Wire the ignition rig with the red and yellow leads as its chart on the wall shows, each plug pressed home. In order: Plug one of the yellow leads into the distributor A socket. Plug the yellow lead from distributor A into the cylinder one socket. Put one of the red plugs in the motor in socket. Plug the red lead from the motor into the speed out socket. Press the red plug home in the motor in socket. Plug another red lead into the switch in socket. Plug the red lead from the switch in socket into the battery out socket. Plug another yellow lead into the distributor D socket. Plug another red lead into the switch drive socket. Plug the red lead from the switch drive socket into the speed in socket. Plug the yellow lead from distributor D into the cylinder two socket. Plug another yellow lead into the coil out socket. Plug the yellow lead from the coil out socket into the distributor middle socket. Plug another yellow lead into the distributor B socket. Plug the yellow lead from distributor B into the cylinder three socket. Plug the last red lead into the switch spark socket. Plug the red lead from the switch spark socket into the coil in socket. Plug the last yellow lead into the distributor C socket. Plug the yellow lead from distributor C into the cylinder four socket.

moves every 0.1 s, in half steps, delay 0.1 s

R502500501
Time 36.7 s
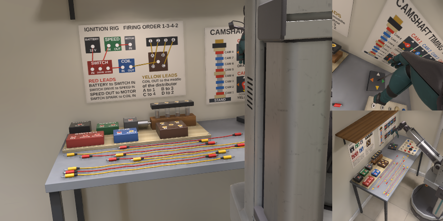C513 R579526582500600500504500600093t515490622i521603619m504605623r487605619l472601598e584488532

Rm500499500
Ri498500500m500485501r500493502l500498501
Ri496500500m500461494r500464501l501481507
Ri495500500m501442477r501442485l504457503
Rm502449466r503439464l509440482
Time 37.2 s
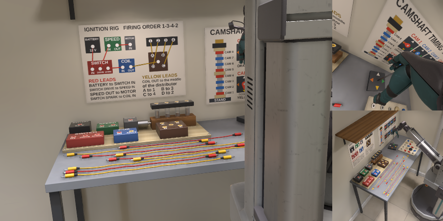C513 R579526582500600500504500600085t515490622i518603619m504577621r487583623l472590603e583488532

Rm502471471r504462462l509452467
Rm501490484r503484472
Rm501497493r501497491l502495487
Rr500499497l502499498
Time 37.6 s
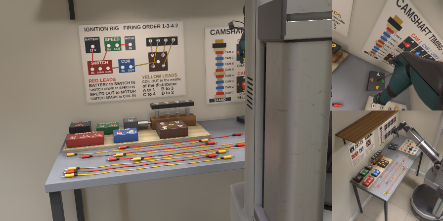C513 R579526582500600500504500600065t515490622i516603619m506537589r491532582l481534575e583488532

Rr500499498l501499498
hold
R502502501e500500500
Rl501500498
Rr500500499e501498498
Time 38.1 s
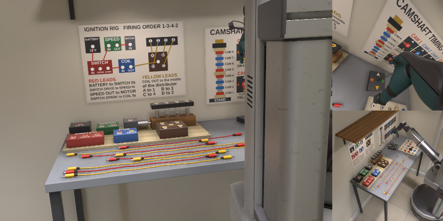C513 R579526582500600500504500600065t515490622i516603619m507536586r491531580l481533572e583488532

Re500500500
Rr500500499e501496498
Rr500500499e500496497
Re501496498
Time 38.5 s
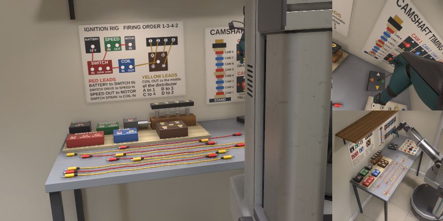C513 R579527582500600500504500600065t515490622i516603619m507536586r491531579l482533570e583487531

Re503494497
Re501496498
Re501496498
Re500494497
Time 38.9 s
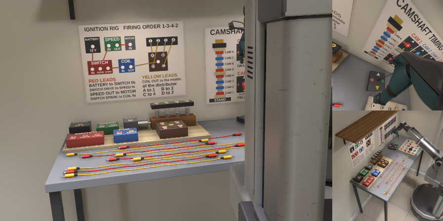C513 R579526582500600500504500600065t515490622i516603619m507536586r491531579l482533570e583486531

R502502501e500494497
Re501496498
Re500494497
Re500494497
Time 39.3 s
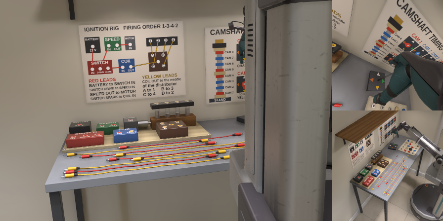C513 R579527582500600500504500600065t515490622i516603619m507536586r491531579l482533570e583485531

Re500494497
Re500494497
Re501494498
Re500492497
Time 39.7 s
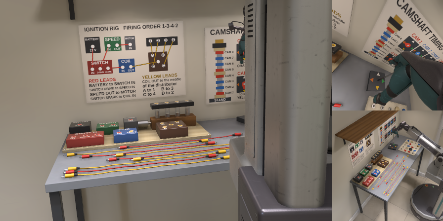C513 R579527582500600500504500600065t515490622i516603619m507536586r491531579l482533570e583484530

Re500492497
Re500492497
Re500492497
R503498500e500492497
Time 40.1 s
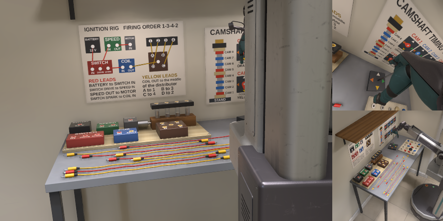C513 R579527582500600500504500600065t515490622i516603619m507536586r491531579l482533570e583483530

Re501494498
Re500494497
Re500494497
hold
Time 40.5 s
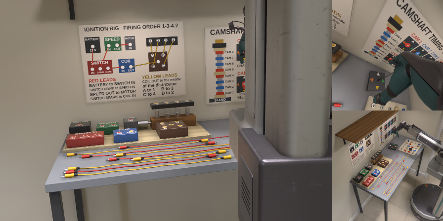C513 R580527581500600500504500600065t515490622i516603619m507536586r491531579l482533570e584481529

Re498496499
hold
R502498501
hold
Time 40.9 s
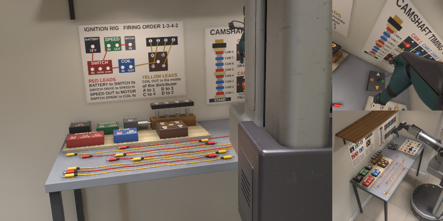C513 R580526581500600500504500600065t515490622i516603619m507536586r491531579l482533570e584481529

hold
hold
R475508492498488499500t500503500i499498501
R446516483497476497500t500507500i499495502
R426522476495466496500t500509500i500492502
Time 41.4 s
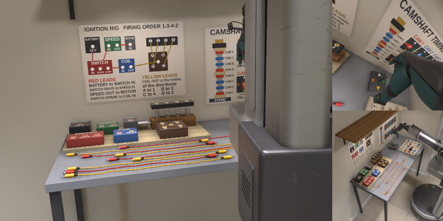C513 R576528580501600500498500600062t515492622i515602619m507536586r491531579l482533570e583481529

R423522473495462493500t500510500i500490503
R423522473497462495500t500511500i500490502
R424522474497462495500t500511500
R426522476497460497500t500510500i500493501
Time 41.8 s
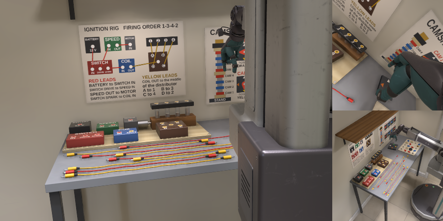C513 R560532575506600498472504596044t515504622i515590622m507536586r491531579l482533570e573484526

R429520475497460497500t500508500i500492501
R432520475498460496500t500506500i500490501
R433520477500462497500t500505500i500489500
R433520477501462498500t500505500i500489500
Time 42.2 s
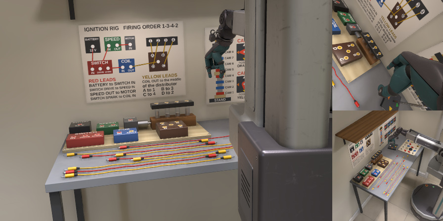C513 R545537569511599499446506584029t515514622i515580623m507536586r491531579l482533570e565488524

R433520477501460498500t500505500i500491500
R436520476501460498500t500506500i500491500
R437518478501462498500t500506500i500495500
R437518478503462500500t500507500i500495500
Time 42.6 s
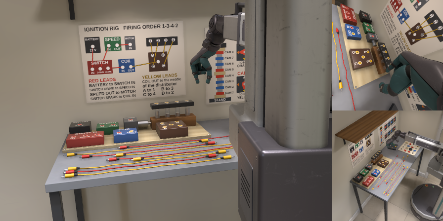C513 R531541564512599504425507566016t515521622i515568623m507536586r491531579l482533570e556491523

R437518478503460500500t500508500
R440520477503460500500t500505500
R439518476504462501500t500505500i500499500
R440518477506462502500t500506498i501493499r500500498
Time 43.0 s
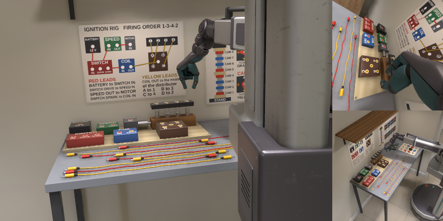C513 R518545559512599510410507543007t515528622i515565623m507536586r491531579l482533570e548494523

R445516479506464502500t500501500i500499500r500500499
R466512487503476503500t500501500i500501500
R488504495
R502500501
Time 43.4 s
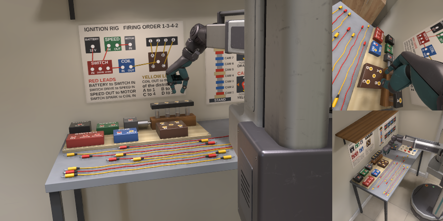C513 R508548555508598515403505523004t515531622i516563622m507536586r491531578l482533570e542498522

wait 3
R503498503
R505498504
hold
hold
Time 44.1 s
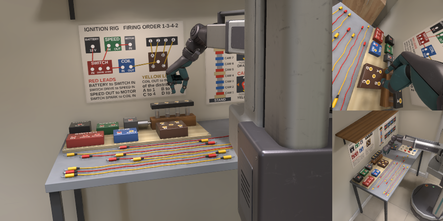C513 R508548556508599515403504523004t515531622i516564622m507536586r491531578l482533570e542498523

hold
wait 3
R477508490502484501500
R450516481506470502500
R437520478509462502500
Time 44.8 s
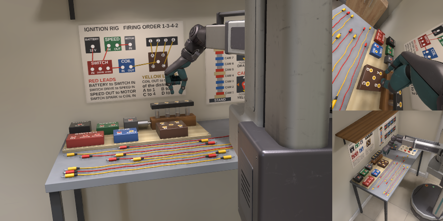C513 R505549554506598517401503516004t515531622i516564622m507536586r491531578l482533570e541498523

R439518476509462505500
R440518477508462507500
R445518479508464507500
R465512488506478505500
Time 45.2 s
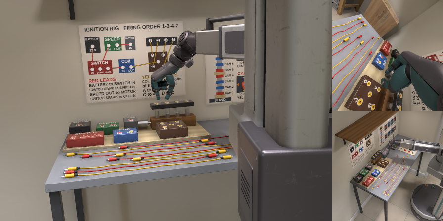C513 R491553550498597524401501489004t515531622i516564622m507536586r491531578l482533570e532502522

R488504495
R500500500
hold
hold
hold
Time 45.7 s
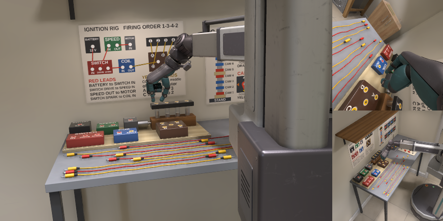C513 R488554549495597525401499483004t515531622i516564622m507536586r491531578l482533570e529504522

hold
R503498503500498500500
hold
hold
R503500500
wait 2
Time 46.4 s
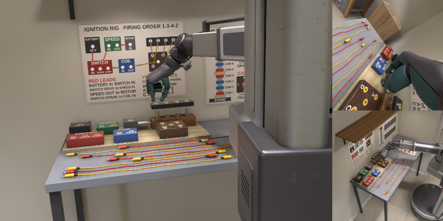C513 R488554549495597525402499482004t515531622i516564622m507536586r491531578l482533570e529504523

R475508492503486503500
R449516482508472507500
R436520476511464509500
R436520476512462510500
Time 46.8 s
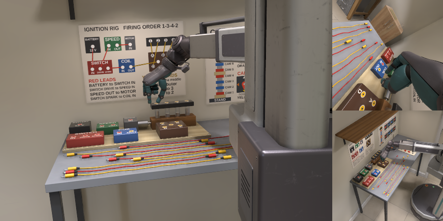C513 R482555547490596527404498473004t515531622i516564622m507536586r491531578l482533570e526506523

R436522476512464510500
R436522476511464512500
R435520478512464513500
R433522477512466513500
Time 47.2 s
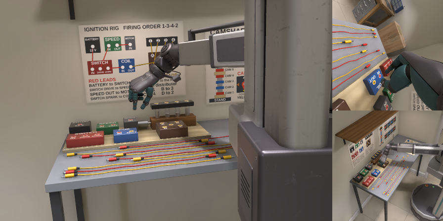C513 R468560542476592531415495448004t515531622i516564622m507536586r491531578l482533570e516512523

R432524475513466516500
R436522476511468515500
R459514486508480509500
hold
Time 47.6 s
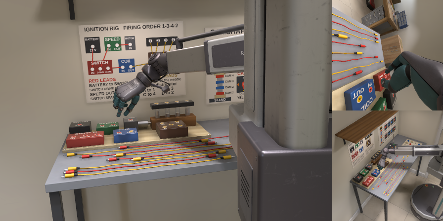C513 R453564536459586531430493429004t515531622i516564622m507536586r491531578l482533570e506519523

hold
R504498501499500502500
hold
hold
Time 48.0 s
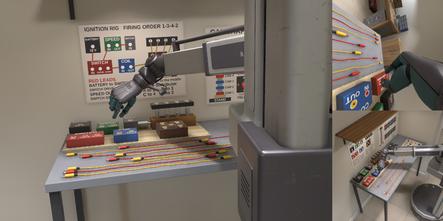C513 R451565535457585531433493426004t515531622i516564622m507536586r491531578l482533570e504520523

hold
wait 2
R471508491505486507500
R440520480511474515500
R422528475514468517500
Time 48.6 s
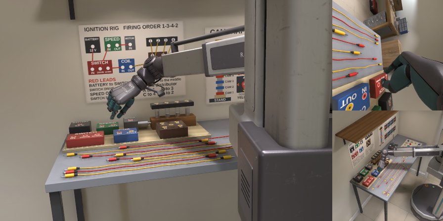C513 R445567533450581530440492420004t515531622i516564622m507536586r491531578l482533570e500522524

R420528473514468520500
R419526472514468520500
R416528472513470522500
R411532471513470522500
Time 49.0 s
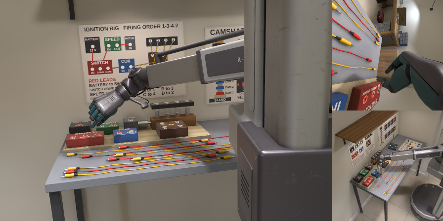C513 R429572528435572525458494409004t515531622i516564622m507536586r491531578l482533570e489529524

R411536471513472522500
R430544477510478519500
R455546485507484514500
R480530493502492507500
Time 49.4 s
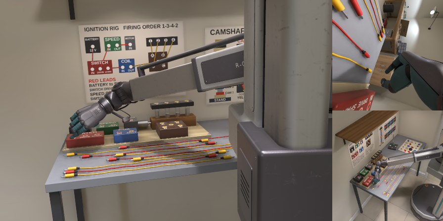C513 R412580522422560518476497403004t515531622i516564622m507536586r491531578l482533570e474540524

R494510498
R502500501
hold
hold
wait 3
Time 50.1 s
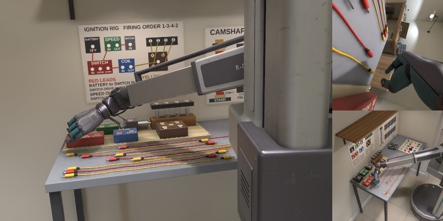C513 R410583521421559516478497402004t515531622i516564622m507536586r491531578l482533570e471544524

R503516503
R503534503
R502544501
R502542501
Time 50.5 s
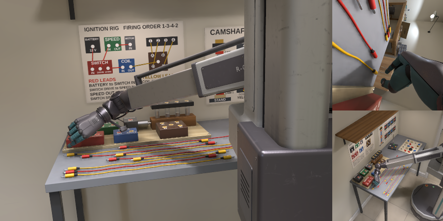C513 R410587521421559516478497402004t515531622i516564622m507536586r491531578l482533570e471547525

R502534501
R503526500
R503518500
R502512501
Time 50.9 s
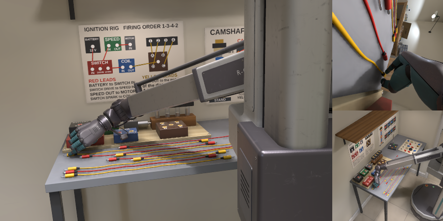C513 R410594521421559516478497402004t515531622i516564622m507536586r491531578l482533570e471554525

R502506501
Rt501499500
R502502501
hold
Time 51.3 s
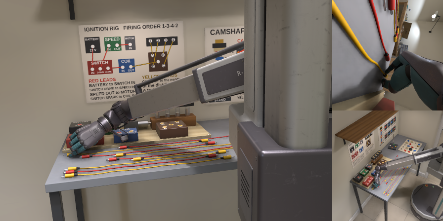C513 R410595521421559516478497402003t513532622i516564622m507536586r491531578l482533570e471556525

Rt502501501i500498500
Rt502504500i500495499
hold
Rt502505500i501496499
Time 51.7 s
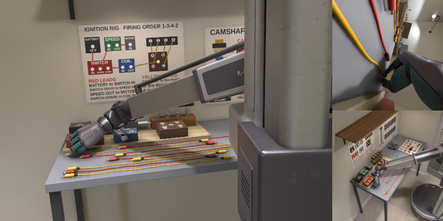C513 R410595521421559516478497403000t513533622i516560622m507536586r491531578l482533570e471556525

Rt502505500
Rt502505500i499503501
Rt503505498
Rt504511495i501493498m500499497r500499496l501499498
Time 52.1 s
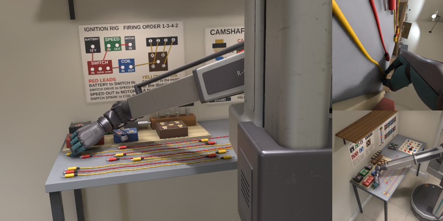C513 R410595521421559516478497403000t513536622i516562622m507536586r491531578l482533570e471556525

Rt505518491i503484495m500498496l501499496
Rt504517492i503483495m500498496r500499496l502499496
Rt503515493m500498496r500499496l502500496
Rt502514494m500498496r500499496l502500496
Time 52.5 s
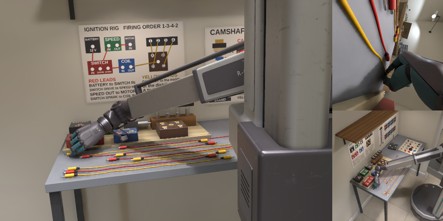C513 R410595521421559516478497402000t514540620i516561622m507535583r492530575l483531566e471556525

Rm500498496r500499496l501499496
Ri502483495m500499496r500499496l500499496
Rt502515494m500499496r500499496l500499496
Ri503483495m500499496r500499496
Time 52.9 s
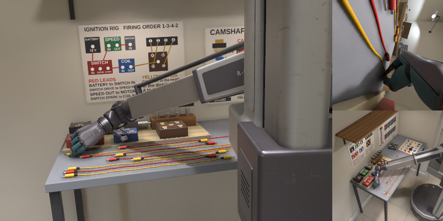C513 R410595521421559516478497402000t514540620i516561622m506534580r492529570l483530561e471556525

R502494501m500499496r500499496l501500498
R502488501m500499496r500500496l500501498
R502476501t502515495m500499496
R502466501t502509498i501490498m501499496r500500497
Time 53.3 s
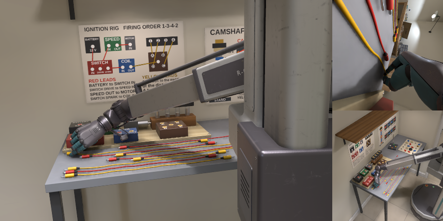C513 R410594521421559516478497402000t514540620i517561622m506533575r492528566l483531557e471555525

R502454501t501507498i500492498m501499496r500500497
R502450501i501492498m500500497
R502464501m500500498r500501498
hold
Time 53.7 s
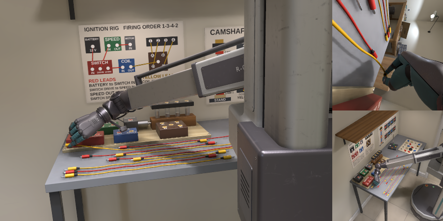C513 R410585521421559516478497402000t514539622i516561622m507532571r492528564l483531556e471547524

hold
hold
R518486513492510493500
R534474522485520487500
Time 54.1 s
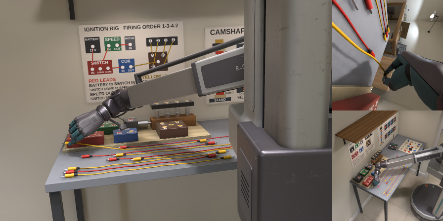C513 R410584521421559516478497403000t514539622i516561622m507532570r492529564l483531556e471546524

R545474528480526483500i500494498
R545480528480528483500
R545484528480528483500
R543486527480528483500
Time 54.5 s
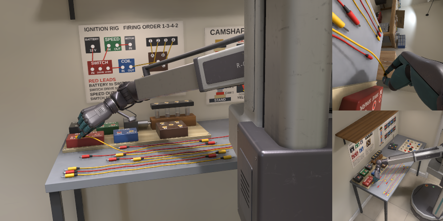C513 R420580528434572522456487411000t514539622i516561622m507532570r492529564l483531556e480539526

R540488527480528483500i501493498l501500501
R540488527479528485500i501494499
R539488526478528486500t501507498
R537488524478528486500
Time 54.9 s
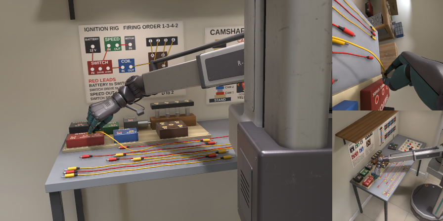C513 R428578532446581522440481422000t514539621i516562622m507532570r492529564l483531556e485536527

R536488526479530487500t501507498i501491498
R536488526479530487500
R536488523479530487500
R536490523479530487500t501509497i501494499
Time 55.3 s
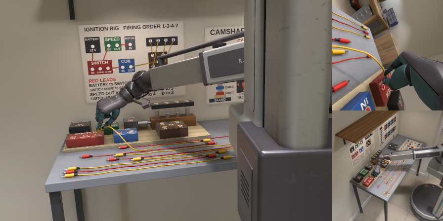C513 R436576537459589519423477440000t514538622i516560622m507532570r492529564l483531556e491532529

R534490524479530490500
R534490524479530490500
R534490524479530490500
R534490524480532493500
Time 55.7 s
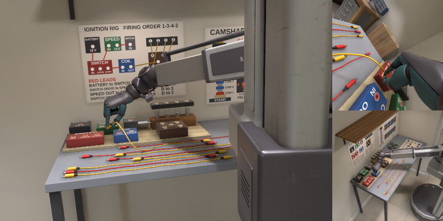C513 R443574542469594512411476462000t514538622i516561622m507532570r492529564l483531556e497529530

R536490523480532493500
R534490522480532493500
R533492523480532493500
R534492524480532496500
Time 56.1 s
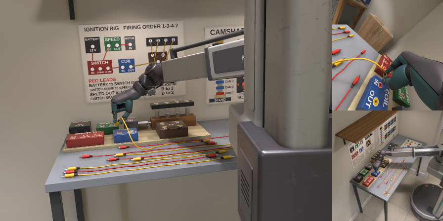C513 R450572546476597504404477488000t514539622i516561622m507532570r492529564l483531556e502526531

R534490524480532496500
R536490523480532496500
R536492523480532496500
R536492523481532497500
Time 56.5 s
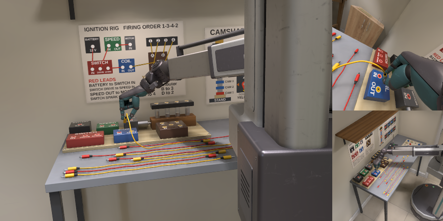C513 R458571551479598493403481517000t514539622i516561622m507532570r492529564l483531556e510524533

R536492523480532499500
R536490523482534500500
R537492524482534500500
R536492523482534500500
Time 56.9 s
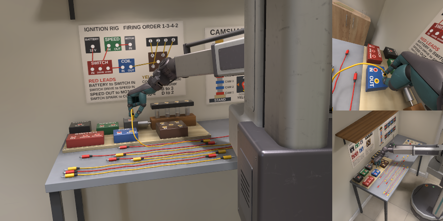C513 R464569555478596486409485539000t514539622i516561622m507532570r492529564l483531556e514523534

R537492524482534500500
R537492524483534501500
R539492523482534503500
R539492523482534503500
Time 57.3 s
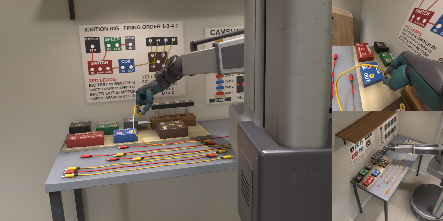C513 R471568559473594479422491562000t514539622i516561622m507532570r492529564l483531556e521521534

R540492524483534504500
R540492524483534504500
R540490524485534505500
R544490525485534505500
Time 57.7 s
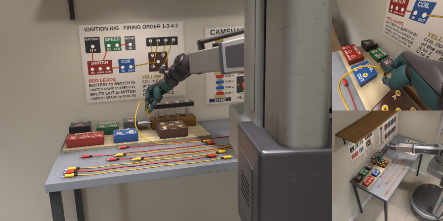C513 R479566564464590475440498580000t514538622i516561622m507532570r492529564l483531556e527520534

R544490525485534505500
R544492525485534505500
R546494526485534508500
R546498526485534508500
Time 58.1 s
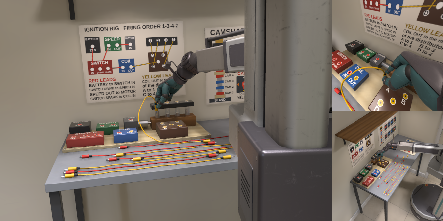C513 R488564569454585476461505592000t514538622i516561622m507532570r492529564l483531556e534519534

R543512524483534507500
R536524520485530505500t500510496m500500501
R519520511490518502500
R507508504
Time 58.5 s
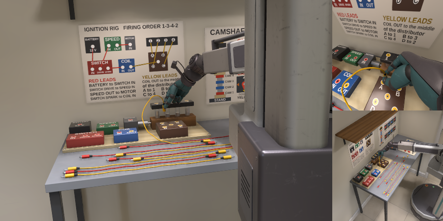C513 R495567574444580478482514597000t513539622i516561622m507532571r492529564l483531556e540521535

hold
R503500500500500500500
hold
hold
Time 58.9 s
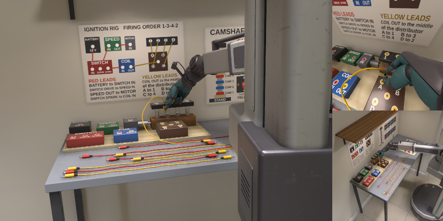C513 R495567574444580478483515597000t513539622i516561622m507532571r492529564l483531556e540522535

hold
hold
hold
R490516499493500499500
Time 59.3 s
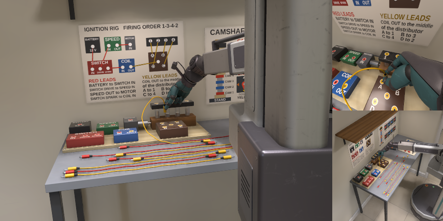C513 R495567574444580478483515597000t513539622i516561622m507532571r492529564l483531556e540522535

R479530497487500500500
R480534499t502509497
R490528499
R497520500499500502500
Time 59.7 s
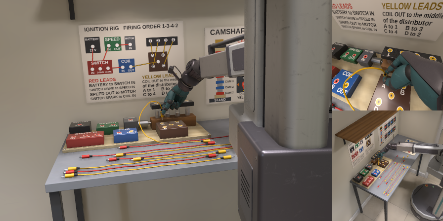C513 R492573573445579473483521596000t513539622i516561622m507532571r492529564l483531556e537525537

R502514501
R502510501
R502506501
R502506501
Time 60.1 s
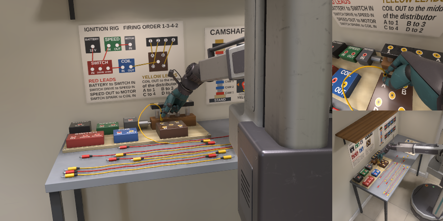C513 R491576573444578473483521596000t513539622i516561622m507532571r492529564l483531556e537528537

R502506501
R502506501t501510496i501492498
Rt501512495i501490497m500500499
Rt502514495i502488497
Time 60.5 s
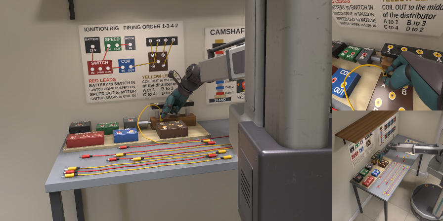C513 R491576573444578473483521596000t514539622i516561622m507532571r492529564l483531556e537529537

Rt502515494i502486496
Rt502517492i502483495
R501504498t502518492i502482495
R503506497
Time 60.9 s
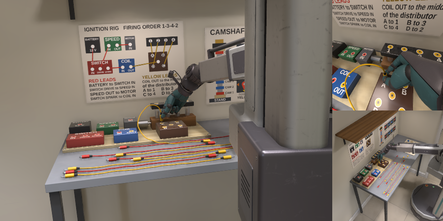C513 R491576573444578473483521596000t514540621i516561622m507532570r492529564l483531556e537529538

R503508497i503483495
R503510500
hold
hold
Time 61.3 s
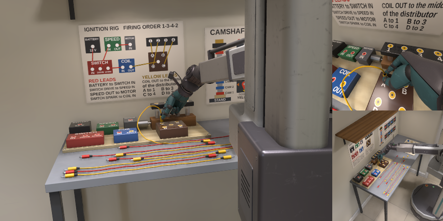C513 R491577573444578473483521596000t513539622i517559622m507532570r492529564l483531556e537530537

hold
hold
R501508498
R501510498
R501510498
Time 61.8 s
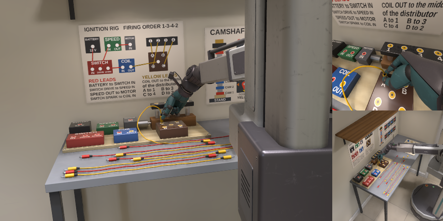C513 R491578573444578473483521596000t513539622i517559622m507532570r492529564l483531556e537530537

hold
hold
R502510501
R502512501t503520491i501486496
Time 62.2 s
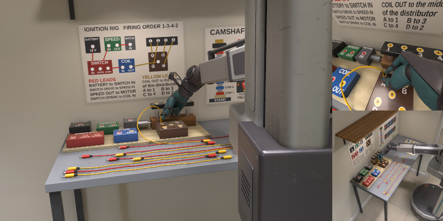C513 R492578573444578473483521596000t513539622i517559622m507532570r492529564l483531556e537530537

R501514498
R501516498
hold
hold
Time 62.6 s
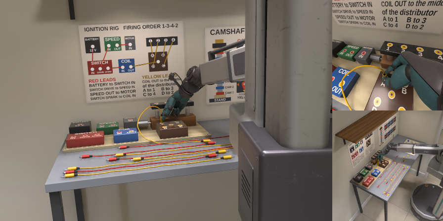C513 R492579573444578473483520596000t514539622i516558622m507532570r492529564l483531556e537531537

hold
hold
hold
R498514499t503524488i503483494
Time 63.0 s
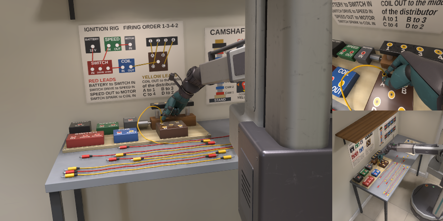C513 R492579573444578473483520596000t514539622i516558622m507532570r492529564l483531556e537531537

R498516499t503525487i503482493
R498516499t504525487i503481493
R498514499t504524488
hold
hold
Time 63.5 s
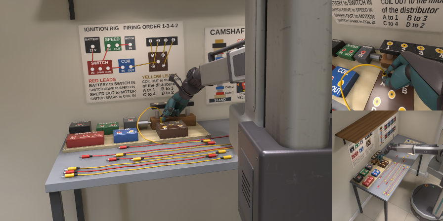C513 R492580573444578473483520596000t514540621i516559622m507532570r492529564l483531556e537532537

R498510499t502513495i502490497r500500499
R498506499t499500500i499500500r500499500l500499500
R498504499t500499500i500501500r499500500l499500500
R500502500r500501500l500501500
R500498500t501499500r500501500l500501500
Ri500501500l501500500
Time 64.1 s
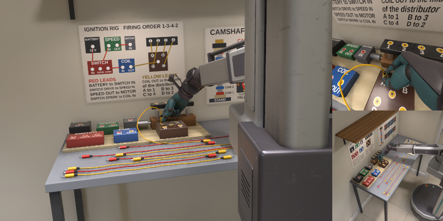C513 R492580573444578473483521596000t513538622i516561622m507532570r492529564l482531556e537532537

Rt501495500i499504501m500500501l501500501
R502498501t502488500i499509501m500500503r499501504l500499506
Ri499509501m499502511r499501506l500499508
Rt501494500i500504500m499502508l500500506
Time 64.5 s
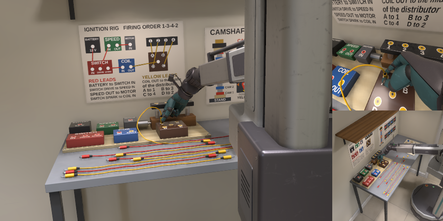C513 R491580573444578473483521596001t514533622i515566623m507532571r492529566l483531558e537532537

R502494501i500499500m500501505r500501503l500501508
R503470500504500501500m500501506r500501503
R503440500509500502500i500498500r500501503l500501506
R505414497511500502500r500501503
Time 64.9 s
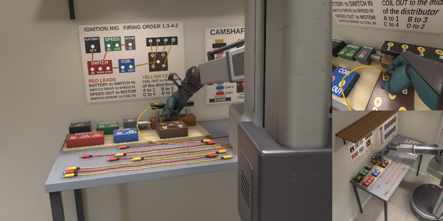C513 R491577573444579474483520596010t515527622i515569623m507534581r492531573l482531566e537530537

R508402494514500499500m500501503r500500502
R520418483512496486500m500502503r500500502l500501502
R532444472508494472500
R540474466504496464500
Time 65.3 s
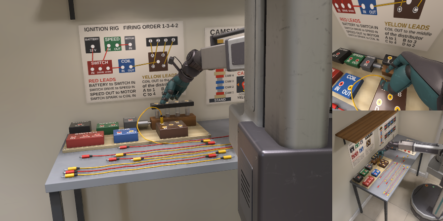C513 R493560571447583481482512598010t515527622i515568623m507535586r492532577l482532569e538515531

R543496466503498460500
R540508466501498459500
R537512469500498460500
R535514469500500460500
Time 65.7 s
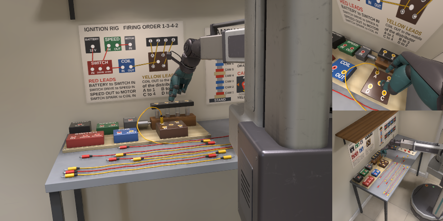C513 R502557564471594482484513598010t515527622i515568623m507536587r492532578l482532570e536507524

R533514471501502459500
R532514472501502459500
R531516474501502459500
R531518474501502459500
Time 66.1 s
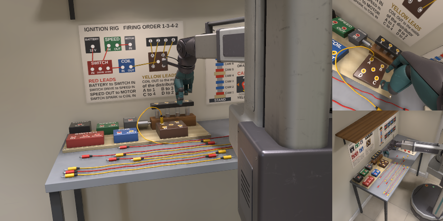C513 R510560558498599484489516598010t515527622i515568623m507536587r492532578l482532570e530506517

R529518472504504459500
R528518474506504460500
R528520474506504460500
R527522475506504460500
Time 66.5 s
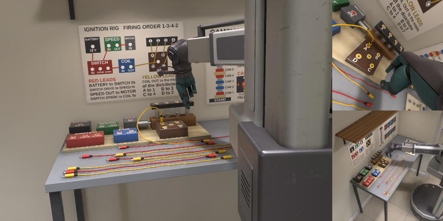C513 R517563552525596486496515599010t515527622i515568623m507536587r492532578l482532570e523509511

R528524477506504460500
R529524475507504458500
R529524475508504460500
R527528475510502461500
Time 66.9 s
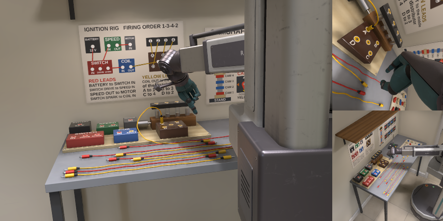C513 R524568546554584490503510599010t515527622i515568623m507536587r492532578l482532570e515519503

R527534475508502460500
R524538478508502460500
R520544483509502463500
R513552488506500466500
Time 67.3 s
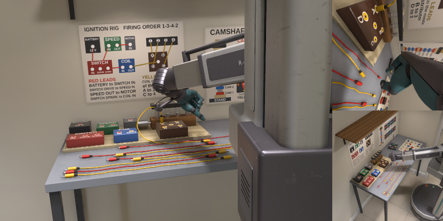C513 R530574541575566495506501600010t515527622i515568623m507536587r492532578l482532570e509534498

R507554492504498471500
R504536498502498483500
hold
hold
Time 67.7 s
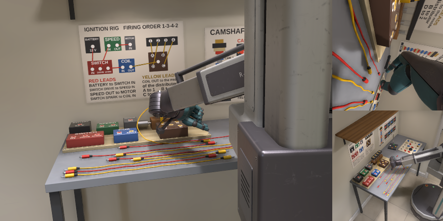C513 R532582540585553497505497600010t515527622i515568623m507536587r492532578l482532570e506545497

R502500501
Rt500501500i500497500
Rt500504500i500496499
Rt501506499i501493499m500500499
Rt500500501i500499500
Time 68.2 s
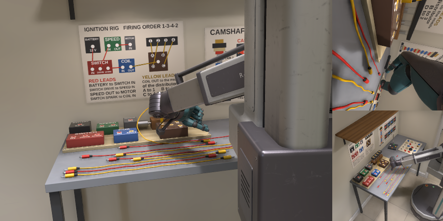C513 R532582540585553497505497600008t515528622i515565623m507536587r492532578l482532570e506545497

Rt500501500
Rt500506499i500499500r500499499
Rt501517495i502486497m500498496r500499496l501499497
Rt500499500i500501500m500500501r499500500l500500501
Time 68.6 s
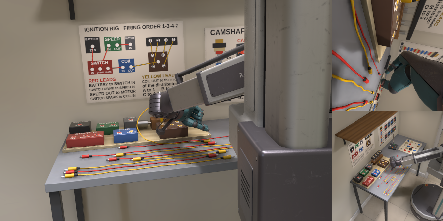C513 R532582540585553497505497600004t515531622i516564622m507536586r492531578l482532570e506545497

Rr500500501
Rl500501502
hold
R502502501
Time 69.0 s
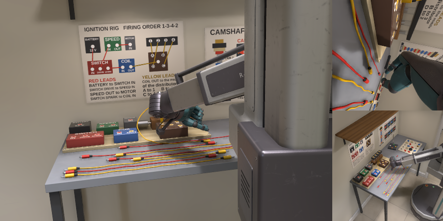C513 R532582540585553497505497600003t515532621i516564622m507536587r492531578l481532570e506545497

R499518504
R496534507500496500500
R496540507500494500500
R499538504
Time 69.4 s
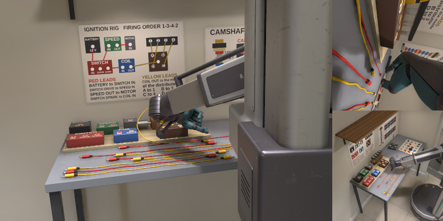C513 R531586541585553498504497600005t515531622i515565623m507536587r492531578l481532570e506548497

R502534501
R502528501499498502500
R502516507
R501508511
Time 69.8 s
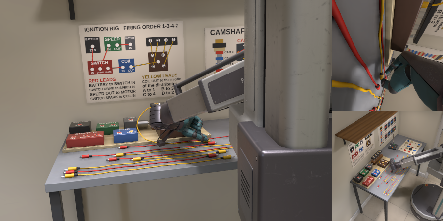C513 R531593541585553500502497600005t515531622i515565623m507536587r492531578l481532570e506554497

R502508507500500500500
R501510498
R503508497t500501500
hold
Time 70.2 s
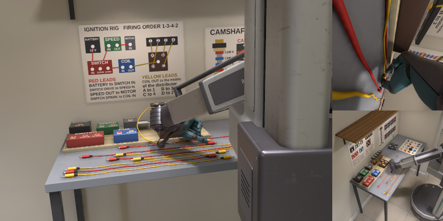C513 R531595542585553500502498600005t515530622i515565623m507536587r492531578l481532570e506556498

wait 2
Rt501502501i500497500
Rt501504500i500495499
Rt501504500
Rt502505500i501496499
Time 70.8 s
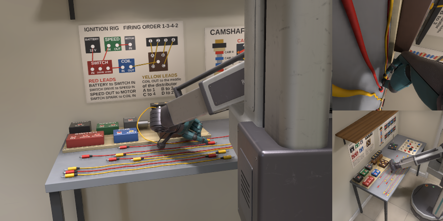C513 R531595542585553500502498600000t514533622i516561622m507536587r492531578l481532570e506556498

Ri500501500
Rt501505500i499503501
Rt502505498m500500499
Rt503513495i501492499m500499496r500499496l501499497
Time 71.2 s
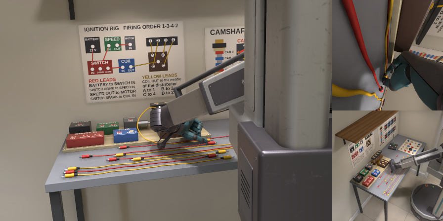C513 R531595542585553500502498600000t513537622i516562622m507536587r492531578l481532570e506556498

Rt504521491i503481495m500498496l502499496
Rt503517493i503483495m500498496r500499496
Rt502513496i501491498m500498496r500499496l502500496
Rt502511497i501494499m500498496r500499496l502500496
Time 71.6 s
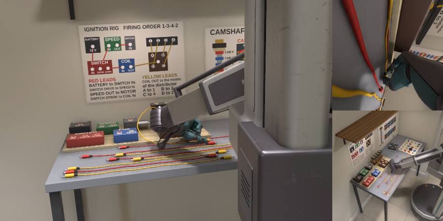C513 R531595542585553500502498600000t514539621i516560622m506535584r492530574l483531566e506556498

Rm500498496r500499496l501499496
Rm500498496r500499496l501499496
Rm500499496r500499496l500499496
R502498501m500499496r500499496
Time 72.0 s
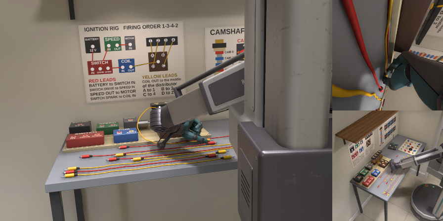C513 R531595542585553500502498600000t514539622i516560622m506534581r492529570l484530561e506556498

R502492501m500499496r500499496l500500498
R502484501m501499496r500500496
R502474501m501499496l500501499
R502462501m500499496
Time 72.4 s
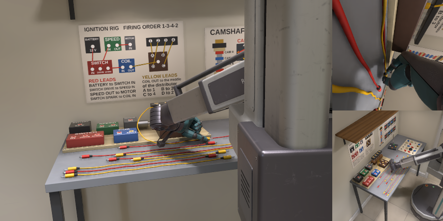C513 R531593542585553500502498600000t514539622i516561622m507534577r492528566l483530558e506555497

R502450501m500499496r500501497
R502456501m500499496l501500500
R503476503m500499496
hold
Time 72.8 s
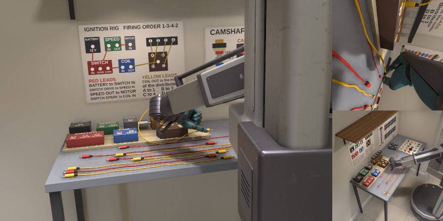C513 R531584542585553500502498600000t514539622i516561622m507532572r493529564l483531557e506547497

hold
hold
hold
R500472503500500506500
R498446506501502514500
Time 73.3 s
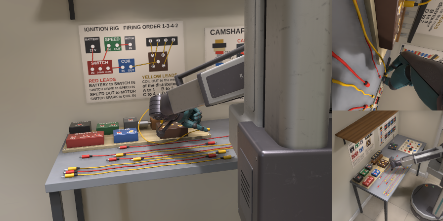C513 R531584542585553500502498600000t514539622i516561622m507532571r493529564l483531556e506547497

R493434515496502523500
R486440528489502531500t502512495i501492498
R480448538486502535500t502514494i501490497
R476458543484500534500t502511496i501491498
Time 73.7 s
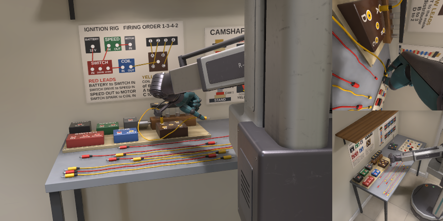C513 R528572545574567496503503600000t514540622i516562622m507532571r493529564l483531556e509531500

R474468546484500534500t502508497i501492498r499500499
R471474546484498534500
R471476546484496534500t502510496i502490497
R472476545486494535500t502512495i502488497
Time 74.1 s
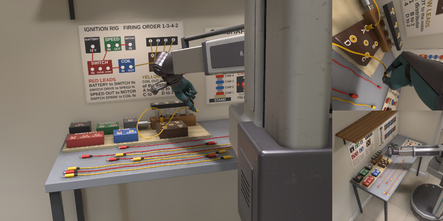C513 R521566554556582487500515599000t515540622i516562622m507532571r492529564l483531556e511517512

R475476544487494536500t502514494i502486496
R476476543487492536500t502515494i502484496
R475478544487492536500t502517493i502482495
R475478544489492538500t503518492i503481494
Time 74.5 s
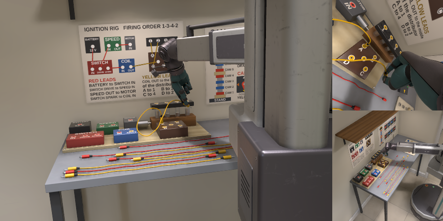C513 R514561563535592481490524597000t514541621i516562622m507532571r492529564l483531557e516508524

R475478544491490537500i503483495
R475478542493490536500
R473480543494490537500
R474478546494492537500
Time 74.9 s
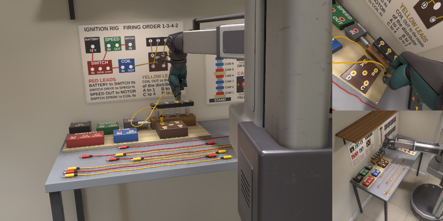C513 R507557571512596476477526594000t514540622i517561622m507532571r492529564l483531557e522502535

R474478546496492539500
R472478547496492539500
R471480546499492538500
R468480549499492538500
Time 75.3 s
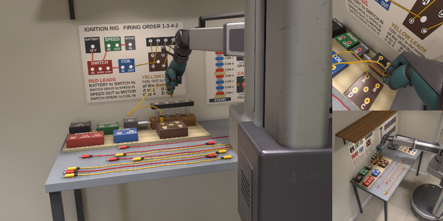C513 R500552581488595473465522591000t514541622i517561622m507532571r492529564l483531557e529499546

R467480551500492540500
R466482555501492538500
R468500549500494534500
R475516542498498530500
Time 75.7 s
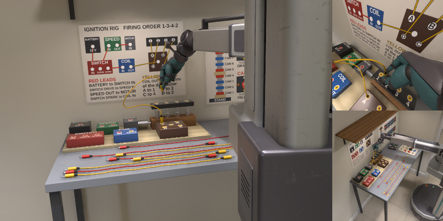C513 R492547592465589471455511589000t514541622i517561622m507532571r492529564l483531556e533501558

R485518524497500519500
hold
R500502500500500503500t504515494i501485496
Rt503510496i500491498m500500499
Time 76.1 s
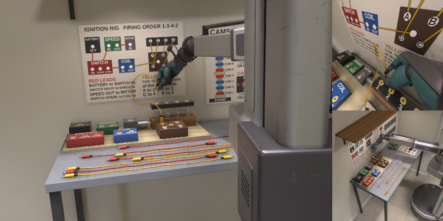C513 R488550596456585470454508588000t514541622i517561622m507532571r492529564l483531557e535506564

R503500500t503508497i500493498
Rt502509497i500494499
hold
R501500498t501510496m500500501
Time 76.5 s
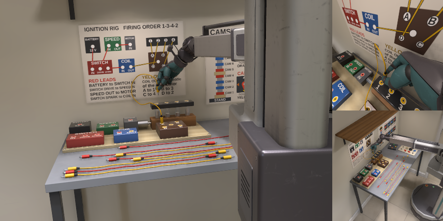C513 R488550596456584470453507588000t516539622i516561622m507532570r492529564l483531557e535507564

hold
hold
hold
hold
hold
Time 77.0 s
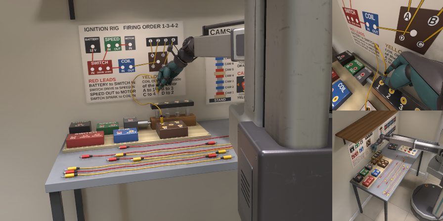C513 R488550595456584470453507588000t515540622i516562622m507532571r492529564l483531557e535507564

hold
R495516493505500507500t500509497l500500501
R491532489508500512500
R492536491505500510500t500510496i501492498
R495528496t501509496i501493498
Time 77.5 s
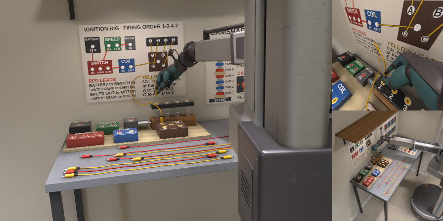C513 R487554594452583473453502588000t515540622i516562622m507532571r492529564l482531557e535511562

R498520499500500503500
R500514500t501508497i501492498
R503510500
R503506500
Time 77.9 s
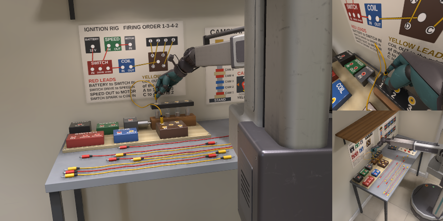C513 R486558594450582473453501588000t515540621i516563622m507532571r492529564l482531557e536516561

R503506500
R502506501
hold
hold
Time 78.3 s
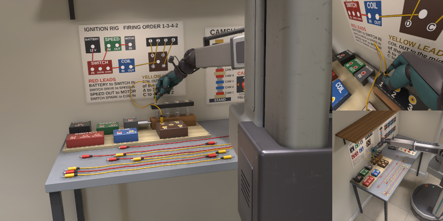C513 R486559594450582473453501588000t515540621i516562622m507532571r492529564l482531557e536518561

Rt500509497i502489498
Rt500511495i502487497m500500499
Rt500514494i502484496
R503502500t501516493i502483495
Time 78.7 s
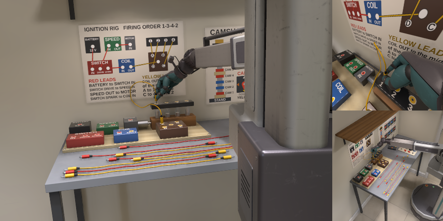C513 R486559594450582473453501588000t515540621i516562622m507532571r492529564l482531557e536518561

R501506498t502518492i503482494
hold
R500508500
Ri503482495
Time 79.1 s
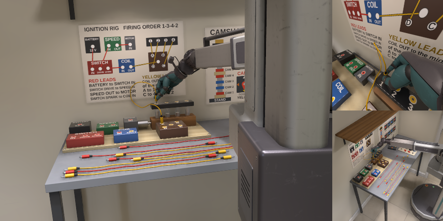C513 R486560593450582473453501588000t514540621i516561622m507532570r492529564l482531557e536518561

hold
hold
hold
hold
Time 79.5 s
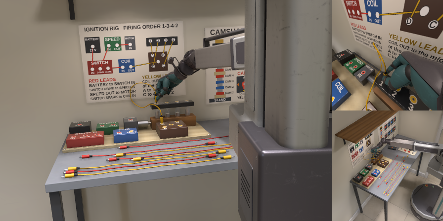C513 R486560593450582473453501588000t514540622i516561622m507532570r492529564l482531557e535519561

R503506500t502521490i503480493
R503510500t502523489i503478493
hold
Ri504477492
Ri504478492
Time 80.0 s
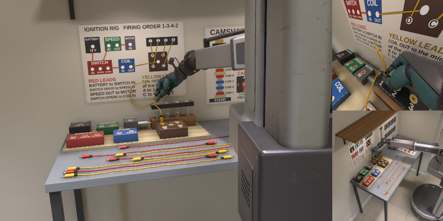C513 R486561593450582473453501588000t514540621i516560622m507532570r492529564l482531557e536519561

hold
hold
hold
hold
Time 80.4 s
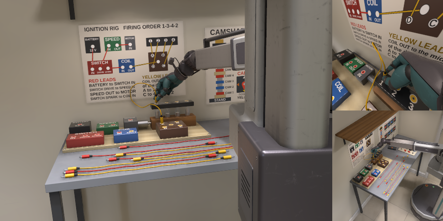C513 R486561593450582473453501588000t514541621i519561622m507532570r492529564l482531557e536519561

R499508502
R499510502
R499512502t503523489
R502514501
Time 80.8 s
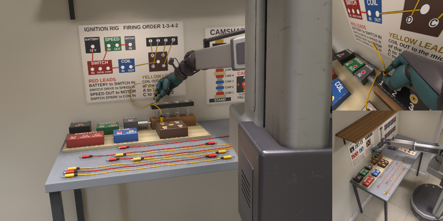C513 R486561593450582473453501588000t514541621i519561622m507532570r492529564l482531557e535519561

hold
hold
R499512502
hold
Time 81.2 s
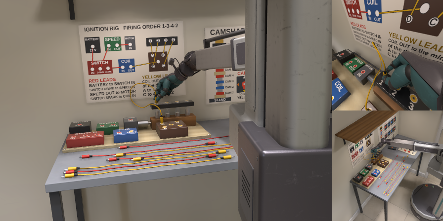C513 R486562593450582473453501588000t515541621i519561622m507532570r492529564l482531557e536520561

hold
R499514502t504522489
R499516502
R499518502
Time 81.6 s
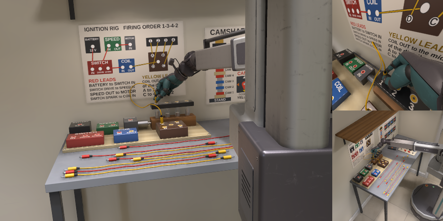C513 R486562593450582473453501588000t516541621i519562622m507532570r492529564l482531557e536520561

R499518502
hold
R499512502
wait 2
R499508502t501511496i500488497l501500500
R499506502t500501500i500501500r500500499l500500499
R499504502t500499500r500500501l500500501
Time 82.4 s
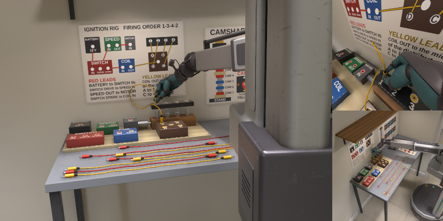C513 R486563594450582473453501588000t516541621i519562622m507532570r492529564l483531557e536521561

R500502500r500500501l500500501
Rt500500499i500501500r499500500
Rt500500499r500500499
R502498501t500495499i500505500m500500501r500501500
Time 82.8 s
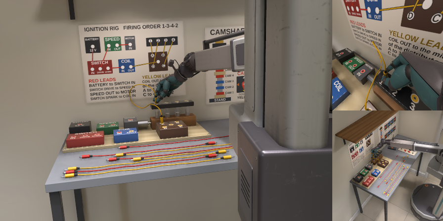C513 R486563593450582473453501588000t516539621i519564623m507532570r492529565l482531557e535521561

Rt500488500i498507500m500501508r500500503l500501504
Rt500488501i498505500m500502509r500501509l500501506
Rt499493501i497502500m500502509l500501510
R502494501i498499500m500503508r500501507l500501507
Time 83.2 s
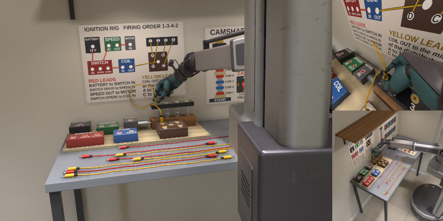C513 R486563594450582473453501588009t516528621i517570623m507533578r492529571l482531562e535521561

R503470500504500501500i499498500m500501503r499502505l500501506
R501440498509500502500m500501503r499501503l500501504
R500418494516502500500m499501503r500501502
R498410490521502497500
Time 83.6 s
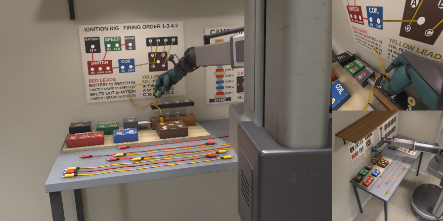C513 R486555594450583476453497588010t515527622i516568623m507535583r491531577l482532569e536516560

R493426478529504491500m500501503
R488448471536506483500l500500501
R483466462540508481500
R478478458540506481500
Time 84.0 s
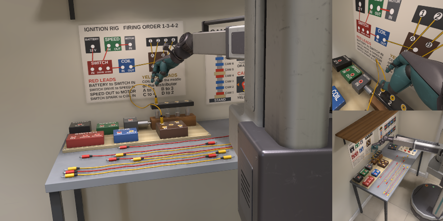C513 R484541590457590497455481587010t515527622i516568623m507536587r492531578l482532570e532503548

R478488455540502481500
R480494456540500481500
R480500456541498483500
R480502456541498483500
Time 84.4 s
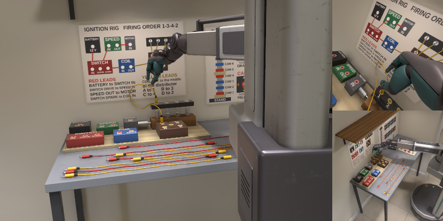C513 R480539581469592525453463580010t515527622i516568623m507536587r492531578l481532570e525503529

R480502456540494484500
R481502457541492486500
R484504460541490486500
R483506462541488486500
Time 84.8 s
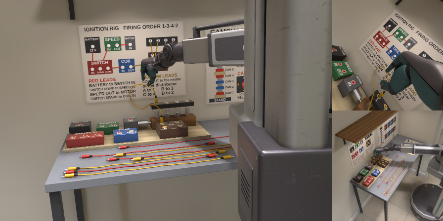C513 R476539573478583551445446564010t515527622i516568623m507536587r492531578l481532570e520509513

R483508462539486486500
R485510463537484487500
R486514464537482487500
R486516467537480487500
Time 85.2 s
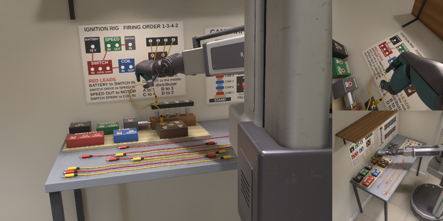C513 R472540565479568570433438540010t515527622i516568623m507536587r492531578l481532570e519517503

R486520467536478486500
R485522466533474486500
R488524468530472486500
R488526471530472486500
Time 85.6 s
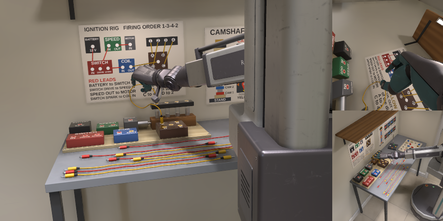C513 R469543558472551582422438512010t515527622i516568623m507536587r492531578l481532570e521526497

R491528474530470486500
R491528477527468487500
R491530477525466487500
R491528477523466486500
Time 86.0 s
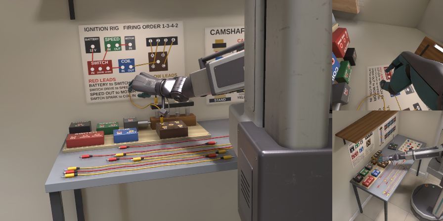C513 R466548552458536584417447482010t515527622i516568623m507536587r492531578l481532570e525534498

R493528478522466484500
R493528478520464486500
R493526481519462484500
R493526481517462483500
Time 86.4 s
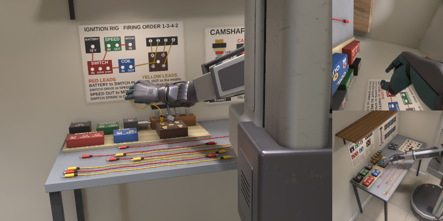C513 R463554545439527575422463450010t515527622i516568623m507536587r492531578l481532570e528540504

R491526479514462483500
R492524482513462482500
R492524482511462481500
R490524484511460481500
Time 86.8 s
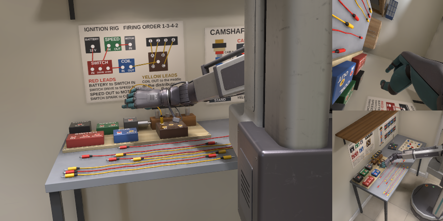C513 R460559540426528561433477430010t515527622i516568623m507536587r492531578l481532570e529541509

R490526484510460479500
R491528487508462478500
R492530488507462477500
R494534492505462476500
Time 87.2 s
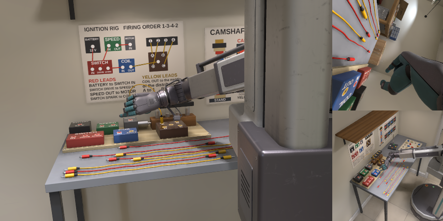C513 R458566535417536542453492412010t515527622i516568623m507536587r492531578l481532570e525540518

R494538495502464476500
R494544498500468476500
R494556500496480480500
R499562502494492489500
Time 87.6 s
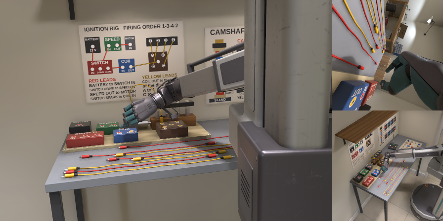C513 R457575533416549522474499403010t515527622i516568623m507536587r492531578l481532570e518540528

R500540503494498495500
R502514501
R502500501
hold
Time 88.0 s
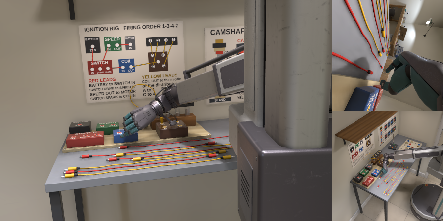C513 R456583533417553519476497403010t515527622i516568623m507536587r492531578l481532570e515546531

hold
hold
hold
R502498504
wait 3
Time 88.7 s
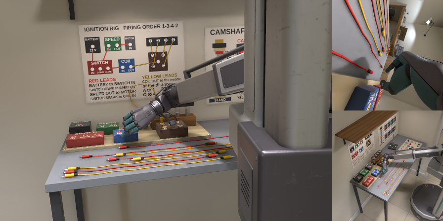C513 R456582533418553519476497403010t515527622i516568623m507536587r492531578l481532570e515546531

Rt500503500i499499500
Rt500504500i499498500
Ri500497500
hold
Rt501510497i501489498m500499497r500499498l501500498
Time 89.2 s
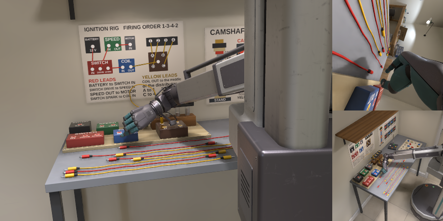C513 R456582533418553519476497403005t515531622i515565623m507536587r492531578l481532570e515546531

Rt500501500i500497500m499500500r499500500l501500501
Rt500498501i500501500
hold
Rm500500501
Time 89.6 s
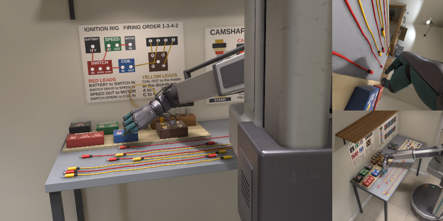C513 R456582533418553519476497403002t515532622i516562622m506536586r491531578l482532570e515546531

hold
hold
R500516500500498500500
R500534497
R500542500500498500500
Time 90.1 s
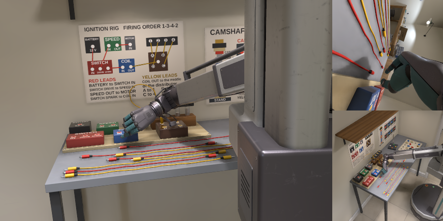C513 R456585533417553518477497403004t515531622i516564622m506536587r491531578l482532571e515547531

R500538500500498500500
R502532501
R501526498500498500500
R506516490500498500500
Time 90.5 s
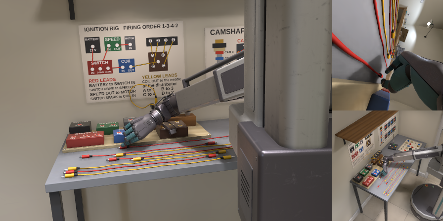C513 R456592533417553517478497403004t515531622i516564622m506536587r491531578l482532571e514554532

R508506478500496500500
R508498472500496500500
R507500474500496500500t500501500
R503506487
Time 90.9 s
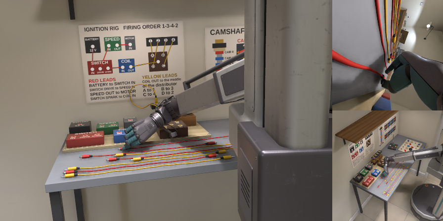C513 R457594527417553515481498402005t515530622i516564622m506536587r491531578l482532571e515556528

R502510501
R500508506
hold
Rt502499500
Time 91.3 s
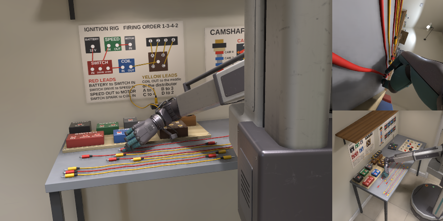C513 R457595527417553515481498402003t513532622i516564622m506536587r491531578l482532571e515557528

hold
Rt502502500i500498500
Rt502505500i501495499
hold
Rt502505500
Rt502501500i499506501
Rt502508497i500498500m500500498r500500498l501500499
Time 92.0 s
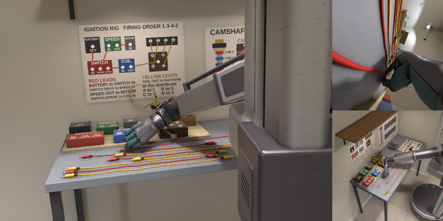C513 R457595527417553515481498402000t513534622i516561622m506536587r491531578l482532571e515557528

Rt504516493i502489497m501498496r501499496l502499497
Rt504522491i503480494m501498496l502499496
Rt503518492i503481494m501498496r500499496l502499496
Rt503517493m500498496r500499496l502499496
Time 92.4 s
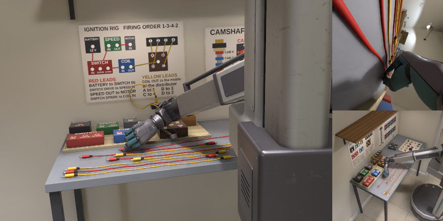C513 R457595527417553515481498402000t514540620i516561622m507535584r492530575l483531567e515557528

Rt503515494i503483495m500498496r500499496l501499496
Rt503517493i503481494m500498496r500499496l501499496
Rm500498496r500499496l501500497
Rm500499496r500499496l501500497
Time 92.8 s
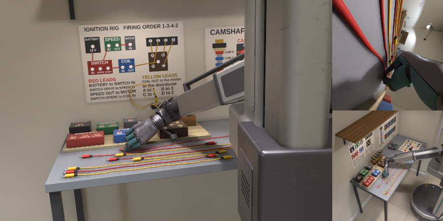C513 R457595527417553515481498402000t514540620i516561622m506534581r492529571l484530561e515557528

R502494501t503516494i503483495m500499496r500499496
R502488501t503517493i503480494m500499496r500499496l500501498
R502476501t502514495i503483495m500499496r500500496
R502468501t501508497i502490497m500499496r500500496l500501499
R502456501t501507498i501493499m501499496l500501499
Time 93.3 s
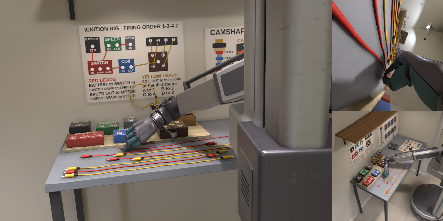C513 R457592527417553515481498402000t514539621i516560622m506533577r492528566l483530558e515553528

R502450501m501499496r500500497
R502462501499498502500m500499496
Rt501509497i501491498m500500497
hold
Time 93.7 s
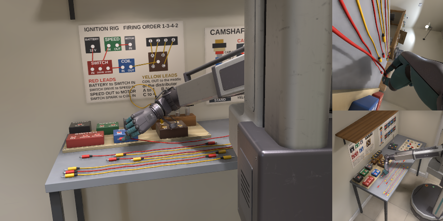C513 R457584527417553514481497402000t514538622i516561622m507532572r492528564l483531557e515548528

hold
R463490484
R424480466
R403476456
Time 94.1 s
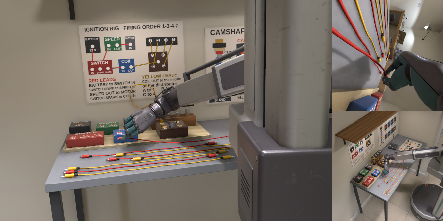C513 R454584526416553514482497402000t514538622i516561622m507532571r492528564l483531557e513547527

R405474457t501512496i502489497m500500499
R405474457t501514495i502487497
R405474457t501515494i502485496
R403474456t502517493i503482494
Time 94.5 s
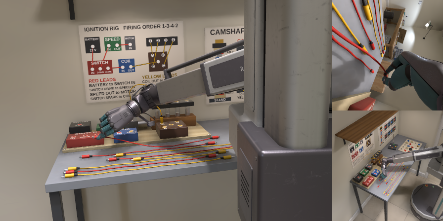C513 R434579517417553514482497402000t514539622i516561622m507532570r492528564l483531557e495543520

R403476456t502519492i503481494
R405476457t503520491i504480493
R411476460i503480493
R444482473
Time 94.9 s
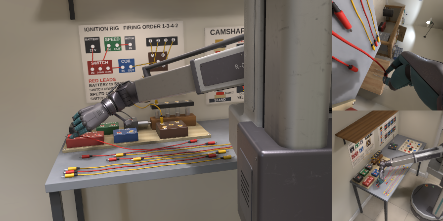C513 R414574508417553514482497402000t513540621i517561622m507532570r492528564l483531557e477539513

R479492490
hold
Rt503513495i502486496
R505498504499504502500t503508497i501492498l501500500
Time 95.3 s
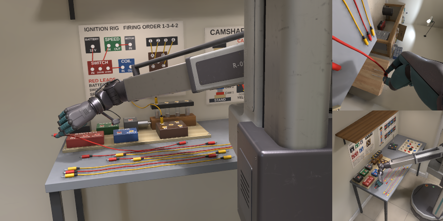C513 R406572505416553514482497402000t513540621i516561622m507532570r492528564l483531557e471537510

R516494519493516502500
R525488535486530504500t502507497
R530484542481538507500r499501499
R530484539479540506500t501508497i501490498
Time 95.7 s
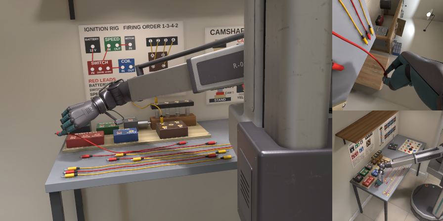C513 R409571508418553520471492405000t514539622i516562622m507532570r492528564l483531556e475537510

R528486538478540507500t502511496i502488497
R527486536478540507500t502512495i502486496
R527486536478538507500t502514495i502485496
R525484535478538507500t502516493i503484495
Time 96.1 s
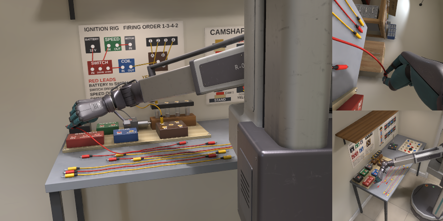C513 R414568517423554535446476419000t514539621i516561622m507532570r492529564l483531556e485538507

R525484535477536509500t502518492i503482494
R525486535475536510500
R524488534475536510500
R524488534474536509500
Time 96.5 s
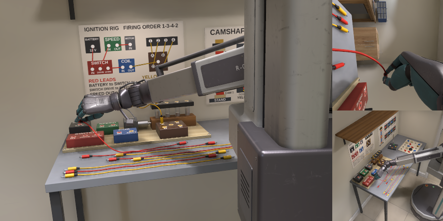C513 R420565524431557544430460441000t513540621i516561622m507532570r492529564l483531556e491539505

R524486534474536509500
R524486534475536510500
R522486532475534510500
R522486532474534512500
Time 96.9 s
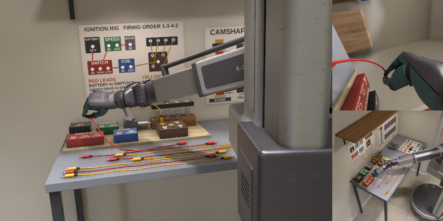C513 R424563531439562550421446469000t513540621i516561622m507532570r492529564l483531556e495538501

R522486532474534512500
R522488532473534513500
R521486531473534513500
R521486531473532513500
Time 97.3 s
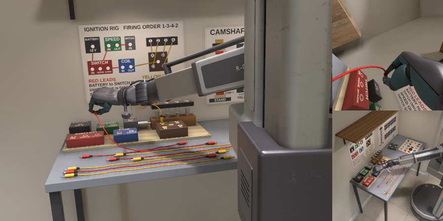C513 R429560538446567551423437500000t513540621i516561622m507532570r492529564l483531556e497537499

R522486532473532513500
R522486535473532513500
R522486535473532513500
R521486534474532515500
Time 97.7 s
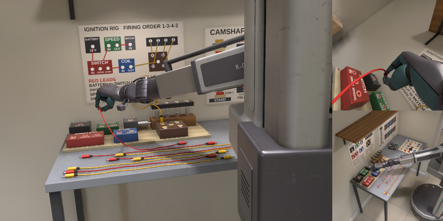C513 R433558544450572548432433531000t513540621i516561622m507532570r492529564l483531556e497534498

R522484532473532516500
R524484534471532515500
R524484537471532515500
R524484537473532516500
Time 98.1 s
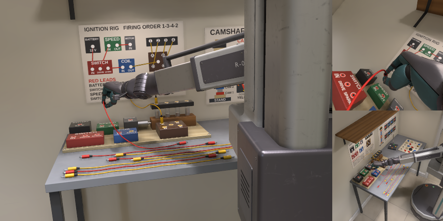C513 R438556551453576544450435558000t513540621i516561622m507532570r492529564l483531556e496531498

R524484537473532516500t504517493
R524486537473532516500
R522486535473530516500
R525486535474530517500
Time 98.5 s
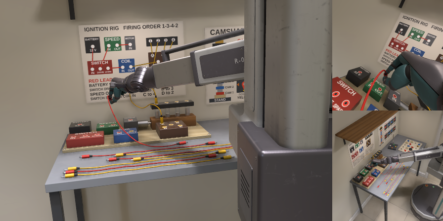C513 R442554558453579539473445579000t514539621i516560622m507532570r492529564l483531556e495526501

R525486535474532517500
R524486537473532516500t503512495i502488497
R524486537473532516500t503514494i502486496
R527488536473530516500t503512496i502488497
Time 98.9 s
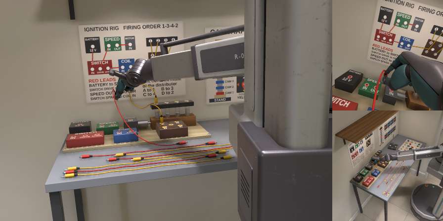C513 R447551565451580534498460592000t514539621i516561622m507532570r492529564l483531556e493520506

R528486538473530516500t502514495i502485496
R528486540473532516500t502512496i502487497
R528488540473532516500t502511496i502490498
R530490542473532516500t503514494i502490497
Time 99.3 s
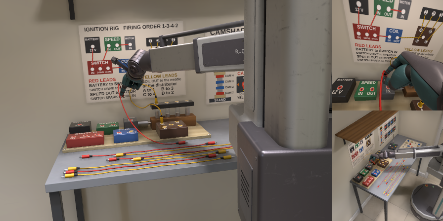C513 R453548573448580529526483595000t514538622i516560622m507532570r492529564l483531556e492512515

R530502542473532516500t502513495i501492498
R527516542473530513500t502510496i501493498
R521544531472524508500t501508497
R514568523475518502500t502509497i501490498
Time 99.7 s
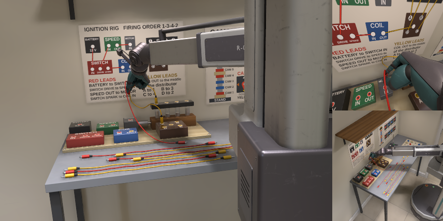C513 R458549580445580525545503589000t514540622i516562622m507532570r492529564l483531556e492509523

R508578512483510498500t501507498i500491498
R503570505488504495500t502509497i501489498
R503542500t502508497i501492498
R502514501t502511496i501491498
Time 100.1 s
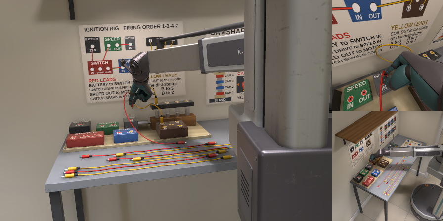C513 R459564583447583519552514584000t514538622i516560622m507532570r492529564l483531556e490518529

Rt502509497i501494499l500500501
Rm500500501
hold
Rt501509496l501500501
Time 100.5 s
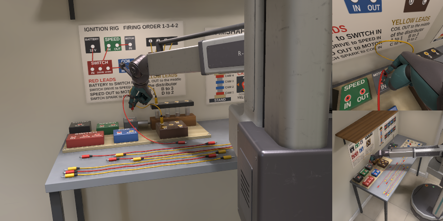C513 R459566583448583518553515584000t514538622i516561622m507532570r492529564l482531556e490519530

hold
hold
R503500500
hold
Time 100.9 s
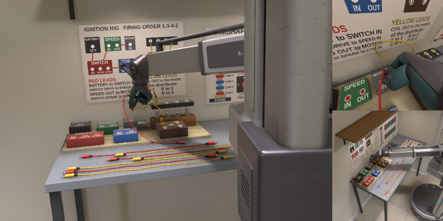C513 R459566583448583518553515584000t514539622i516561622m507532571r492529564l483531557e490519530

R495510503
R485526508502500501500
R484534510
R492530506
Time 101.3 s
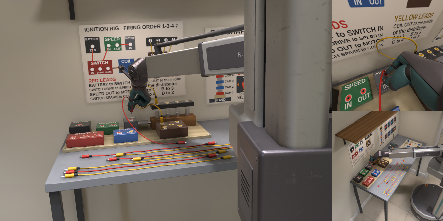C513 R457569584447583519553514584000t514539622i516561622m507532571r492529564l483531557e489522530

R497520503
hold
hold
hold
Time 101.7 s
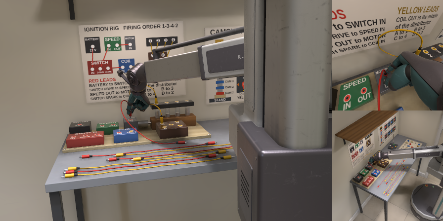C513 R456573584447583519552514584000t514539622i516561622m507532571r492529564l483531557e487526531

hold
hold
R502500501
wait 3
R502504501
R500508500
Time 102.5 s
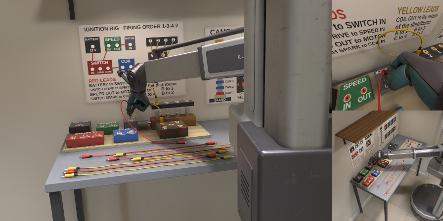C513 R456573584447583519553514584000t514539622i516561622m507532571r492529564l483531557e487526531

R500510500
R502508501
R502506501
R502506501
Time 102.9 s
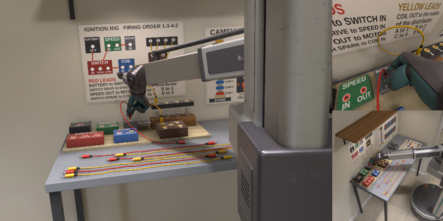C513 R456575584447583519553514584000t514539621i516561622m507532571r492529564l483531557e487527531

hold
Rt501510497i501492498
Rt501512496i501490498
Rt501513495i501488497
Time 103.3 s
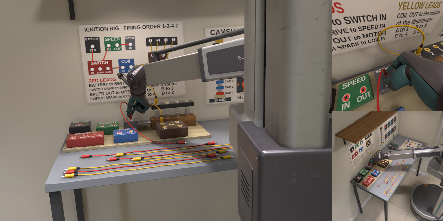C513 R456575584447583519553514584000t514539621i516561622m507532571r492529564l483531557e487528531

Rt501514494i502485496m500500499
Rt502516493i503484495
Rt502518492i503483494
R503504500
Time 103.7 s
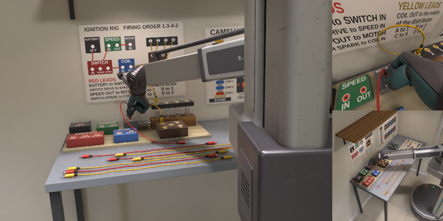C513 R456575584447583519553514584000t514539621i517560622m507532570r492529564l483531557e487528531

R503506500
R502508501
R502508501
R502508501
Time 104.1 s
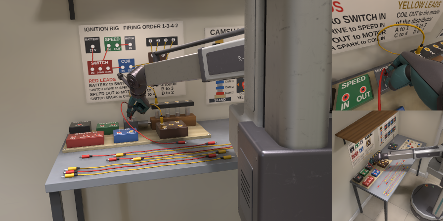C513 R456576584447583519552514584000t514540621i516561622m507532570r492529564l483531557e487528531

hold
hold
hold
R502508501t502520491i503480493
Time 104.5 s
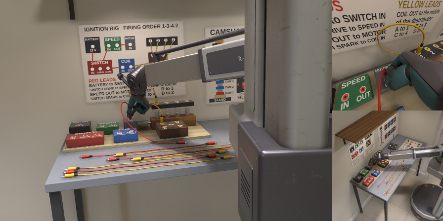C513 R456576584447583519552514584000t514540621i516561622m507532570r492529564l483531557e487529531

R502510501t503522490i504478492
R502512501i504477492
R500512503
Rt507521490
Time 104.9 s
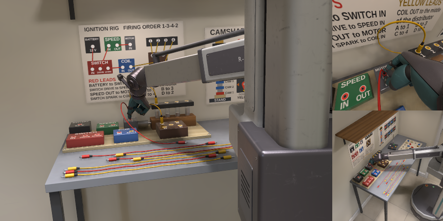C513 R456577584447583519552514584000t510542620i520559622m507532570r492529564l483531557e487529531

Rt511522490i504479493
hold
hold
hold
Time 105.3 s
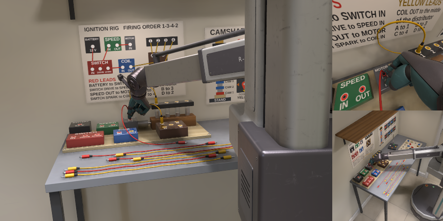C513 R456577584447583519552514584000t512540621i519558622m507532570r492529564l483531557e487530531

hold
R499508502
R500510503t509521490i500483494
Rt509520490i500484494
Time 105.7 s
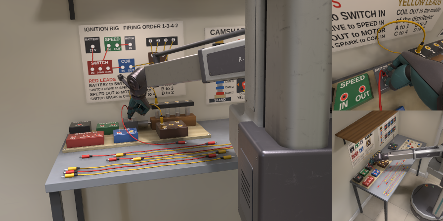C513 R456577584447583519553514584000t512540621i519558622m507532570r492529564l483531557e487530531

Rt509520491i500485495
Rt509520491i500486495
hold
Rt508519491i500487495
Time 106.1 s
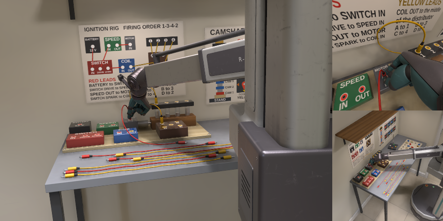C513 R456577584447583519552514584000t514539621i517558622m507532570r492529564l483531557e487530531

hold
Rt506517493i502490497r500500499
R499506502t502507498i500496499
R499504502t499500500i500501500r499500500l499500500
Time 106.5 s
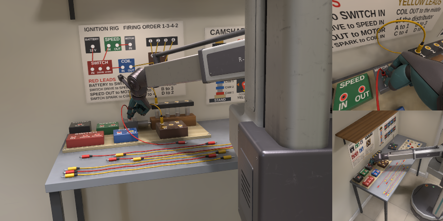C513 R457577584447583519552514584000t515539621i516558621m507532570r492529564l483531557e487530531

R499502502t500499500r499500500l500500499
Rr500500499l501500500
R500500503t501499500i499500500r501500500l501500500
Rt501498499i500501500
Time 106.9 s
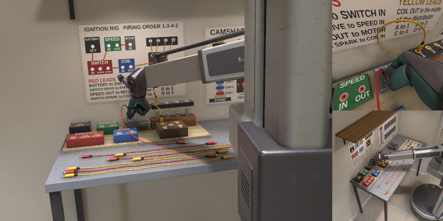C513 R456578584447583519553514584000t514537622i516560622m507532570r492529564l482531556e487530531

Rt501494500i499505501m500500503r500500503l500500502
Rt501489500i499509501m500501507l500499506
R502498501t500492501i499508501m500500509r499501509l500499508
Ri500504500m499502510l500501506
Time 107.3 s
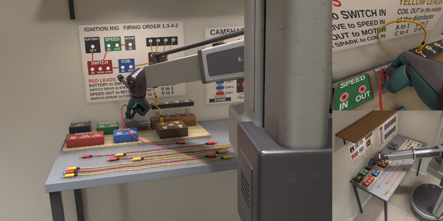C513 R456578584447583519552514584005t515529622i515567623m507533574r492529567l482530560e487530531

Rt500499500r500501504l500501504
R503476500502500501500i500499500m499503506r500501503l500501502
R503446500505500504500m500501503r500501503l500501502
R503416500508500507500m500501503r500501504l500501506
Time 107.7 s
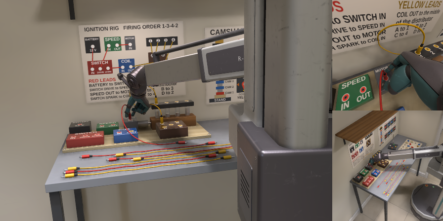C513 R456574584447582520552514584010t515527622i515569623m506535584r492530574l482531565e487528531

R503400500511500509500m500501502
R507392495510498506500m500501502
R513392491513496500500
R532418475510494488500
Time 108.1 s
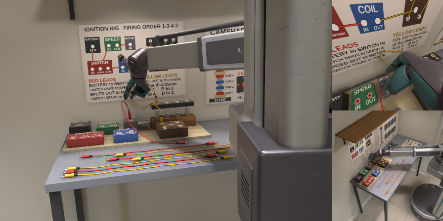C513 R457553583443579525551510585010t515527622i515568623m506536586r492531578l482532570e490514527

R552452458509492474500
R561484447506490466500
R561502447503490463500
R559512453501490462500
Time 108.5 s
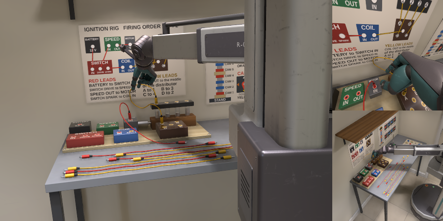C513 R467545574457586527546496589010t515527622i515568623m506536587r492531578l482532570e495504518

R555514455500490460500
R554514456499490462500
R552514455499490462500
R551514457497490461500
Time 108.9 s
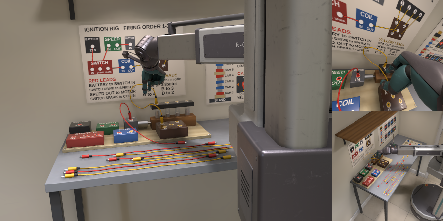C513 R479547565480595525537484592010t515527622i515568623m506536587r492531578l482532570e499505509

R549516458497490461500
R547518461496490462500
R545518463496492462500
R544520464493492462500
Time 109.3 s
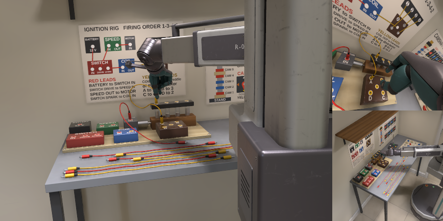C513 R490551556504597523525477594010t515527622i515568623m506536587r492531578l482532570e502507501

R544524464493492462500
R541526464493492462500
R541526464491494461500
R540528466490494462500
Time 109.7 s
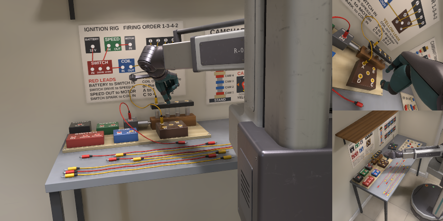C513 R499555548529594520512476596010t515527622i515568623m506536587r492531578l482532570e503512494

R542530467490494462500
R543530466490494462500
R541530464490494462500
R541530464489494464500
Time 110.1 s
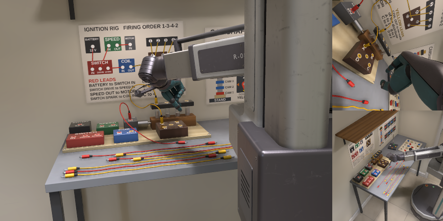C513 R509561540553583516502480598010t515527622i515568623m506536587r492531578l482532570e504518489

R544532464487494463500
R547534464487496463500
R547534461487496463500
R545532463488496465500
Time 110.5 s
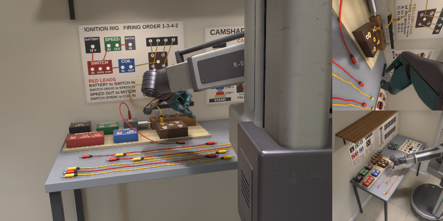C513 R519567532573568513493489599010t515527622i515568623m506536587r492531578l482532570e505527483

R544532464488498468500
R532522475490500478500
R515510492495500490500
hold
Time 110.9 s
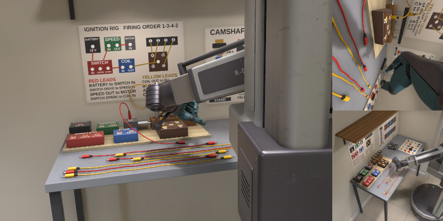C513 R527572525584553510490497599010t515527622i515568623m506536587r492531578l482532570e508536478

hold
R502498501
B504506500
B512518500
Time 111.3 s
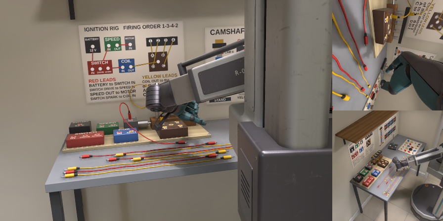C513 R527572526584553510490497600010t515527622i515568623m506536587r492531578l482532570e508536478

B520531500
B524539500
B524539500
B520531500
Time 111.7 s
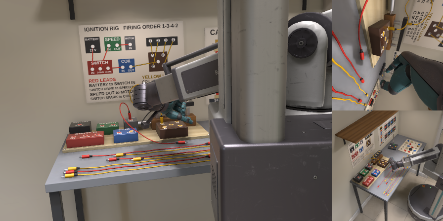C513 R514572535584553509490498600010t515527622i515568623m506536587r492531578l482532570e497536486

B512518500
hold
hold
hold
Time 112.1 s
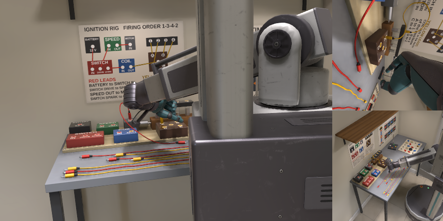C513 R508572539584553509490498600010t515527622i515568623m506536587r492531578l482532570e489536491

hold
hold
hold
hold
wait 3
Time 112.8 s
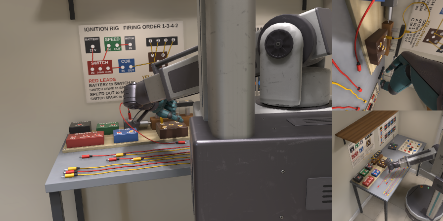C513 R507572539584553509490497600010t515527622i515568623m506536587r492531578l482532570e489536491

R502520501
R503542500
R503552500
R503548500
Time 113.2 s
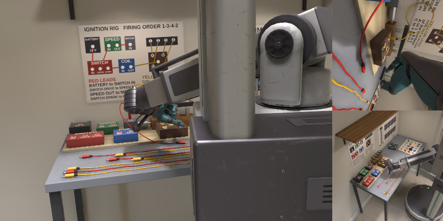C513 R508578539584553509490497600010t515527622i515568623m506536587r492531578l482532570e488539491

R502530501
hold
R502500501
hold
Rt500502500i500497500
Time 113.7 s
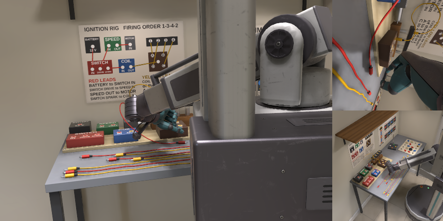C513 R508583538584553510490497600010t515527622i515568623m506536587r492531578l482532570e488545491

R502500501t500501500
Rt501506499i501492499m500500499r500500498l500500499
Rt500501500i500498500m500501500r499500500l500501501
Rt500501500i500498500m500501500
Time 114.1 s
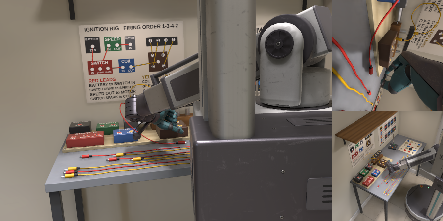C513 R508583538584553509490497600004t515530622i516562622m506536586r492531577l482532570e488545491

Rt499500500i500502500m500500501
hold
Rt500501500
Rl501500500
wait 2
R499518502500502500500
R496536502500506500500
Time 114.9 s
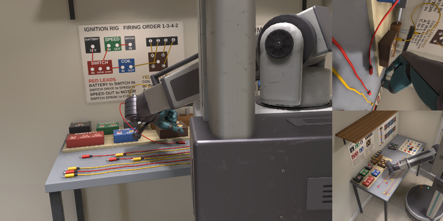C513 R508583538584553509491497600004t515531622i516564622m506536587r491531579l482532570e488545491

R495544503500508500500
R497542503500508500500
R499534502
R502528501
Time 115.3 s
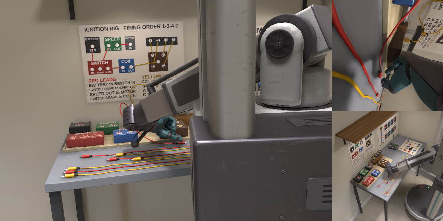C513 R506593538585552505496497600004t515531622i516564622m506536587r491531579l482532570e485553494

R502520501499500502500
R502514501
R502508501
hold
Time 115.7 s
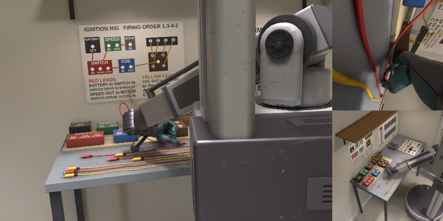C513 R506595538585553505496498600004t513532621i516564622m506536587r491531579l482532570e485555494

hold
Rt502501501i500498500
Rt502504500i500495499
Ri501495499
Rt503505500
Rt502505500i500499500
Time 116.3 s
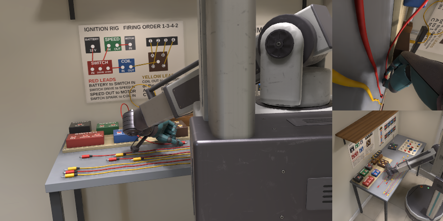C513 R506595538585553505496497600001t513534622i516562622m506536587r491531579l482532570e485556494

Ri500501500
Rt502505500
Rt502505500i500498500
Rt502506500i500499500
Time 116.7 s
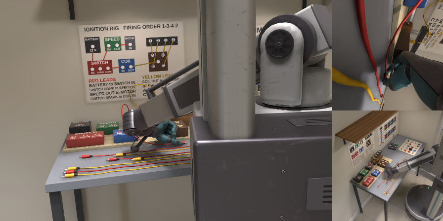C513 R506595538585553505496497600000t513537622i516562622m506536587r491531579l482532570e485556494

Rt502502500i500498500
Rt503509497i501494499m500499498r500500498l501500500
Rt504516493i502486497m500498496r501499496l501499497
Rt505523489i503480494m500498496l502499496
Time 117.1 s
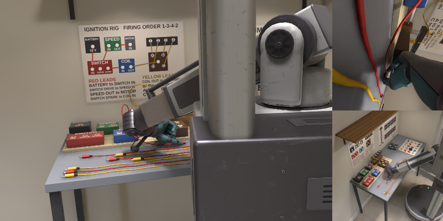C513 R506595538585553505496497600000t513538623i516562622m506537587r491531578l482532570e485556494

Rt505521490m500498496r500499496
Rt505522490i504479493m500498496r500499496l502500496
Rm500498496r500499496l501499496
Rm500498496r500499496l501499496
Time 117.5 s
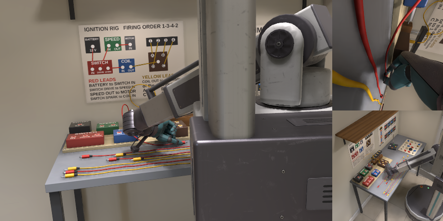C513 R506595538585553505496497600000t513540622i517561622m506536585r492530573l483531565e485556494

Rm500498496r500499496l501499496
R500506500m501498496r500499496l501500497
R500502500m501498496r500499496l501500497
R500494500m500498496r500499496l500500498
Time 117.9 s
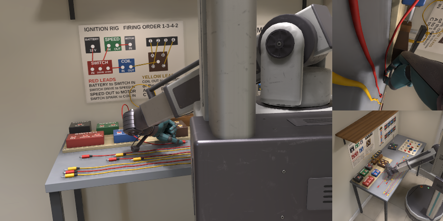C513 R507595538585552505496497600000t513541622i519561622m506536583r492529569l484530560e485555494

R500482500
R502468501t505520491m500498496r500500496l500501499
R503452503t505514495i497487496l500501499
R503450503t506510497i496491497m501499496
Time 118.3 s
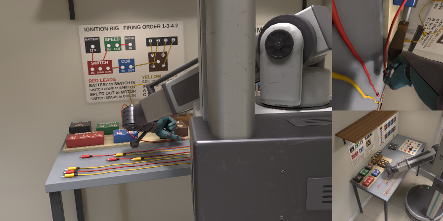C513 R506590538585553505496498600000t512540622i521560622m506536582r492528566l483531557e485552494

R502468501m500499496r500501498
Rt505513495m500499496r500501498
Rt503512495i501492498m500499496
Rt501512495m500499496
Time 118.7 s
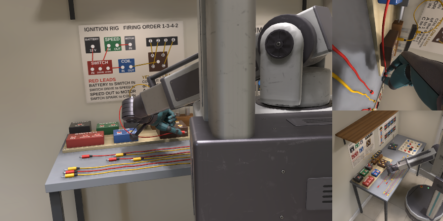C513 R506584538585553505496498600000t516539623i516561622m506535577r492529564l483531556e485546494

Ri501491498m500499496
Rt500510496m500499496
hold
Rm501499497
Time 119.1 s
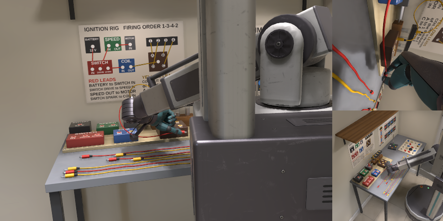C513 R506585538585553505496498600000t516539622i516561622m507533572r492529564l483531556e485546494

R502502501
hold
hold
R503470503505500504500
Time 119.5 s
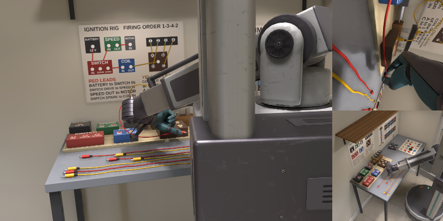C513 R506585538585553505496498600000t515539622i516561622m507533570r492529564l483531556e485546494

R503438503506500511500
R499416504504500517500t499510496
R492414509499500523500t500512495i502489497
R483420517492498528500t500514495i502488497
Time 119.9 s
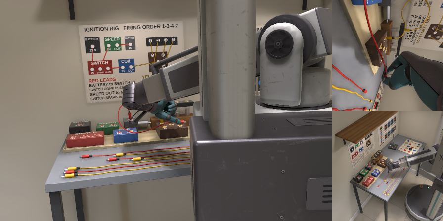C513 R506572539580560506496495600000t514539622i516561622m507533570r492529564l483531556e487536492

R473430525487496531500t502516494i503486496
R463442531483494532500t502517493i502484495
R457450534480492533500t503518492i502482494
R456456536481490531500t504519492i502482494
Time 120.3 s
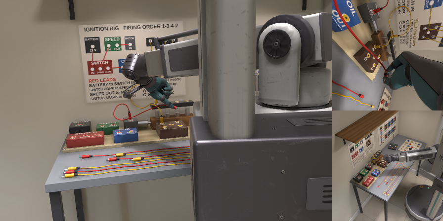C513 R498559544564577501494504600000t512540622i516560622m507533570r492529564l483531556e489516498

R456460536481488531500t505519492
R457462534483486532500
R459464536483484532500
R459464536484484531500
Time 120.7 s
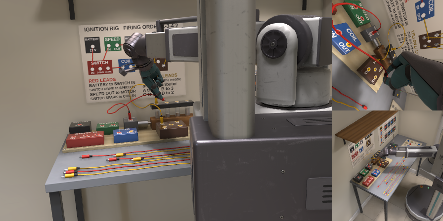C513 R487550551543590494480516597000t512540622i516560622m507533570r492529564l483531556e491500510

R461466533487484531500
R477478520493490520500
R493494508
Rt504516494i502485496
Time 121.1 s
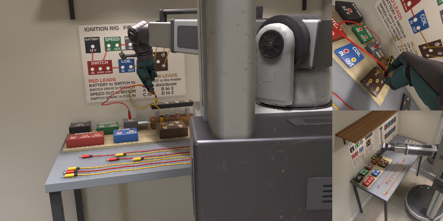C513 R481545555531595491471518594000t512540622i516560622m507533570r492529564l483531556e493494516

Rt504511496i502491498
R503500503t504509497i501492498
Ri501493498l501500501
Rm500500501l501500502
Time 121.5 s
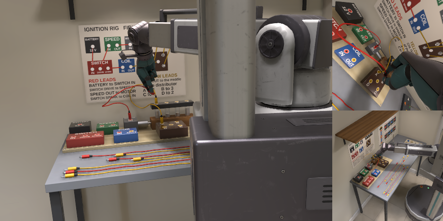C513 R481546555531595491471518594000t513539623i516560622m507533570r492529564l483531556e493494516

Rt502510496
hold
hold
R499498504497498503500
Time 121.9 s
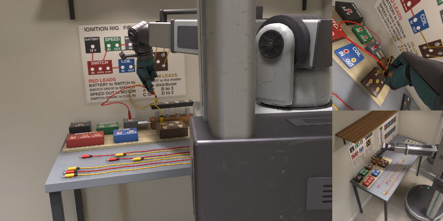C513 R481546555531595491471518594000t514539622i516561622m507533571r492529564l483531557e493494516

R483488514494492513500
R465478528490486523500
R455480537488482529500i502490498
R449488541488480532500t502512496i502489497
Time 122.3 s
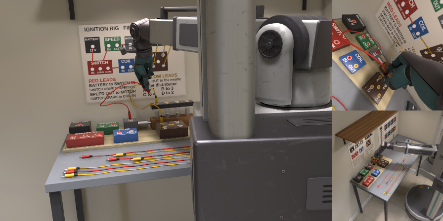C513 R475543559522597488463519591000t514539622i516561622m507533571r492529564l483531557e494491520

R446498541487480534500t502514495i502486497m500500499l500500501
R445506542487480534500t503515494i502485496
R446516544487480534500t503517493i502483495l501500500
R444522544488482535500t503520491i502483494l501500500
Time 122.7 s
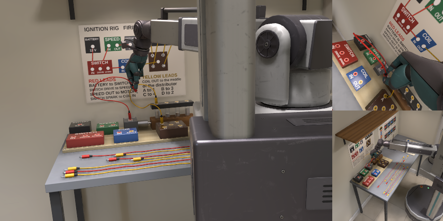C513 R463543567502598481446517582000t513539622i517560622m507533571r492529564l483531557e494491533

R442524545490482536500t504520491
R438526547490484536500
R434534549490486536500
R435546547491488535500
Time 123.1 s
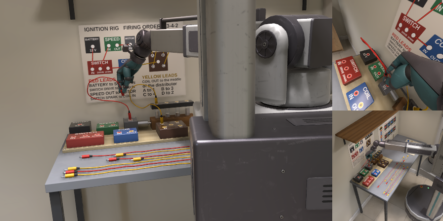C513 R449548575482594472433509574000t512540622i516560622m507533570r492529564l483531557e494499548

R448566539491492532500
R465584528489496525500
R484586515490498512500
R496574507490500502500
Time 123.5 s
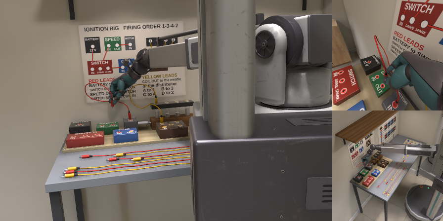C513 R439562582466587464428501569000t512540622i516560622m507533570r492529564l483531557e491515561

R502544501
R502516501t505518493i503484496
Rt504512496i502490498
Rt503509496i501492498
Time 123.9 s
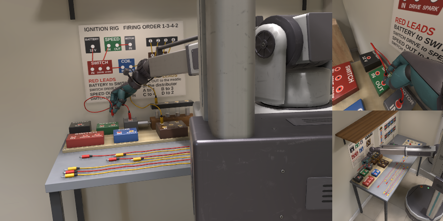C513 R438570582467586461428503569000t513540622i517561622m507533570r492529564l483531557e490524564

Rt503511496
Rl501500501
Ri501492498m500500501
hold
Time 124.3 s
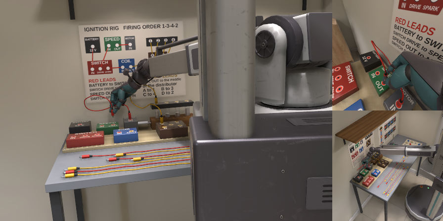C513 R438570582467586461428503569000t513539622i516560622m507533570r492529564l483531557e490525563

hold
hold
hold
hold
R501514498497500497500
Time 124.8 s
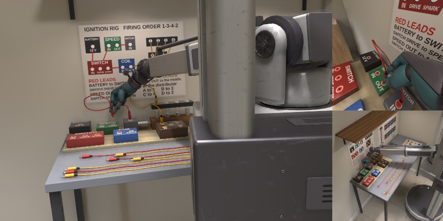C513 R438570582467586461428503569000t513540622i516561622m507533571r492529564l483531557e490524563

R498528499495500493500
R498532499
R500526500
R503518500
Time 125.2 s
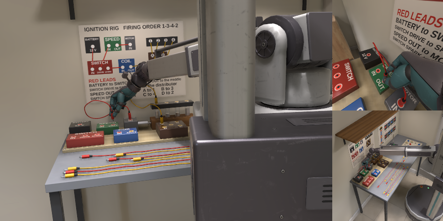C513 R438575582469586460428507569000t513540622i516561622m507533571r492529564l483531557e489528564

R502512501
R502510501
R502508501
R503506500
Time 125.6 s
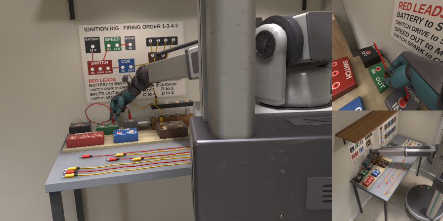C513 R438578582469586460428507569000t513540622i516561622m507533571r493529564l483531557e488530564

R503508500t503513495i502489497
Rt503514495i502487497m500500499
Rt503516494i502485496
Rt503518493i502483495
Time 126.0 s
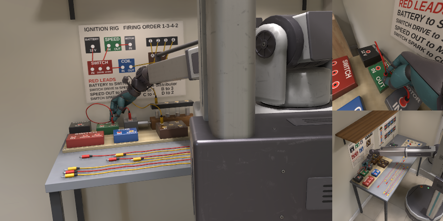C513 R438579582469586460428507569000t514540622i516561622m507533571r493529564l483531557e488531564

Rt503520491i502482494
Ri503482494
R502504501
R502506501
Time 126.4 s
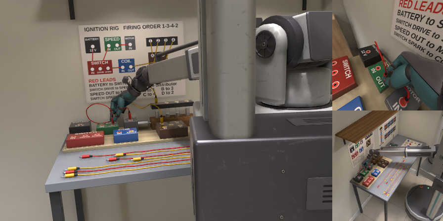C513 R438579582469586460428507569000t514540622i516560622m507533571r493529564l483531557e488531564

R502508501
R503510500
R502510501
hold
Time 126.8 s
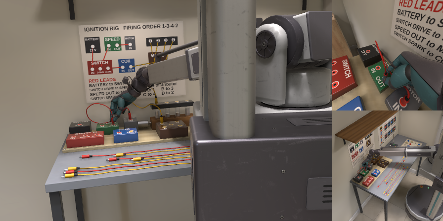C513 R438579582469586460428507569000t514540622i517560622m507533571r493529564l483531557e489532564

R502508501
hold
hold
R503510500t503522490i503480493
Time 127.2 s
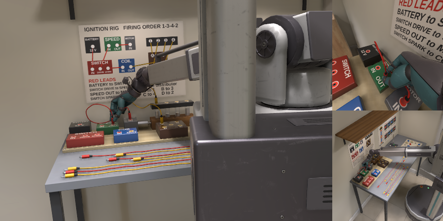C513 R438579582469586460428507569000t514540622i517561622m507533571r493529564l483531557e488532564

R503512500i503479493
R503514500t504523489
R502514501t503523489
R502514501
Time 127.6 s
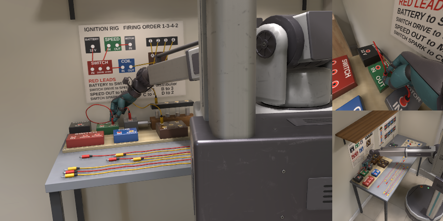C513 R438580582469586460428507569000t515540622i518561622m507533571r493529564l483531557e489532564

hold
hold
hold
R502510501
R502512501
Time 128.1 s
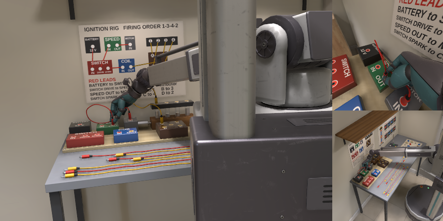C513 R438581582469586460428507569000t514541622i518561622m507533570r493529564l483531557e489533564

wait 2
R502510501t503519491i502481494m500500501r499500500l500500502
R502506501t502507496i500491498m499500506r499500504
Rt500492499i498503500m499502512r499501511l500500508
R501504498t500487500i498508501m499502513r499501508l500501512
R503500500t500487501i497509501m500503510r500501505
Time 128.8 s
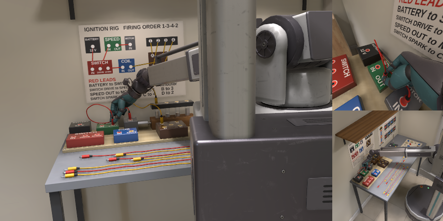C513 R438581582469586460428507569000t515538621i517561622m507533576r492529569l483531560e489533564

Rt500492501m500502506r500501503
Ri499501500r500501503
Rt500500499l500501502
Rt500501500r500501502l500501502
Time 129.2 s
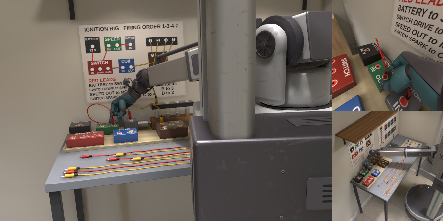C513 R438581582469586460428507569011t515526622i515569623m507536586r492531576l482531569e489533564

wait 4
Rr499500500
hold
hold
hold
Rr500500499
R502494501
R501468498503500503500
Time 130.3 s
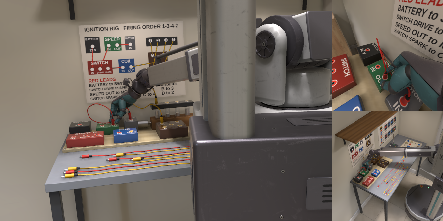C513 R438581582469586460428507569010t515527622i515568623m507536587r491532578l482532570e489533564

R501438498507500504500
R503412500510500506500
R503404500510502506500r501499500
R506410500507508504500
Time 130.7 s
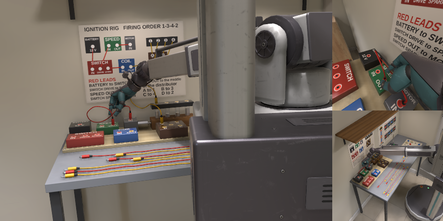C513 R438570582467587464428502570010t515527622i515568623m507536587r491532578l482532570e490524562

R508424499501516498500
R511448502497526495500r500500499
R513466500494532492500
R514476502492534491500
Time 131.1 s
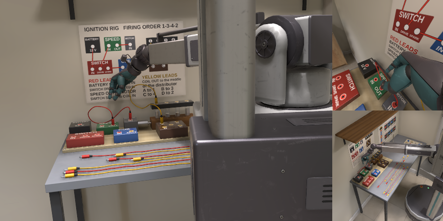C513 R439554582464588469436501577010t515527622i515568623m507536587r492531578l482532570e491511557

R517480502492536493500
R519482503494538495500
R520484501495538496500
R520488501497536497500
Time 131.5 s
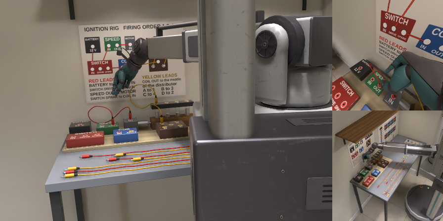C513 R442550583461588474459508591010t515527622i515568623m507536587r492531578l482532570e490505550

R521492500497536497500
R523494501498536499500
R523494501500538500500
R524496502502538501500
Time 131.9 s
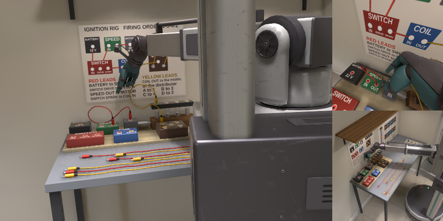C513 R446548583457589483484510598010t515527622i515568623m507536587r492531578l482532570e490503544

R526498501502538504500
R526502501503536505500
R524506500505536507500
R524512500505536507500
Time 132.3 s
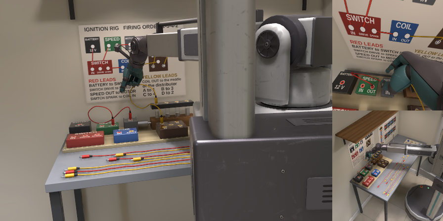C513 R451548584452587497511509599010t515527622i515568623m507536587r492531578l482532570e490503537

R524518500506536508500
R521526500506536508500
R516536500508532507500
R509552502502520501500
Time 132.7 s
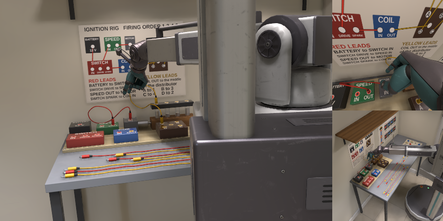C513 R455551584448584514535507593010t515527622i515568623m507536587r492531578l482532570e490508530

R506556502495508496500
R503538503
hold
hold
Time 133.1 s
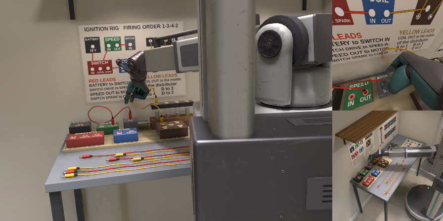C513 R456561584450585518543507590010t515527622i515568623m507536587r492531578l482532570e488516529

R503500500
hold
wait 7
R500512500498500490500
R496524499499500480500
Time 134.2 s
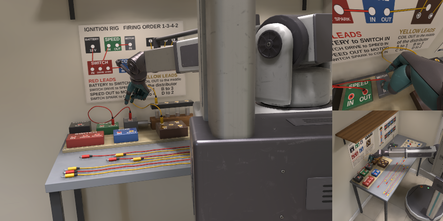C513 R456561584450585518543507590010t515527622i515568623m507536587r492531578l482532570e488516529

R493530499498500475500
R494528500497500476500
R499534502497500485500
R502540501
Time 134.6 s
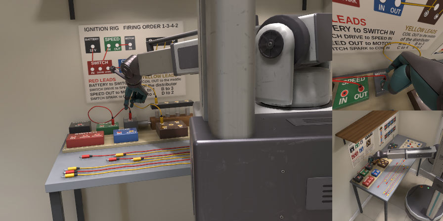C513 R456567584464592516544501590010t515527622i515568623m507536587r492531578l482532570e481519530

R503538500
R503530500
R502516501
hold
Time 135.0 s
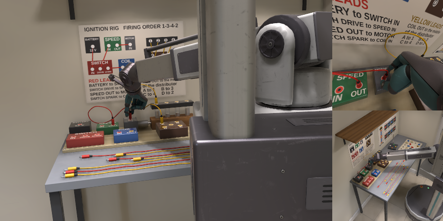C513 R456575583466593516544500590010t515527622i515568623m507536587r492531578l482532570e480525530

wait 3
R502500501
hold
R502498501
hold
hold
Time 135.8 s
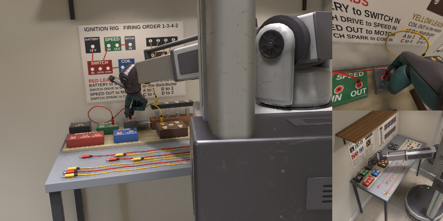C513 R456575584466593516544500590010t515527622i515568623m507536587r492531578l482532570e480526530

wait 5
R504500501
hold
hold
hold
Rt500504500i501495500
Rt500506500i501494499
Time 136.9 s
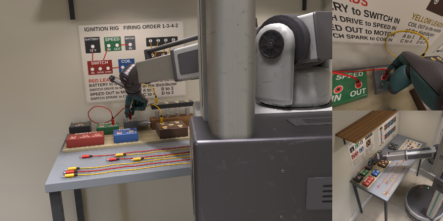C513 R456575584466593516544500590010t515527622i515568623m507536587r492531578l482532570e480526530

Ri501494499
Rt500505500
Rt500505500i500501501
hold
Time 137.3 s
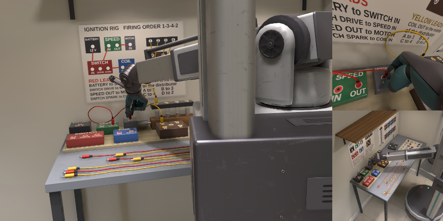C513 R456575584466593516544500590001t515533622i516562622m507536587r492531578l482532570e480526530

Rt500505499
Rt500505500i500498500
Rt500505500i500495499
Rt500499500
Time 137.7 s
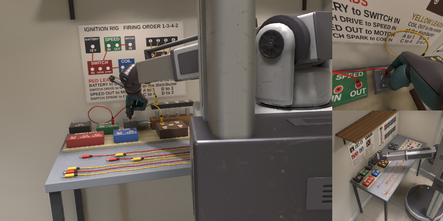C513 R456575584466593516544500590000t515538622i516564622m506536587r492531578l482532570e480526530

Rt501508496i501493498m500499498r500500499l501500499
Rt502517492i502486496m500498496r500499496l501499497
Rt503524488i503480493m500498496l502499496
Rt503522489m500498496r500499496l502499496
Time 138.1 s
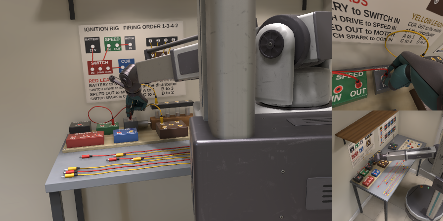C513 R456575584466593516544501590000t515539622i516561622m506536585r492531576l482532568e480526530

Ri504479493m500498496r500499496l502500496
Rm500498496r500499496l501499496
Rt502520490m500498496r500499496l501499496
Rm500498496r500499496l500499496
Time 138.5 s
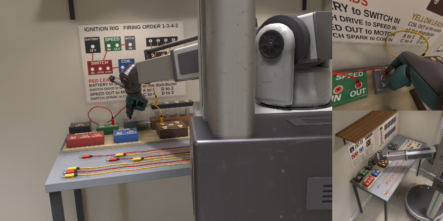C513 R456575584466593516544500590000t516540621i519561622m506535583r492530573l484531563e480526530

Rm500499496r500499496
Rt503519491m501499496r500499496l500500498
Rt504519491m501499496r500499496l501501498
R502502501i499478492m501499496r500500496
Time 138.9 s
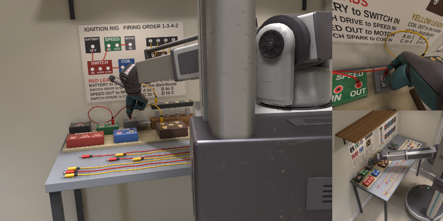C513 R456575584466593516544500590000t515541621i520561622m506534580r492528568l483530559e480526530

R500504503
R500506503t505519491m500499496r500500497l500501499
R500508500i504479493m500499496
R500508500t503519491m500499496r499500497
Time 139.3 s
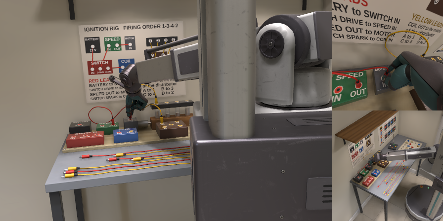C513 R456575584466593516544500590000t516540621i516561622m507533576r492528566l484531557e480526531

Rm500499496
R502506501
Ri500478492m500500497
hold
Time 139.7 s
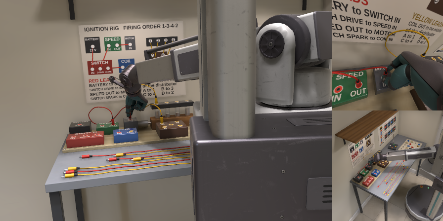C513 R456576584466593516544500590000t517541621i519561622m507532572r492528564l483531556e480526530

hold
R500508500
R501510498t502520490i504478492r500501499
R501512498
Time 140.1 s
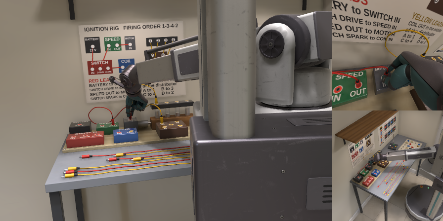C513 R456576584466593516544500590000t517541621i516561622m507532570r492528564l483531556e480527531

hold
R500512500
hold
hold
Rt500519491i504477492
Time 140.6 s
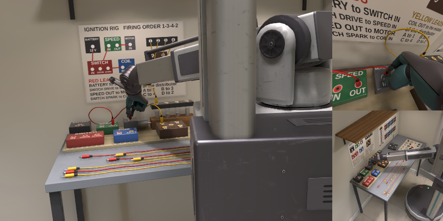C513 R456576583466593517544500590000t518541621i516561622m507532570r492529564l483531556e480527530

hold
R499510502
hold
R499510502
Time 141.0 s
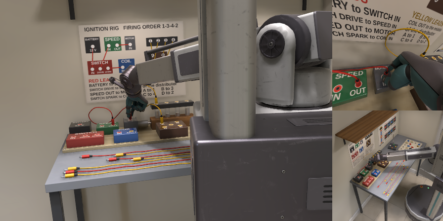C513 R456576583466593517544500590000t517541621i517562622m507532570r492529564l483531556e480527530

hold
R500510503
hold
hold
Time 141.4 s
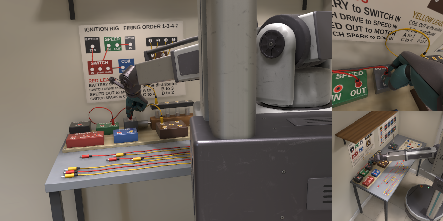C513 R456576584466593517544500590000t517541621i517562622m507532570r492529564l483531556e480527530

R500514500
R502518501
R502518501
Rt500518492i503475491
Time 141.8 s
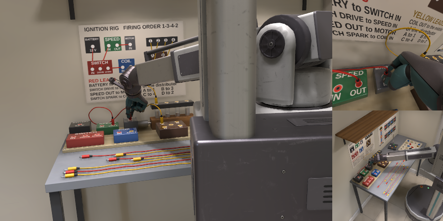C513 R456577584466593516544500590000t517541621i517562622m507532570r492529564l483531556e480528530

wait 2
R502508501t500510497i502488497
R502506501t501500500i501500500r500500501
Ri501501500r500500501
R502504501t501500499r500500499
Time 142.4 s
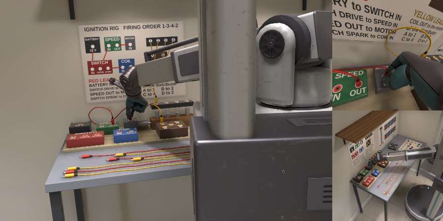C513 R456578584466593516544500590000t516540621i516562622m507532570r492529564l483531556e480528531

R502498501500500500500t500500499i500501500r500500499
Rt500499499i500501500m500500501r499500500l500500501
Rt500496500i500504500r499500500
Rt500496500r500501500
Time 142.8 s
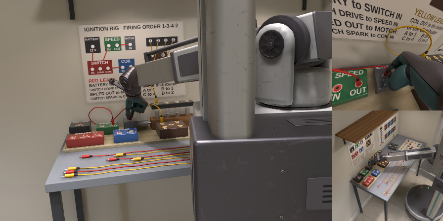C513 R456578584466593516544500590000t517539621i517564622m507532570r492529565l483531556e480528530

Rt500494501m500500503r500500503l500500504
Rt499492501i499502501m500499507r500501505l500500505
R502494501m499502510r500501506l500500506
R503470500503500503500i499501500m499502506r500502505l500501509
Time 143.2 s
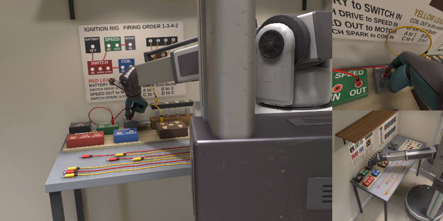C513 R456578584466593516544500590003t516532621i516568623m507532574r492529568l483531560e480528531

R503440500508500507500t499497501i499500500m500501504r500502505
R503408497512498508500i499499500m500501503r499501503
R500394494515494507500t499499500m500501503r499500502l500500504
R496414486520484501500m500501503r500500502l500501502
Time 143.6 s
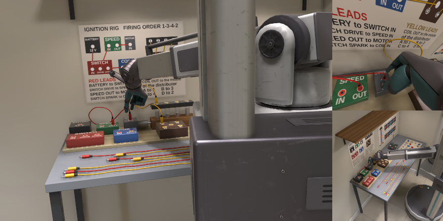C513 R456566584463591520543497590009t515527622i515569623m507534581r492532576l482532568e482520528

R493442478526474494500m500501503l500501502
R488464471529468491500m500501503r500500501l500501502
R488476465529466488500m500501503
R485488463527466487500m500501502
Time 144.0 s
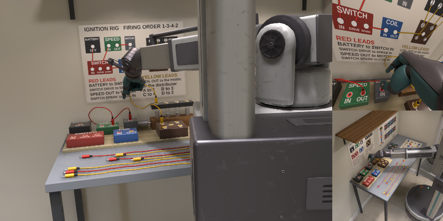C513 R454552579462587529528481594010t515527622i515568623m507535585r492532578l482533570e485513519

R483494462526466485500
R483498462526466485500
R487500463526466485500
R486500464526466485500
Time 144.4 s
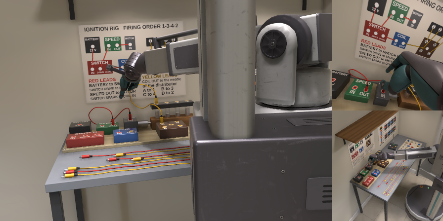C513 R450550571463585537502461592010t515527622i515568623m507536587r491532579l482533570e489517510

R486500464526466483500
R486502464526468483500
R486500464526468485500
R486500467526466485500
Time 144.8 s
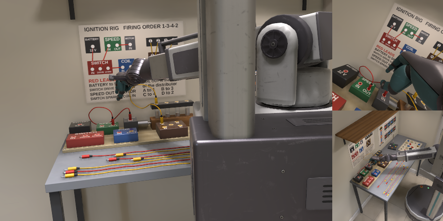C513 R447550564464582544475446580010t515527622i515568623m507536587r491532579l482533570e493521503

R488502468524468484500
R491502471523470486500
R489502472522472487500
R489506470526468485500
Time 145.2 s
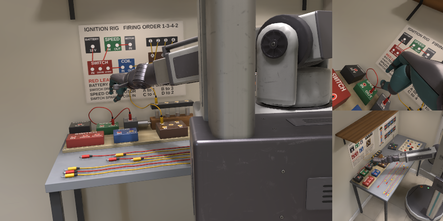C513 R444550557462578551452437561010t515527622i515568623m507536587r491532579l482533570e496524499

R486510464528464482500
R486512464528462482500
R486514467527464484500
R489518470526466485500
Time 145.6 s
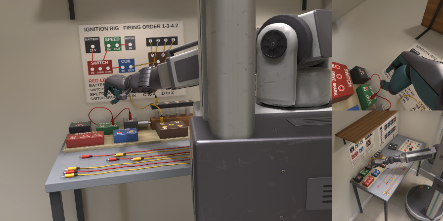C513 R441551550458572556432434534010t515527622i515568623m507536587r491532579l482533570e500527498

R491518471526466485500
R491520474526466485500
R491522474523466486500
R491522474523466486500
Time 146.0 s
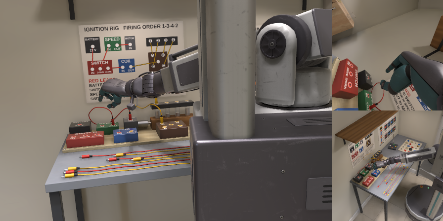C513 R438555542451564559420440499010t515527622i515568623m507536587r491532579l482533570e502531499

R491522474525464487500
R491524477525464487500
R491524477523464488500
R491524477523464488500
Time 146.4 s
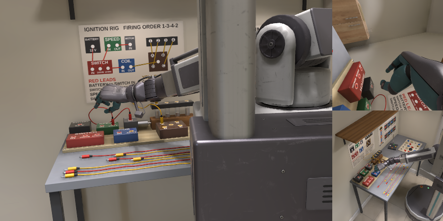C513 R435559537444560557418449472010t515527622i515568623m507536587r491532579l482533570e503534501

R491524477522462490500
R491524477522462490500
R491524477521462491500
R490524475521460491500
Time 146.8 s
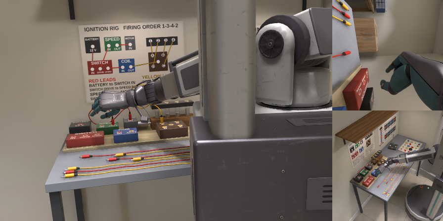C513 R433564531434555551426463444010t515527622i515568623m507536587r491532579l482533570e502537505

R488524477521460491500
R488524477519460493500
R488524477518458494500
R488526477517458493500
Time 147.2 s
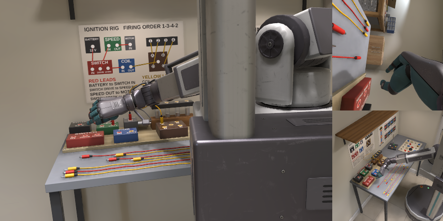C513 R430569525424552539444477421010t515527622i515568623m507536587r491532579l482533570e498539511

R488528477517458493500
R488528477515458495500
R488532477512456495500
R490540481511456494500
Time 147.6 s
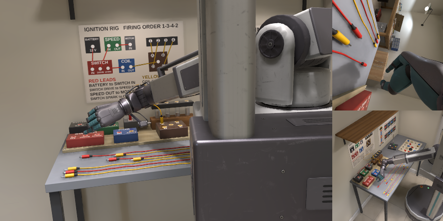C513 R427575518417551521470490405010t515527622i515568623m507536587r491532579l482533570e491542517

R492542488508460494500
R495528496504474495500
hold
R502500501
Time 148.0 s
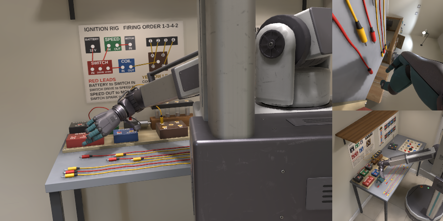C513 R425583515415553502495497400010t515527622i515568623m507536587r491532579l482533570e483546524

hold
Rt500502500i500497500
Rt500501500i500498500
Rt501507498i501492499m500500499r500499498l501500499
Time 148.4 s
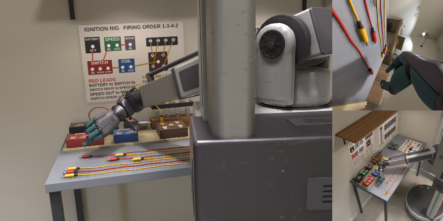C513 R425583514415553502496497400009t515528622i515567623m507536587r491532579l482533570e483546524

Rt500501500i500498500m500501500r500500499l501500500
Rt500501500i500497500
Rt500500501i500502500m500500501l500500501
Ri500501500
hold
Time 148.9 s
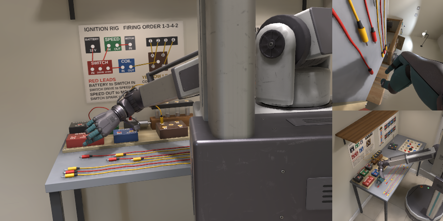C513 R425583514415553502496497400004t515531622i516563622m507537587r491532578l482532570e483546524

hold
hold
R500518503
R499536502
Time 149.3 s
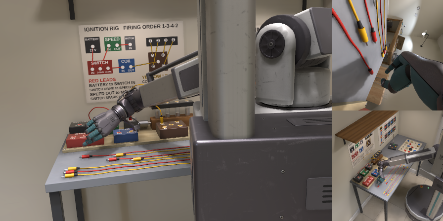C513 R425583514415553502496497400004t515531622i516564622m507536587r491532578l482532570e483546524

R499544502
R502540501
R503534503
R503528503
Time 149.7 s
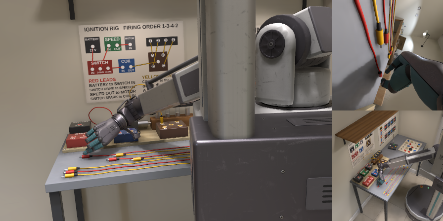C513 R425592515415553502496497400004t515531622i516564622m507536587r491532578l482532570e482553524

R502520501
R502512501
R502506501
Rt502502499i500502500
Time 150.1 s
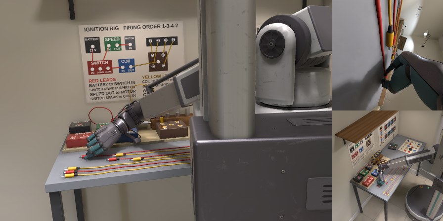C513 R425595515415553502496497400004t513532622i516564622m507536587r491532578l482532570e482557525

Rt503511497i501493499m500499497r500499497l501500498
Rt505520493i503483496m500498496r500499496l502499496
Rt505522491i504480494m500498496r500499496
Rt503514494i503483495m500498496r500499496l502499496
Rt503515494i503481494m500498496r500499496l501499496
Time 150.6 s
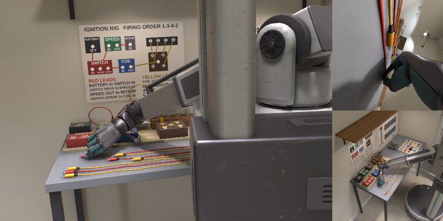C513 R425595515415553502496497400000t515540619i516562622m507535584r491531575l483531567e482557525

Rt502514495m500498496r500499496l501499496
Rm500499496r500499496l501499496
R502504501m500499496r500499496l501500497
Rm500499496r500499496l501500497
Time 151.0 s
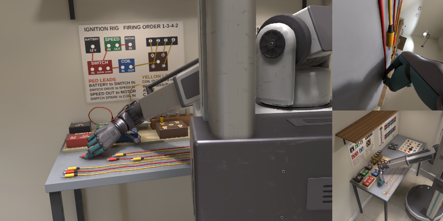C513 R425595515415553501496497400000t515541620i516562622m506534581r492529571l483530562e482557525

R502502501m500499496r500499496
R502498501m500499496r500500496l500501498
R502490501m501499496r500500496
R502480501m501499496l500501499
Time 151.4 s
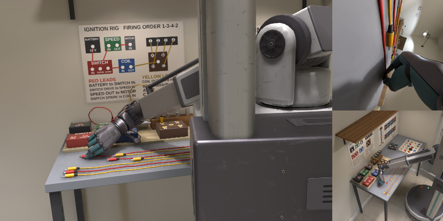C513 R425595514415553502496497400000t514541620i516562622m506533576r492528567l484530558e482557525

R503468503t502509497i501487497m500499496r500500497
R503454503t501504499i500493498m500500496r500500497
R502448501
R502464501t501506498
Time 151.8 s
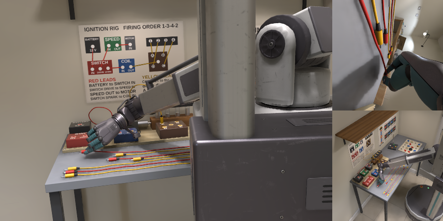C513 R425589515416554502496497400000t514539621i516561622m507532571r492529565l483531556e482551524

Ri501494499
R502498501
hold
R502496501
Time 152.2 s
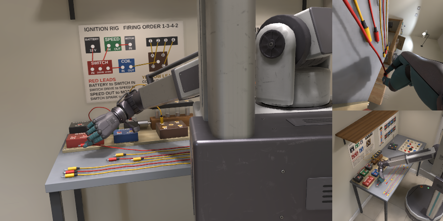C513 R425585515416554502496497400000t514538621i516561622m507532570r492528564l483531556e482548524

R500478503495506496500
R499460504492510488500
R495456509487516481500
R491462513483520477500t501506498i500495499
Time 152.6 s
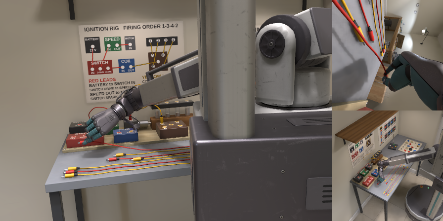C513 R425581515418557503492494400000t514538621i517561622m507532570r492528564l483531556e482543524

R490470518480522475500l501500501
R489476519478522476500m500500501r500501499
R487480521478522476500l500500502
R487482521480522477500
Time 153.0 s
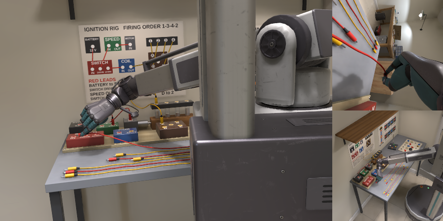C513 R423575518430571506476484404000t514538621i516561622m507532570r492529564l483531556e479535525

R489484522480522477500
R489486522480524477500
R489490522480524477500
R489492522479524479500
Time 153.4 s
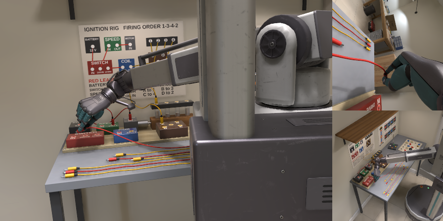C513 R420572522444583505457476413000t514538621i516561622m507532571r492529564l483531557e475530528

R488490524479524479500
R488490524479526479500
R489492522479526479500
R490492521480526480500
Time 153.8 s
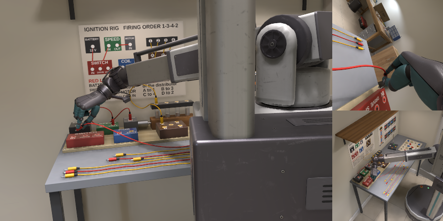C513 R418571527459591500439472426000t514538621i516561622m507532571r492529564l483531557e470528532

R489492522480526480500
R487492521479526482500
R489492522479526482500
R489492522480528483500
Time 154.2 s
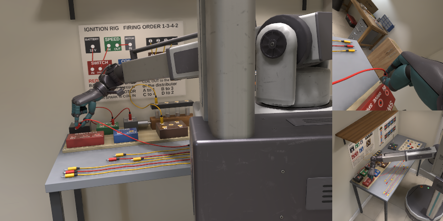C513 R416570530472596492422472444000t514538621i516561622m507532571r492529564l483531557e467525535

R490494523480528483500
R489494522480528483500
R489494522480528483500
R490494523480530483500
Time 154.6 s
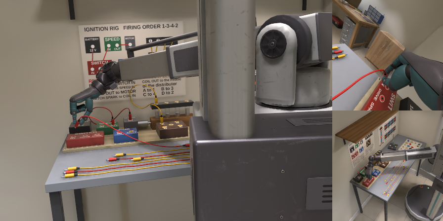C513 R413569534482597482410477464000t514538621i516561622m507532571r492529564l483531557e464524539

R490492523479530485500
R490492523479530485500
R490494523481530486500t500507497i501496499l501500501
R490494523481530486500
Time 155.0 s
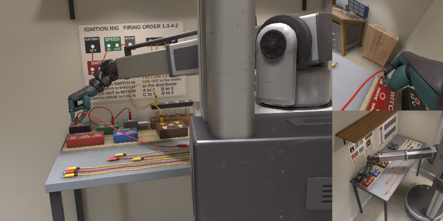C513 R411567538489595471402485488000t514538621i516561622m507532571r492529564l483531557e461522542

R489496525481530486500t500509497i501493498
R488498526481530486500
R489500528481530486500
R491504526479530487500
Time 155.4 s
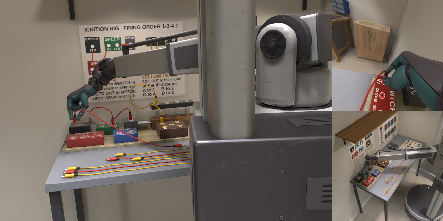C513 R409567543491591459401495511000t513540620i516562622m507532571r492529564l483531557e458521546

R493514520479530487500
R495522515482528487500
R499514507488518492500
hold
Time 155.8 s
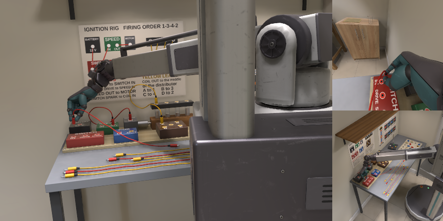C513 R407569547490585448405508531000t513540621i516562622m507532571r492529564l483531557e456523549

hold
Rt502507498
R502500501
hold
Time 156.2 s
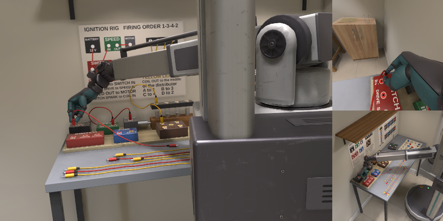C513 R407570547489584447406510534000t513540621i516562622m507532571r492529564l483531557e456524549

hold
hold
R503502500500500497500
R498514490494500492500
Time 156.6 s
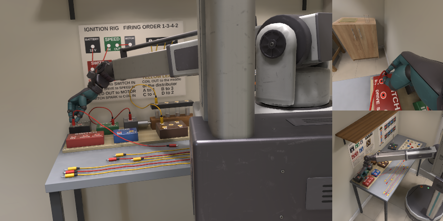C513 R406570547489584447406510534000t513540621i516562622m507532571r492529564l483531557e456524549

R494528482488500487500
R495532485
R498528490495502496500
R501518496
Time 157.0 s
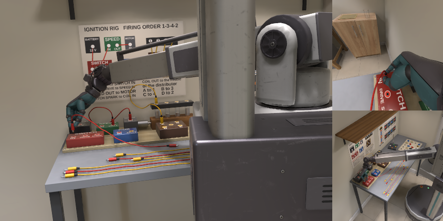C513 R406575544495582442407518533000t513540621i516562622m507532571r492529564l483531557e453527549

R500512500500500500500
R502508501
R502508501
R502506501
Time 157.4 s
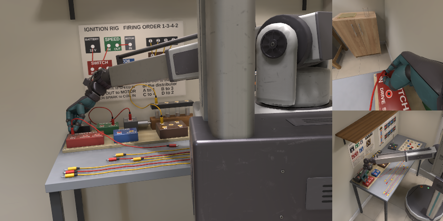C513 R405578543495581442408518534000t513540621i516562622m507532571r492529564l483531557e453530548

R502506501
Rt502509497i501492499
Rt502511496i501490498
Rt503512495i502487497m500500499l501500500
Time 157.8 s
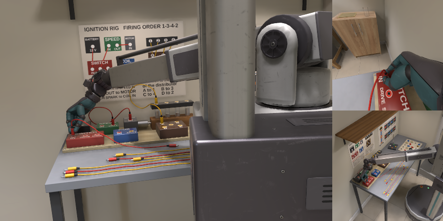C513 R405579543495581442408518534000t514540621i516562622m507532571r492529564l483531557e453531548

Rt502513494i502485496
Rt503516493i503484496
Rt503518492i503483495
Rt503517492
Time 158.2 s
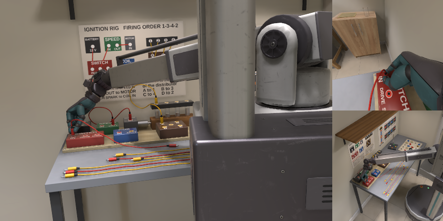C513 R405579544495581442408518534000t514540621i516561622m507532570r492529564l483531557e453531548

R503504500
hold
R503506503
R503508503
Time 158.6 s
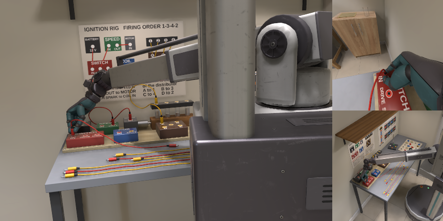C513 R405579543495581442408518534000t514541621i517562622m507532570r492529564l483531557e453531548

R503508500
hold
R503506500
hold
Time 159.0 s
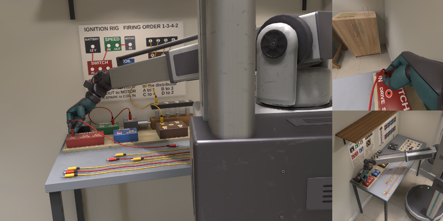C513 R405580544495581442408518534000t514541620i518562622m507532570r492529564l483531557e453532548

hold
hold
R503508500t504520491i502478493
R503510500t504521490i502477492
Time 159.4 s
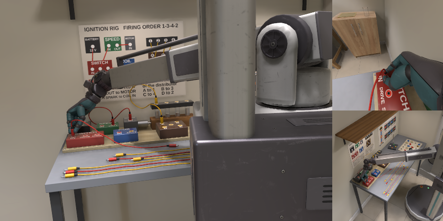C513 R406580544495581442407518534000t515541620i518562622m507532570r492529564l483531557e453532549

R503512500i502478492
R504514501t504522489i503479493
hold
hold
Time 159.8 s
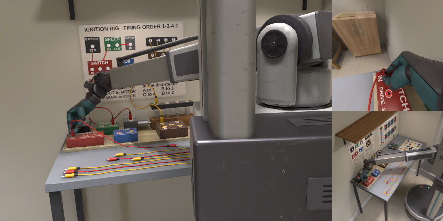C513 R406580544494581442407518534000t516541621i519561622m507532570r492529564l483531557e453532549

Rt502520490i500477492
R501506498
hold
Rt506520490i492480492
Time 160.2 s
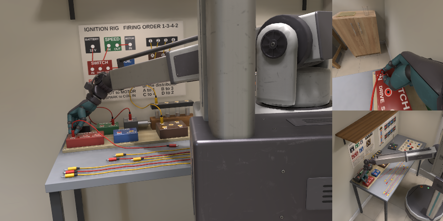C513 R406581544495581442408518534000t513543620i529557622m507532570r492529564l483531557e453533549

hold
Rt510520490
R503508503t513521489i502480493
R505510504
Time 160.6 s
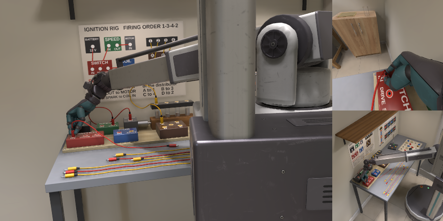C513 R405581543495581442407518533000t511541620i516560622m507533570r492529564l483531557e453533548

R505512504
R504512501
hold
hold
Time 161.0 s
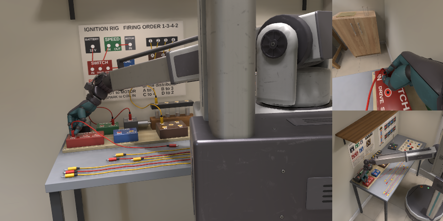C513 R406582544494581442408518534000t516541620i516561622m507533570r492529564l483531557e453534549

R501510496
R500510494
R500510494
hold
Rt505522489
hold
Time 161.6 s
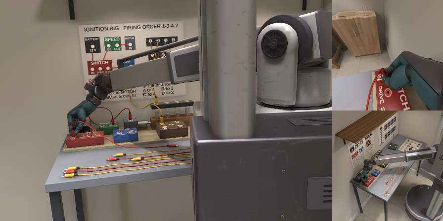C513 R406582544494581442408517534000t516541620i516561622m507533570r492529564l483531557e453534549

Rt503517492i502485495
R500508494t501506498i501495499
R500506494t500499500i500501500r500500501l501500500
R500504494r500500501l500500501
R501500496i500501500r500500499l499500500
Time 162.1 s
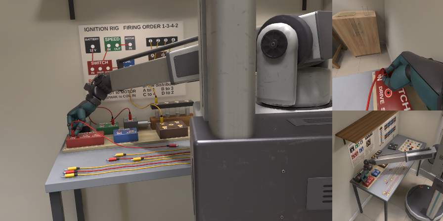C513 R405582544494581442408518534000t515539621i516562622m507533570r493529565l483531557e453534549

Rt501500499r500500499l500500499
Rt501498500i499503501l501500500
Rt501491500i499508501m500500504r500500503l500500502
R501500498t500488501i499510501m500500507r499501507l500499506
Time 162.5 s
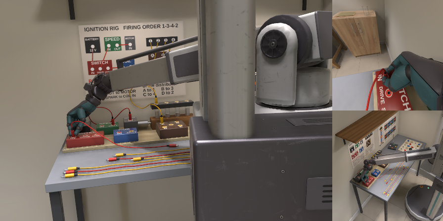C513 R405582544495581442408518534000t516537621i516563622m507532570r493529564l483531557e453534548

Rt499491501i499511501m499502512r499500505l500500506
Rt499496501i499511501r499501505l500501507
R500496500i499510500
R500470500503500503500i499510500m500502504r500501503
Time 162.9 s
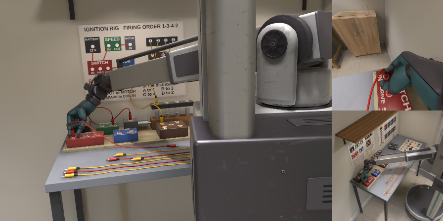C513 R406582543495581442408518534009t515527622i516568623m506534582r492530572l482531564e453534548

R503440500506500505500i499507500r500501503l500501502
R508412499509500511500i500498500m500501503r500501503l500501502
R513404498514502515500i500493500m500501502r499501503l500501502
R522422496519506521500i500492500r500500503l500501504
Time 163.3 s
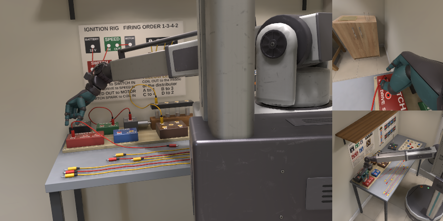C513 R406569543490584447407511535013t515527622i515574623m506536586r492531576l482532567e455524546

R534448495522510527500r500500502l500500504
R546472492523514528500l500500502
R556486490525516527500l500500501
R560498488524518524500
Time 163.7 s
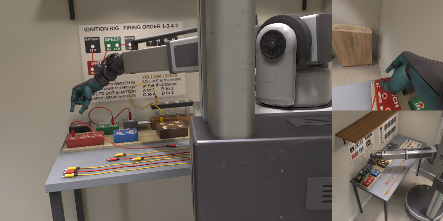C513 R412559542471588462410488542010t515527622i515568623m506536586r491531578l482532570e468517536

R560506488524520521500
R559510490526522519500
R559510490527524518500
R559510490528526514500
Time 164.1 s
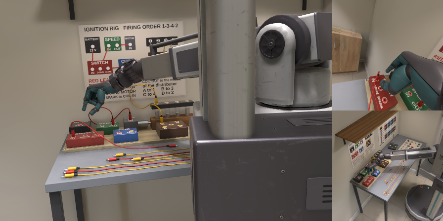C513 R424560541454587484420467550010t515527622i515568623m506536587r491531578l482532570e485522521

R557512489528528511500
R556510487527528505500
R553512488527528502500
R549510492527528499500
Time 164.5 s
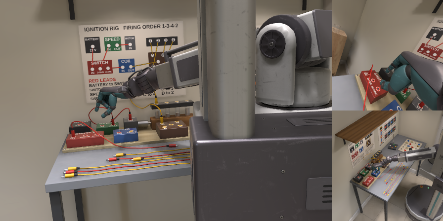C513 R435562539448585512433451556010t515527622i515568623m506536587r491531578l482532570e497528505

R544510498525530498500
R533512507524530494500
R520510517523530491500
R516510519523532488500
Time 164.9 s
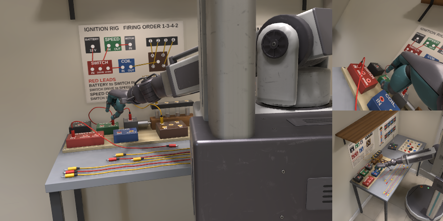C513 R444564540455581537445442560010t515527622i515568623m506536587r491531578l482532570e502532492

R519512514520532486500
R525512508517532480500
R526510504515532479500
R531510498511532478500
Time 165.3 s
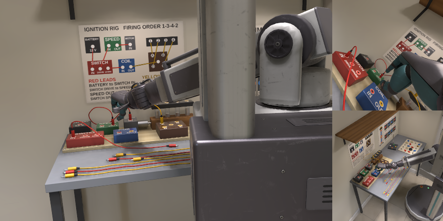C513 R449566543475578557452439563010t515527622i515568623m506536587r491531578l482532570e497535485

R534510495508532478500
R538508490505532476500
R542508488504532474500
R547508485499530473500
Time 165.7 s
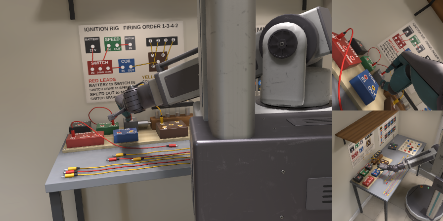C513 R458568542501577564457443570010t515527622i515568623m506536587r491531578l482532570e492536479

R550508485497530473500
R553506485495530472500
R556506485494530474500
R560506483491530474500
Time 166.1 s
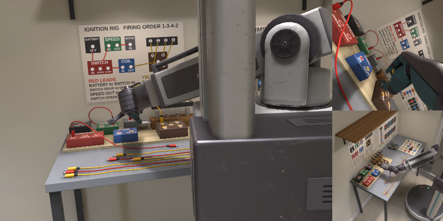C513 R472569537532575558464453581010t515527622i515568623m506536587r491531578l482532570e489535474

R563506483488530474500
R563506483488530474500
R563508483487530475500
R552508489484528476500
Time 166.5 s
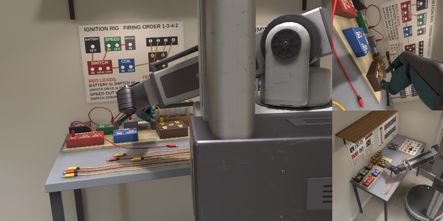C513 R484571533554571545473464589010t515527622i515568623m506536587r491531578l482532570e488535474

R542510497483528477500
R534514503481530479500
R530520505480530477500
R526526507479528479500
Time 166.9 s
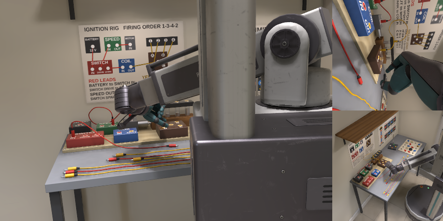C513 R494573531572566523488479597010t515527622i515568623m506536587r491531578l482532570e485536478

R522532505479524479500
R513540506480520480500
R508544507480516483500
R503530505488510490500
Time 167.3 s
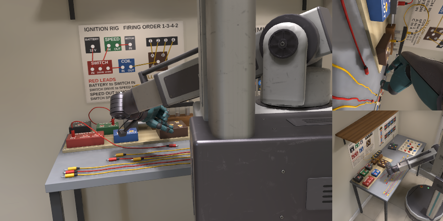C513 R499580531583556502502494600010t515527622i515568623m506536587r491531578l482532570e479541487

R500512503
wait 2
Rt500501500i500497500
Rt500502500i500498500
Rt500506499i501492499m500500499r500500499
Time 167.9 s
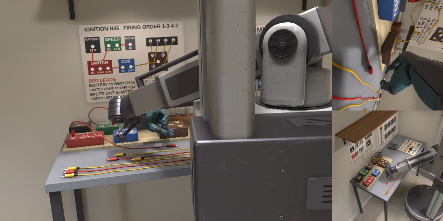C513 R499583531585553497505497600009t515527622i515566623m506536587r491531578l482532570e476545491

Rt500501500i500498500m500500501
Rt500501500i500498500
Rt500501500i500502500m500500501
Rt500501500
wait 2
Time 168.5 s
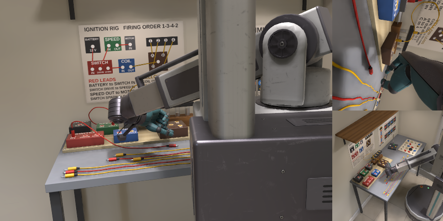C513 R499583531585553497505497600004t515531622i516564622m506536587r492532578l482532570e476545491

R499518502500502500500
R496536502500504500500
R497544503500504500500
R499540502
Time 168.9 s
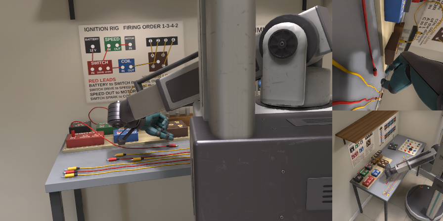C513 R498588531585553496506497600004t515531622i516564622m506536587r492532578l482532570e475548491

R502534501499502502500
R500528503
R500520503
R502514501
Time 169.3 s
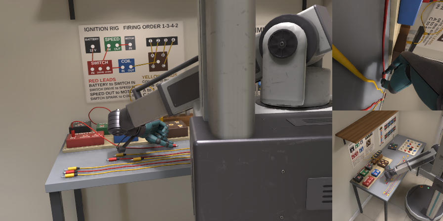C513 R498595531585553495508498600004t515531622i516564622m506536587r492532578l482532570e474555492

hold
hold
hold
Rt502502501i500497500
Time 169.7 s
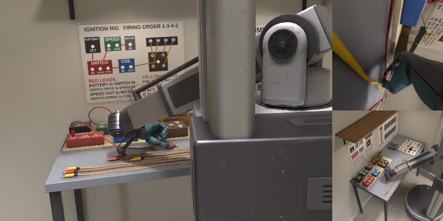C513 R498595531585553495508498600004t513531621i516564622m506536587r492532578l482532570e474556492

Rt502504500i501495499
hold
Rt502505500
Ri500501500
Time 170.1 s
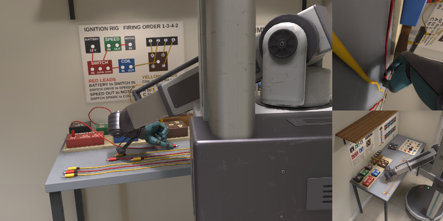C513 R498595531585553495508498600001t513533622i516562622m506536587r492532578l482532570e474556493

Rt502504500i500502500
Rt502505500
Rt502505500i499503501
Rt502506500i499503501
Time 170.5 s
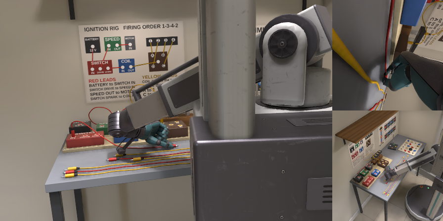C513 R498595531585553495508498600000t513537622i516563622m506537587r492532578l482532570e474556492

Rt502506500i499508501
R503502503t503503499i500502500
Rt503512495i501491498m500499497r500499498l501500499
Rt505520491i503481496m500498496r500499496l501499496
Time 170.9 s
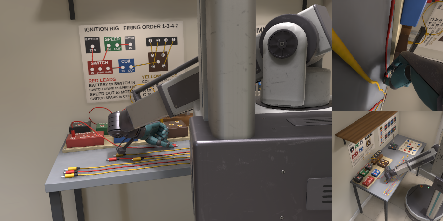C513 R498596531585553495508498600000t512538623i515567623m506537588r492532578l482532570e474556492

Rt505523489i503478494m500498496l502499496
Rm500498496r500499496l502499496
Rt504520491m500498496r500499496l502500496
Rm500498496r500499496l501499496
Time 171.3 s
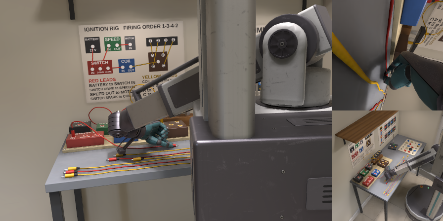C513 R498596531585553495508498600000t513542621i516563622m506537585r492530574l483531565e474556493

Rm500498496r500499496l501499496
Rm500498496r500499496l500499496
R502500501
R502494501m500498496r500499496
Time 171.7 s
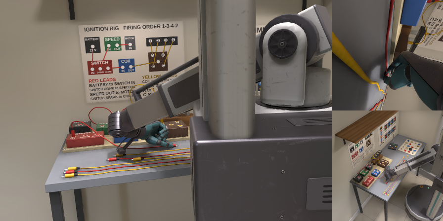C513 R498596531585553495508497600000t513542621i516563622m506537584r492529569l484530560e474556493

R502484501r500499496l500501498
R503472500t503517493i502484496m501498496r500500496
R503462500t502511496i501491498m501499496
R502450501t502509497i501493499m501499496r500500497
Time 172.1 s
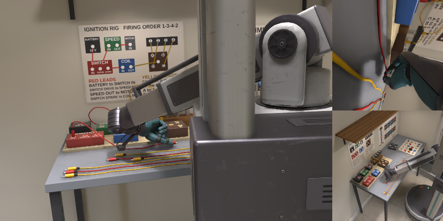C513 R498592531585553495508498600000t514541622i516562622m506536581r492528566l483531557e474553492

R502456501i501494499m500499496r500500497
R503476503m500499496
Rm500499496
Rm500499496
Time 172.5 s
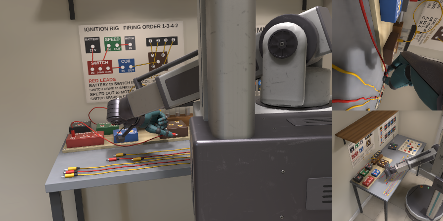C513 R498585531584553495508498600000t514541622i516562622m507535577r492528564l483531556e475546492

Rm500499496
hold
Rm500499497
R502482501503500503500
R499454502503500508500
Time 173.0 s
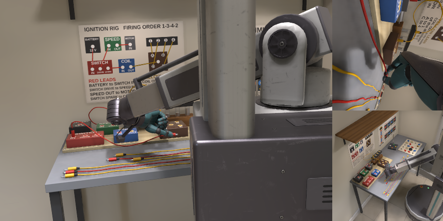C513 R498585531585553495508498600000t514541622i516563622m507534572r492528564l483531556e475547492

R492434506503498518500t501510496m500499498
R483426514498496527500
R469432521493494533500t502511495i501492498
R455442527490494533500t502513495i501490498
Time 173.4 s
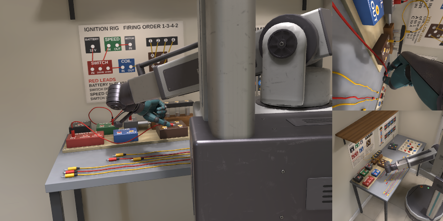C513 R495573532578563496507497600000t513541622i516563622m507533571r492528564l483531556e477533492

R447454534490492533500t502514494i502487497
R443460535488490535500t502515493i502484496
R443462535488488535500t503517492i503483495
R444464534488488535500t503518492i503482495
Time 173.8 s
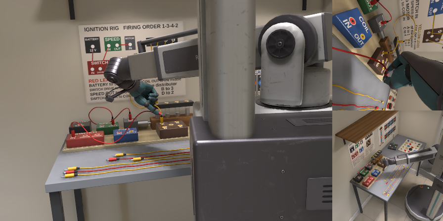C513 R484563538561579495500507600000t513542621i516563622m507533570r492528564l483531556e476517498

R444466534490486536500
R444468534491486535500
R446468535491486535500
R444466534491486535500
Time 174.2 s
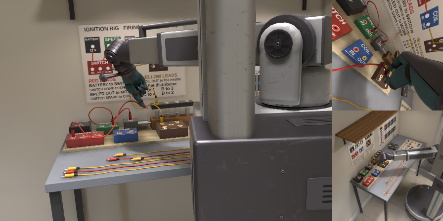C513 R469556545538592492487513598000t513542621i517563622m507533570r492528564l483531556e477503507

R446468535493488536500
R443470535493488536500
R440476536493486536500
R438480539494486537500
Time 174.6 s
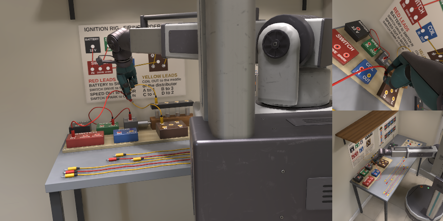C513 R456549552515598489475514596000t513542621i517563622m507533570r492528564l483531556e477496516

R432488542494486537500
R430494545493488536500
R424500545493488536500
R421502545493490539500t505518492
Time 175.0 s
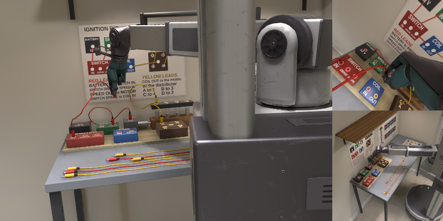C513 R443547559495599486464512592000t513542621i517563622m507533570r492528564l483531556e476495524

R418502549493492539500
R414502550494492537500
R413508552496494536500
R414518550494496534500
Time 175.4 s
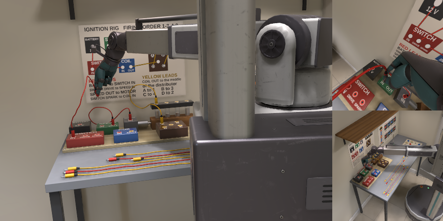C513 R424546568471594479455506589000t513542621i517563622m507533570r492528564l483531556e471499537

R429542542492498528500
R451574529491500516500
R474588517491502508500
R491584508492502501500
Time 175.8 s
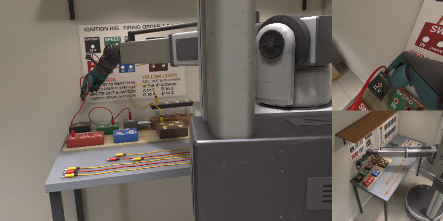C513 R408554576456586474452502588000t513542621i517563622m507533570r492528564l483531556e464511548

R500558503
R503526500t504516493i501484495
Rt504510496i500490497
Rt503507498i500494499
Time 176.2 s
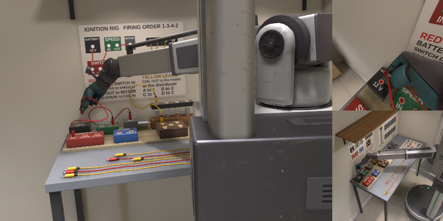C513 R407566577455585471453505588000t513542621i516563622m507533570r492528564l483531556e462521550

R502500501
hold
hold
hold
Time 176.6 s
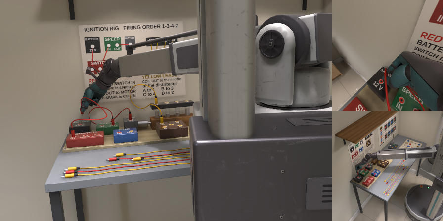C513 R407566577455585471453505588000t515541622i516563622m507533570r492528564l483531556e462521550

hold
hold
hold
hold
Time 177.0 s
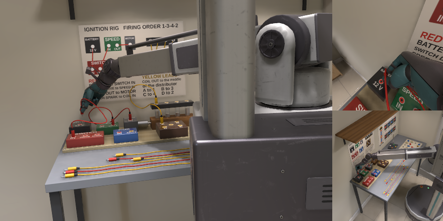C513 R407566577455585471453505588000t515541622i516563622m507533570r492528564l483531556e462521550

hold
R491514495493500499500
R484530491489500498500t501508497
R485534493490500499500
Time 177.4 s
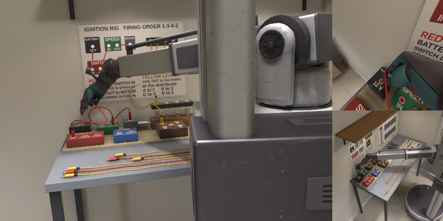C513 R406567577455584470453507588000t515541622i516563622m507533570r492528564l483531556e461522550

R493526496
R498514499t501511496i501492498
hold
hold
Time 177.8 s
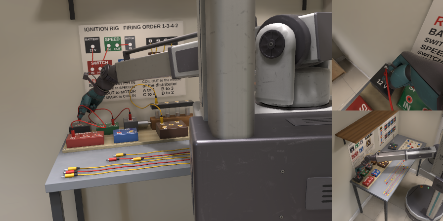C513 R404573575456583466453511588000t514541622i516563622m507533570r492528564l483531556e459527551

hold
hold
hold
hold
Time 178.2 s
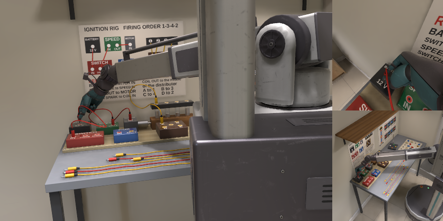C513 R404573575456583466453511588000t514541622i516563622m507533570r492528564l483531556e459527551

hold
hold
R502500501
R502506501
R502510501
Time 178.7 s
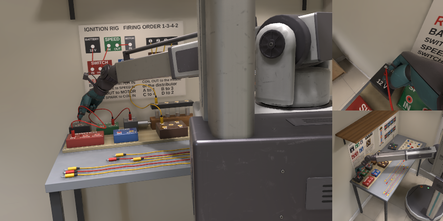C513 R404573575456583466453511588000t514541622i516563622m507533570r492528564l483531556e459527551

R502510501
R502506501
R502506501
R502506501t502511496i501490498
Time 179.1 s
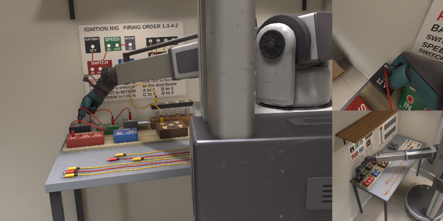C513 R404575575456583466453511588000t514541622i516563622m507533570r492528564l483531556e459528551

R502506501t503513495i502488498
Rt502515494i502486497
Rt502517493i502484496
Rt502519491i502483495
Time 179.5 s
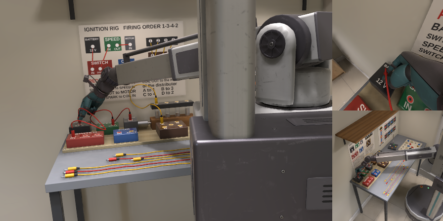C513 R404575576456583466453511588000t515542622i516563622m507533570r492528564l483531556e459529551

Rt503521490i503481494
hold
hold
R501504498
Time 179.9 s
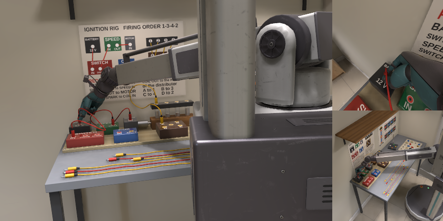C513 R404575576456583466453511588000t515542622i516563622m507533570r492528564l483531556e459529551

R503508497
R501510498
R501510498
hold
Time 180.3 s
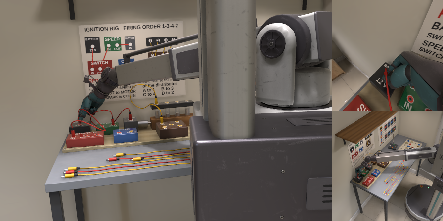C513 R404576575456583467453510588000t515542622i516563622m507533570r492528564l483531556e459529551

hold
R501508498
R501510498t503524488i504476492
R501512498t503525488
R503514497t503525487i504475492
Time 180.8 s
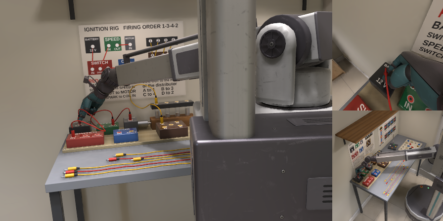C513 R404576575455583467453510588000t515542622i516563622m507533570r492528564l483531556e459530551

R503516497
hold
hold
hold
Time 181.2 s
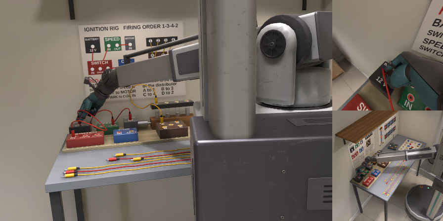C513 R404577575456583467453510588000t515543622i525561623m507533571r492528564l483531556e459530551

hold
R499508502t503525488
R499506502t502515493i493485495m500500504r500500502l501500503
R500504500t501497498i492498499m500501505r499502510l500500508
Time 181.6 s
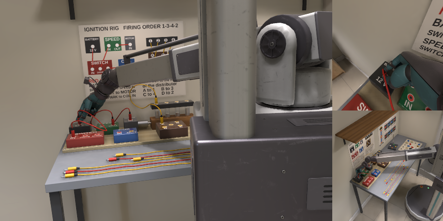C513 R404577575456583466453511588000t514542622i525560622m507533571r492528564l483531557e459530551

R500504500t501486500i493506500m500500512l500500511
Rt502485500i497507500m500503512r499501506l499502511
Rt501486501i497507501m499503510r500501503
Rt500495500i499504500r500501503
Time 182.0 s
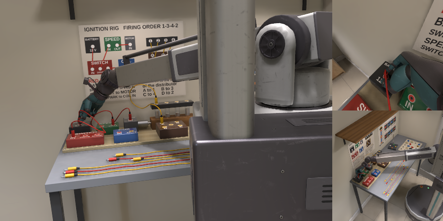C513 R404578575456583466453511588007t515529622i515567622m507535583r491530575l482531567e459531551

Ri500501500r500501503
R502498501i500499500m500500501
Rt500501500
hold
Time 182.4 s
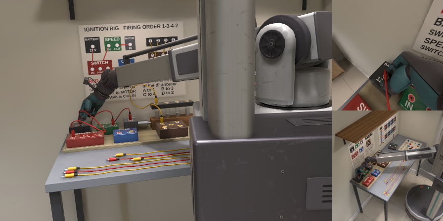C513 R404577575456583466453511588011t515526622i515569623m506536587r491531578l482532570e459531551

hold
R503472500502500501500
R503440500505500504500
R504414498508500507500
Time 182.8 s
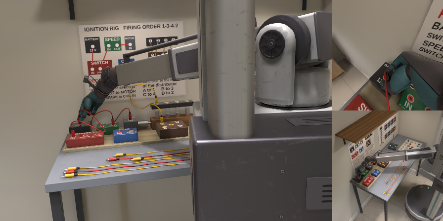C513 R404574575455583467453510588010t515527622i515568623m506536587r491531578l482532570e459529550

R507404495509500508500
R521408479510502506500
R538424456510506506500
R555454434507508504500
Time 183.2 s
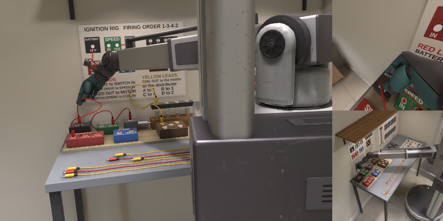C513 R407555572451583473454501589010t515527622i515568623m506536587r491531578l482532570e463515546

R565482421506508500500
R568498418504508498500
R569504417504508498500
R571510418503508497500
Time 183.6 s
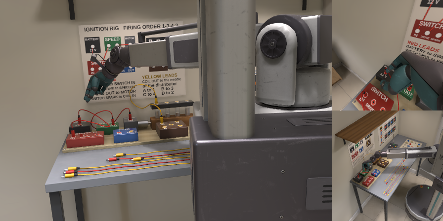C513 R420551556449584481460497592010t515527622i515568623m506536587r491531578l482532570e475511526

R569512420503506497500
R566516420501506496500
R564522423501504496500
R552530439498504496500
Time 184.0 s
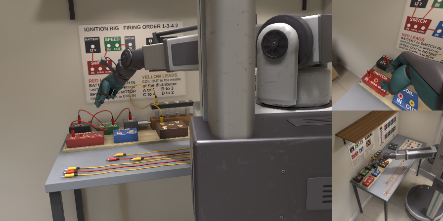C513 R433554539450585485465496593010t515527622i515568623m506536587r491531578l482532570e488512507

R538536459497502495500
R520528480
hold
hold
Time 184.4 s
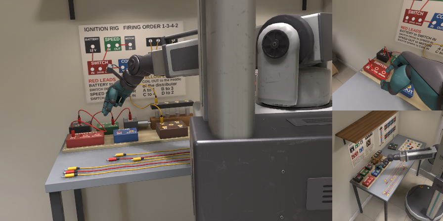C513 R440560531452586485466497594010t515527622i515568623m506536587r491531578l482532570e495516497

hold
hold
hold
hold
R495478512500500503500
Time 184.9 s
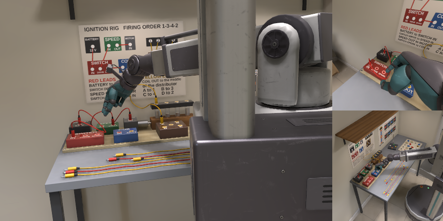C513 R440560531452587485466497594010t515527622i515568623m506536587r491531578l482532570e494516497

R485458524502498504500
R465460547
R450476568499496502500
R439488582497494500500
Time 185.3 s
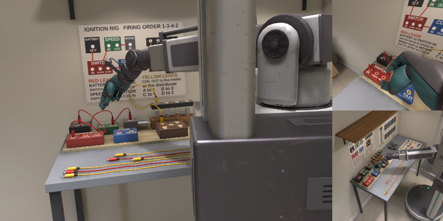C513 R436554536451586485465496594010t515527622i515568623m506536587r491531578l482532570e491512501

R438494584496494502500
R437496583496494502500
R437496583496494502500
R438496584496492502500
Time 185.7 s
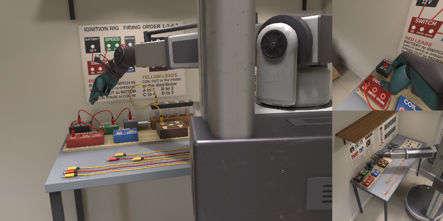C513 R423552552452585480460499592010t515527622i515568623m506536587r491531578l482532570e478510520

R438498584494492500500
R441508581496494499500
R444524574496494499500
R463544550494496498500
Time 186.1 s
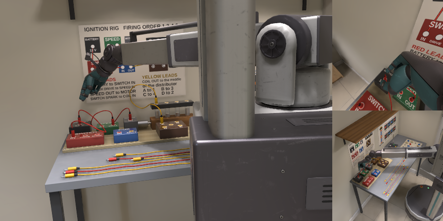C513 R409552569454585474455503589010t515527622i515568623m506536587r491531578l482532570e465510540

R483552525493498496500
R498536509
hold
hold
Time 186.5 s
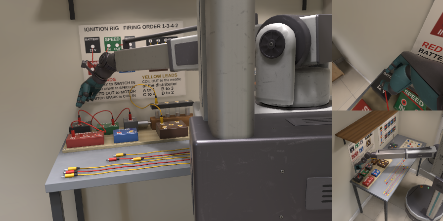C513 R404561576456585470453507588010t515527622i515568623m506536587r491531578l482532570e459516549

hold
hold
hold
R502500501
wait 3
R500512497508498494500
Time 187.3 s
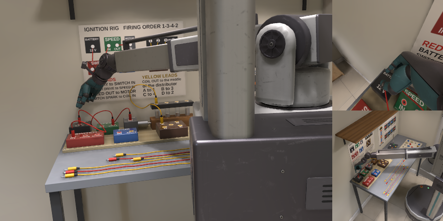C513 R404561576456585470454507588010t515527622i515568623m506536587r491531578l482532570e459517549

R498526496516498487500
R497530495520500483500
R498530496519500484500
R500536497512500489500
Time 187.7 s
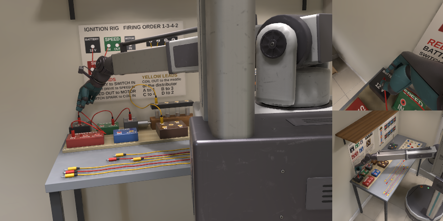C513 R404565575463590478453503588010t515527622i515568623m506536587r491531578l482532570e456519546

R503544500
R503540503
R503530503
R502516501
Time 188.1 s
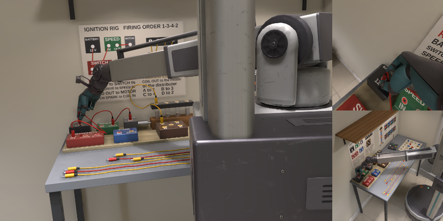C513 R404574575467593482453500588010t515527622i515568623m506536587r491531578l482532570e454525543

hold
hold
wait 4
Rt500502501i501496500
Rt500504500i501495499
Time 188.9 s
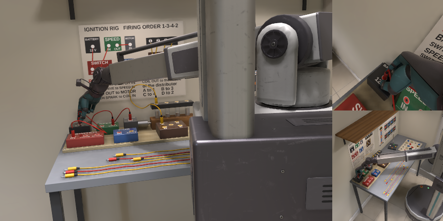C513 R404576575467593482453500588010t515527622i515568623m506536587r491531578l482532570e454527543

Rt500504500
Rt500505500i500498500
Rt500504500i500501500
Rt500504500
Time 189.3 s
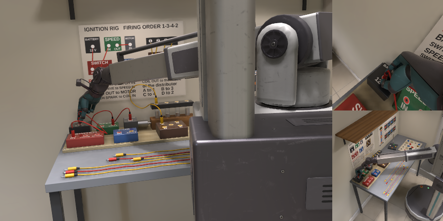C513 R404576575467593482453500588004t515531622i516564622m506536587r491531578l482532570e454527543

Rt500505500i500498500
Ri500496499
Rt500504500i501495499
Rt500504500i500502500
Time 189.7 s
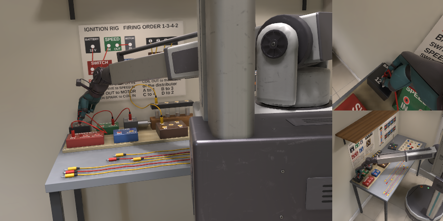C513 R404576575467593482453500588000t515536622i516564622m506536587r491531578l482532570e454527543

Rt500505500i499506501
Ri499506501
Rt500506499
Rt500506499i500502500
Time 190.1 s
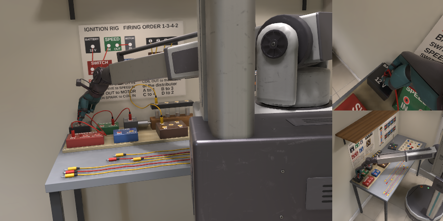C513 R404576575467593482453500588000t515538623i515568623m506537587r491531578l482532570e454527543

Rt500506499
Rt500502499i500497500
Rt501510495i501488498m500498498r500500498l501500499
Rt502518492i503481496m500498496r500499496l501499496
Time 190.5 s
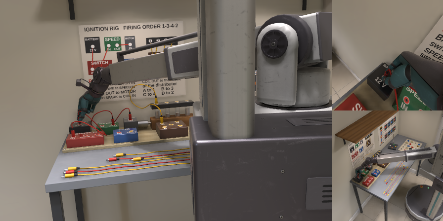C513 R404576575467593482453500588000t515539623i515569623m506537587r491531578l482532570e454527543

Rt502522489i503479494m500498496r500499496l502499496
Rm500498496r500499496l502499496
Rm501498496r500499496l501500496
Rt502517492i503484496r500499496l501499496
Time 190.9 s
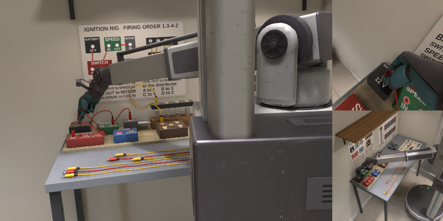C513 R404576575467593482453500588000t515542622i516563622m506537586r492530575l483531566e454527543

Rt501511496i501491498m500498496r500499496l501499496
Rt501509497i501493499r500499496l501500496
Rm500498496r500499496l500500497
Rm501498496r500499496l500500497
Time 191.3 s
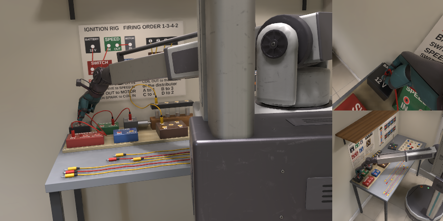C513 R404576575467593482453500588000t516541622i515564622m506537585r492529570l484531560e454527543

Rt500511496i501491498m501498496r500500496l500500498
R503502500
R501504498m500498496r500500497
hold
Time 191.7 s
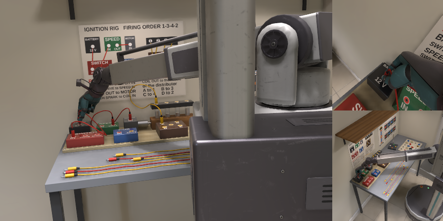C513 R404576575467593483453500588000t516541622i516564622m506537584r492529566l483531557e454527543

Rt501513495i502489498r500500497
Rt501515494i502487497m500498496
Rt501517493i502484496
Rt502520491i503482495
R503504500t502522490i503479494m501498496
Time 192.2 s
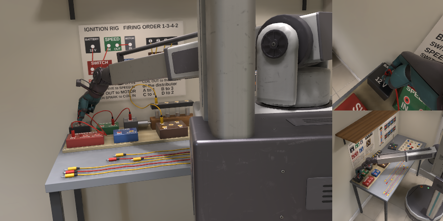C513 R404576575467593483453500588000t516542622i516563622m506536584r492528565l483531556e454527543

R503506500
R503508500
R501510498m500498496
R501510498
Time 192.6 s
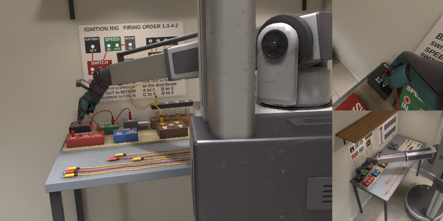C513 R404576575467593483453500588000t516542622i516563622m506536583r492528564l483531556e454528543

hold
hold
R502512501
R502514501
R503516500
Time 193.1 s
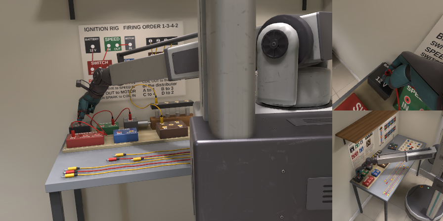C513 R404577574467593483453499588000t516542622i516563622m506536583r492528564l483531556e454528543

R503516500
hold
Rm500499496
hold
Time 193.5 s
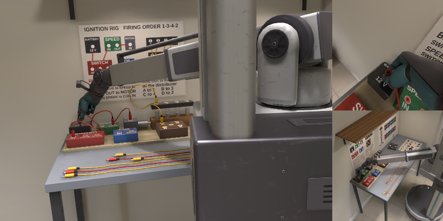C513 R404577575466593483453499588000t516542622i516562622m506536582r492528564l483531556e454529543

R503514500
Rm501499496
hold
R502516501m500499496
R502514501
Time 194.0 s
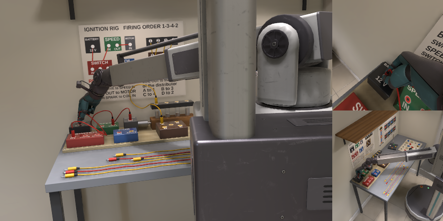C513 R404578575467593483453500588000t516542622i516563622m507536579r492528564l483531556e454529543

R503512500t502522490m500499496
hold
Rm500499496
hold
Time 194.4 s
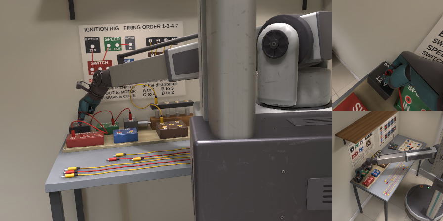C513 R404578575466593483453499588000t516542622i516563622m506535577r492528564l483531556e454529543

hold
Rm501499497
hold
R503510500t501515493i503485496m500499500r500500501l500500502
R503508500t499499498i501495499m500501503r499501506l500500508
R503506500t498487500i499504501m500501507r499503512l499501512
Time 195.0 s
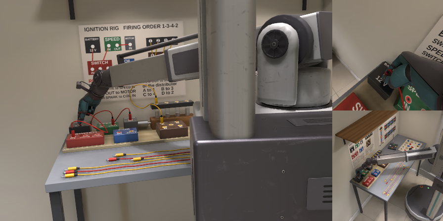C513 R404578575467593483453500588000t517542622i516563622m507535575r492528565l483531557e454529543

R502502501t498484500i499505500m500502509l499501508
Rt499485501m500502508r500502506
R503498500t499489500m499501506l500501502
R503498500t500497500l500501504
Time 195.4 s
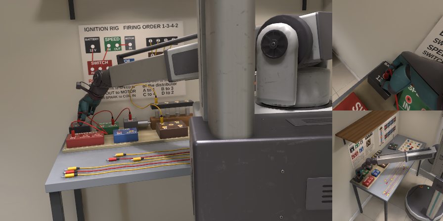C513 R404579575467593482453500588010t515527622i515568623m507537584r491531577l482532567e454529543

Rt500501500r500500501
Rm500500501
hold
R502496501
R502472501503500503500
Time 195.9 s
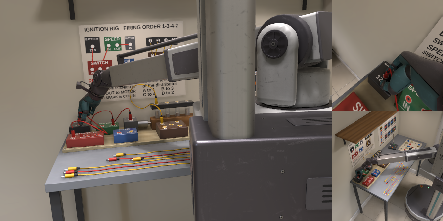C513 R404578574467593482453500588011t515526622i515568623m506537587r492532578l482532570e454529543

R503442500505500507500
R503412500506500508500
R504396501509500508500
R505394497515498507500
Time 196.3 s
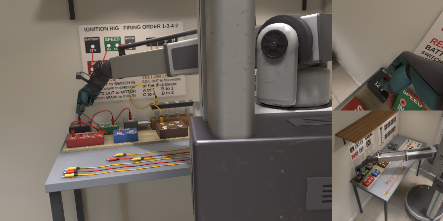C513 R404565574463592486453495588011t515527622i515568623m506537587r492532578l482532570e456521541

R508404491519498509500
R513428485527498505500
R520452477534496500500
R525474468538494499500
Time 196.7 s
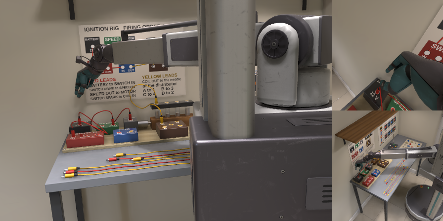C513 R406546572460592503452476584011t515527622i515568623m506537587r492532578l482532570e461507532

R527486463538492499500
R530496462538492496500
R530502462538492496500
R529506464536490494500
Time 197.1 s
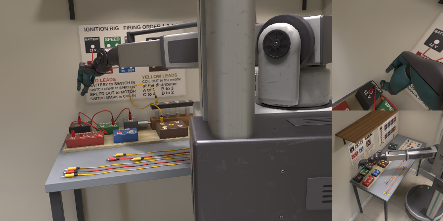C513 R411544566461589524447458574011t515527622i515568623m506537587r492532578l482532570e466510521

R529508464536488494500
R529508467536488494500
R529506467536486494500
R527508468535486493500
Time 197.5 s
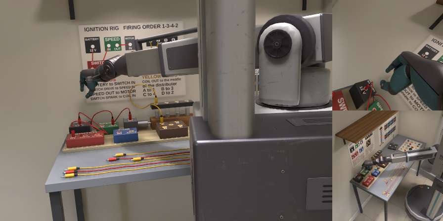C513 R417545559462581544440442555011t515527622i515568623m506537587r492532578l482532570e473517509

R527508468535484493500
R527510468535484493500
R528508471535484493500
R528510471533482492500
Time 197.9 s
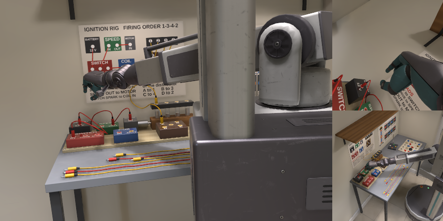C513 R422547552460570559432434532011t515527622i515568623m506537587r492532578l482532570e481523501

R528512471531480492500
R526514470531478492500
R526514473531478492500
R526516473531478492500
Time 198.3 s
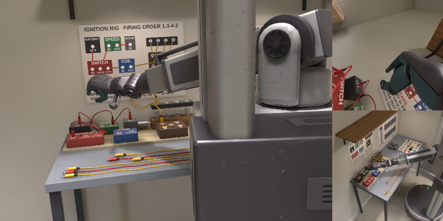C513 R427548546454557568425434505011t515527622i515568623m506537587r492532578l482532570e490530497

R528520474529476491500
R527522475529476491500
R525522477528474489500
R527522478525474490500
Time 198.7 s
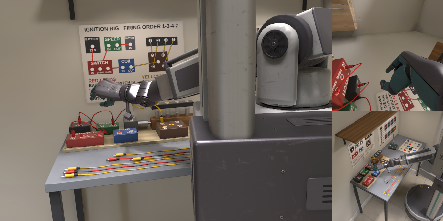C513 R433552540445543571423442475011t515527622i515568623m506537587r492532578l482532570e500536496

R527524478525472490500
R525526480525470490500
R524526481523470488500
R526526483520470489500
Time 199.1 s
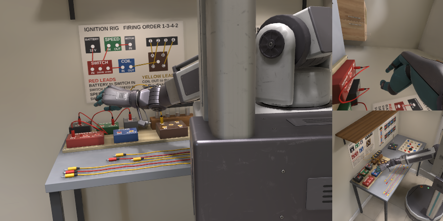C513 R437557534433535566426455450011t515527622i515568623m506537587r492532578l482532570e507540499

R527526481520468489500
R527526481519468490500
R526526483518468489500
R523524483516466487500
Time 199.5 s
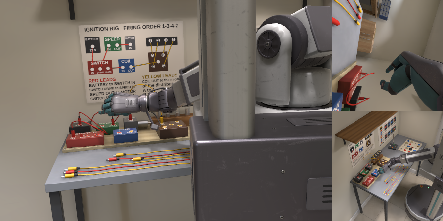C513 R442562529423532556436467431011t515527622i515568623m506537587r492532578l482532570e511542503

R524524484516466487500
R526524483515466486500
R526524483513466485500
R523524483512464486500
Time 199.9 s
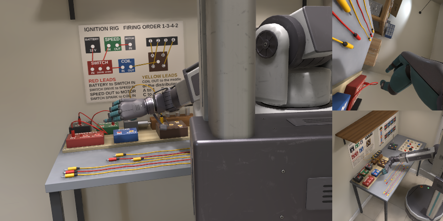C513 R447568524415534540452482414011t515527622i515568623m506537587r492532578l482532570e514543509

R523524483510464485500
R523522483509464487500
R523524483507464485500
R522528484506464484500
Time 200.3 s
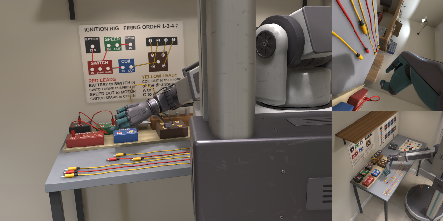C513 R452574518410541518478494403011t515527622i515568623m506537587r492532578l482532570e514543517

R520530486504464483500
R515534489502464483500
R510536495502464483500
R503526500500476487500
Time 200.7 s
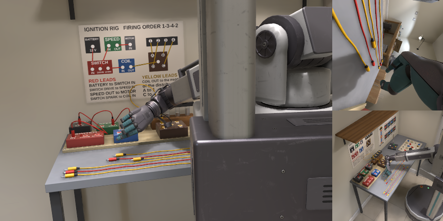C513 R455580514413550499499497400011t515527622i515568623m506537587r492532578l482532570e510544522

hold
hold
hold
hold
hold
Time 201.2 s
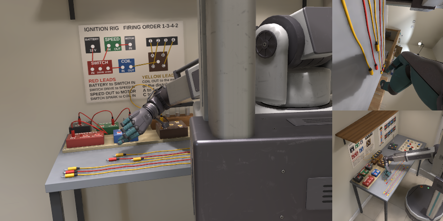C513 R455583514416553493507497400011t515527622i515568623m506537587r492532578l482532570e506545525

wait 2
Rt500503500i500496499
Rt500501500i500497500
Rt500507498i501491499m500499498r500499498l501500499
Rt500501500i500501500m500499500r500500499l500500501
Rt500502500i500499500l500500501
Rt500500501i500502500m500500501
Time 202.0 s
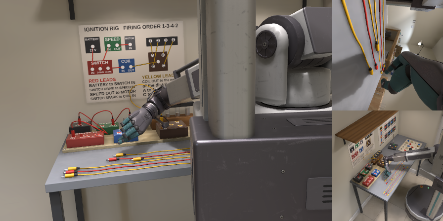C513 R455583514416553493507497400003t515531621i516562622m506536586r492531578l482532570e506545526

hold
hold
hold
hold
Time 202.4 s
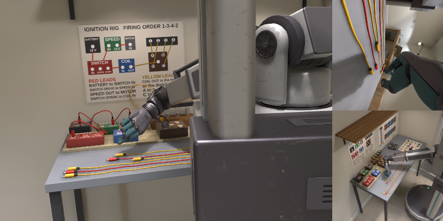C513 R455583514416553493507497400004t515531622i516564622m506536587r492532578l482532570e506545526

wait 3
R502518501
R502536501
R502544501
R502540501500498500500
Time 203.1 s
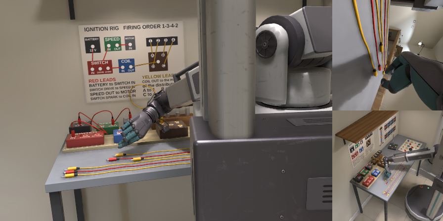C513 R455588514416553493507497400004t515531622i516564622m506536587r492532578l482532570e506549526

R502534501
R502528501
R503520503
R503514503
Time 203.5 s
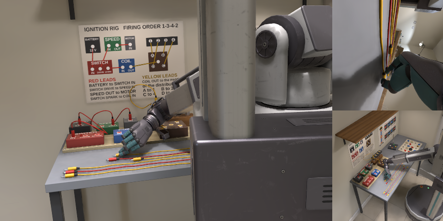C513 R455595514416553492508497400004t515531622i516564622m506536587r492532578l482532570e506555526

hold
Rt502502500i499503501
Rt503510497i501495499m500500497r500499497l501500498
Rt504517494i502486497m500498496r500499496l502499496
Rt504520492i503481495m500498496r500499496
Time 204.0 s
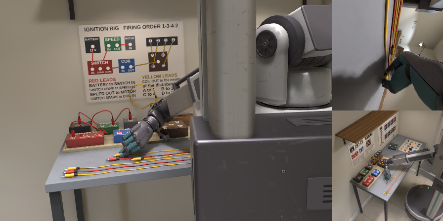C513 R455595514416553492507497400002t513533621i515564622m506536586r492531578l482532570e506556527

Rt503514494m501498496r500499496l502499496
Rt503515495i503480494m501498496r500499496l501499496
Rm500498496r500499496l501499496
Rt503516494m500499496r500499496l501500496
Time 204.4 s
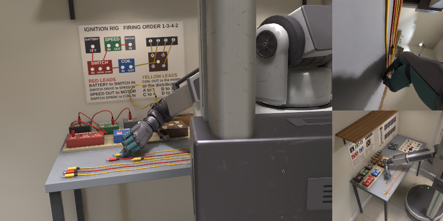C513 R455595514416553492508497400000t514541619i516562622m507534582r492530573l483531564e506556527

Rm500499496r500499496l501500497
Rm500499496r500499496l501500497
R500502503m500499496r500499496
R500496503m500499496r500499496l500500498
R500490503m501499496r500500496l500501499
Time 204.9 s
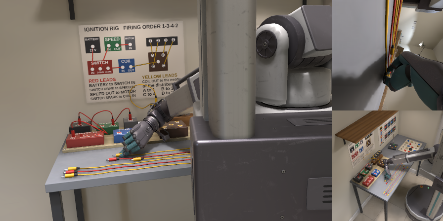C513 R455595514416553492508497400000t514541620i516561622m506533578r492529568l484530559e506556527

R502478501t503514495i503484495m501499496l500501499
R503468500t502508498i502491498m500499496r500500497l500501499
R502454501t501506498i501493498m500500496r500500497
R502448501m500500497
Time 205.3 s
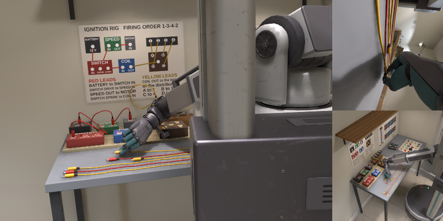C513 R455592514416553492508497400000t514540621i517561622m507532573r492528565l483531557e506553526

R502464501t501507497
Rm500500499
hold
R502500501499500502500
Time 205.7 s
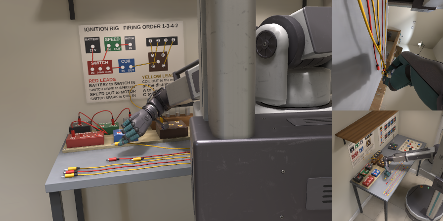C513 R455585514416554492507497400000t514539621i516562622m507532570r492528563l483531556e506547526

hold
R503496503498502499500
R509478508495510490500
R515458516493520481500
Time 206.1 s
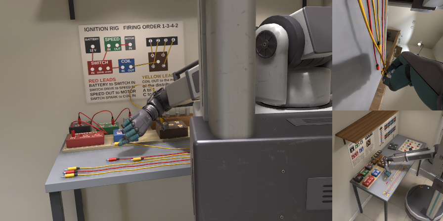C513 R455584514416553492507497400000t515539621i516562622m507533570r492528563l483531556e506547526

R520452523490524475500
R523458525487526475500t501506498i501493499r499501500l501500501
R523466528484528476500
R525470529483530477500m500500501l501500502
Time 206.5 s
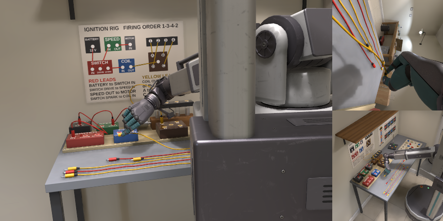C513 R459576518425566501490490401000t515540621i516562622m507532570r492528563l483531556e509537526

R523472528484530478500
R523472525484528478500
R523474525483528480500
R522476527483530480500
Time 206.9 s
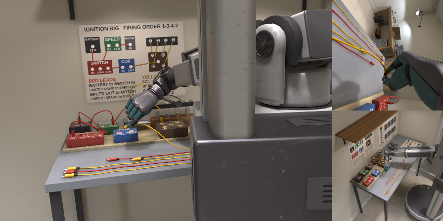C513 R464571524438578507467482407000t514539621i516561622m507532571r492529564l483531557e514529527

R522476527482530481500
R520476525482530481500
R520476525483530483500
R520476525483532483500
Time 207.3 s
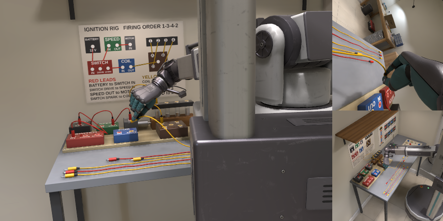C513 R469566529451587508446477419000t514539621i516561622m507532571r492529564l483531557e517523528

R520478525482532484500
R520478525481532486500
R520478525481532486500t500508497i501494499
R522478524482532487500
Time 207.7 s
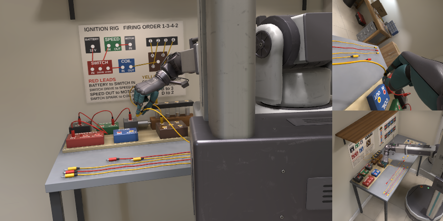C513 R473562534464593505426475437000t514539621i516561622m507532571r492529564l483531557e520518530

R520478525482532487500
R520478525481532489500
R520478525479532490500
R522478524481532491500
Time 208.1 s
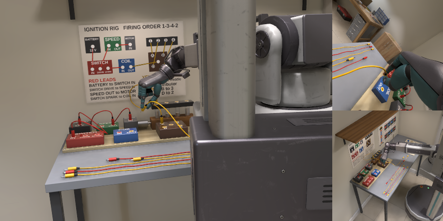C513 R477557539473596499412475460000t513539621i516561622m507532571r492529564l483531557e524513531

R520480525481534491500
R520480525481534491500
R522480527481534491500
R525478527481534491500
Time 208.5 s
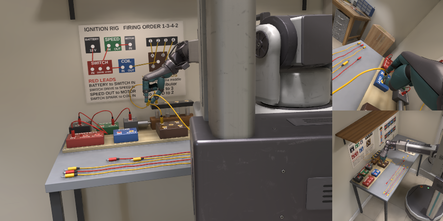C513 R482553544479597490403478489000t513539621i516561622m507532571r492529564l483531557e529509533

R525478527481534494500
R523478525480534496500
R525478527481534497500
R525478529481534497500t503508497i501495499
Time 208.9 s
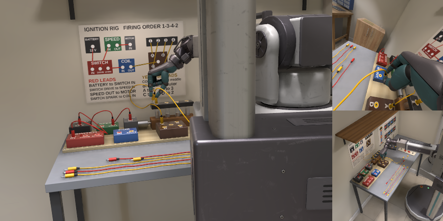C513 R486549549480596482402482513000t513539621i516561622m507532571r492529564l483531557e532506534

R526478528481534497500
R528478529481534497500
R531484532481536497500
R529494533480534499500
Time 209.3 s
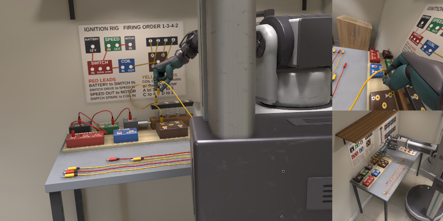C513 R491544554477594474409488539000t514539621i517562622m507532571r492529564l483531557e537502536

R528514529477532499500
R522538524477526499500
R513572516477516496500
R506598508480506496500
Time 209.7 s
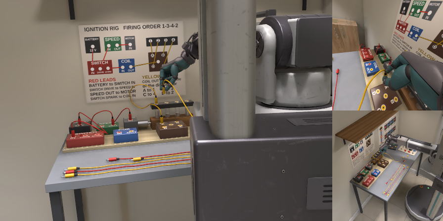C513 R496546560471589465420497560000t514539621i517562622m507532571r492529564l483531557e541504539

R502598504483502496500t502510496i500493498
R503580503487500497500t502511496i501491498
R502546501493500496500t502512495i501488497m500500499l501500500
Rt502513494i502485496
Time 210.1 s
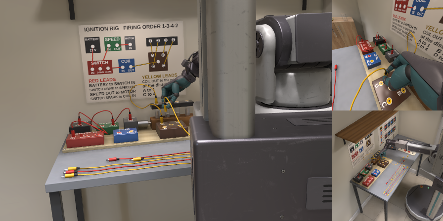C513 R496565560472585455422507562000t515541620i516563622m507533571r492529564l483531557e540520544

Rt502511496i502487497r500500498
Rt501505498i501493498
hold
Rm500500501r500500499l501500501
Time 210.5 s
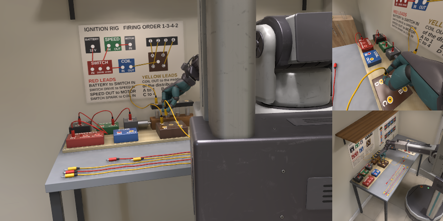C513 R496567560473585454422509562000t515540621i516562622m507533570r492529564l483531557e540521545

Ri501493499
hold
hold
hold
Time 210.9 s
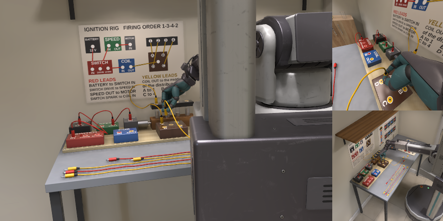C513 R496567560473585454422509562000t514540621i516563622m507533571r492529564l483531557e540521545

R503502500
R497516492
R490528484497500500500
R491532487
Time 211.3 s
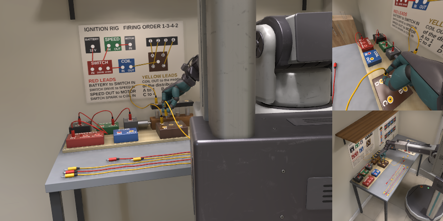C513 R496569560473585454422509562000t514540621i516562622m507533571r492529564l483531557e540522544

R495528493
R500520497
R501514498
R502510501
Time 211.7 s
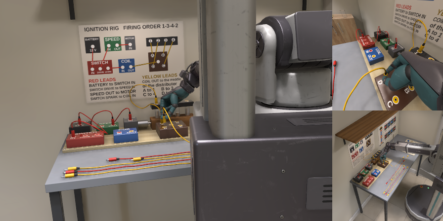C513 R494574557473584453422509561000t514540621i516562622m507533571r492529564l483531557e538527543

R502508501
R502506501
R502506501
hold
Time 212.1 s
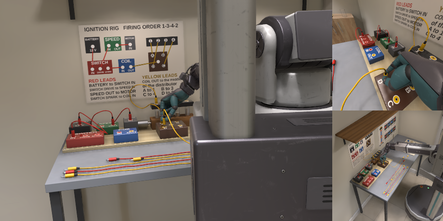C513 R494576557473584453422509561000t515540621i516562622m507533571r492529564l483531557e538529543

Rt501509496i501492498
Rt501511496i501490498m500500499
Rt501512495i502488497
R503502500t501514494i502485496
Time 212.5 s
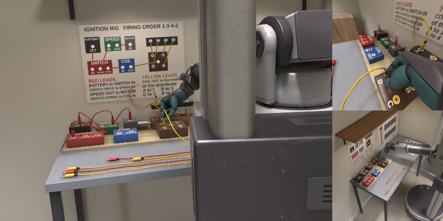C513 R494576557473584453422509561000t515540620i516562622m507533571r492529564l483531557e538529543

R503504500t502516493i503483495
R502506501i502483495
R502508501
R502508501
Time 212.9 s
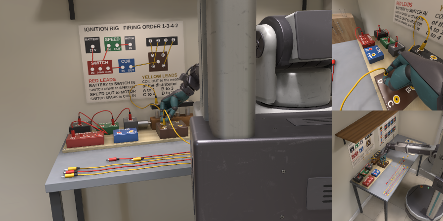C513 R494577557473584453422509562000t514541620i517561622m507533570r492529564l483531557e538529543

R503506500
hold
hold
hold
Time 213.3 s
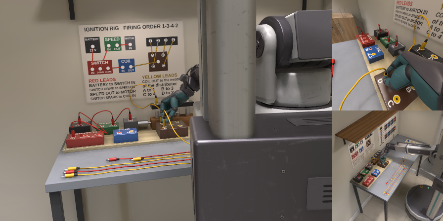C513 R494578557473584453422509562000t514540620i516561622m507533570r492529564l483531557e538530543

R502506501t503518491i503482494
R502510501t503519491i503481494
hold
hold
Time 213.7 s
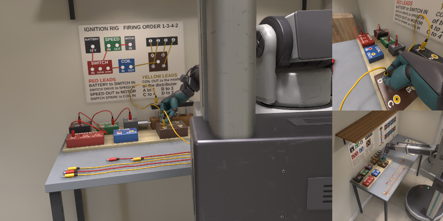C513 R494578557473584453422509562000t514541620i516562622m507533570r492529564l483531557e538530543

hold
R501510498
R501512498
R501514498
R501514498
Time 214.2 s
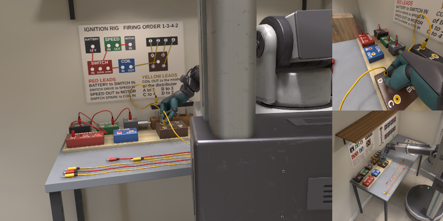C513 R494578557473584453422509562000t515541620i516562622m507533570r492529564l483531557e538531543

hold
hold
hold
R502508501
R502510501
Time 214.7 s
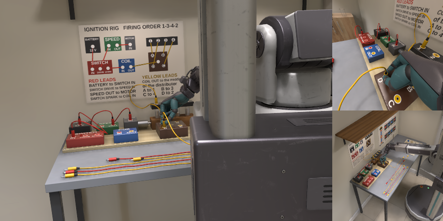C513 R494579557473584453422509562000t515541620i516562622m507533570r492529564l483531557e538531543

hold
R500512500
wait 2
R501508498t501514494i503486496
R501506498t500505498i501495499l501500500
R500504500t500499500i499500500r500500501l500500501
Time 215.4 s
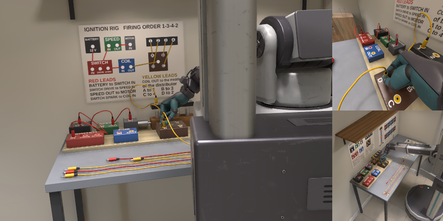C513 R494579557473584453422509562000t515541620i517562622m507533570r492529564l483531557e538532543

Ri499500500r500500501l500500501
R500502500t500499500i499500500r500500499l500500501
Ri500501500r500500499l500500499
Rt500498500i500503500
Rt500491500i499506500m500500504r500500503l500500504
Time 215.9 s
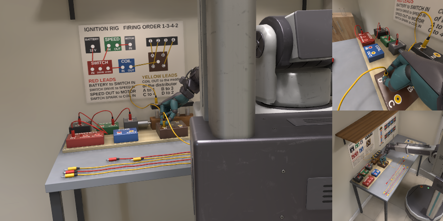C513 R494580557473584453422509561000t515538620i516565623m507533570r493529564l483531556e538532543

Rt501488501i500505500m500500507r499501507
Rt501491501i500503500m499502511r499501506l500501507
R504494501t500496501i500500499m499502509l500501509
R503468500504500501500i500499500m499502506r500501503l500500506
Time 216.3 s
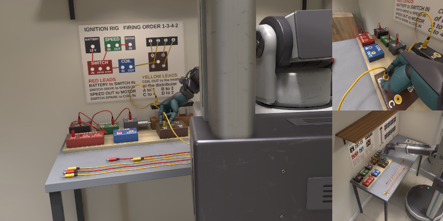C513 R494580557473584453422509561008t515528621i515569623m507533579r492530571l482531562e538532543

R503438500511500502500m500502504r500501503l500500505
R501410498516500503500m500501503r500501503l500501504
R501398496519498506500m500501503r499501503l500501502
R497412492522488505500r499501503l500501502
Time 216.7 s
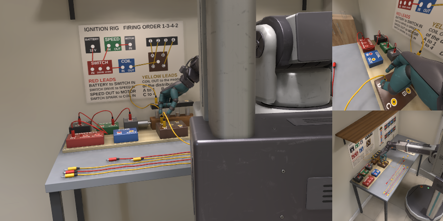C513 R494563557472588462421501562009t515527622i515568623m506535585r492531576l482532569e539517538

R490434484523480504500m500501502l500501502
R483462477521472503500r500500501
R477480472520468504500
R475498471519466503500l501500501
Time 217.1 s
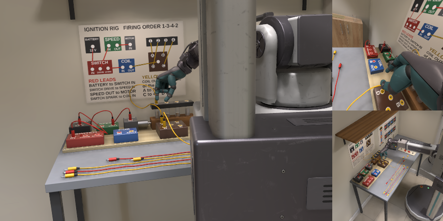C513 R491554553475592471413492549010t515527622i515568623m506536587r491532578l481532570e537510534

R475506471519466503500
R477512472519466503500
R477512472517464504500
R479514472517464504500
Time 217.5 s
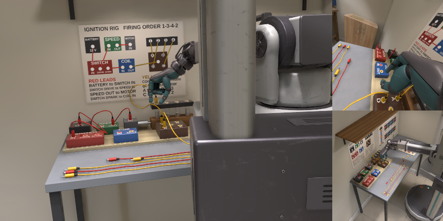C513 R486555547480596479404485524010t515527622i515568623m506536587r491532578l482532571e533511532

R481514473517466504500
R479512472517466504500
R481512473518466507500
R481512476518466507500
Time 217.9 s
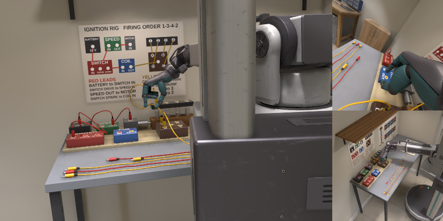C513 R481558541481597486402480497010t515527622i515568623m506536587r491532578l482532571e528513530

R483512474518466507500
R481512473519468509500
R483514474518468510500
R481514476516466512500
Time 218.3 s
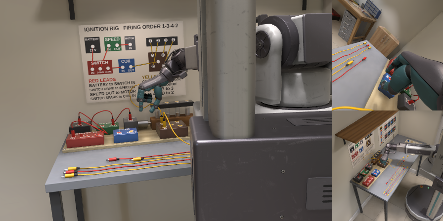C513 R477561536477597495407477471010t515527622i515568623m506536587r491532578l482532571e524515528

R483512477516466512500
R484512476516468512500
R483512474518468513500
R481514476518468513500
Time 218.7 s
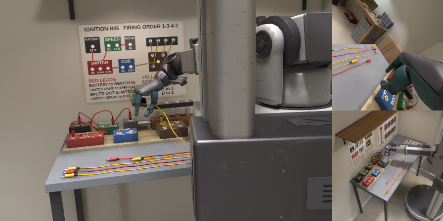C513 R472564531470595501419475447010t515527622i515568623m506536587r491532578l482532571e520518527

R484514476517468514500
R484514476517468514500
R484512476515468516500
R483514477515468516500
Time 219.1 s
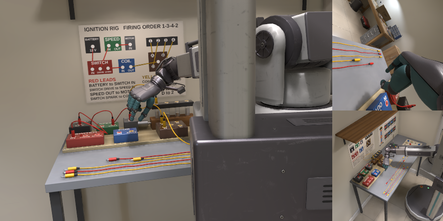C513 R468567525460591505437476426010t515527622i515568623m506536587r491532578l482532571e516522525

R483514477516470519500
R481514476516470519500
R483514474516470519500
R483516474516470519500
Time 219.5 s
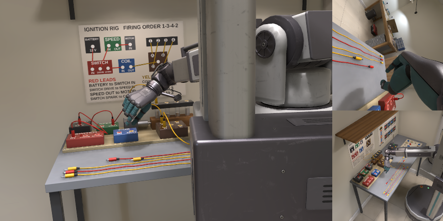C513 R463569520447585505458479412010t515527622i515568623m506536587r491532578l482532571e512526523

R483516474514470520500
R481516476513470522500
R480516475513470522500
R480518475513472522500
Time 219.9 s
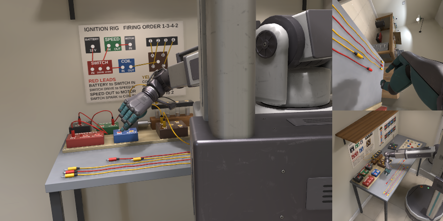C513 R459572514434575501481484403010t515527622i515568623m506536587r491532578l482532571e508530522

R478518473512472523500
R478522473510470525500
R478526473510472525500
R481536479510474525500
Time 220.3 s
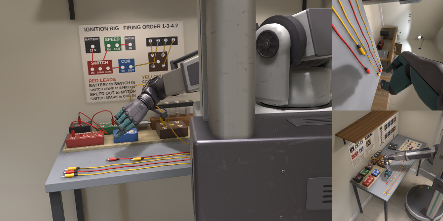C513 R453576508423563492503491400010t515527622i515568623m506536587r491532578l482532571e503536521

R486542483506476524500
R494530492503484515500
hold
hold
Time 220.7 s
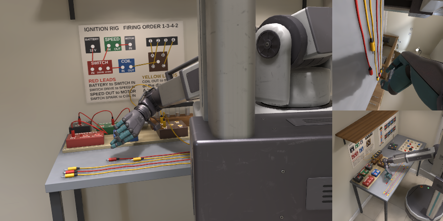C513 R451583504417553483518497402010t515527622i515568623m506536587r491532578l482532571e499546521

R502498501
Rt500501500i500501500
Rt500504500i500498500
hold
Ri500497500
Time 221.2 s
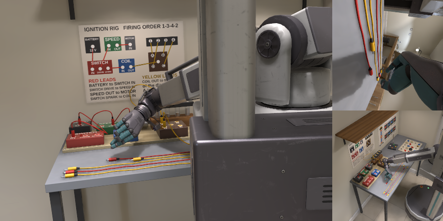C513 R451583504417553483518497402007t515529622i515567623m506536587r491532578l482532571e499546521

Rt500502500
Rt501509498i501491499m500499497r500499497l501500498
Rt500501500i500498500m500500499r500500499l501500500
Rt500498501i500501500m500500501l500500501
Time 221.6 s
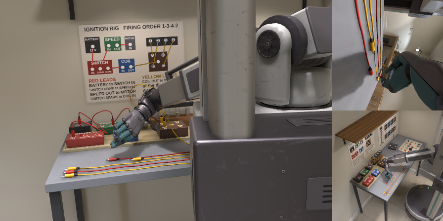C513 R451583504417553483518497402000t516535621i516561622m506536586r491531577l482532570e499546521

Rr500500501
Rm500500501
hold
R502502501
R502518504
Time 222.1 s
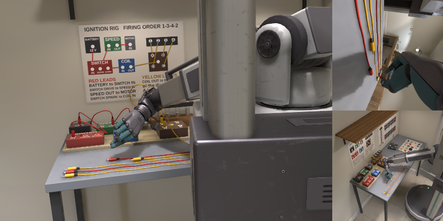C513 R451583504417553483518497402004t515532622i516564623m506536587r491531579l481532571e499546521

R502534504
R502542504
R502540501500498500500
R502534501
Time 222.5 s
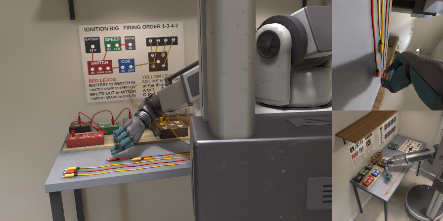C513 R450590505417553483518497402004t515532622i516564623m506536587r491531579l481532571e499551522

R502528501
R503520503
R503512503
R502506501
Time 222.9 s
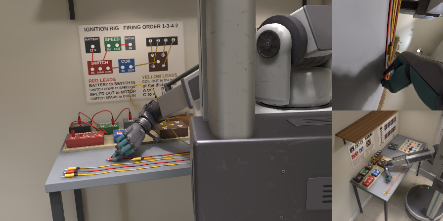C513 R451595505417553482519497402003t514532622i516564623m506536587r491531579l481532571e498556522

hold
Rt503499500
R502502501
Rt503502500i500498500
Rt502505500i500495499
hold
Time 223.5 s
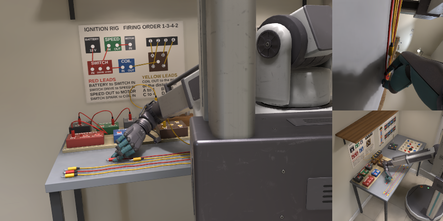C513 R451595505417553482519497402003t513532622i516564622m506536587r491531579l481532571e499557522

Rt503505500i501496499
Rt502505500i500499500
Rt502505500i500502500
Rt503505500
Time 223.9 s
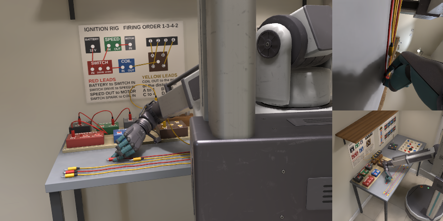C513 R451595505417553482519497402000t513536622i516562622m506536587r491531579l481532571e499557522

Rt503502499i500501500
Ri500502501
Rt503501500i500503501
Ri500501500
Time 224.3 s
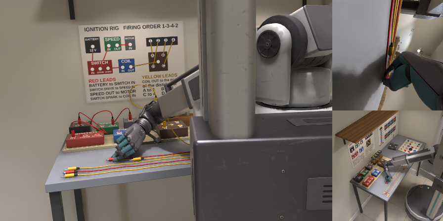C513 R451595505417553482519497402000t513537622i516563622m506536587r491531579l481532571e499557522

Rt502500500i500498500
Ri500499500
hold
Ri500498500
Ri501496499
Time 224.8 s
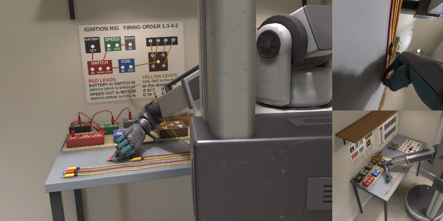C513 R451595505417553482519497402000t513536622i516563622m506536587r491531579l481532571e499557522

Ri501495499
Ri500497499
Ri500502500
hold
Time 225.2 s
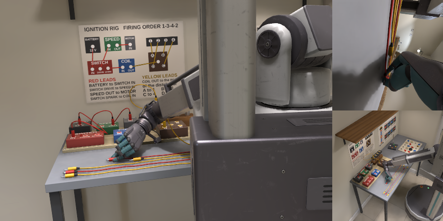C513 R451595505417553482519497402000t513536622i516562622m506536587r491531579l481532571e499557522

Ri499503501
Ri499504501
Ri499502501
Ri500498500
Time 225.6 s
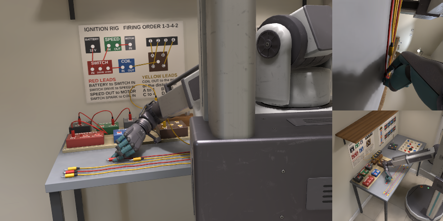C513 R451595505417553482519497402000t512536622i515565623m506536587r491531579l481532571e499557522

Ri501496499
Ri501495499
Ri500498500
Ri500501500
hold
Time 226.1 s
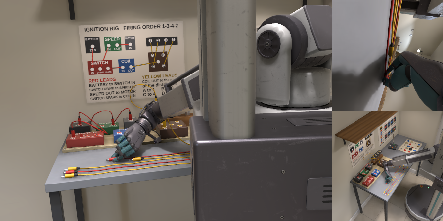C513 R451595505417553482519497402000t513536622i516563622m506536587r491531579l481532571e499557522

Ri500498500
Ri501496499
Ri501495499
Ri500497499
Ri500502500
hold
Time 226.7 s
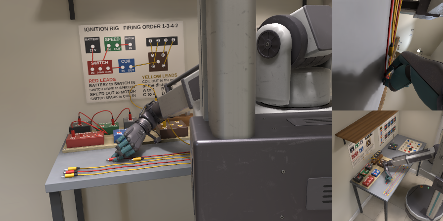C513 R451595505417553482519497402000t513536622i516562622m506536587r491531579l481532571e499557522

Ri499503501
Ri499504501
Ri499502501
Ri500498500
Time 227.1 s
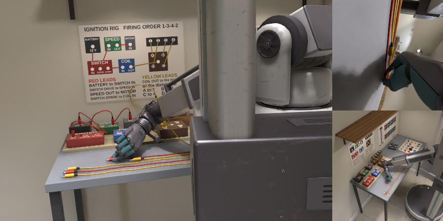C513 R451595505417553482519497402000t513536622i515564622m506536587r491531579l481532571e499557522

Ri501496499
Ri501495499
Ri500498500
Ri500501500
hold
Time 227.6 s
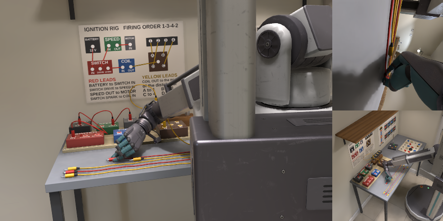C513 R451595505417553482519497402000t513536622i516563622m506536587r491531579l481532571e499557522

Ri500498500
Ri501496499
Ri501495499
Ri500497499
Ri500502500
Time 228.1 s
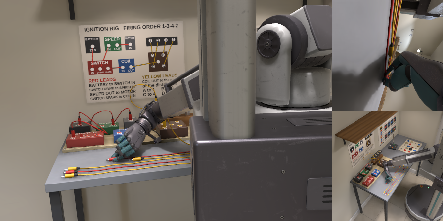C513 R451595505417553482519497402000t513536622i516562622m506536587r491531579l481532571e499557522

hold
Ri499503501
Ri499504501
Ri499502501
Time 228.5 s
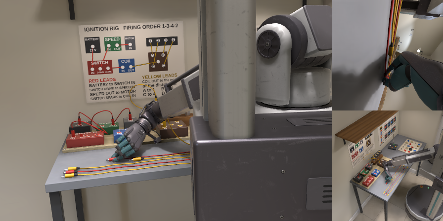C513 R451595505417553482519497402000t513536622i516564622m506536587r491531579l481532571e499557522

Ri500498500
Ri501496499
Ri501495499
R502500501i500498500
Ri500501500
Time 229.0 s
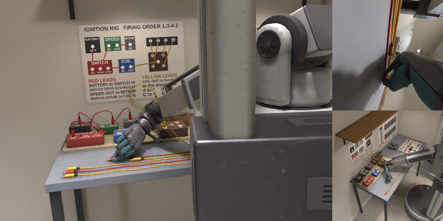C513 R451595505417553482519497402000t513536622i516563622m506536587r491531579l481532571e499557522

hold
Ri500498500
Ri500496499
R502500501
Ri500496499
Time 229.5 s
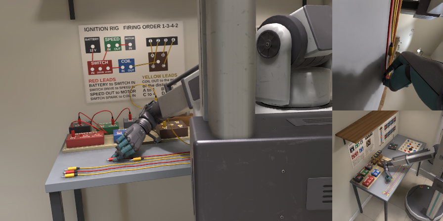C513 R451595505417553482519497402000t513536622i516562622m506536587r491531579l481532571e499557522

Ri499504501
Rt503508497i500499500m500500499r500500498l501500499
Rt504516494i502491498m500498496r500499496l502500497
Rt505523490i503481494l502499496
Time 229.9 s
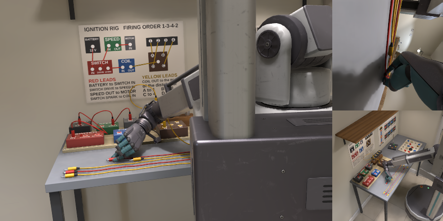C513 R451595505417553482519497402000t513538621i516562622m506536586r491531578l482532570e499556522

Rt504520492m500498496r500499496l502499496
R502498501i503481494m500498496r500499496l502499496
Rm500498496r500499496l501499496
Rt503516494i502486496m500498496r500499496l501499496
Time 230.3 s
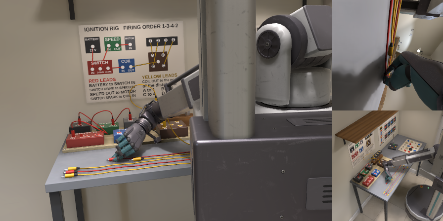C513 R451595505417553482519497402000t514540621i516561622m506536584r492530573l483530565e499556522

Rt502510497i501493498m500498496r500499496l501500496
R502498501t502508497m500498496r500499496
Ri501493499m500498496r500499496l501500498
Rt501509497m501499496r500499496l500500498
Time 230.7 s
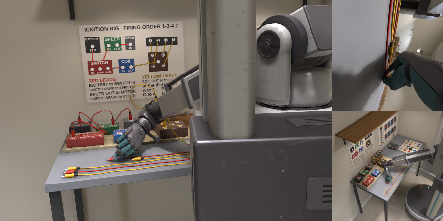C513 R451595505417553482519497402000t514540622i516562622m506535582r492529569l484530560e499556522

Rm501499496r500500496
Ri501491498m501499496r500500496l500501499
Rt501510496m500499496l500501499
R502498501m500499496r500500497
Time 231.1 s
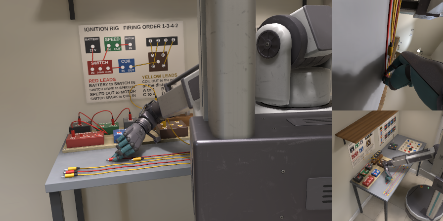C513 R451595505417553482519497402000t514539622i516562622m507534578r492528566l483530557e499556522

R502492501m500499496
R502484501m500499496
R502476501m500499496
R502466501
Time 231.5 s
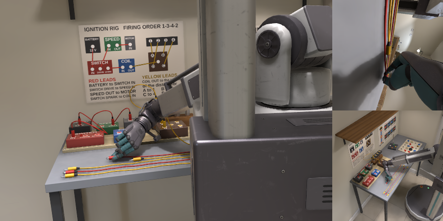C513 R451593505417553482519497402000t514540622i516562622m507533573r492528564l483531556e499555522

R502452501t500510497m500500497
R502450501
R502468501
Rt502510496
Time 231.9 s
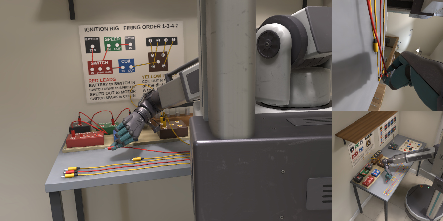C513 R451584505417553482519497402000t513540622i516562622m507533570r492528564l483531556e499547522

hold
hold
hold
R494476510496510489500t502509497
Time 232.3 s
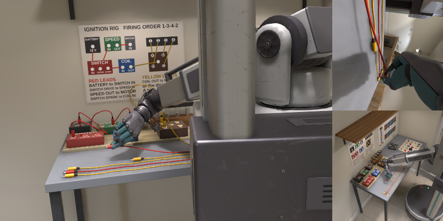C513 R450584505417553482519497402000t513540622i516562622m507533570r492528564l483531556e499546522

R485454521494518476500
R479446527492524472500
R479450527491524471500t502511496i502490498
R479454527488526471500t502510496i502492498
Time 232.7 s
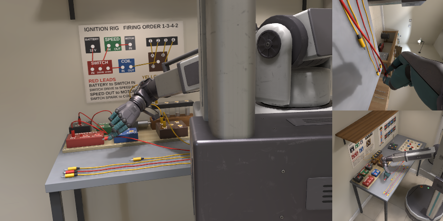C513 R447576509425565490505491401000t513540622i516562622m507533570r492528564l483531556e496538522

R479458527487526473500t502509497i501493499
R481462526487526475500r500501499
R482462524487526475500l501500501
R482464524487528475500m500500501
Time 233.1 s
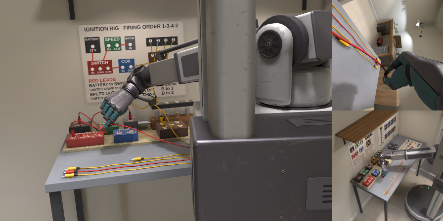C513 R443568514438579496484483403000t513540622i516562622m507533570r492529564l483531556e492528525

R482464524486528477500
R483466523484528478500
R483466523484528478500
R483468523484528478500
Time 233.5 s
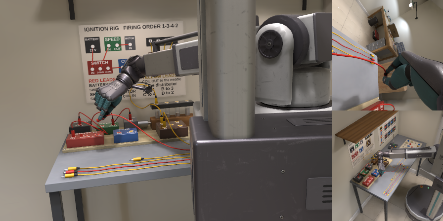C513 R440561519453588498462477410000t513540622i516562622m507533571r492529564l483531557e487519527

R483468523484528478500
R483470525483530480500
R482470527484530481500
R482474527483530483500
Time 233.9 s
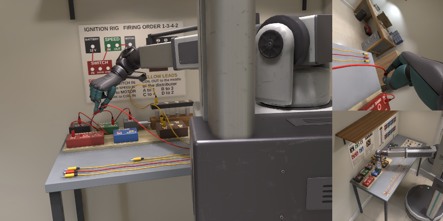C513 R436555524467594496440475424000t513540622i516561622m507533571r492529564l483531557e483513530

R482476527483530483500
R481478528482530481500
R481480528482530481500
R480482530482530484500
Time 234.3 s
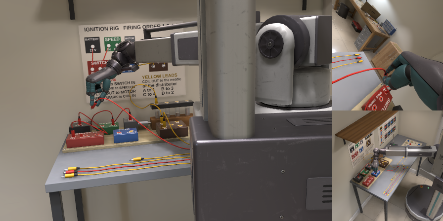C513 R432550529479597489422476442000t513540622i516561622m507533571r492529564l483531557e479508534

R480482530482530484500
R480484533482530484500
R478486534481532486500
R478490534481532486500
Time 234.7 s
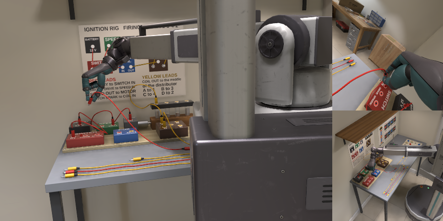C513 R427547535488597478408481466000t513540622i516561622m507533571r492529564l483531557e474504540

R478490534481530486500
R477490536481530486500
R477492539481530486500
R477498539479530487500
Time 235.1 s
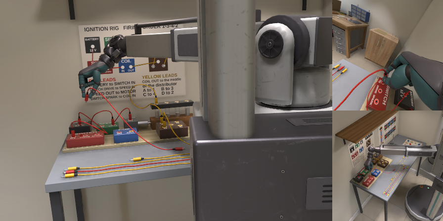C513 R422545542492594466401488490000t513540622i516561622m507533571r492529564l483531557e470502546

R477506539478530486500
R480522533479530485500
R485540527479526485500
R491572516481516486500t503511496l501500501
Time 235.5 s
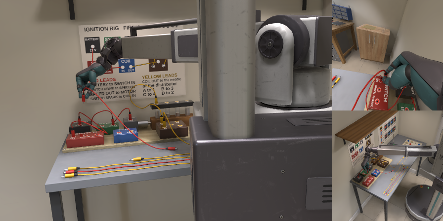C513 R418548548494589455400498509000t513540622i516561622m507533571r492529564l483531557e466504552

R496594510484506488500t503510496i501494499
R499596504488502492500
R502578501492500493500t502512495i501492498l500500501
R503546500t502513495i501490498m500500499
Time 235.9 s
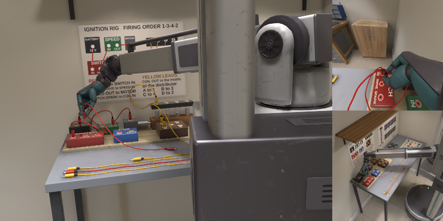C513 R417566549498584445401507514000t514540622i516562622m507533571r492529565l483531557e462519557

R502516501498500499500t502510496i501491498r499500498
Rt502508497i501492498
hold
Rm500500501r500500499
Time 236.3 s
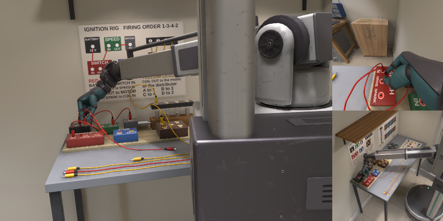C513 R417570549499583444401508514000t514540622i516562622m507533571r492529564l483531557e462525557

hold
hold
hold
hold
R501514490499500502500
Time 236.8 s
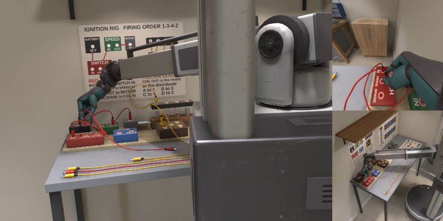C513 R417570549499583444401508514000t514540622i516562622m507533571r492529564l483531557e462525557

R501528480499500504500
R500534482499500504500
R501528490
R501520498
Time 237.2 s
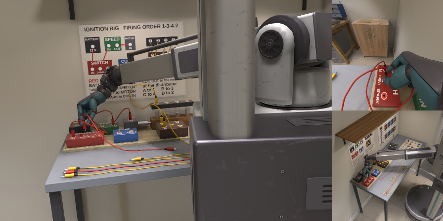C513 R417574546498583444401506514000t514540622i516562622m507533571r492529564l483531557e462529555

R502514501
R502508501
R502506501
R502506501
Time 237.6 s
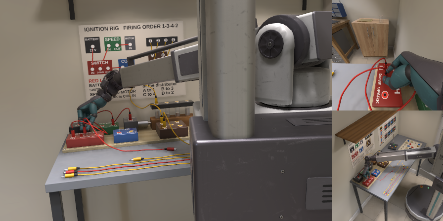C513 R417578546498583444401506514000t514540622i516562622m507533571r492529564l483531557e462532555

R502506501
Rt502511496i501491498
R503504500t501513495i501489497m500500499
Rt502514494i502487497
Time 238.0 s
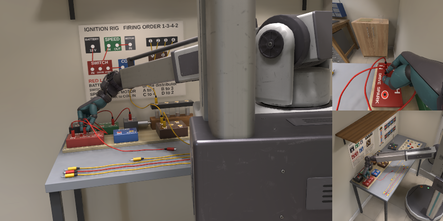C513 R417579546497583444401506514000t514540622i516562622m507533571r492529564l483531557e462533555

Rt502516493i502485496
Rt502518492i502482495l501500500
R502504501
R502506501i502484495
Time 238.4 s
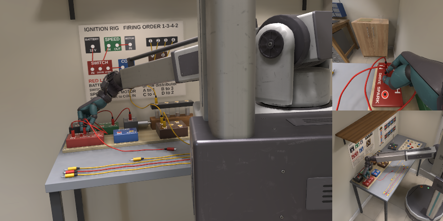C513 R417579546497583444401506514000t514541621i516562622m507533571r492529564l483531557e462533555

R503508500
R503510500
hold
hold
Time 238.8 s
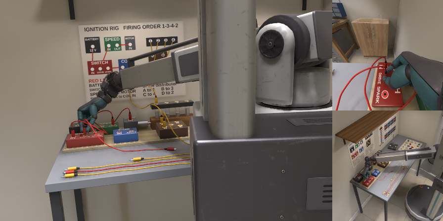C513 R417579546497583444401506514000t514542621i516562622m507533571r492529564l483531556e462534555

hold
R503508500t502519491i503479494
R504510498
R504512498i504478493
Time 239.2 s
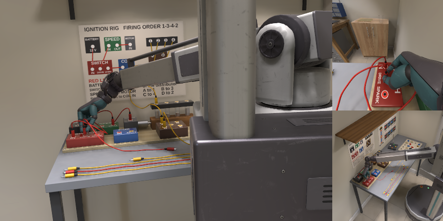C513 R417580546497583444401506514000t514542621i516563622m507533571r492529564l483531556e462534555

R504514498i504480494
R503514500
hold
hold
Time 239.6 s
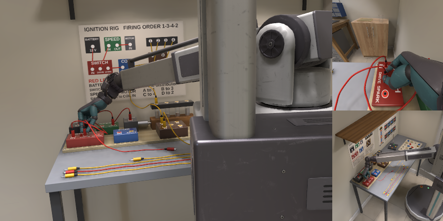C513 R417581546497583444401506514000t515542621i519562623m507533571r492529564l483531556e462535555

hold
hold
hold
hold
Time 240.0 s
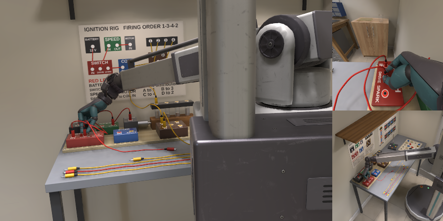C513 R417581546497583444401506514000t514542621i519562623m507533571r492529564l483531556e462535555

R501508498
R501510498
R501510498
hold
Rt503519491i500479493
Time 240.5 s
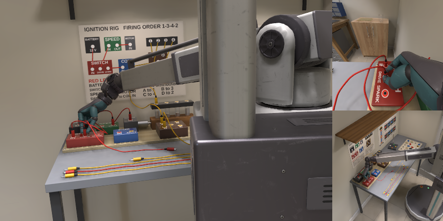C513 R417581546497583444401506514000t514542621i519562623m507533571r492529564l483531556e462535555

R501510498
Rt503514494i500483495
R501508498t501505498i501495499
R501506498t501500500i501500500r500500501l499500500
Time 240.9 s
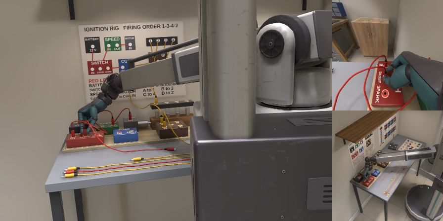C513 R417581546497583444401506514000t514542621i518562622m507533571r492529564l483531556e462535555

R501504498t500499500i501501500r500500501l500500501
R503500500i501501500r500500499l501500500
Rr500500499l501500500
R502496501t500498500i500503501
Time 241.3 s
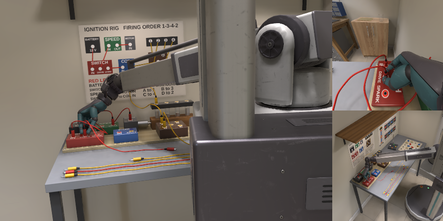C513 R417582546497583444401506514000t514539621i519564623m507533570r492529565l483531557e462536554

Rt501491500i499506501m500500505r500500503l500500503
Rt501487500i497506500m500501510r499501506l500500508
Rt501490500i497503500m500502511l500500506
Ri497500499m499503510l500501509
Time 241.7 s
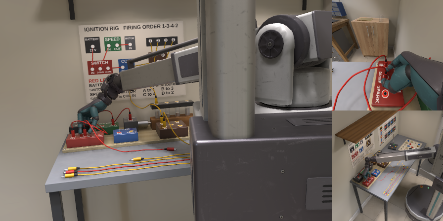C513 R417581546498583444401506514009t515528622i517570623m507534579r492530570l482530562e462535554

R503494500i498498500m499502507r500501503
R503470500503500503500r500501503
R503438500506500505500m500501502r500501503l500502504
R503408500509500508500r499501503l500501502
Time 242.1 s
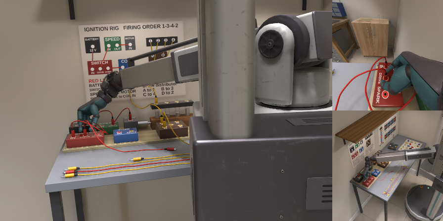C513 R417577546497583445401505514010t515527621i515568623m506536586r492531574l482531567e463533554

R504396498512502510500l500501502
R510402498515504516500r500500502l501501502
R517418496517508520500
R528444492517514523500
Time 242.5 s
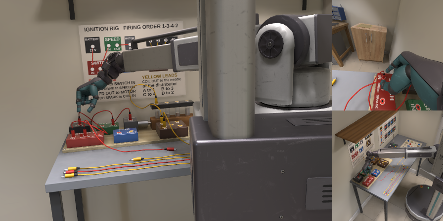C513 R418556545486588455402492517010t515527621i515568623m506536586r491532578l482532570e469514547

R536466489520518525500
R543484487520522525500
R547496485522524524500
R548506484521526521500
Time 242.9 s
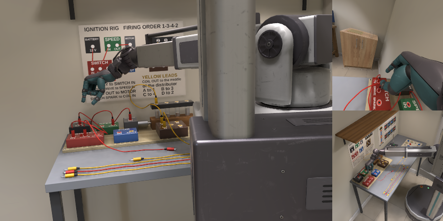C513 R424551543467589470407475527010t515527621i515568623m506536586r492532578l482532570e481512537

R550512482520526520500
R548514484520528517500
R548514484521530515500
R547512482522530511500
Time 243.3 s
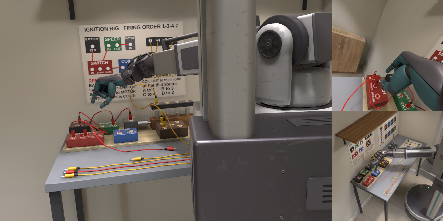C513 R433553541451587491418458539010t515527621i515568623m506536586r492532578l482532570e495518520

R546512484521532510500
R540514490520532507500
R532514496520534504500
R518514510521534500500
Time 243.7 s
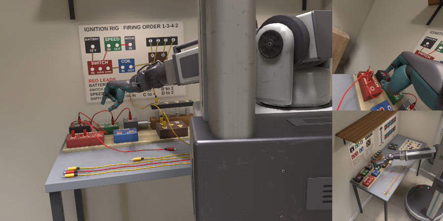C513 R442556539446583516431446549010t515527621i515568623m506536586r492532578l482532570e505524503

R507512522520534499500
R502514525520534496500
R501512520520534496500
R506512511518534492500
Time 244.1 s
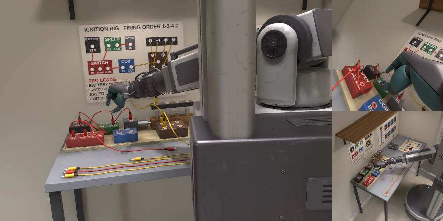C513 R444558543455580540443440556010t515527621i515568623m506536586r492532578l482532570e503528494

R510514504513536488500
R514514496512536484500
R518512492510536482500
R523512486507534482500
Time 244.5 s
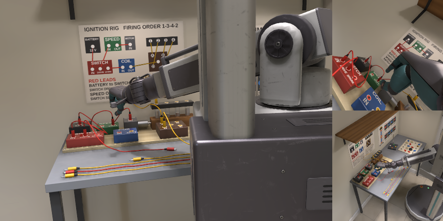C513 R447561544474578557453438563010t515527621i515568623m506536586r492532578l482532570e496531486

R528512479504534480500
R534512476501534477500
R538510477498534477500
R544510477496532478500
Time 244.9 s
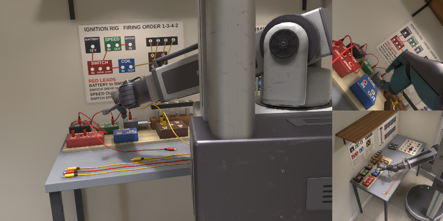C513 R455564540500578562461442572010t515527621i515568623m506536586r492532578l482532570e490532477

R548510475494532476500
R551510475492532475500
R553508475491532477500
R558508476488530477500
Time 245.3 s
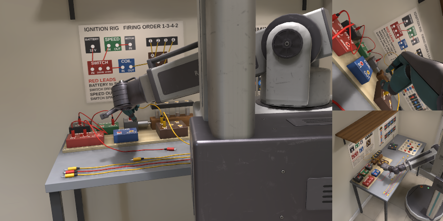C513 R466566534527578556470451582010t515527621i515568623m506536586r492532578l482532570e486532472

R561508476487530475500
R563508475487530475500
R562508477486530477500
R560510480483530477500
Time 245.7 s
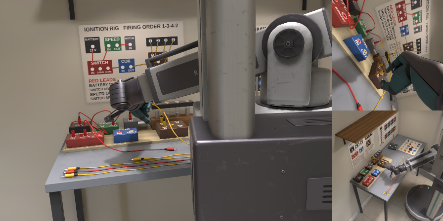C513 R480568527550576542481463591010t515527621i515568623m506536586r492532578l482532570e485531470

R554512483481530479500
R540514490481530479500
R530516496481530479500
R521520503480528480500
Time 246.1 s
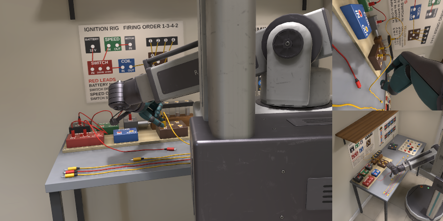C513 R491570523568571520496476597010t515527621i515568623m506536586r492532578l482532570e483532473

R519524503480528480500
R516530503477528480500
R512534505477526480500
R508542507480520483500
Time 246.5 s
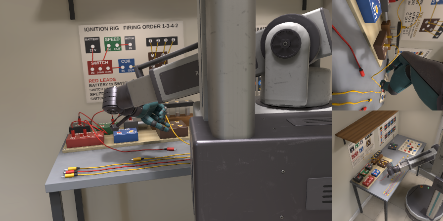C513 R495576522579561495514491599010t515527621i515568623m506536586r492532578l482532570e476536482

R506546505486512485500
R503532503492506491500
hold
hold
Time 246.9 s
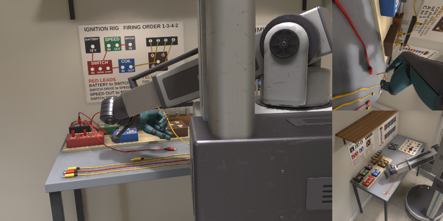C513 R496583522583553484521497598010t515527621i515568623m506536586r492532578l482532570e471545489

hold
Rt500502501i500496500
Rt500504501
Rt500502500
Rt501509497i502490498m500499498r500499498l501500499
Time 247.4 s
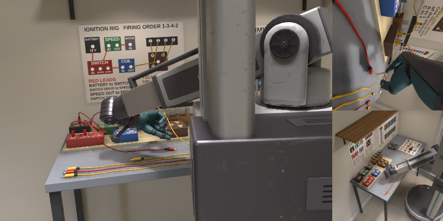C513 R496583522583553484521497598008t515528622i515565623m506536586r492532578l482532570e471545489

Rt500503499i500498500m500500501r500499500l500500501
Rt500500501i500502500m500500501l500500501
hold
hold
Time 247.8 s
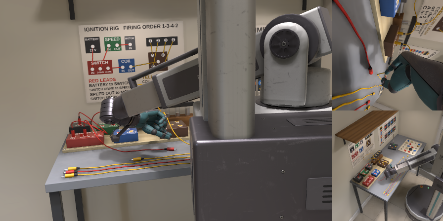C513 R496583522583553484521497598001t515533621i516562622m506536587r492531578l482532570e471545489

R500518503r500500499
R497536503
R497544503
R499542502
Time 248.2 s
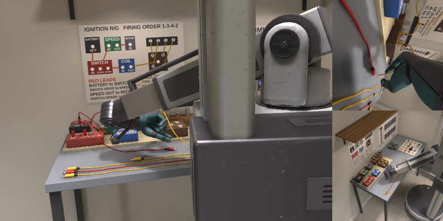C513 R496586522583553484521497598004t515531622i516564623m506536587r492531578l482532571e470548490

R502536501
R502528501
R502520501
R502514501
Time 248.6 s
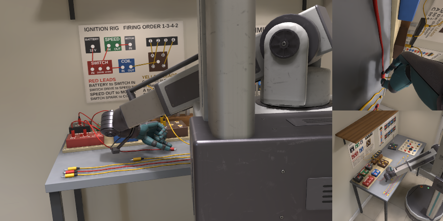C513 R496594522583553484521497598004t515531622i516564623m506536587r492531578l482532571e469555490

hold
Rt502500500
hold
Rt503499500
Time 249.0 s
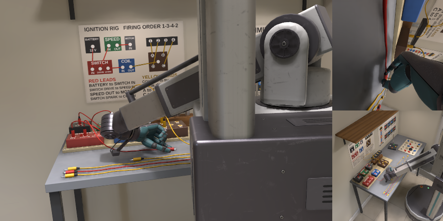C513 R495595522583553484521497598004t513531622i516564623m506536587r492531578l482532571e469556490

Rt503503500i500498500
Rt502506500i500495499
hold
R503502503t502506500
Rt502506500
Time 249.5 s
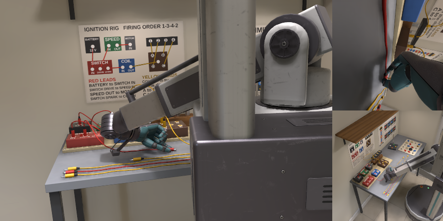C513 R495595522583553484521497598000t513535622i516561622m506536587r492531578l482532571e469556490

Ri500502500
Rt503505498
Rt504512495i501494499m500499496r500499497l501500497
Rt505519491i503485496m500498496r500499496l502499496
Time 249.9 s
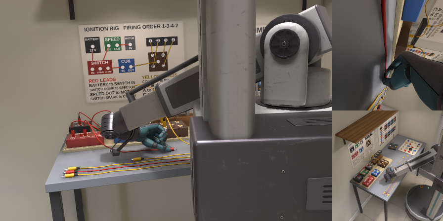C513 R495595522583553484521497598000t512537623i516562622m506537587r492531578l482532571e469556490

Rt504519491i503482495m500498496r500499496
Rt504520492i503480494m500498496r500499496l502499496
Ri503482494m500498496r500499496l501499496
Rm500498496r500499496l501499496
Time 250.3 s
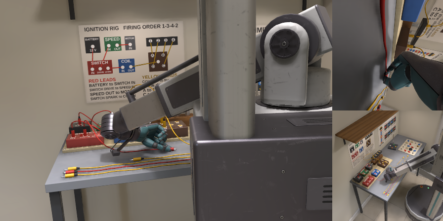C513 R496595522583553484521497598000t513539621i516560622m506536584r492530574l483531565e469556490

R503502500t504521491m501498496r500499496l501499496
Rm501498496r500499496l501500497
Rm500498496r500499496l501500497
R502498501m500499496r500499496
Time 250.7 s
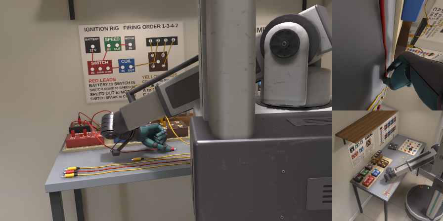C513 R496595522583553484521497598000t513539622i517560622m507535582r492529570l484530561e469556490

R502490501
R503478500m500499496r500500497l500501499
R503468500t503515494i500489496m500499496r500500497
R502456501t503510497i499494499m500499496l500501499
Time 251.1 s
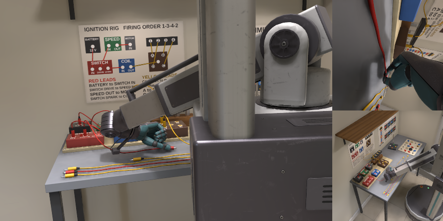C513 R496593522583553484521497598000t513539622i518559622m506535579r492528567l484530558e470554490

R502450501m501499496r500500497
R503464503m501499496
Rm500499496r499501498
Rm500499496
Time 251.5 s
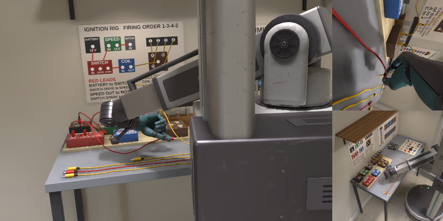C513 R496584522583553484521497598000t513538623i516560622m507533574r492528565l483531557e470547490

Rm500499496
R502494501
R500470503500502506500
R499442504501500514500
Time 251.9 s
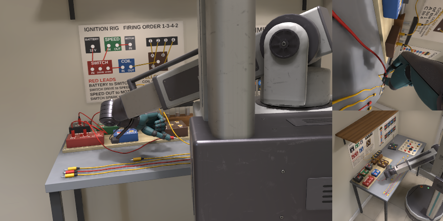C513 R496584522583553484521497598000t513538623i516560622m507533570r492528564l483531556e470546490

R492428512496498523500
R483430520488496529500i501493498
R474440530483496532500t503513495i502491498
R466450537481494534500t503514494i502488497
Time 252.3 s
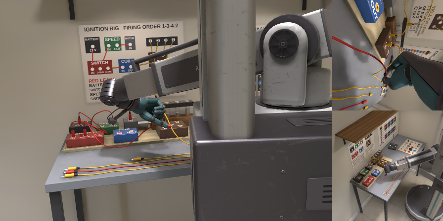C513 R493572524575564482520504598000t513539622i516561622m507532570r492528564l483531556e473530491

R460458540480490533500t503515493i502486496
R459464541480488533500t502513495i501488497
R461466543481486534500t503515494i502487496
R461468543481486534500t503517493i502485495
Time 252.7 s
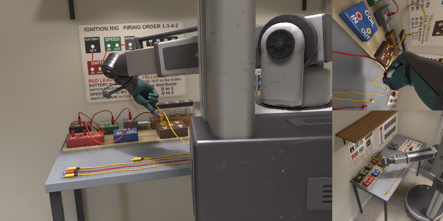C513 R484563531559577476511522597000t513539622i516560622m507532570r492528564l483531556e474514501

R462468541484484534500i502484495
R460470540484484534500
R460470540487482534500i503484495
R460470540488482535500
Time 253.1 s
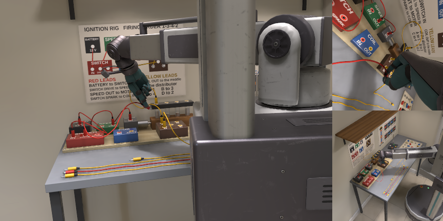C513 R475556539543586472493534594000t513539622i516560622m507532570r492528564l483531556e477502511

R460470540490482536500
R462472541491482535500
R458476543491482535500
R456478544493480536500
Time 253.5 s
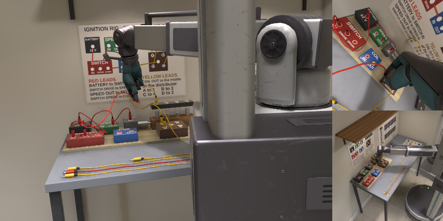C513 R465550547525592469472537589000t513539622i517560622m507532570r492528564l483531556e481495521

R455482546496480536500
R454486547496482536500
R450490549497484537500
R447492552499484538500
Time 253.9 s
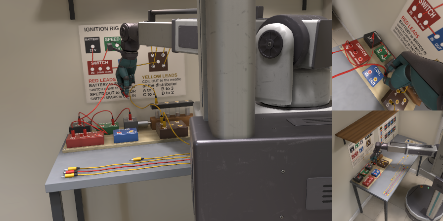C513 R455546556507594467452532582000t512539622i517560622m507532570r492528564l483531556e484492532

R446492554499484538500
R442494555500484540500
R436494559503486539500t505517493
R434500562503490539500
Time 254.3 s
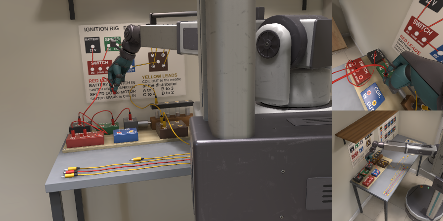C513 R440544568484593466434515573000t512539622i517560622m507532570r492528564l483531556e484496549

R436524559500492537500
R444554552497494531500
R467586535493498518500
R487606515489500504500
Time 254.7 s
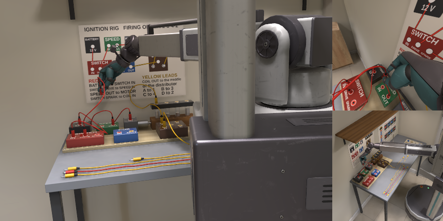C513 R428548579467587465428501569000t513539622i517560622m507532570r492528564l483531556e481505559

R497604503488502495500
R500584500491500495500
R502548501495500496500
Rt504512495i500490497
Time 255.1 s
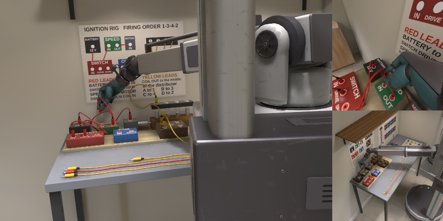C513 R426568580467584458428506569000t513539622i517560622m507532570r492528564l483531556e479523564

R503500500t503510497i500495499
Ri500495499
Rm500500501l501500501
Ri501492498r500501499
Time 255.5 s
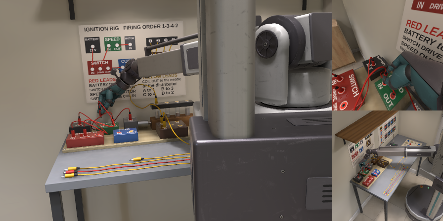C513 R426570580467585458428507569000t514540622i516562622m507533570r492528564l483531556e479524564

hold
hold
hold
hold
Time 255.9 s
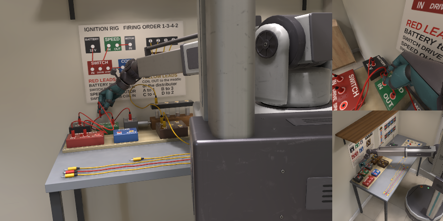C513 R426570580467585458428507569000t514540622i516562622m507533571r492529565l483531557e479524564

hold
hold
hold
hold
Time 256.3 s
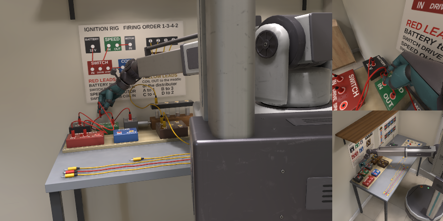C513 R426570580467585458428507569000t514540622i516562622m507533571r492529565l483531557e479524564

R504516498503500505500
R505530497505500510500
R506534500503500508500t502511496i501491498l500500502
R503528500t502510496i501492498
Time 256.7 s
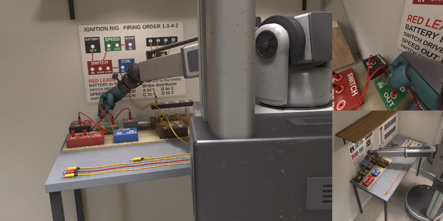C513 R426574580464584459428503569000t514540622i516562622m507533571r492529565l483531557e480528563

R502522501
R502514501
R502508501
R503508500
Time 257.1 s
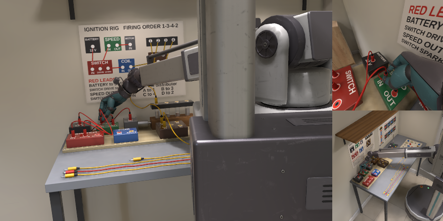C513 R426578580463584460428502569000t514541622i516563622m507533571r492529565l483531557e481533563

R503508500
R502506501t502510496i501491498
Rt502512496i502489498l501500500
R502504501t502514495i502487497m500500499
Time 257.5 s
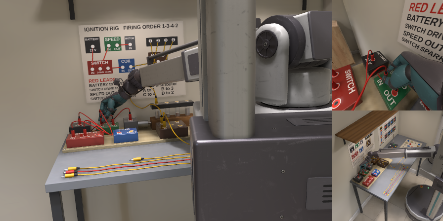C513 R426579580463584460428502569000t515541622i516563622m507533571r492529565l483531557e481534563

Rt502515494i502484496r500500498
Rt502517492i502483495
Rt502519491i502481494
R501506498
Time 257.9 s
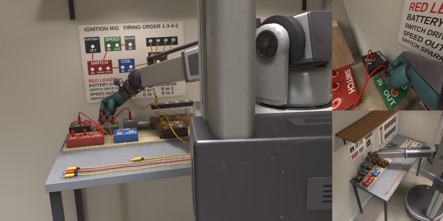C513 R426579580463584460428502569000t515542622i516562622m507533570r492529564l483531557e481534563

R501508498
R501510498t502518492
hold
R503510500500500500500
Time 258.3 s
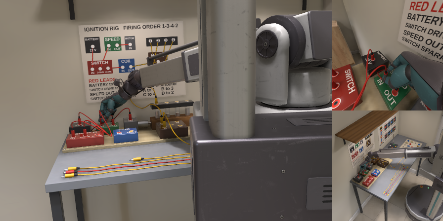C513 R426579580463584460428502569000t515542622i516563622m507533570r492529564l483531557e481534563

hold
hold
hold
R501510498t502520490i503479493
R501512498i504478493
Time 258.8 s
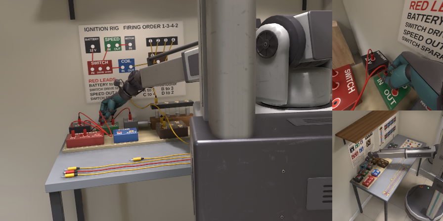C513 R426580580463584460428501570000t515542622i516563622m507533570r492529564l483531557e481535563

R501514498t503521490
R503514500
R503514500
hold
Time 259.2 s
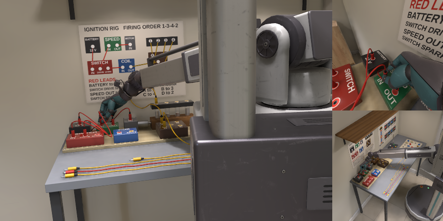C513 R427580580463584460428501570000t517543621i518563623m507533570r492529564l483531557e481535562

hold
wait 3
R504514498
hold
hold
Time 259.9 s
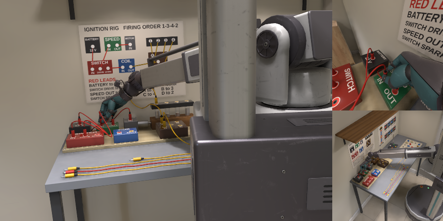C513 R427580580463584460428501570000t517543621i518563623m507533570r492529564l483531557e481535562

R503512500
hold
hold
R503516500
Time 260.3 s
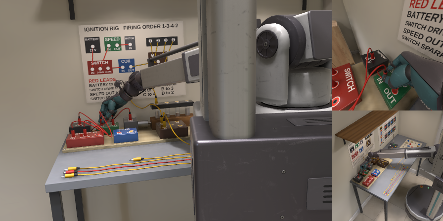C513 R427580580463584460428501570000t517543621i518563623m507533570r492529564l483531557e481535562

R503520500
hold
hold
hold
hold
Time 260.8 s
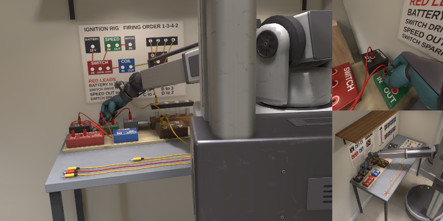C513 R427581580463584460428501570000t517543621i518564623m507533570r492529564l483531557e481536562

R503508500t500516493i500479494m500500501r499500500l500500502
R503506500t499502497i499489497m500501507r499501504l501499505
R503506500t498488500i498501500m499502513r499501506l500501511
R503504500t499485501i499505501m499503513r499502511l500502511
Rt498484501
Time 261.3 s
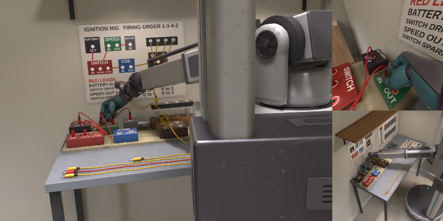C513 R427582580463584460428502569000t516535621i515566623m506535582r491530573l482531565e481536562

Rt498487501i499504500m500502505l500501506
Rt499491500i500501500r500500502l500501502
Rt499494500l500500502
hold
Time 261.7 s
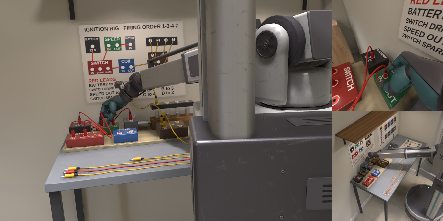C513 R427582580463584460428502569014t515524622i515569623m506536587r491531577l482532569e481536562

Rt499499501
hold
R503492500t500501501
R503466500503500503500t500502500
R503434500508500507500t500503500
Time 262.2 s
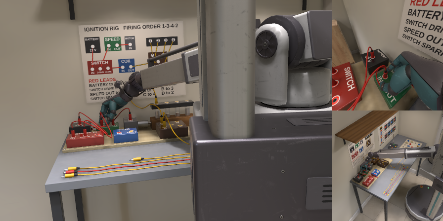C513 R427581579463584460428502569014t514523622i515568623m506537587r491531578l481532570e481536562

R503406500512500508500t500503500
R505392497513500506500l501501500
R518392489513502498500t501502500
R537406479510502488500
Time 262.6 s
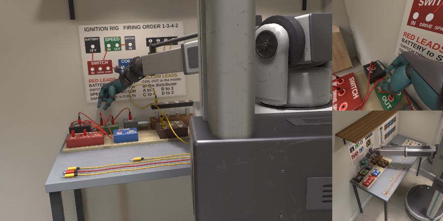C513 R428561579460586467428493569011t515526622i515568623m506537587r491531578l482532570e484522559

R561434463510504477500
R580462453509508468500
R587480448507512464500
R584488451507512461500
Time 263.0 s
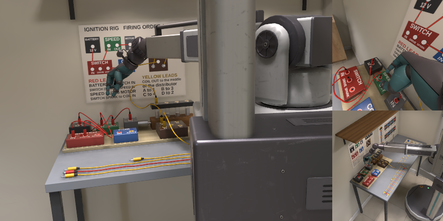C513 R441549571475594475431500572010t515527622i515568623m506537587r491531578l482532570e489505547

R580492453507514461500
R576492455509514463500
R572494456510516464500
R571498458510516464500
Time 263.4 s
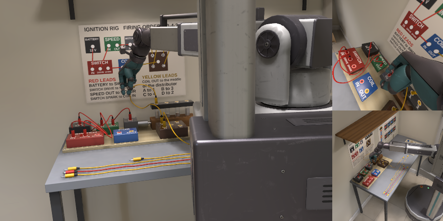C513 R458547562497598483440512579010t515527622i515568623m506537587r491531578l482532570e494497532

R569504459510518464500
R565510461513518464500
R564516463513518464500
R563524464513518464500
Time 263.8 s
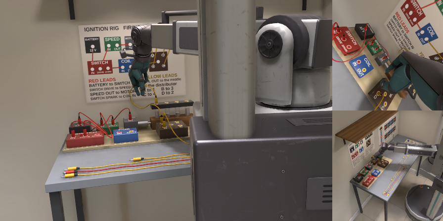C513 R473548554519598491455517588010t515527622i515568623m506537587r491531578l482532570e495495518

R561528466513518464500
R557532465514516465500
R558534466514516465500
R558534466514514465500
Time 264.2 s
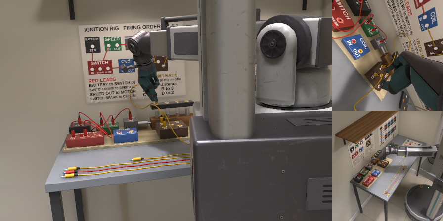C513 R485554546541591497470517594010t515527622i515568623m506537587r491531578l482532570e494501506

R558534466517514465500
R560536464519512466500
R561538463520512464500
R563538464520510464500
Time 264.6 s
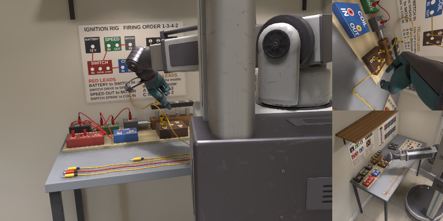C513 R498560539561579503483510598010t515527622i515568623m506537587r491531578l482532570e494512496

R556542469520508464500
R549548474517504465500
R542552476512502468500
R538548477508500475500
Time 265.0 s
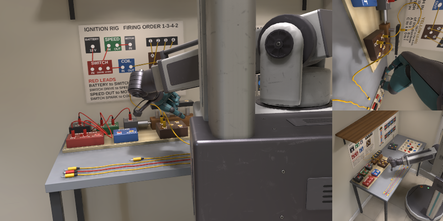C513 R511570532581558510488499599010t515527622i515568623m506537587r491531578l482532570e495531485

R523528486505500485500
R510510495
hold
hold
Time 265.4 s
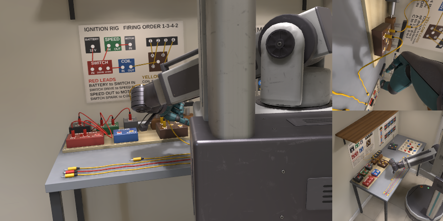C513 R514573530584553512488497599010t515527622i515568623m506537587r491531578l482532570e496536482

B500499500
B501492500
B503480500
B504467500
B505455500
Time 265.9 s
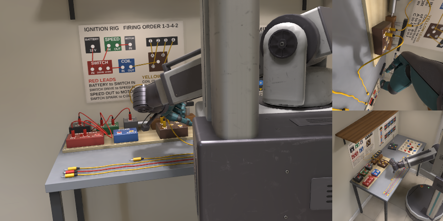C513 R517573530584553511488497599010t515527622i515568623m506537587r491531578l482532570e500536483

B506446501
B507439501
B508436500
B508436500
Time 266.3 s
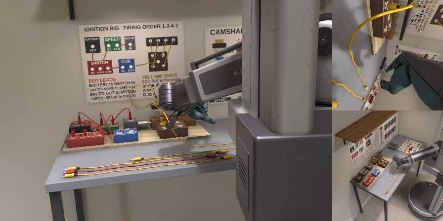C513 R539573532584553511488497599010t515527622i515568623m506537587r491531578l482532570e521536484

B507439501
B506445501
B505454500
B504466500
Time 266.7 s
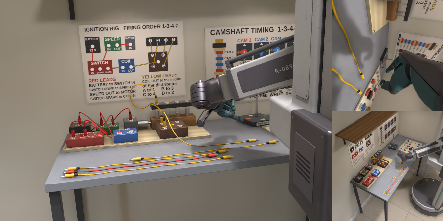C513 R564573534584553512488497599010t515527622i515568623m506537587r491531578l482532570e546536486

B502480500
hold
hold
hold
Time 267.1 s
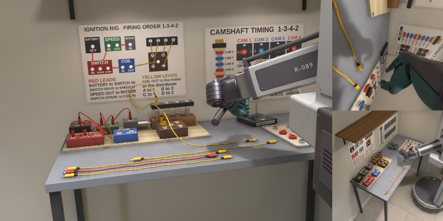C513 R574573534584553512488497599010t515527622i515568623m506537587r491531578l482532570e555536487

hold
hold
hold
hold
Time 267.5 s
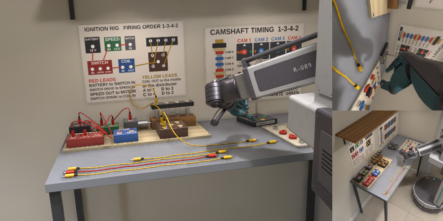C513 R573573534584553512488497599010t515527622i515568623m506537587r491531578l482532570e555536487

hold
R502490507502500501500
R505482510502502504500
R510494504
R514514496498500499500
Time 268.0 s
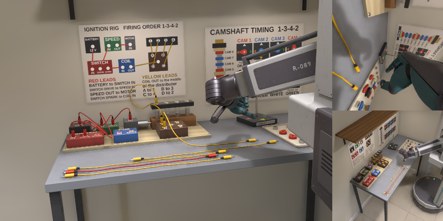C513 R574571535583554511489496599010t515527622i515568623m506537587r491531578l482532570e556534487

R510516495
hold
R502500501
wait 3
Rt500504500i500498500
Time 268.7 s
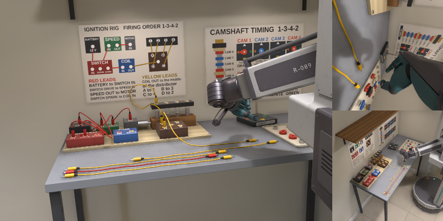C513 R575573534584553511489497599010t515527622i515568623m506537587r491531578l482532570e557536487

Rt500503499i500499500
Rt500509497i501492499m500499498r500500498l501500499
Rt499502500i500498500m500499500r500500499l500500501
Rt500503499i501496499l500500501
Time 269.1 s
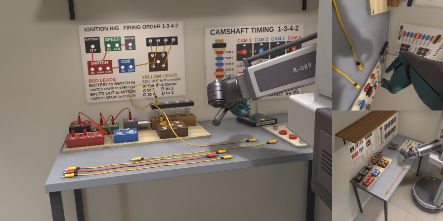C513 R575573534584553511489497599002t515533621i516564622m506536586r491531578l482532570e557536487

Rt500497501i500501500m500500501
Rt500498501
hold
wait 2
R496532499
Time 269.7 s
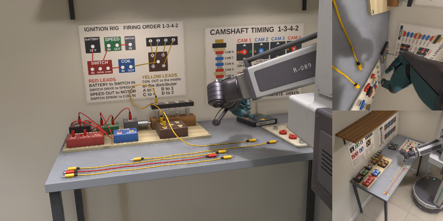C513 R575573534584553511489497599004t515531622i516564622m506536587r491531578l481532570e557536487

R489566498
R489588498
R493590499
R498568499
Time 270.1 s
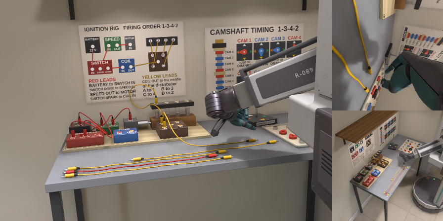C513 R573584534584553511489497599004t515531622i516564622m506536587r491531578l481532570e554545487

R502540501
R502520501
R502514501
hold
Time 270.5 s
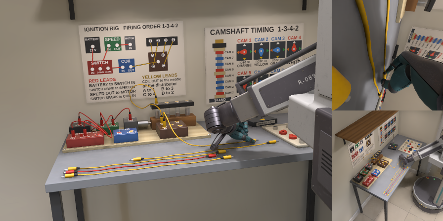C513 R573595533584553511489497599004t514531622i516564622m506536587r491531578l481532570e553554487

hold
R503502503t503506498i500498500m500500499l501500500
Rt504514495i502490498m500499496r500499496l501500497
Rt505522491i503482495m500498496l502499496
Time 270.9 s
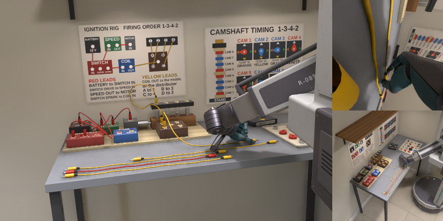C513 R573595533584553511489497599003t513532622i516564622m506536587r491531578l482532570e553555487

Rt504519493i503482495m500498496r500499496
Rt503514495m500498496r500499496l502500496
Ri503483495m500498496r500499496l501500496
Rt503515495i503480494m500499496r500499496l501499496
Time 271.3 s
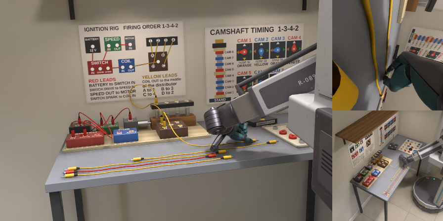C513 R573595534584553511489497599000t514540619i516562622m506534583r491530574l483531565e553555487

Rt503516494m501499496r500499496l501499496
Rm501499496r500499496l501500496
Rt504518493m500499496r500499496
Ri503482494m500499496r500499496l500500498
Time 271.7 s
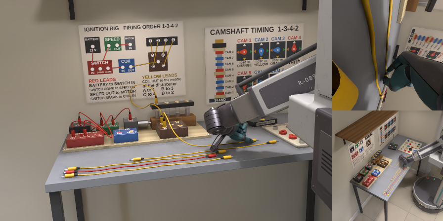C513 R573595534584553511489497599000t514539620i516560622m507533579r492529569l484530560e553555487

R503496500m500499496r500500496l500500498
R504488501t504518492m500499496
R503476503t503515494i503484495m500499496r500500497
R502466501t502509497i501491498m500500496r500500497
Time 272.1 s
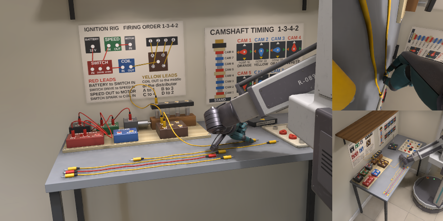C513 R573595533584553511489497599000t514540621i516561622m507532574r492528566l483531557e554554487

R502454501t502507498i501493499
R502450501r500501498
R503468503m500500499
Rt501511496i501491498
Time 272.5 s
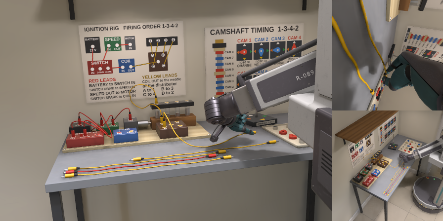C513 R573586533584554511489497599000t515539622i516561622m507532570r492528564l483531556e554546487

R502500501t501509497i501494499
hold
hold
Rt501509496
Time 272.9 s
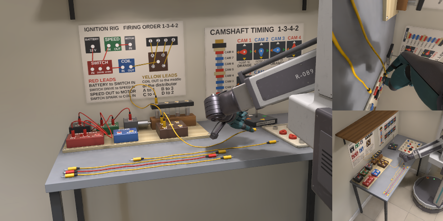C513 R573584533584553511489497599000t515539622i516561622m507532570r492529564l483531556e554545486

R503500503
hold
hold
R499498504499500502500
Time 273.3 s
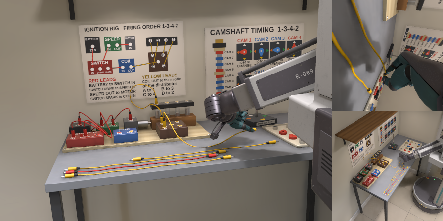C513 R573584534584553511489497599000t515539621i516561622m507532570r492529564l483531556e554545487

R484486518495502512500
R466470537492504522500
R453460549488504529500
R449456553486504535500t500508497i500495499l501500501
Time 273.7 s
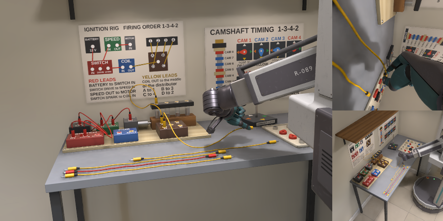C513 R569582537580560508490499600000t514539621i516561622m507532570r492529564l483531556e552540491

R450456555484502537500t501509497i501494499m500500501
R450458555484500537500t501510496i501492498
R451458553486500535500t502512495i502490497
R453458552487498536500t502513494i502487496m500500499l500500501
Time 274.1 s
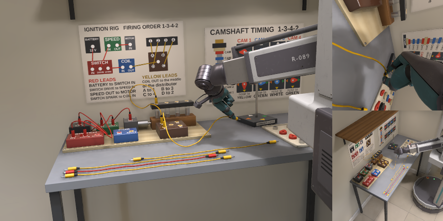C513 R557574547563578499491509599000t514539621i516561622m507532570r492529564l483531556e549525504

R454460550487496536500t502515494i502485496m500500499
R455462549486494538500t502516493i502484495
R455462549487494539500
R458464546490494536500i502483495
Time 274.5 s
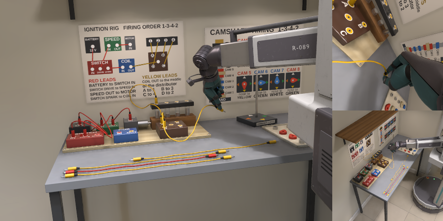C513 R546566557541591491486516598000t514540621i516561622m507532570r492529564l483531556e550512517

R474476530493496523500
R491492513
Rt502513494i502486496
Rt501508497i501492498
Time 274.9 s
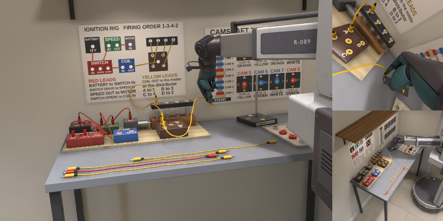C513 R539561563525596487480519596000t514540621i516561622m507532570r492529564l483531556e552506525

Rt501506498i501494499
Rm500500501l501500501
hold
Rl501500502
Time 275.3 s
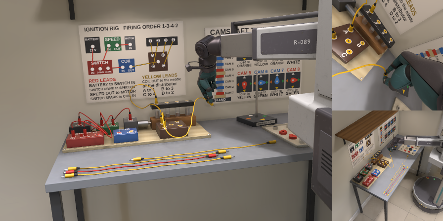C513 R539561563525596487480518596000t514540621i516562622m507532570r492529564l483531556e552506525

hold
hold
hold
R482484521497496516500
R462470541492492530500
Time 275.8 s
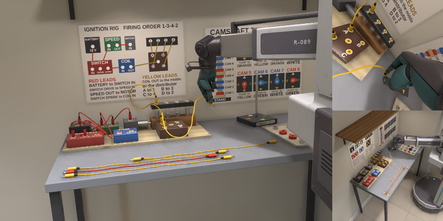C513 R539561563525596487480518596000t514539621i516561622m507532571r492529564l483531557e552506525

R453460552491492537500t502509497
R450460552491492537500t502511496i501491498l501500501
R449460553493490539500t502512495i501489498
R447460555494490540500t502514494i502487497m500500499
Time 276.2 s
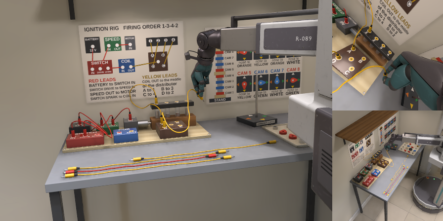C513 R529554572504598482471518594000t514540621i516561622m507532571r492529564l483531557e554500536

R445458558496492541500t502516493i502486496
R443456559496492541500t503517492i503485496
R439454561497492540500
R437458564497492540500l501500500
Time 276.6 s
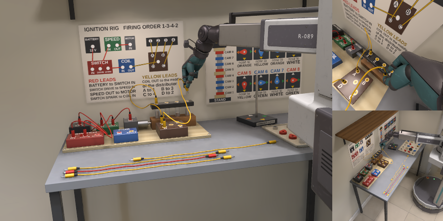C513 R516546583479595478460512591000t514540621i516561622m507532570r492529564l483531557e555497549

R435482563497492537500
R441512560494494532500
R462542541491498519500
R484558518492500506500
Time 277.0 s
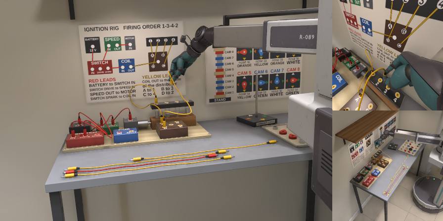C513 R501543596457586472453505588000t514540621i518561622m507532570r492529564l483531556e551502567

R497542503
R500518500t503512495i500491498
Rt503507498i499495499l500500501
R502498501t503507497m500500501
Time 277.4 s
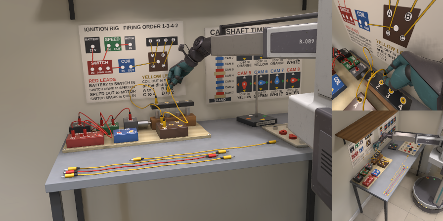C513 R500550597456585470453507588000t514540621i517561622m507532570r492529564l483531556e551507568

hold
Rl501500501
hold
hold
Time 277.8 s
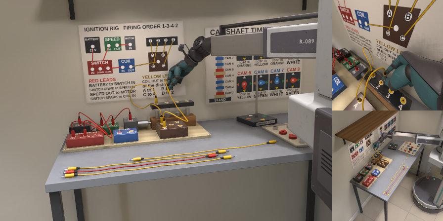C513 R500550597456585470453506588000t515539621i516561622m507532571r492529564l483531557e551507568

R503496500
hold
R502498501
hold
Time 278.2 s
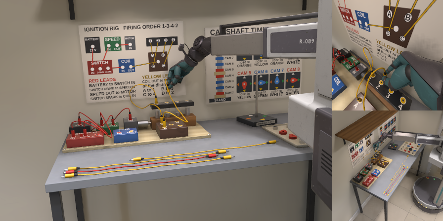C513 R500549597456585470453506588000t515539621i516561622m507532571r492529564l483531557e551507567

hold
hold
Rt501508497m500500501l501500502
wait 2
R495516496499500504500
R489532491498500506500
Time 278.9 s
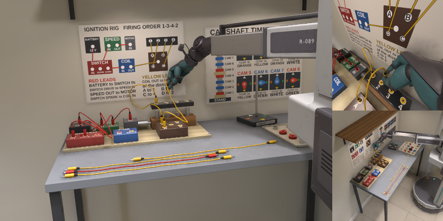C513 R500550597456585470453506588000t515539621i516561622m507532571r492529564l483530557e551507568

R489536491498500506500
R495528496
R500518500
R502514501
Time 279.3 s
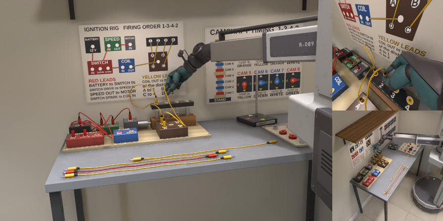C513 R498556596453583469453506588000t515539621i516561622m507532572r492529564l483530557e550513567

R502510501
R502508501
R502506501t500508497r499500499
R503506500
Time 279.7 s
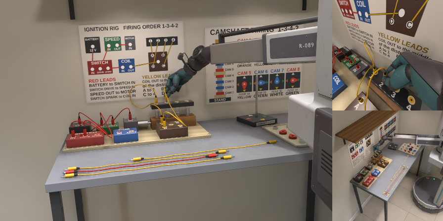C513 R497558596453583469453506588000t515539621i516561622m507532572r492529564l483530557e550515567

hold
Rt500510496i501493498m500500499l501500501
Rt500511496i501491498r500500498
R502502501t501513495i502488497l500501500
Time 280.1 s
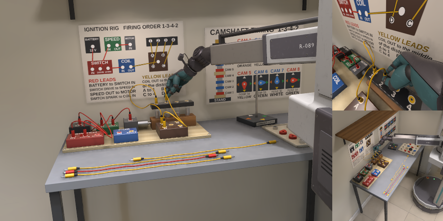C513 R498559596453583469453506588000t514540621i516562622m507532571r492529565l483530557e550516567

Rt501514494i502486496m500500499
Rt502514493i503484495
Rt502515493i503483495l501500500
R502504501
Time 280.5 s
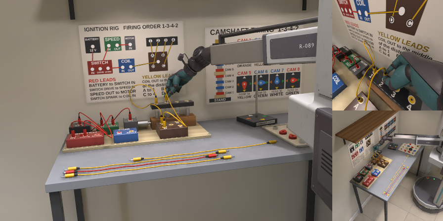C513 R498559596453583469453506588000t514541620i516561622m507533570r492529564l482531557e550516567

R502506501
hold
R501508498
hold
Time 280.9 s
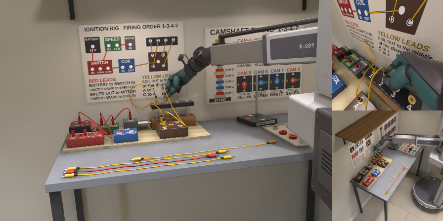C513 R498559596453583469453506588000t514541620i517561622m507532570r492529564l483531556e550516567

hold
R502502501
hold
Rt502517492i501482494
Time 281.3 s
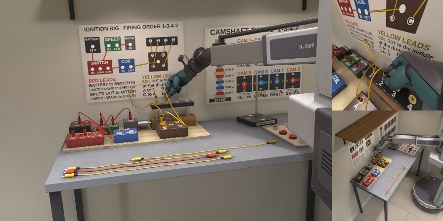C513 R497560596453583469453506588000t514541620i517561622m507532570r492529564l483531556e550517567

R502506501t503518492i502481494
R502510501
R503510500
hold
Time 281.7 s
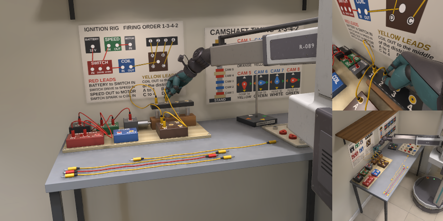C513 R498560596453583469453506588000t515541620i517561622m507532570r492529564l483531556e550517567

hold
hold
R500510500
R500512500
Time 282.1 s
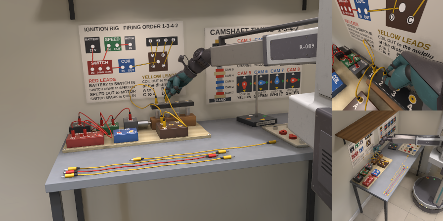C513 R498561596453583470453506588000t515542620i517562622m507532570r492529564l483531556e550517567

R500514500
R500514500
R500514500
hold
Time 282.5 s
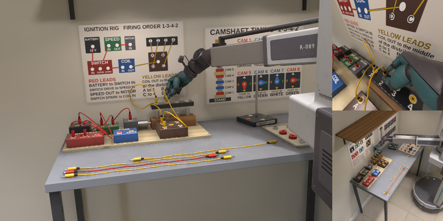C513 R498561596453583470453505588000t516541620i517561622m507532570r492529564l483531556e550518567

hold
hold
R501514498
R503516500
R503518500
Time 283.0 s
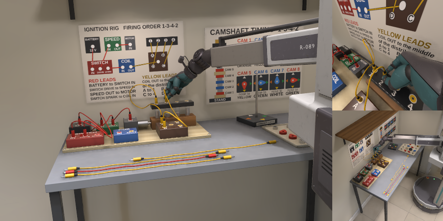C513 R498561596453583470453505588000t516542620i517561622m507532570r492529564l483531556e550518567

R500518500
hold
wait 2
R498506499t500509496i500490497
R498500499t500499500i500501500r500500499l500500499
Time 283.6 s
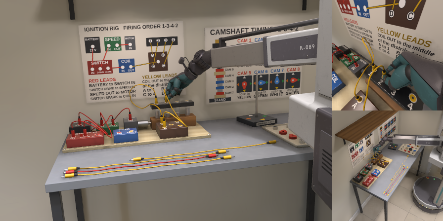C513 R498562596452583470453505588000t516542620i517561622m507532570r492529564l483531556e550519567

R498498499r500500501l500500501
Rr500500501l500500501
Rt501500500i500501500r500500501l500500501
Rt501499500r500500499
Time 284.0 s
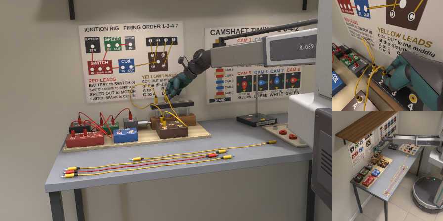C513 R498562595453583469453506588000t515540620i517563622m507532570r492529564l482531557e550519566

Rt501495500i500504501m500500501r499500500
Rt501488501i499507501m500502505r500500503l500501504
Rt501487501i499505500m500502507r499501510l500500506
Rt500492501i499501500m500502509l500501510
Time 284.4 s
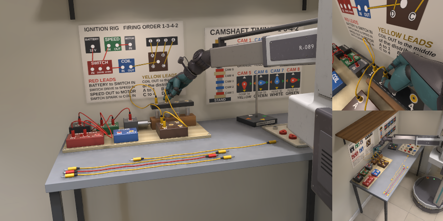C513 R497562595453583469453506588004t516532621i517569623m507533573r492529566l482531559e550519566

Ri499498500r499502508l500501507
Rm499502505r500502505l500501506
R502496501504500495500i499499500m499502507l500501502
R500492497513500488500l500501502
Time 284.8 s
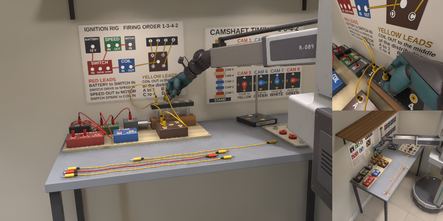C513 R498562595453583469453506588010t516527622i516568623m506535581r491531577l482532568e550519566

R498488496519500482500r500500501l500500503
R497488495521500479500
R497490497516500482500l500500501
Rl501500501
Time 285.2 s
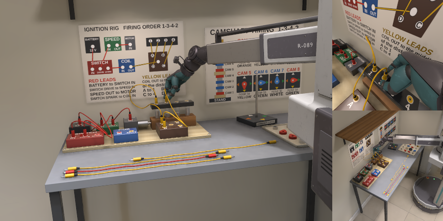C513 R497560595465591481453501588010t516527622i515568623m506536586r491531578l482532570e546515562

hold
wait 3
R501500498
R501502498
hold
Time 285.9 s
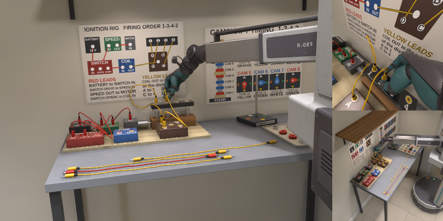C513 R497560595467593482453500588010t516527622i515568623m506536586r491531579l482532571e544513560

hold
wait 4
Rt500503500i501495499
Rt500504500i501494499
Ri500496499
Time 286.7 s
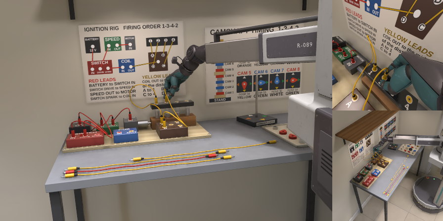C513 R497560595467593482453500588007t516528622i516565622m506537586r491531579l482532571e544514560

Rt499504501i499504501
Ri499506501
Rt500504500
Rt500505499i500503500
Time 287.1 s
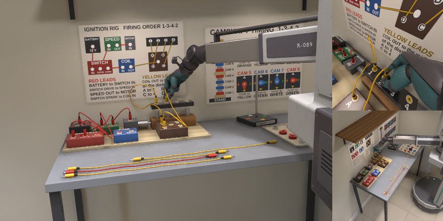C513 R497560595467593482453500588005t515533622i515568623m506537586r491531579l482532571e544514560

Rt500505500
Rt500504500
Rt500503500
Rt500504500
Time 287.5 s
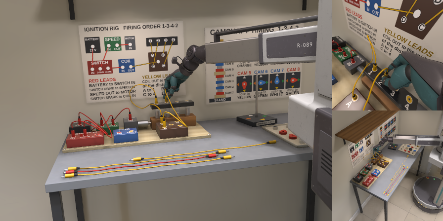C513 R497561595467593482453500588000t515538622i515570623m506537586r491531579l482532571e544514560

hold
Rt500504500
Rt500504500
Rt500504498i501492499m500499499r500500498l500500499
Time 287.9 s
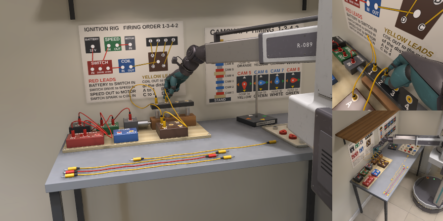C513 R497560595467593482453500588000t515540623i515570623m506537587r491531579l482532571e544514560

Rm501498496r500499496l501500497
Rt500504497i501493499l501499497
Rt501508497i501493499m500498496r500499496l501499497
Rt502516493i502485497m500498496r500499496l501499497
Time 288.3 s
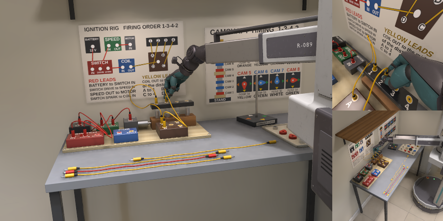C513 R497561595467593482453500588000t516541622i516564622m507536585r491530576l482531567e544514560

Rt502522490i503478494m500498496r500499496l501499496
Rt502522489m500498496r500499496l502500496
Rt503524489m500498496r500499496l502500496
Rt503525488m500498496r500499496l501500497
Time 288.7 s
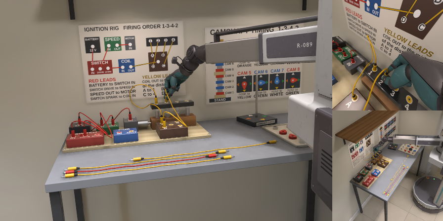C513 R497561595467593482453500588000t515541622i516561622m506535582r492529571l484531562e544514560

Rm501499496r500499496l500500497
Rt503524489m501499496r500499496
hold
R502502501m500499496r500500496l500501498
R502504501
R502506501
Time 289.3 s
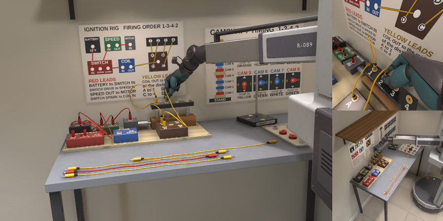C513 R497561595467593482453500588000t516541622i516561622m507535580r492528567l483531558e544514560

R502508501m500499496r500501498l501500500
hold
Rm500499496r500501498
Rm500499496
hold
Rt503526487i504478493m501499496
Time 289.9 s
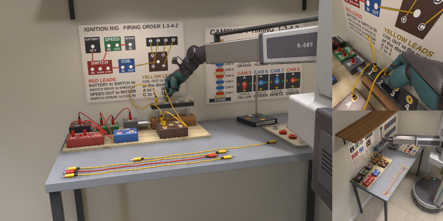C513 R497561595466592482453500588000t516541622i516561622m506533573r492529564l483531556e544514560

R502510501
R502512501
R502514501i501477492
hold
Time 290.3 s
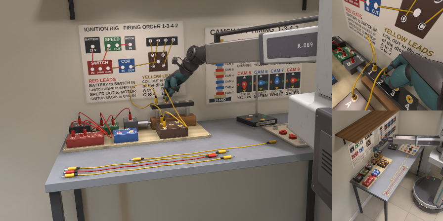C513 R497561595466592482453500589000t516542622i520562623m507533571r492529564l483531556e544514560

hold
hold
R503512503
hold
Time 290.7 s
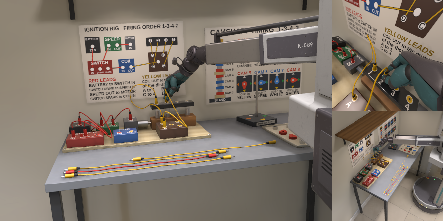C513 R497561595466592482453500588000t516542622i519562622m507533571r492529564l483531556e544515560

hold
Rt504525487
hold
hold
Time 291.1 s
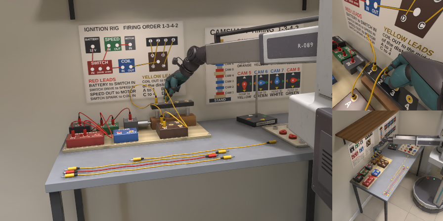C513 R497561595466592482453500588000t517542622i519562623m507533571r492529564l483531556e544515560

R502516501
R502520501
R502520501
hold
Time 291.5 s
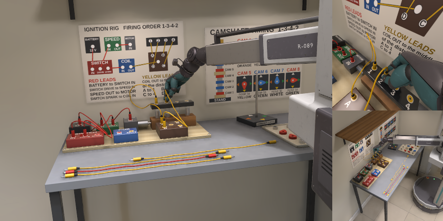C513 R498562595466592482453500588000t517542622i519563623m507533571r492529564l483531556e544516561

hold
R502510501t502513495i500487497r500500499
R502506501t500501500i500501500m500500501r500500499
R500504503t500499500m500500501r499500500
R500502500i500501500m500500499r499500500
Rt500500499m500500499r500500499
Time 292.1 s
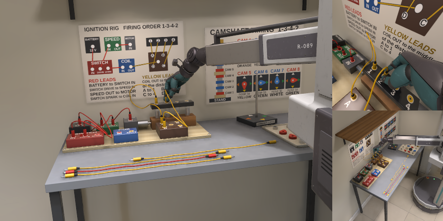C513 R497563595467593482453500588000t517540622i518564623m507533571r492529564l483531556e544516561

Rt500500499i500501500r500500499
R502498501t500495499i500505500m500500501r500500501l500500501
Rt499486499i498509500m499501508r499501505l500500502
R503498503t499488500i498506500m499502509r499501506l500500509
Rt499492501i498501500m499502509l500501510
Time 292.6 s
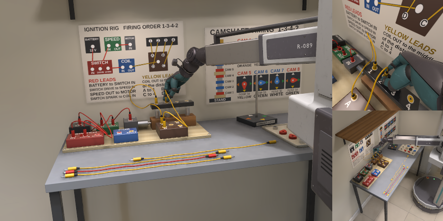C513 R497563595467593482453500588005t516532621i517571623m507533575r492529567l483531558e544515560

Rt499498501i498498500m500502508r500500506l500500506
Ri499497500r500500505
R503484500502500501500i499497500m500501505r500501503l500501502
R503454500506500502500r500501502l500501502
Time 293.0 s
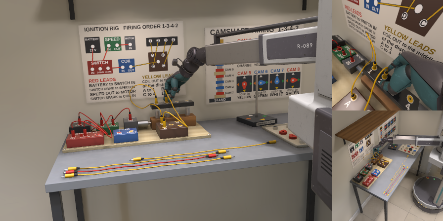C513 R497563595467593482453500588011t515527622i515570623m507535584r492530575l483531565e544515560

R501424496512500505500m500501502r500501502l500501505
R499406492519500506500
R497414479527498502500l500501502
R491438461537496497500l500501502
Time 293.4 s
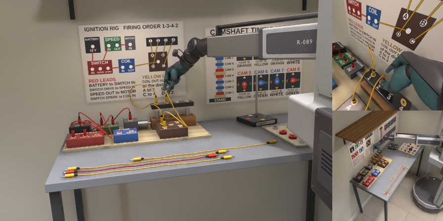C513 R497549594464593489453492588010t515527622i515568623m506536587r492531578l482532569e545506556

R488468447542494494500
R484488439543492493500l500500501
R484502436543492490500
R484510436543490490500
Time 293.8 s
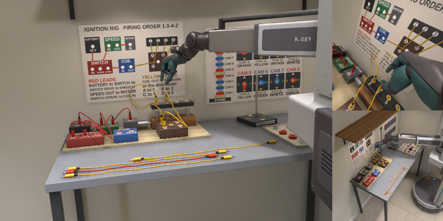C513 R494540584468593518448467579010t515527622i515568623m507536587r492531578l482532570e543504533

R486512440542486491500
R486512443541484493500
R487514444539484491500
R489512446539482491500
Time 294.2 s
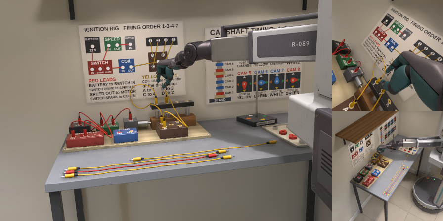C513 R491542573471587540440451563010t515527622i515568623m507536587r492531578l482532570e543510520

R488512447541480493500
R488512450539478494500
R488514450536478494500
R491514452535476493500
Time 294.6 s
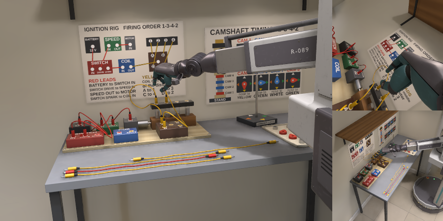C513 R488544562469574560430440538010t515527622i515568623m507536587r492531578l482532570e544519508

R489514451535474493500
R488516450535472493500
R489518451532470493500
R491518455532470493500
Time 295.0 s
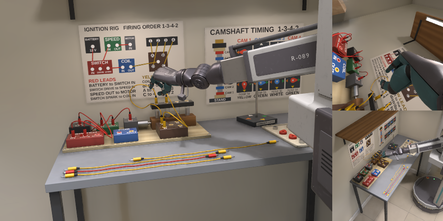C513 R486546552460558571422437508010t515527622i515568623m507536587r492531578l482532570e548527501

R493520457529468494500
R491522458529468494500
R493524459526466494500
R491522461526464494500
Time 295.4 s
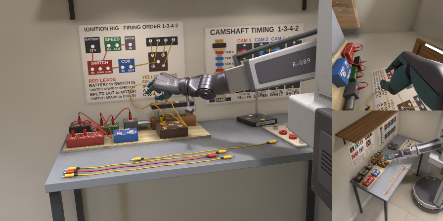C513 R483550542447544573421443477010t515527622i515568623m507536587r492531578l482532570e551534499

R493524462525464492500
R493522462523464491500
R493522465523462491500
R493522465521460491500
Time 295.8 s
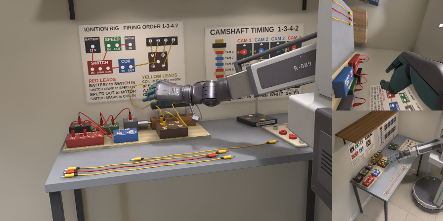C513 R481554533431534565428455447010t515527622i515568623m507536587r492531578l482532570e553539501

R492522467519460490500
R492522467519460490500
R492520467519460490500
R492520467518460489500
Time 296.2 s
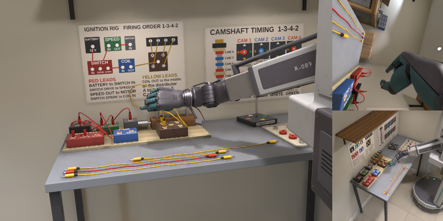C513 R478559524417529548444469423010t515527622i515568623m507536587r492531578l482532570e552541506

R489518467516460487500
R489518467516460487500
R489518467513460488500
R489518467512458486500
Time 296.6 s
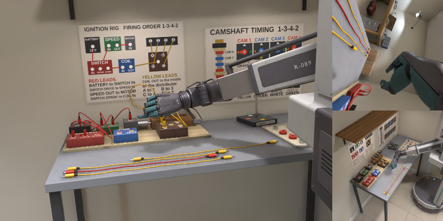C513 R476563515409531527467484407010t515527622i515568623m507536587r492531578l482532570e547541511

R488522468513458485500
R486526470512460484500
R488534474510460482500
R490540478508460478500
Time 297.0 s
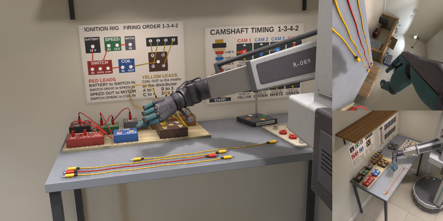C513 R473569506408539504494495400010t515527622i515568623m507536587r492531578l482532570e537540516

R492548485506466481500
R494558492500478484500
R497550500496490489500
R500524503
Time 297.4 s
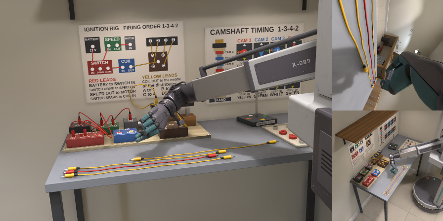C513 R472579502415551485517499401010t515527622i515568623m507536587r492531578l482532570e526544521

hold
R502498501
hold
hold
hold
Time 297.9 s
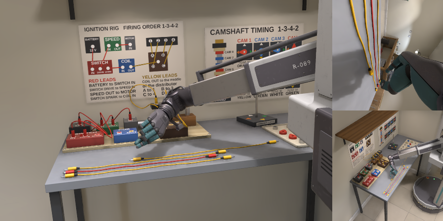C513 R472583502417553483518497402010t515527622i515568623m507536587r492531578l482532570e525546522

R502498504
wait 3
Rt500504500i501496500
Rt500506498i501493499m500500499r500500499
Rt500501500i500498500m499500500
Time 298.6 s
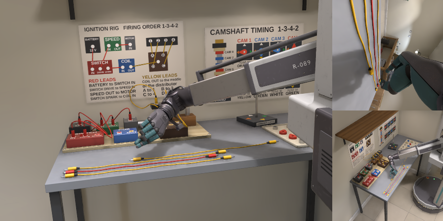C513 R472583502417553483518497402009t515528622i515567623m507536587r492531578l482532570e525546522

Rt500502499i500497499
Rt501510497i502489498m500499497r500499497l501500498
Rt500499500i500502500m501500500r499500500l500500501
Rt500506498i500497499m501499499r500500498l500500499
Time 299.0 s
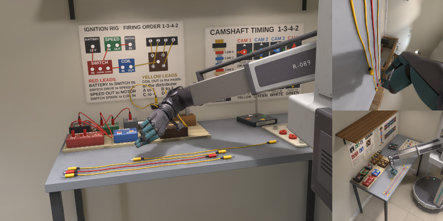C513 R472583502417553483518497402000t515533621i516560622m506536586r492531578l482532570e525546522

Rt499496502i499506501m500500502r500501501l500500502
Rt499497502
R502508504500498500500
R502524504500496500500
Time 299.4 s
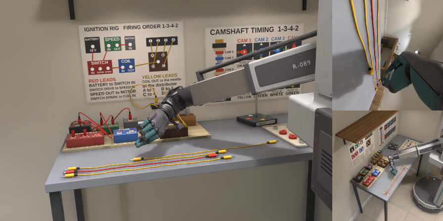C513 R472583502417553483518497402000t515533621i516562622m506536587r491532578l482532570e525546522

R500536506500496500500i500501500
R500538506500496500500
R502536504
R503530503
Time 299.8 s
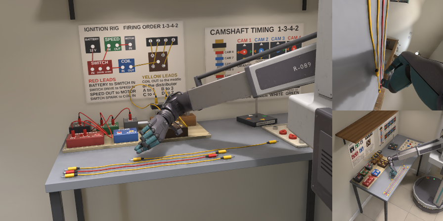C513 R472589502417553481521497402003t514531622i516564622m506536587r491532578l482532571e523552524

R502520504
R499510510
R499506510
R500510506
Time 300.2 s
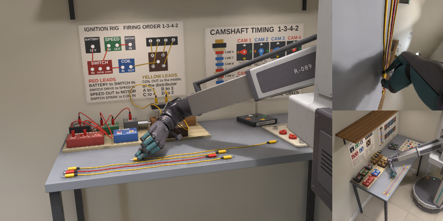C513 R471594503417553480521497402004t514531622i516564622m506536587r491532578l482532571e523556525

R503510500
hold
Rt502502499i499503500
Rt504512496i501494499m500499497r500499497l501500498
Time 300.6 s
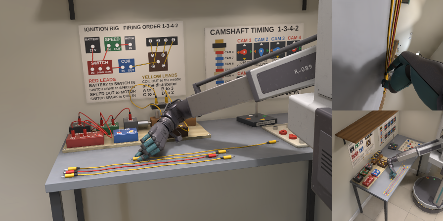C513 R472595504417553481521497402004t513531622i516564622m506536587r491532578l482532571e523558525

Rt504520492i502484496m500498496r500499496l501499496
Rt505523490i503480494m500498496r500499496l502499496
Rt503515494i502486496m500498496r500499496l502499496
Rt503513495m500498496r500499496l502500496
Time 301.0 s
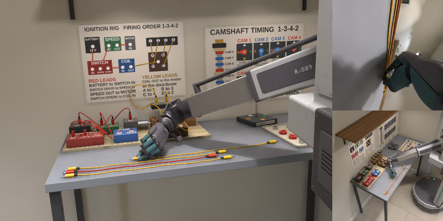C513 R471595504417553481521497402000t514540619i516561622m506534584r492531575l483531566e523558525

Ri503485496m500498496r500499496l501499496
Rt503514494m500499496r500499496l501499496
Ri503484495m501499496r500499496l500499496
Rt502517494i502482494m501499496r500499496
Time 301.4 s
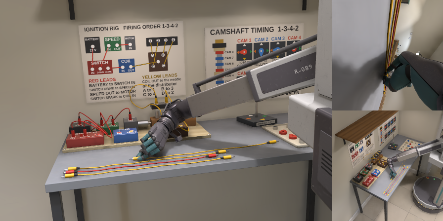C513 R471595504417553480521497402000t515540620i517561622m506533579r492529571l484530561e523557525

R502498501m500499496r500499496l500501498
R500492503t503518493i503482494m500499496r500499496
R500482503t503515495i503485496m500499496r500500496l501501499
R502472501t502509497i501492498m500499496r500500496l500501499
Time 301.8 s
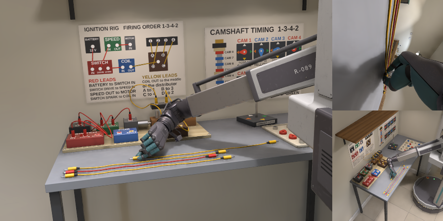C513 R471594504418553481521497402000t514540621i516561622m507532575r492528567l483530558e523557525

R503460500t501506498i500493498m500500496
R502450501t502507497
R503454503t502508497i501494499m500501498
R503476503m500500498
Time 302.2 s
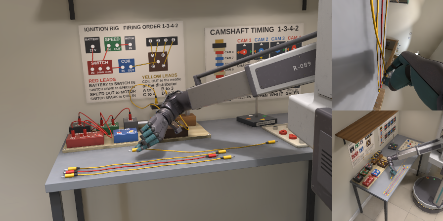C513 R471586504418553481521497402000t514538621i516561622m507532571r492528564l483531556e523550525

R502492501
hold
hold
R502496501
R500476506497508492500
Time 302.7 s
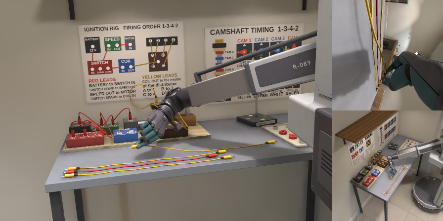C513 R471584504418553481521497402000t514539621i516561622m507532570r492528564l483531556e523548524

R499456510494516482500
R498452514492522475500t501508497i500495499
R496458523491524474500m500500501r500501499l501500501
R495466527488526474500
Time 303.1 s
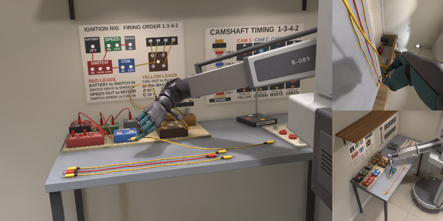C513 R471577506424563488509491401000t514539621i516561622m507532570r492528564l483531556e523540524

R494472532488526474500
R494478532485526474500
R494480532485528474500
R495482530486528477500
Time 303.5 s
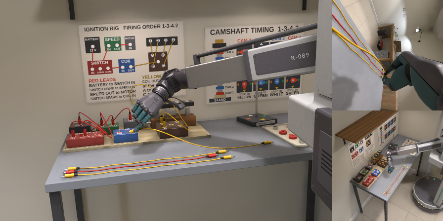C513 R470572512436576494487482402000t514539621i516561622m507532570r492529564l483531557e522532526

R495484530486528477500
R494484532486528477500
R494484532486528477500
R495486530484530478500
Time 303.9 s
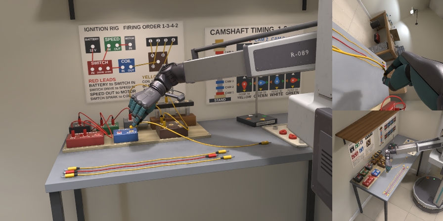C513 R469569519449586497464476410000t514539621i516561622m507532570r492529564l483531557e520527530

R495486530483530480500
R495486530484530481500
R495486530484530481500
R495486530483530480500
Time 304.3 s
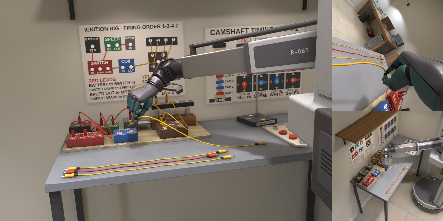C513 R468567525462592497442474423000t514539621i516561622m507532570r492529564l483531557e519524533

R495486530482530481500
R495486530483532483500
R496486529483532483500
R496486529482532484500
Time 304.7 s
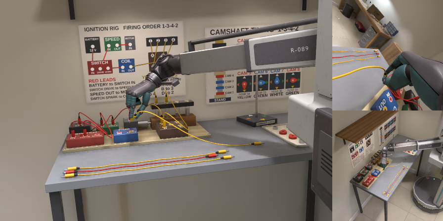C513 R467564530474596491423474441000t514539621i516561622m507532570r492529564l483531557e517520537

R495488530482532487500
R495488530482532487500
R495488530483532486500
R497486531482532487500
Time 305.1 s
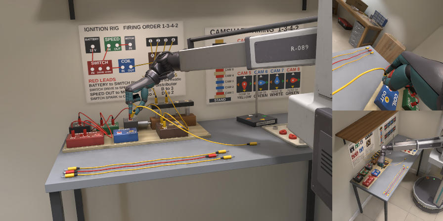C513 R466562536482597483410477464000t514539621i516561622m507532570r492529564l483531557e517518540

R497486531481532489500
R498488533481532489500
R498488533481532489500
R497486534482534490500
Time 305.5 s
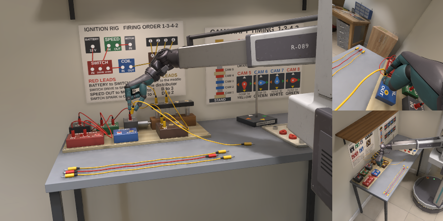C513 R465559542486595474402482489000t514539621i516561622m507532570r492529564l483531557e517516544

R497486534482534490500
R497488534481532491500
R497492534481532491500
R497498537480534493500
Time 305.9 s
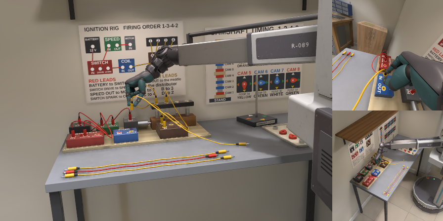C513 R464557549485592464402490514000t514539621i516561622m507532570r492529564l483531557e517513548

R497504537480534493500t501509497i501496499m500501501l501500502
R500516534478532492500
R501530527479530490500
R500550518484520491500t501506498i501493499l500500501
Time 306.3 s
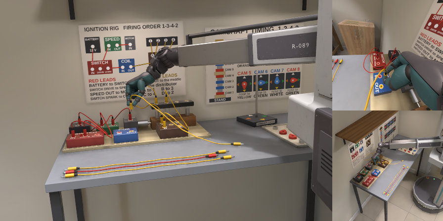C513 R463559555481587454408500538000t514540621i516563622m507533571r492529565l483531557e517514552

R499560510490508494500
R500542506495502496500
R502516501t501507497
Rt501509496i500493498
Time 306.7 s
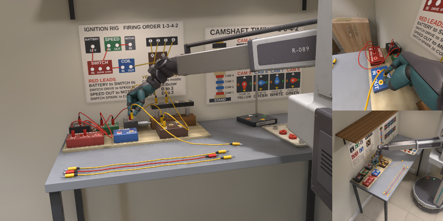C513 R462568557482584449410507544000t514540621i516562622m507533571r492529565l483531557e515523555

Rt501508497i500494499
hold
Ri501493499
hold
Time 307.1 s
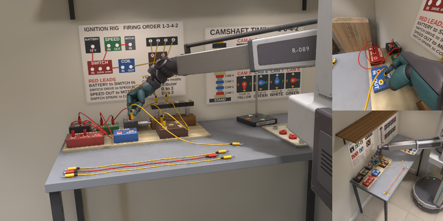C513 R462568557482584450410507544000t513540621i516562622m507533571r492529565l483531557e515523554

hold
hold
hold
R498514490496500502500
R493530481495500503500
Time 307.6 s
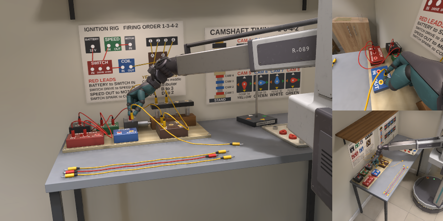C513 R462568557482584450410507544000t513540621i516562622m507533571r492529565l483531557e515523554

R494534482495500503500
R498528490
R500520497
R500514500
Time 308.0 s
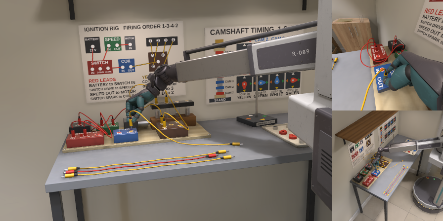C513 R461575553480583447410506544000t513540621i516562622m507533571r492529565l483531557e515530552

R502510501
R503508503
R503506503
R502506501
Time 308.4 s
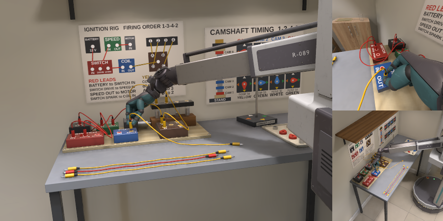C513 R461577553480582447410506544000t513540621i516562622m507533571r492529565l483531557e514532553

Rt502509497i501493499
Rt502510496i501491498m500499499
Rt502512495i501489497l501500500
Rt503514494i502487496
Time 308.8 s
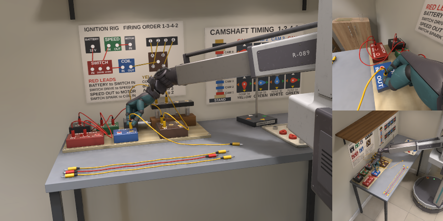C513 R461578553480582447410506544000t514540621i516562622m507533571r492529565l483531557e514532553

Rt503516493i503484496m500500499
R503504500t503517492i503483495r499500498
R503506500t502516493
R503506500
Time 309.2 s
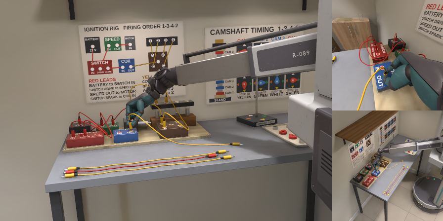C513 R461578553480582447410506544000t515541621i517562622m507532570r492529564l483531557e514532553

R503508500i501484496
hold
Ri503483495
R502502501i503484496
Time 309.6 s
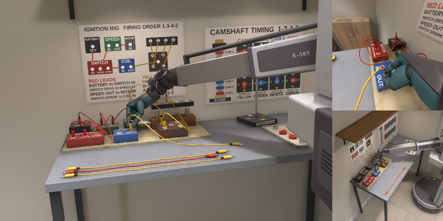C513 R461579553480582447410506544000t514541621i516562622m507532570r492529564l483531557e515533552

hold
hold
hold
hold
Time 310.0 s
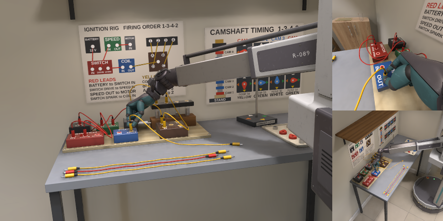C513 R461579553480582447410506544000t514541621i517561622m507532570r492529564l483531557e515533553

R502506501t504520490i502480493
R503510500t504521490i502479493
hold
Ri502480494
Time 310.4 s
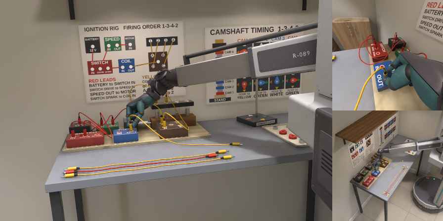C513 R461579553480582447410506544000t515541621i516562622m507532570r492529564l483531557e515534553

hold
hold
hold
R503510500
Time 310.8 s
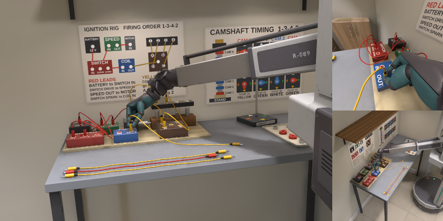C513 R461579553480582447410506544000t515541621i516561622m507532570r492529564l483531557e515534553

R503512500
R503514500
hold
R501514498
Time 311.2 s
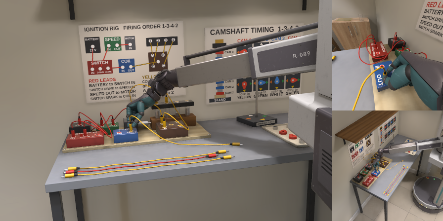C513 R461580553480582447410506544000t516541621i516561622m507532570r492529564l483531557e515534553

Rt501521489
hold
hold
R503514500
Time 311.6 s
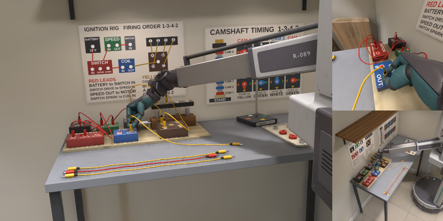C513 R461580553480582447410506544000t516541621i516561622m507532570r492529564l483531557e515535553

R503516500
R503518500
R503514500t500522489
hold
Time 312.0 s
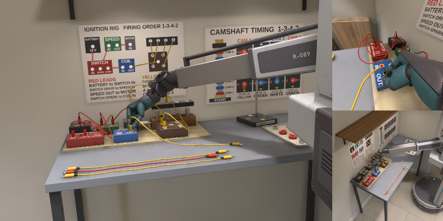C513 R461581553480582447410506544000t516541621i516560622m507532570r492529564l483531557e515535553

hold
R501510498t500511495i502490497r500500499
R501506498t501500500i500501500r500499500l500499500
R503504497t500499500r499500500l499500500
R503500497r500501500l500501500
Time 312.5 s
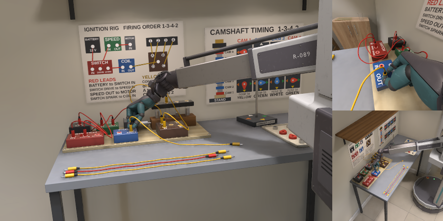C513 R461581553480582447410506544000t516539621i516562622m507532570r492529564l483531557e515535553

Rt500499500i499500500r500501500l501501500
R503496500i500501500l501500500
Rt501495500i500504501m500500501l501500501
Rt500490501i499507501m500500503r500500503l500499505
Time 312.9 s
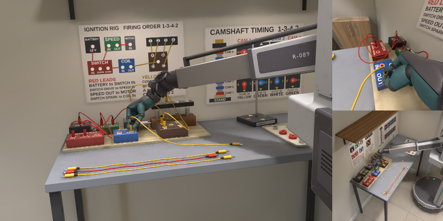C513 R461581553480583447410507544000t516538621i515564622m507532570r492529565l483531557e515535552

Rm500502510r500499507l500499508
Rt499494501i499502500m500501507r499501510l500500506
R502494501t499497500i500499500m499503510l500500506
R502468501503500503500m499502507r499502505l500502507
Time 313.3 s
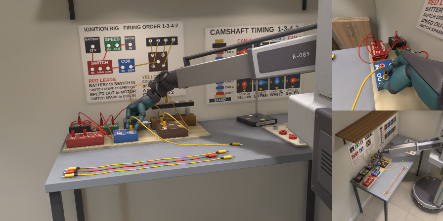C513 R461581553480583447410507544008t515529622i515569623m507534578r492529573l482531564e515535552

R502438501506500505500t500499500m499502507r500501503
R503408500509500508500m500501503r500501502
R506394500512500510500m500501502l500501502
R507390498512502513500
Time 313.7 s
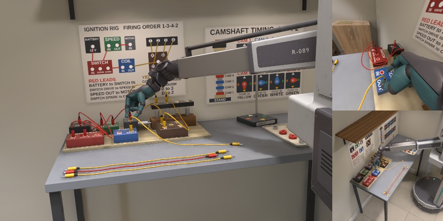C513 R461567553477584451410501544010t515527622i515568623m506536586r491531578l482532569e516526551

R513398498515504516500
R525420492519508521500
R540446487523512525500l500500501
R554468483525516527500
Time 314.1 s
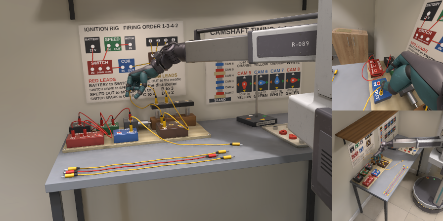C513 R464548552464586464413484547010t515527622i515568623m506536586r491532578l482532570e523510544

R564484481524520524500
R566494478524522521500
R566500478526524519500
R566502478525526517500
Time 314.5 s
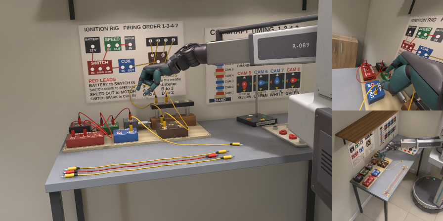C513 R476544549447583486425461553010t515527622i515568623m506536586r491532578l482532570e540512528

R565502480525528514500
R564502478523530510500
R561502479523530507500
R553502488523532504500
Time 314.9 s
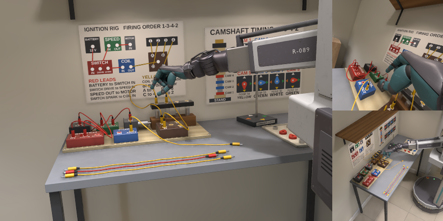C513 R489544545439578512441445558010t515527622i515568623m506536586r491532578l482532570e554518510

R544502498523532501500
R528504511523532498500
R516506519521534497500
R513510519519536493500
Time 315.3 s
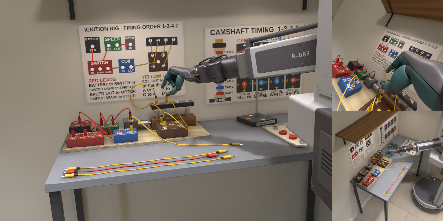C513 R497545546444574538455434561010t515527622i515568623m506536586r491532578l482532570e559521497

R516516512516536487500
R521522503512536484500
R524526497509534481500
R528528489505534478500
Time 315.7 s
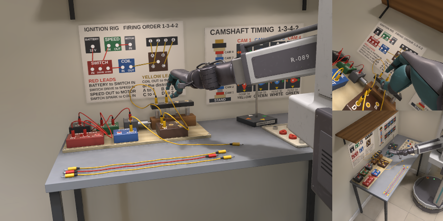C513 R502548548463572558465431564010t515527622i515568623m506536586r491532578l482532570e553525490

R532530485504534477500
R537532482500532476500
R541532480498532475500
R545530478495530475500
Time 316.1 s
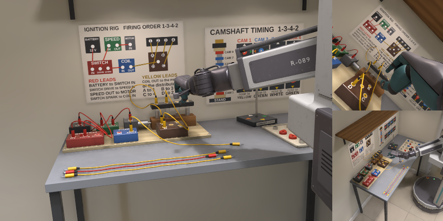C513 R510554545489575565470435570010t515527622i515568623m506536586r491532578l482532570e548528482

R548528475494530474500
R551528475489530472500
R555526476488530471500
R558526476488528471500
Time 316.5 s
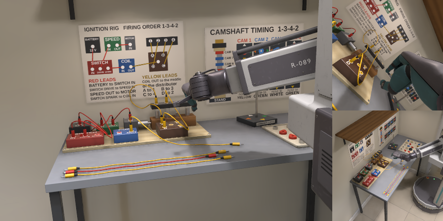C513 R521560539517578561474444579010t515527622i515568623m506536586r491532578l482532570e545529476

R559526477487528473500
R562526477485528474500
R565524477484526473500
R564524478483526474500
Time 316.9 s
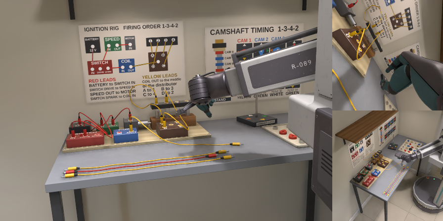C513 R535566533543577548481456588010t515527622i515568623m506536586r491532578l482532570e544531474

R560524480481528476500
R549526487480528475500
R536526494480526475500
R530528499478526476500
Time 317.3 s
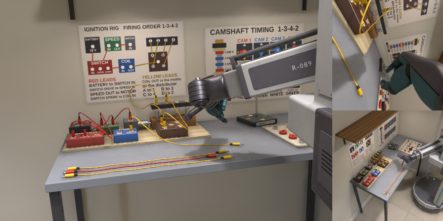C513 R548571528563572528491471595010t515527622i515568623m506536586r491532578l482532570e543533475

R530528499477526478500
R528530501477526478500
R526532501479526479500
R520538504476526479500
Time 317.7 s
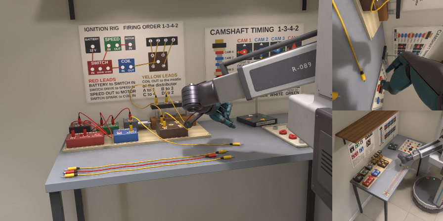C513 R555577527578563504506486599010t515527622i515568623m506536586r491532578l482532570e538537483

R515540505477522480500
R507526504485514487500
hold
R502500501
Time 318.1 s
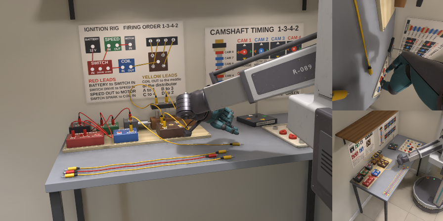C513 R557583526584553486518497598010t515527622i515568623m506536586r491532578l482532570e532545492

hold
Rt500502500i500497500
Rt500501500
Rt500507498i501491499m500499499r500499498l501500499
Rt500501500i500498500m500500501r500500499l500500501
Rt500503500i500497500l500500501
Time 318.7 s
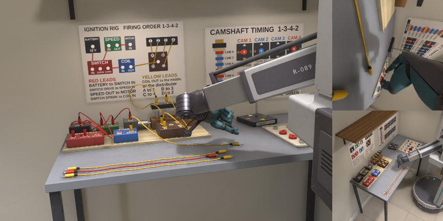C513 R557583526584553486518497598006t515529622i515564622m506536586r491531578l482532570e532545493

Rt500499501i500502500
hold
Ri500502500
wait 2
R496518502500504500500
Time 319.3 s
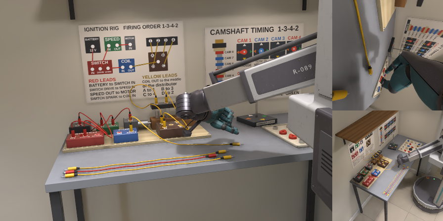C513 R557583526584553486518497598004t515531622i516564622m506536587r491532578l482532570e532545493

R492536501500506500500
R492544501500506500500
R496540502499506502500
R499536502
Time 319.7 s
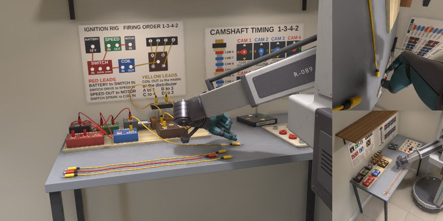C513 R556589526583553483521497598004t515531622i516564623m506536587r491532578l482532570e530550494

R502530501
R502520501
R502512501
R502506501
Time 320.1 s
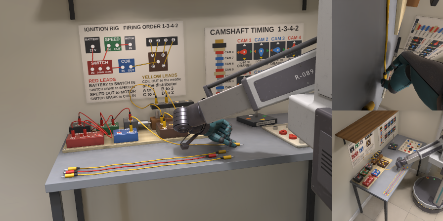C513 R555595526583553482523498597004t515531622i516564623m506536587r491532578l482532570e529556495

Rt501500500
hold
Rt503500500
Rt502501501i500498500
Rt502505500i501495499
hold
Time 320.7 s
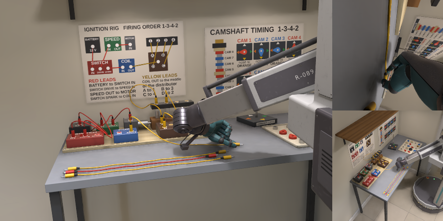C513 R555595526583553482523498597004t513531622i516564622m506536587r491532578l482532570e529556495

Rt502506500
Rt502505500i500502500
Rt502505500
Rt502506500i499503501
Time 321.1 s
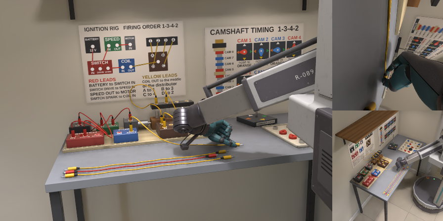C513 R555595526583553482523498597000t513536622i516561622m506536587r491532578l482532570e529556495

R503502503t502506500i499504501
Rt502507499i499502500
Ri500498500
hold
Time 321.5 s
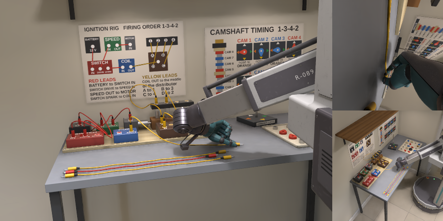C513 R555595526583553482523498597000t512538623i515565623m506537588r491532578l482532570e529556495

Ri500499500m500499499
Ri500497500
Ri501495499
hold
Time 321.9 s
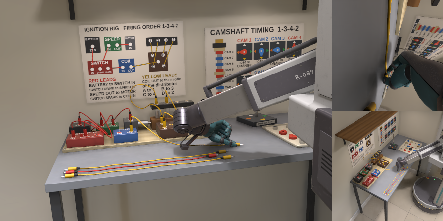C513 R555595526583553482523498597000t512538623i515564622m506537588r491532578l482532570e529556495

Rt503508497
Rt504516493i502488497m500498496r500499496l501500497
Rt505523489i503481494l502499496
Rt505523489i504479494m501498496r500499496
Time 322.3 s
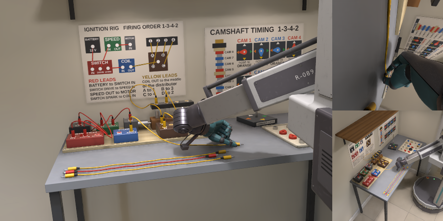C513 R555595526583553482523498597000t513540622i516562622m506537586r491531576l482532569e529556495

Rm501498496r500499496l502500496
Rt504521490r500499496l502500496
Rm500498496r500499496l501500496
Rm500498496r500499496l501499496
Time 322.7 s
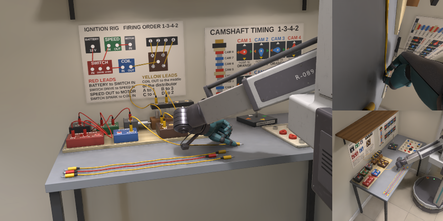C513 R556595526583553482523497597000t514541622i518561622m507537585r492530573l483531564e529556495

hold
R500500500499500502500t504522490m500498496r500499496l501500497
R500492500
R500482500m500498496r500500496l500501498
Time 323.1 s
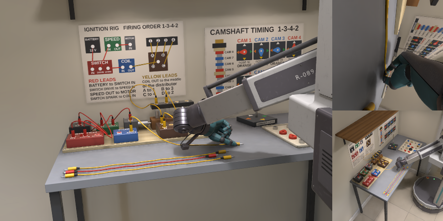C513 R555595526583553482523497597000t513540622i519560622m506537583r492529568l484530559e529555495

R502470501t505519491i499485495m500498496r500500496
R503454503t505513495i497493498r500500496l500500499
R503448503t506512495i498495498m500499496
R502464501t506514495i500496499m501499496r500500497
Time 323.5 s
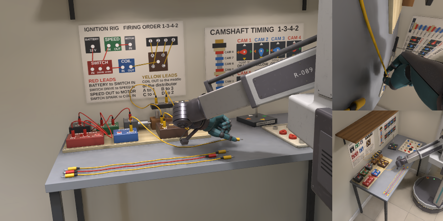C513 R555589526583553482523497597000t512539623i517559622m506536581r492529565l483531557e529550495

R502486501t504513495m501499496
Rt502512495i501493498m500499496
Rt501511496m500499496
Ri501491498m500499496
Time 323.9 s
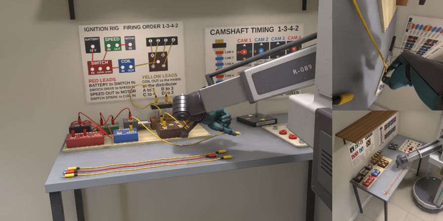C513 R555584526583553482523497597000t516541622i516563622m507534576r492528564l483531556e530546495

Rt500509497i501490498m500499496
hold
R502502501m500499497
hold
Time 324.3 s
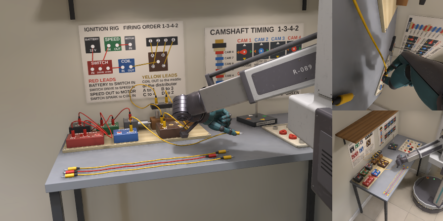C513 R555584526583553482523497597000t515540622i516562622m507534572r492528564l483531556e530547495

hold
Rt501511495i501492498
hold
hold
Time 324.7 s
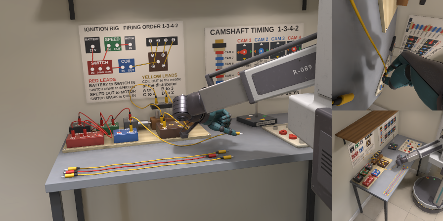C513 R555585526583553482523497597000t514539623i516561622m507533571r492528564l483531556e529547495

hold
R490480512495498515500
R478462523492496528500t501510496
R471452528490494536500t501511496
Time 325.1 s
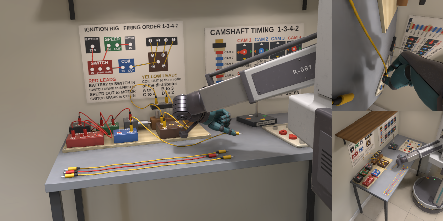C513 R554584527581556482522499597000t514540622i516561622m507533570r492528564l483531556e530544495

R472454529490492536500
R474456527491492537500
R475458526491492537500t502512496i502490498
R476460524493490539500t502514495i502488497
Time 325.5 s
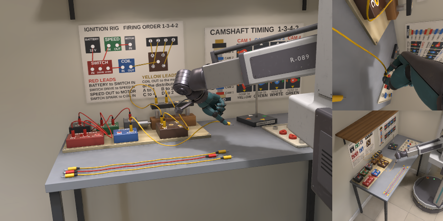C513 R548575532565573481516511598000t513540622i516561622m507533570r492528564l483531556e533527500

R476460524494490537500t501512496i501490498
R478460526496490536500t502514494i501489497
R476460527497490537500t503516493i502487496
R478462526497490537500t503518493i502485496
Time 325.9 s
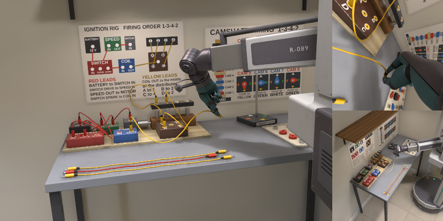C513 R541567537545587481505519598000t513540622i516561622m507533570r492528564l483531556e540514504

R478462523499490538500t503518492i503482495
R476462524499490538500
R475464526500490540500i503483495
R475464529501490538500
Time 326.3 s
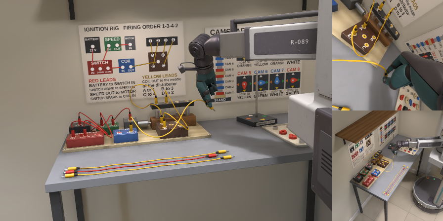C513 R535559542522596482493520598000t513539622i516560622m507533570r492528564l483531556e548504507

R474464530501492538500
R471466530503492539500
R468468531506492539500
R466468534506494539500
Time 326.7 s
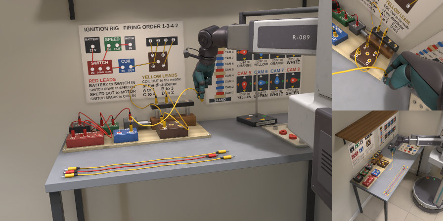C513 R528552548497599483481516597000t512539622i517559622m507533570r492528564l483531556e555499511

R463468537506494539500t506519492i502486496
R460468537506494539500
R458468540506496539500
R452470543506498539500
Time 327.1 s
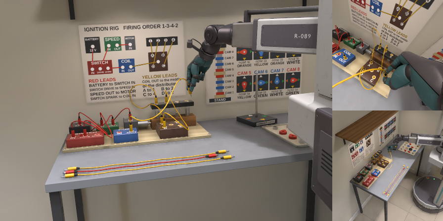C513 R519545555471595487474506596000t512539622i518559622m507533570r492528564l483531556e560498516

R450480546507498538500
R455520540502500528500
R464566532494502519500t506520491
R480598520489502506500
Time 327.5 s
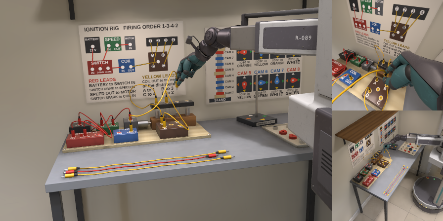C513 R508541563449585489472496596000t512539622i518559622m507533570r492528564l483531556e559502523

R494606510487500497500
R500596503488500492500
R502578501491500492500
R503546500
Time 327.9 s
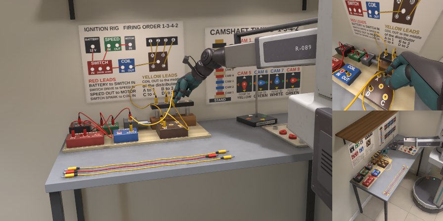C513 R505561566449584482472503596000t513539622i518559622m507533570r492528564l483531556e556517529

hold
R502500501t506514495i499491498
Rt506510497i499496499
Rt506511496i499496499
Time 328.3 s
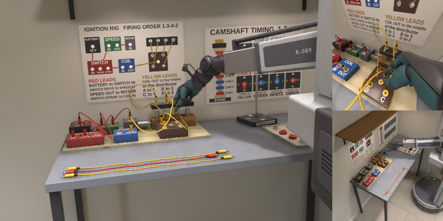C513 R505567565450585481473506596000t513539622i518560622m507533570r492528564l483531556e555522529

Rt504511496m500500501r500501499l501500501
Rt501511496l501500502
hold
hold
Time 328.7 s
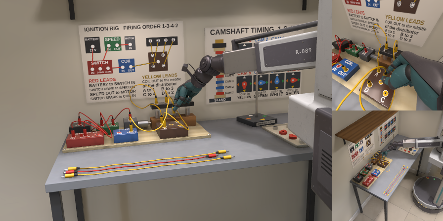C513 R505567565450585481473506596000t516539623i516561622m507533571r492529564l483531557e555521529

hold
Rt501509497i501493499r499500499
hold
hold
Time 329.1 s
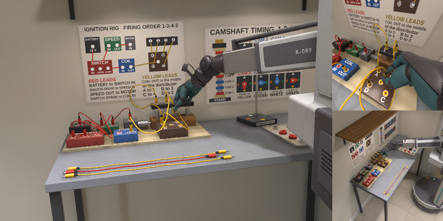C513 R505567565451585481473506596000t516539623i516561622m507533571r492529565l483531557e555521529

hold
R491516498t500510496
R481530494501500498500
R481534494
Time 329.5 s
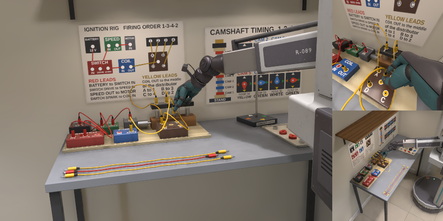C513 R504568565451585481473506596000t515539623i516561622m507533571r492529565l483531557e554522529

R491528498501500498500
R499520502
R502514501
R503510500
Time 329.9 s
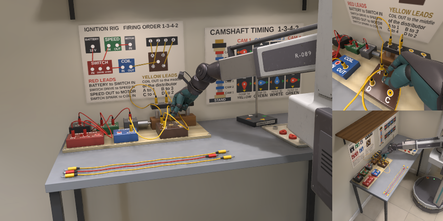C513 R501574564451585482473505596000t514539622i516561622m507533571r492529565l483531557e552527529

R502508501
R502506501
R502506501
Rt501510496i501492498
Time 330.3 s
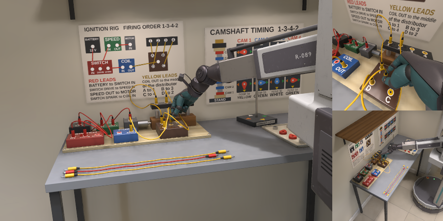C513 R501576564451585482473505596000t514540622i516561622m507533571r492529565l483531557e551529529

Rt501512496i502490498
Rt501513495i502487497m500500499r500500498
Rt501514494i502485496l501500500
Rt502517493i502485496
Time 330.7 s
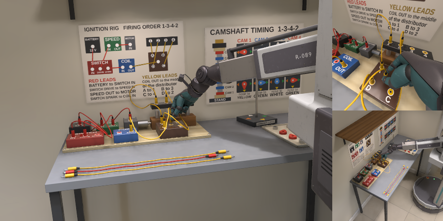C513 R501576564451585482473505596000t514540622i517561622m507533571r492529565l483531557e552529529

R502504501t502519492i502484495
hold
R502506501i502484495
R502508501
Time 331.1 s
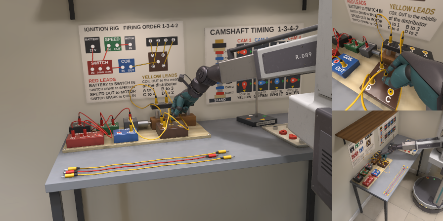C513 R501577564451585482473505596000t513540622i516560622m507533571r492529564l483530557e552529528

R502510501
hold
hold
R500508503
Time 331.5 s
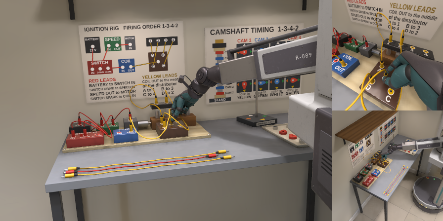C513 R501577564451585482473505596000t513540622i517560622m507533571r492529564l483530557e552530529

R499512502t504522490i503480493
Rt505525488i503479492
R500508503
Ri501479492
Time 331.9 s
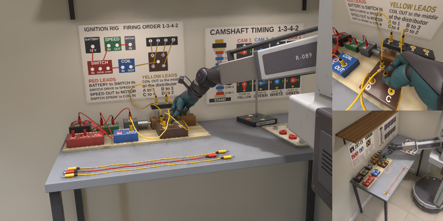C513 R501578564451585482473505596000t514540622i519560622m507533571r492529564l483530557e551531529

hold
hold
Ri491482493
hold
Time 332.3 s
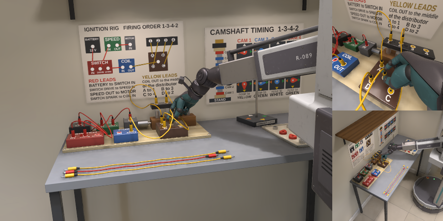C513 R501579564452585481473505596000t513542621i530557621m507533571r492529564l483530557e551531529

hold
R500508503i502478492
hold
hold
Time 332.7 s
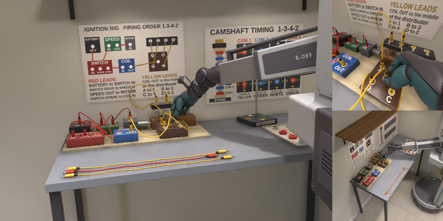C513 R501578564451585482473505596000t512541622i517561622m507533571r492529564l483530557e551531529

hold
hold
hold
R500508503t505522490i499479493
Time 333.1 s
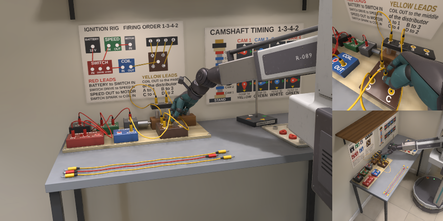C513 R501578564451585482473505596000t513541622i521561622m507533570r492529564l483530557e551531529

Rt505521490i498480493
Rt505521491i498481494
R500508500
hold
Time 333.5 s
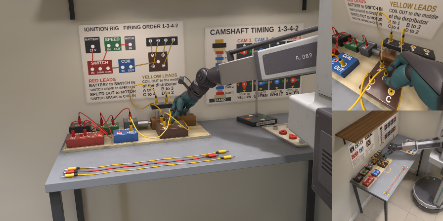C513 R501578564451585482473505596000t512540622i517560622m507533570r492529564l483530557e551531529

hold
hold
R500512500
R499514502
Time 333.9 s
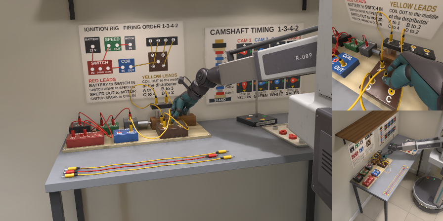C513 R501578564451585482473505596000t513539622i518559622m507533570r492529564l483530557e551531529

R499516502
R502514501i501483494
hold
hold
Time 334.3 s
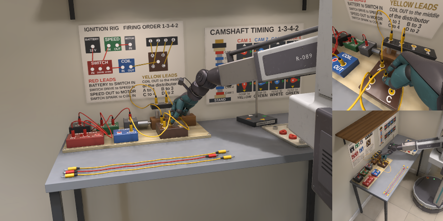C513 R501579564451585482473505596000t513539623i517559622m507533570r492529564l483530557e551532529

R500508500t505523491l500500501
R500506500t504515494i502489497m500500503r499500502l500501504
R500504500t503500498i500501500m500501509r499501507l500500505
Rt503490499i499508501m500502513r500500509l500500510
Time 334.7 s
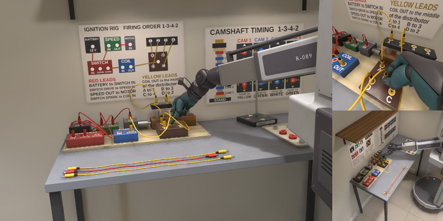C513 R501579565451585482473505596000t512539623i516559622m507533572r492529566l483531558e551532529

R502502501t503488499i499509501m500501507r500502510l500501510
Rt502488500i499508501m500503508l500502508
Rt500495500i499503500m500501503r499501503l500502504
Rm500501503r499501501l500501502
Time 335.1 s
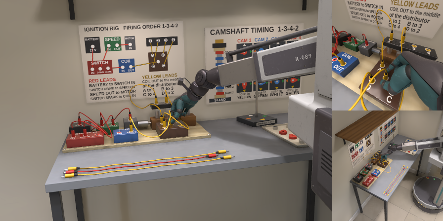C513 R500580564451585482473505596011t515527622i515569623m507535584r492531577l482532569e551532529

Ri500499500m499501502l500501502
hold
R502494501502500501500
R503470500503500503500
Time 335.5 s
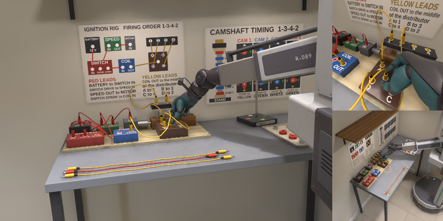C513 R500580564451585482473505596011t515526622i515568623m506536586r491532578l482532570e551532529

R503442500506500505500
R503414500509500508500
R501400498513498509500
R492404491516490506500
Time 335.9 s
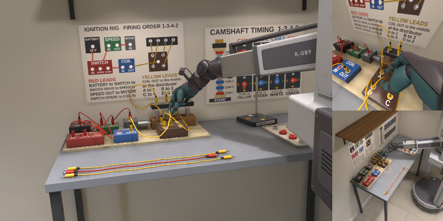C513 R501566564448584486473499596011t515526622i515568623m506537586r491532578l482533570e552524527

R482420481518480500500
R471444472518472494500
R463466466518468492500
R458482463517468493500
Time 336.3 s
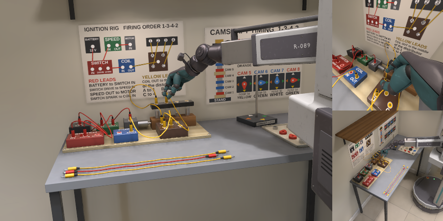C513 R496551560451587490458487590011t515526622i515568623m506537586r491532578l482533570e552512523

R458492463515466492500
R459496462516466490500
R460498463516466490500
R460498463517466493500
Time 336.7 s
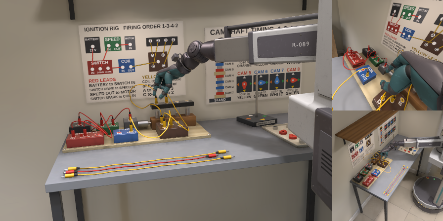C513 R487550552460591490437481575011t515526622i515568623m506537586r491532578l482533570e545510520

R463498466517466493500
R465498464517466493500
R465498467517468496500
R465498467517468496500
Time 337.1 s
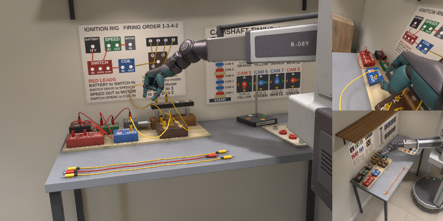C513 R478550543468595494418476552011t515526622i515568623m506537586r491532578l482533570e537509518

R466498466517466496500
R468498467518466497500
R466498468520466499500
R466500468520466499500
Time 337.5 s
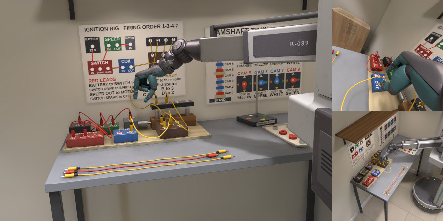C513 R472550537471596499409473531011t515526622i515568623m506537586r491532578l482533570e533508516

R469500468518468500500
R469502468518468500500
R468502467518468500500
R468506470518466500500
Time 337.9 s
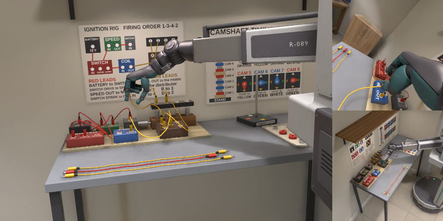C513 R465550530472596506404471504011t515526622i515568623m506537586r491532578l482533570e527509514

R469508468519466503500
R471510470519466503500
R472512471519468503500
R472516471517468504500
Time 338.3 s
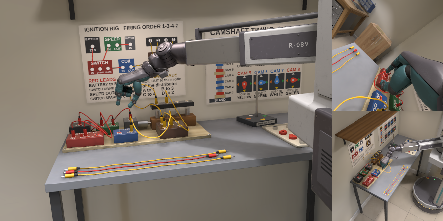C513 R458552523468594512407472477011t515526622i515568623m506537586r491532578l482533570e520510513

R471518470519468506500
R472520471519468506500
R472522471518466507500
R472522471518466507500
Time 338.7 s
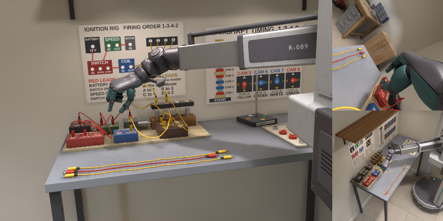C513 R452556517462591517416474452011t515526622i515568623m506537586r491532578l482533570e514514511

R472522471519468509500
R472522471518468510500
R471524470516468512500
R471524470518468513500
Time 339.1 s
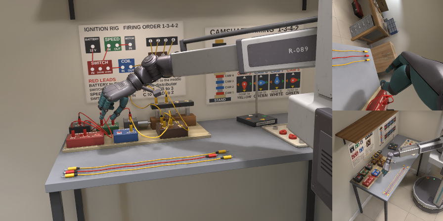C513 R445561510452586519432477431011t515526622i515568623m506537586r491532578l482533570e508519510

R471524470518470513500
R471524470517470514500
R469526468517470514500
R466526468517470517500
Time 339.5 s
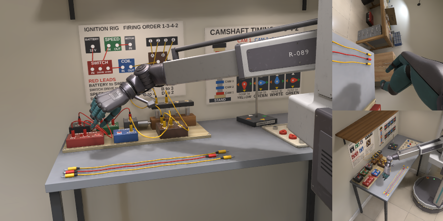C513 R438566503440578518451481415011t515526622i515568623m506537586r491532578l482533570e502525508

R466526468517470517500
R468528467516470519500
R465528464516470519500
R463532463516470519500
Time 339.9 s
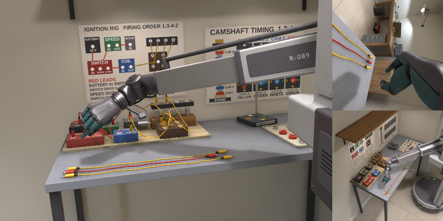C513 R430571496427567512473488405011t515526622i515568623m506537586r491532578l482533570e494532506

R463538466514472520500
R470546471513474519500
R479550479511478518500
R489532491506488511500
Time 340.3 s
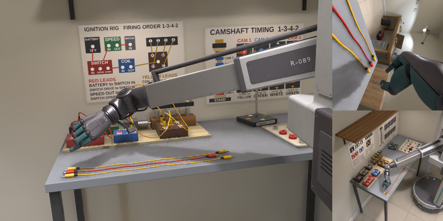C513 R422580488417556503493496400011t515526622i515568623m506537586r491532578l482533570e486542504

R498512499502496504500
hold
R502498501
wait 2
R502496501
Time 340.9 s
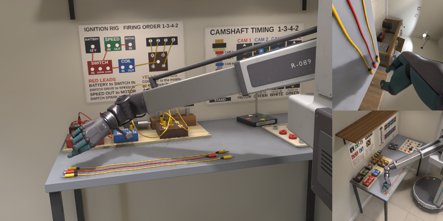C513 R421583487415553501497497400011t515526622i515568623m506537586r491532578l482533570e484547504

hold
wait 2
Rt500503500i500496499
Rt500504500
Rt500501500i500499500
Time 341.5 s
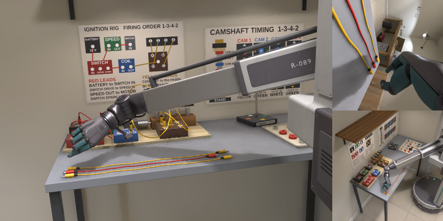C513 R421582487415553501497497400008t515528622i515566623m506537587r491532578l482533570e484547504

Rt500503499i500497500m501499499l501500500
Rt500500501i500505501m501500500
Rt500502500i500501500
Rt500501500i500498500
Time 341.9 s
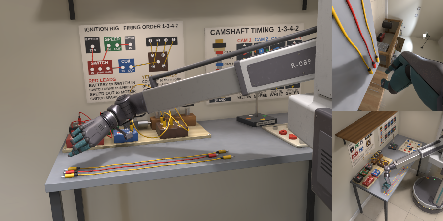C513 R421582487415553501497497400006t515530622i515566623m507536586r491532578l482532570e484547504

Rt501508497i502488498m500499498r500499497l501500499
Rt500501500i500499500m499500500r500500499l500500501
Rt500504499i500498499r500500499l500500501
Rt499497502i499505501r500500501
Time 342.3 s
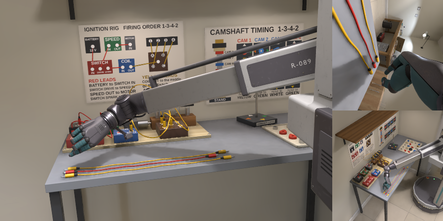C513 R421582487415553501497497400000t516534621i516561622m506536586r491531578l482532570e484547504

Rm500500501
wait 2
Rt500499500r500500499
R502508504
R502524504
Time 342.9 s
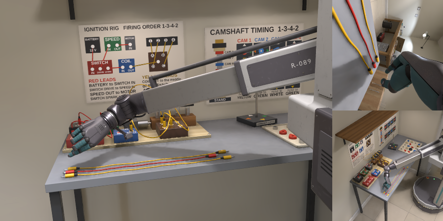C513 R421583487415553501497497400004t515531622i515564623m506536587r491532579l482532570e484547504

R503538505
R503540503
R503538503500502500500
R502532501
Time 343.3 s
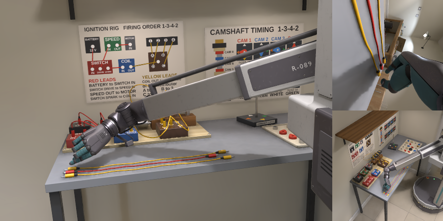C513 R421590488415553501497497400004t515531622i515564623m506536587r491532578l482532570e484553505

R502522501
R502516501
R503510503
hold
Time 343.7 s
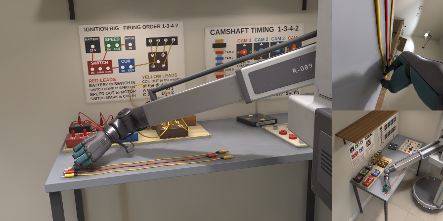C513 R421595488415553502496497400004t514531622i516564623m506536587r491532578l482532570e484558504

R502500501
Rt502500500
Rt503500500
hold
hold
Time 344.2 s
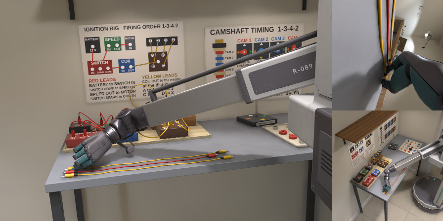C513 R421595488415553502496497400004t513531622i516564623m506536587r491532578l482532570e484558504

Rt502504500i500496499
Rt502505500i501495499
Ri501498500
Rt502505500i500503501
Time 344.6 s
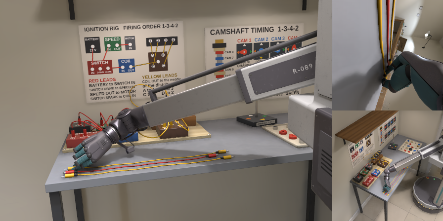C513 R421595488415553502496497400000t513533622i516561622m506536587r491532578l482532570e484558504

Rt502505500i500503501
Rt502505500i500499500
Rt502506499i500496499
Rt502506499i500495499
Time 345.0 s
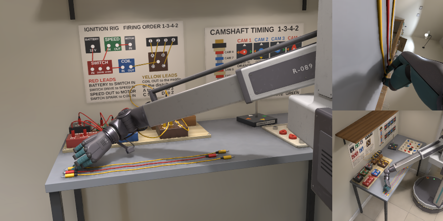C513 R421595488415553502496497400000t513537623i516562622m506536587r491532578l482532570e484558504

Rt502503499i500499500
Rt503511496i501491498m500499497r500499497l501500499
Rt504518492i503483495m500498496r500499496l502499496
Rt504522490i503479493m501498496r500499496
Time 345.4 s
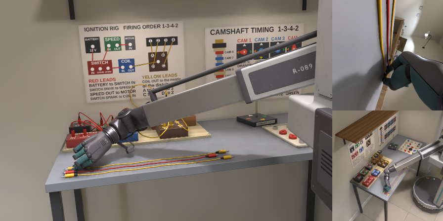C513 R421595488415553502496497400000t513538622i516561622m506536586r491531577l482532569e484558504

Rm501498496r500499496l502499496
Rt504519492i503483495m500498496r500499496l502499496
Rt503513495i502490497m500498496r500499496l501499496
Rt503511496i502492498m500498496r500499496l501499496
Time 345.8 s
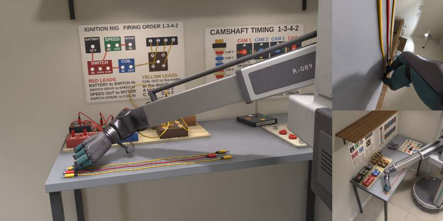C513 R421595488415553502496497400000t513539622i516560622m506535584r491530573l483530564e484558504

Rt503513495i502490497m500498496r500499496l501500497
R502496501t503516494i502487496m500498496r500499496
R502490501t503517493i502485496m500499496r500499496l500501498
R502480501t502515494i501487496m501499496r500499496
R503470503t502510497i501491498m501499496r500500496l500501498
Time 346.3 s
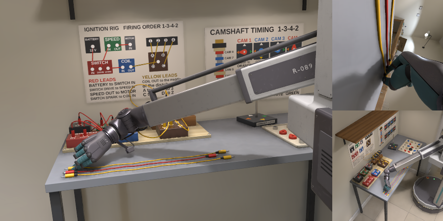C513 R421595488415553502496497400000t514539622i517560622m506534580r492529569l484530559e484557504

R503460503t502511496m500499496r500500496
R502448501m500499496
R502454501i501492498m500499496r500500497
Rm500499496
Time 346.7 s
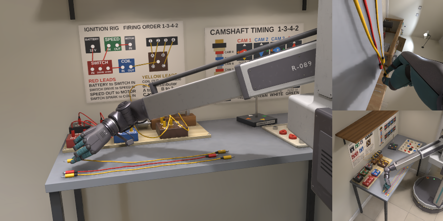C513 R421586488415553502496497400000t514538622i517560622m507533575r492528565l483531557e485549504

Rm500499496
hold
Rm500500497
R508480507497504497500
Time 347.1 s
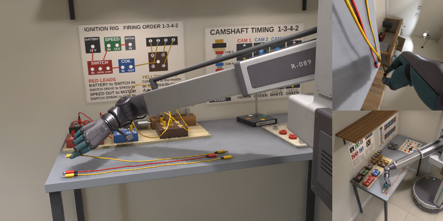C513 R421584488415553502496497400000t514538622i517560622m507532571r492528565l483531556e485548504

R514456515492512491500
R527442526487520484500
R540448537486524480500t502510496i501493498r500501498
R544454544484528478500m500500501
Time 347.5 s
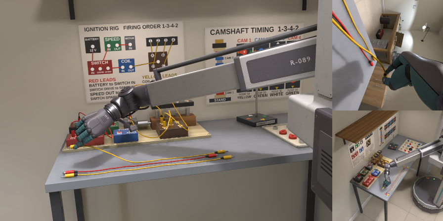C513 R425576492420560507486492401000t514538622i517560622m507532570r492528565l483531556e488541505

R545462546483530480500t501510496
R543464545483530480500
R543468542482528481500
R541466541482530481500t502511496i501492498
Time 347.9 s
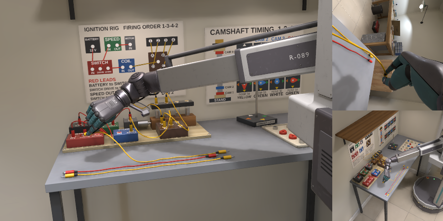C513 R434569501433573514464484408000t514538622i517560622m507532571r492529564l483531556e497531508

R541468541483530483500t502510496i501493498l501500502
R538470538482530484500t502511496i501492498
R537470540481532486500t502509497
R537472540481532486500r500500499
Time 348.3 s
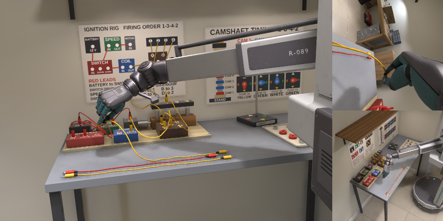C513 R444562510447583517440477423000t514539622i517561622m507533571r492529564l483531557e506522512

R535472539482532487500
R535470539482532487500t501508497m500500501
R537472537481532489500
R537474537481532491500
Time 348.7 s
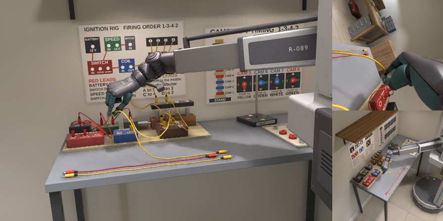C513 R451557517458589516424475440000t514539622i517561622m507532571r492529565l483531557e511517514

R535474539481532491500
R534474537481532491500
R535474536481534491500
R535476536481534494500
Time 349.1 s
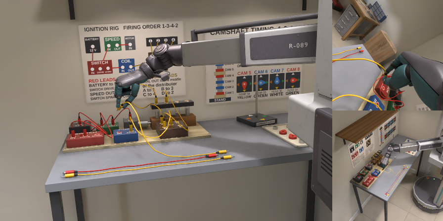C513 R459552525468594511410473467000t514539622i517561622m507532571r492529565l483531557e519510517

R537478537480534496500
R535482539480534496500
R537484540480534496500
R537486537481534497500
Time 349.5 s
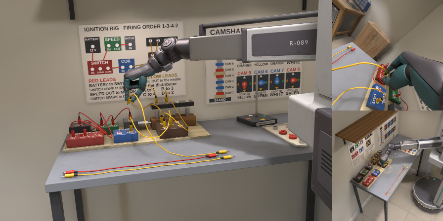C513 R465548531472596505404473490000t514539622i517561622m507532571r492529565l483531557e524507519

R538488538481534497500
R538492538481534497500t502509497i501490498
R538496538480534499500t502508498i501491498
R538498538482534500500t502510496i501489497m500500499l500500501
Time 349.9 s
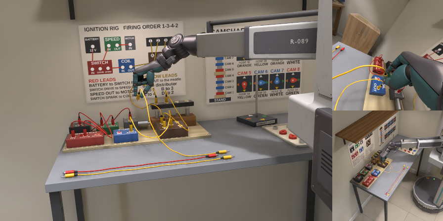C513 R473546539475597498405475518000t514539622i517561622m507532572r492529565l483531557e530505521

R540496540482534500500t501509497i500492498
R540496540482534500500t502511496i501492498
R541498541482534500500t501509497
R540498540482534503500
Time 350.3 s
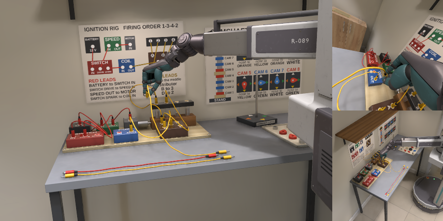C513 R481546546473596491412479544000t514539622i516561622m507533571r492529565l483531557e537504524

R540498540483534504500
R543498539483534504500
R544498541483534504500
R546498542482536506500
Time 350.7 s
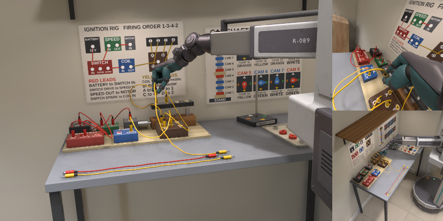C513 R489546554467593486427484566000t514539622i516561622m507533571r492529565l483531557e543504527

R544498541483536507500
R546498542483536507500t502511496i501490497
R546498545486534507500t502510497i501491498l501500500
R547500546485534508500t502509497i501492498
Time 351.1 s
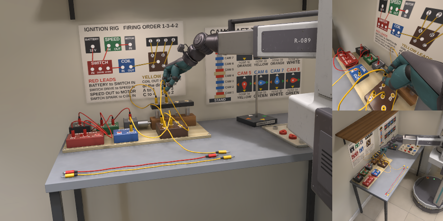C513 R497545563459590484447491584000t514539622i516561622m507533571r492529565l483531557e550504529

R550502546485536508500
R550510543485536508500
R547524543483534507500t501511496i501490498
R537550534483528504500t502513495i502488497
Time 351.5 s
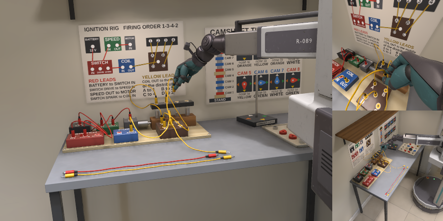C513 R507546572450585486470498595000t514539622i516560622m507533571r492529565l483531557e557505533

R524576524483522498500t502515494i502486496
R512588513485512495500t503516493i503485495m500500499r499500498
R505582507488504495500t503518492i502483495
R502556501493500496500t503519492i502482494
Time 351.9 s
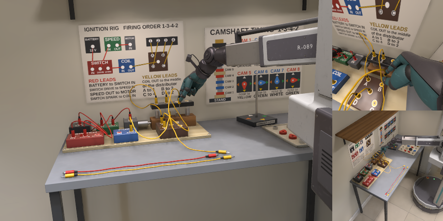C513 R511562576448583482482510598000t513539622i517560622m507533570r492529564l483531557e559515537

R502524501497500497500t503518492
R502504501i503482494
Rt502512495i502487496
Rt502508497i501492498
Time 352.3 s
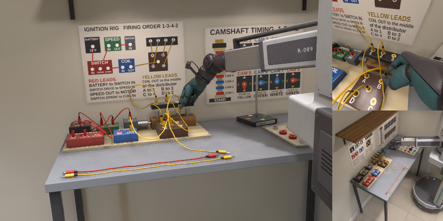C513 R511567576449584481483512598000t513539622i516560622m507533570r492529564l483531557e558520539

hold
Rm500500501r500500499
Rl501500501
hold
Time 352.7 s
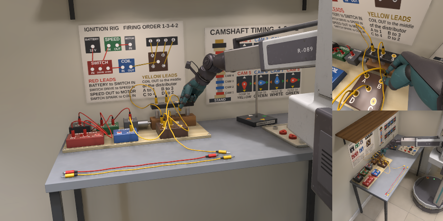C513 R511567576449584481483512598000t513539622i516561622m507533571r492529564l483531557e558520538

hold
hold
hold
R503500500
hold
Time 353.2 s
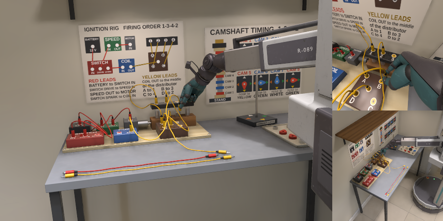C513 R511567576449584481483512598000t513539622i516561622m507533571r492529564l483531557e558520538

hold
R490516499492500501500
R479532497483502501500
R480536499486502501500
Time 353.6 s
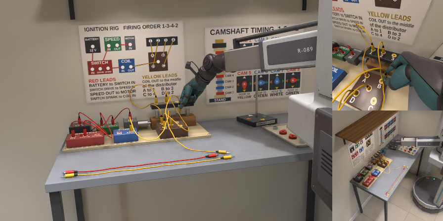C513 R510568576449584479483514598000t513539622i516561622m507533571r492529564l483531557e558521539

R492528501494500500500
R499518502
R502514501
R502510501
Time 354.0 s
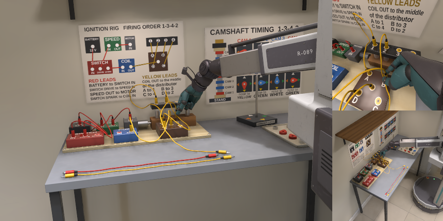C513 R507575575449582474483520597000t513539622i516561622m507533571r492529564l483531557e555526541

R503508500
R503508500
R502506501
R502504501t503511496i502490498
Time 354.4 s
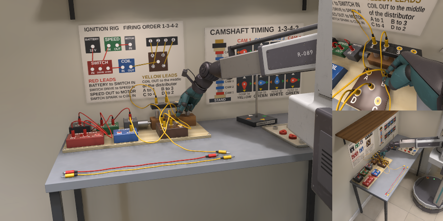C513 R507576575449582474483520597000t514539622i516561622m507533571r492529564l483531557e555527541

Rt503513495i502488497
Rt503515494i502486496m500500499
Rt503517493i502484495
Rt503519492i503482494
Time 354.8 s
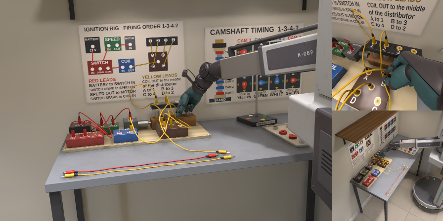C513 R507577575449582474483520597000t514539622i516560622m507533571r492529564l483531557e555528541

R500504500
R500508500
R500508500
R500508500
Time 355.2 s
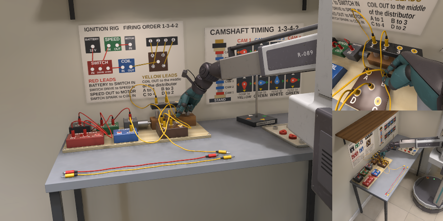C513 R507577575449582474483520597000t514539622i518559622m507533570r492529564l483531557e555528541

hold
R502504501
hold
hold
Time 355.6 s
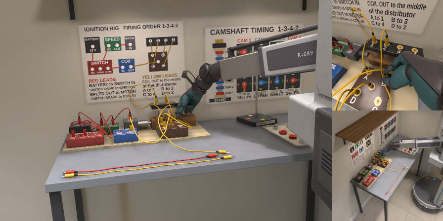C513 R507578575449582474483520597000t514539622i518560622m507533570r492529564l483531557e554529541

R502508501
R504512501
hold
hold
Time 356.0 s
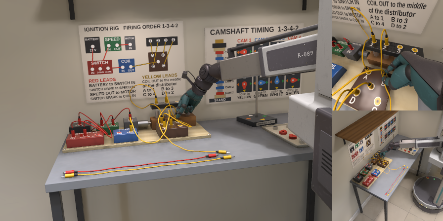C513 R507578575449582474483520597000t515539622i518559622m507533570r492529564l483531557e555529541

hold
R500508500
R500510500t503522490i501480493
R500512500t503523489i501479492
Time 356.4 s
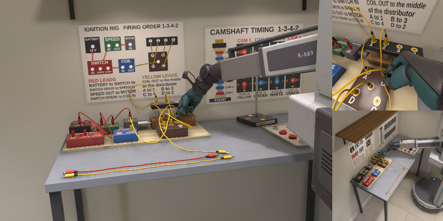C513 R507578575448582475483520597000t515539622i518559622m507533570r492529564l483531557e555529541

R500514500
R500516500
hold
hold
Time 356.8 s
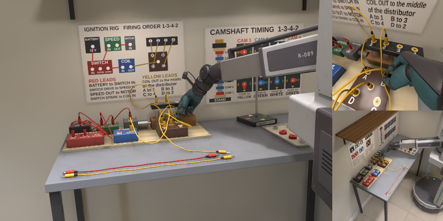C513 R507579575448582475483519597000t515539622i517559622m507533570r492529564l483531557e555530541

hold
hold
R501510498
R500512500
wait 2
R501508498
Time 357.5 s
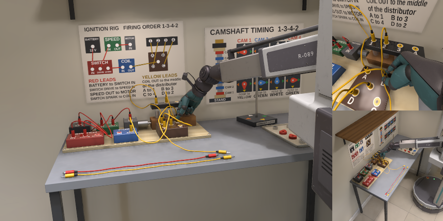C513 R507579575448582475483519597000t515539622i517559622m507533570r492529564l483531557e555530541

R501506498t502516493i502486496m500500504r500500502l500500502
Rt501500498i500499500m500501511r499501507l500500505
R500504500t500490500i498507501m500503511r499502512l500501511
Rt500488500i498509501m500503509l500501508
R503500500t500488501i498509501m499503508r500502506
Rt500491500i500504500r500501503l500501502
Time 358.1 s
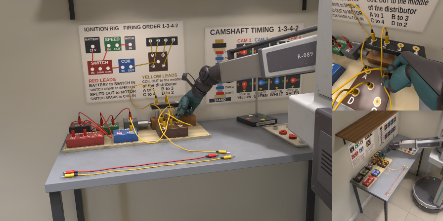C513 R507580575449582474483520597003t515532622i515565623m507535582r491530575l483531566e554531541

Rt500498500i500501500l500501504
Rt500501500i500499500
hold
Rt500502500
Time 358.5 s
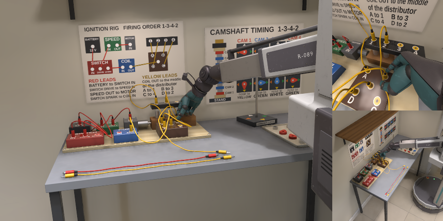C513 R507580575449582474483520597013t515525622i515569623m506537587r491531578l482532569e555530541

R502492501
R502466501503500503500
R502438501508500507500
R503410500512500508500r500500499
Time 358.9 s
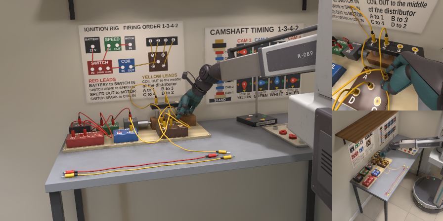C513 R507577575448582475483519597011t515527622i515568623m506537587r491531579l482532570e555528541

R504396498512500508500
R506390490513498503500
R513400479511496496500
R523430451504496483500
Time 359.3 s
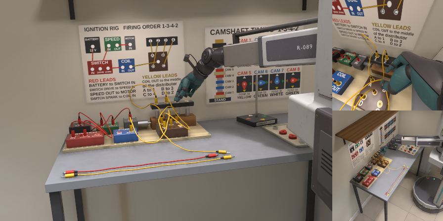C513 R508557575445582482482510598010t515527622i515568623m506537587r491532579l482532570e557513536

R533464431498494472500
R538492422496494465500
R536508425496496462500
R533512428494498461500
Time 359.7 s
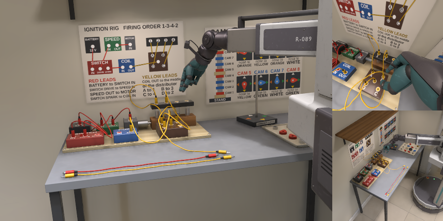C513 R514548562460590481480512597010t515527622i515568623m506537587r491532579l482532570e558501525

R532514432494498461500
R529516435496500459500
R528520440496502459500
R524524444496502459500
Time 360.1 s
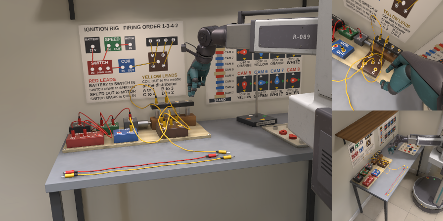C513 R521551547486597479484519597010t515527622i515568623m506537587r491532579l482532570e553499513

R523526449498502459500
R522530450498504459500
R521534452498504459500
R519536456500504460500
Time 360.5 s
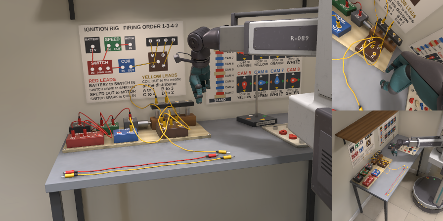C513 R527556536513597478493523597010t515527622i515568623m506537587r491532579l482532570e545501504

R518536458503506460500
R519536456504506459500
R519536456506504460500
R519538456506504460500
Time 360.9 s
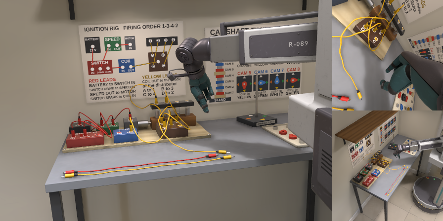C513 R532563527538590479503522598010t515527622i515568623m506537587r491532579l482532570e536509496

R518538455507504461500
R517538456509504463500
R519538456511502462500
R521540457511502462500
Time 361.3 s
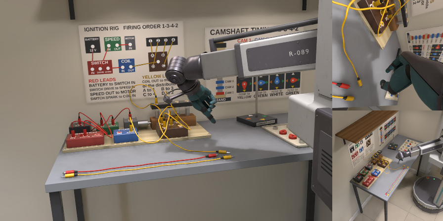C513 R536570517561577483510514598010t515527622i515568623m506537587r491532579l482532570e528521487

R518544460511502462500
R515552468512502465500
R510552477511502469500
R505532488506502481500
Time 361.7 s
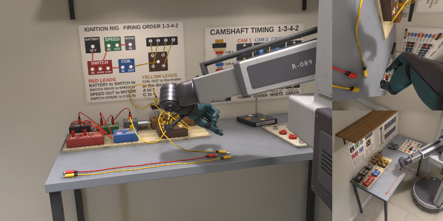C513 R541580508581558489514500599010t515527622i515568623m506537587r491532579l482532570e520543476

hold
hold
Ri500498500
R502500501t500504500i501496500
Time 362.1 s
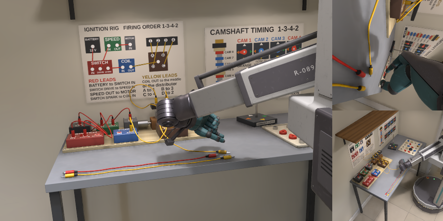C513 R541583507584553489514497599010t515527622i515568623m506537587r491532579l482532570e519545476

Rt500504499i501495499m500500499
Rt501511497i502488498m501498496r500499496l500500498
Rt500501500i500499500m501500500r500500499l500500501
Rt500504499i500499500m500499500r500500499l500500501
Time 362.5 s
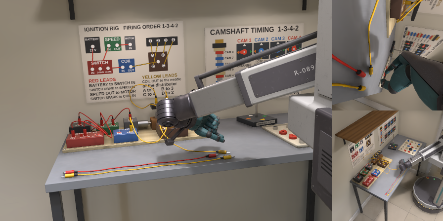C513 R541583507584553489514497599002t516532621i516561622m506536586r491531578l482532569e519545476

Rt499496502i499505501m500501502r500500501
hold
hold
R502516507500504500500
R502534513500508500500
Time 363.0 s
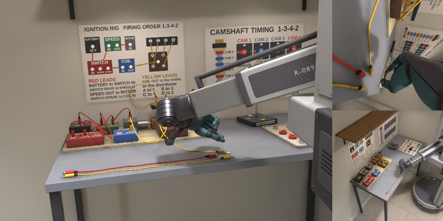C513 R541583507584553489514497599004t515531622i516563622m507536587r491531578l482532570e519545476

R501542514500508500500
R501540508500508500500
R500532503
R503526503
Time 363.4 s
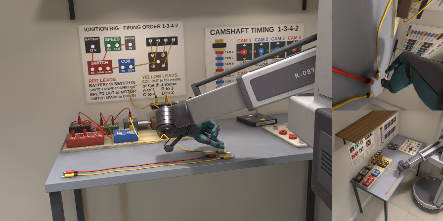C513 R541590509583553485520497598004t515531622i516564622m507536587r491531578l482532570e517552480

R506516511
R507508517
R504506511
R502510501
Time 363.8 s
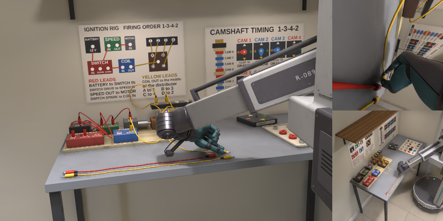C513 R542594511583553484521497598004t515531622i516564622m507536587r491531578l482532570e517555481

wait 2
Rt503499500
hold
Rt503502500i500498500
Rt503504500i501495499
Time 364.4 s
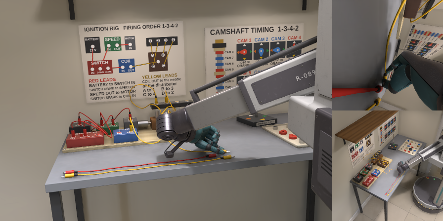C513 R542595511583553484520497598004t513532621i515564622m507536587r491531578l482532570e517556481

Rt502504500
Rt502505500
Rt502505500i500502500
hold
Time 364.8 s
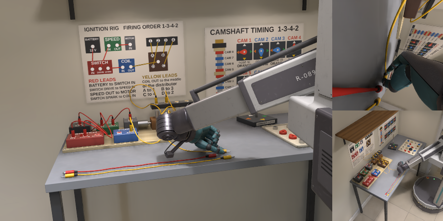C513 R542595511583553484520497598000t513535622i516560622m507536587r491531578l482532570e517556481

Rt502505500i499503501
Rt502506500i499504501
hold
Rt502506500i500499500
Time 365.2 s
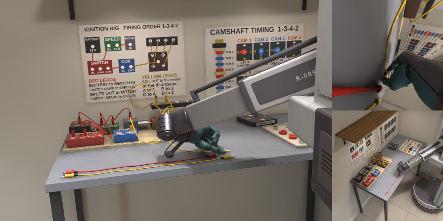C513 R541595511583553484520497598000t512538623i515564622m507537587r491531578l482532570e517556481

Rt503506499i501496499
Ri501495499
Ri500501500
Rt503511496i500496500m500498498r500500498
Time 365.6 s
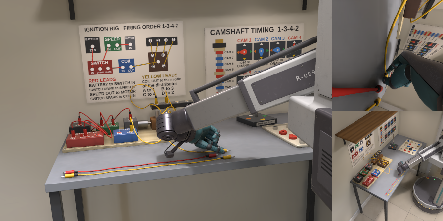C513 R541595511583553484521497598000t512538623i516563622m506537588r491531578l482532570e517556481

Rt505519492i502488497m500498496r500499496l501499497
Rt505524488i503481494
Rt505522489m500498496r500499496l502499496
Rm500498496r500499496l502500496
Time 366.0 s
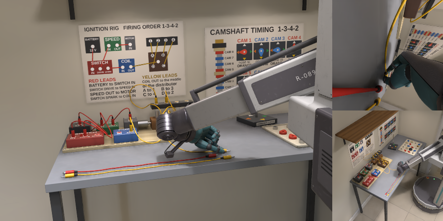C513 R542595511583553484520497598000t513541622i516562622m506538586r492531575l483531567e517556481

Rt504521490m500498496r500499496l502500496
Ri503482495m500498496r500499496l501499496
Rm500498496r500499496l500499496
hold
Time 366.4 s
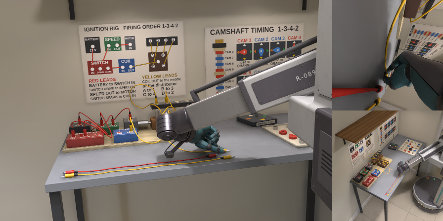C513 R542595511583553484520497598000t513541622i516562622m506537584r492529571l484530561e517556481

R502496501m500498496r500499496l500500498
R502488501t504520491m500498496r500499496l500501498
R503478500t504517493i502485496m500498496r500499496
R504468501t503511496i501491498m501499496r500500496l500501498
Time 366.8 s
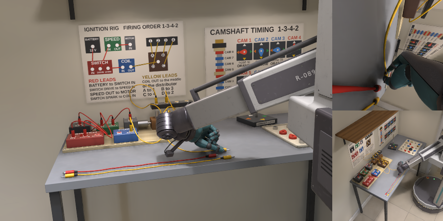C513 R541594511583553484521497598000t513541622i516562622m506536582r492528567l483530558e517556481

R503456503t503509497i501494499m501499496
R502450501t502510497m500499496
R502464501m500499496r500501498
Rm500499496
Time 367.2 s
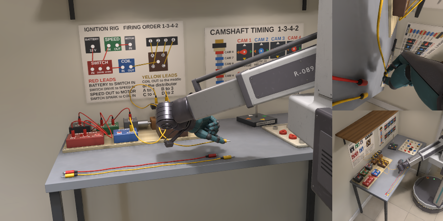C513 R542585510583554484520497598000t514540622i516562622m507535578r492528565l483531556e518548481

Rm500499496
hold
R502496504499500502500m500499497
R497478519492502512500
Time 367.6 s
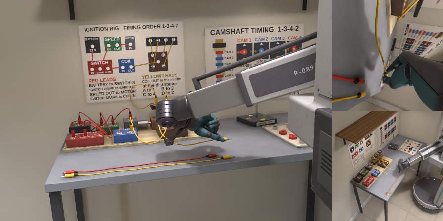C513 R542584511583553484520497598000t513540623i516562622m506535574r492529564l483531556e518547481

R493458536486502522500t501509497m500499498l501500501
R489450549482502530500m500498498
R489454556480500533500i500494499
R486458559480500536500
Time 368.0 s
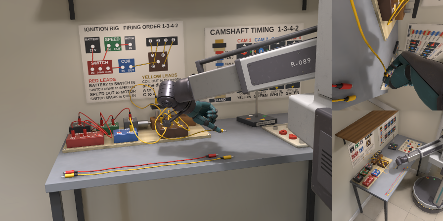C513 R539577518573564477521511597000t513540623i516562622m506533571r492529564l483531556e520535489

R486460559481498534500t502511495i500492498
R487460558483496535500t502512495i501491498
R489460559486494535500t503514494i502488497
R489460556487492536500t502511496i501489498
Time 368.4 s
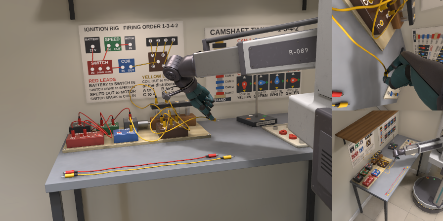C513 R535569529556576468514529595000t513541622i516563622m506533571r492529564l483531556e526519503

R489460556489492538500t503512495i502487497
R489462556490492536500t502514494i502486496
R489462556491490537500t503517493i502485496
R489462556494490537500t503518492i502484495m500500499
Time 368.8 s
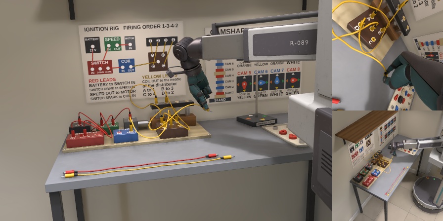C513 R532561541537585464500539592000t513540622i516562622m506533571r492529564l483531556e534507515

R489462559496490539500
R487464560497488537500
R487466560499488538500
R488470563501490538500
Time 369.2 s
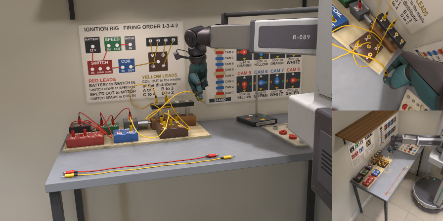C513 R528554553517591463482540590000t513541622i516562622m506533571r492529564l483531556e543498527

R485472566503490539500
R484474571503490539500
R483476572506490539500
R482476577507492538500
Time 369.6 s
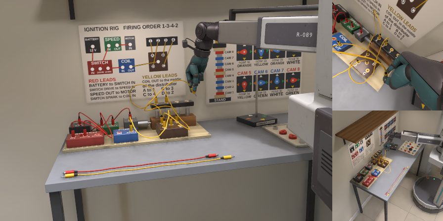C513 R522547568491593466463529588000t513541622i516562622m506533571r492529564l483531556e555494542

R482476579509494539500
R479476582511496539500
R478478587513496537500
R476492593511498536500
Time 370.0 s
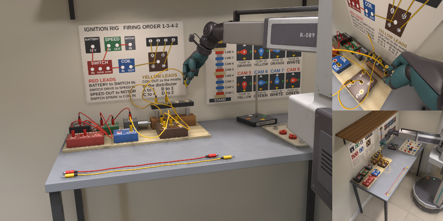C513 R517541586468590471454512588000t513541622i516562622m506533571r492529564l483531556e561496555

R475510590508500533500t504516493i503484495
R482540561503502521500
R492558530498502509500
R499544507
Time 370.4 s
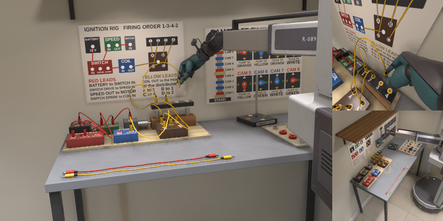C513 R513546599455585474453502588000t513541622i517562622m506533571r492529564l483531556e563502566

R502518501t503514495i501487497
Rt502508497i500492498m501500499r500500498
Rt502507498i500494499
Rr499500499
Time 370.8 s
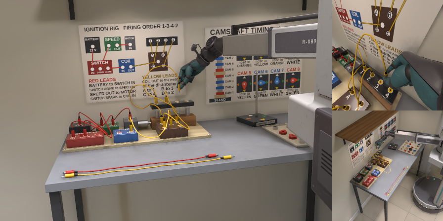C513 R512550599454585473453503588000t513540622i516562622m507533571r492529564l483531556e562508567

Rm500499500l500500502
hold
R503500500499500502500
hold
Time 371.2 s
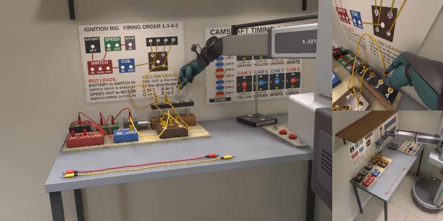C513 R512550599454585473453503588000t513540623i516562622m507533571r492529565l483531557e562508567

hold
R500502500
R490516496489500501500
R480530493477500499500
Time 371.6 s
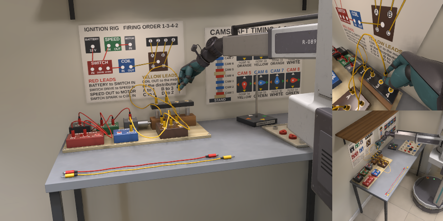C513 R512550599454584472453503588000t513540623i516562622m507532571r492529565l483531557e563508567

R484532494482502500500
R493526496
R500518500499500502500
R502514501
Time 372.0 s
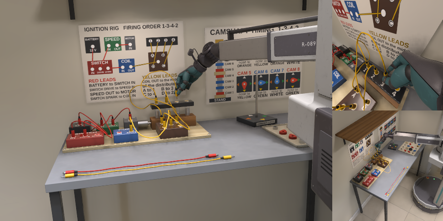C513 R509556597454581464454512588000t513540623i516562622m507532571r492529565l483531557e559512570

R502510501
R503508500
R503506500
R502506501
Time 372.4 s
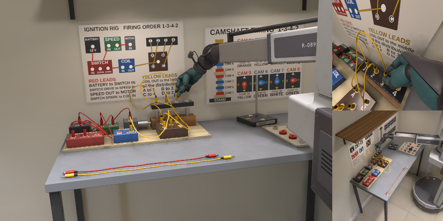C513 R509559597454581464454513588000t513540623i516562622m507532571r492529565l483531557e559515570

R502504501
Rt500509497i501493499
Rt500511496i501492498m500500499l501500501
Rt500513495i501490498
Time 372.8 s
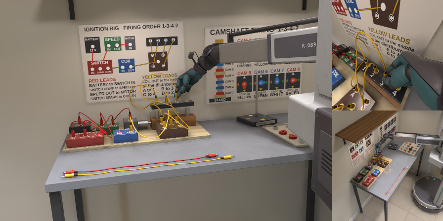C513 R509559597454581464454512588000t514540623i516562622m507532571r492529565l483531557e559515570

Rt501515493i502487496r500500498l501500500
R502504501t501517493i502485496
R502506501i503483495m500500499
R503508500
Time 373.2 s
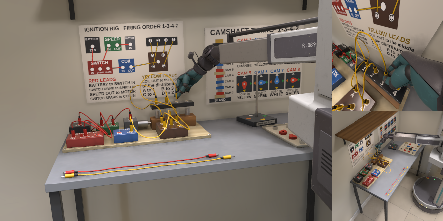C513 R509559597454581464454512588000t513541622i516562622m507533571r492529564l483531556e559515570

R501510498
hold
hold
hold
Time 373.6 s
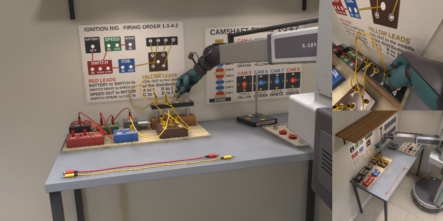C513 R509559597453581464454512588000t514541622i517561622m507533571r492529564l483531556e559516570

R502500501
R502490501
R502484501
R502478501t503514494i501487496
R503484500t504509497i500493498
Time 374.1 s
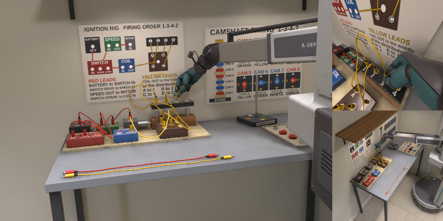C513 R509558597454581464454513588000t511541622i517561622m507533571r492529564l483531556e559514570

Rt504507498i500495499
Rl501500501
Rm500499500r500500499
Rl501500502
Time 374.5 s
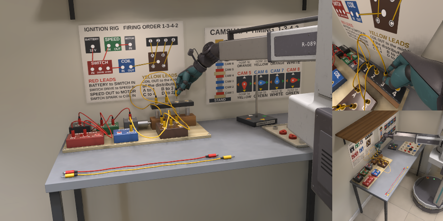C513 R509556597454581464454513588000t513540622i516563622m507533571r492529564l483531556e559512570

hold
hold
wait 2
R503502500506500500500
R504506498510500501500
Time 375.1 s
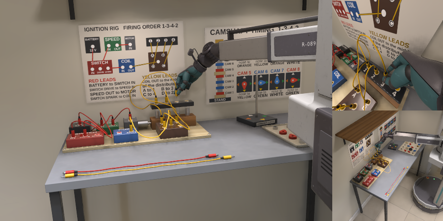C513 R509556597454581464454513588000t513540623i516562622m507532571r492529565l483531557e559512570

R503508497
R503510500503500503500
R502510501
R502508501500500500500
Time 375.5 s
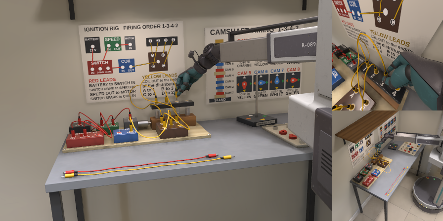C513 R509558597453582468453508588000t513540623i516562622m507532571r492529565l483531557e560514568

R502506501
R503506500
hold
Rt501510496i501493498
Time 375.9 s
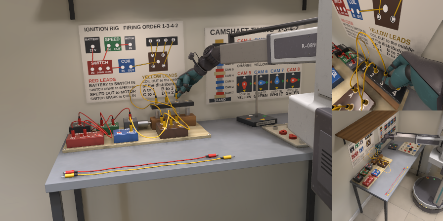C513 R509559597453582468453508588000t514540623i516562622m507532571r492529565l483531557e560516568

Rt501512496i501491498l500500501
Rt501513495i501488497m500500499
Rt501514494i502486496l501500500
Rt501516493i502484495l501500500
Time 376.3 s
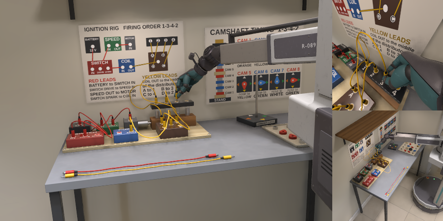C513 R509559597453582468453508588000t514541622i516562622m507532571r492529565l483531557e560516568

Rt502517493i503484495
R502504501
R500508503
R500508503
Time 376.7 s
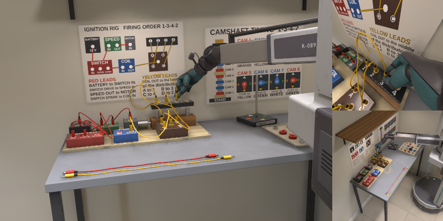C513 R509559597453582468453508588000t513540622i517561622m507533571r492529564l483531557e560516568

R500510500
hold
hold
R500508503
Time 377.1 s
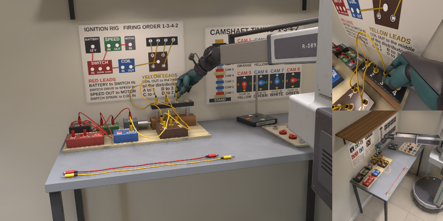C513 R509560597453582468453508588000t514540622i517561622m507533571r492529564l483531557e560516568

hold
R502500501
R502492501
R500484500
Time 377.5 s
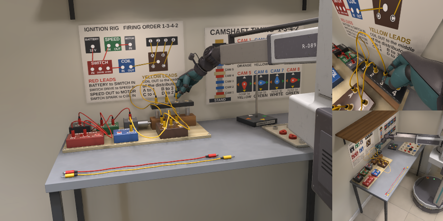C513 R509559597453582468453508588000t514540622i517561622m507533571r492529564l483531557e560516568

R502478501t503515494i501486496m500500499
R503482500t504510496i500492498r500500498
Rt503507497i499495499
Rr500500499
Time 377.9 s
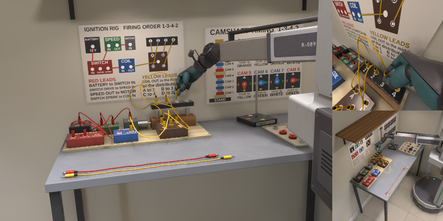C513 R509556597453582468453508588000t512540622i517562622m507533570r492529564l483531557e560513568

Rm500500501l501500501
Rt502507498
hold
hold
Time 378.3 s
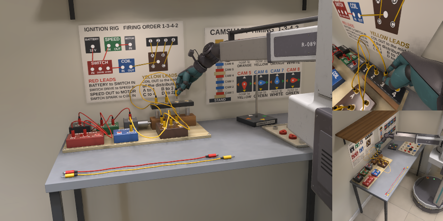C513 R509556597453582468453508588000t513540622i516562622m507533571r493529564l483531557e560513568

hold
hold
R503504503507500504500
R503508503513500506500
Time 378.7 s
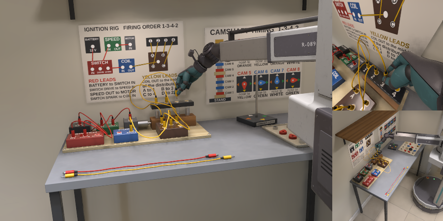C513 R509556597453582468453508588000t513540622i516562622m507533571r493529564l483531557e560513568

R503510503
R502510501504500501500
R502508501
R503506500
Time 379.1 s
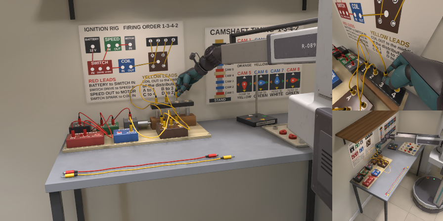C513 R509558597451583473453501588000t513540622i516562622m507533571r493529564l483531557e561516566

R503506500
R502506501
hold
hold
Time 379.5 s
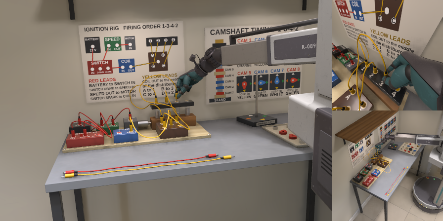C513 R509560597451583473453501588000t513540622i516562622m507533571r493529564l483531557e561517566

hold
R503504500
R503508500
R502512501
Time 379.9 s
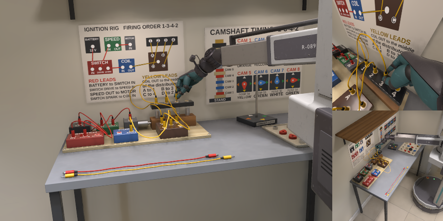C513 R509560597451583473453501588000t514540622i516562622m507533571r493529564l483531557e561518566

R502514501t500510496i501492498
Rt500508497i501494499m500500499
Rt499509497i501492498
Rt500510496i502490497
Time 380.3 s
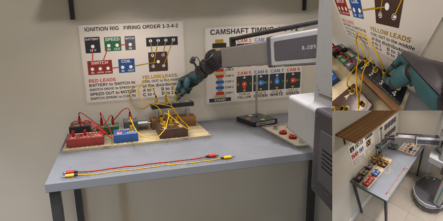C513 R509562597451583473453501588000t514541622i516562622m507533571r493529564l483531557e561519566

Rt500511496i502488497
Rt501513495i502487497
Rt501515494i502486496
Rt502515493i502485495
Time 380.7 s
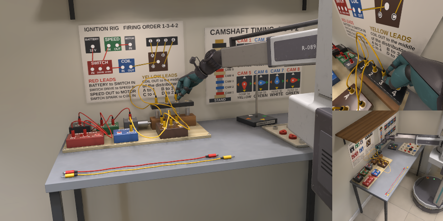C513 R509562597451583473453501588000t513542622i516560622m507533571r493529564l483531557e561519566

Rt504522489i504479492
R500506500t505523488i504477491
Rt506521488i500483493
Rt506517491i497489496
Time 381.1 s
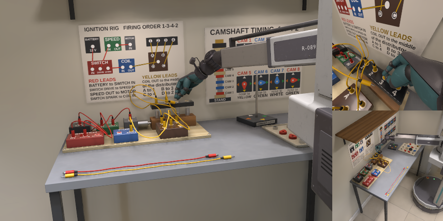C513 R509563597451583473453501588000t511550618i521550619m506533571r493529564l483531557e561520566

R503498500t508519491i501485493m501499499
Ri501484492
Rt507513495i500489495l500500501
R502500501t509516493i502488495m501499501r499501499l500500502
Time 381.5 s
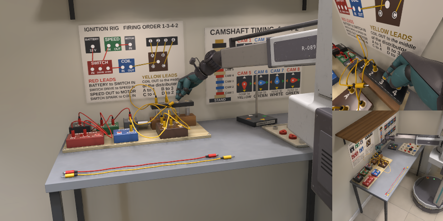C513 R509563597451583473453501588000t509549618i518548619m506533571r493529564l483531557e561520565

Rt509518492i502487494m501499499l500500501
Rt506502501i500503501m501499498r500500497l501500498
R503498500t505495503i499510503m501500503r500500501l501500503
Rt505495503m500501508r499501507l501500508
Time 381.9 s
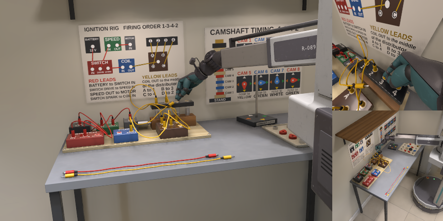C513 R509563597451583473453501588000t509547620i519550619m506533571r492529563l483531556e561520566

Rt505501500i500502501m500501509r499501508l500501509
Rt502504498m500500507r499501504
Rl500501502
Rm501499503r500500498l501500500
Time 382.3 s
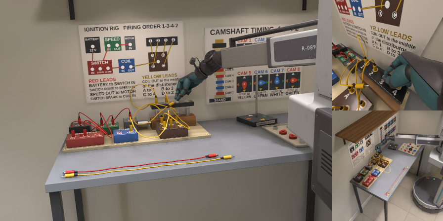C513 R509563597451583473453501588000t515544621i519555621m506534576r491530572l482531564e561520565

hold
Ri500498499
Rt499505498m500500503
hold
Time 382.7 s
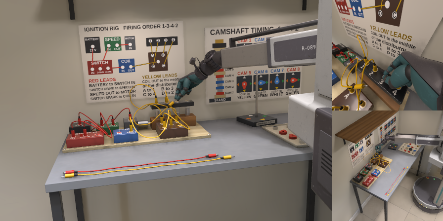C513 R509563597451583473453501588000t515543621i519555621m507533575r492530571l483531563e561520565

hold
hold
Rt499500500i498511502m500503512r500501507l499501508
Ri498509502
hold
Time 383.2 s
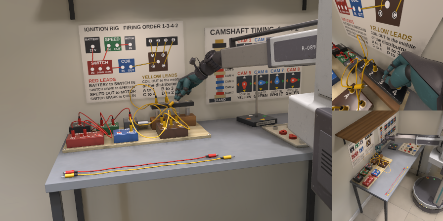C513 R509563597451583473453501588000t515543621i518560622m506534578r492530575l482531567e561520565

Rt498501500
Ri500499500m500501505
Ri500497499
Rt498499499i500496499
Ri499499500
Ri499503500
Rt498499500
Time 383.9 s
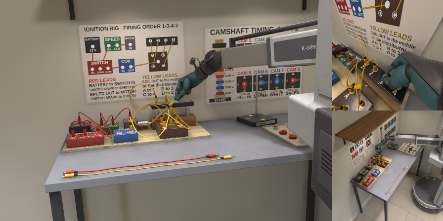C513 R509563597451583473453501588000t515540622i516561622m506535584r492531578l481532571e561520565

Rt498499500i500499500
Ri501496499
Ri501495499
Rt499500500
Ri499504501
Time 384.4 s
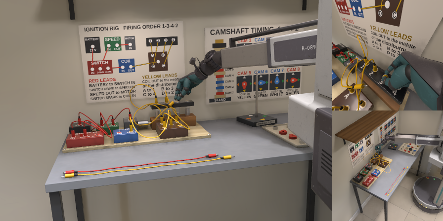C513 R509563597451583473453501588000t514538622i517559622m506536586r492531578l481532571e561520565

Rt499500500
Ri499503500
Ri500498499
Ri500499500
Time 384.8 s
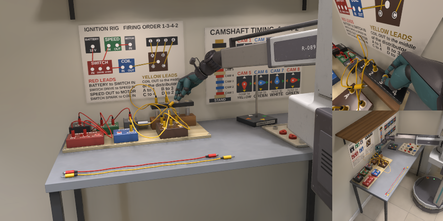C513 R509563597451583473453501588000t514538622i516563622m506536586r492531578l481532571e561520565

Ri500503501
hold
Ri500499500
Ri500496499
Ri500495499
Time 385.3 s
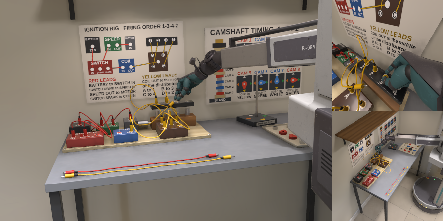C513 R509563597451583473453501588000t514538622i516564623m506536586r492531578l481532571e561520565

hold
Ri500503500
hold
hold
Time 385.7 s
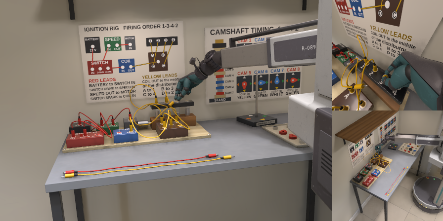C513 R509563597451583473453501588000t514538622i516561622m506536586r492531578l481532571e561520565

Ri499504501
R502488501502500501500t500493500i500501501
R502460501506500502500t500493499
R501432498509500502500i500499500
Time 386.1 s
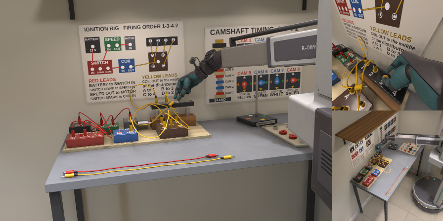C513 R509561597451583474453500588001t514535622i516565623m506536587r492531578l481532571e561519565

R501414496511500502500
R500416494514498496500
R495438490517496483500
R491462487521496473500t501500501
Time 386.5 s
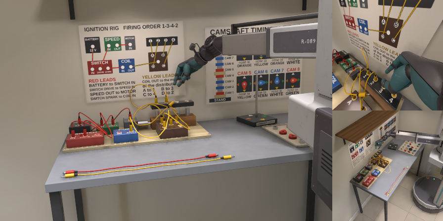C513 R509545596453586481452493588004t514531621i516564623m506536587r492531578l481532571e561507562

R487476484522498469500
R487480484520498467500
R487486481520498467500
R486488480520498467500
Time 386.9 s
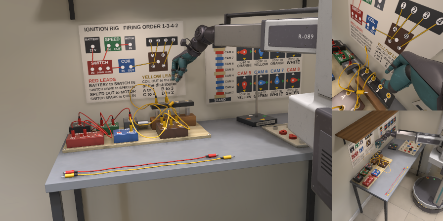C513 R507540593474596494449491585004t515531622i516564623m506536587r492531578l481532571e552497555

R486492480520498467500
R486496480522498469500
R486500480522498469500
R487502478523498467500
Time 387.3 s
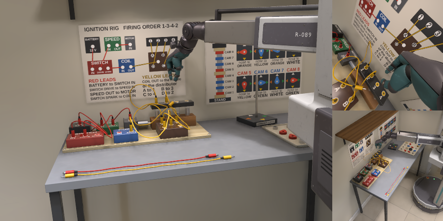C513 R504539589496599509446490583004t515531622i516564623m506536587r492531578l481532571e541493546

R486502480525500468500
R487502481525500468500
R487504481523498470500
R489506480525498471500
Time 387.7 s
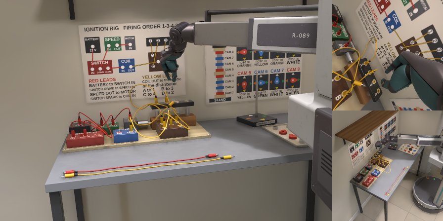C513 R502539586519595526443489581004t515531622i516564623m506536587r492531578l481532571e531495535

R489506480526498473500
R487506481528498471500
R487508481528498471500
R487510481526496473500
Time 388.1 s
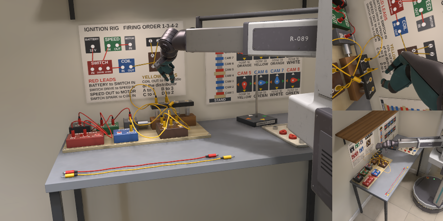C513 R500540582536582544439486578004t515531622i516564623m506536587r492531578l481532571e522500525

R490510481526496473500
R492512482528496474500
R490514484528496474500
R490516484528494474500
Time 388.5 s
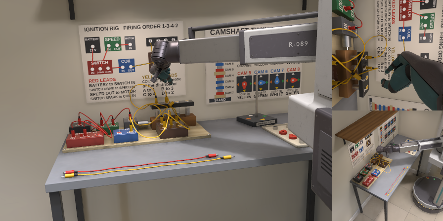C513 R498542578549564560434483573004t515531622i516564623m506536587r492531578l481532571e515509516

R492518485529494475500
R493522486529494475500
R495524488528494474500
R496528489528492474500
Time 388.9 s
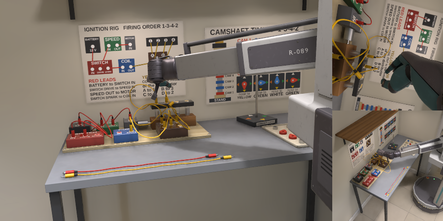C513 R496545576556540573427481566004t515531622i516564623m506536587r492531578l481532571e511521509

R496534489527492475500
R498544493521492479500
R500556497509496484500
R500558500501498490500
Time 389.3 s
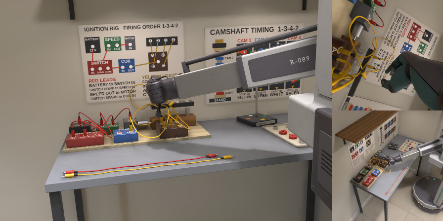C513 R495552574556518581421483559004t515531622i516564623m506536587r492531578l481532571e511536504

R502534501498500496500
hold
hold
hold
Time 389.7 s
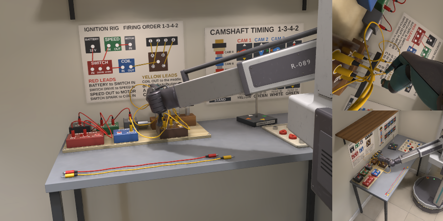C513 R495558573557516581420486559004t515531622i516564623m506536587r492531578l481532571e510543504

hold
hold
R502500501
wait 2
R508510509495506503500
R514522517492514506500
R516526519493514508500
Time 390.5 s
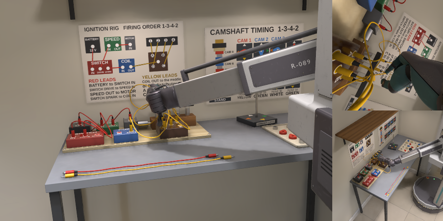C513 R495559574558518580421486560004t515531622i516564623m506536587r492531578l481532571e510543505

R515524516495508506500
R514518512497504503500
R511514509
hold
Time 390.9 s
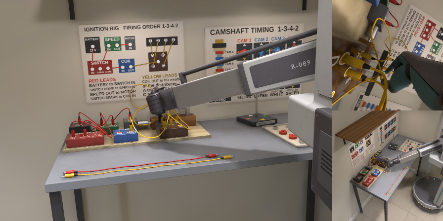C513 R498564577562523575426485566004t515531622i516564623m506536587r492531578l481532571e509546508

hold
hold
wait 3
R502506504
R503510505
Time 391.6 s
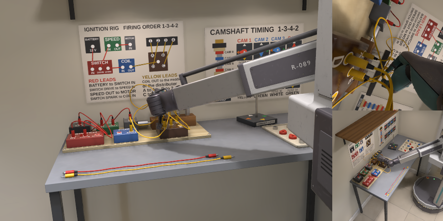C513 R499565577562523575426486566004t515531622i516564623m506536587r492531578l481532571e509546509

hold
hold
hold
hold
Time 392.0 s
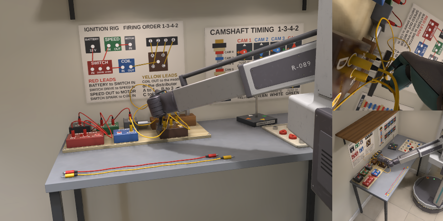C513 R499566578562523575426486566004t515531622i516564623m506536587r492531578l481532571e509548509

hold
Rt500504500i500497500
Rt500506500i500495499
hold
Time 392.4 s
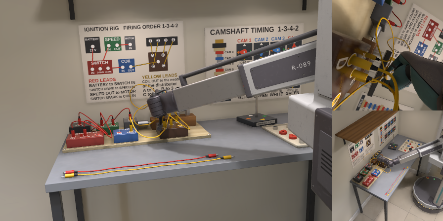C513 R499566578562523575426486566002t515533622i516563622m506536587r492531578l481532571e509548509

Rt500505500i500496500
Rt501501499i500501500
Rt501508496i501494498m500500498r500500498l501500498
Rt502515493i502485496m500498496r500499496l502499496
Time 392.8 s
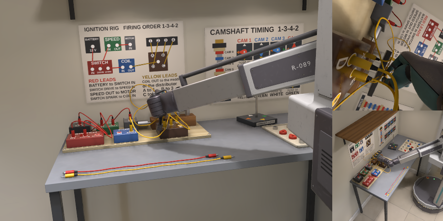C513 R499566578562523575426486566000t515536622i516561622m506536587r492531578l481532571e509548509

Rt501510496i502490497m500498496
Ri502490498m500498496r500499496l502499496
Rm500498496r500499496l502500496
Rt501511496i501489497m500499496r500499496l501500496
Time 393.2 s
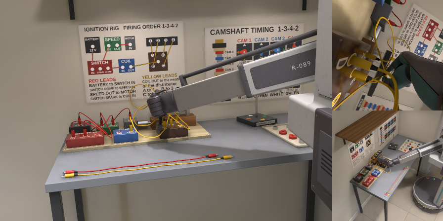C513 R499566578562523575426486566000t515538621i517560622m506534582r492530574l483531566e509548509

Rt501513496i501487496m500499496r500499496l501499496
Rm500499496r500499496l500499496
R502496501t502515495i502486496m501499496r500499496
R500492500m501499496r500499496
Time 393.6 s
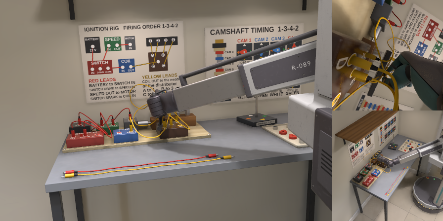C513 R499566578562523575426486566000t515538622i516559622m507533577r492529569l483530560e509547509

R498482499m500499496r500499496l501501498
R497470497m500499496r500500496
R494458495
R491448492
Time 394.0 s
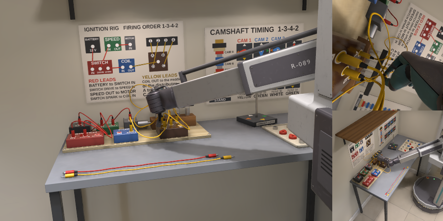C513 R498562577562523575426486566000t514537622i516558621m507532572r492528566l484530558e509544509

R492452493t503516493i502488496m500501498r499500497l500501500
hold
hold
R503500503
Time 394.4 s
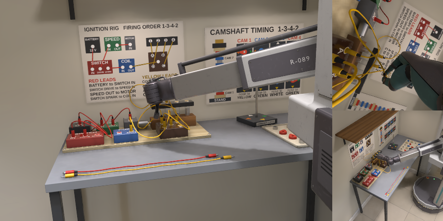C513 R496554575562523575426486566000t515538622i516559622m507532570r492528565l483531557e508537507

Rt502514495i502486496r500501498
hold
hold
hold
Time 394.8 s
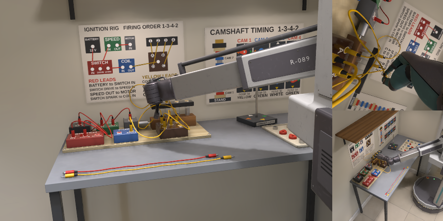C513 R496554575562523575426486566000t514537622i516558621m507532570r492529564l483531556e508537507

Rt503516494
hold
hold
R503472503499500504500
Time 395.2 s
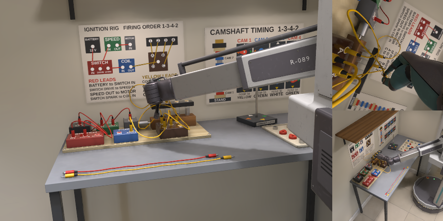C513 R497554575562523575426486566000t515537622i516558621m507532570r492529564l483531556e508537507

R505448507498502511500
R506446508490504518500t503515494i502489497
R506460511482506524500
R508468512476508527500
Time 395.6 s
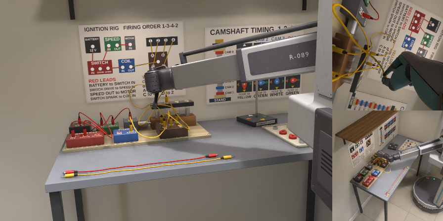C513 R497546576561532572429482568000t515537622i517558621m507532570r492529564l483531556e508529508

R509474513474508527500
R511476515474506527500t502516493i501488496
R511476518474506527500
R511478518475506529500
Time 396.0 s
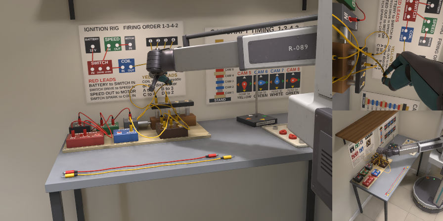C513 R499542579556556561436482575000t515538622i516559622m507532570r492529564l483531556e510515513

R513482519475504529500t503515494i503485495
R514484520475504529500
R514486520474504527500
R514488520474504527500i502484495
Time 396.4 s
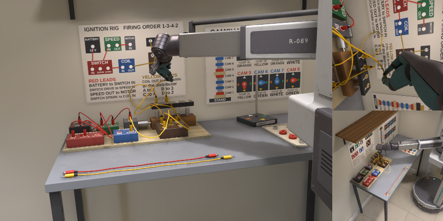C513 R500539582545576547443484580000t515538622i517559622m507532570r492529564l483531556e516504520

R516488522474504530500t502516494
R517490520477504530500t503517493i502482494
R517490520477504530500
R516490522477504530500
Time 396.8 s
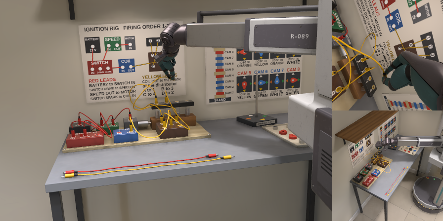C513 R502537585528591531448487584000t515538622i518559622m507532570r492529564l483531556e523496529

R517492523475504532500
R517492523475504532500
R517492523477502530500
R517494520478502531500
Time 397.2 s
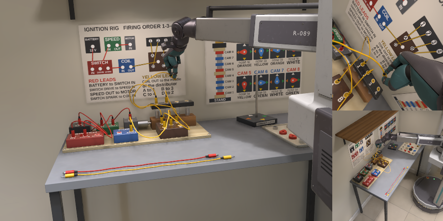C513 R504536588508599514453492588000t515538622i518559622m507532570r492529564l483531556e533491539

R519496521478504531500
R519496521478504531500
R520498523480504533500
R519500521480504533500
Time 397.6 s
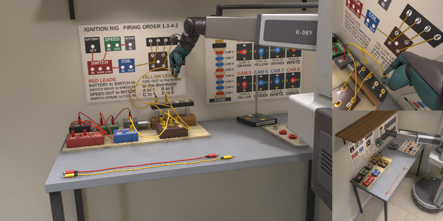C513 R507535592486599499456495590000t515538622i518559622m507532570r492529564l483531556e543489548

R519502521480504533500
R519504524480504533500
R519508524480504533500
R519514521480504533500
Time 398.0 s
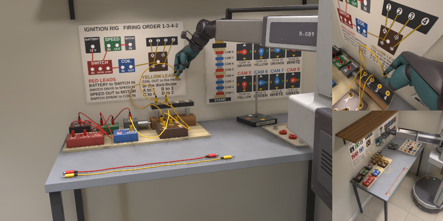C513 R509536596464592485460499591000t515538622i518559622m507532570r492529564l483531556e554492557

R517520517480504533500
R515530516481504531500t504518492
R511540515482504527500
R508556509485504514500
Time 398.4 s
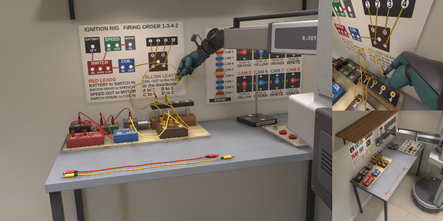C513 R512540599444579474462503592000t516538622i518559622m507532570r492529564l483531556e563501564

R505562504487502502500
R503542503
hold
hold
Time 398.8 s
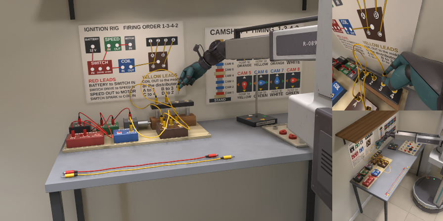C513 R512550600441575470463508592000t516538622i518559622m507532570r492529564l483531556e565511568

hold
hold
hold
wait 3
R492514493t504517493
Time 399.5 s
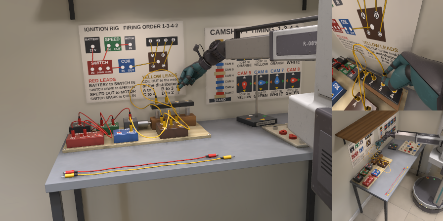C513 R512550600441575470463508593000t516538622i518559622m507532570r492529564l483531556e565511568

R485530490502500501500
R487534491
R493528496
R498514499
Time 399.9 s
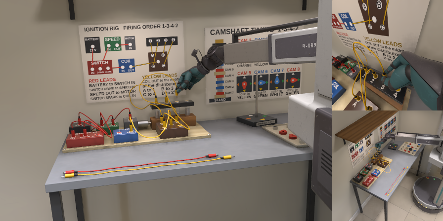C513 R509556598441575470463508593000t516538622i518559622m507532570r492529564l483531556e563516566

R500504500
hold
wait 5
R503504503
R503510503
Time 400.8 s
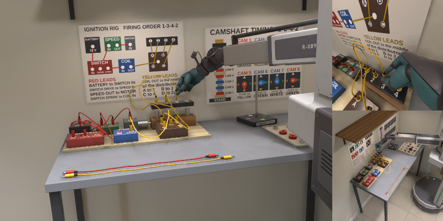C513 R509557598441575470463508593000t516538622i518559622m507532570r492529564l483531556e563517566

R503510503
R502508501
R503506500
R503506500
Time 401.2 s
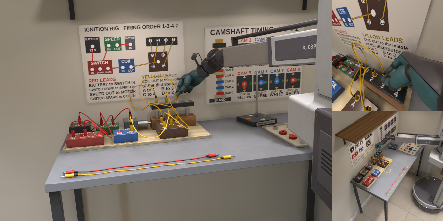C513 R509559598441575470463508593000t517538622i518559622m507532570r492529564l483531556e563519566

hold
R502502501
hold
hold
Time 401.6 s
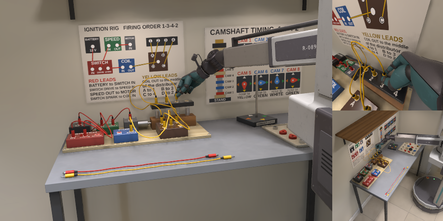C513 R509559598441575470463507593000t517538622i518559622m507532570r492529564l483531556e563520566

R500504500
R501506498
R501506498
R502508501
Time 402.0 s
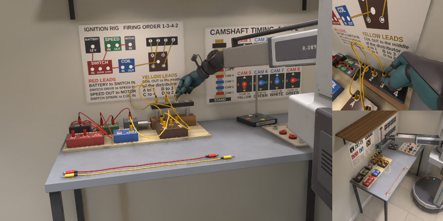C513 R509560598441575470463507593000t517538622i518559622m507532570r492529564l483531556e563520566

hold
hold
hold
R501506498
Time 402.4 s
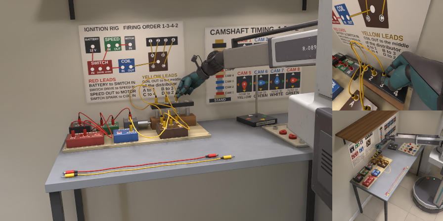C513 R509561598441575470463507593000t517538622i518559622m507532570r492529564l483531556e563521566

R501508498
R503508500
hold
hold
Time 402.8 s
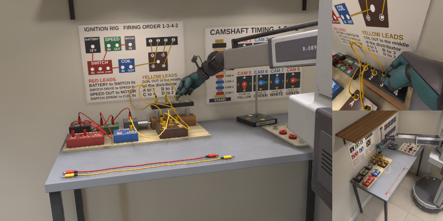C513 R509561598441575470463507593000t518538622i518558622m507532570r492529564l483531556e563521566

hold
R500508500t500517493
R500510500
R500512500
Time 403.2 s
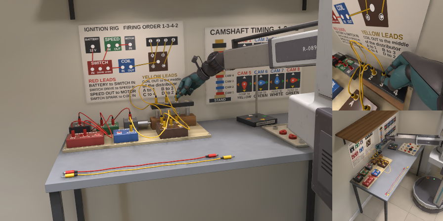C513 R509561598441575470463507593000t519538622i518558622m507532570r492529564l483531556e563521566

R500512500
R500512500
hold
hold
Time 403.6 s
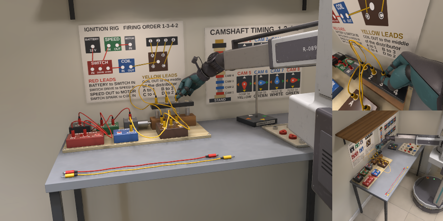C513 R509562598441575470463507593000t519538622i518558622m507532570r492529564l483531556e563522566

Rt498517493
Rt499513495i501487496r500500499
R500504500t499504499i500496499l500500501
R500500500t500499500i500501500r499500500l499500500
Rr499500500l501500500
Ri500501500r500500499l501500500
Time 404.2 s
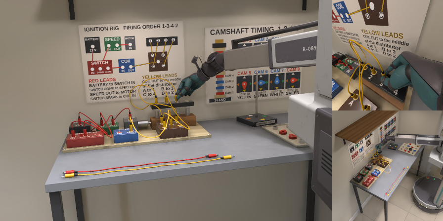C513 R509562598441575470463507593000t518536622i518560622m507532570r492529564l482531556e563522566

Rt501499499r501500500l501500500
Rt501497500i500502501
R502498501t499493500i499506501m500501505r500500503l500500502
Rt498491500i498509501m500502509r499501506l500500508
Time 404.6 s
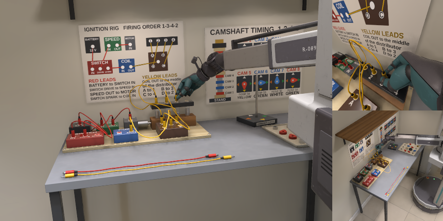C513 R509562598441575470463508593000t519534622i518562622m507532570r493529565l483531556e563522566

Rt497494500i498506501m500502509l500500510
R503498500i498502500m499503509l499501510
Rm499502507r500501503
Rt499500500m499501506r500501503l500501506
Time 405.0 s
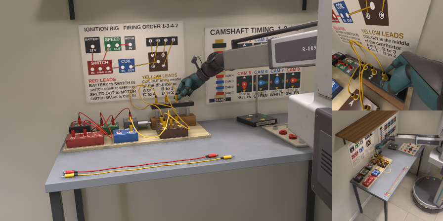C513 R509562598441575470463508593010t516527622i515568623m506535582r492530572l482531566e563522566

R500498500504500495500m500501502r500501503
R498494499510498485500m500501502r499501503l501501502
R498492496515498476500r499500502l501501501
R498490496518500473500r500500502
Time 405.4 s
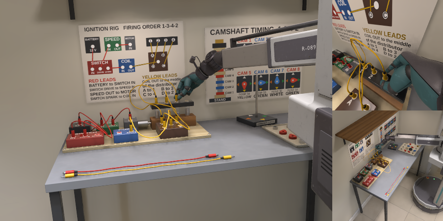C513 R509561598446580473463506593010t515527622i515568623m506536586r491531577l482532570e561520565

R497492495518500473500m500500501r500500501
R495492493518498473500
R497492497514498481500
R498496499508500491500
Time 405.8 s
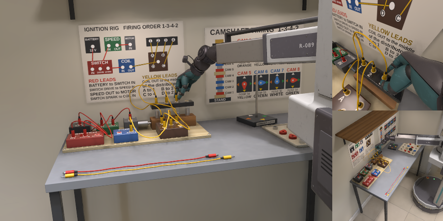C513 R508560597463591484463501593010t515527622i515568623m506537587r491531578l482532570e555514560

R502498501503500497500
R503500500
hold
hold
hold
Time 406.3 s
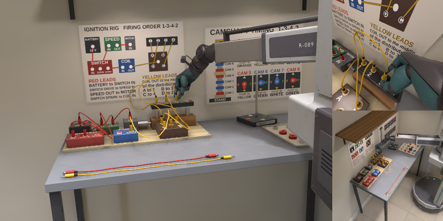C513 R509560597465593486463500593010t515527622i515568623m506537587r491531578l482532570e553513558

hold
hold
hold
R500500500
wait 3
Rt500504500i501495500
Rt500505500i501494499
Rt500505500i501494499
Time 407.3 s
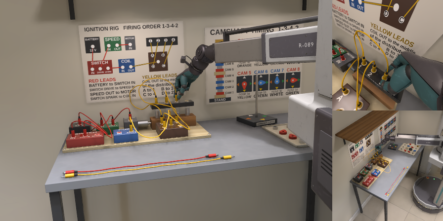C513 R508560597465593486463500593009t515528622i515567623m506537587r491531578l482532570e553513558

Rt499505500
Rt499504500i499505501
Rt500504500
Rt500504500
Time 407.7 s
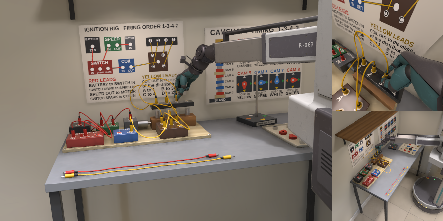C513 R508560597465593486463500593001t515534622i516564622m506537587r491531578l482532570e553513558

Rt500504500i500502500
Rt500504500
Rt500504500
Rt500504500
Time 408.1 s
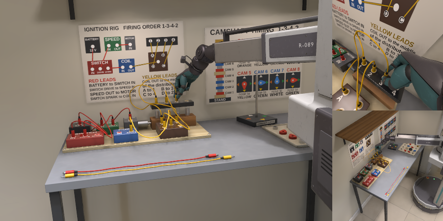C513 R508560597465593486463500593000t515539622i515568623m506537587r491531578l482532570e553513558

Rt500504500
Rt500502499i500496500
Rt500504497i500493499m500498497r500499497l501499498
Rm500498496r500499496l501499496
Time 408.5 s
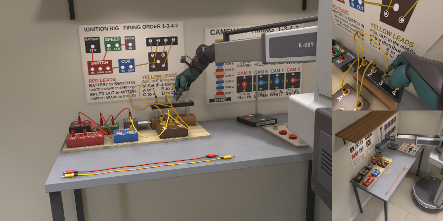C513 R508560597465593486463500593000t515540623i515567623m506537587r491531578l482532570e553513558

Rt500508497i501492499m500498496r500499496
Rt502516493i503485496m501498496r500499496l501499497
Rt503522490i504478494m501498496r500499496l502500496
Rm500498496r500499496l502500496
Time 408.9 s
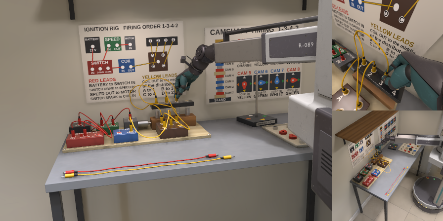C513 R508560597465593486463500593000t516541621i516562622m506536584r492530574l482531566e553513558

Rt502518492i501484496m500498496r500499496l501500496
Rt501513495i499493498m500498496r500499496l501500496
Rt502511496i499495499m500498496r500499496l500500496
Rm500499496r500499496
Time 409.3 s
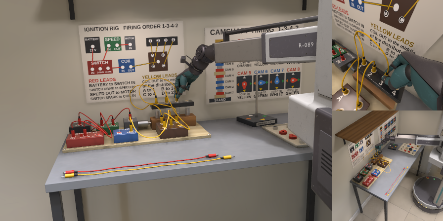C513 R508560597465593486463500593000t515541622i516562622m506535582r492529570l483531561e553513558

Rt502510496r500500496l500500498
R502502501t501510496i501492498m501499496r500500496
R502504501m501499496
R502506501
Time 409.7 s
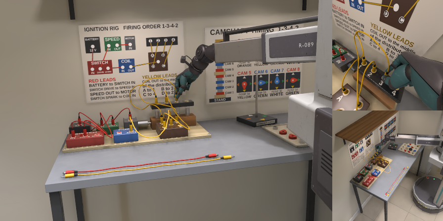C513 R508560597465593486463500593000t516541621i516564622m506534579r492528565l483531557e553513558

R502506501t501511496i501489498m500499496r500501498
R502506501t501513495i502487497m500499496
Rt501515494i502484496m500499496
Rt502517492i503482495m500499496
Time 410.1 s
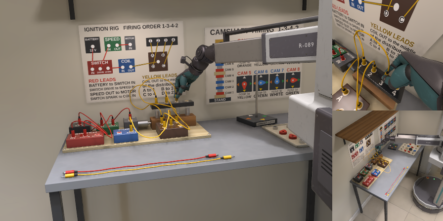C513 R508561597465593486463500593000t516542621i516563622m507534575r492529564l483531557e553514558

Rt502519491i503480494m500499496
Rt502520490i503479494m500499496
R502508501t502521489i504477493
R503510500t502522489
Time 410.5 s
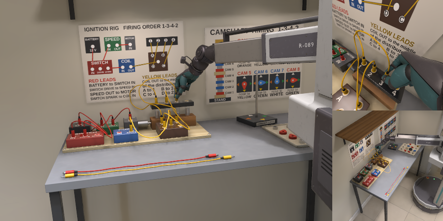C513 R508561597465593486463500593000t516542621i516562622m507533571r492529564l483531557e553514558

R503512500
R502512501
R502512501
hold
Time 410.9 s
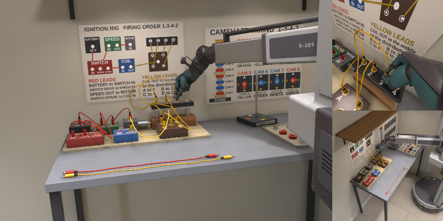C513 R508561597465593486463499593000t517542621i518562622m507532570r492529564l483531557e553514558

hold
hold
R502514501
R502516501
R502518501
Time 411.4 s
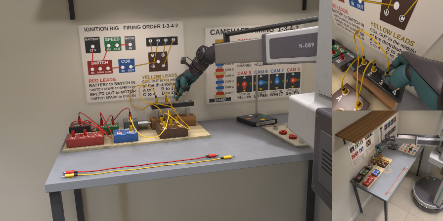C513 R508561597465593486463499593000t517542621i518562622m507532570r492529564l483531557e553515558

R502516501
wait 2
R502508501t501511495i500489497r500500499
R502506501t499500500i499500500r500500499
R502504501t500499500i500501500r499500500
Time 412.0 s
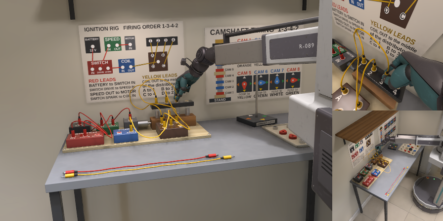C513 R508562597465593486463499593000t517542621i518562622m507532570r492529564l483531557e553516558

R502502501r499500500
Rt500500499i501500500r500500499
Rt500499499i500501500r500500499
Rt500495500i500504501m500500501r500500501l500500501
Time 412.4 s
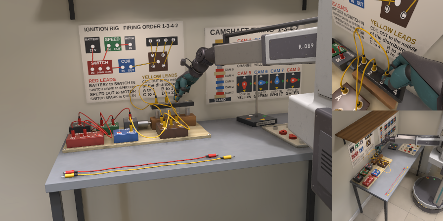C513 R508563597465593486463500593000t517540622i518564623m507532570r492529565l483531557e553516558

Rt499487500i498508500m500501508r500500505l500500502
Rt499489501i498506500m500502509r499501510l500500509
Ri498502500m500502509
R503494500i499498500m500502506r499502507l500501509
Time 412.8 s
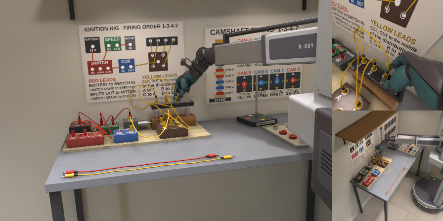C513 R508563597465593486463500593009t516529622i516571623m507534577r492529572l483531562e553516558

R503468500503500503500t499499500m499502505r500501503
R501438498507500504500i500498500r500501503l500501505
R498412493512496505500m500501505l500501502
R492404485516488503500l500501502
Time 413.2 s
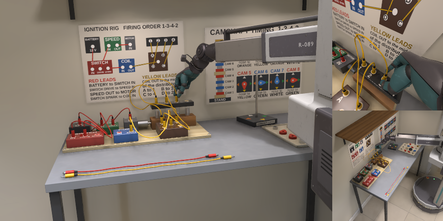C513 R508556596464592488463497593010t515527622i515569623m506536583r491531577l482531568e553511557

R476426466516478500500
R461456448515470497500
R452482440515464495500
R453498438515464492500
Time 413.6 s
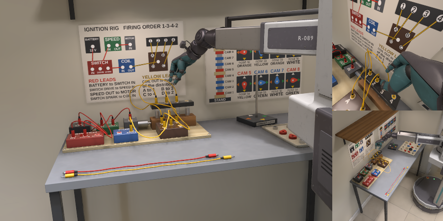C513 R503541590465593494450487586010t515527622i515568623m507536587r491531578l482532570e552500550

R453506438512464492500
R454508440512464492500
R457508442514462493500
R459508443515462495500
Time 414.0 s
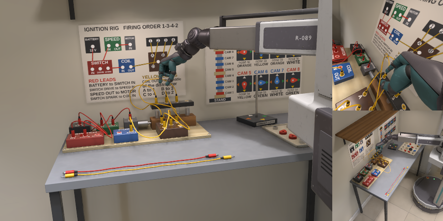C513 R493542577472596495429483568010t515527622i515568623m507536587r491531578l482532570e545500543

R458506445514464496500l500500501
R459506446514464496500
R461506448515464497500
R462506446517464499500
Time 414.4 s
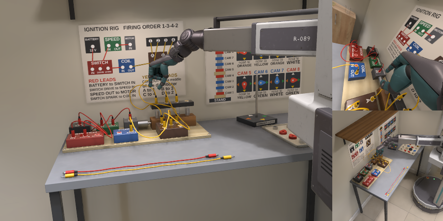C513 R484543565477597500413480545010t515527622i515568623m507536587r491531578l482532570e538501537

R462506446517464499500
R462506449517464499500
R464506450516464500500
R465506449517464502500
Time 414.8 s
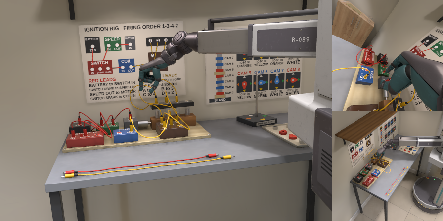C513 R476545554478597507404477518010t515527622i515568623m507536587r491531579l482532570e532502531

R465506449517466502500
R464508450517466504500
R464512450517464504500
R467514450517464504500
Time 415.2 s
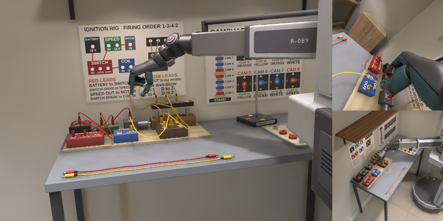C513 R467547542473595514404475487010t515527622i515568623m507536587r491531579l482532570e525505525

R467518450517466504500
R465520452519466506500
R465522452518466507500
R467524453518466507500
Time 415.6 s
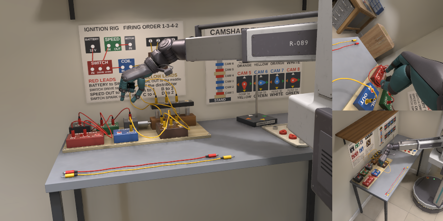C513 R459550531466592520412476460010t515527622i515568623m507536587r491531579l482532570e519509520

R468526451516466509500
R467528450516466509500
R465528452518466510500
R464528450516466512500
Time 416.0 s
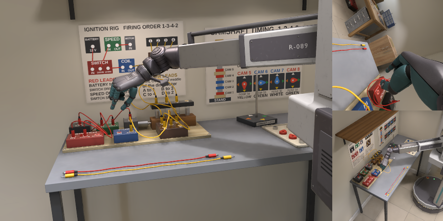C513 R453555522457588522424478440010t515527622i515568623m507536587r491531579l482532570e514514516

R465528449518466513500
R465530449517466514500
R464530447517468514500
R462530449515468516500
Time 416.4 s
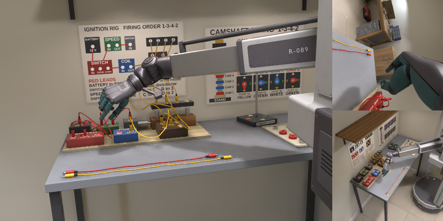C513 R444561511444580521443481420010t515527622i515568623m507536587r491531579l482532570e507521511

R462530446517468517500
R460532445517468517500
R459534441516468519500
R456536441514470520500
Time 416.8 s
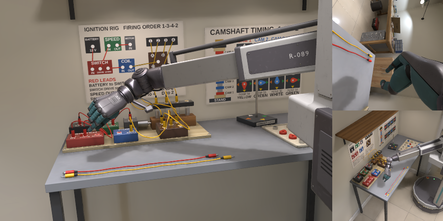C513 R435568499431571516465487407010t515527622i515568623m507536587r491531579l482532570e499529506

R454536437514470520500
R456542438514470520500
R464548450511474518500
R473552466508480515500
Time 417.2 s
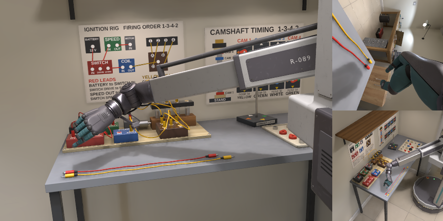C513 R425575485419559507487494401010t515527622i515568623m507536587r491531579l482532570e489539500

R487534484
R498512496
R504498501500500500500
R502498501
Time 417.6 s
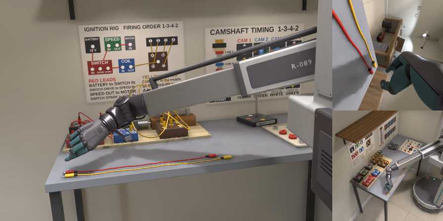C513 R421583481415553502496497400010t515527622i515568623m507536587r491531579l482532570e485547498

Rt500501500i500497500
Ri500498500
R503498503t501507498i501491498m500500499r500500498l501500500
Rt500501500i500498500m499500500r500500499l500500501
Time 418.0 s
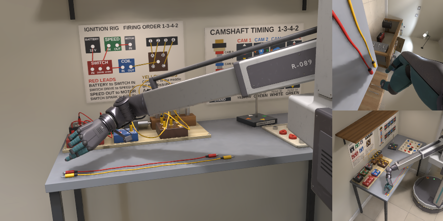C513 R421583480415553502496497400008t515528622i515566623m507536587r491531579l482532570e485547498

Ri500501500
Rt501507498i501494499m500499498r500499498l500500499
Rt502518494i503481495m501498496r500499496l501499497
Rt500500501i500501500m500501501r500501500l500501501
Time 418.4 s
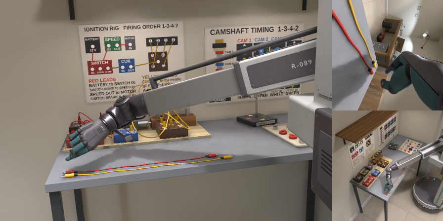C513 R421583481415553502496497400003t515531621i516563622m506536586r491531578l482532570e485547498

Rr500501501l500501502
hold
Rt499496501
hold
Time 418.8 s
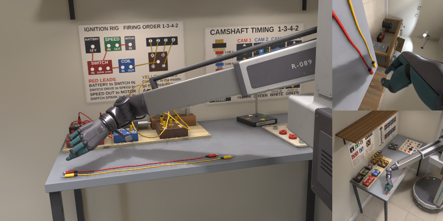C513 R421583481415553502496497400002t515532622i516563622m506537587r491532578l482532570e485547498

hold
R502516501
R500534503500502500500
R500542503
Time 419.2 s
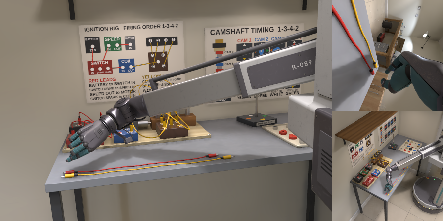C513 R421585481415553502496497400004t515531622i516564622m506537587r491532578l482532570e485548498

R502540501500502500500
R502534501
R502526501
R502520501
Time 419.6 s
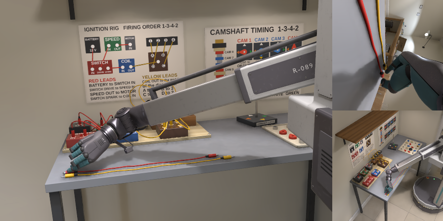C513 R421593481415553503495497400004t515531622i516564622m506537587r491532578l482532570e485555498

R502514501
hold
Ri500502500
hold
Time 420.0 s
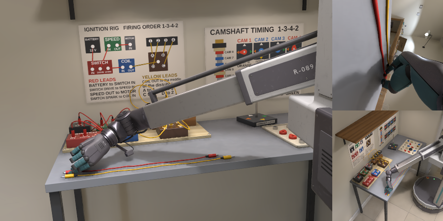C513 R421595481415553503495497400004t513531622i516563622m506537587r491532578l482532570e485558498

Rt503508498i500498500m500499499r500499499l501500500
Rt504517494i502488497m501498496r500499496l501499497
Rt505525490i503479494l502499496
Rt504519492i503481494m500498496r500499496
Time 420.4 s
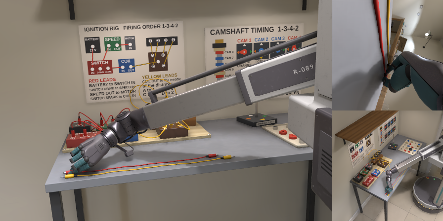C513 R421595481415553503495497400000t514539620i516561622m506535585r491531576l482532568e485558498

Rt503513495i503484495m500498496r500499496l502500496
Rm500498496r500499496l501500496
Rm500499496r500499496l501499496
Rt503515494i503483494m500499496r500499496l501499496
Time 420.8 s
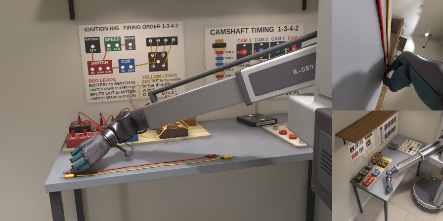C513 R421595480415553503495497400000t514540620i516561622m506534581r492530572l483531563e484558497

Rt502515494m500499496r500499496l501500496
Ri502483495m500499496r500499496
Rt502514495m500499496r500499496l500500498
R502494501i503482495m500499496r500500496l500500498
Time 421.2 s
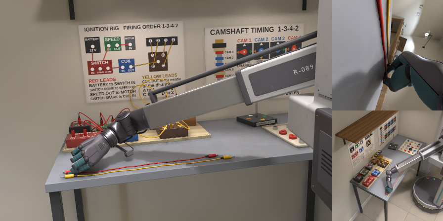C513 R421595481415553503495497400000t514540620i516561622m506533575r492528567l483531558e485558498

R502486501m500499496
R502476501t502511496i502485496m500500496r500500497
R502466501t502507497i500494498r500500497
R502452501t502506498i500497499m500501498
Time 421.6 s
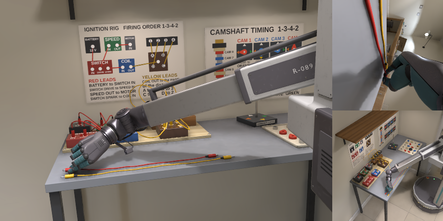C513 R421592481415553503495497400000t514538621i516559622m507532571r492528565l483531556e485556497

R502448501
R503464503
Rt501511497i501492498
hold
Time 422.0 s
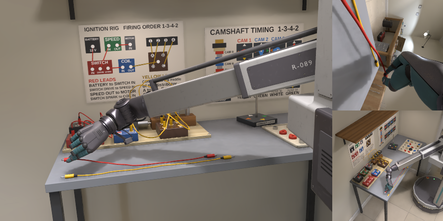C513 R421584481416553503495497400000t515538621i516561622m507533570r492528564l483531556e485548497

hold
R503484518492510491500t501508498i502490498
R504470535486520483500
R506462542483526477500
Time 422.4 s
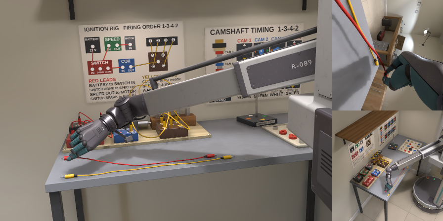C513 R421583483418557505490494401000t514539622i516561622m507533570r492528564l483531556e485547498

R507466541481526476500i500492498
R504466538481526476500t501510496i500493498l501500501
R504468535483528477500m500500501
R504470535483528480500r500501499l501500502
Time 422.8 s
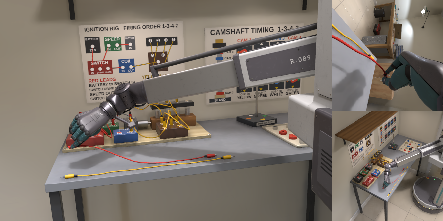C513 R422576491431571511470485406000t514538622i516560622m507533570r492528564l483531556e485538502

R504470535482528481500
R504472535480528480500
R505472534482530481500
R504474532480530483500
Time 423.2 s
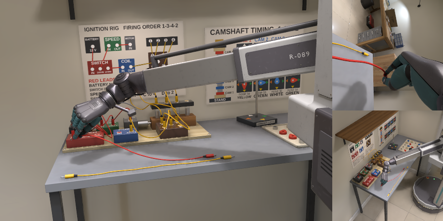C513 R423571498445582513449479417000t514538622i516560622m507533571r492529565l483531557e485530505

R505474531480530483500
R502474531482530484500
R505474531481530486500
R505476531481530486500
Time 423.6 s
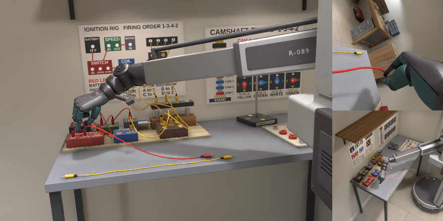C513 R424566504458590512430476433000t514538622i516560622m507533571r493529565l483531557e485524508

R505476531482532487500
R502476531481532489500
R504476532479532490500t502510496i501494499r499500499
R505476531479532490500
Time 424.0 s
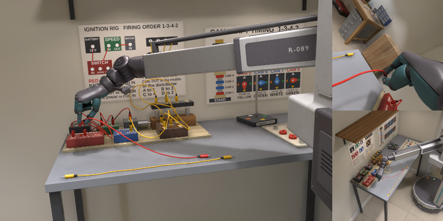C513 R425562510468595507415475454000t514538622i516560622m507533571r492529565l483531557e485519511

R505476531481532491500
R504478530481532491500
R505478531480534493500
R505478531481534494500
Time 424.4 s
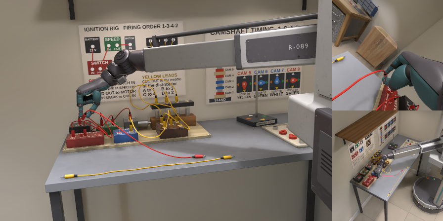C513 R426558516476597499405476479000t514539622i516561622m507533571r492529565l483531557e486514513

R508478531481534494500
R507478532480534496500
R507476532481534497500
R505478531480534499500
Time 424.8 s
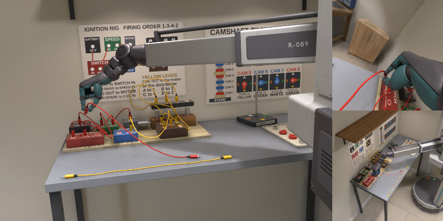C513 R427553522478597491403478507000t514539622i516561622m507533571r492529565l483531557e487510516

R506478529480534499500
R507478532482534500500
R508476533482532500500
R508476533480532501500
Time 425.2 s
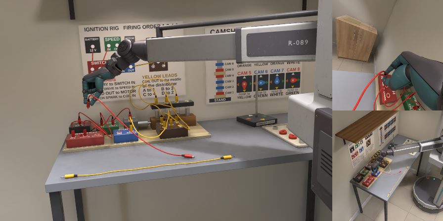C513 R428549528475595483407482533000t514539622i516561622m507533571r492529565l483531557e489507518

R508478533482534503500
R508478533480536504500
R508476533482534506500
R510476535482534506500
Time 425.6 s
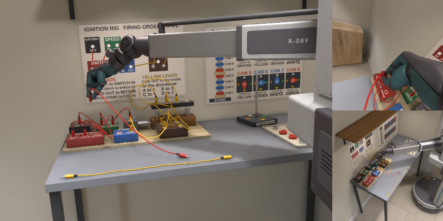C513 R429544534468592476419487557000t514539622i516561622m507533571r492529565l483531557e490503520

R510476535482534506500
R510476538482534508500
R511478539482534508500
R512492542481534507500
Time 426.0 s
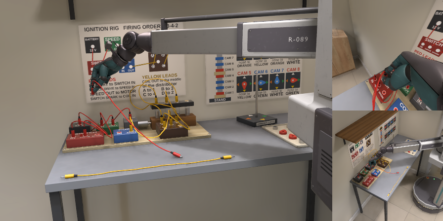C513 R430539542456586473438493578000t514539622i516561622m507533571r492529565l483531557e493500523

R510514540481532507500
R506550529483522501500
R504580517487514494500
R502602507489506491500
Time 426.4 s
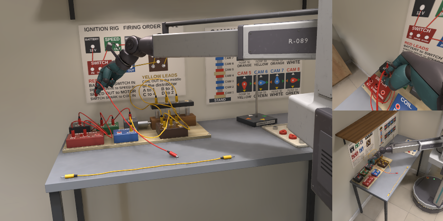C513 R431545548450582471451501587000t514539622i516561622m507533571r492529565l483531557e494503525

R500606503492502491500t502511496i501493498l500500501
R500596503494500489500t502510496r500500498
R502576501495500490500t502511496i501490498
R502544501t502512495i501488497m500500499
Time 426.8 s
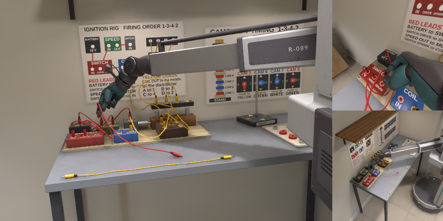C513 R431566549456583467453510588000t514540621i516562622m507533571r492529565l483530557e490519528

Rt502508497i501491498
hold
Rm500500501
hold
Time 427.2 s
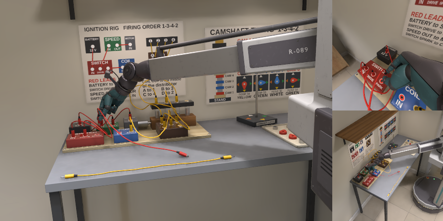C513 R431570548457584467454511588000t514540621i516562622m507533570r492529564l483530557e489523528

hold
hold
hold
hold
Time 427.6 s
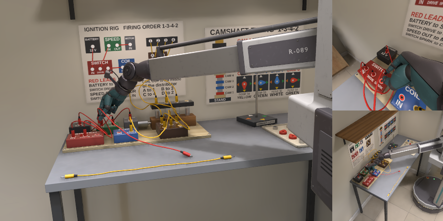C513 R431570548457584467454511588000t514540621i516562622m507533571r492529564l483530557e489523528

hold
hold
hold
hold
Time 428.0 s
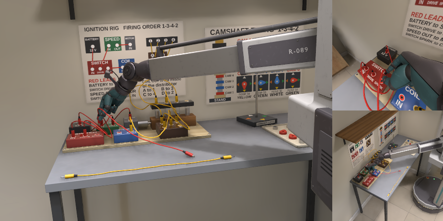C513 R431569548457584467453511588000t514540621i516562622m507533571r492529564l483530557e489523528

hold
hold
hold
Rt500508497
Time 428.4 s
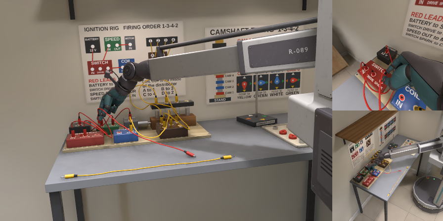C513 R431569548457584467453511588000t514540621i516562622m507533571r492529564l483530557e489523528

R502500501
R493514496499500502500
R484530491497500503500
R485534493499500504500
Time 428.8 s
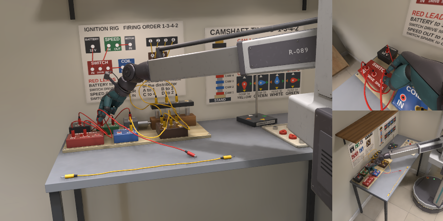C513 R430571548456583466453511588000t513540621i516562622m507533571r492529564l483530557e489524528

R493528496
R500516500
hold
hold
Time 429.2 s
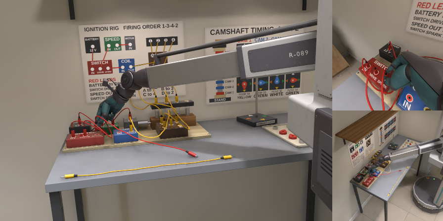C513 R428577547455583466453511588000t513540621i516562622m507533571r492529564l483530557e487530527

hold
R502498501
hold
hold
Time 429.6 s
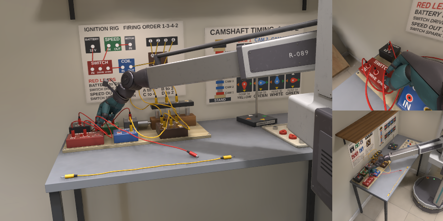C513 R428577547455583466453511588000t513540621i516562622m507533571r492529564l483530557e487530527

hold
hold
hold
hold
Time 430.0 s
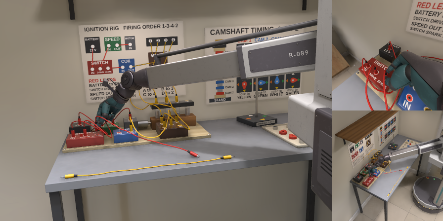C513 R428576547455583466453511588000t513540621i516562622m507533571r492529564l483530557e487530527

hold
R502504501
R502508501
R502510501
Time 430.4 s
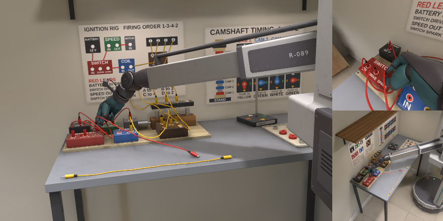C513 R428577547455583466453511588000t513540621i516562622m507533571r492529564l483530557e487530527

R503508500t502508497
R503506500
R502504501
R502504501t502509497i501490498
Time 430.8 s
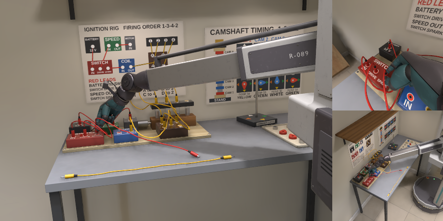C513 R428579546455583466453510588000t514540621i516562622m507533571r492529564l483530557e487532527

R502504501t502511496i502489497m500500499
Rt502512495i502487497
Rt502514494i502485496l501501500
Rt503516493i503484495
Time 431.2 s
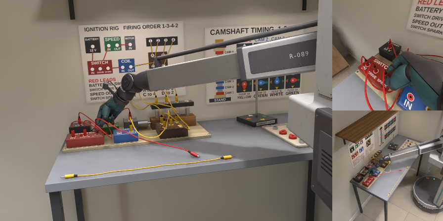C513 R428579546455583466453510588000t514540621i516561622m507533571r492529564l483530557e487532527

Rt503518492i503483495
hold
R502502501
R502504501
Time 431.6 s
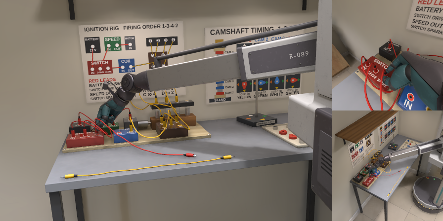C513 R428579546455583466453510588000t514540621i517561622m507533571r492529564l483531557e487532527

R502506501
R502508501
R502508501
hold
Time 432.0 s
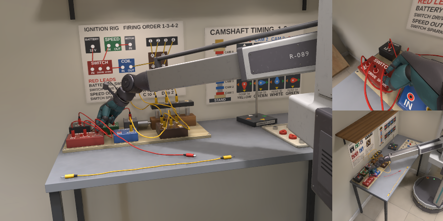C513 R428579546455583466453510588000t514540621i517561622m507533571r492529564l483531557e487533527

hold
R502508501
R502510501t503520490i502479493
R502512501
R500512500t504521490
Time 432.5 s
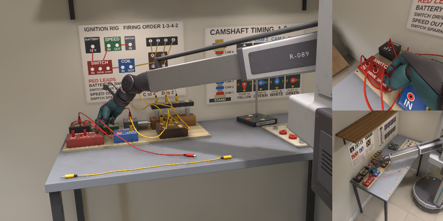C513 R428580547455582466453510588000t514541621i517561622m507533571r492529564l483531557e487533527

R500512500498500499500
hold
hold
hold
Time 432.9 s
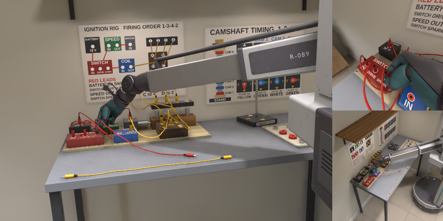C513 R428580547455582466453511588000t516541621i516561622m507533571r492529564l483531557e487534527

hold
Rt502520490m500500499
R503512497
hold
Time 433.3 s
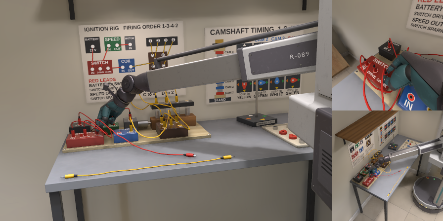C513 R428580547455582466453511588000t516541621i516561622m507533570r492529564l483531557e487534527

hold
R500510497
Rt501520490
hold
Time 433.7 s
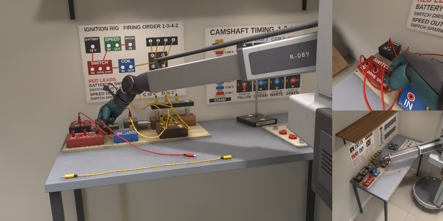C513 R428581547455582466453511588000t515541621i516561622m507533570r492529564l483531557e487534527

R501510498
R503512497
R503514497
R501512498
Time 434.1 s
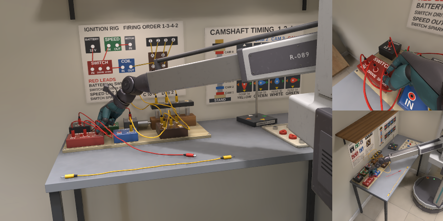C513 R428581546454582466454510588000t514541620i516562622m507533570r492529564l483531557e487534527

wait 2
R501508498t501510496i502489497
R501506498t500501500i500501500r500500499
R501504498t500499500r500500501
R501500498r499500500
R502494501t500499500i500499500r500500499
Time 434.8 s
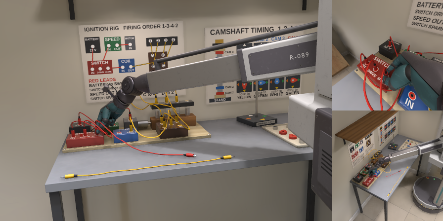C513 R428582546455583466453511588000t514540621i516564622m507533570r492529564l483531557e487535527

Rt500499500i499500500r500500499
Rt500495500i499503500m500500501r500500501l500500501
Rt500490501i499506501m500502505r500500505l499501504
Rt501490501m500501510r500499506l500500506
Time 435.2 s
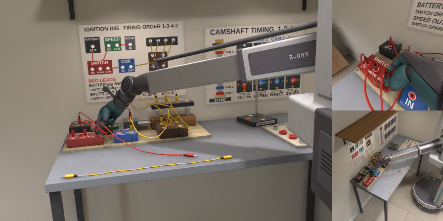C513 R428581546455583466453511588000t514538621i515565623m507533570r492529565l483531557e487534527

Rt501493501i500502500m500502512r499501508l500500509
Ri500498500m500501507r499502508l500501507
R502492501t500498500m500502504r499501503
R503466500502500504500m500501503r500501503l500501502
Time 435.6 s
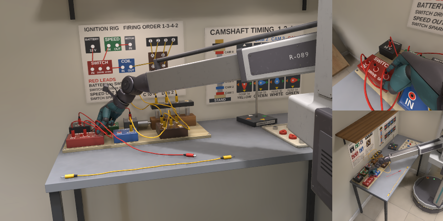C513 R428581546455583466453511588008t515528622i515569623m507535582r492530575l482532566e487534527

R503436500505500507500m500501503r500501502l500500502
R504410501506500508500m499501504r500501502l500500502
R506396500506500508500l500500503
R521394491509498502500l500500502
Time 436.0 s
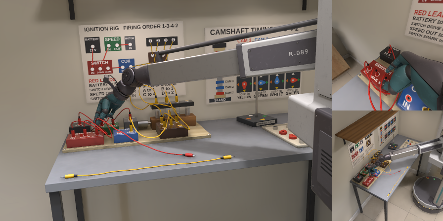C513 R428570546452582468453507588009t515527622i515568623m506536585r491531577l482532568e489525525

R538404480509496492500
R564434468509498481500l500500501
R583464458508498470500
R591484452507498464500
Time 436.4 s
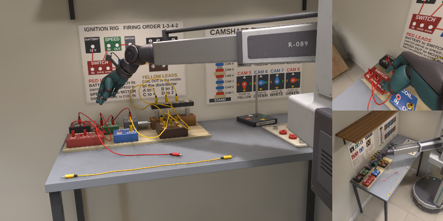C513 R436551542456586473452503588010t515527622i515568623m506536587r491531578l482532570e495508519

R589490452507500461500
R586496455508502460500
R582496457508504460500
R578502459508506460500
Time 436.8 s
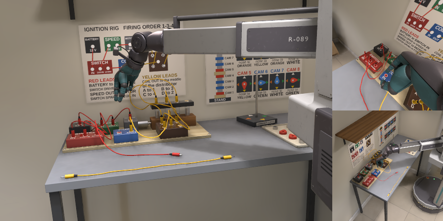C513 R455549533480596479454510588010t515527622i515568623m506536587r491531578l482532570e503499508

R574506461508508460500
R568514464508508460500
R563522467508508460500
R557532470508510460500
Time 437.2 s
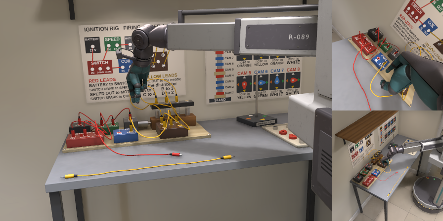C513 R472550524508599486464516592010t515527622i515568623m506536587r491531578l482532570e504498494

R555536470510510461500
R553540472510510461500
R552540473510510461500
R550540472510510461500
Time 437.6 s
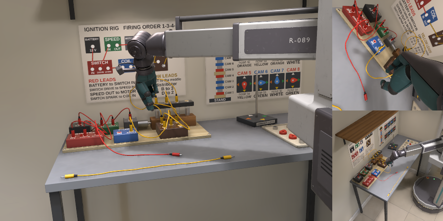C513 R483557518530595491474517595010t515527622i515568623m506536587r491531578l482532570e502503488

R550542472511510462500
R552542473513512464500
R552542473513512464500
R553544472513512464500
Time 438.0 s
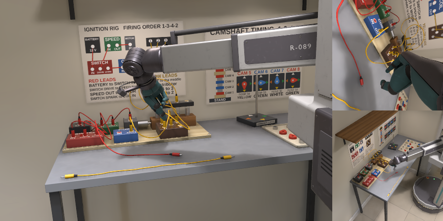C513 R494564513553585496486514598010t515527622i515568623m506536587r491531578l482532570e499514480

R553544472514510462500
R555546473516510463500
R550552472516510463500
R542558478514508465500
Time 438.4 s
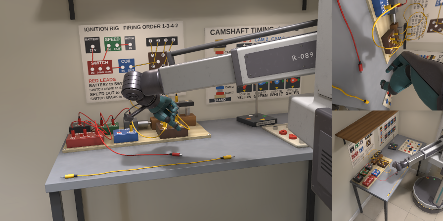C513 R506573507572569499496506600010t515527622i515568623m506536587r491531578l482532570e497529473

R529556485512506471500
R514536493507504482500
R506514500
hold
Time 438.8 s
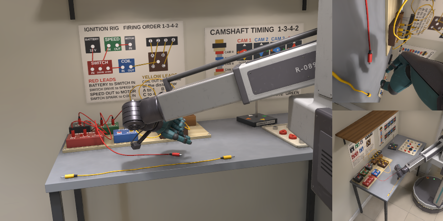C513 R512582504584554501501497600010t515527622i515568623m506536587r491531578l482532570e495545469

hold
Rt500502500i500497500
Rt500501500
Rt501507499i501492499m501499498r500500498l501500500
Rt500501500i500498500m501500500r500501500l500500501
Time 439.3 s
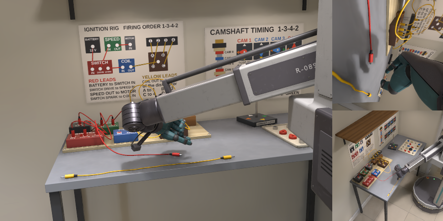C513 R513583504585553501501497600007t515529622i515565623m506536587r491531578l482532570e495546469

Rt500502500i500497500r499500500
Ri500502500r500500501
hold
Rr500500499
Rr500500499
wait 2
R478500507500502500500
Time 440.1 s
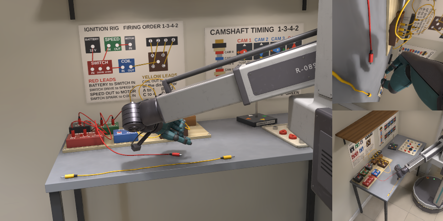C513 R513583504585553501501497600004t515531622i516564622m507536587r491532578l481532571e495546469

R453500515500504500500
R442500518500506500500
R447498518
R467498511500502500500
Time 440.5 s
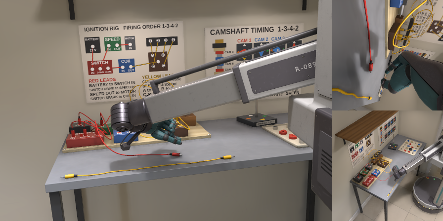C513 R503583506585553498504497600004t515531622i516564622m507536587r491532578l481532571e487546472

hold
hold
R503500503499500502500
hold
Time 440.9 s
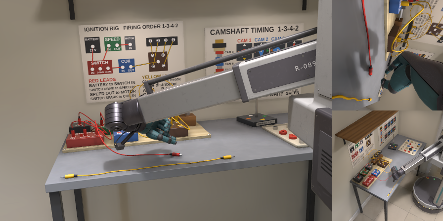C513 R500582507585553498504497600004t515531622i516564622m507536587r491532578l481532571e482546473

hold
R502498501
hold
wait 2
R502518501
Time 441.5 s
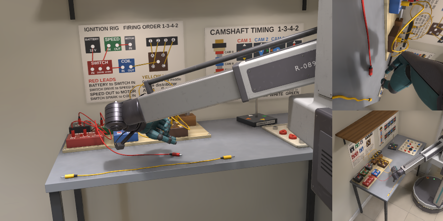C513 R500583507585553498504497600004t515531622i516564622m507536587r491532578l481532571e482546474

R502536501
R502544501
R502540501
R500534503
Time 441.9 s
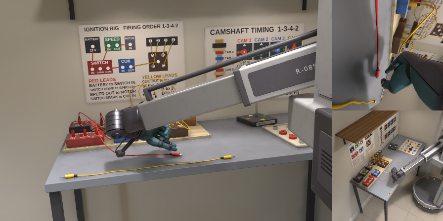C513 R500590507585553498505497600004t515531622i516564622m507536587r491532578l481532571e482552474

R503528503
R503520503
R502512501
R502506501
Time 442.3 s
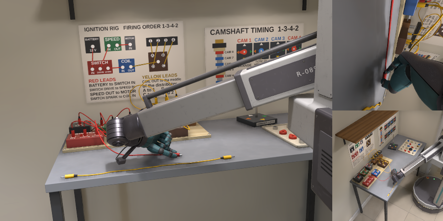C513 R500595507585553498504497600004t515531622i516564622m507536587r491532578l481532571e482557474

R502502501
Rt502499501
hold
Rt502501501i500498500
Rt502504500i501495499
Rt502505500
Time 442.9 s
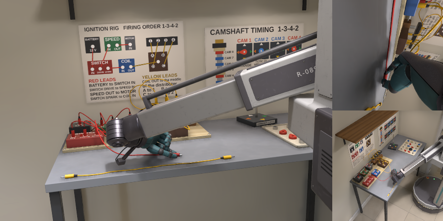C513 R500595507585553498504497600003t513532622i516564622m507536587r491532578l481532571e481558474

Rt502506500
Rt502505500i499503501
Rt502501499i499507501
Rt503508497i500498500m500499498r500499498l501500499
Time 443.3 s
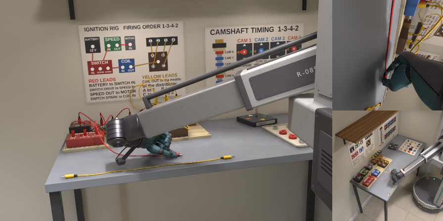C513 R500595507585553498504497600000t513535623i516561622m507536587r491532578l481532571e481558474

Rt504519493i502485496m500498496r500499496l502499497
Rt504523491i503479494m500498496l502499496
Rm500498496r500499496l502500496
Rt504520491i503482494m500498496r500499496l502500496
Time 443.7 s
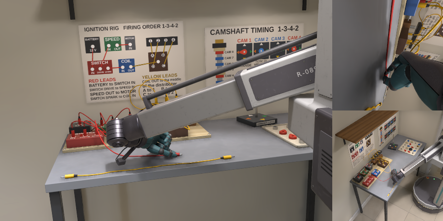C513 R500595507585553498504497600000t514540621i516560622m507536585r491531576l482531568e481558474

Rt504518493i503485496m500498496r500499496l501500496
Rt503516494i502487496m500498496r500499496l501499496
Rt504518492i503485495m500498496r500499496l501499496
R502500501t504521491i502483495m500498496r500499496l501500496
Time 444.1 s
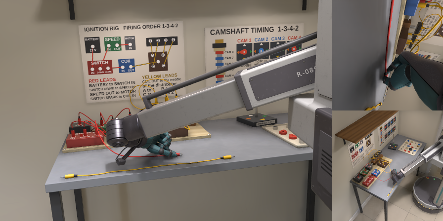C513 R500595507585553498504497600000t514539622i517560622m506535583r492530572l483531562e481558474

R502494501t505522490i503482494m500498496r500499496
R502488501t504522490m500499496r500499496
R503476503t503516494i502488497m500499496r500500496l500501498
R503466503t502510496i500493498m500499496r500500496
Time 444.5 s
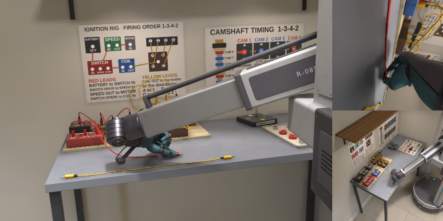C513 R500594507585553498504497600000t514540622i517560622m506535581r492528568l484530558e481557474

R502452501m500499496
R502450501m501499496r500500497
R502466501m501499496
Rm500499496
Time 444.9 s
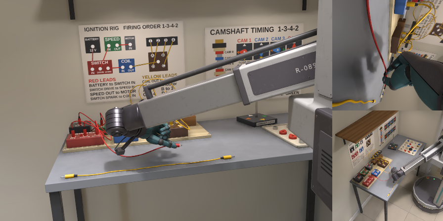C513 R500586507584554498504497600000t514539622i516561622m506534576r492528565l483531556e482549474

Rm500499496
hold
hold
hold
R502474504493498508500
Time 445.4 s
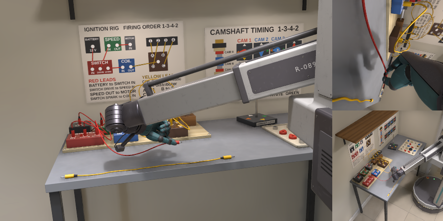C513 R500584507585553498504497600000t514539622i516561622m507533571r492528564l483531556e482548474

R499448507487496515500
R495438512479492521500i501494498m500500499
R488444516475490523500t503512495i501492498
R483448523473490525500t503513495i501489497
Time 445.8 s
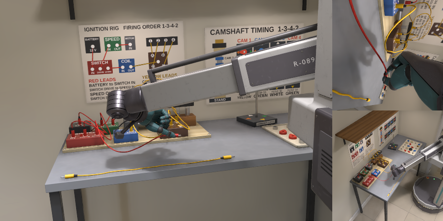C513 R499577508580560495501506600000t514540622i516562622m507533571r492528564l483531556e485536476

R481452526475490526500t503514494i501486496
R479456527475490526500t502512495i501488497m500500499
R480460530476488527500t503513495i502486497
R478460529476488527500t503512495i502489497
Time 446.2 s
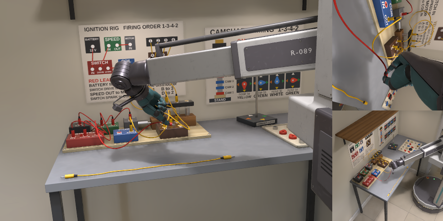C513 R495567512568572488491524597000t514541621i516562622m507533570r492528564l483531556e489519484

R478462529478486529500t502510497i501490498
R478464529478486529500t502512495i502490497
R481464528480486530500t502515494i502488497
R481462528481486531500t502516493i502486496
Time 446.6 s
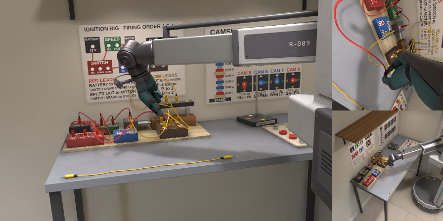C513 R488559518553583481474537589000t515540622i516562622m507533570r492528564l483531556e496504495

R481464528484484531500t503517492i502484495
R480464530485484532500t503518492i503482495
R479464527487484534500
R478464529487486534500t503517492
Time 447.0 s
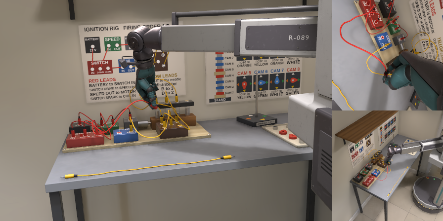C513 R483553523539589476458540582000t514541621i516562622m507533570r492528564l483531556e501497502

R477468530490486533500
R473472535491486535500
R472476539490486536500
R466484542490486536500
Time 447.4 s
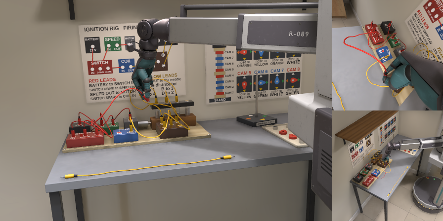C513 R477546529520594472441534573000t514540622i518561622m507533570r492528564l483531556e508491511

R462492547493488536500
R460502550493490536500t504519491i501484495
R457508550494490537500
R454512553494492537500
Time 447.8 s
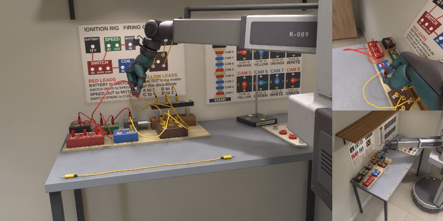C513 R468544537499595467427522565000t514540622i517561622m507533570r492528564l483531556e512493523

R452518556496494539500
R450532558496498539500
R451550553494500537500
R466576539492502525500
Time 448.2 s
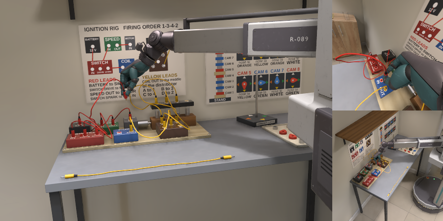C513 R457547548476590464421503561000t514541621i516562622m507533570r492528564l483531556e512502536

R482594521491502511500
R495592509492502501500
R499576504493502496500
R502546501
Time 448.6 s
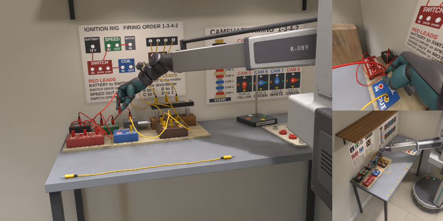C513 R451564554467585459421499561000t514541621i516562622m507533570r492528564l483531556e510520543

Rt504516493i502485496
Rt504511496i501491498
Rt503508497i500493498
Rm500500501r500501499l500500502
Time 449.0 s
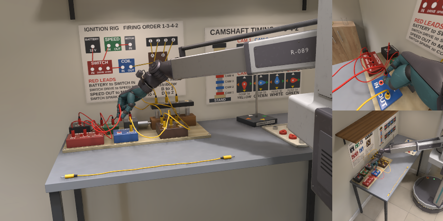C513 R451569554468585457421501562000t514541621i516562622m507533570r492528564l483531556e510525543

hold
hold
hold
hold
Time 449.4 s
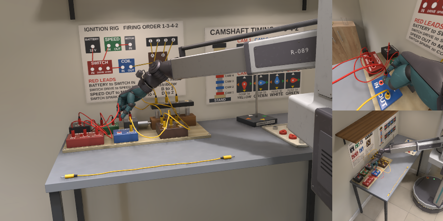C513 R451569553468585457421501562000t515540622i516563622m507533571r492529564l483531557e510525543

hold
hold
hold
hold
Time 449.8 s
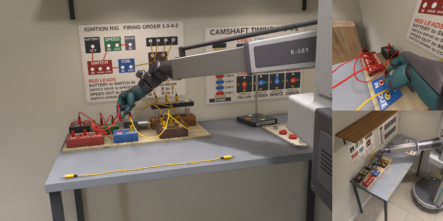C513 R451569553468585458421501562000t515540622i516563622m507533571r492529564l483531557e510525543

hold
R497516492502500504500
R492532485502500507500
R492536485503500505500t500509497i501492499m500500501
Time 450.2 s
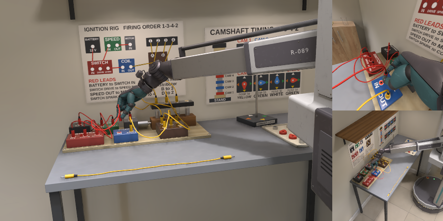C513 R451571553467585458421500562000t515540622i516563622m507533571r492529564l483531557e510526543

R495528493
R500520497
R500512500
R502508501
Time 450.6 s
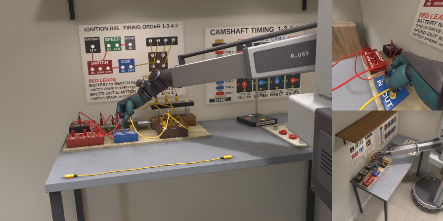C513 R449577551465584459421498562000t514540622i516562622m507533571r492529564l483531557e509533540

R502508501
R503506503
R502508501t502510496i501491498
Rt502512495i502489497m500500499
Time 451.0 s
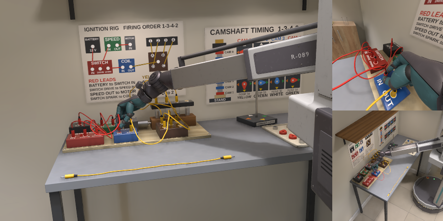C513 R449578551465584459421497562000t514540622i516562622m507533571r492529564l483531557e509534540

Rt502514495i502487497
Rt502515494i503485496l501500500
Rt502517493i502483495
Rt502518492i502481495m500500499
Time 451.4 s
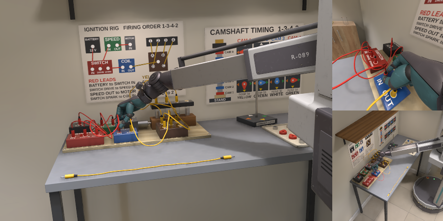C513 R449579551465584459421497562000t515541622i516562622m507533571r492529564l483531557e509534540

hold
hold
R502506501t502519492
R502508501
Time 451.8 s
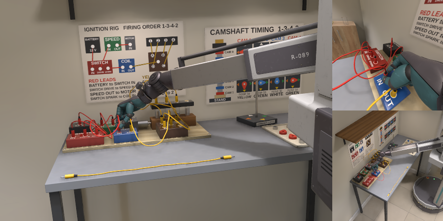C513 R449579551465584459421497562000t515540622i516561622m507533570r492529564l483531557e509535540

R503510500
R503510500
R502510501
Rt502521491i503482494
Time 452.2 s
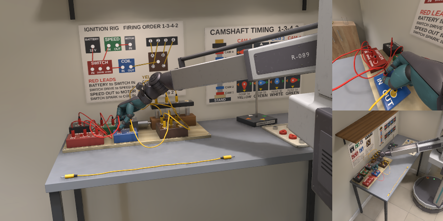C513 R449579551465584459421497562000t516539622i516560622m507533570r492529564l483531557e509535540

hold
hold
hold
R502510501t502523489i504479493
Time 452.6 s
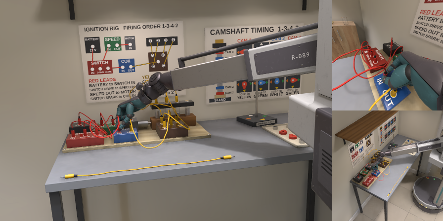C513 R449579551465584459421497562000t516540622i516561622m507533570r492529564l483531557e509535540

R502512501t502524489i504478493
R502514501
R500514500
hold
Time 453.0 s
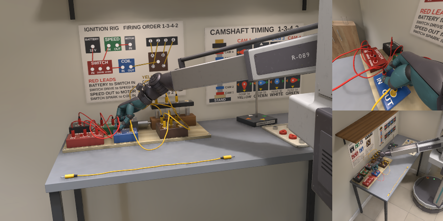C513 R449580551465584459422497562000t518540622i523560622m507533570r492529564l483531557e509536541

hold
R500512503
Rt500524489i495481493
hold
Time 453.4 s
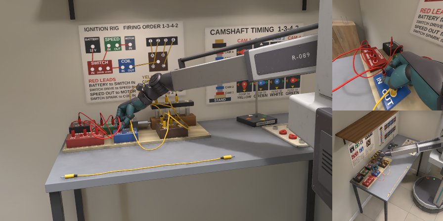C513 R450580551465584459422498562000t518540623i524559622m507533570r492529564l483531557e509536541

Rt501523490
hold
hold
hold
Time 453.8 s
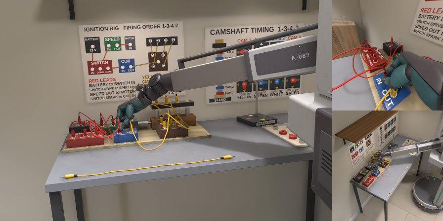C513 R449581551465584459422497562000t516539623i516559622m507533570r492529564l483531557e509536541

hold
Ri503482494
hold
R500508503
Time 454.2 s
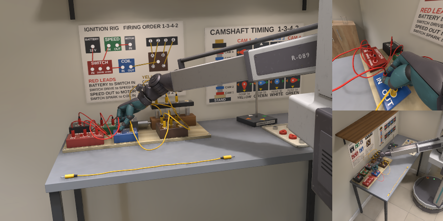C513 R449581551465584459422497562000t516538623i516559622m507533570r492529564l483531557e509536541

hold
hold
R502508501
hold
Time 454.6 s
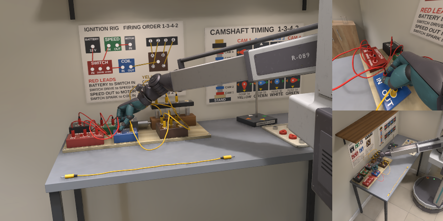C513 R449581551465584459422497562000t517538623i516559622m507533570r492529564l483531557e509536541

hold
R502510501
R502512501
hold
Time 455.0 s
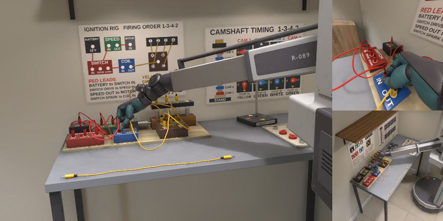C513 R449581551465584459422497562000t517538623i516559622m507533570r492529564l483531557e509537541

hold
R500516503
R499518502
R499518502
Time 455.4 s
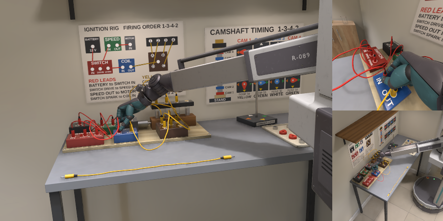C513 R449581551465584459422497562000t517538623i516559622m507533570r492529564l483531557e508537541

hold
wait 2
R500512500t499521491i502485495m500500501r499500500l500500502
R500508500t498508496i501495499m500501507r499500504
R499504502t497494498i499505501m499501513r499501507l500499509
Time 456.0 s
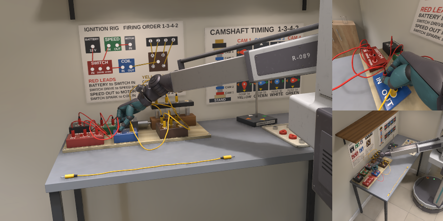C513 R449581551465584459422497562000t518538623i516559622m507533572r492529566l483531558e508537541

R499502502t497489499i499509501m499503511r499502512l500501512
R502500501t497489499i499510501m499503509r500502509
Rt497491500i499506501m500502506r500501504
Rt498494499i500502500m500501503r500500501
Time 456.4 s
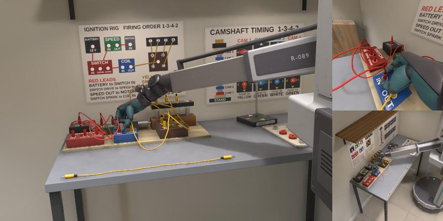C513 R449582551465584459421498562009t516528622i515568623m506536584r491531577l482532568e508537541

Rt498496500m500500501l500501502
hold
Rt499499500
Rt499500500l500500501
hold
R502498501t500501500
R502480501500500503500
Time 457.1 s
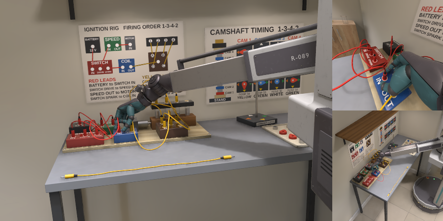C513 R449582551465584459421498562013t514524621i515568623m506536586r491531578l482532570e508537541

R503454500503500505500t500502500
R503428500506500508500t500502501
R503410500508500509500
R507400495508500507500t501501500
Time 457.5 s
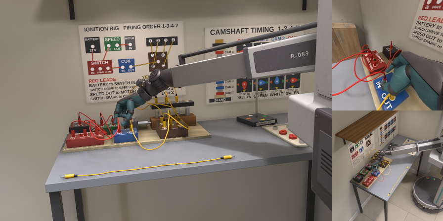C513 R449573551463584461421494562011t514526622i515568623m506536586r491531578l482532570e510531540

R513400488510502504500
R526422467511506496500
R541448443509508489500
R554474428509512481500
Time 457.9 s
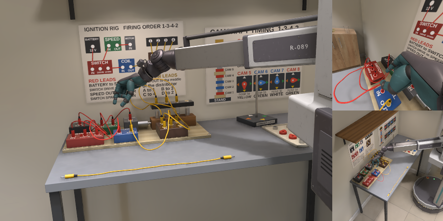C513 R451554548461586468423488562010t515527622i515568623m506536586r491531578l482532570e513514533

R559492422508514478500
R562500419511514478500
R562504419511514478500
R561508420513514479500
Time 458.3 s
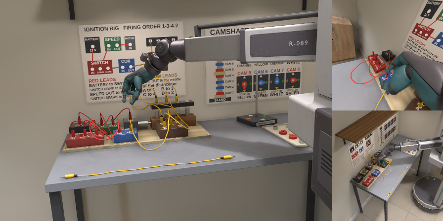C513 R465551531472594479429494570010t515527622i515568623m506536586r491531578l482532570e523506507

R558512421513514482500
R546526437510512485500
R531542461507508485500
R514538483504504490500
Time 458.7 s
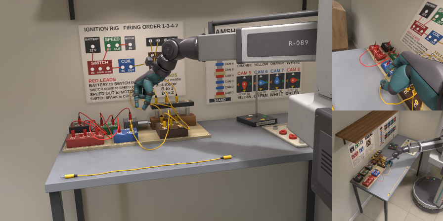C513 R475554517480597489434495575010t515527622i515568623m506536586r491531578l482532570e528507492

hold
R502502501500500497500
hold
hold
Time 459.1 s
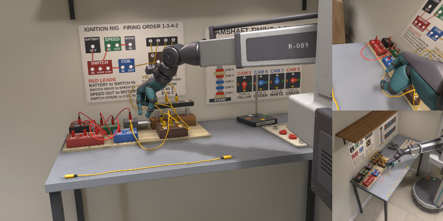C513 R477559515485598491436497577010t515527622i515568623m506536586r491531578l482532570e527510488

hold
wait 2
R488504490503486497500
R473508479504470493500
R464510474505462491500
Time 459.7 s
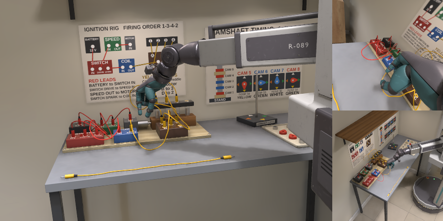C513 R476560514486599491433498574010t515527622i515568623m506536586r491531578l482532570e526510488

R466510476507462492500
R469508478507462492500
R472508481507462495500
R473508479505462497500
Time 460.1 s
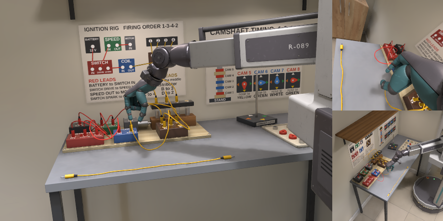C513 R469562509495600493415500553010t515527622i515568623m506536586r491531578l482532570e519511489

R473508479507462498500
R473508479507462498500
R474508481507462498500
R476508479508462499500
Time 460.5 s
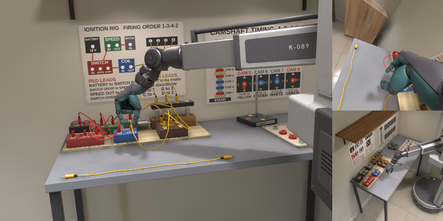C513 R463564504499600498404500528010t515527622i515568623m506536586r491531578l482532570e514512490

R477508480509462502500
R477508480507462504500
R477506483507464504500
R477506483509464505500
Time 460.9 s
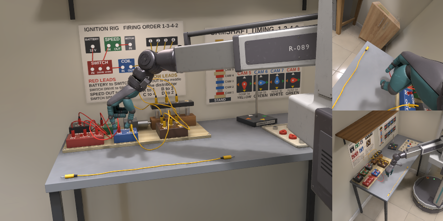C513 R457566500498600504400498501010t515527622i515568623m506536586r491531578l482532570e509514490

R479506482510462506500
R479508482509462508500
R479508482511464509500
R479508482511464509500
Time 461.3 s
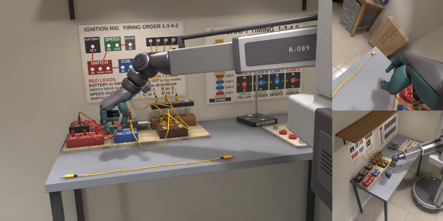C513 R452567496492599510404495474010t515527622i515568623m506536586r491531578l482532570e504516491

R479506482509464511500
R480508483511464512500
R480508483511466515500
R480508483511466515500
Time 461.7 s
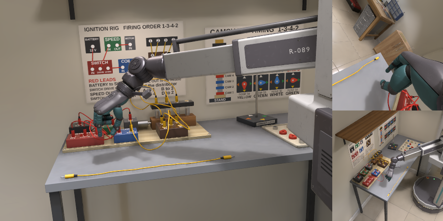C513 R447569492482597515414492449010t515527622i515568623m506536586r491531578l482532570e501519491

R480506483511466515500
R480508483511466515500
R480508483511468518500
R479510482511468520500
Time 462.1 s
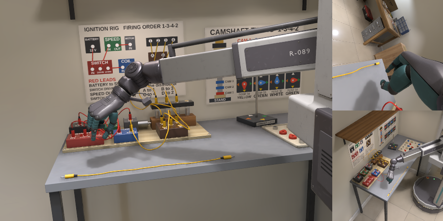C513 R442571488468593517430489429010t515527622i515568623m506536586r491531578l482532570e498522491

R479510482511470520500
R477510483511470520500
R479508482513470522500
R477510480512470523500
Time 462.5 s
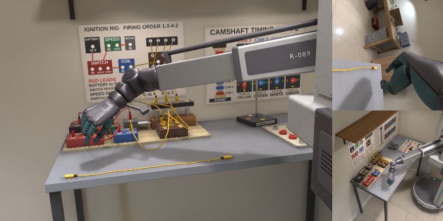C513 R436573484451586516450487414010t515527622i515568623m506536586r491531578l482532570e495527491

R477510480512472523500
R476512482513474525500
R474514481512474526500
R473516479513474527500
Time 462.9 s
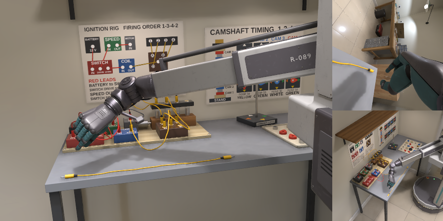C513 R431575479435575512470489405010t515527622i515568623m506536586r491531578l482532570e492533491

R474520481513474527500
R477530483512476529500
R484538488511480528500
R492526493507488517500
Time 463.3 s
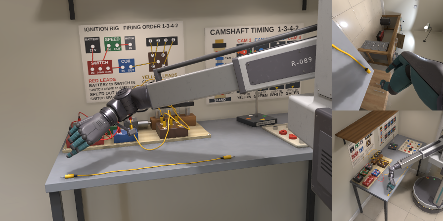C513 R424579474420560505490495401010t515527622i515568623m506536586r491531578l482532570e488541491

R498510499
hold
hold
Rt500501500i500502500
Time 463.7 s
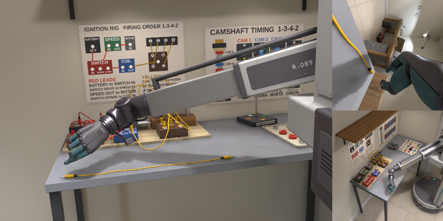C513 R423583473416553502496497400010t515527622i515568623m506536586r491531578l482532570e487546491

Rt500504500i500499500
hold
hold
Ri500498500
hold
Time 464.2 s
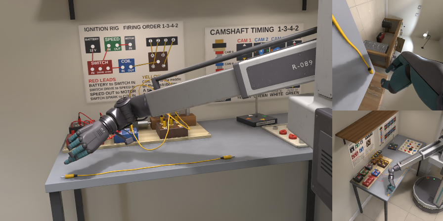C513 R423583473416554502495497400006t515531622i516567623m506536586r491531578l482532570e487546491

hold
Rt500499500
Rt500505499i500497500r500500499l501500500
Rt499500500i500501500r500501500
Rt500500501i500499500r500501500
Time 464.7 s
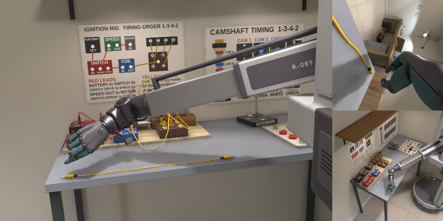C513 R423583473416554502495497400003t515533621i516565623m506536586r491531578l482532570e487546491

Rt501505499i501495499m500500499r500500499
Rt500499500i500499500m500500501r500499500l500500501
hold
Rm500500501
Rr500500499
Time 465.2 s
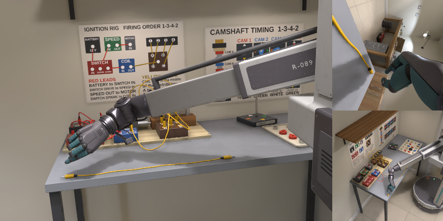C513 R423583473416554502495497400002t515533622i516564622m506536587r491531579l482532570e487546491

hold
R502502501
R504516501
R504532501
R503542503
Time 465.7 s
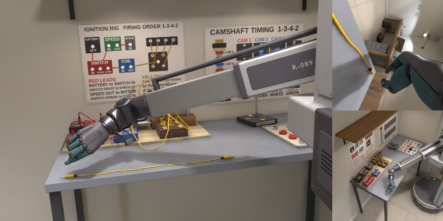C513 R423584473416554502495497400004t515531622i516565623m506536587r491531578l482532570e487547491

R503542503
R503534503
R502526501
R502520501
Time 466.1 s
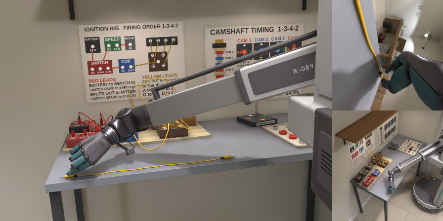C513 R423592473416553502495497400004t515531622i516565623m506536587r491531578l482532570e487555491

R502512501
hold
R502502501
hold
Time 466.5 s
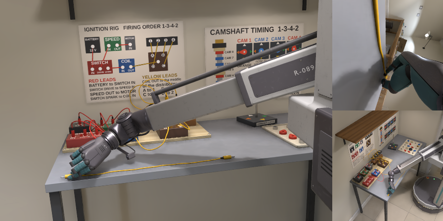C513 R423595473416553502495497400004t513531622i516565623m506536587r491531578l482532570e487558491

R502500501t503499501
Rt502501501i500498500
Rt502505500i500495499
Rt502505500i501495499
Rt502506500
Rt502505500i500502500
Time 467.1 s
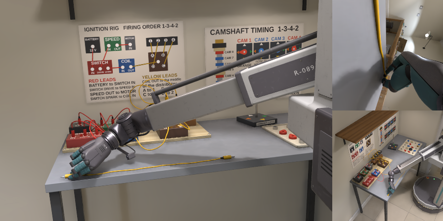C513 R423595473416553503495497400000t513534622i516561622m506536587r491531578l482532570e487558491

Rt502505500
Rt502502499i499507501
Rt503509497i500498500m500500498r500500498l501500499
Rt504516493i502489498m500498496r500499496l501499497
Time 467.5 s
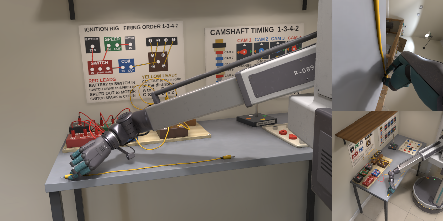C513 R423595473416553503495497400000t513537622i516565622m506536587r491531578l482532570e487558491

Rt505521491i503481495m500498496l502499496
Rt504518492m500498496r500499496l502499496
Rt503519492i503481494m501498496r500499496l502500496
Rm501498496r500499496l501499496
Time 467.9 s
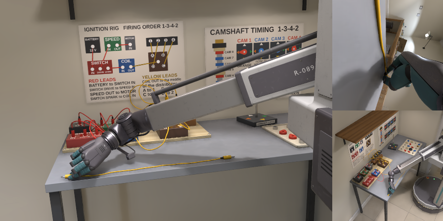C513 R423595473416553502495497400000t514541621i516562622m506536585r492530574l483531566e487558491

Rm500498496r500499496l501499496
Rm500498496r500499496l501499496
Rm500498496r500499496
R502494501m500498496r500499496
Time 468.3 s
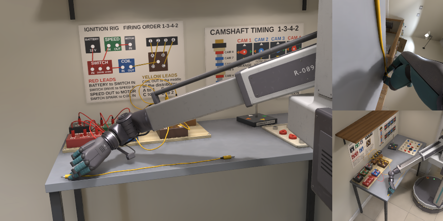C513 R423595473416553502495497400000t514541621i516562622m506536583r492529570l484530560e487558491

R502486501m500498496r500499496l500501499
R502476501t503516493i502485496m500499496r500500496l500501499
R502466501t502510497i501492498m501499496r500500496l500501499
R502454501t502508498i501494499m501499496l500501499
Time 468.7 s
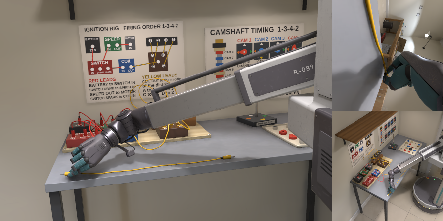C513 R423592473416554502495497400000t514541621i516562622m506535580r492528567l483530558e487556491

R503448503t501507498i501493499m500499496r500500497
R503462503i501492498m500499496
Rt500509497i501491498m500499496
Rm500499496r500501498
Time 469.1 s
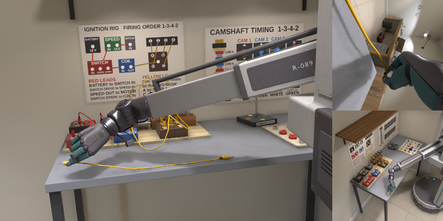C513 R423584473416554502495497400000t515541622i516563622m507534576r492528565l483531556e487548491

Rm500499496
hold
Ri501490498m500499496
R505496507499502502500
R520482520494508495500
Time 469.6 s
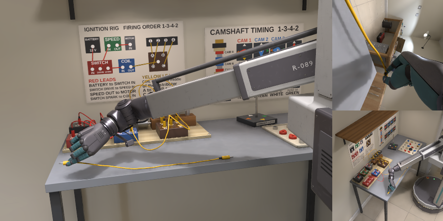C513 R423584473416554502495497400000t514541622i516563622m507533572r492529564l483531556e487548491

R538468538489514488500
R553454551485520484500t501509497i501493499
R557450557482524481500m501500500
R557450557480526480500l501500501
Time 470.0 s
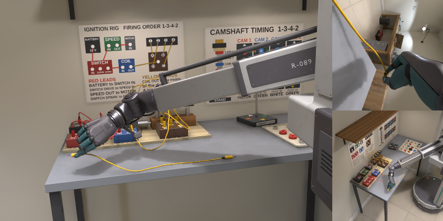C513 R430579480420559506486491401000t514541622i516562622m507533570r492529564l483531556e494542495

R554452557477526480500t501511496i501491498
R554456554477526480500t501509497i501493499
R549456553479526482500t501510496i501491498
R548458549479526482500t501509496i501491498
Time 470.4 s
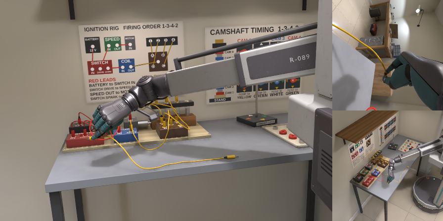C513 R442570492431572510466480408000t514541622i516563622m507533571r492529564l483531556e505532502

R546458550477526483500t501508497i501492499
R548460549477526483500
R546460548479526485500r499500499
R545462546479526485500t501509496i501491498
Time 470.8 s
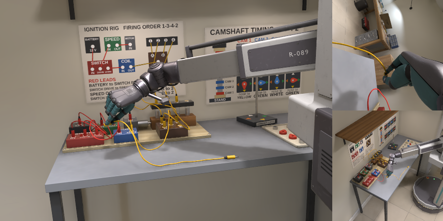C513 R452562502442581509447471420000t514541622i516563622m507533571r492529564l483531556e514523508

R545464546479528485500t501508497i501493499l500500502
R543464548479528485500m499500501
R542466547478528486500
R543470548478528486500
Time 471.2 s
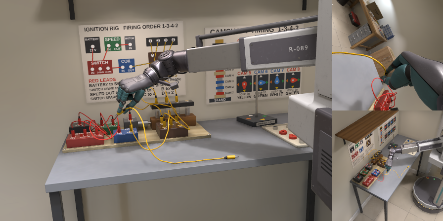C513 R462553512455589506427467440000t514541622i516563622m507533571r492529564l483531557e524514514

R545474546478528486500
R545480546478528486500
R545486546478528489500
R543490548478528489500
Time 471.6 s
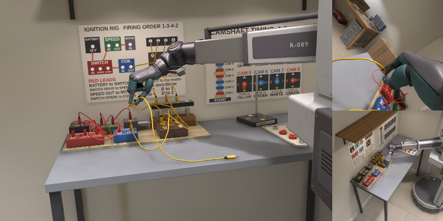C513 R470549520464593500415467459000t514541622i516563622m507533571r492529564l482531557e529510519

R545492546478528489500
R545494546476528488500
R545496546478528489500
R545496549478528489500
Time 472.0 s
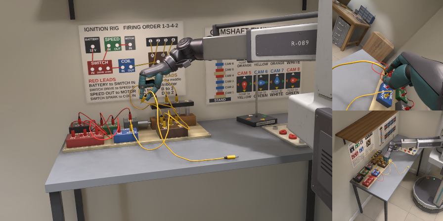C513 R479548529470595491406469483000t514541622i516563622m507533571r492529564l482531557e537508525

R545494549478530489500
R546494548479530490500
R548494549479530490500t501509496i501492498
R548494549478530492500t501508497
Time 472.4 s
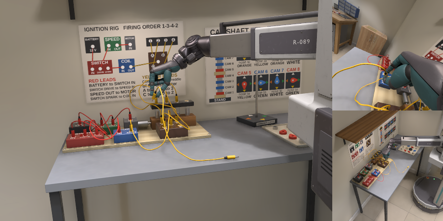C513 R488547539475595481403476507000t514541622i516563622m507533571r492529564l482531557e544506531

R549496550478530492500
R550496549480532493500t501508497i501491498l501500501
R551496552480532493500i501492498
R552498553480532493500
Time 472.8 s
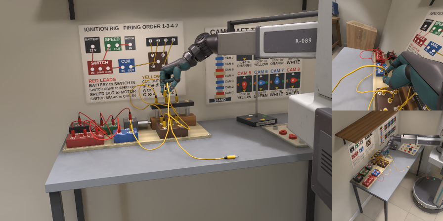C513 R498546548475593472407484532000t514541622i516563622m507533571r492529564l482531557e553505537

R552502553480530493500
R550516549480530493500
R544536544478526492500
R529566530478520492500i501491498m500500499
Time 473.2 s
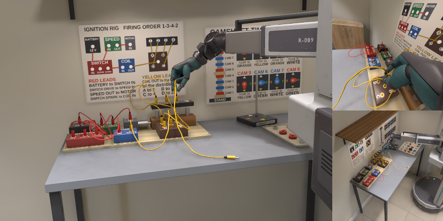C513 R508547559472589464416495554000t514541622i516563622m507533571r492529564l483531557e561505544

R516584519481512491500t500508497i501492498
R506584508485506493500t500509496i501490498
R502570504490502494500t501511496i502488498l501500500
R502540501495500496500t502513495i502486497
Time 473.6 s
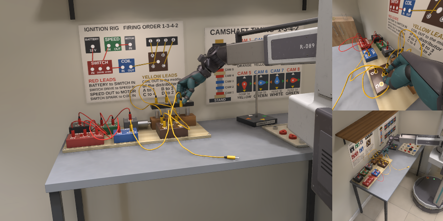C513 R512562563473585454422508562000t513541621i516563622m507533571r492529564l483531557e562517549

Rt502514494i502484496
Rt503513495i502487497m500499499
Rt502508497i501494499
Rl501500501
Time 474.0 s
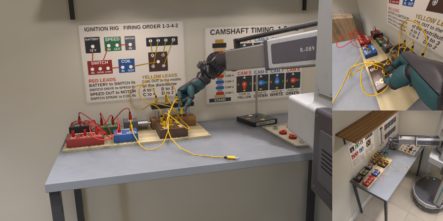C513 R512567563474584453422511561000t513541622i516562622m507533571r492529564l483531557e562521550

Rm501500500
Rt502509497
hold
hold
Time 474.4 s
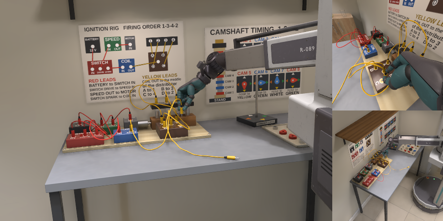C513 R512567563474584453422511561000t513540622i516562622m507533571r492529564l483531557e562521550

R492516493493500496500
R485532487490500494500
R486536488491500495500
R495528493
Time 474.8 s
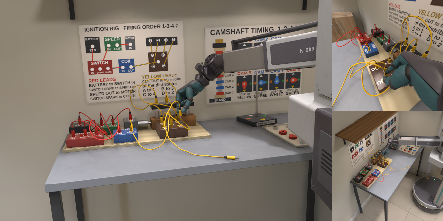C513 R511570561476583449422515561000t514540622i516562622m507533571r492529564l483531557e559523551

R501518498
R502514501
R502510501
R502508501
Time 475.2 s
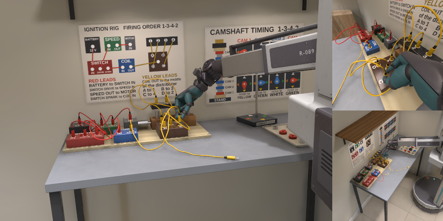C513 R510575560477582448422517561000t514540622i516562622m507533571r492529564l483531557e558527551

R502506501
R502506501
Rt501510496i500493498m500500501
Rt502512495i501491498m499500500
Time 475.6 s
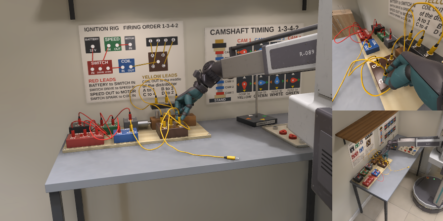C513 R510576560477582448422517561000t514540622i516562622m507533571r492529564l483531557e558528551

Rt501513494i501488497
Rt501514494i502486496m500500499
Rt501515494i502483496
Rt502517493i503482495
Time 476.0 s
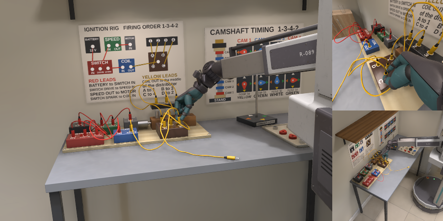C513 R510577560477582448422517561000t514542621i516563622m507533571r492529564l483531557e558528551

R504504501
R504506501t502517492l501500500
R503508500
R503508500
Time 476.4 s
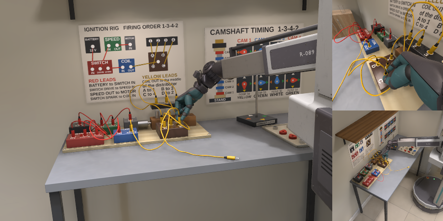C513 R510577560477582448422516561000t514542622i516563622m507533571r492529564l483531557e558529551

hold
hold
R503504500
R503508500t503520490i503479493
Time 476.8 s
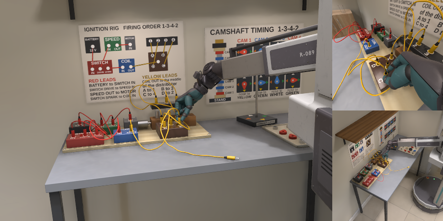C513 R510577560477582448422516561000t514542621i516563622m507533571r492529564l483531556e558529551

R503510500t503521490i503478493
R503510500
hold
hold
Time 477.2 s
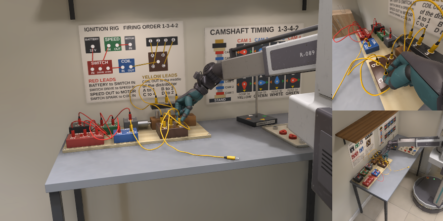C513 R510578560477582448422516561000t514542621i516563622m507533570r492529564l483531556e558530551

hold
R503510497
R503512497
R504514498
R503516500
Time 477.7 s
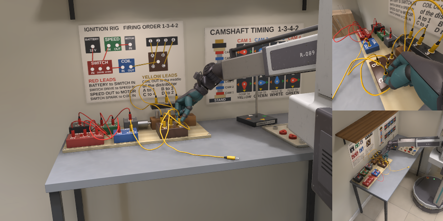C513 R510578560476582448422516561000t514542621i516563622m507533570r492529564l483531556e558530550

hold
hold
hold
hold
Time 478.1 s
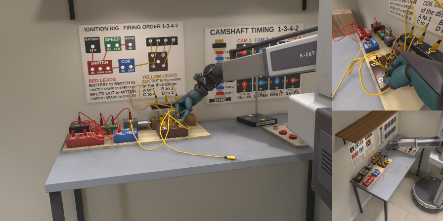C513 R510579560477582448422516561000t514542621i516562622m507533570r492529564l483531556e558531550

R503510500t502522489i504477492
R503512500
Rt502523488i504476492
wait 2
R501514498
R501516498
R501518498
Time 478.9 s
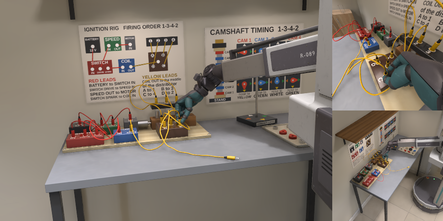C513 R510580560476582448422516561000t514542621i516562622m507533570r492529564l483531556e558531550

R501520498t504523488
hold
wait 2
R503510497t501512495i501488497r500500499
R501508498t499500500i500499500r500500501l499500500
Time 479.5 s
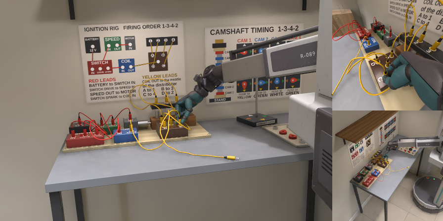C513 R510580560476582448422516561000t515541621i517562622m507533570r492529564l483531556e558532551

R501504498t500499500i500501500r499500500l499500500
R501500498t500499500r499500500l501500500
Rr500500499l501500500
Rt501499500i500501500
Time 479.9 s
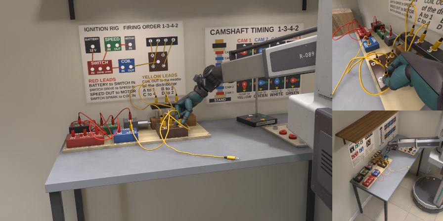C513 R510581560477582448422517561000t515539622i516564623m507533570r491529565l482531556e558532550

R503498500t501495499i500504500m500500501r500500501l500500501
Rt500488500i499508500m500501508r500500505l500499505
Rm499502509r500501510l500501510
Ri499503500m499502510l500501506
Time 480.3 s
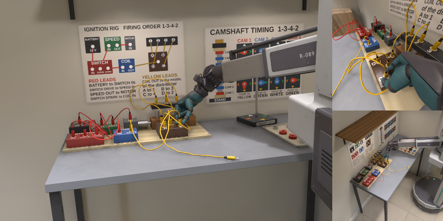C513 R510580559477582448422517561005t515532621i516570623m507533575r492529568l482530559e558532550

Ri499499500m499502505r500502506l501500506
Ri499498500m500501503r499502504l500501506
Ri500497500m500501503l500501506
R502502501i500498500m500501503r500501502
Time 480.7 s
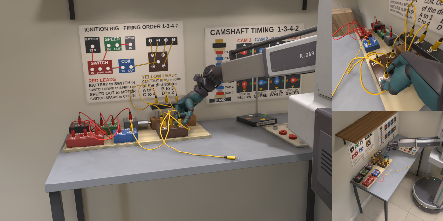C513 R510580560477582448422517561011t515527622i515570623m506535582r491531577l482531568e558532550

hold
Rm500501502
Rm500500502
Rm500500502
R503484500502500501500
R503456500505500504500
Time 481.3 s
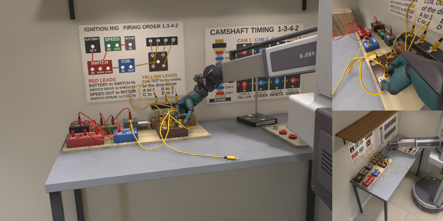C513 R510580560477582448422517561010t515527622i515569623m506536586r492532578l482532570e558532550

R503426500509500505500
R503404500513500506500
R504394495513500506500
R508392488513500503500
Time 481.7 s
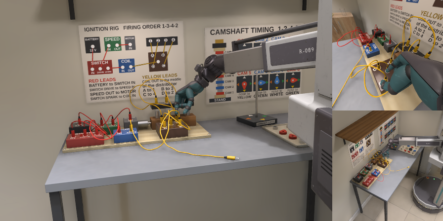C513 R510567560474585453422510562010t515527622i515569623m506536587r492532578l482532570e560521547

R515416473508502491500
R526456451498504477500
R531494440492506467500
R531514440490506462500
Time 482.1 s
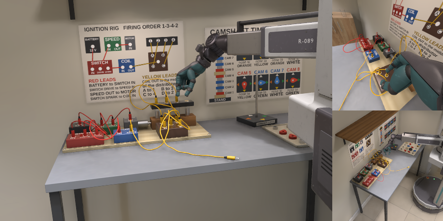C513 R513551554479589459424512563010t515527622i515569623m506536587r492532578l482532570e561504539

R526524446490508462500
R525524450493510462500
R523524451496510462500
R524524454496510462500
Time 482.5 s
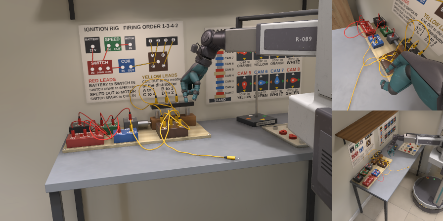C513 R519555542499589454434534567010t515527622i515569623m506536587r492532578l482532570e556502529

R522524456497512463500
R522522456500514463500
R522522456503514463500
R521522457506512463500
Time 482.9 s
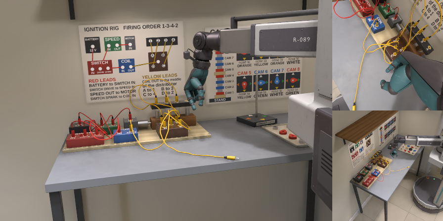C513 R525559532518586452451550572010t515527622i515569623m506536587r492532578l482532570e549503520

R520522459507512464500
R520520459510514464500
R520520459510514464500
R520520459513512464500
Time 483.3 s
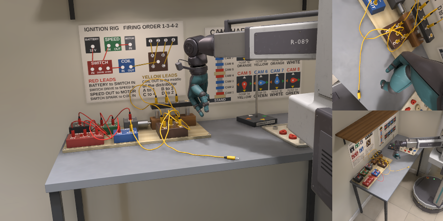C513 R529563523535582454472555578010t515527622i515569623m506536587r492532578l482532570e542506509

R520522459516512466500
R520522459517512468500
R521520460519510469500
R521520460520508467500
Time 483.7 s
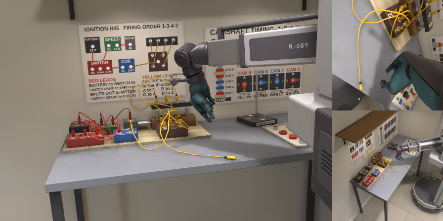C513 R534567515550577459493550586010t515527622i515569623m506536587r492532578l482532570e535512498

R520520459522508469500
R519522456525506471500
R521522457526504473500
R521522457526502473500
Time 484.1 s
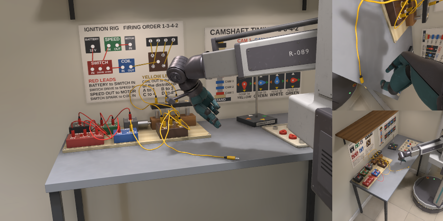C513 R539572506564570468508535593010t515527622i515569623m506536587r492532578l482532570e529520485

R521524457526502473500
R521526457528500474500
R519532463528498474500
R515542471527498475500
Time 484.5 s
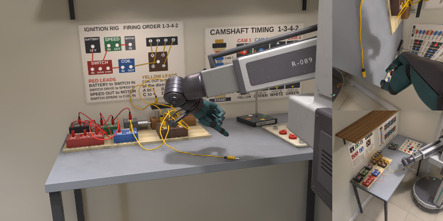C513 R544577496578561483513511599010t515527622i515569623m506536587r492532578l482532570e526536468

R509538481520498480500
R505520491
R503504500503500497500
hold
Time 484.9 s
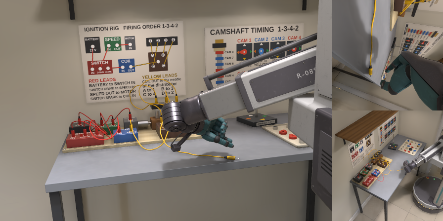C513 R545583493584553491513497599010t515527622i515569623m506536587r492532578l482532570e524545463

hold
R502500501t500503500i500496499
hold
Rt501510497i502489498m500499497r500499497l500500499
Rt500501500i500501500m500500501r500499500l500501501
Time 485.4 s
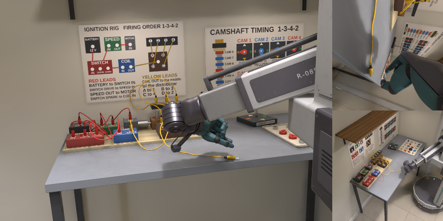C513 R545583493584553491513497599007t515529622i515565622m506536587r492532578l482532570e524545463

Rt500500501m500500501
Ri499505501r500500501
hold
hold
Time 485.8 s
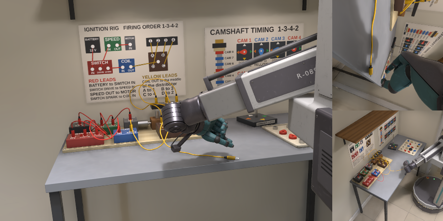C513 R545583493584553491513497599005t515531622i515566622m506536587r492531578l482533570e524545463

Ri500499500
Rt500504499
Rt501512496i501491498m500499497r500499497l501499498
Rt500499500i500501500m500501500r500500499l500500501
Rt500499500i500501500m500501500l500500501
Rt501505498i501495499m500499498r500500497l501500499
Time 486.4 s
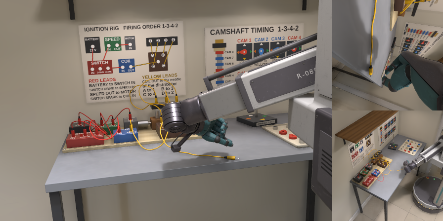C513 R545583493584553491513497599000t516538620i516561622m506536585r492531577l482532569e524545463

Rt502517493i503483495m500498496r500499496l501499496
R500508500499498502500t502520491i503479493m500498496r500499496l502499496
R497526500499494502500t501512495i502488496m500498496r500499496l502499496
R497540500500490500500t500503499i500498500m500498496r500499496l502500496
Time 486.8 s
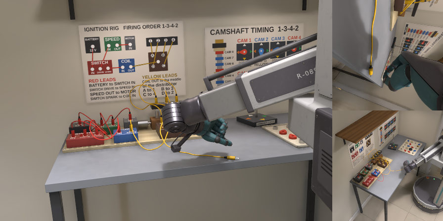C513 R545583493584553491512497599000t516544618i517554620m506535583r492530575l482531567e524545463

R497542500500488500500t499493502i499508502m500498496r500499496l501499496
R500538500500490500500t499487504i499511502m500501503r499501503l499502506
R500532500m500501503r499502506
R502524501m500502506l499502507
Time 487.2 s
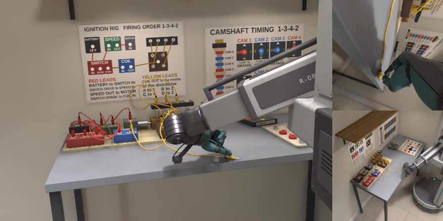C513 R545592493585553497505497600000t516538620i516560622m506534581r492530572l483531564e525552460

R500516503t500498501i500501500l500501502
R503510503l500500502
Rm500501501
Rt501502499i499502500
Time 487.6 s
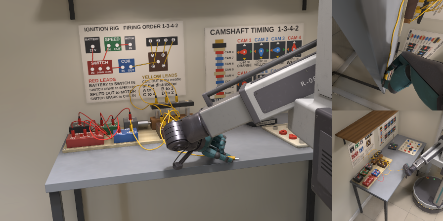C513 R544595493585553498505497600004t514531622i516565623m506536587r491532578l482532570e524556460

Rt502509497i501494499m500500498r500499498l501500499
Rt503517494i502486497m500498496r500499496l501499496
Rt504524490i504477493m500498496l502499496
Rm500498496r500499496l502499496
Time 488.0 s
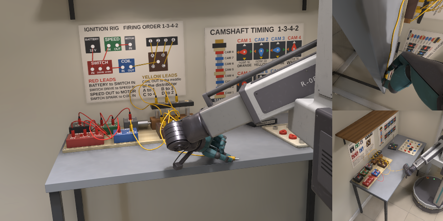C513 R545595493585553498505497600001t514533621i516562622m506536585r491531577l482532569e525556460

Rt503520492i502488496m500498496r500499496l502500496
Rt503523492i502487496m500499496r500499496l501500496
Rt503523491m500499496r500499496l501499496
Rm501499496r500499496l501499496
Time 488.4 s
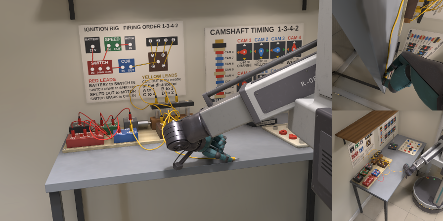C513 R545595493585553497505497600000t514535622i517556621m506533580r491530573l483531563e525556460

R502502504m501499496r500499496
Rm500499496r500499496l500500498
Rm500499496r500499496
R502500504
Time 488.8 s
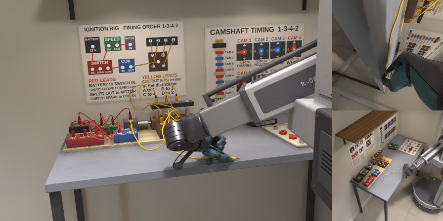C513 R545595493585553497505497600000t514535622i517556621m507532574r492528568l483530558e524556460

R502494504m500500497r500500496l500501499
R502486504
R502474504
R502464501t504516494i501491497m500501498r500501497
R502452501t504509497i501497499l501500500
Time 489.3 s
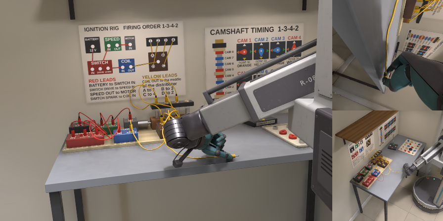C513 R545593493585553497505497600000t513537622i516557621m507532571r492528565l483531557e525553460

R502452501t504508497
R502470501i501493498
Rt502507497
Rt501506498
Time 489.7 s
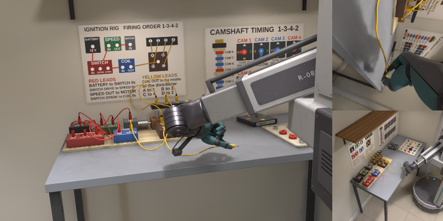C513 R544584493585553498505497600000t515538621i517560622m507533570r492529564l483531556e525546460

Ri501493499
R502494510497502503500i501494499
R499480531491506513500
R495468551485510521500t501510498i501491498
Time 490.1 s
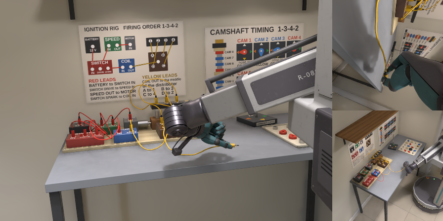C513 R544584493584553497505498600000t515537622i516560622m507533570r492529564l483531556e525545461

R493462563482510527500
R492460564481508528500
R492458564482506530500t502511496i501494498m500500501l500500501
R493458566484504531500
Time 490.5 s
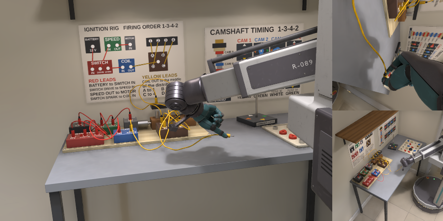C513 R542577504573566484511512599000t514536623i516558622m507533570r492529564l483531556e527532475

R495458567484502534500t502511496i501492498r500500499
R493458566486500535500
R493458566486498535500t502509497l501500501
R493458566488496535500
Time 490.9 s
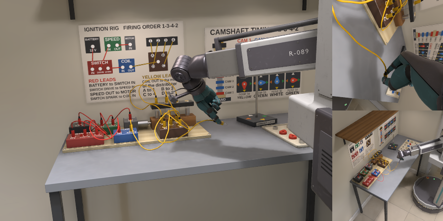C513 R540569518556579473509526596000t514538622i516560622m507533571r492529564l483531556e533517491

R495458567490496536500t502510496
R496460566491494537500t502512495i502490497
R495460567494494537500t502515494i502488496m500500499
R495458567497492537500t502516494i502486496
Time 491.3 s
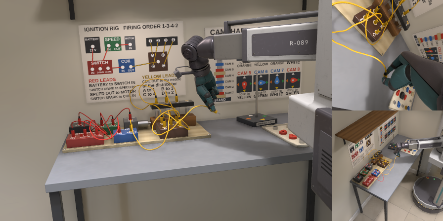C513 R537561531535588468498535594000t514537622i516559622m507533571r492529564l483531556e543505505

R494460569499492538500t503517493i502484495
R494462571501492538500t504519492i503482494
R493464576501492538500
R490468579503492537500
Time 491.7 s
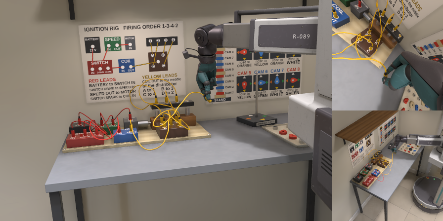C513 R534553545513594468483534592000t514538622i516559622m507533570r492529564l483531556e553497517

R490472582504492538500i503484495
R489472586507494538500
R489472589510494538500i503483494
R488472593513494537500
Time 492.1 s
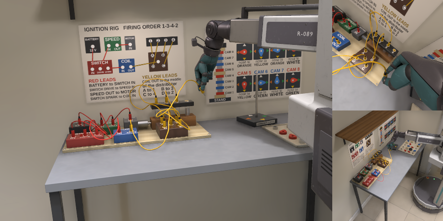C513 R531546562490595470470526592000t514538622i517559622m507533570r492529564l483531556e562494532

R489472596513496537500
R486472599514498536500
R485472600515500534500
R484486598512502532500
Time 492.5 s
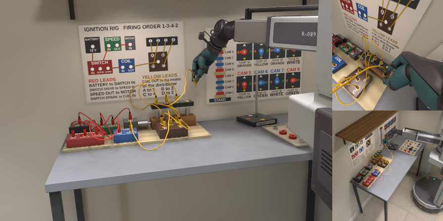C513 R527540582467591477462509592000t513538622i519559622m507533570r492529564l483531556e569494547

R488520587508502525500t506519492
R489554567501502517500
R493570536496502507500
R498564511494502500500
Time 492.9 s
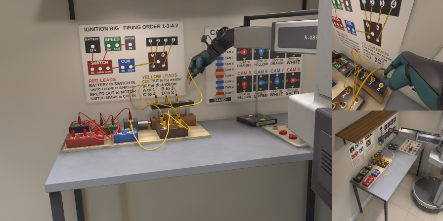C513 R524542600451585482462497592000t514538622i519559622m507533570r492529564l483531556e572502561

R503536500t506517493i500485495
Rt507516494i500487496
Rt506510496i499493498l501500500
Rt504509497i500493498l501500501
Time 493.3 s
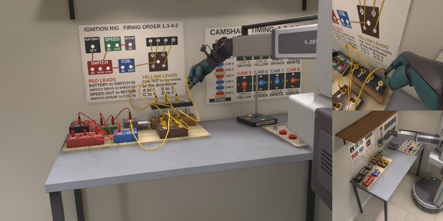C513 R523550601451585480463500593000t515538622i517559622m507533570r492529564l483531556e572509563

R500500500m500500501
Rt501509497
hold
hold
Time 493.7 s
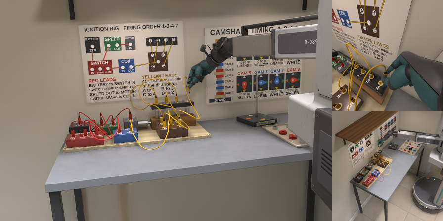C513 R523550601451585481463500593000t517538622i516560622m507533571r492529564l483531556e571509563

hold
hold
R493516496506500508500
R485532493512500513500t500509496
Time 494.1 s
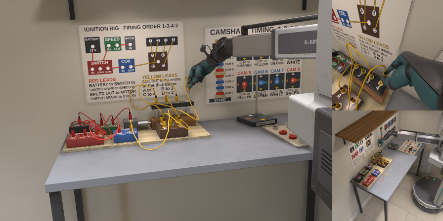C513 R523550601450585481463499593000t517538622i516560622m507533571r492529564l483531556e571509563

R487534494509500511500t500510496i502491498
R493528496t500512495i502489497
R498520499t500509497i501491498
R500514500
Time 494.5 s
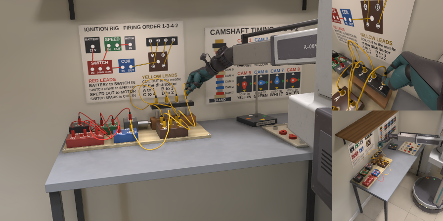C513 R520557600445582485463492592000t515538622i517560622m507533571r492529564l483531556e571517560

R502510501t502509497
R502508501i501492498
R503508500t502510496i501492498
R502508501t502512495i502490497
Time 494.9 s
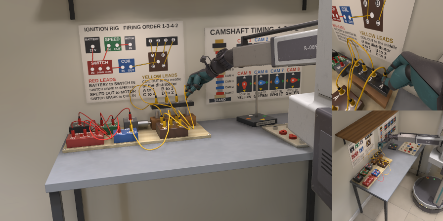C513 R520559600445582485463492592000t515538622i516559622m507533571r492529564l483531556e571519560

R502508501t501514494i502488496m500500499
Rt500515494i502485495
Rt500515494i502482495
Rt500517493i503481494
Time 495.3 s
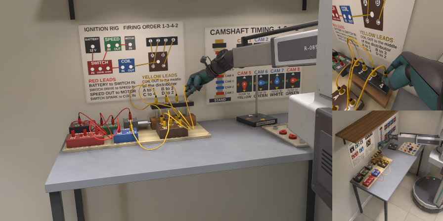C513 R520559599445582485463492592000t516539621i516560622m507533570r492529564l483531556e571519560

hold
R502508501i503483495
R502510501
R502512501
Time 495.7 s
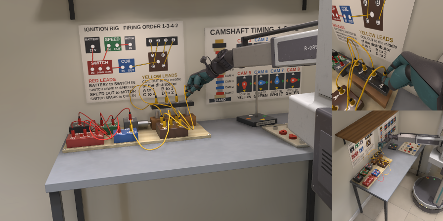C513 R520559599445582485463492592000t516539622i517559622m507533570r492529564l483531556e571519560

R500514503
hold
hold
hold
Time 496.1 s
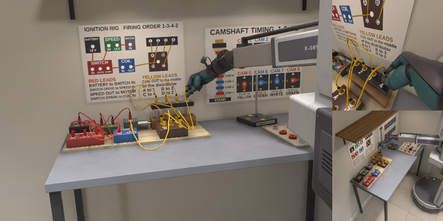C513 R520559600445582486463491592000t517538622i517559622m507533570r492529564l483531556e571520560

R499502502
R500494500
R500486500
R502480501
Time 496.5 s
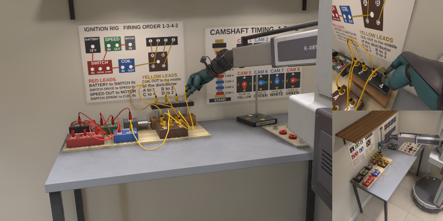C513 R520559600445582485463492593000t515538622i517559622m507533570r492529564l483531556e571519560

Rt501514495i501490497
R503494503t502509497i500495499
Ri500494498
Rm500500501
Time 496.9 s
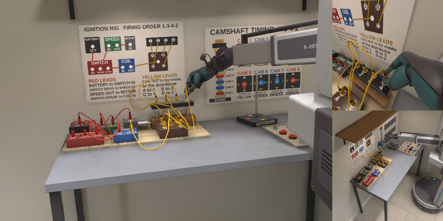C513 R520556600445582485463492592000t513537622i517559622m507533570r492529564l483531556e571517560

Ri501492498
hold
hold
hold
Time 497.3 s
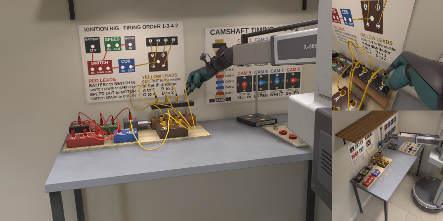C513 R520556600445582485463492592000t513538622i516560622m507533571r492529564l483531556e571517560

hold
R500502506473500503500
R498508509451500505500
R499510510459500504500t503510496i502491497
R502510504t503512495i502489497
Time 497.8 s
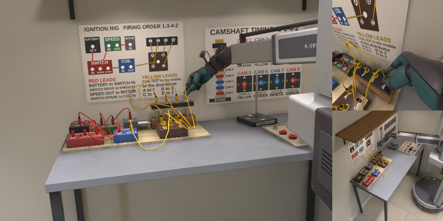C513 R519557600444576469463511592000t513538622i516560622m507533571r492529564l483531556e571516567

R503508500t503510497i501491498m500500499
R503506500498500499500t502509497i500492498
R502506501i501492498
R502506501500500500500m500500501
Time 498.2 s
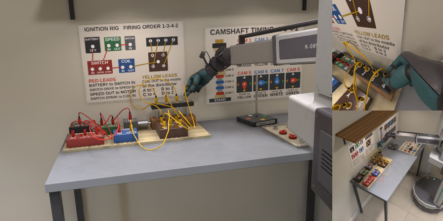C513 R519559600444575466463514592000t514538622i516560622m507533570r492529564l483531556e571517570

R502506501t502511496i502490498
Rt502513495i502488497m500499500
Rt502515494i502487496m500500499
Rt502517493i502486496
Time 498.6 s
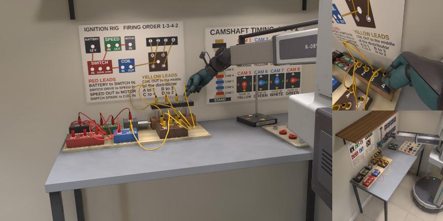C513 R519559600443575466463514592000t515538622i517559622m507532570r492529564l483531556e571518570

Rt502520491i502483494
R501506498t502519492
R501508498i501482494
R503510500i501484495
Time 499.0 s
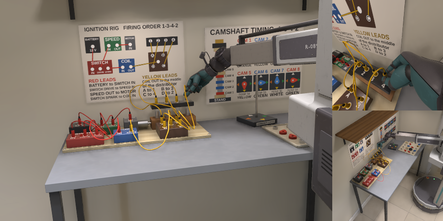C513 R519559600443575466463514592000t515538622i518559622m507533570r492529564l483531556e571518570

R503512500
hold
hold
R500502500
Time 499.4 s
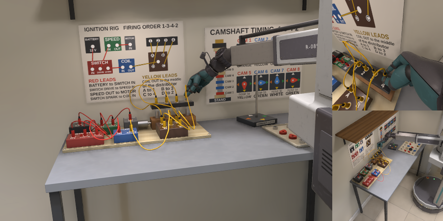C513 R520559600443575466463513592000t515538622i517559622m507533570r492529564l483531556e571518570

R500494500
R498486499
R501480498t502517493i501487496
R503484500t502511496i500493498
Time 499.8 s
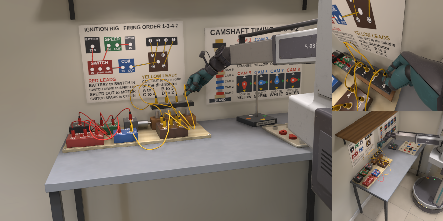C513 R519558600444575466463514592000t514538622i517559622m507533570r492529564l483531556e571517570

Rt502509497i500495499
Ri501493498m500500501
hold
hold
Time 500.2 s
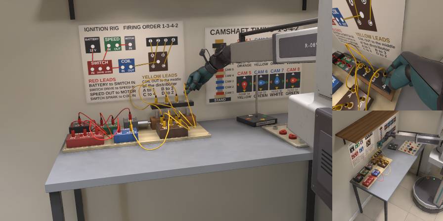C513 R519556600444575466463514592000t514538622i516560622m507533570r492529564l483531556e571515569

hold
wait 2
R503502500503500500500
R504506498505500497500
R503508500
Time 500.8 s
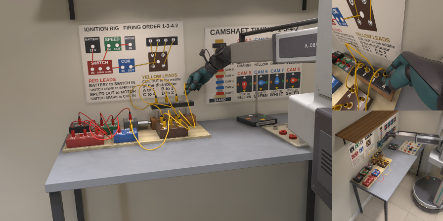C513 R520557600444576467463513592000t514538622i516560622m507533571r492529564l483531556e571515569

R503510500
R503510503
R503508503
R502506501
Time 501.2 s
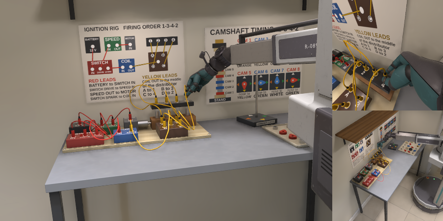C513 R520559600445577468463512592000t514538622i516560622m507533571r492529564l483531556e571517568

R503506500
hold
hold
Rt502511496i502490498
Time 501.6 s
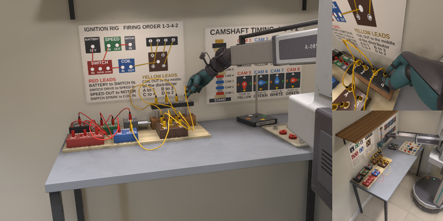C513 R520560600445577468463512592000t515538622i516560622m507533571r492529564l483531556e571518568

Rt502513495i502488497
R500502500t502515494i502485496
R500504500t502517492i502484495m500500499
R500506500t503520491i503483494
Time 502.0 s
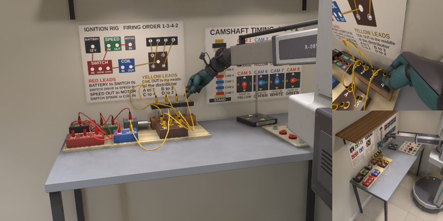C513 R520560600445577468463512592000t515538622i516559622m507533571r492529564l483531556e571518568

hold
R503508500i502484495
Rt502519492
hold
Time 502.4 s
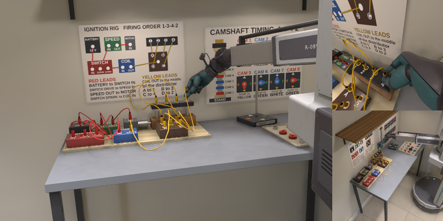C513 R520561600445577468463512592000t515539622i517560622m507533570r492529564l483531556e571518568

R500502500
hold
Rt504520491i504479493
R502506501t504522489i504477491
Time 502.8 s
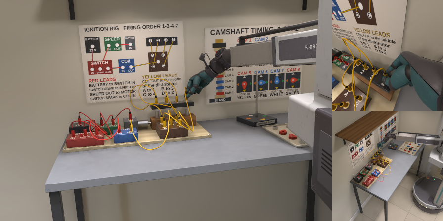C513 R520561600445577468463512592000t514539622i516560622m507533570r492529564l483531556e571519568

R502508501t504523489i502477491
R502508501t503521490i499479492
Rt504523489
hold
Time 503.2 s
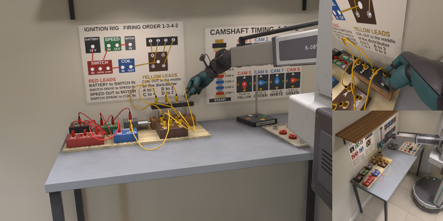C513 R520561600444577468463512592000t515539622i517560622m507533570r492529564l483531556e571519568

hold
Rt504522489
hold
R503508500
R503510500
R501512498
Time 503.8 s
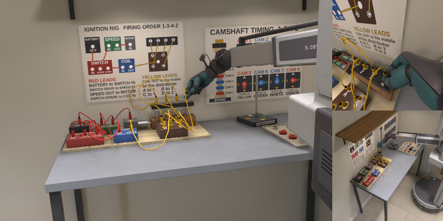C513 R520561600444577468463512592000t515540621i517560622m507533570r492529564l483531556e571520568

R501514498
hold
hold
hold
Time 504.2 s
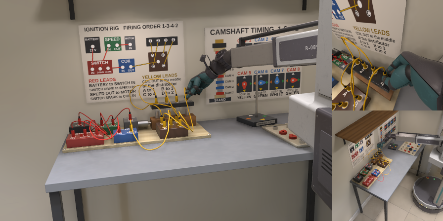C513 R520562600444577468463512592000t516540621i517560622m507533570r492529564l483531556e571520568

R500512500t501521490
R500514500
R500516500
R500516500
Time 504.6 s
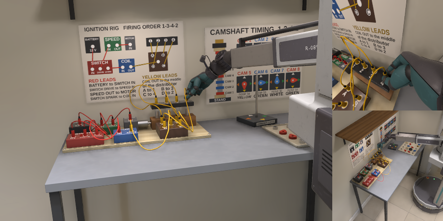C513 R520563600444577468463512592000t516540621i517560622m507533570r492529564l483531556e571521568

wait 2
R500510500t501516493i502483495
R500506500t500506498i501494499r500500499l500500501
R500504500t500499500i500501500r500500501l500500501
Rr499500500l501500500
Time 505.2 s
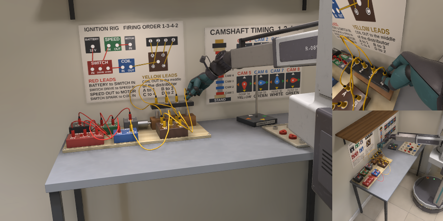C513 R520563600444577468463512592000t516539622i517560622m507533570r492529564l483531556e571521568

R501502498i500501500r500500499l501500500
Rt500500499i500501500r500500499
Rt500498499i499503500
R502498501t500491500i499507501m500500505r500500503l500500503
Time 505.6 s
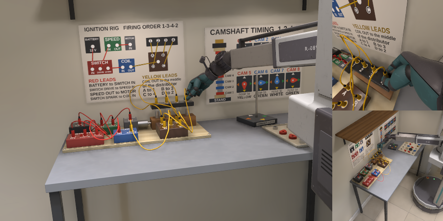C513 R520564599445577468463512592000t516537621i517563622m507533570r493529564l483531556e571521568

Rt499490501i498508501m500501510l500500508
Ri499504501m500501506r499501509l500500507
R502494501502500501500m499503510l499501509
R503470500504500501500i500498500r499501504
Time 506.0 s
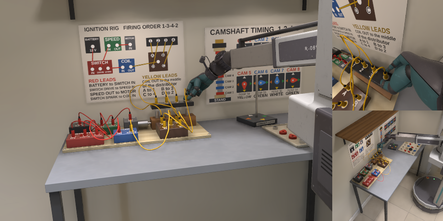C513 R520563599445577468463512592009t515528622i515570623m507533578r492529571l483530563e571521568

R503442500507500504500m499502507r500501503l500501505
R502418494510498501500r500501503
R502408486510498498500m500501502r500501503l501501502
R500422463506498487500l500501502
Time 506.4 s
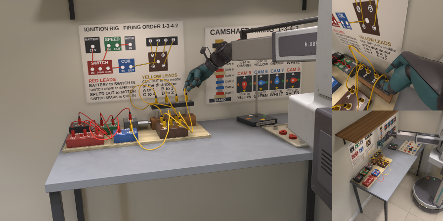C513 R520551599445578472462507592010t515527622i515568623m506536585r492531576l482531569e571513566

R498446441501496474500
R496474425498496466500m500500501
R496492425497498463500
R496504428496500462500
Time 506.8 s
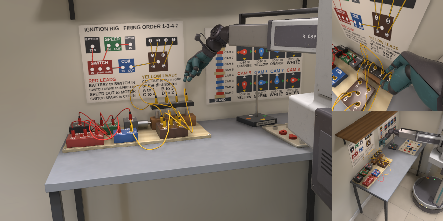C513 R520541586460587472463512592010t515527622i515568623m506536587r492531578l482532570e566498556

R496506431497502461500
R498506432499504462500
R497506434501506462500
R497506436503506463500
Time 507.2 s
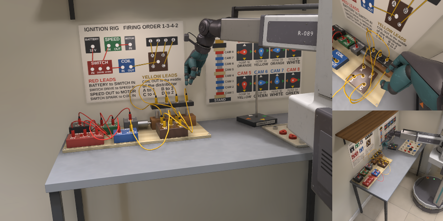C513 R520542572484595472470522593010t515527622i515568623m506536587r492531578l482532570e556492542

R495506438504506461500
R497508436506508463500
R495508435510510464500
R495508435512510465500
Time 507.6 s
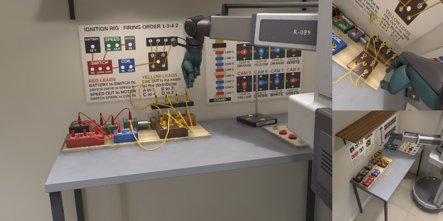C513 R520544559507597477481524595010t515527622i515568623m506536587r492531578l482532570e544490528

R497508436513510466500
R498508435516510466500
R498510432517508468500
R496510431519508469500
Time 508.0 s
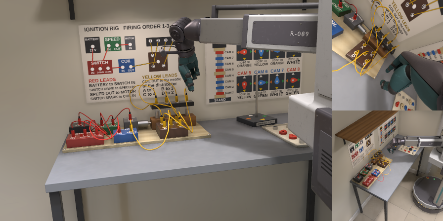C513 R520545543531594488494515599010t515527622i515568623m506536587r492531578l482532570e530494507

R496510428522506471500
R498510429522504474500
R500508436520504477500
R500506460512502486500
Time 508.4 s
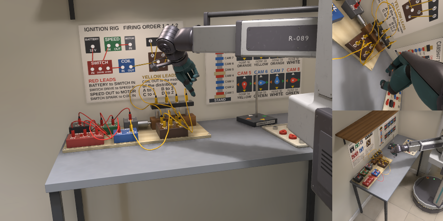C513 R520547531546589499499501600010t515527622i515568623m506536587r492531578l482532570e523500493

hold
hold
hold
R502500501500500500500
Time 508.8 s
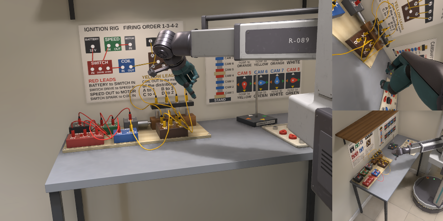C513 R520547527550587502500497600010t515527622i515568623m506536587r492531578l482532570e521503487

hold
hold
hold
hold
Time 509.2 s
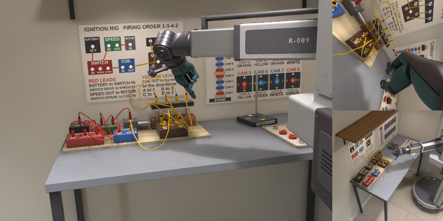C513 R520547527550587503500497600010t515527622i515568623m506536587r492531578l482532570e521503487

hold
hold
hold
hold
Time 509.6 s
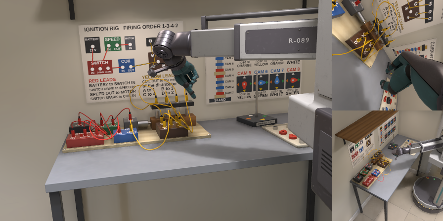C513 R520547527550587503500497600010t515527622i515568623m506536587r492531578l482532570e521503487

hold
hold
hold
hold
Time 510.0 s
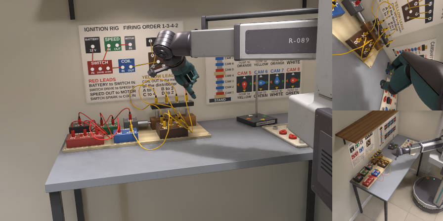C513 R520547527550587503500497600010t515527622i515568623m506536587r492531578l482532570e521503487

done
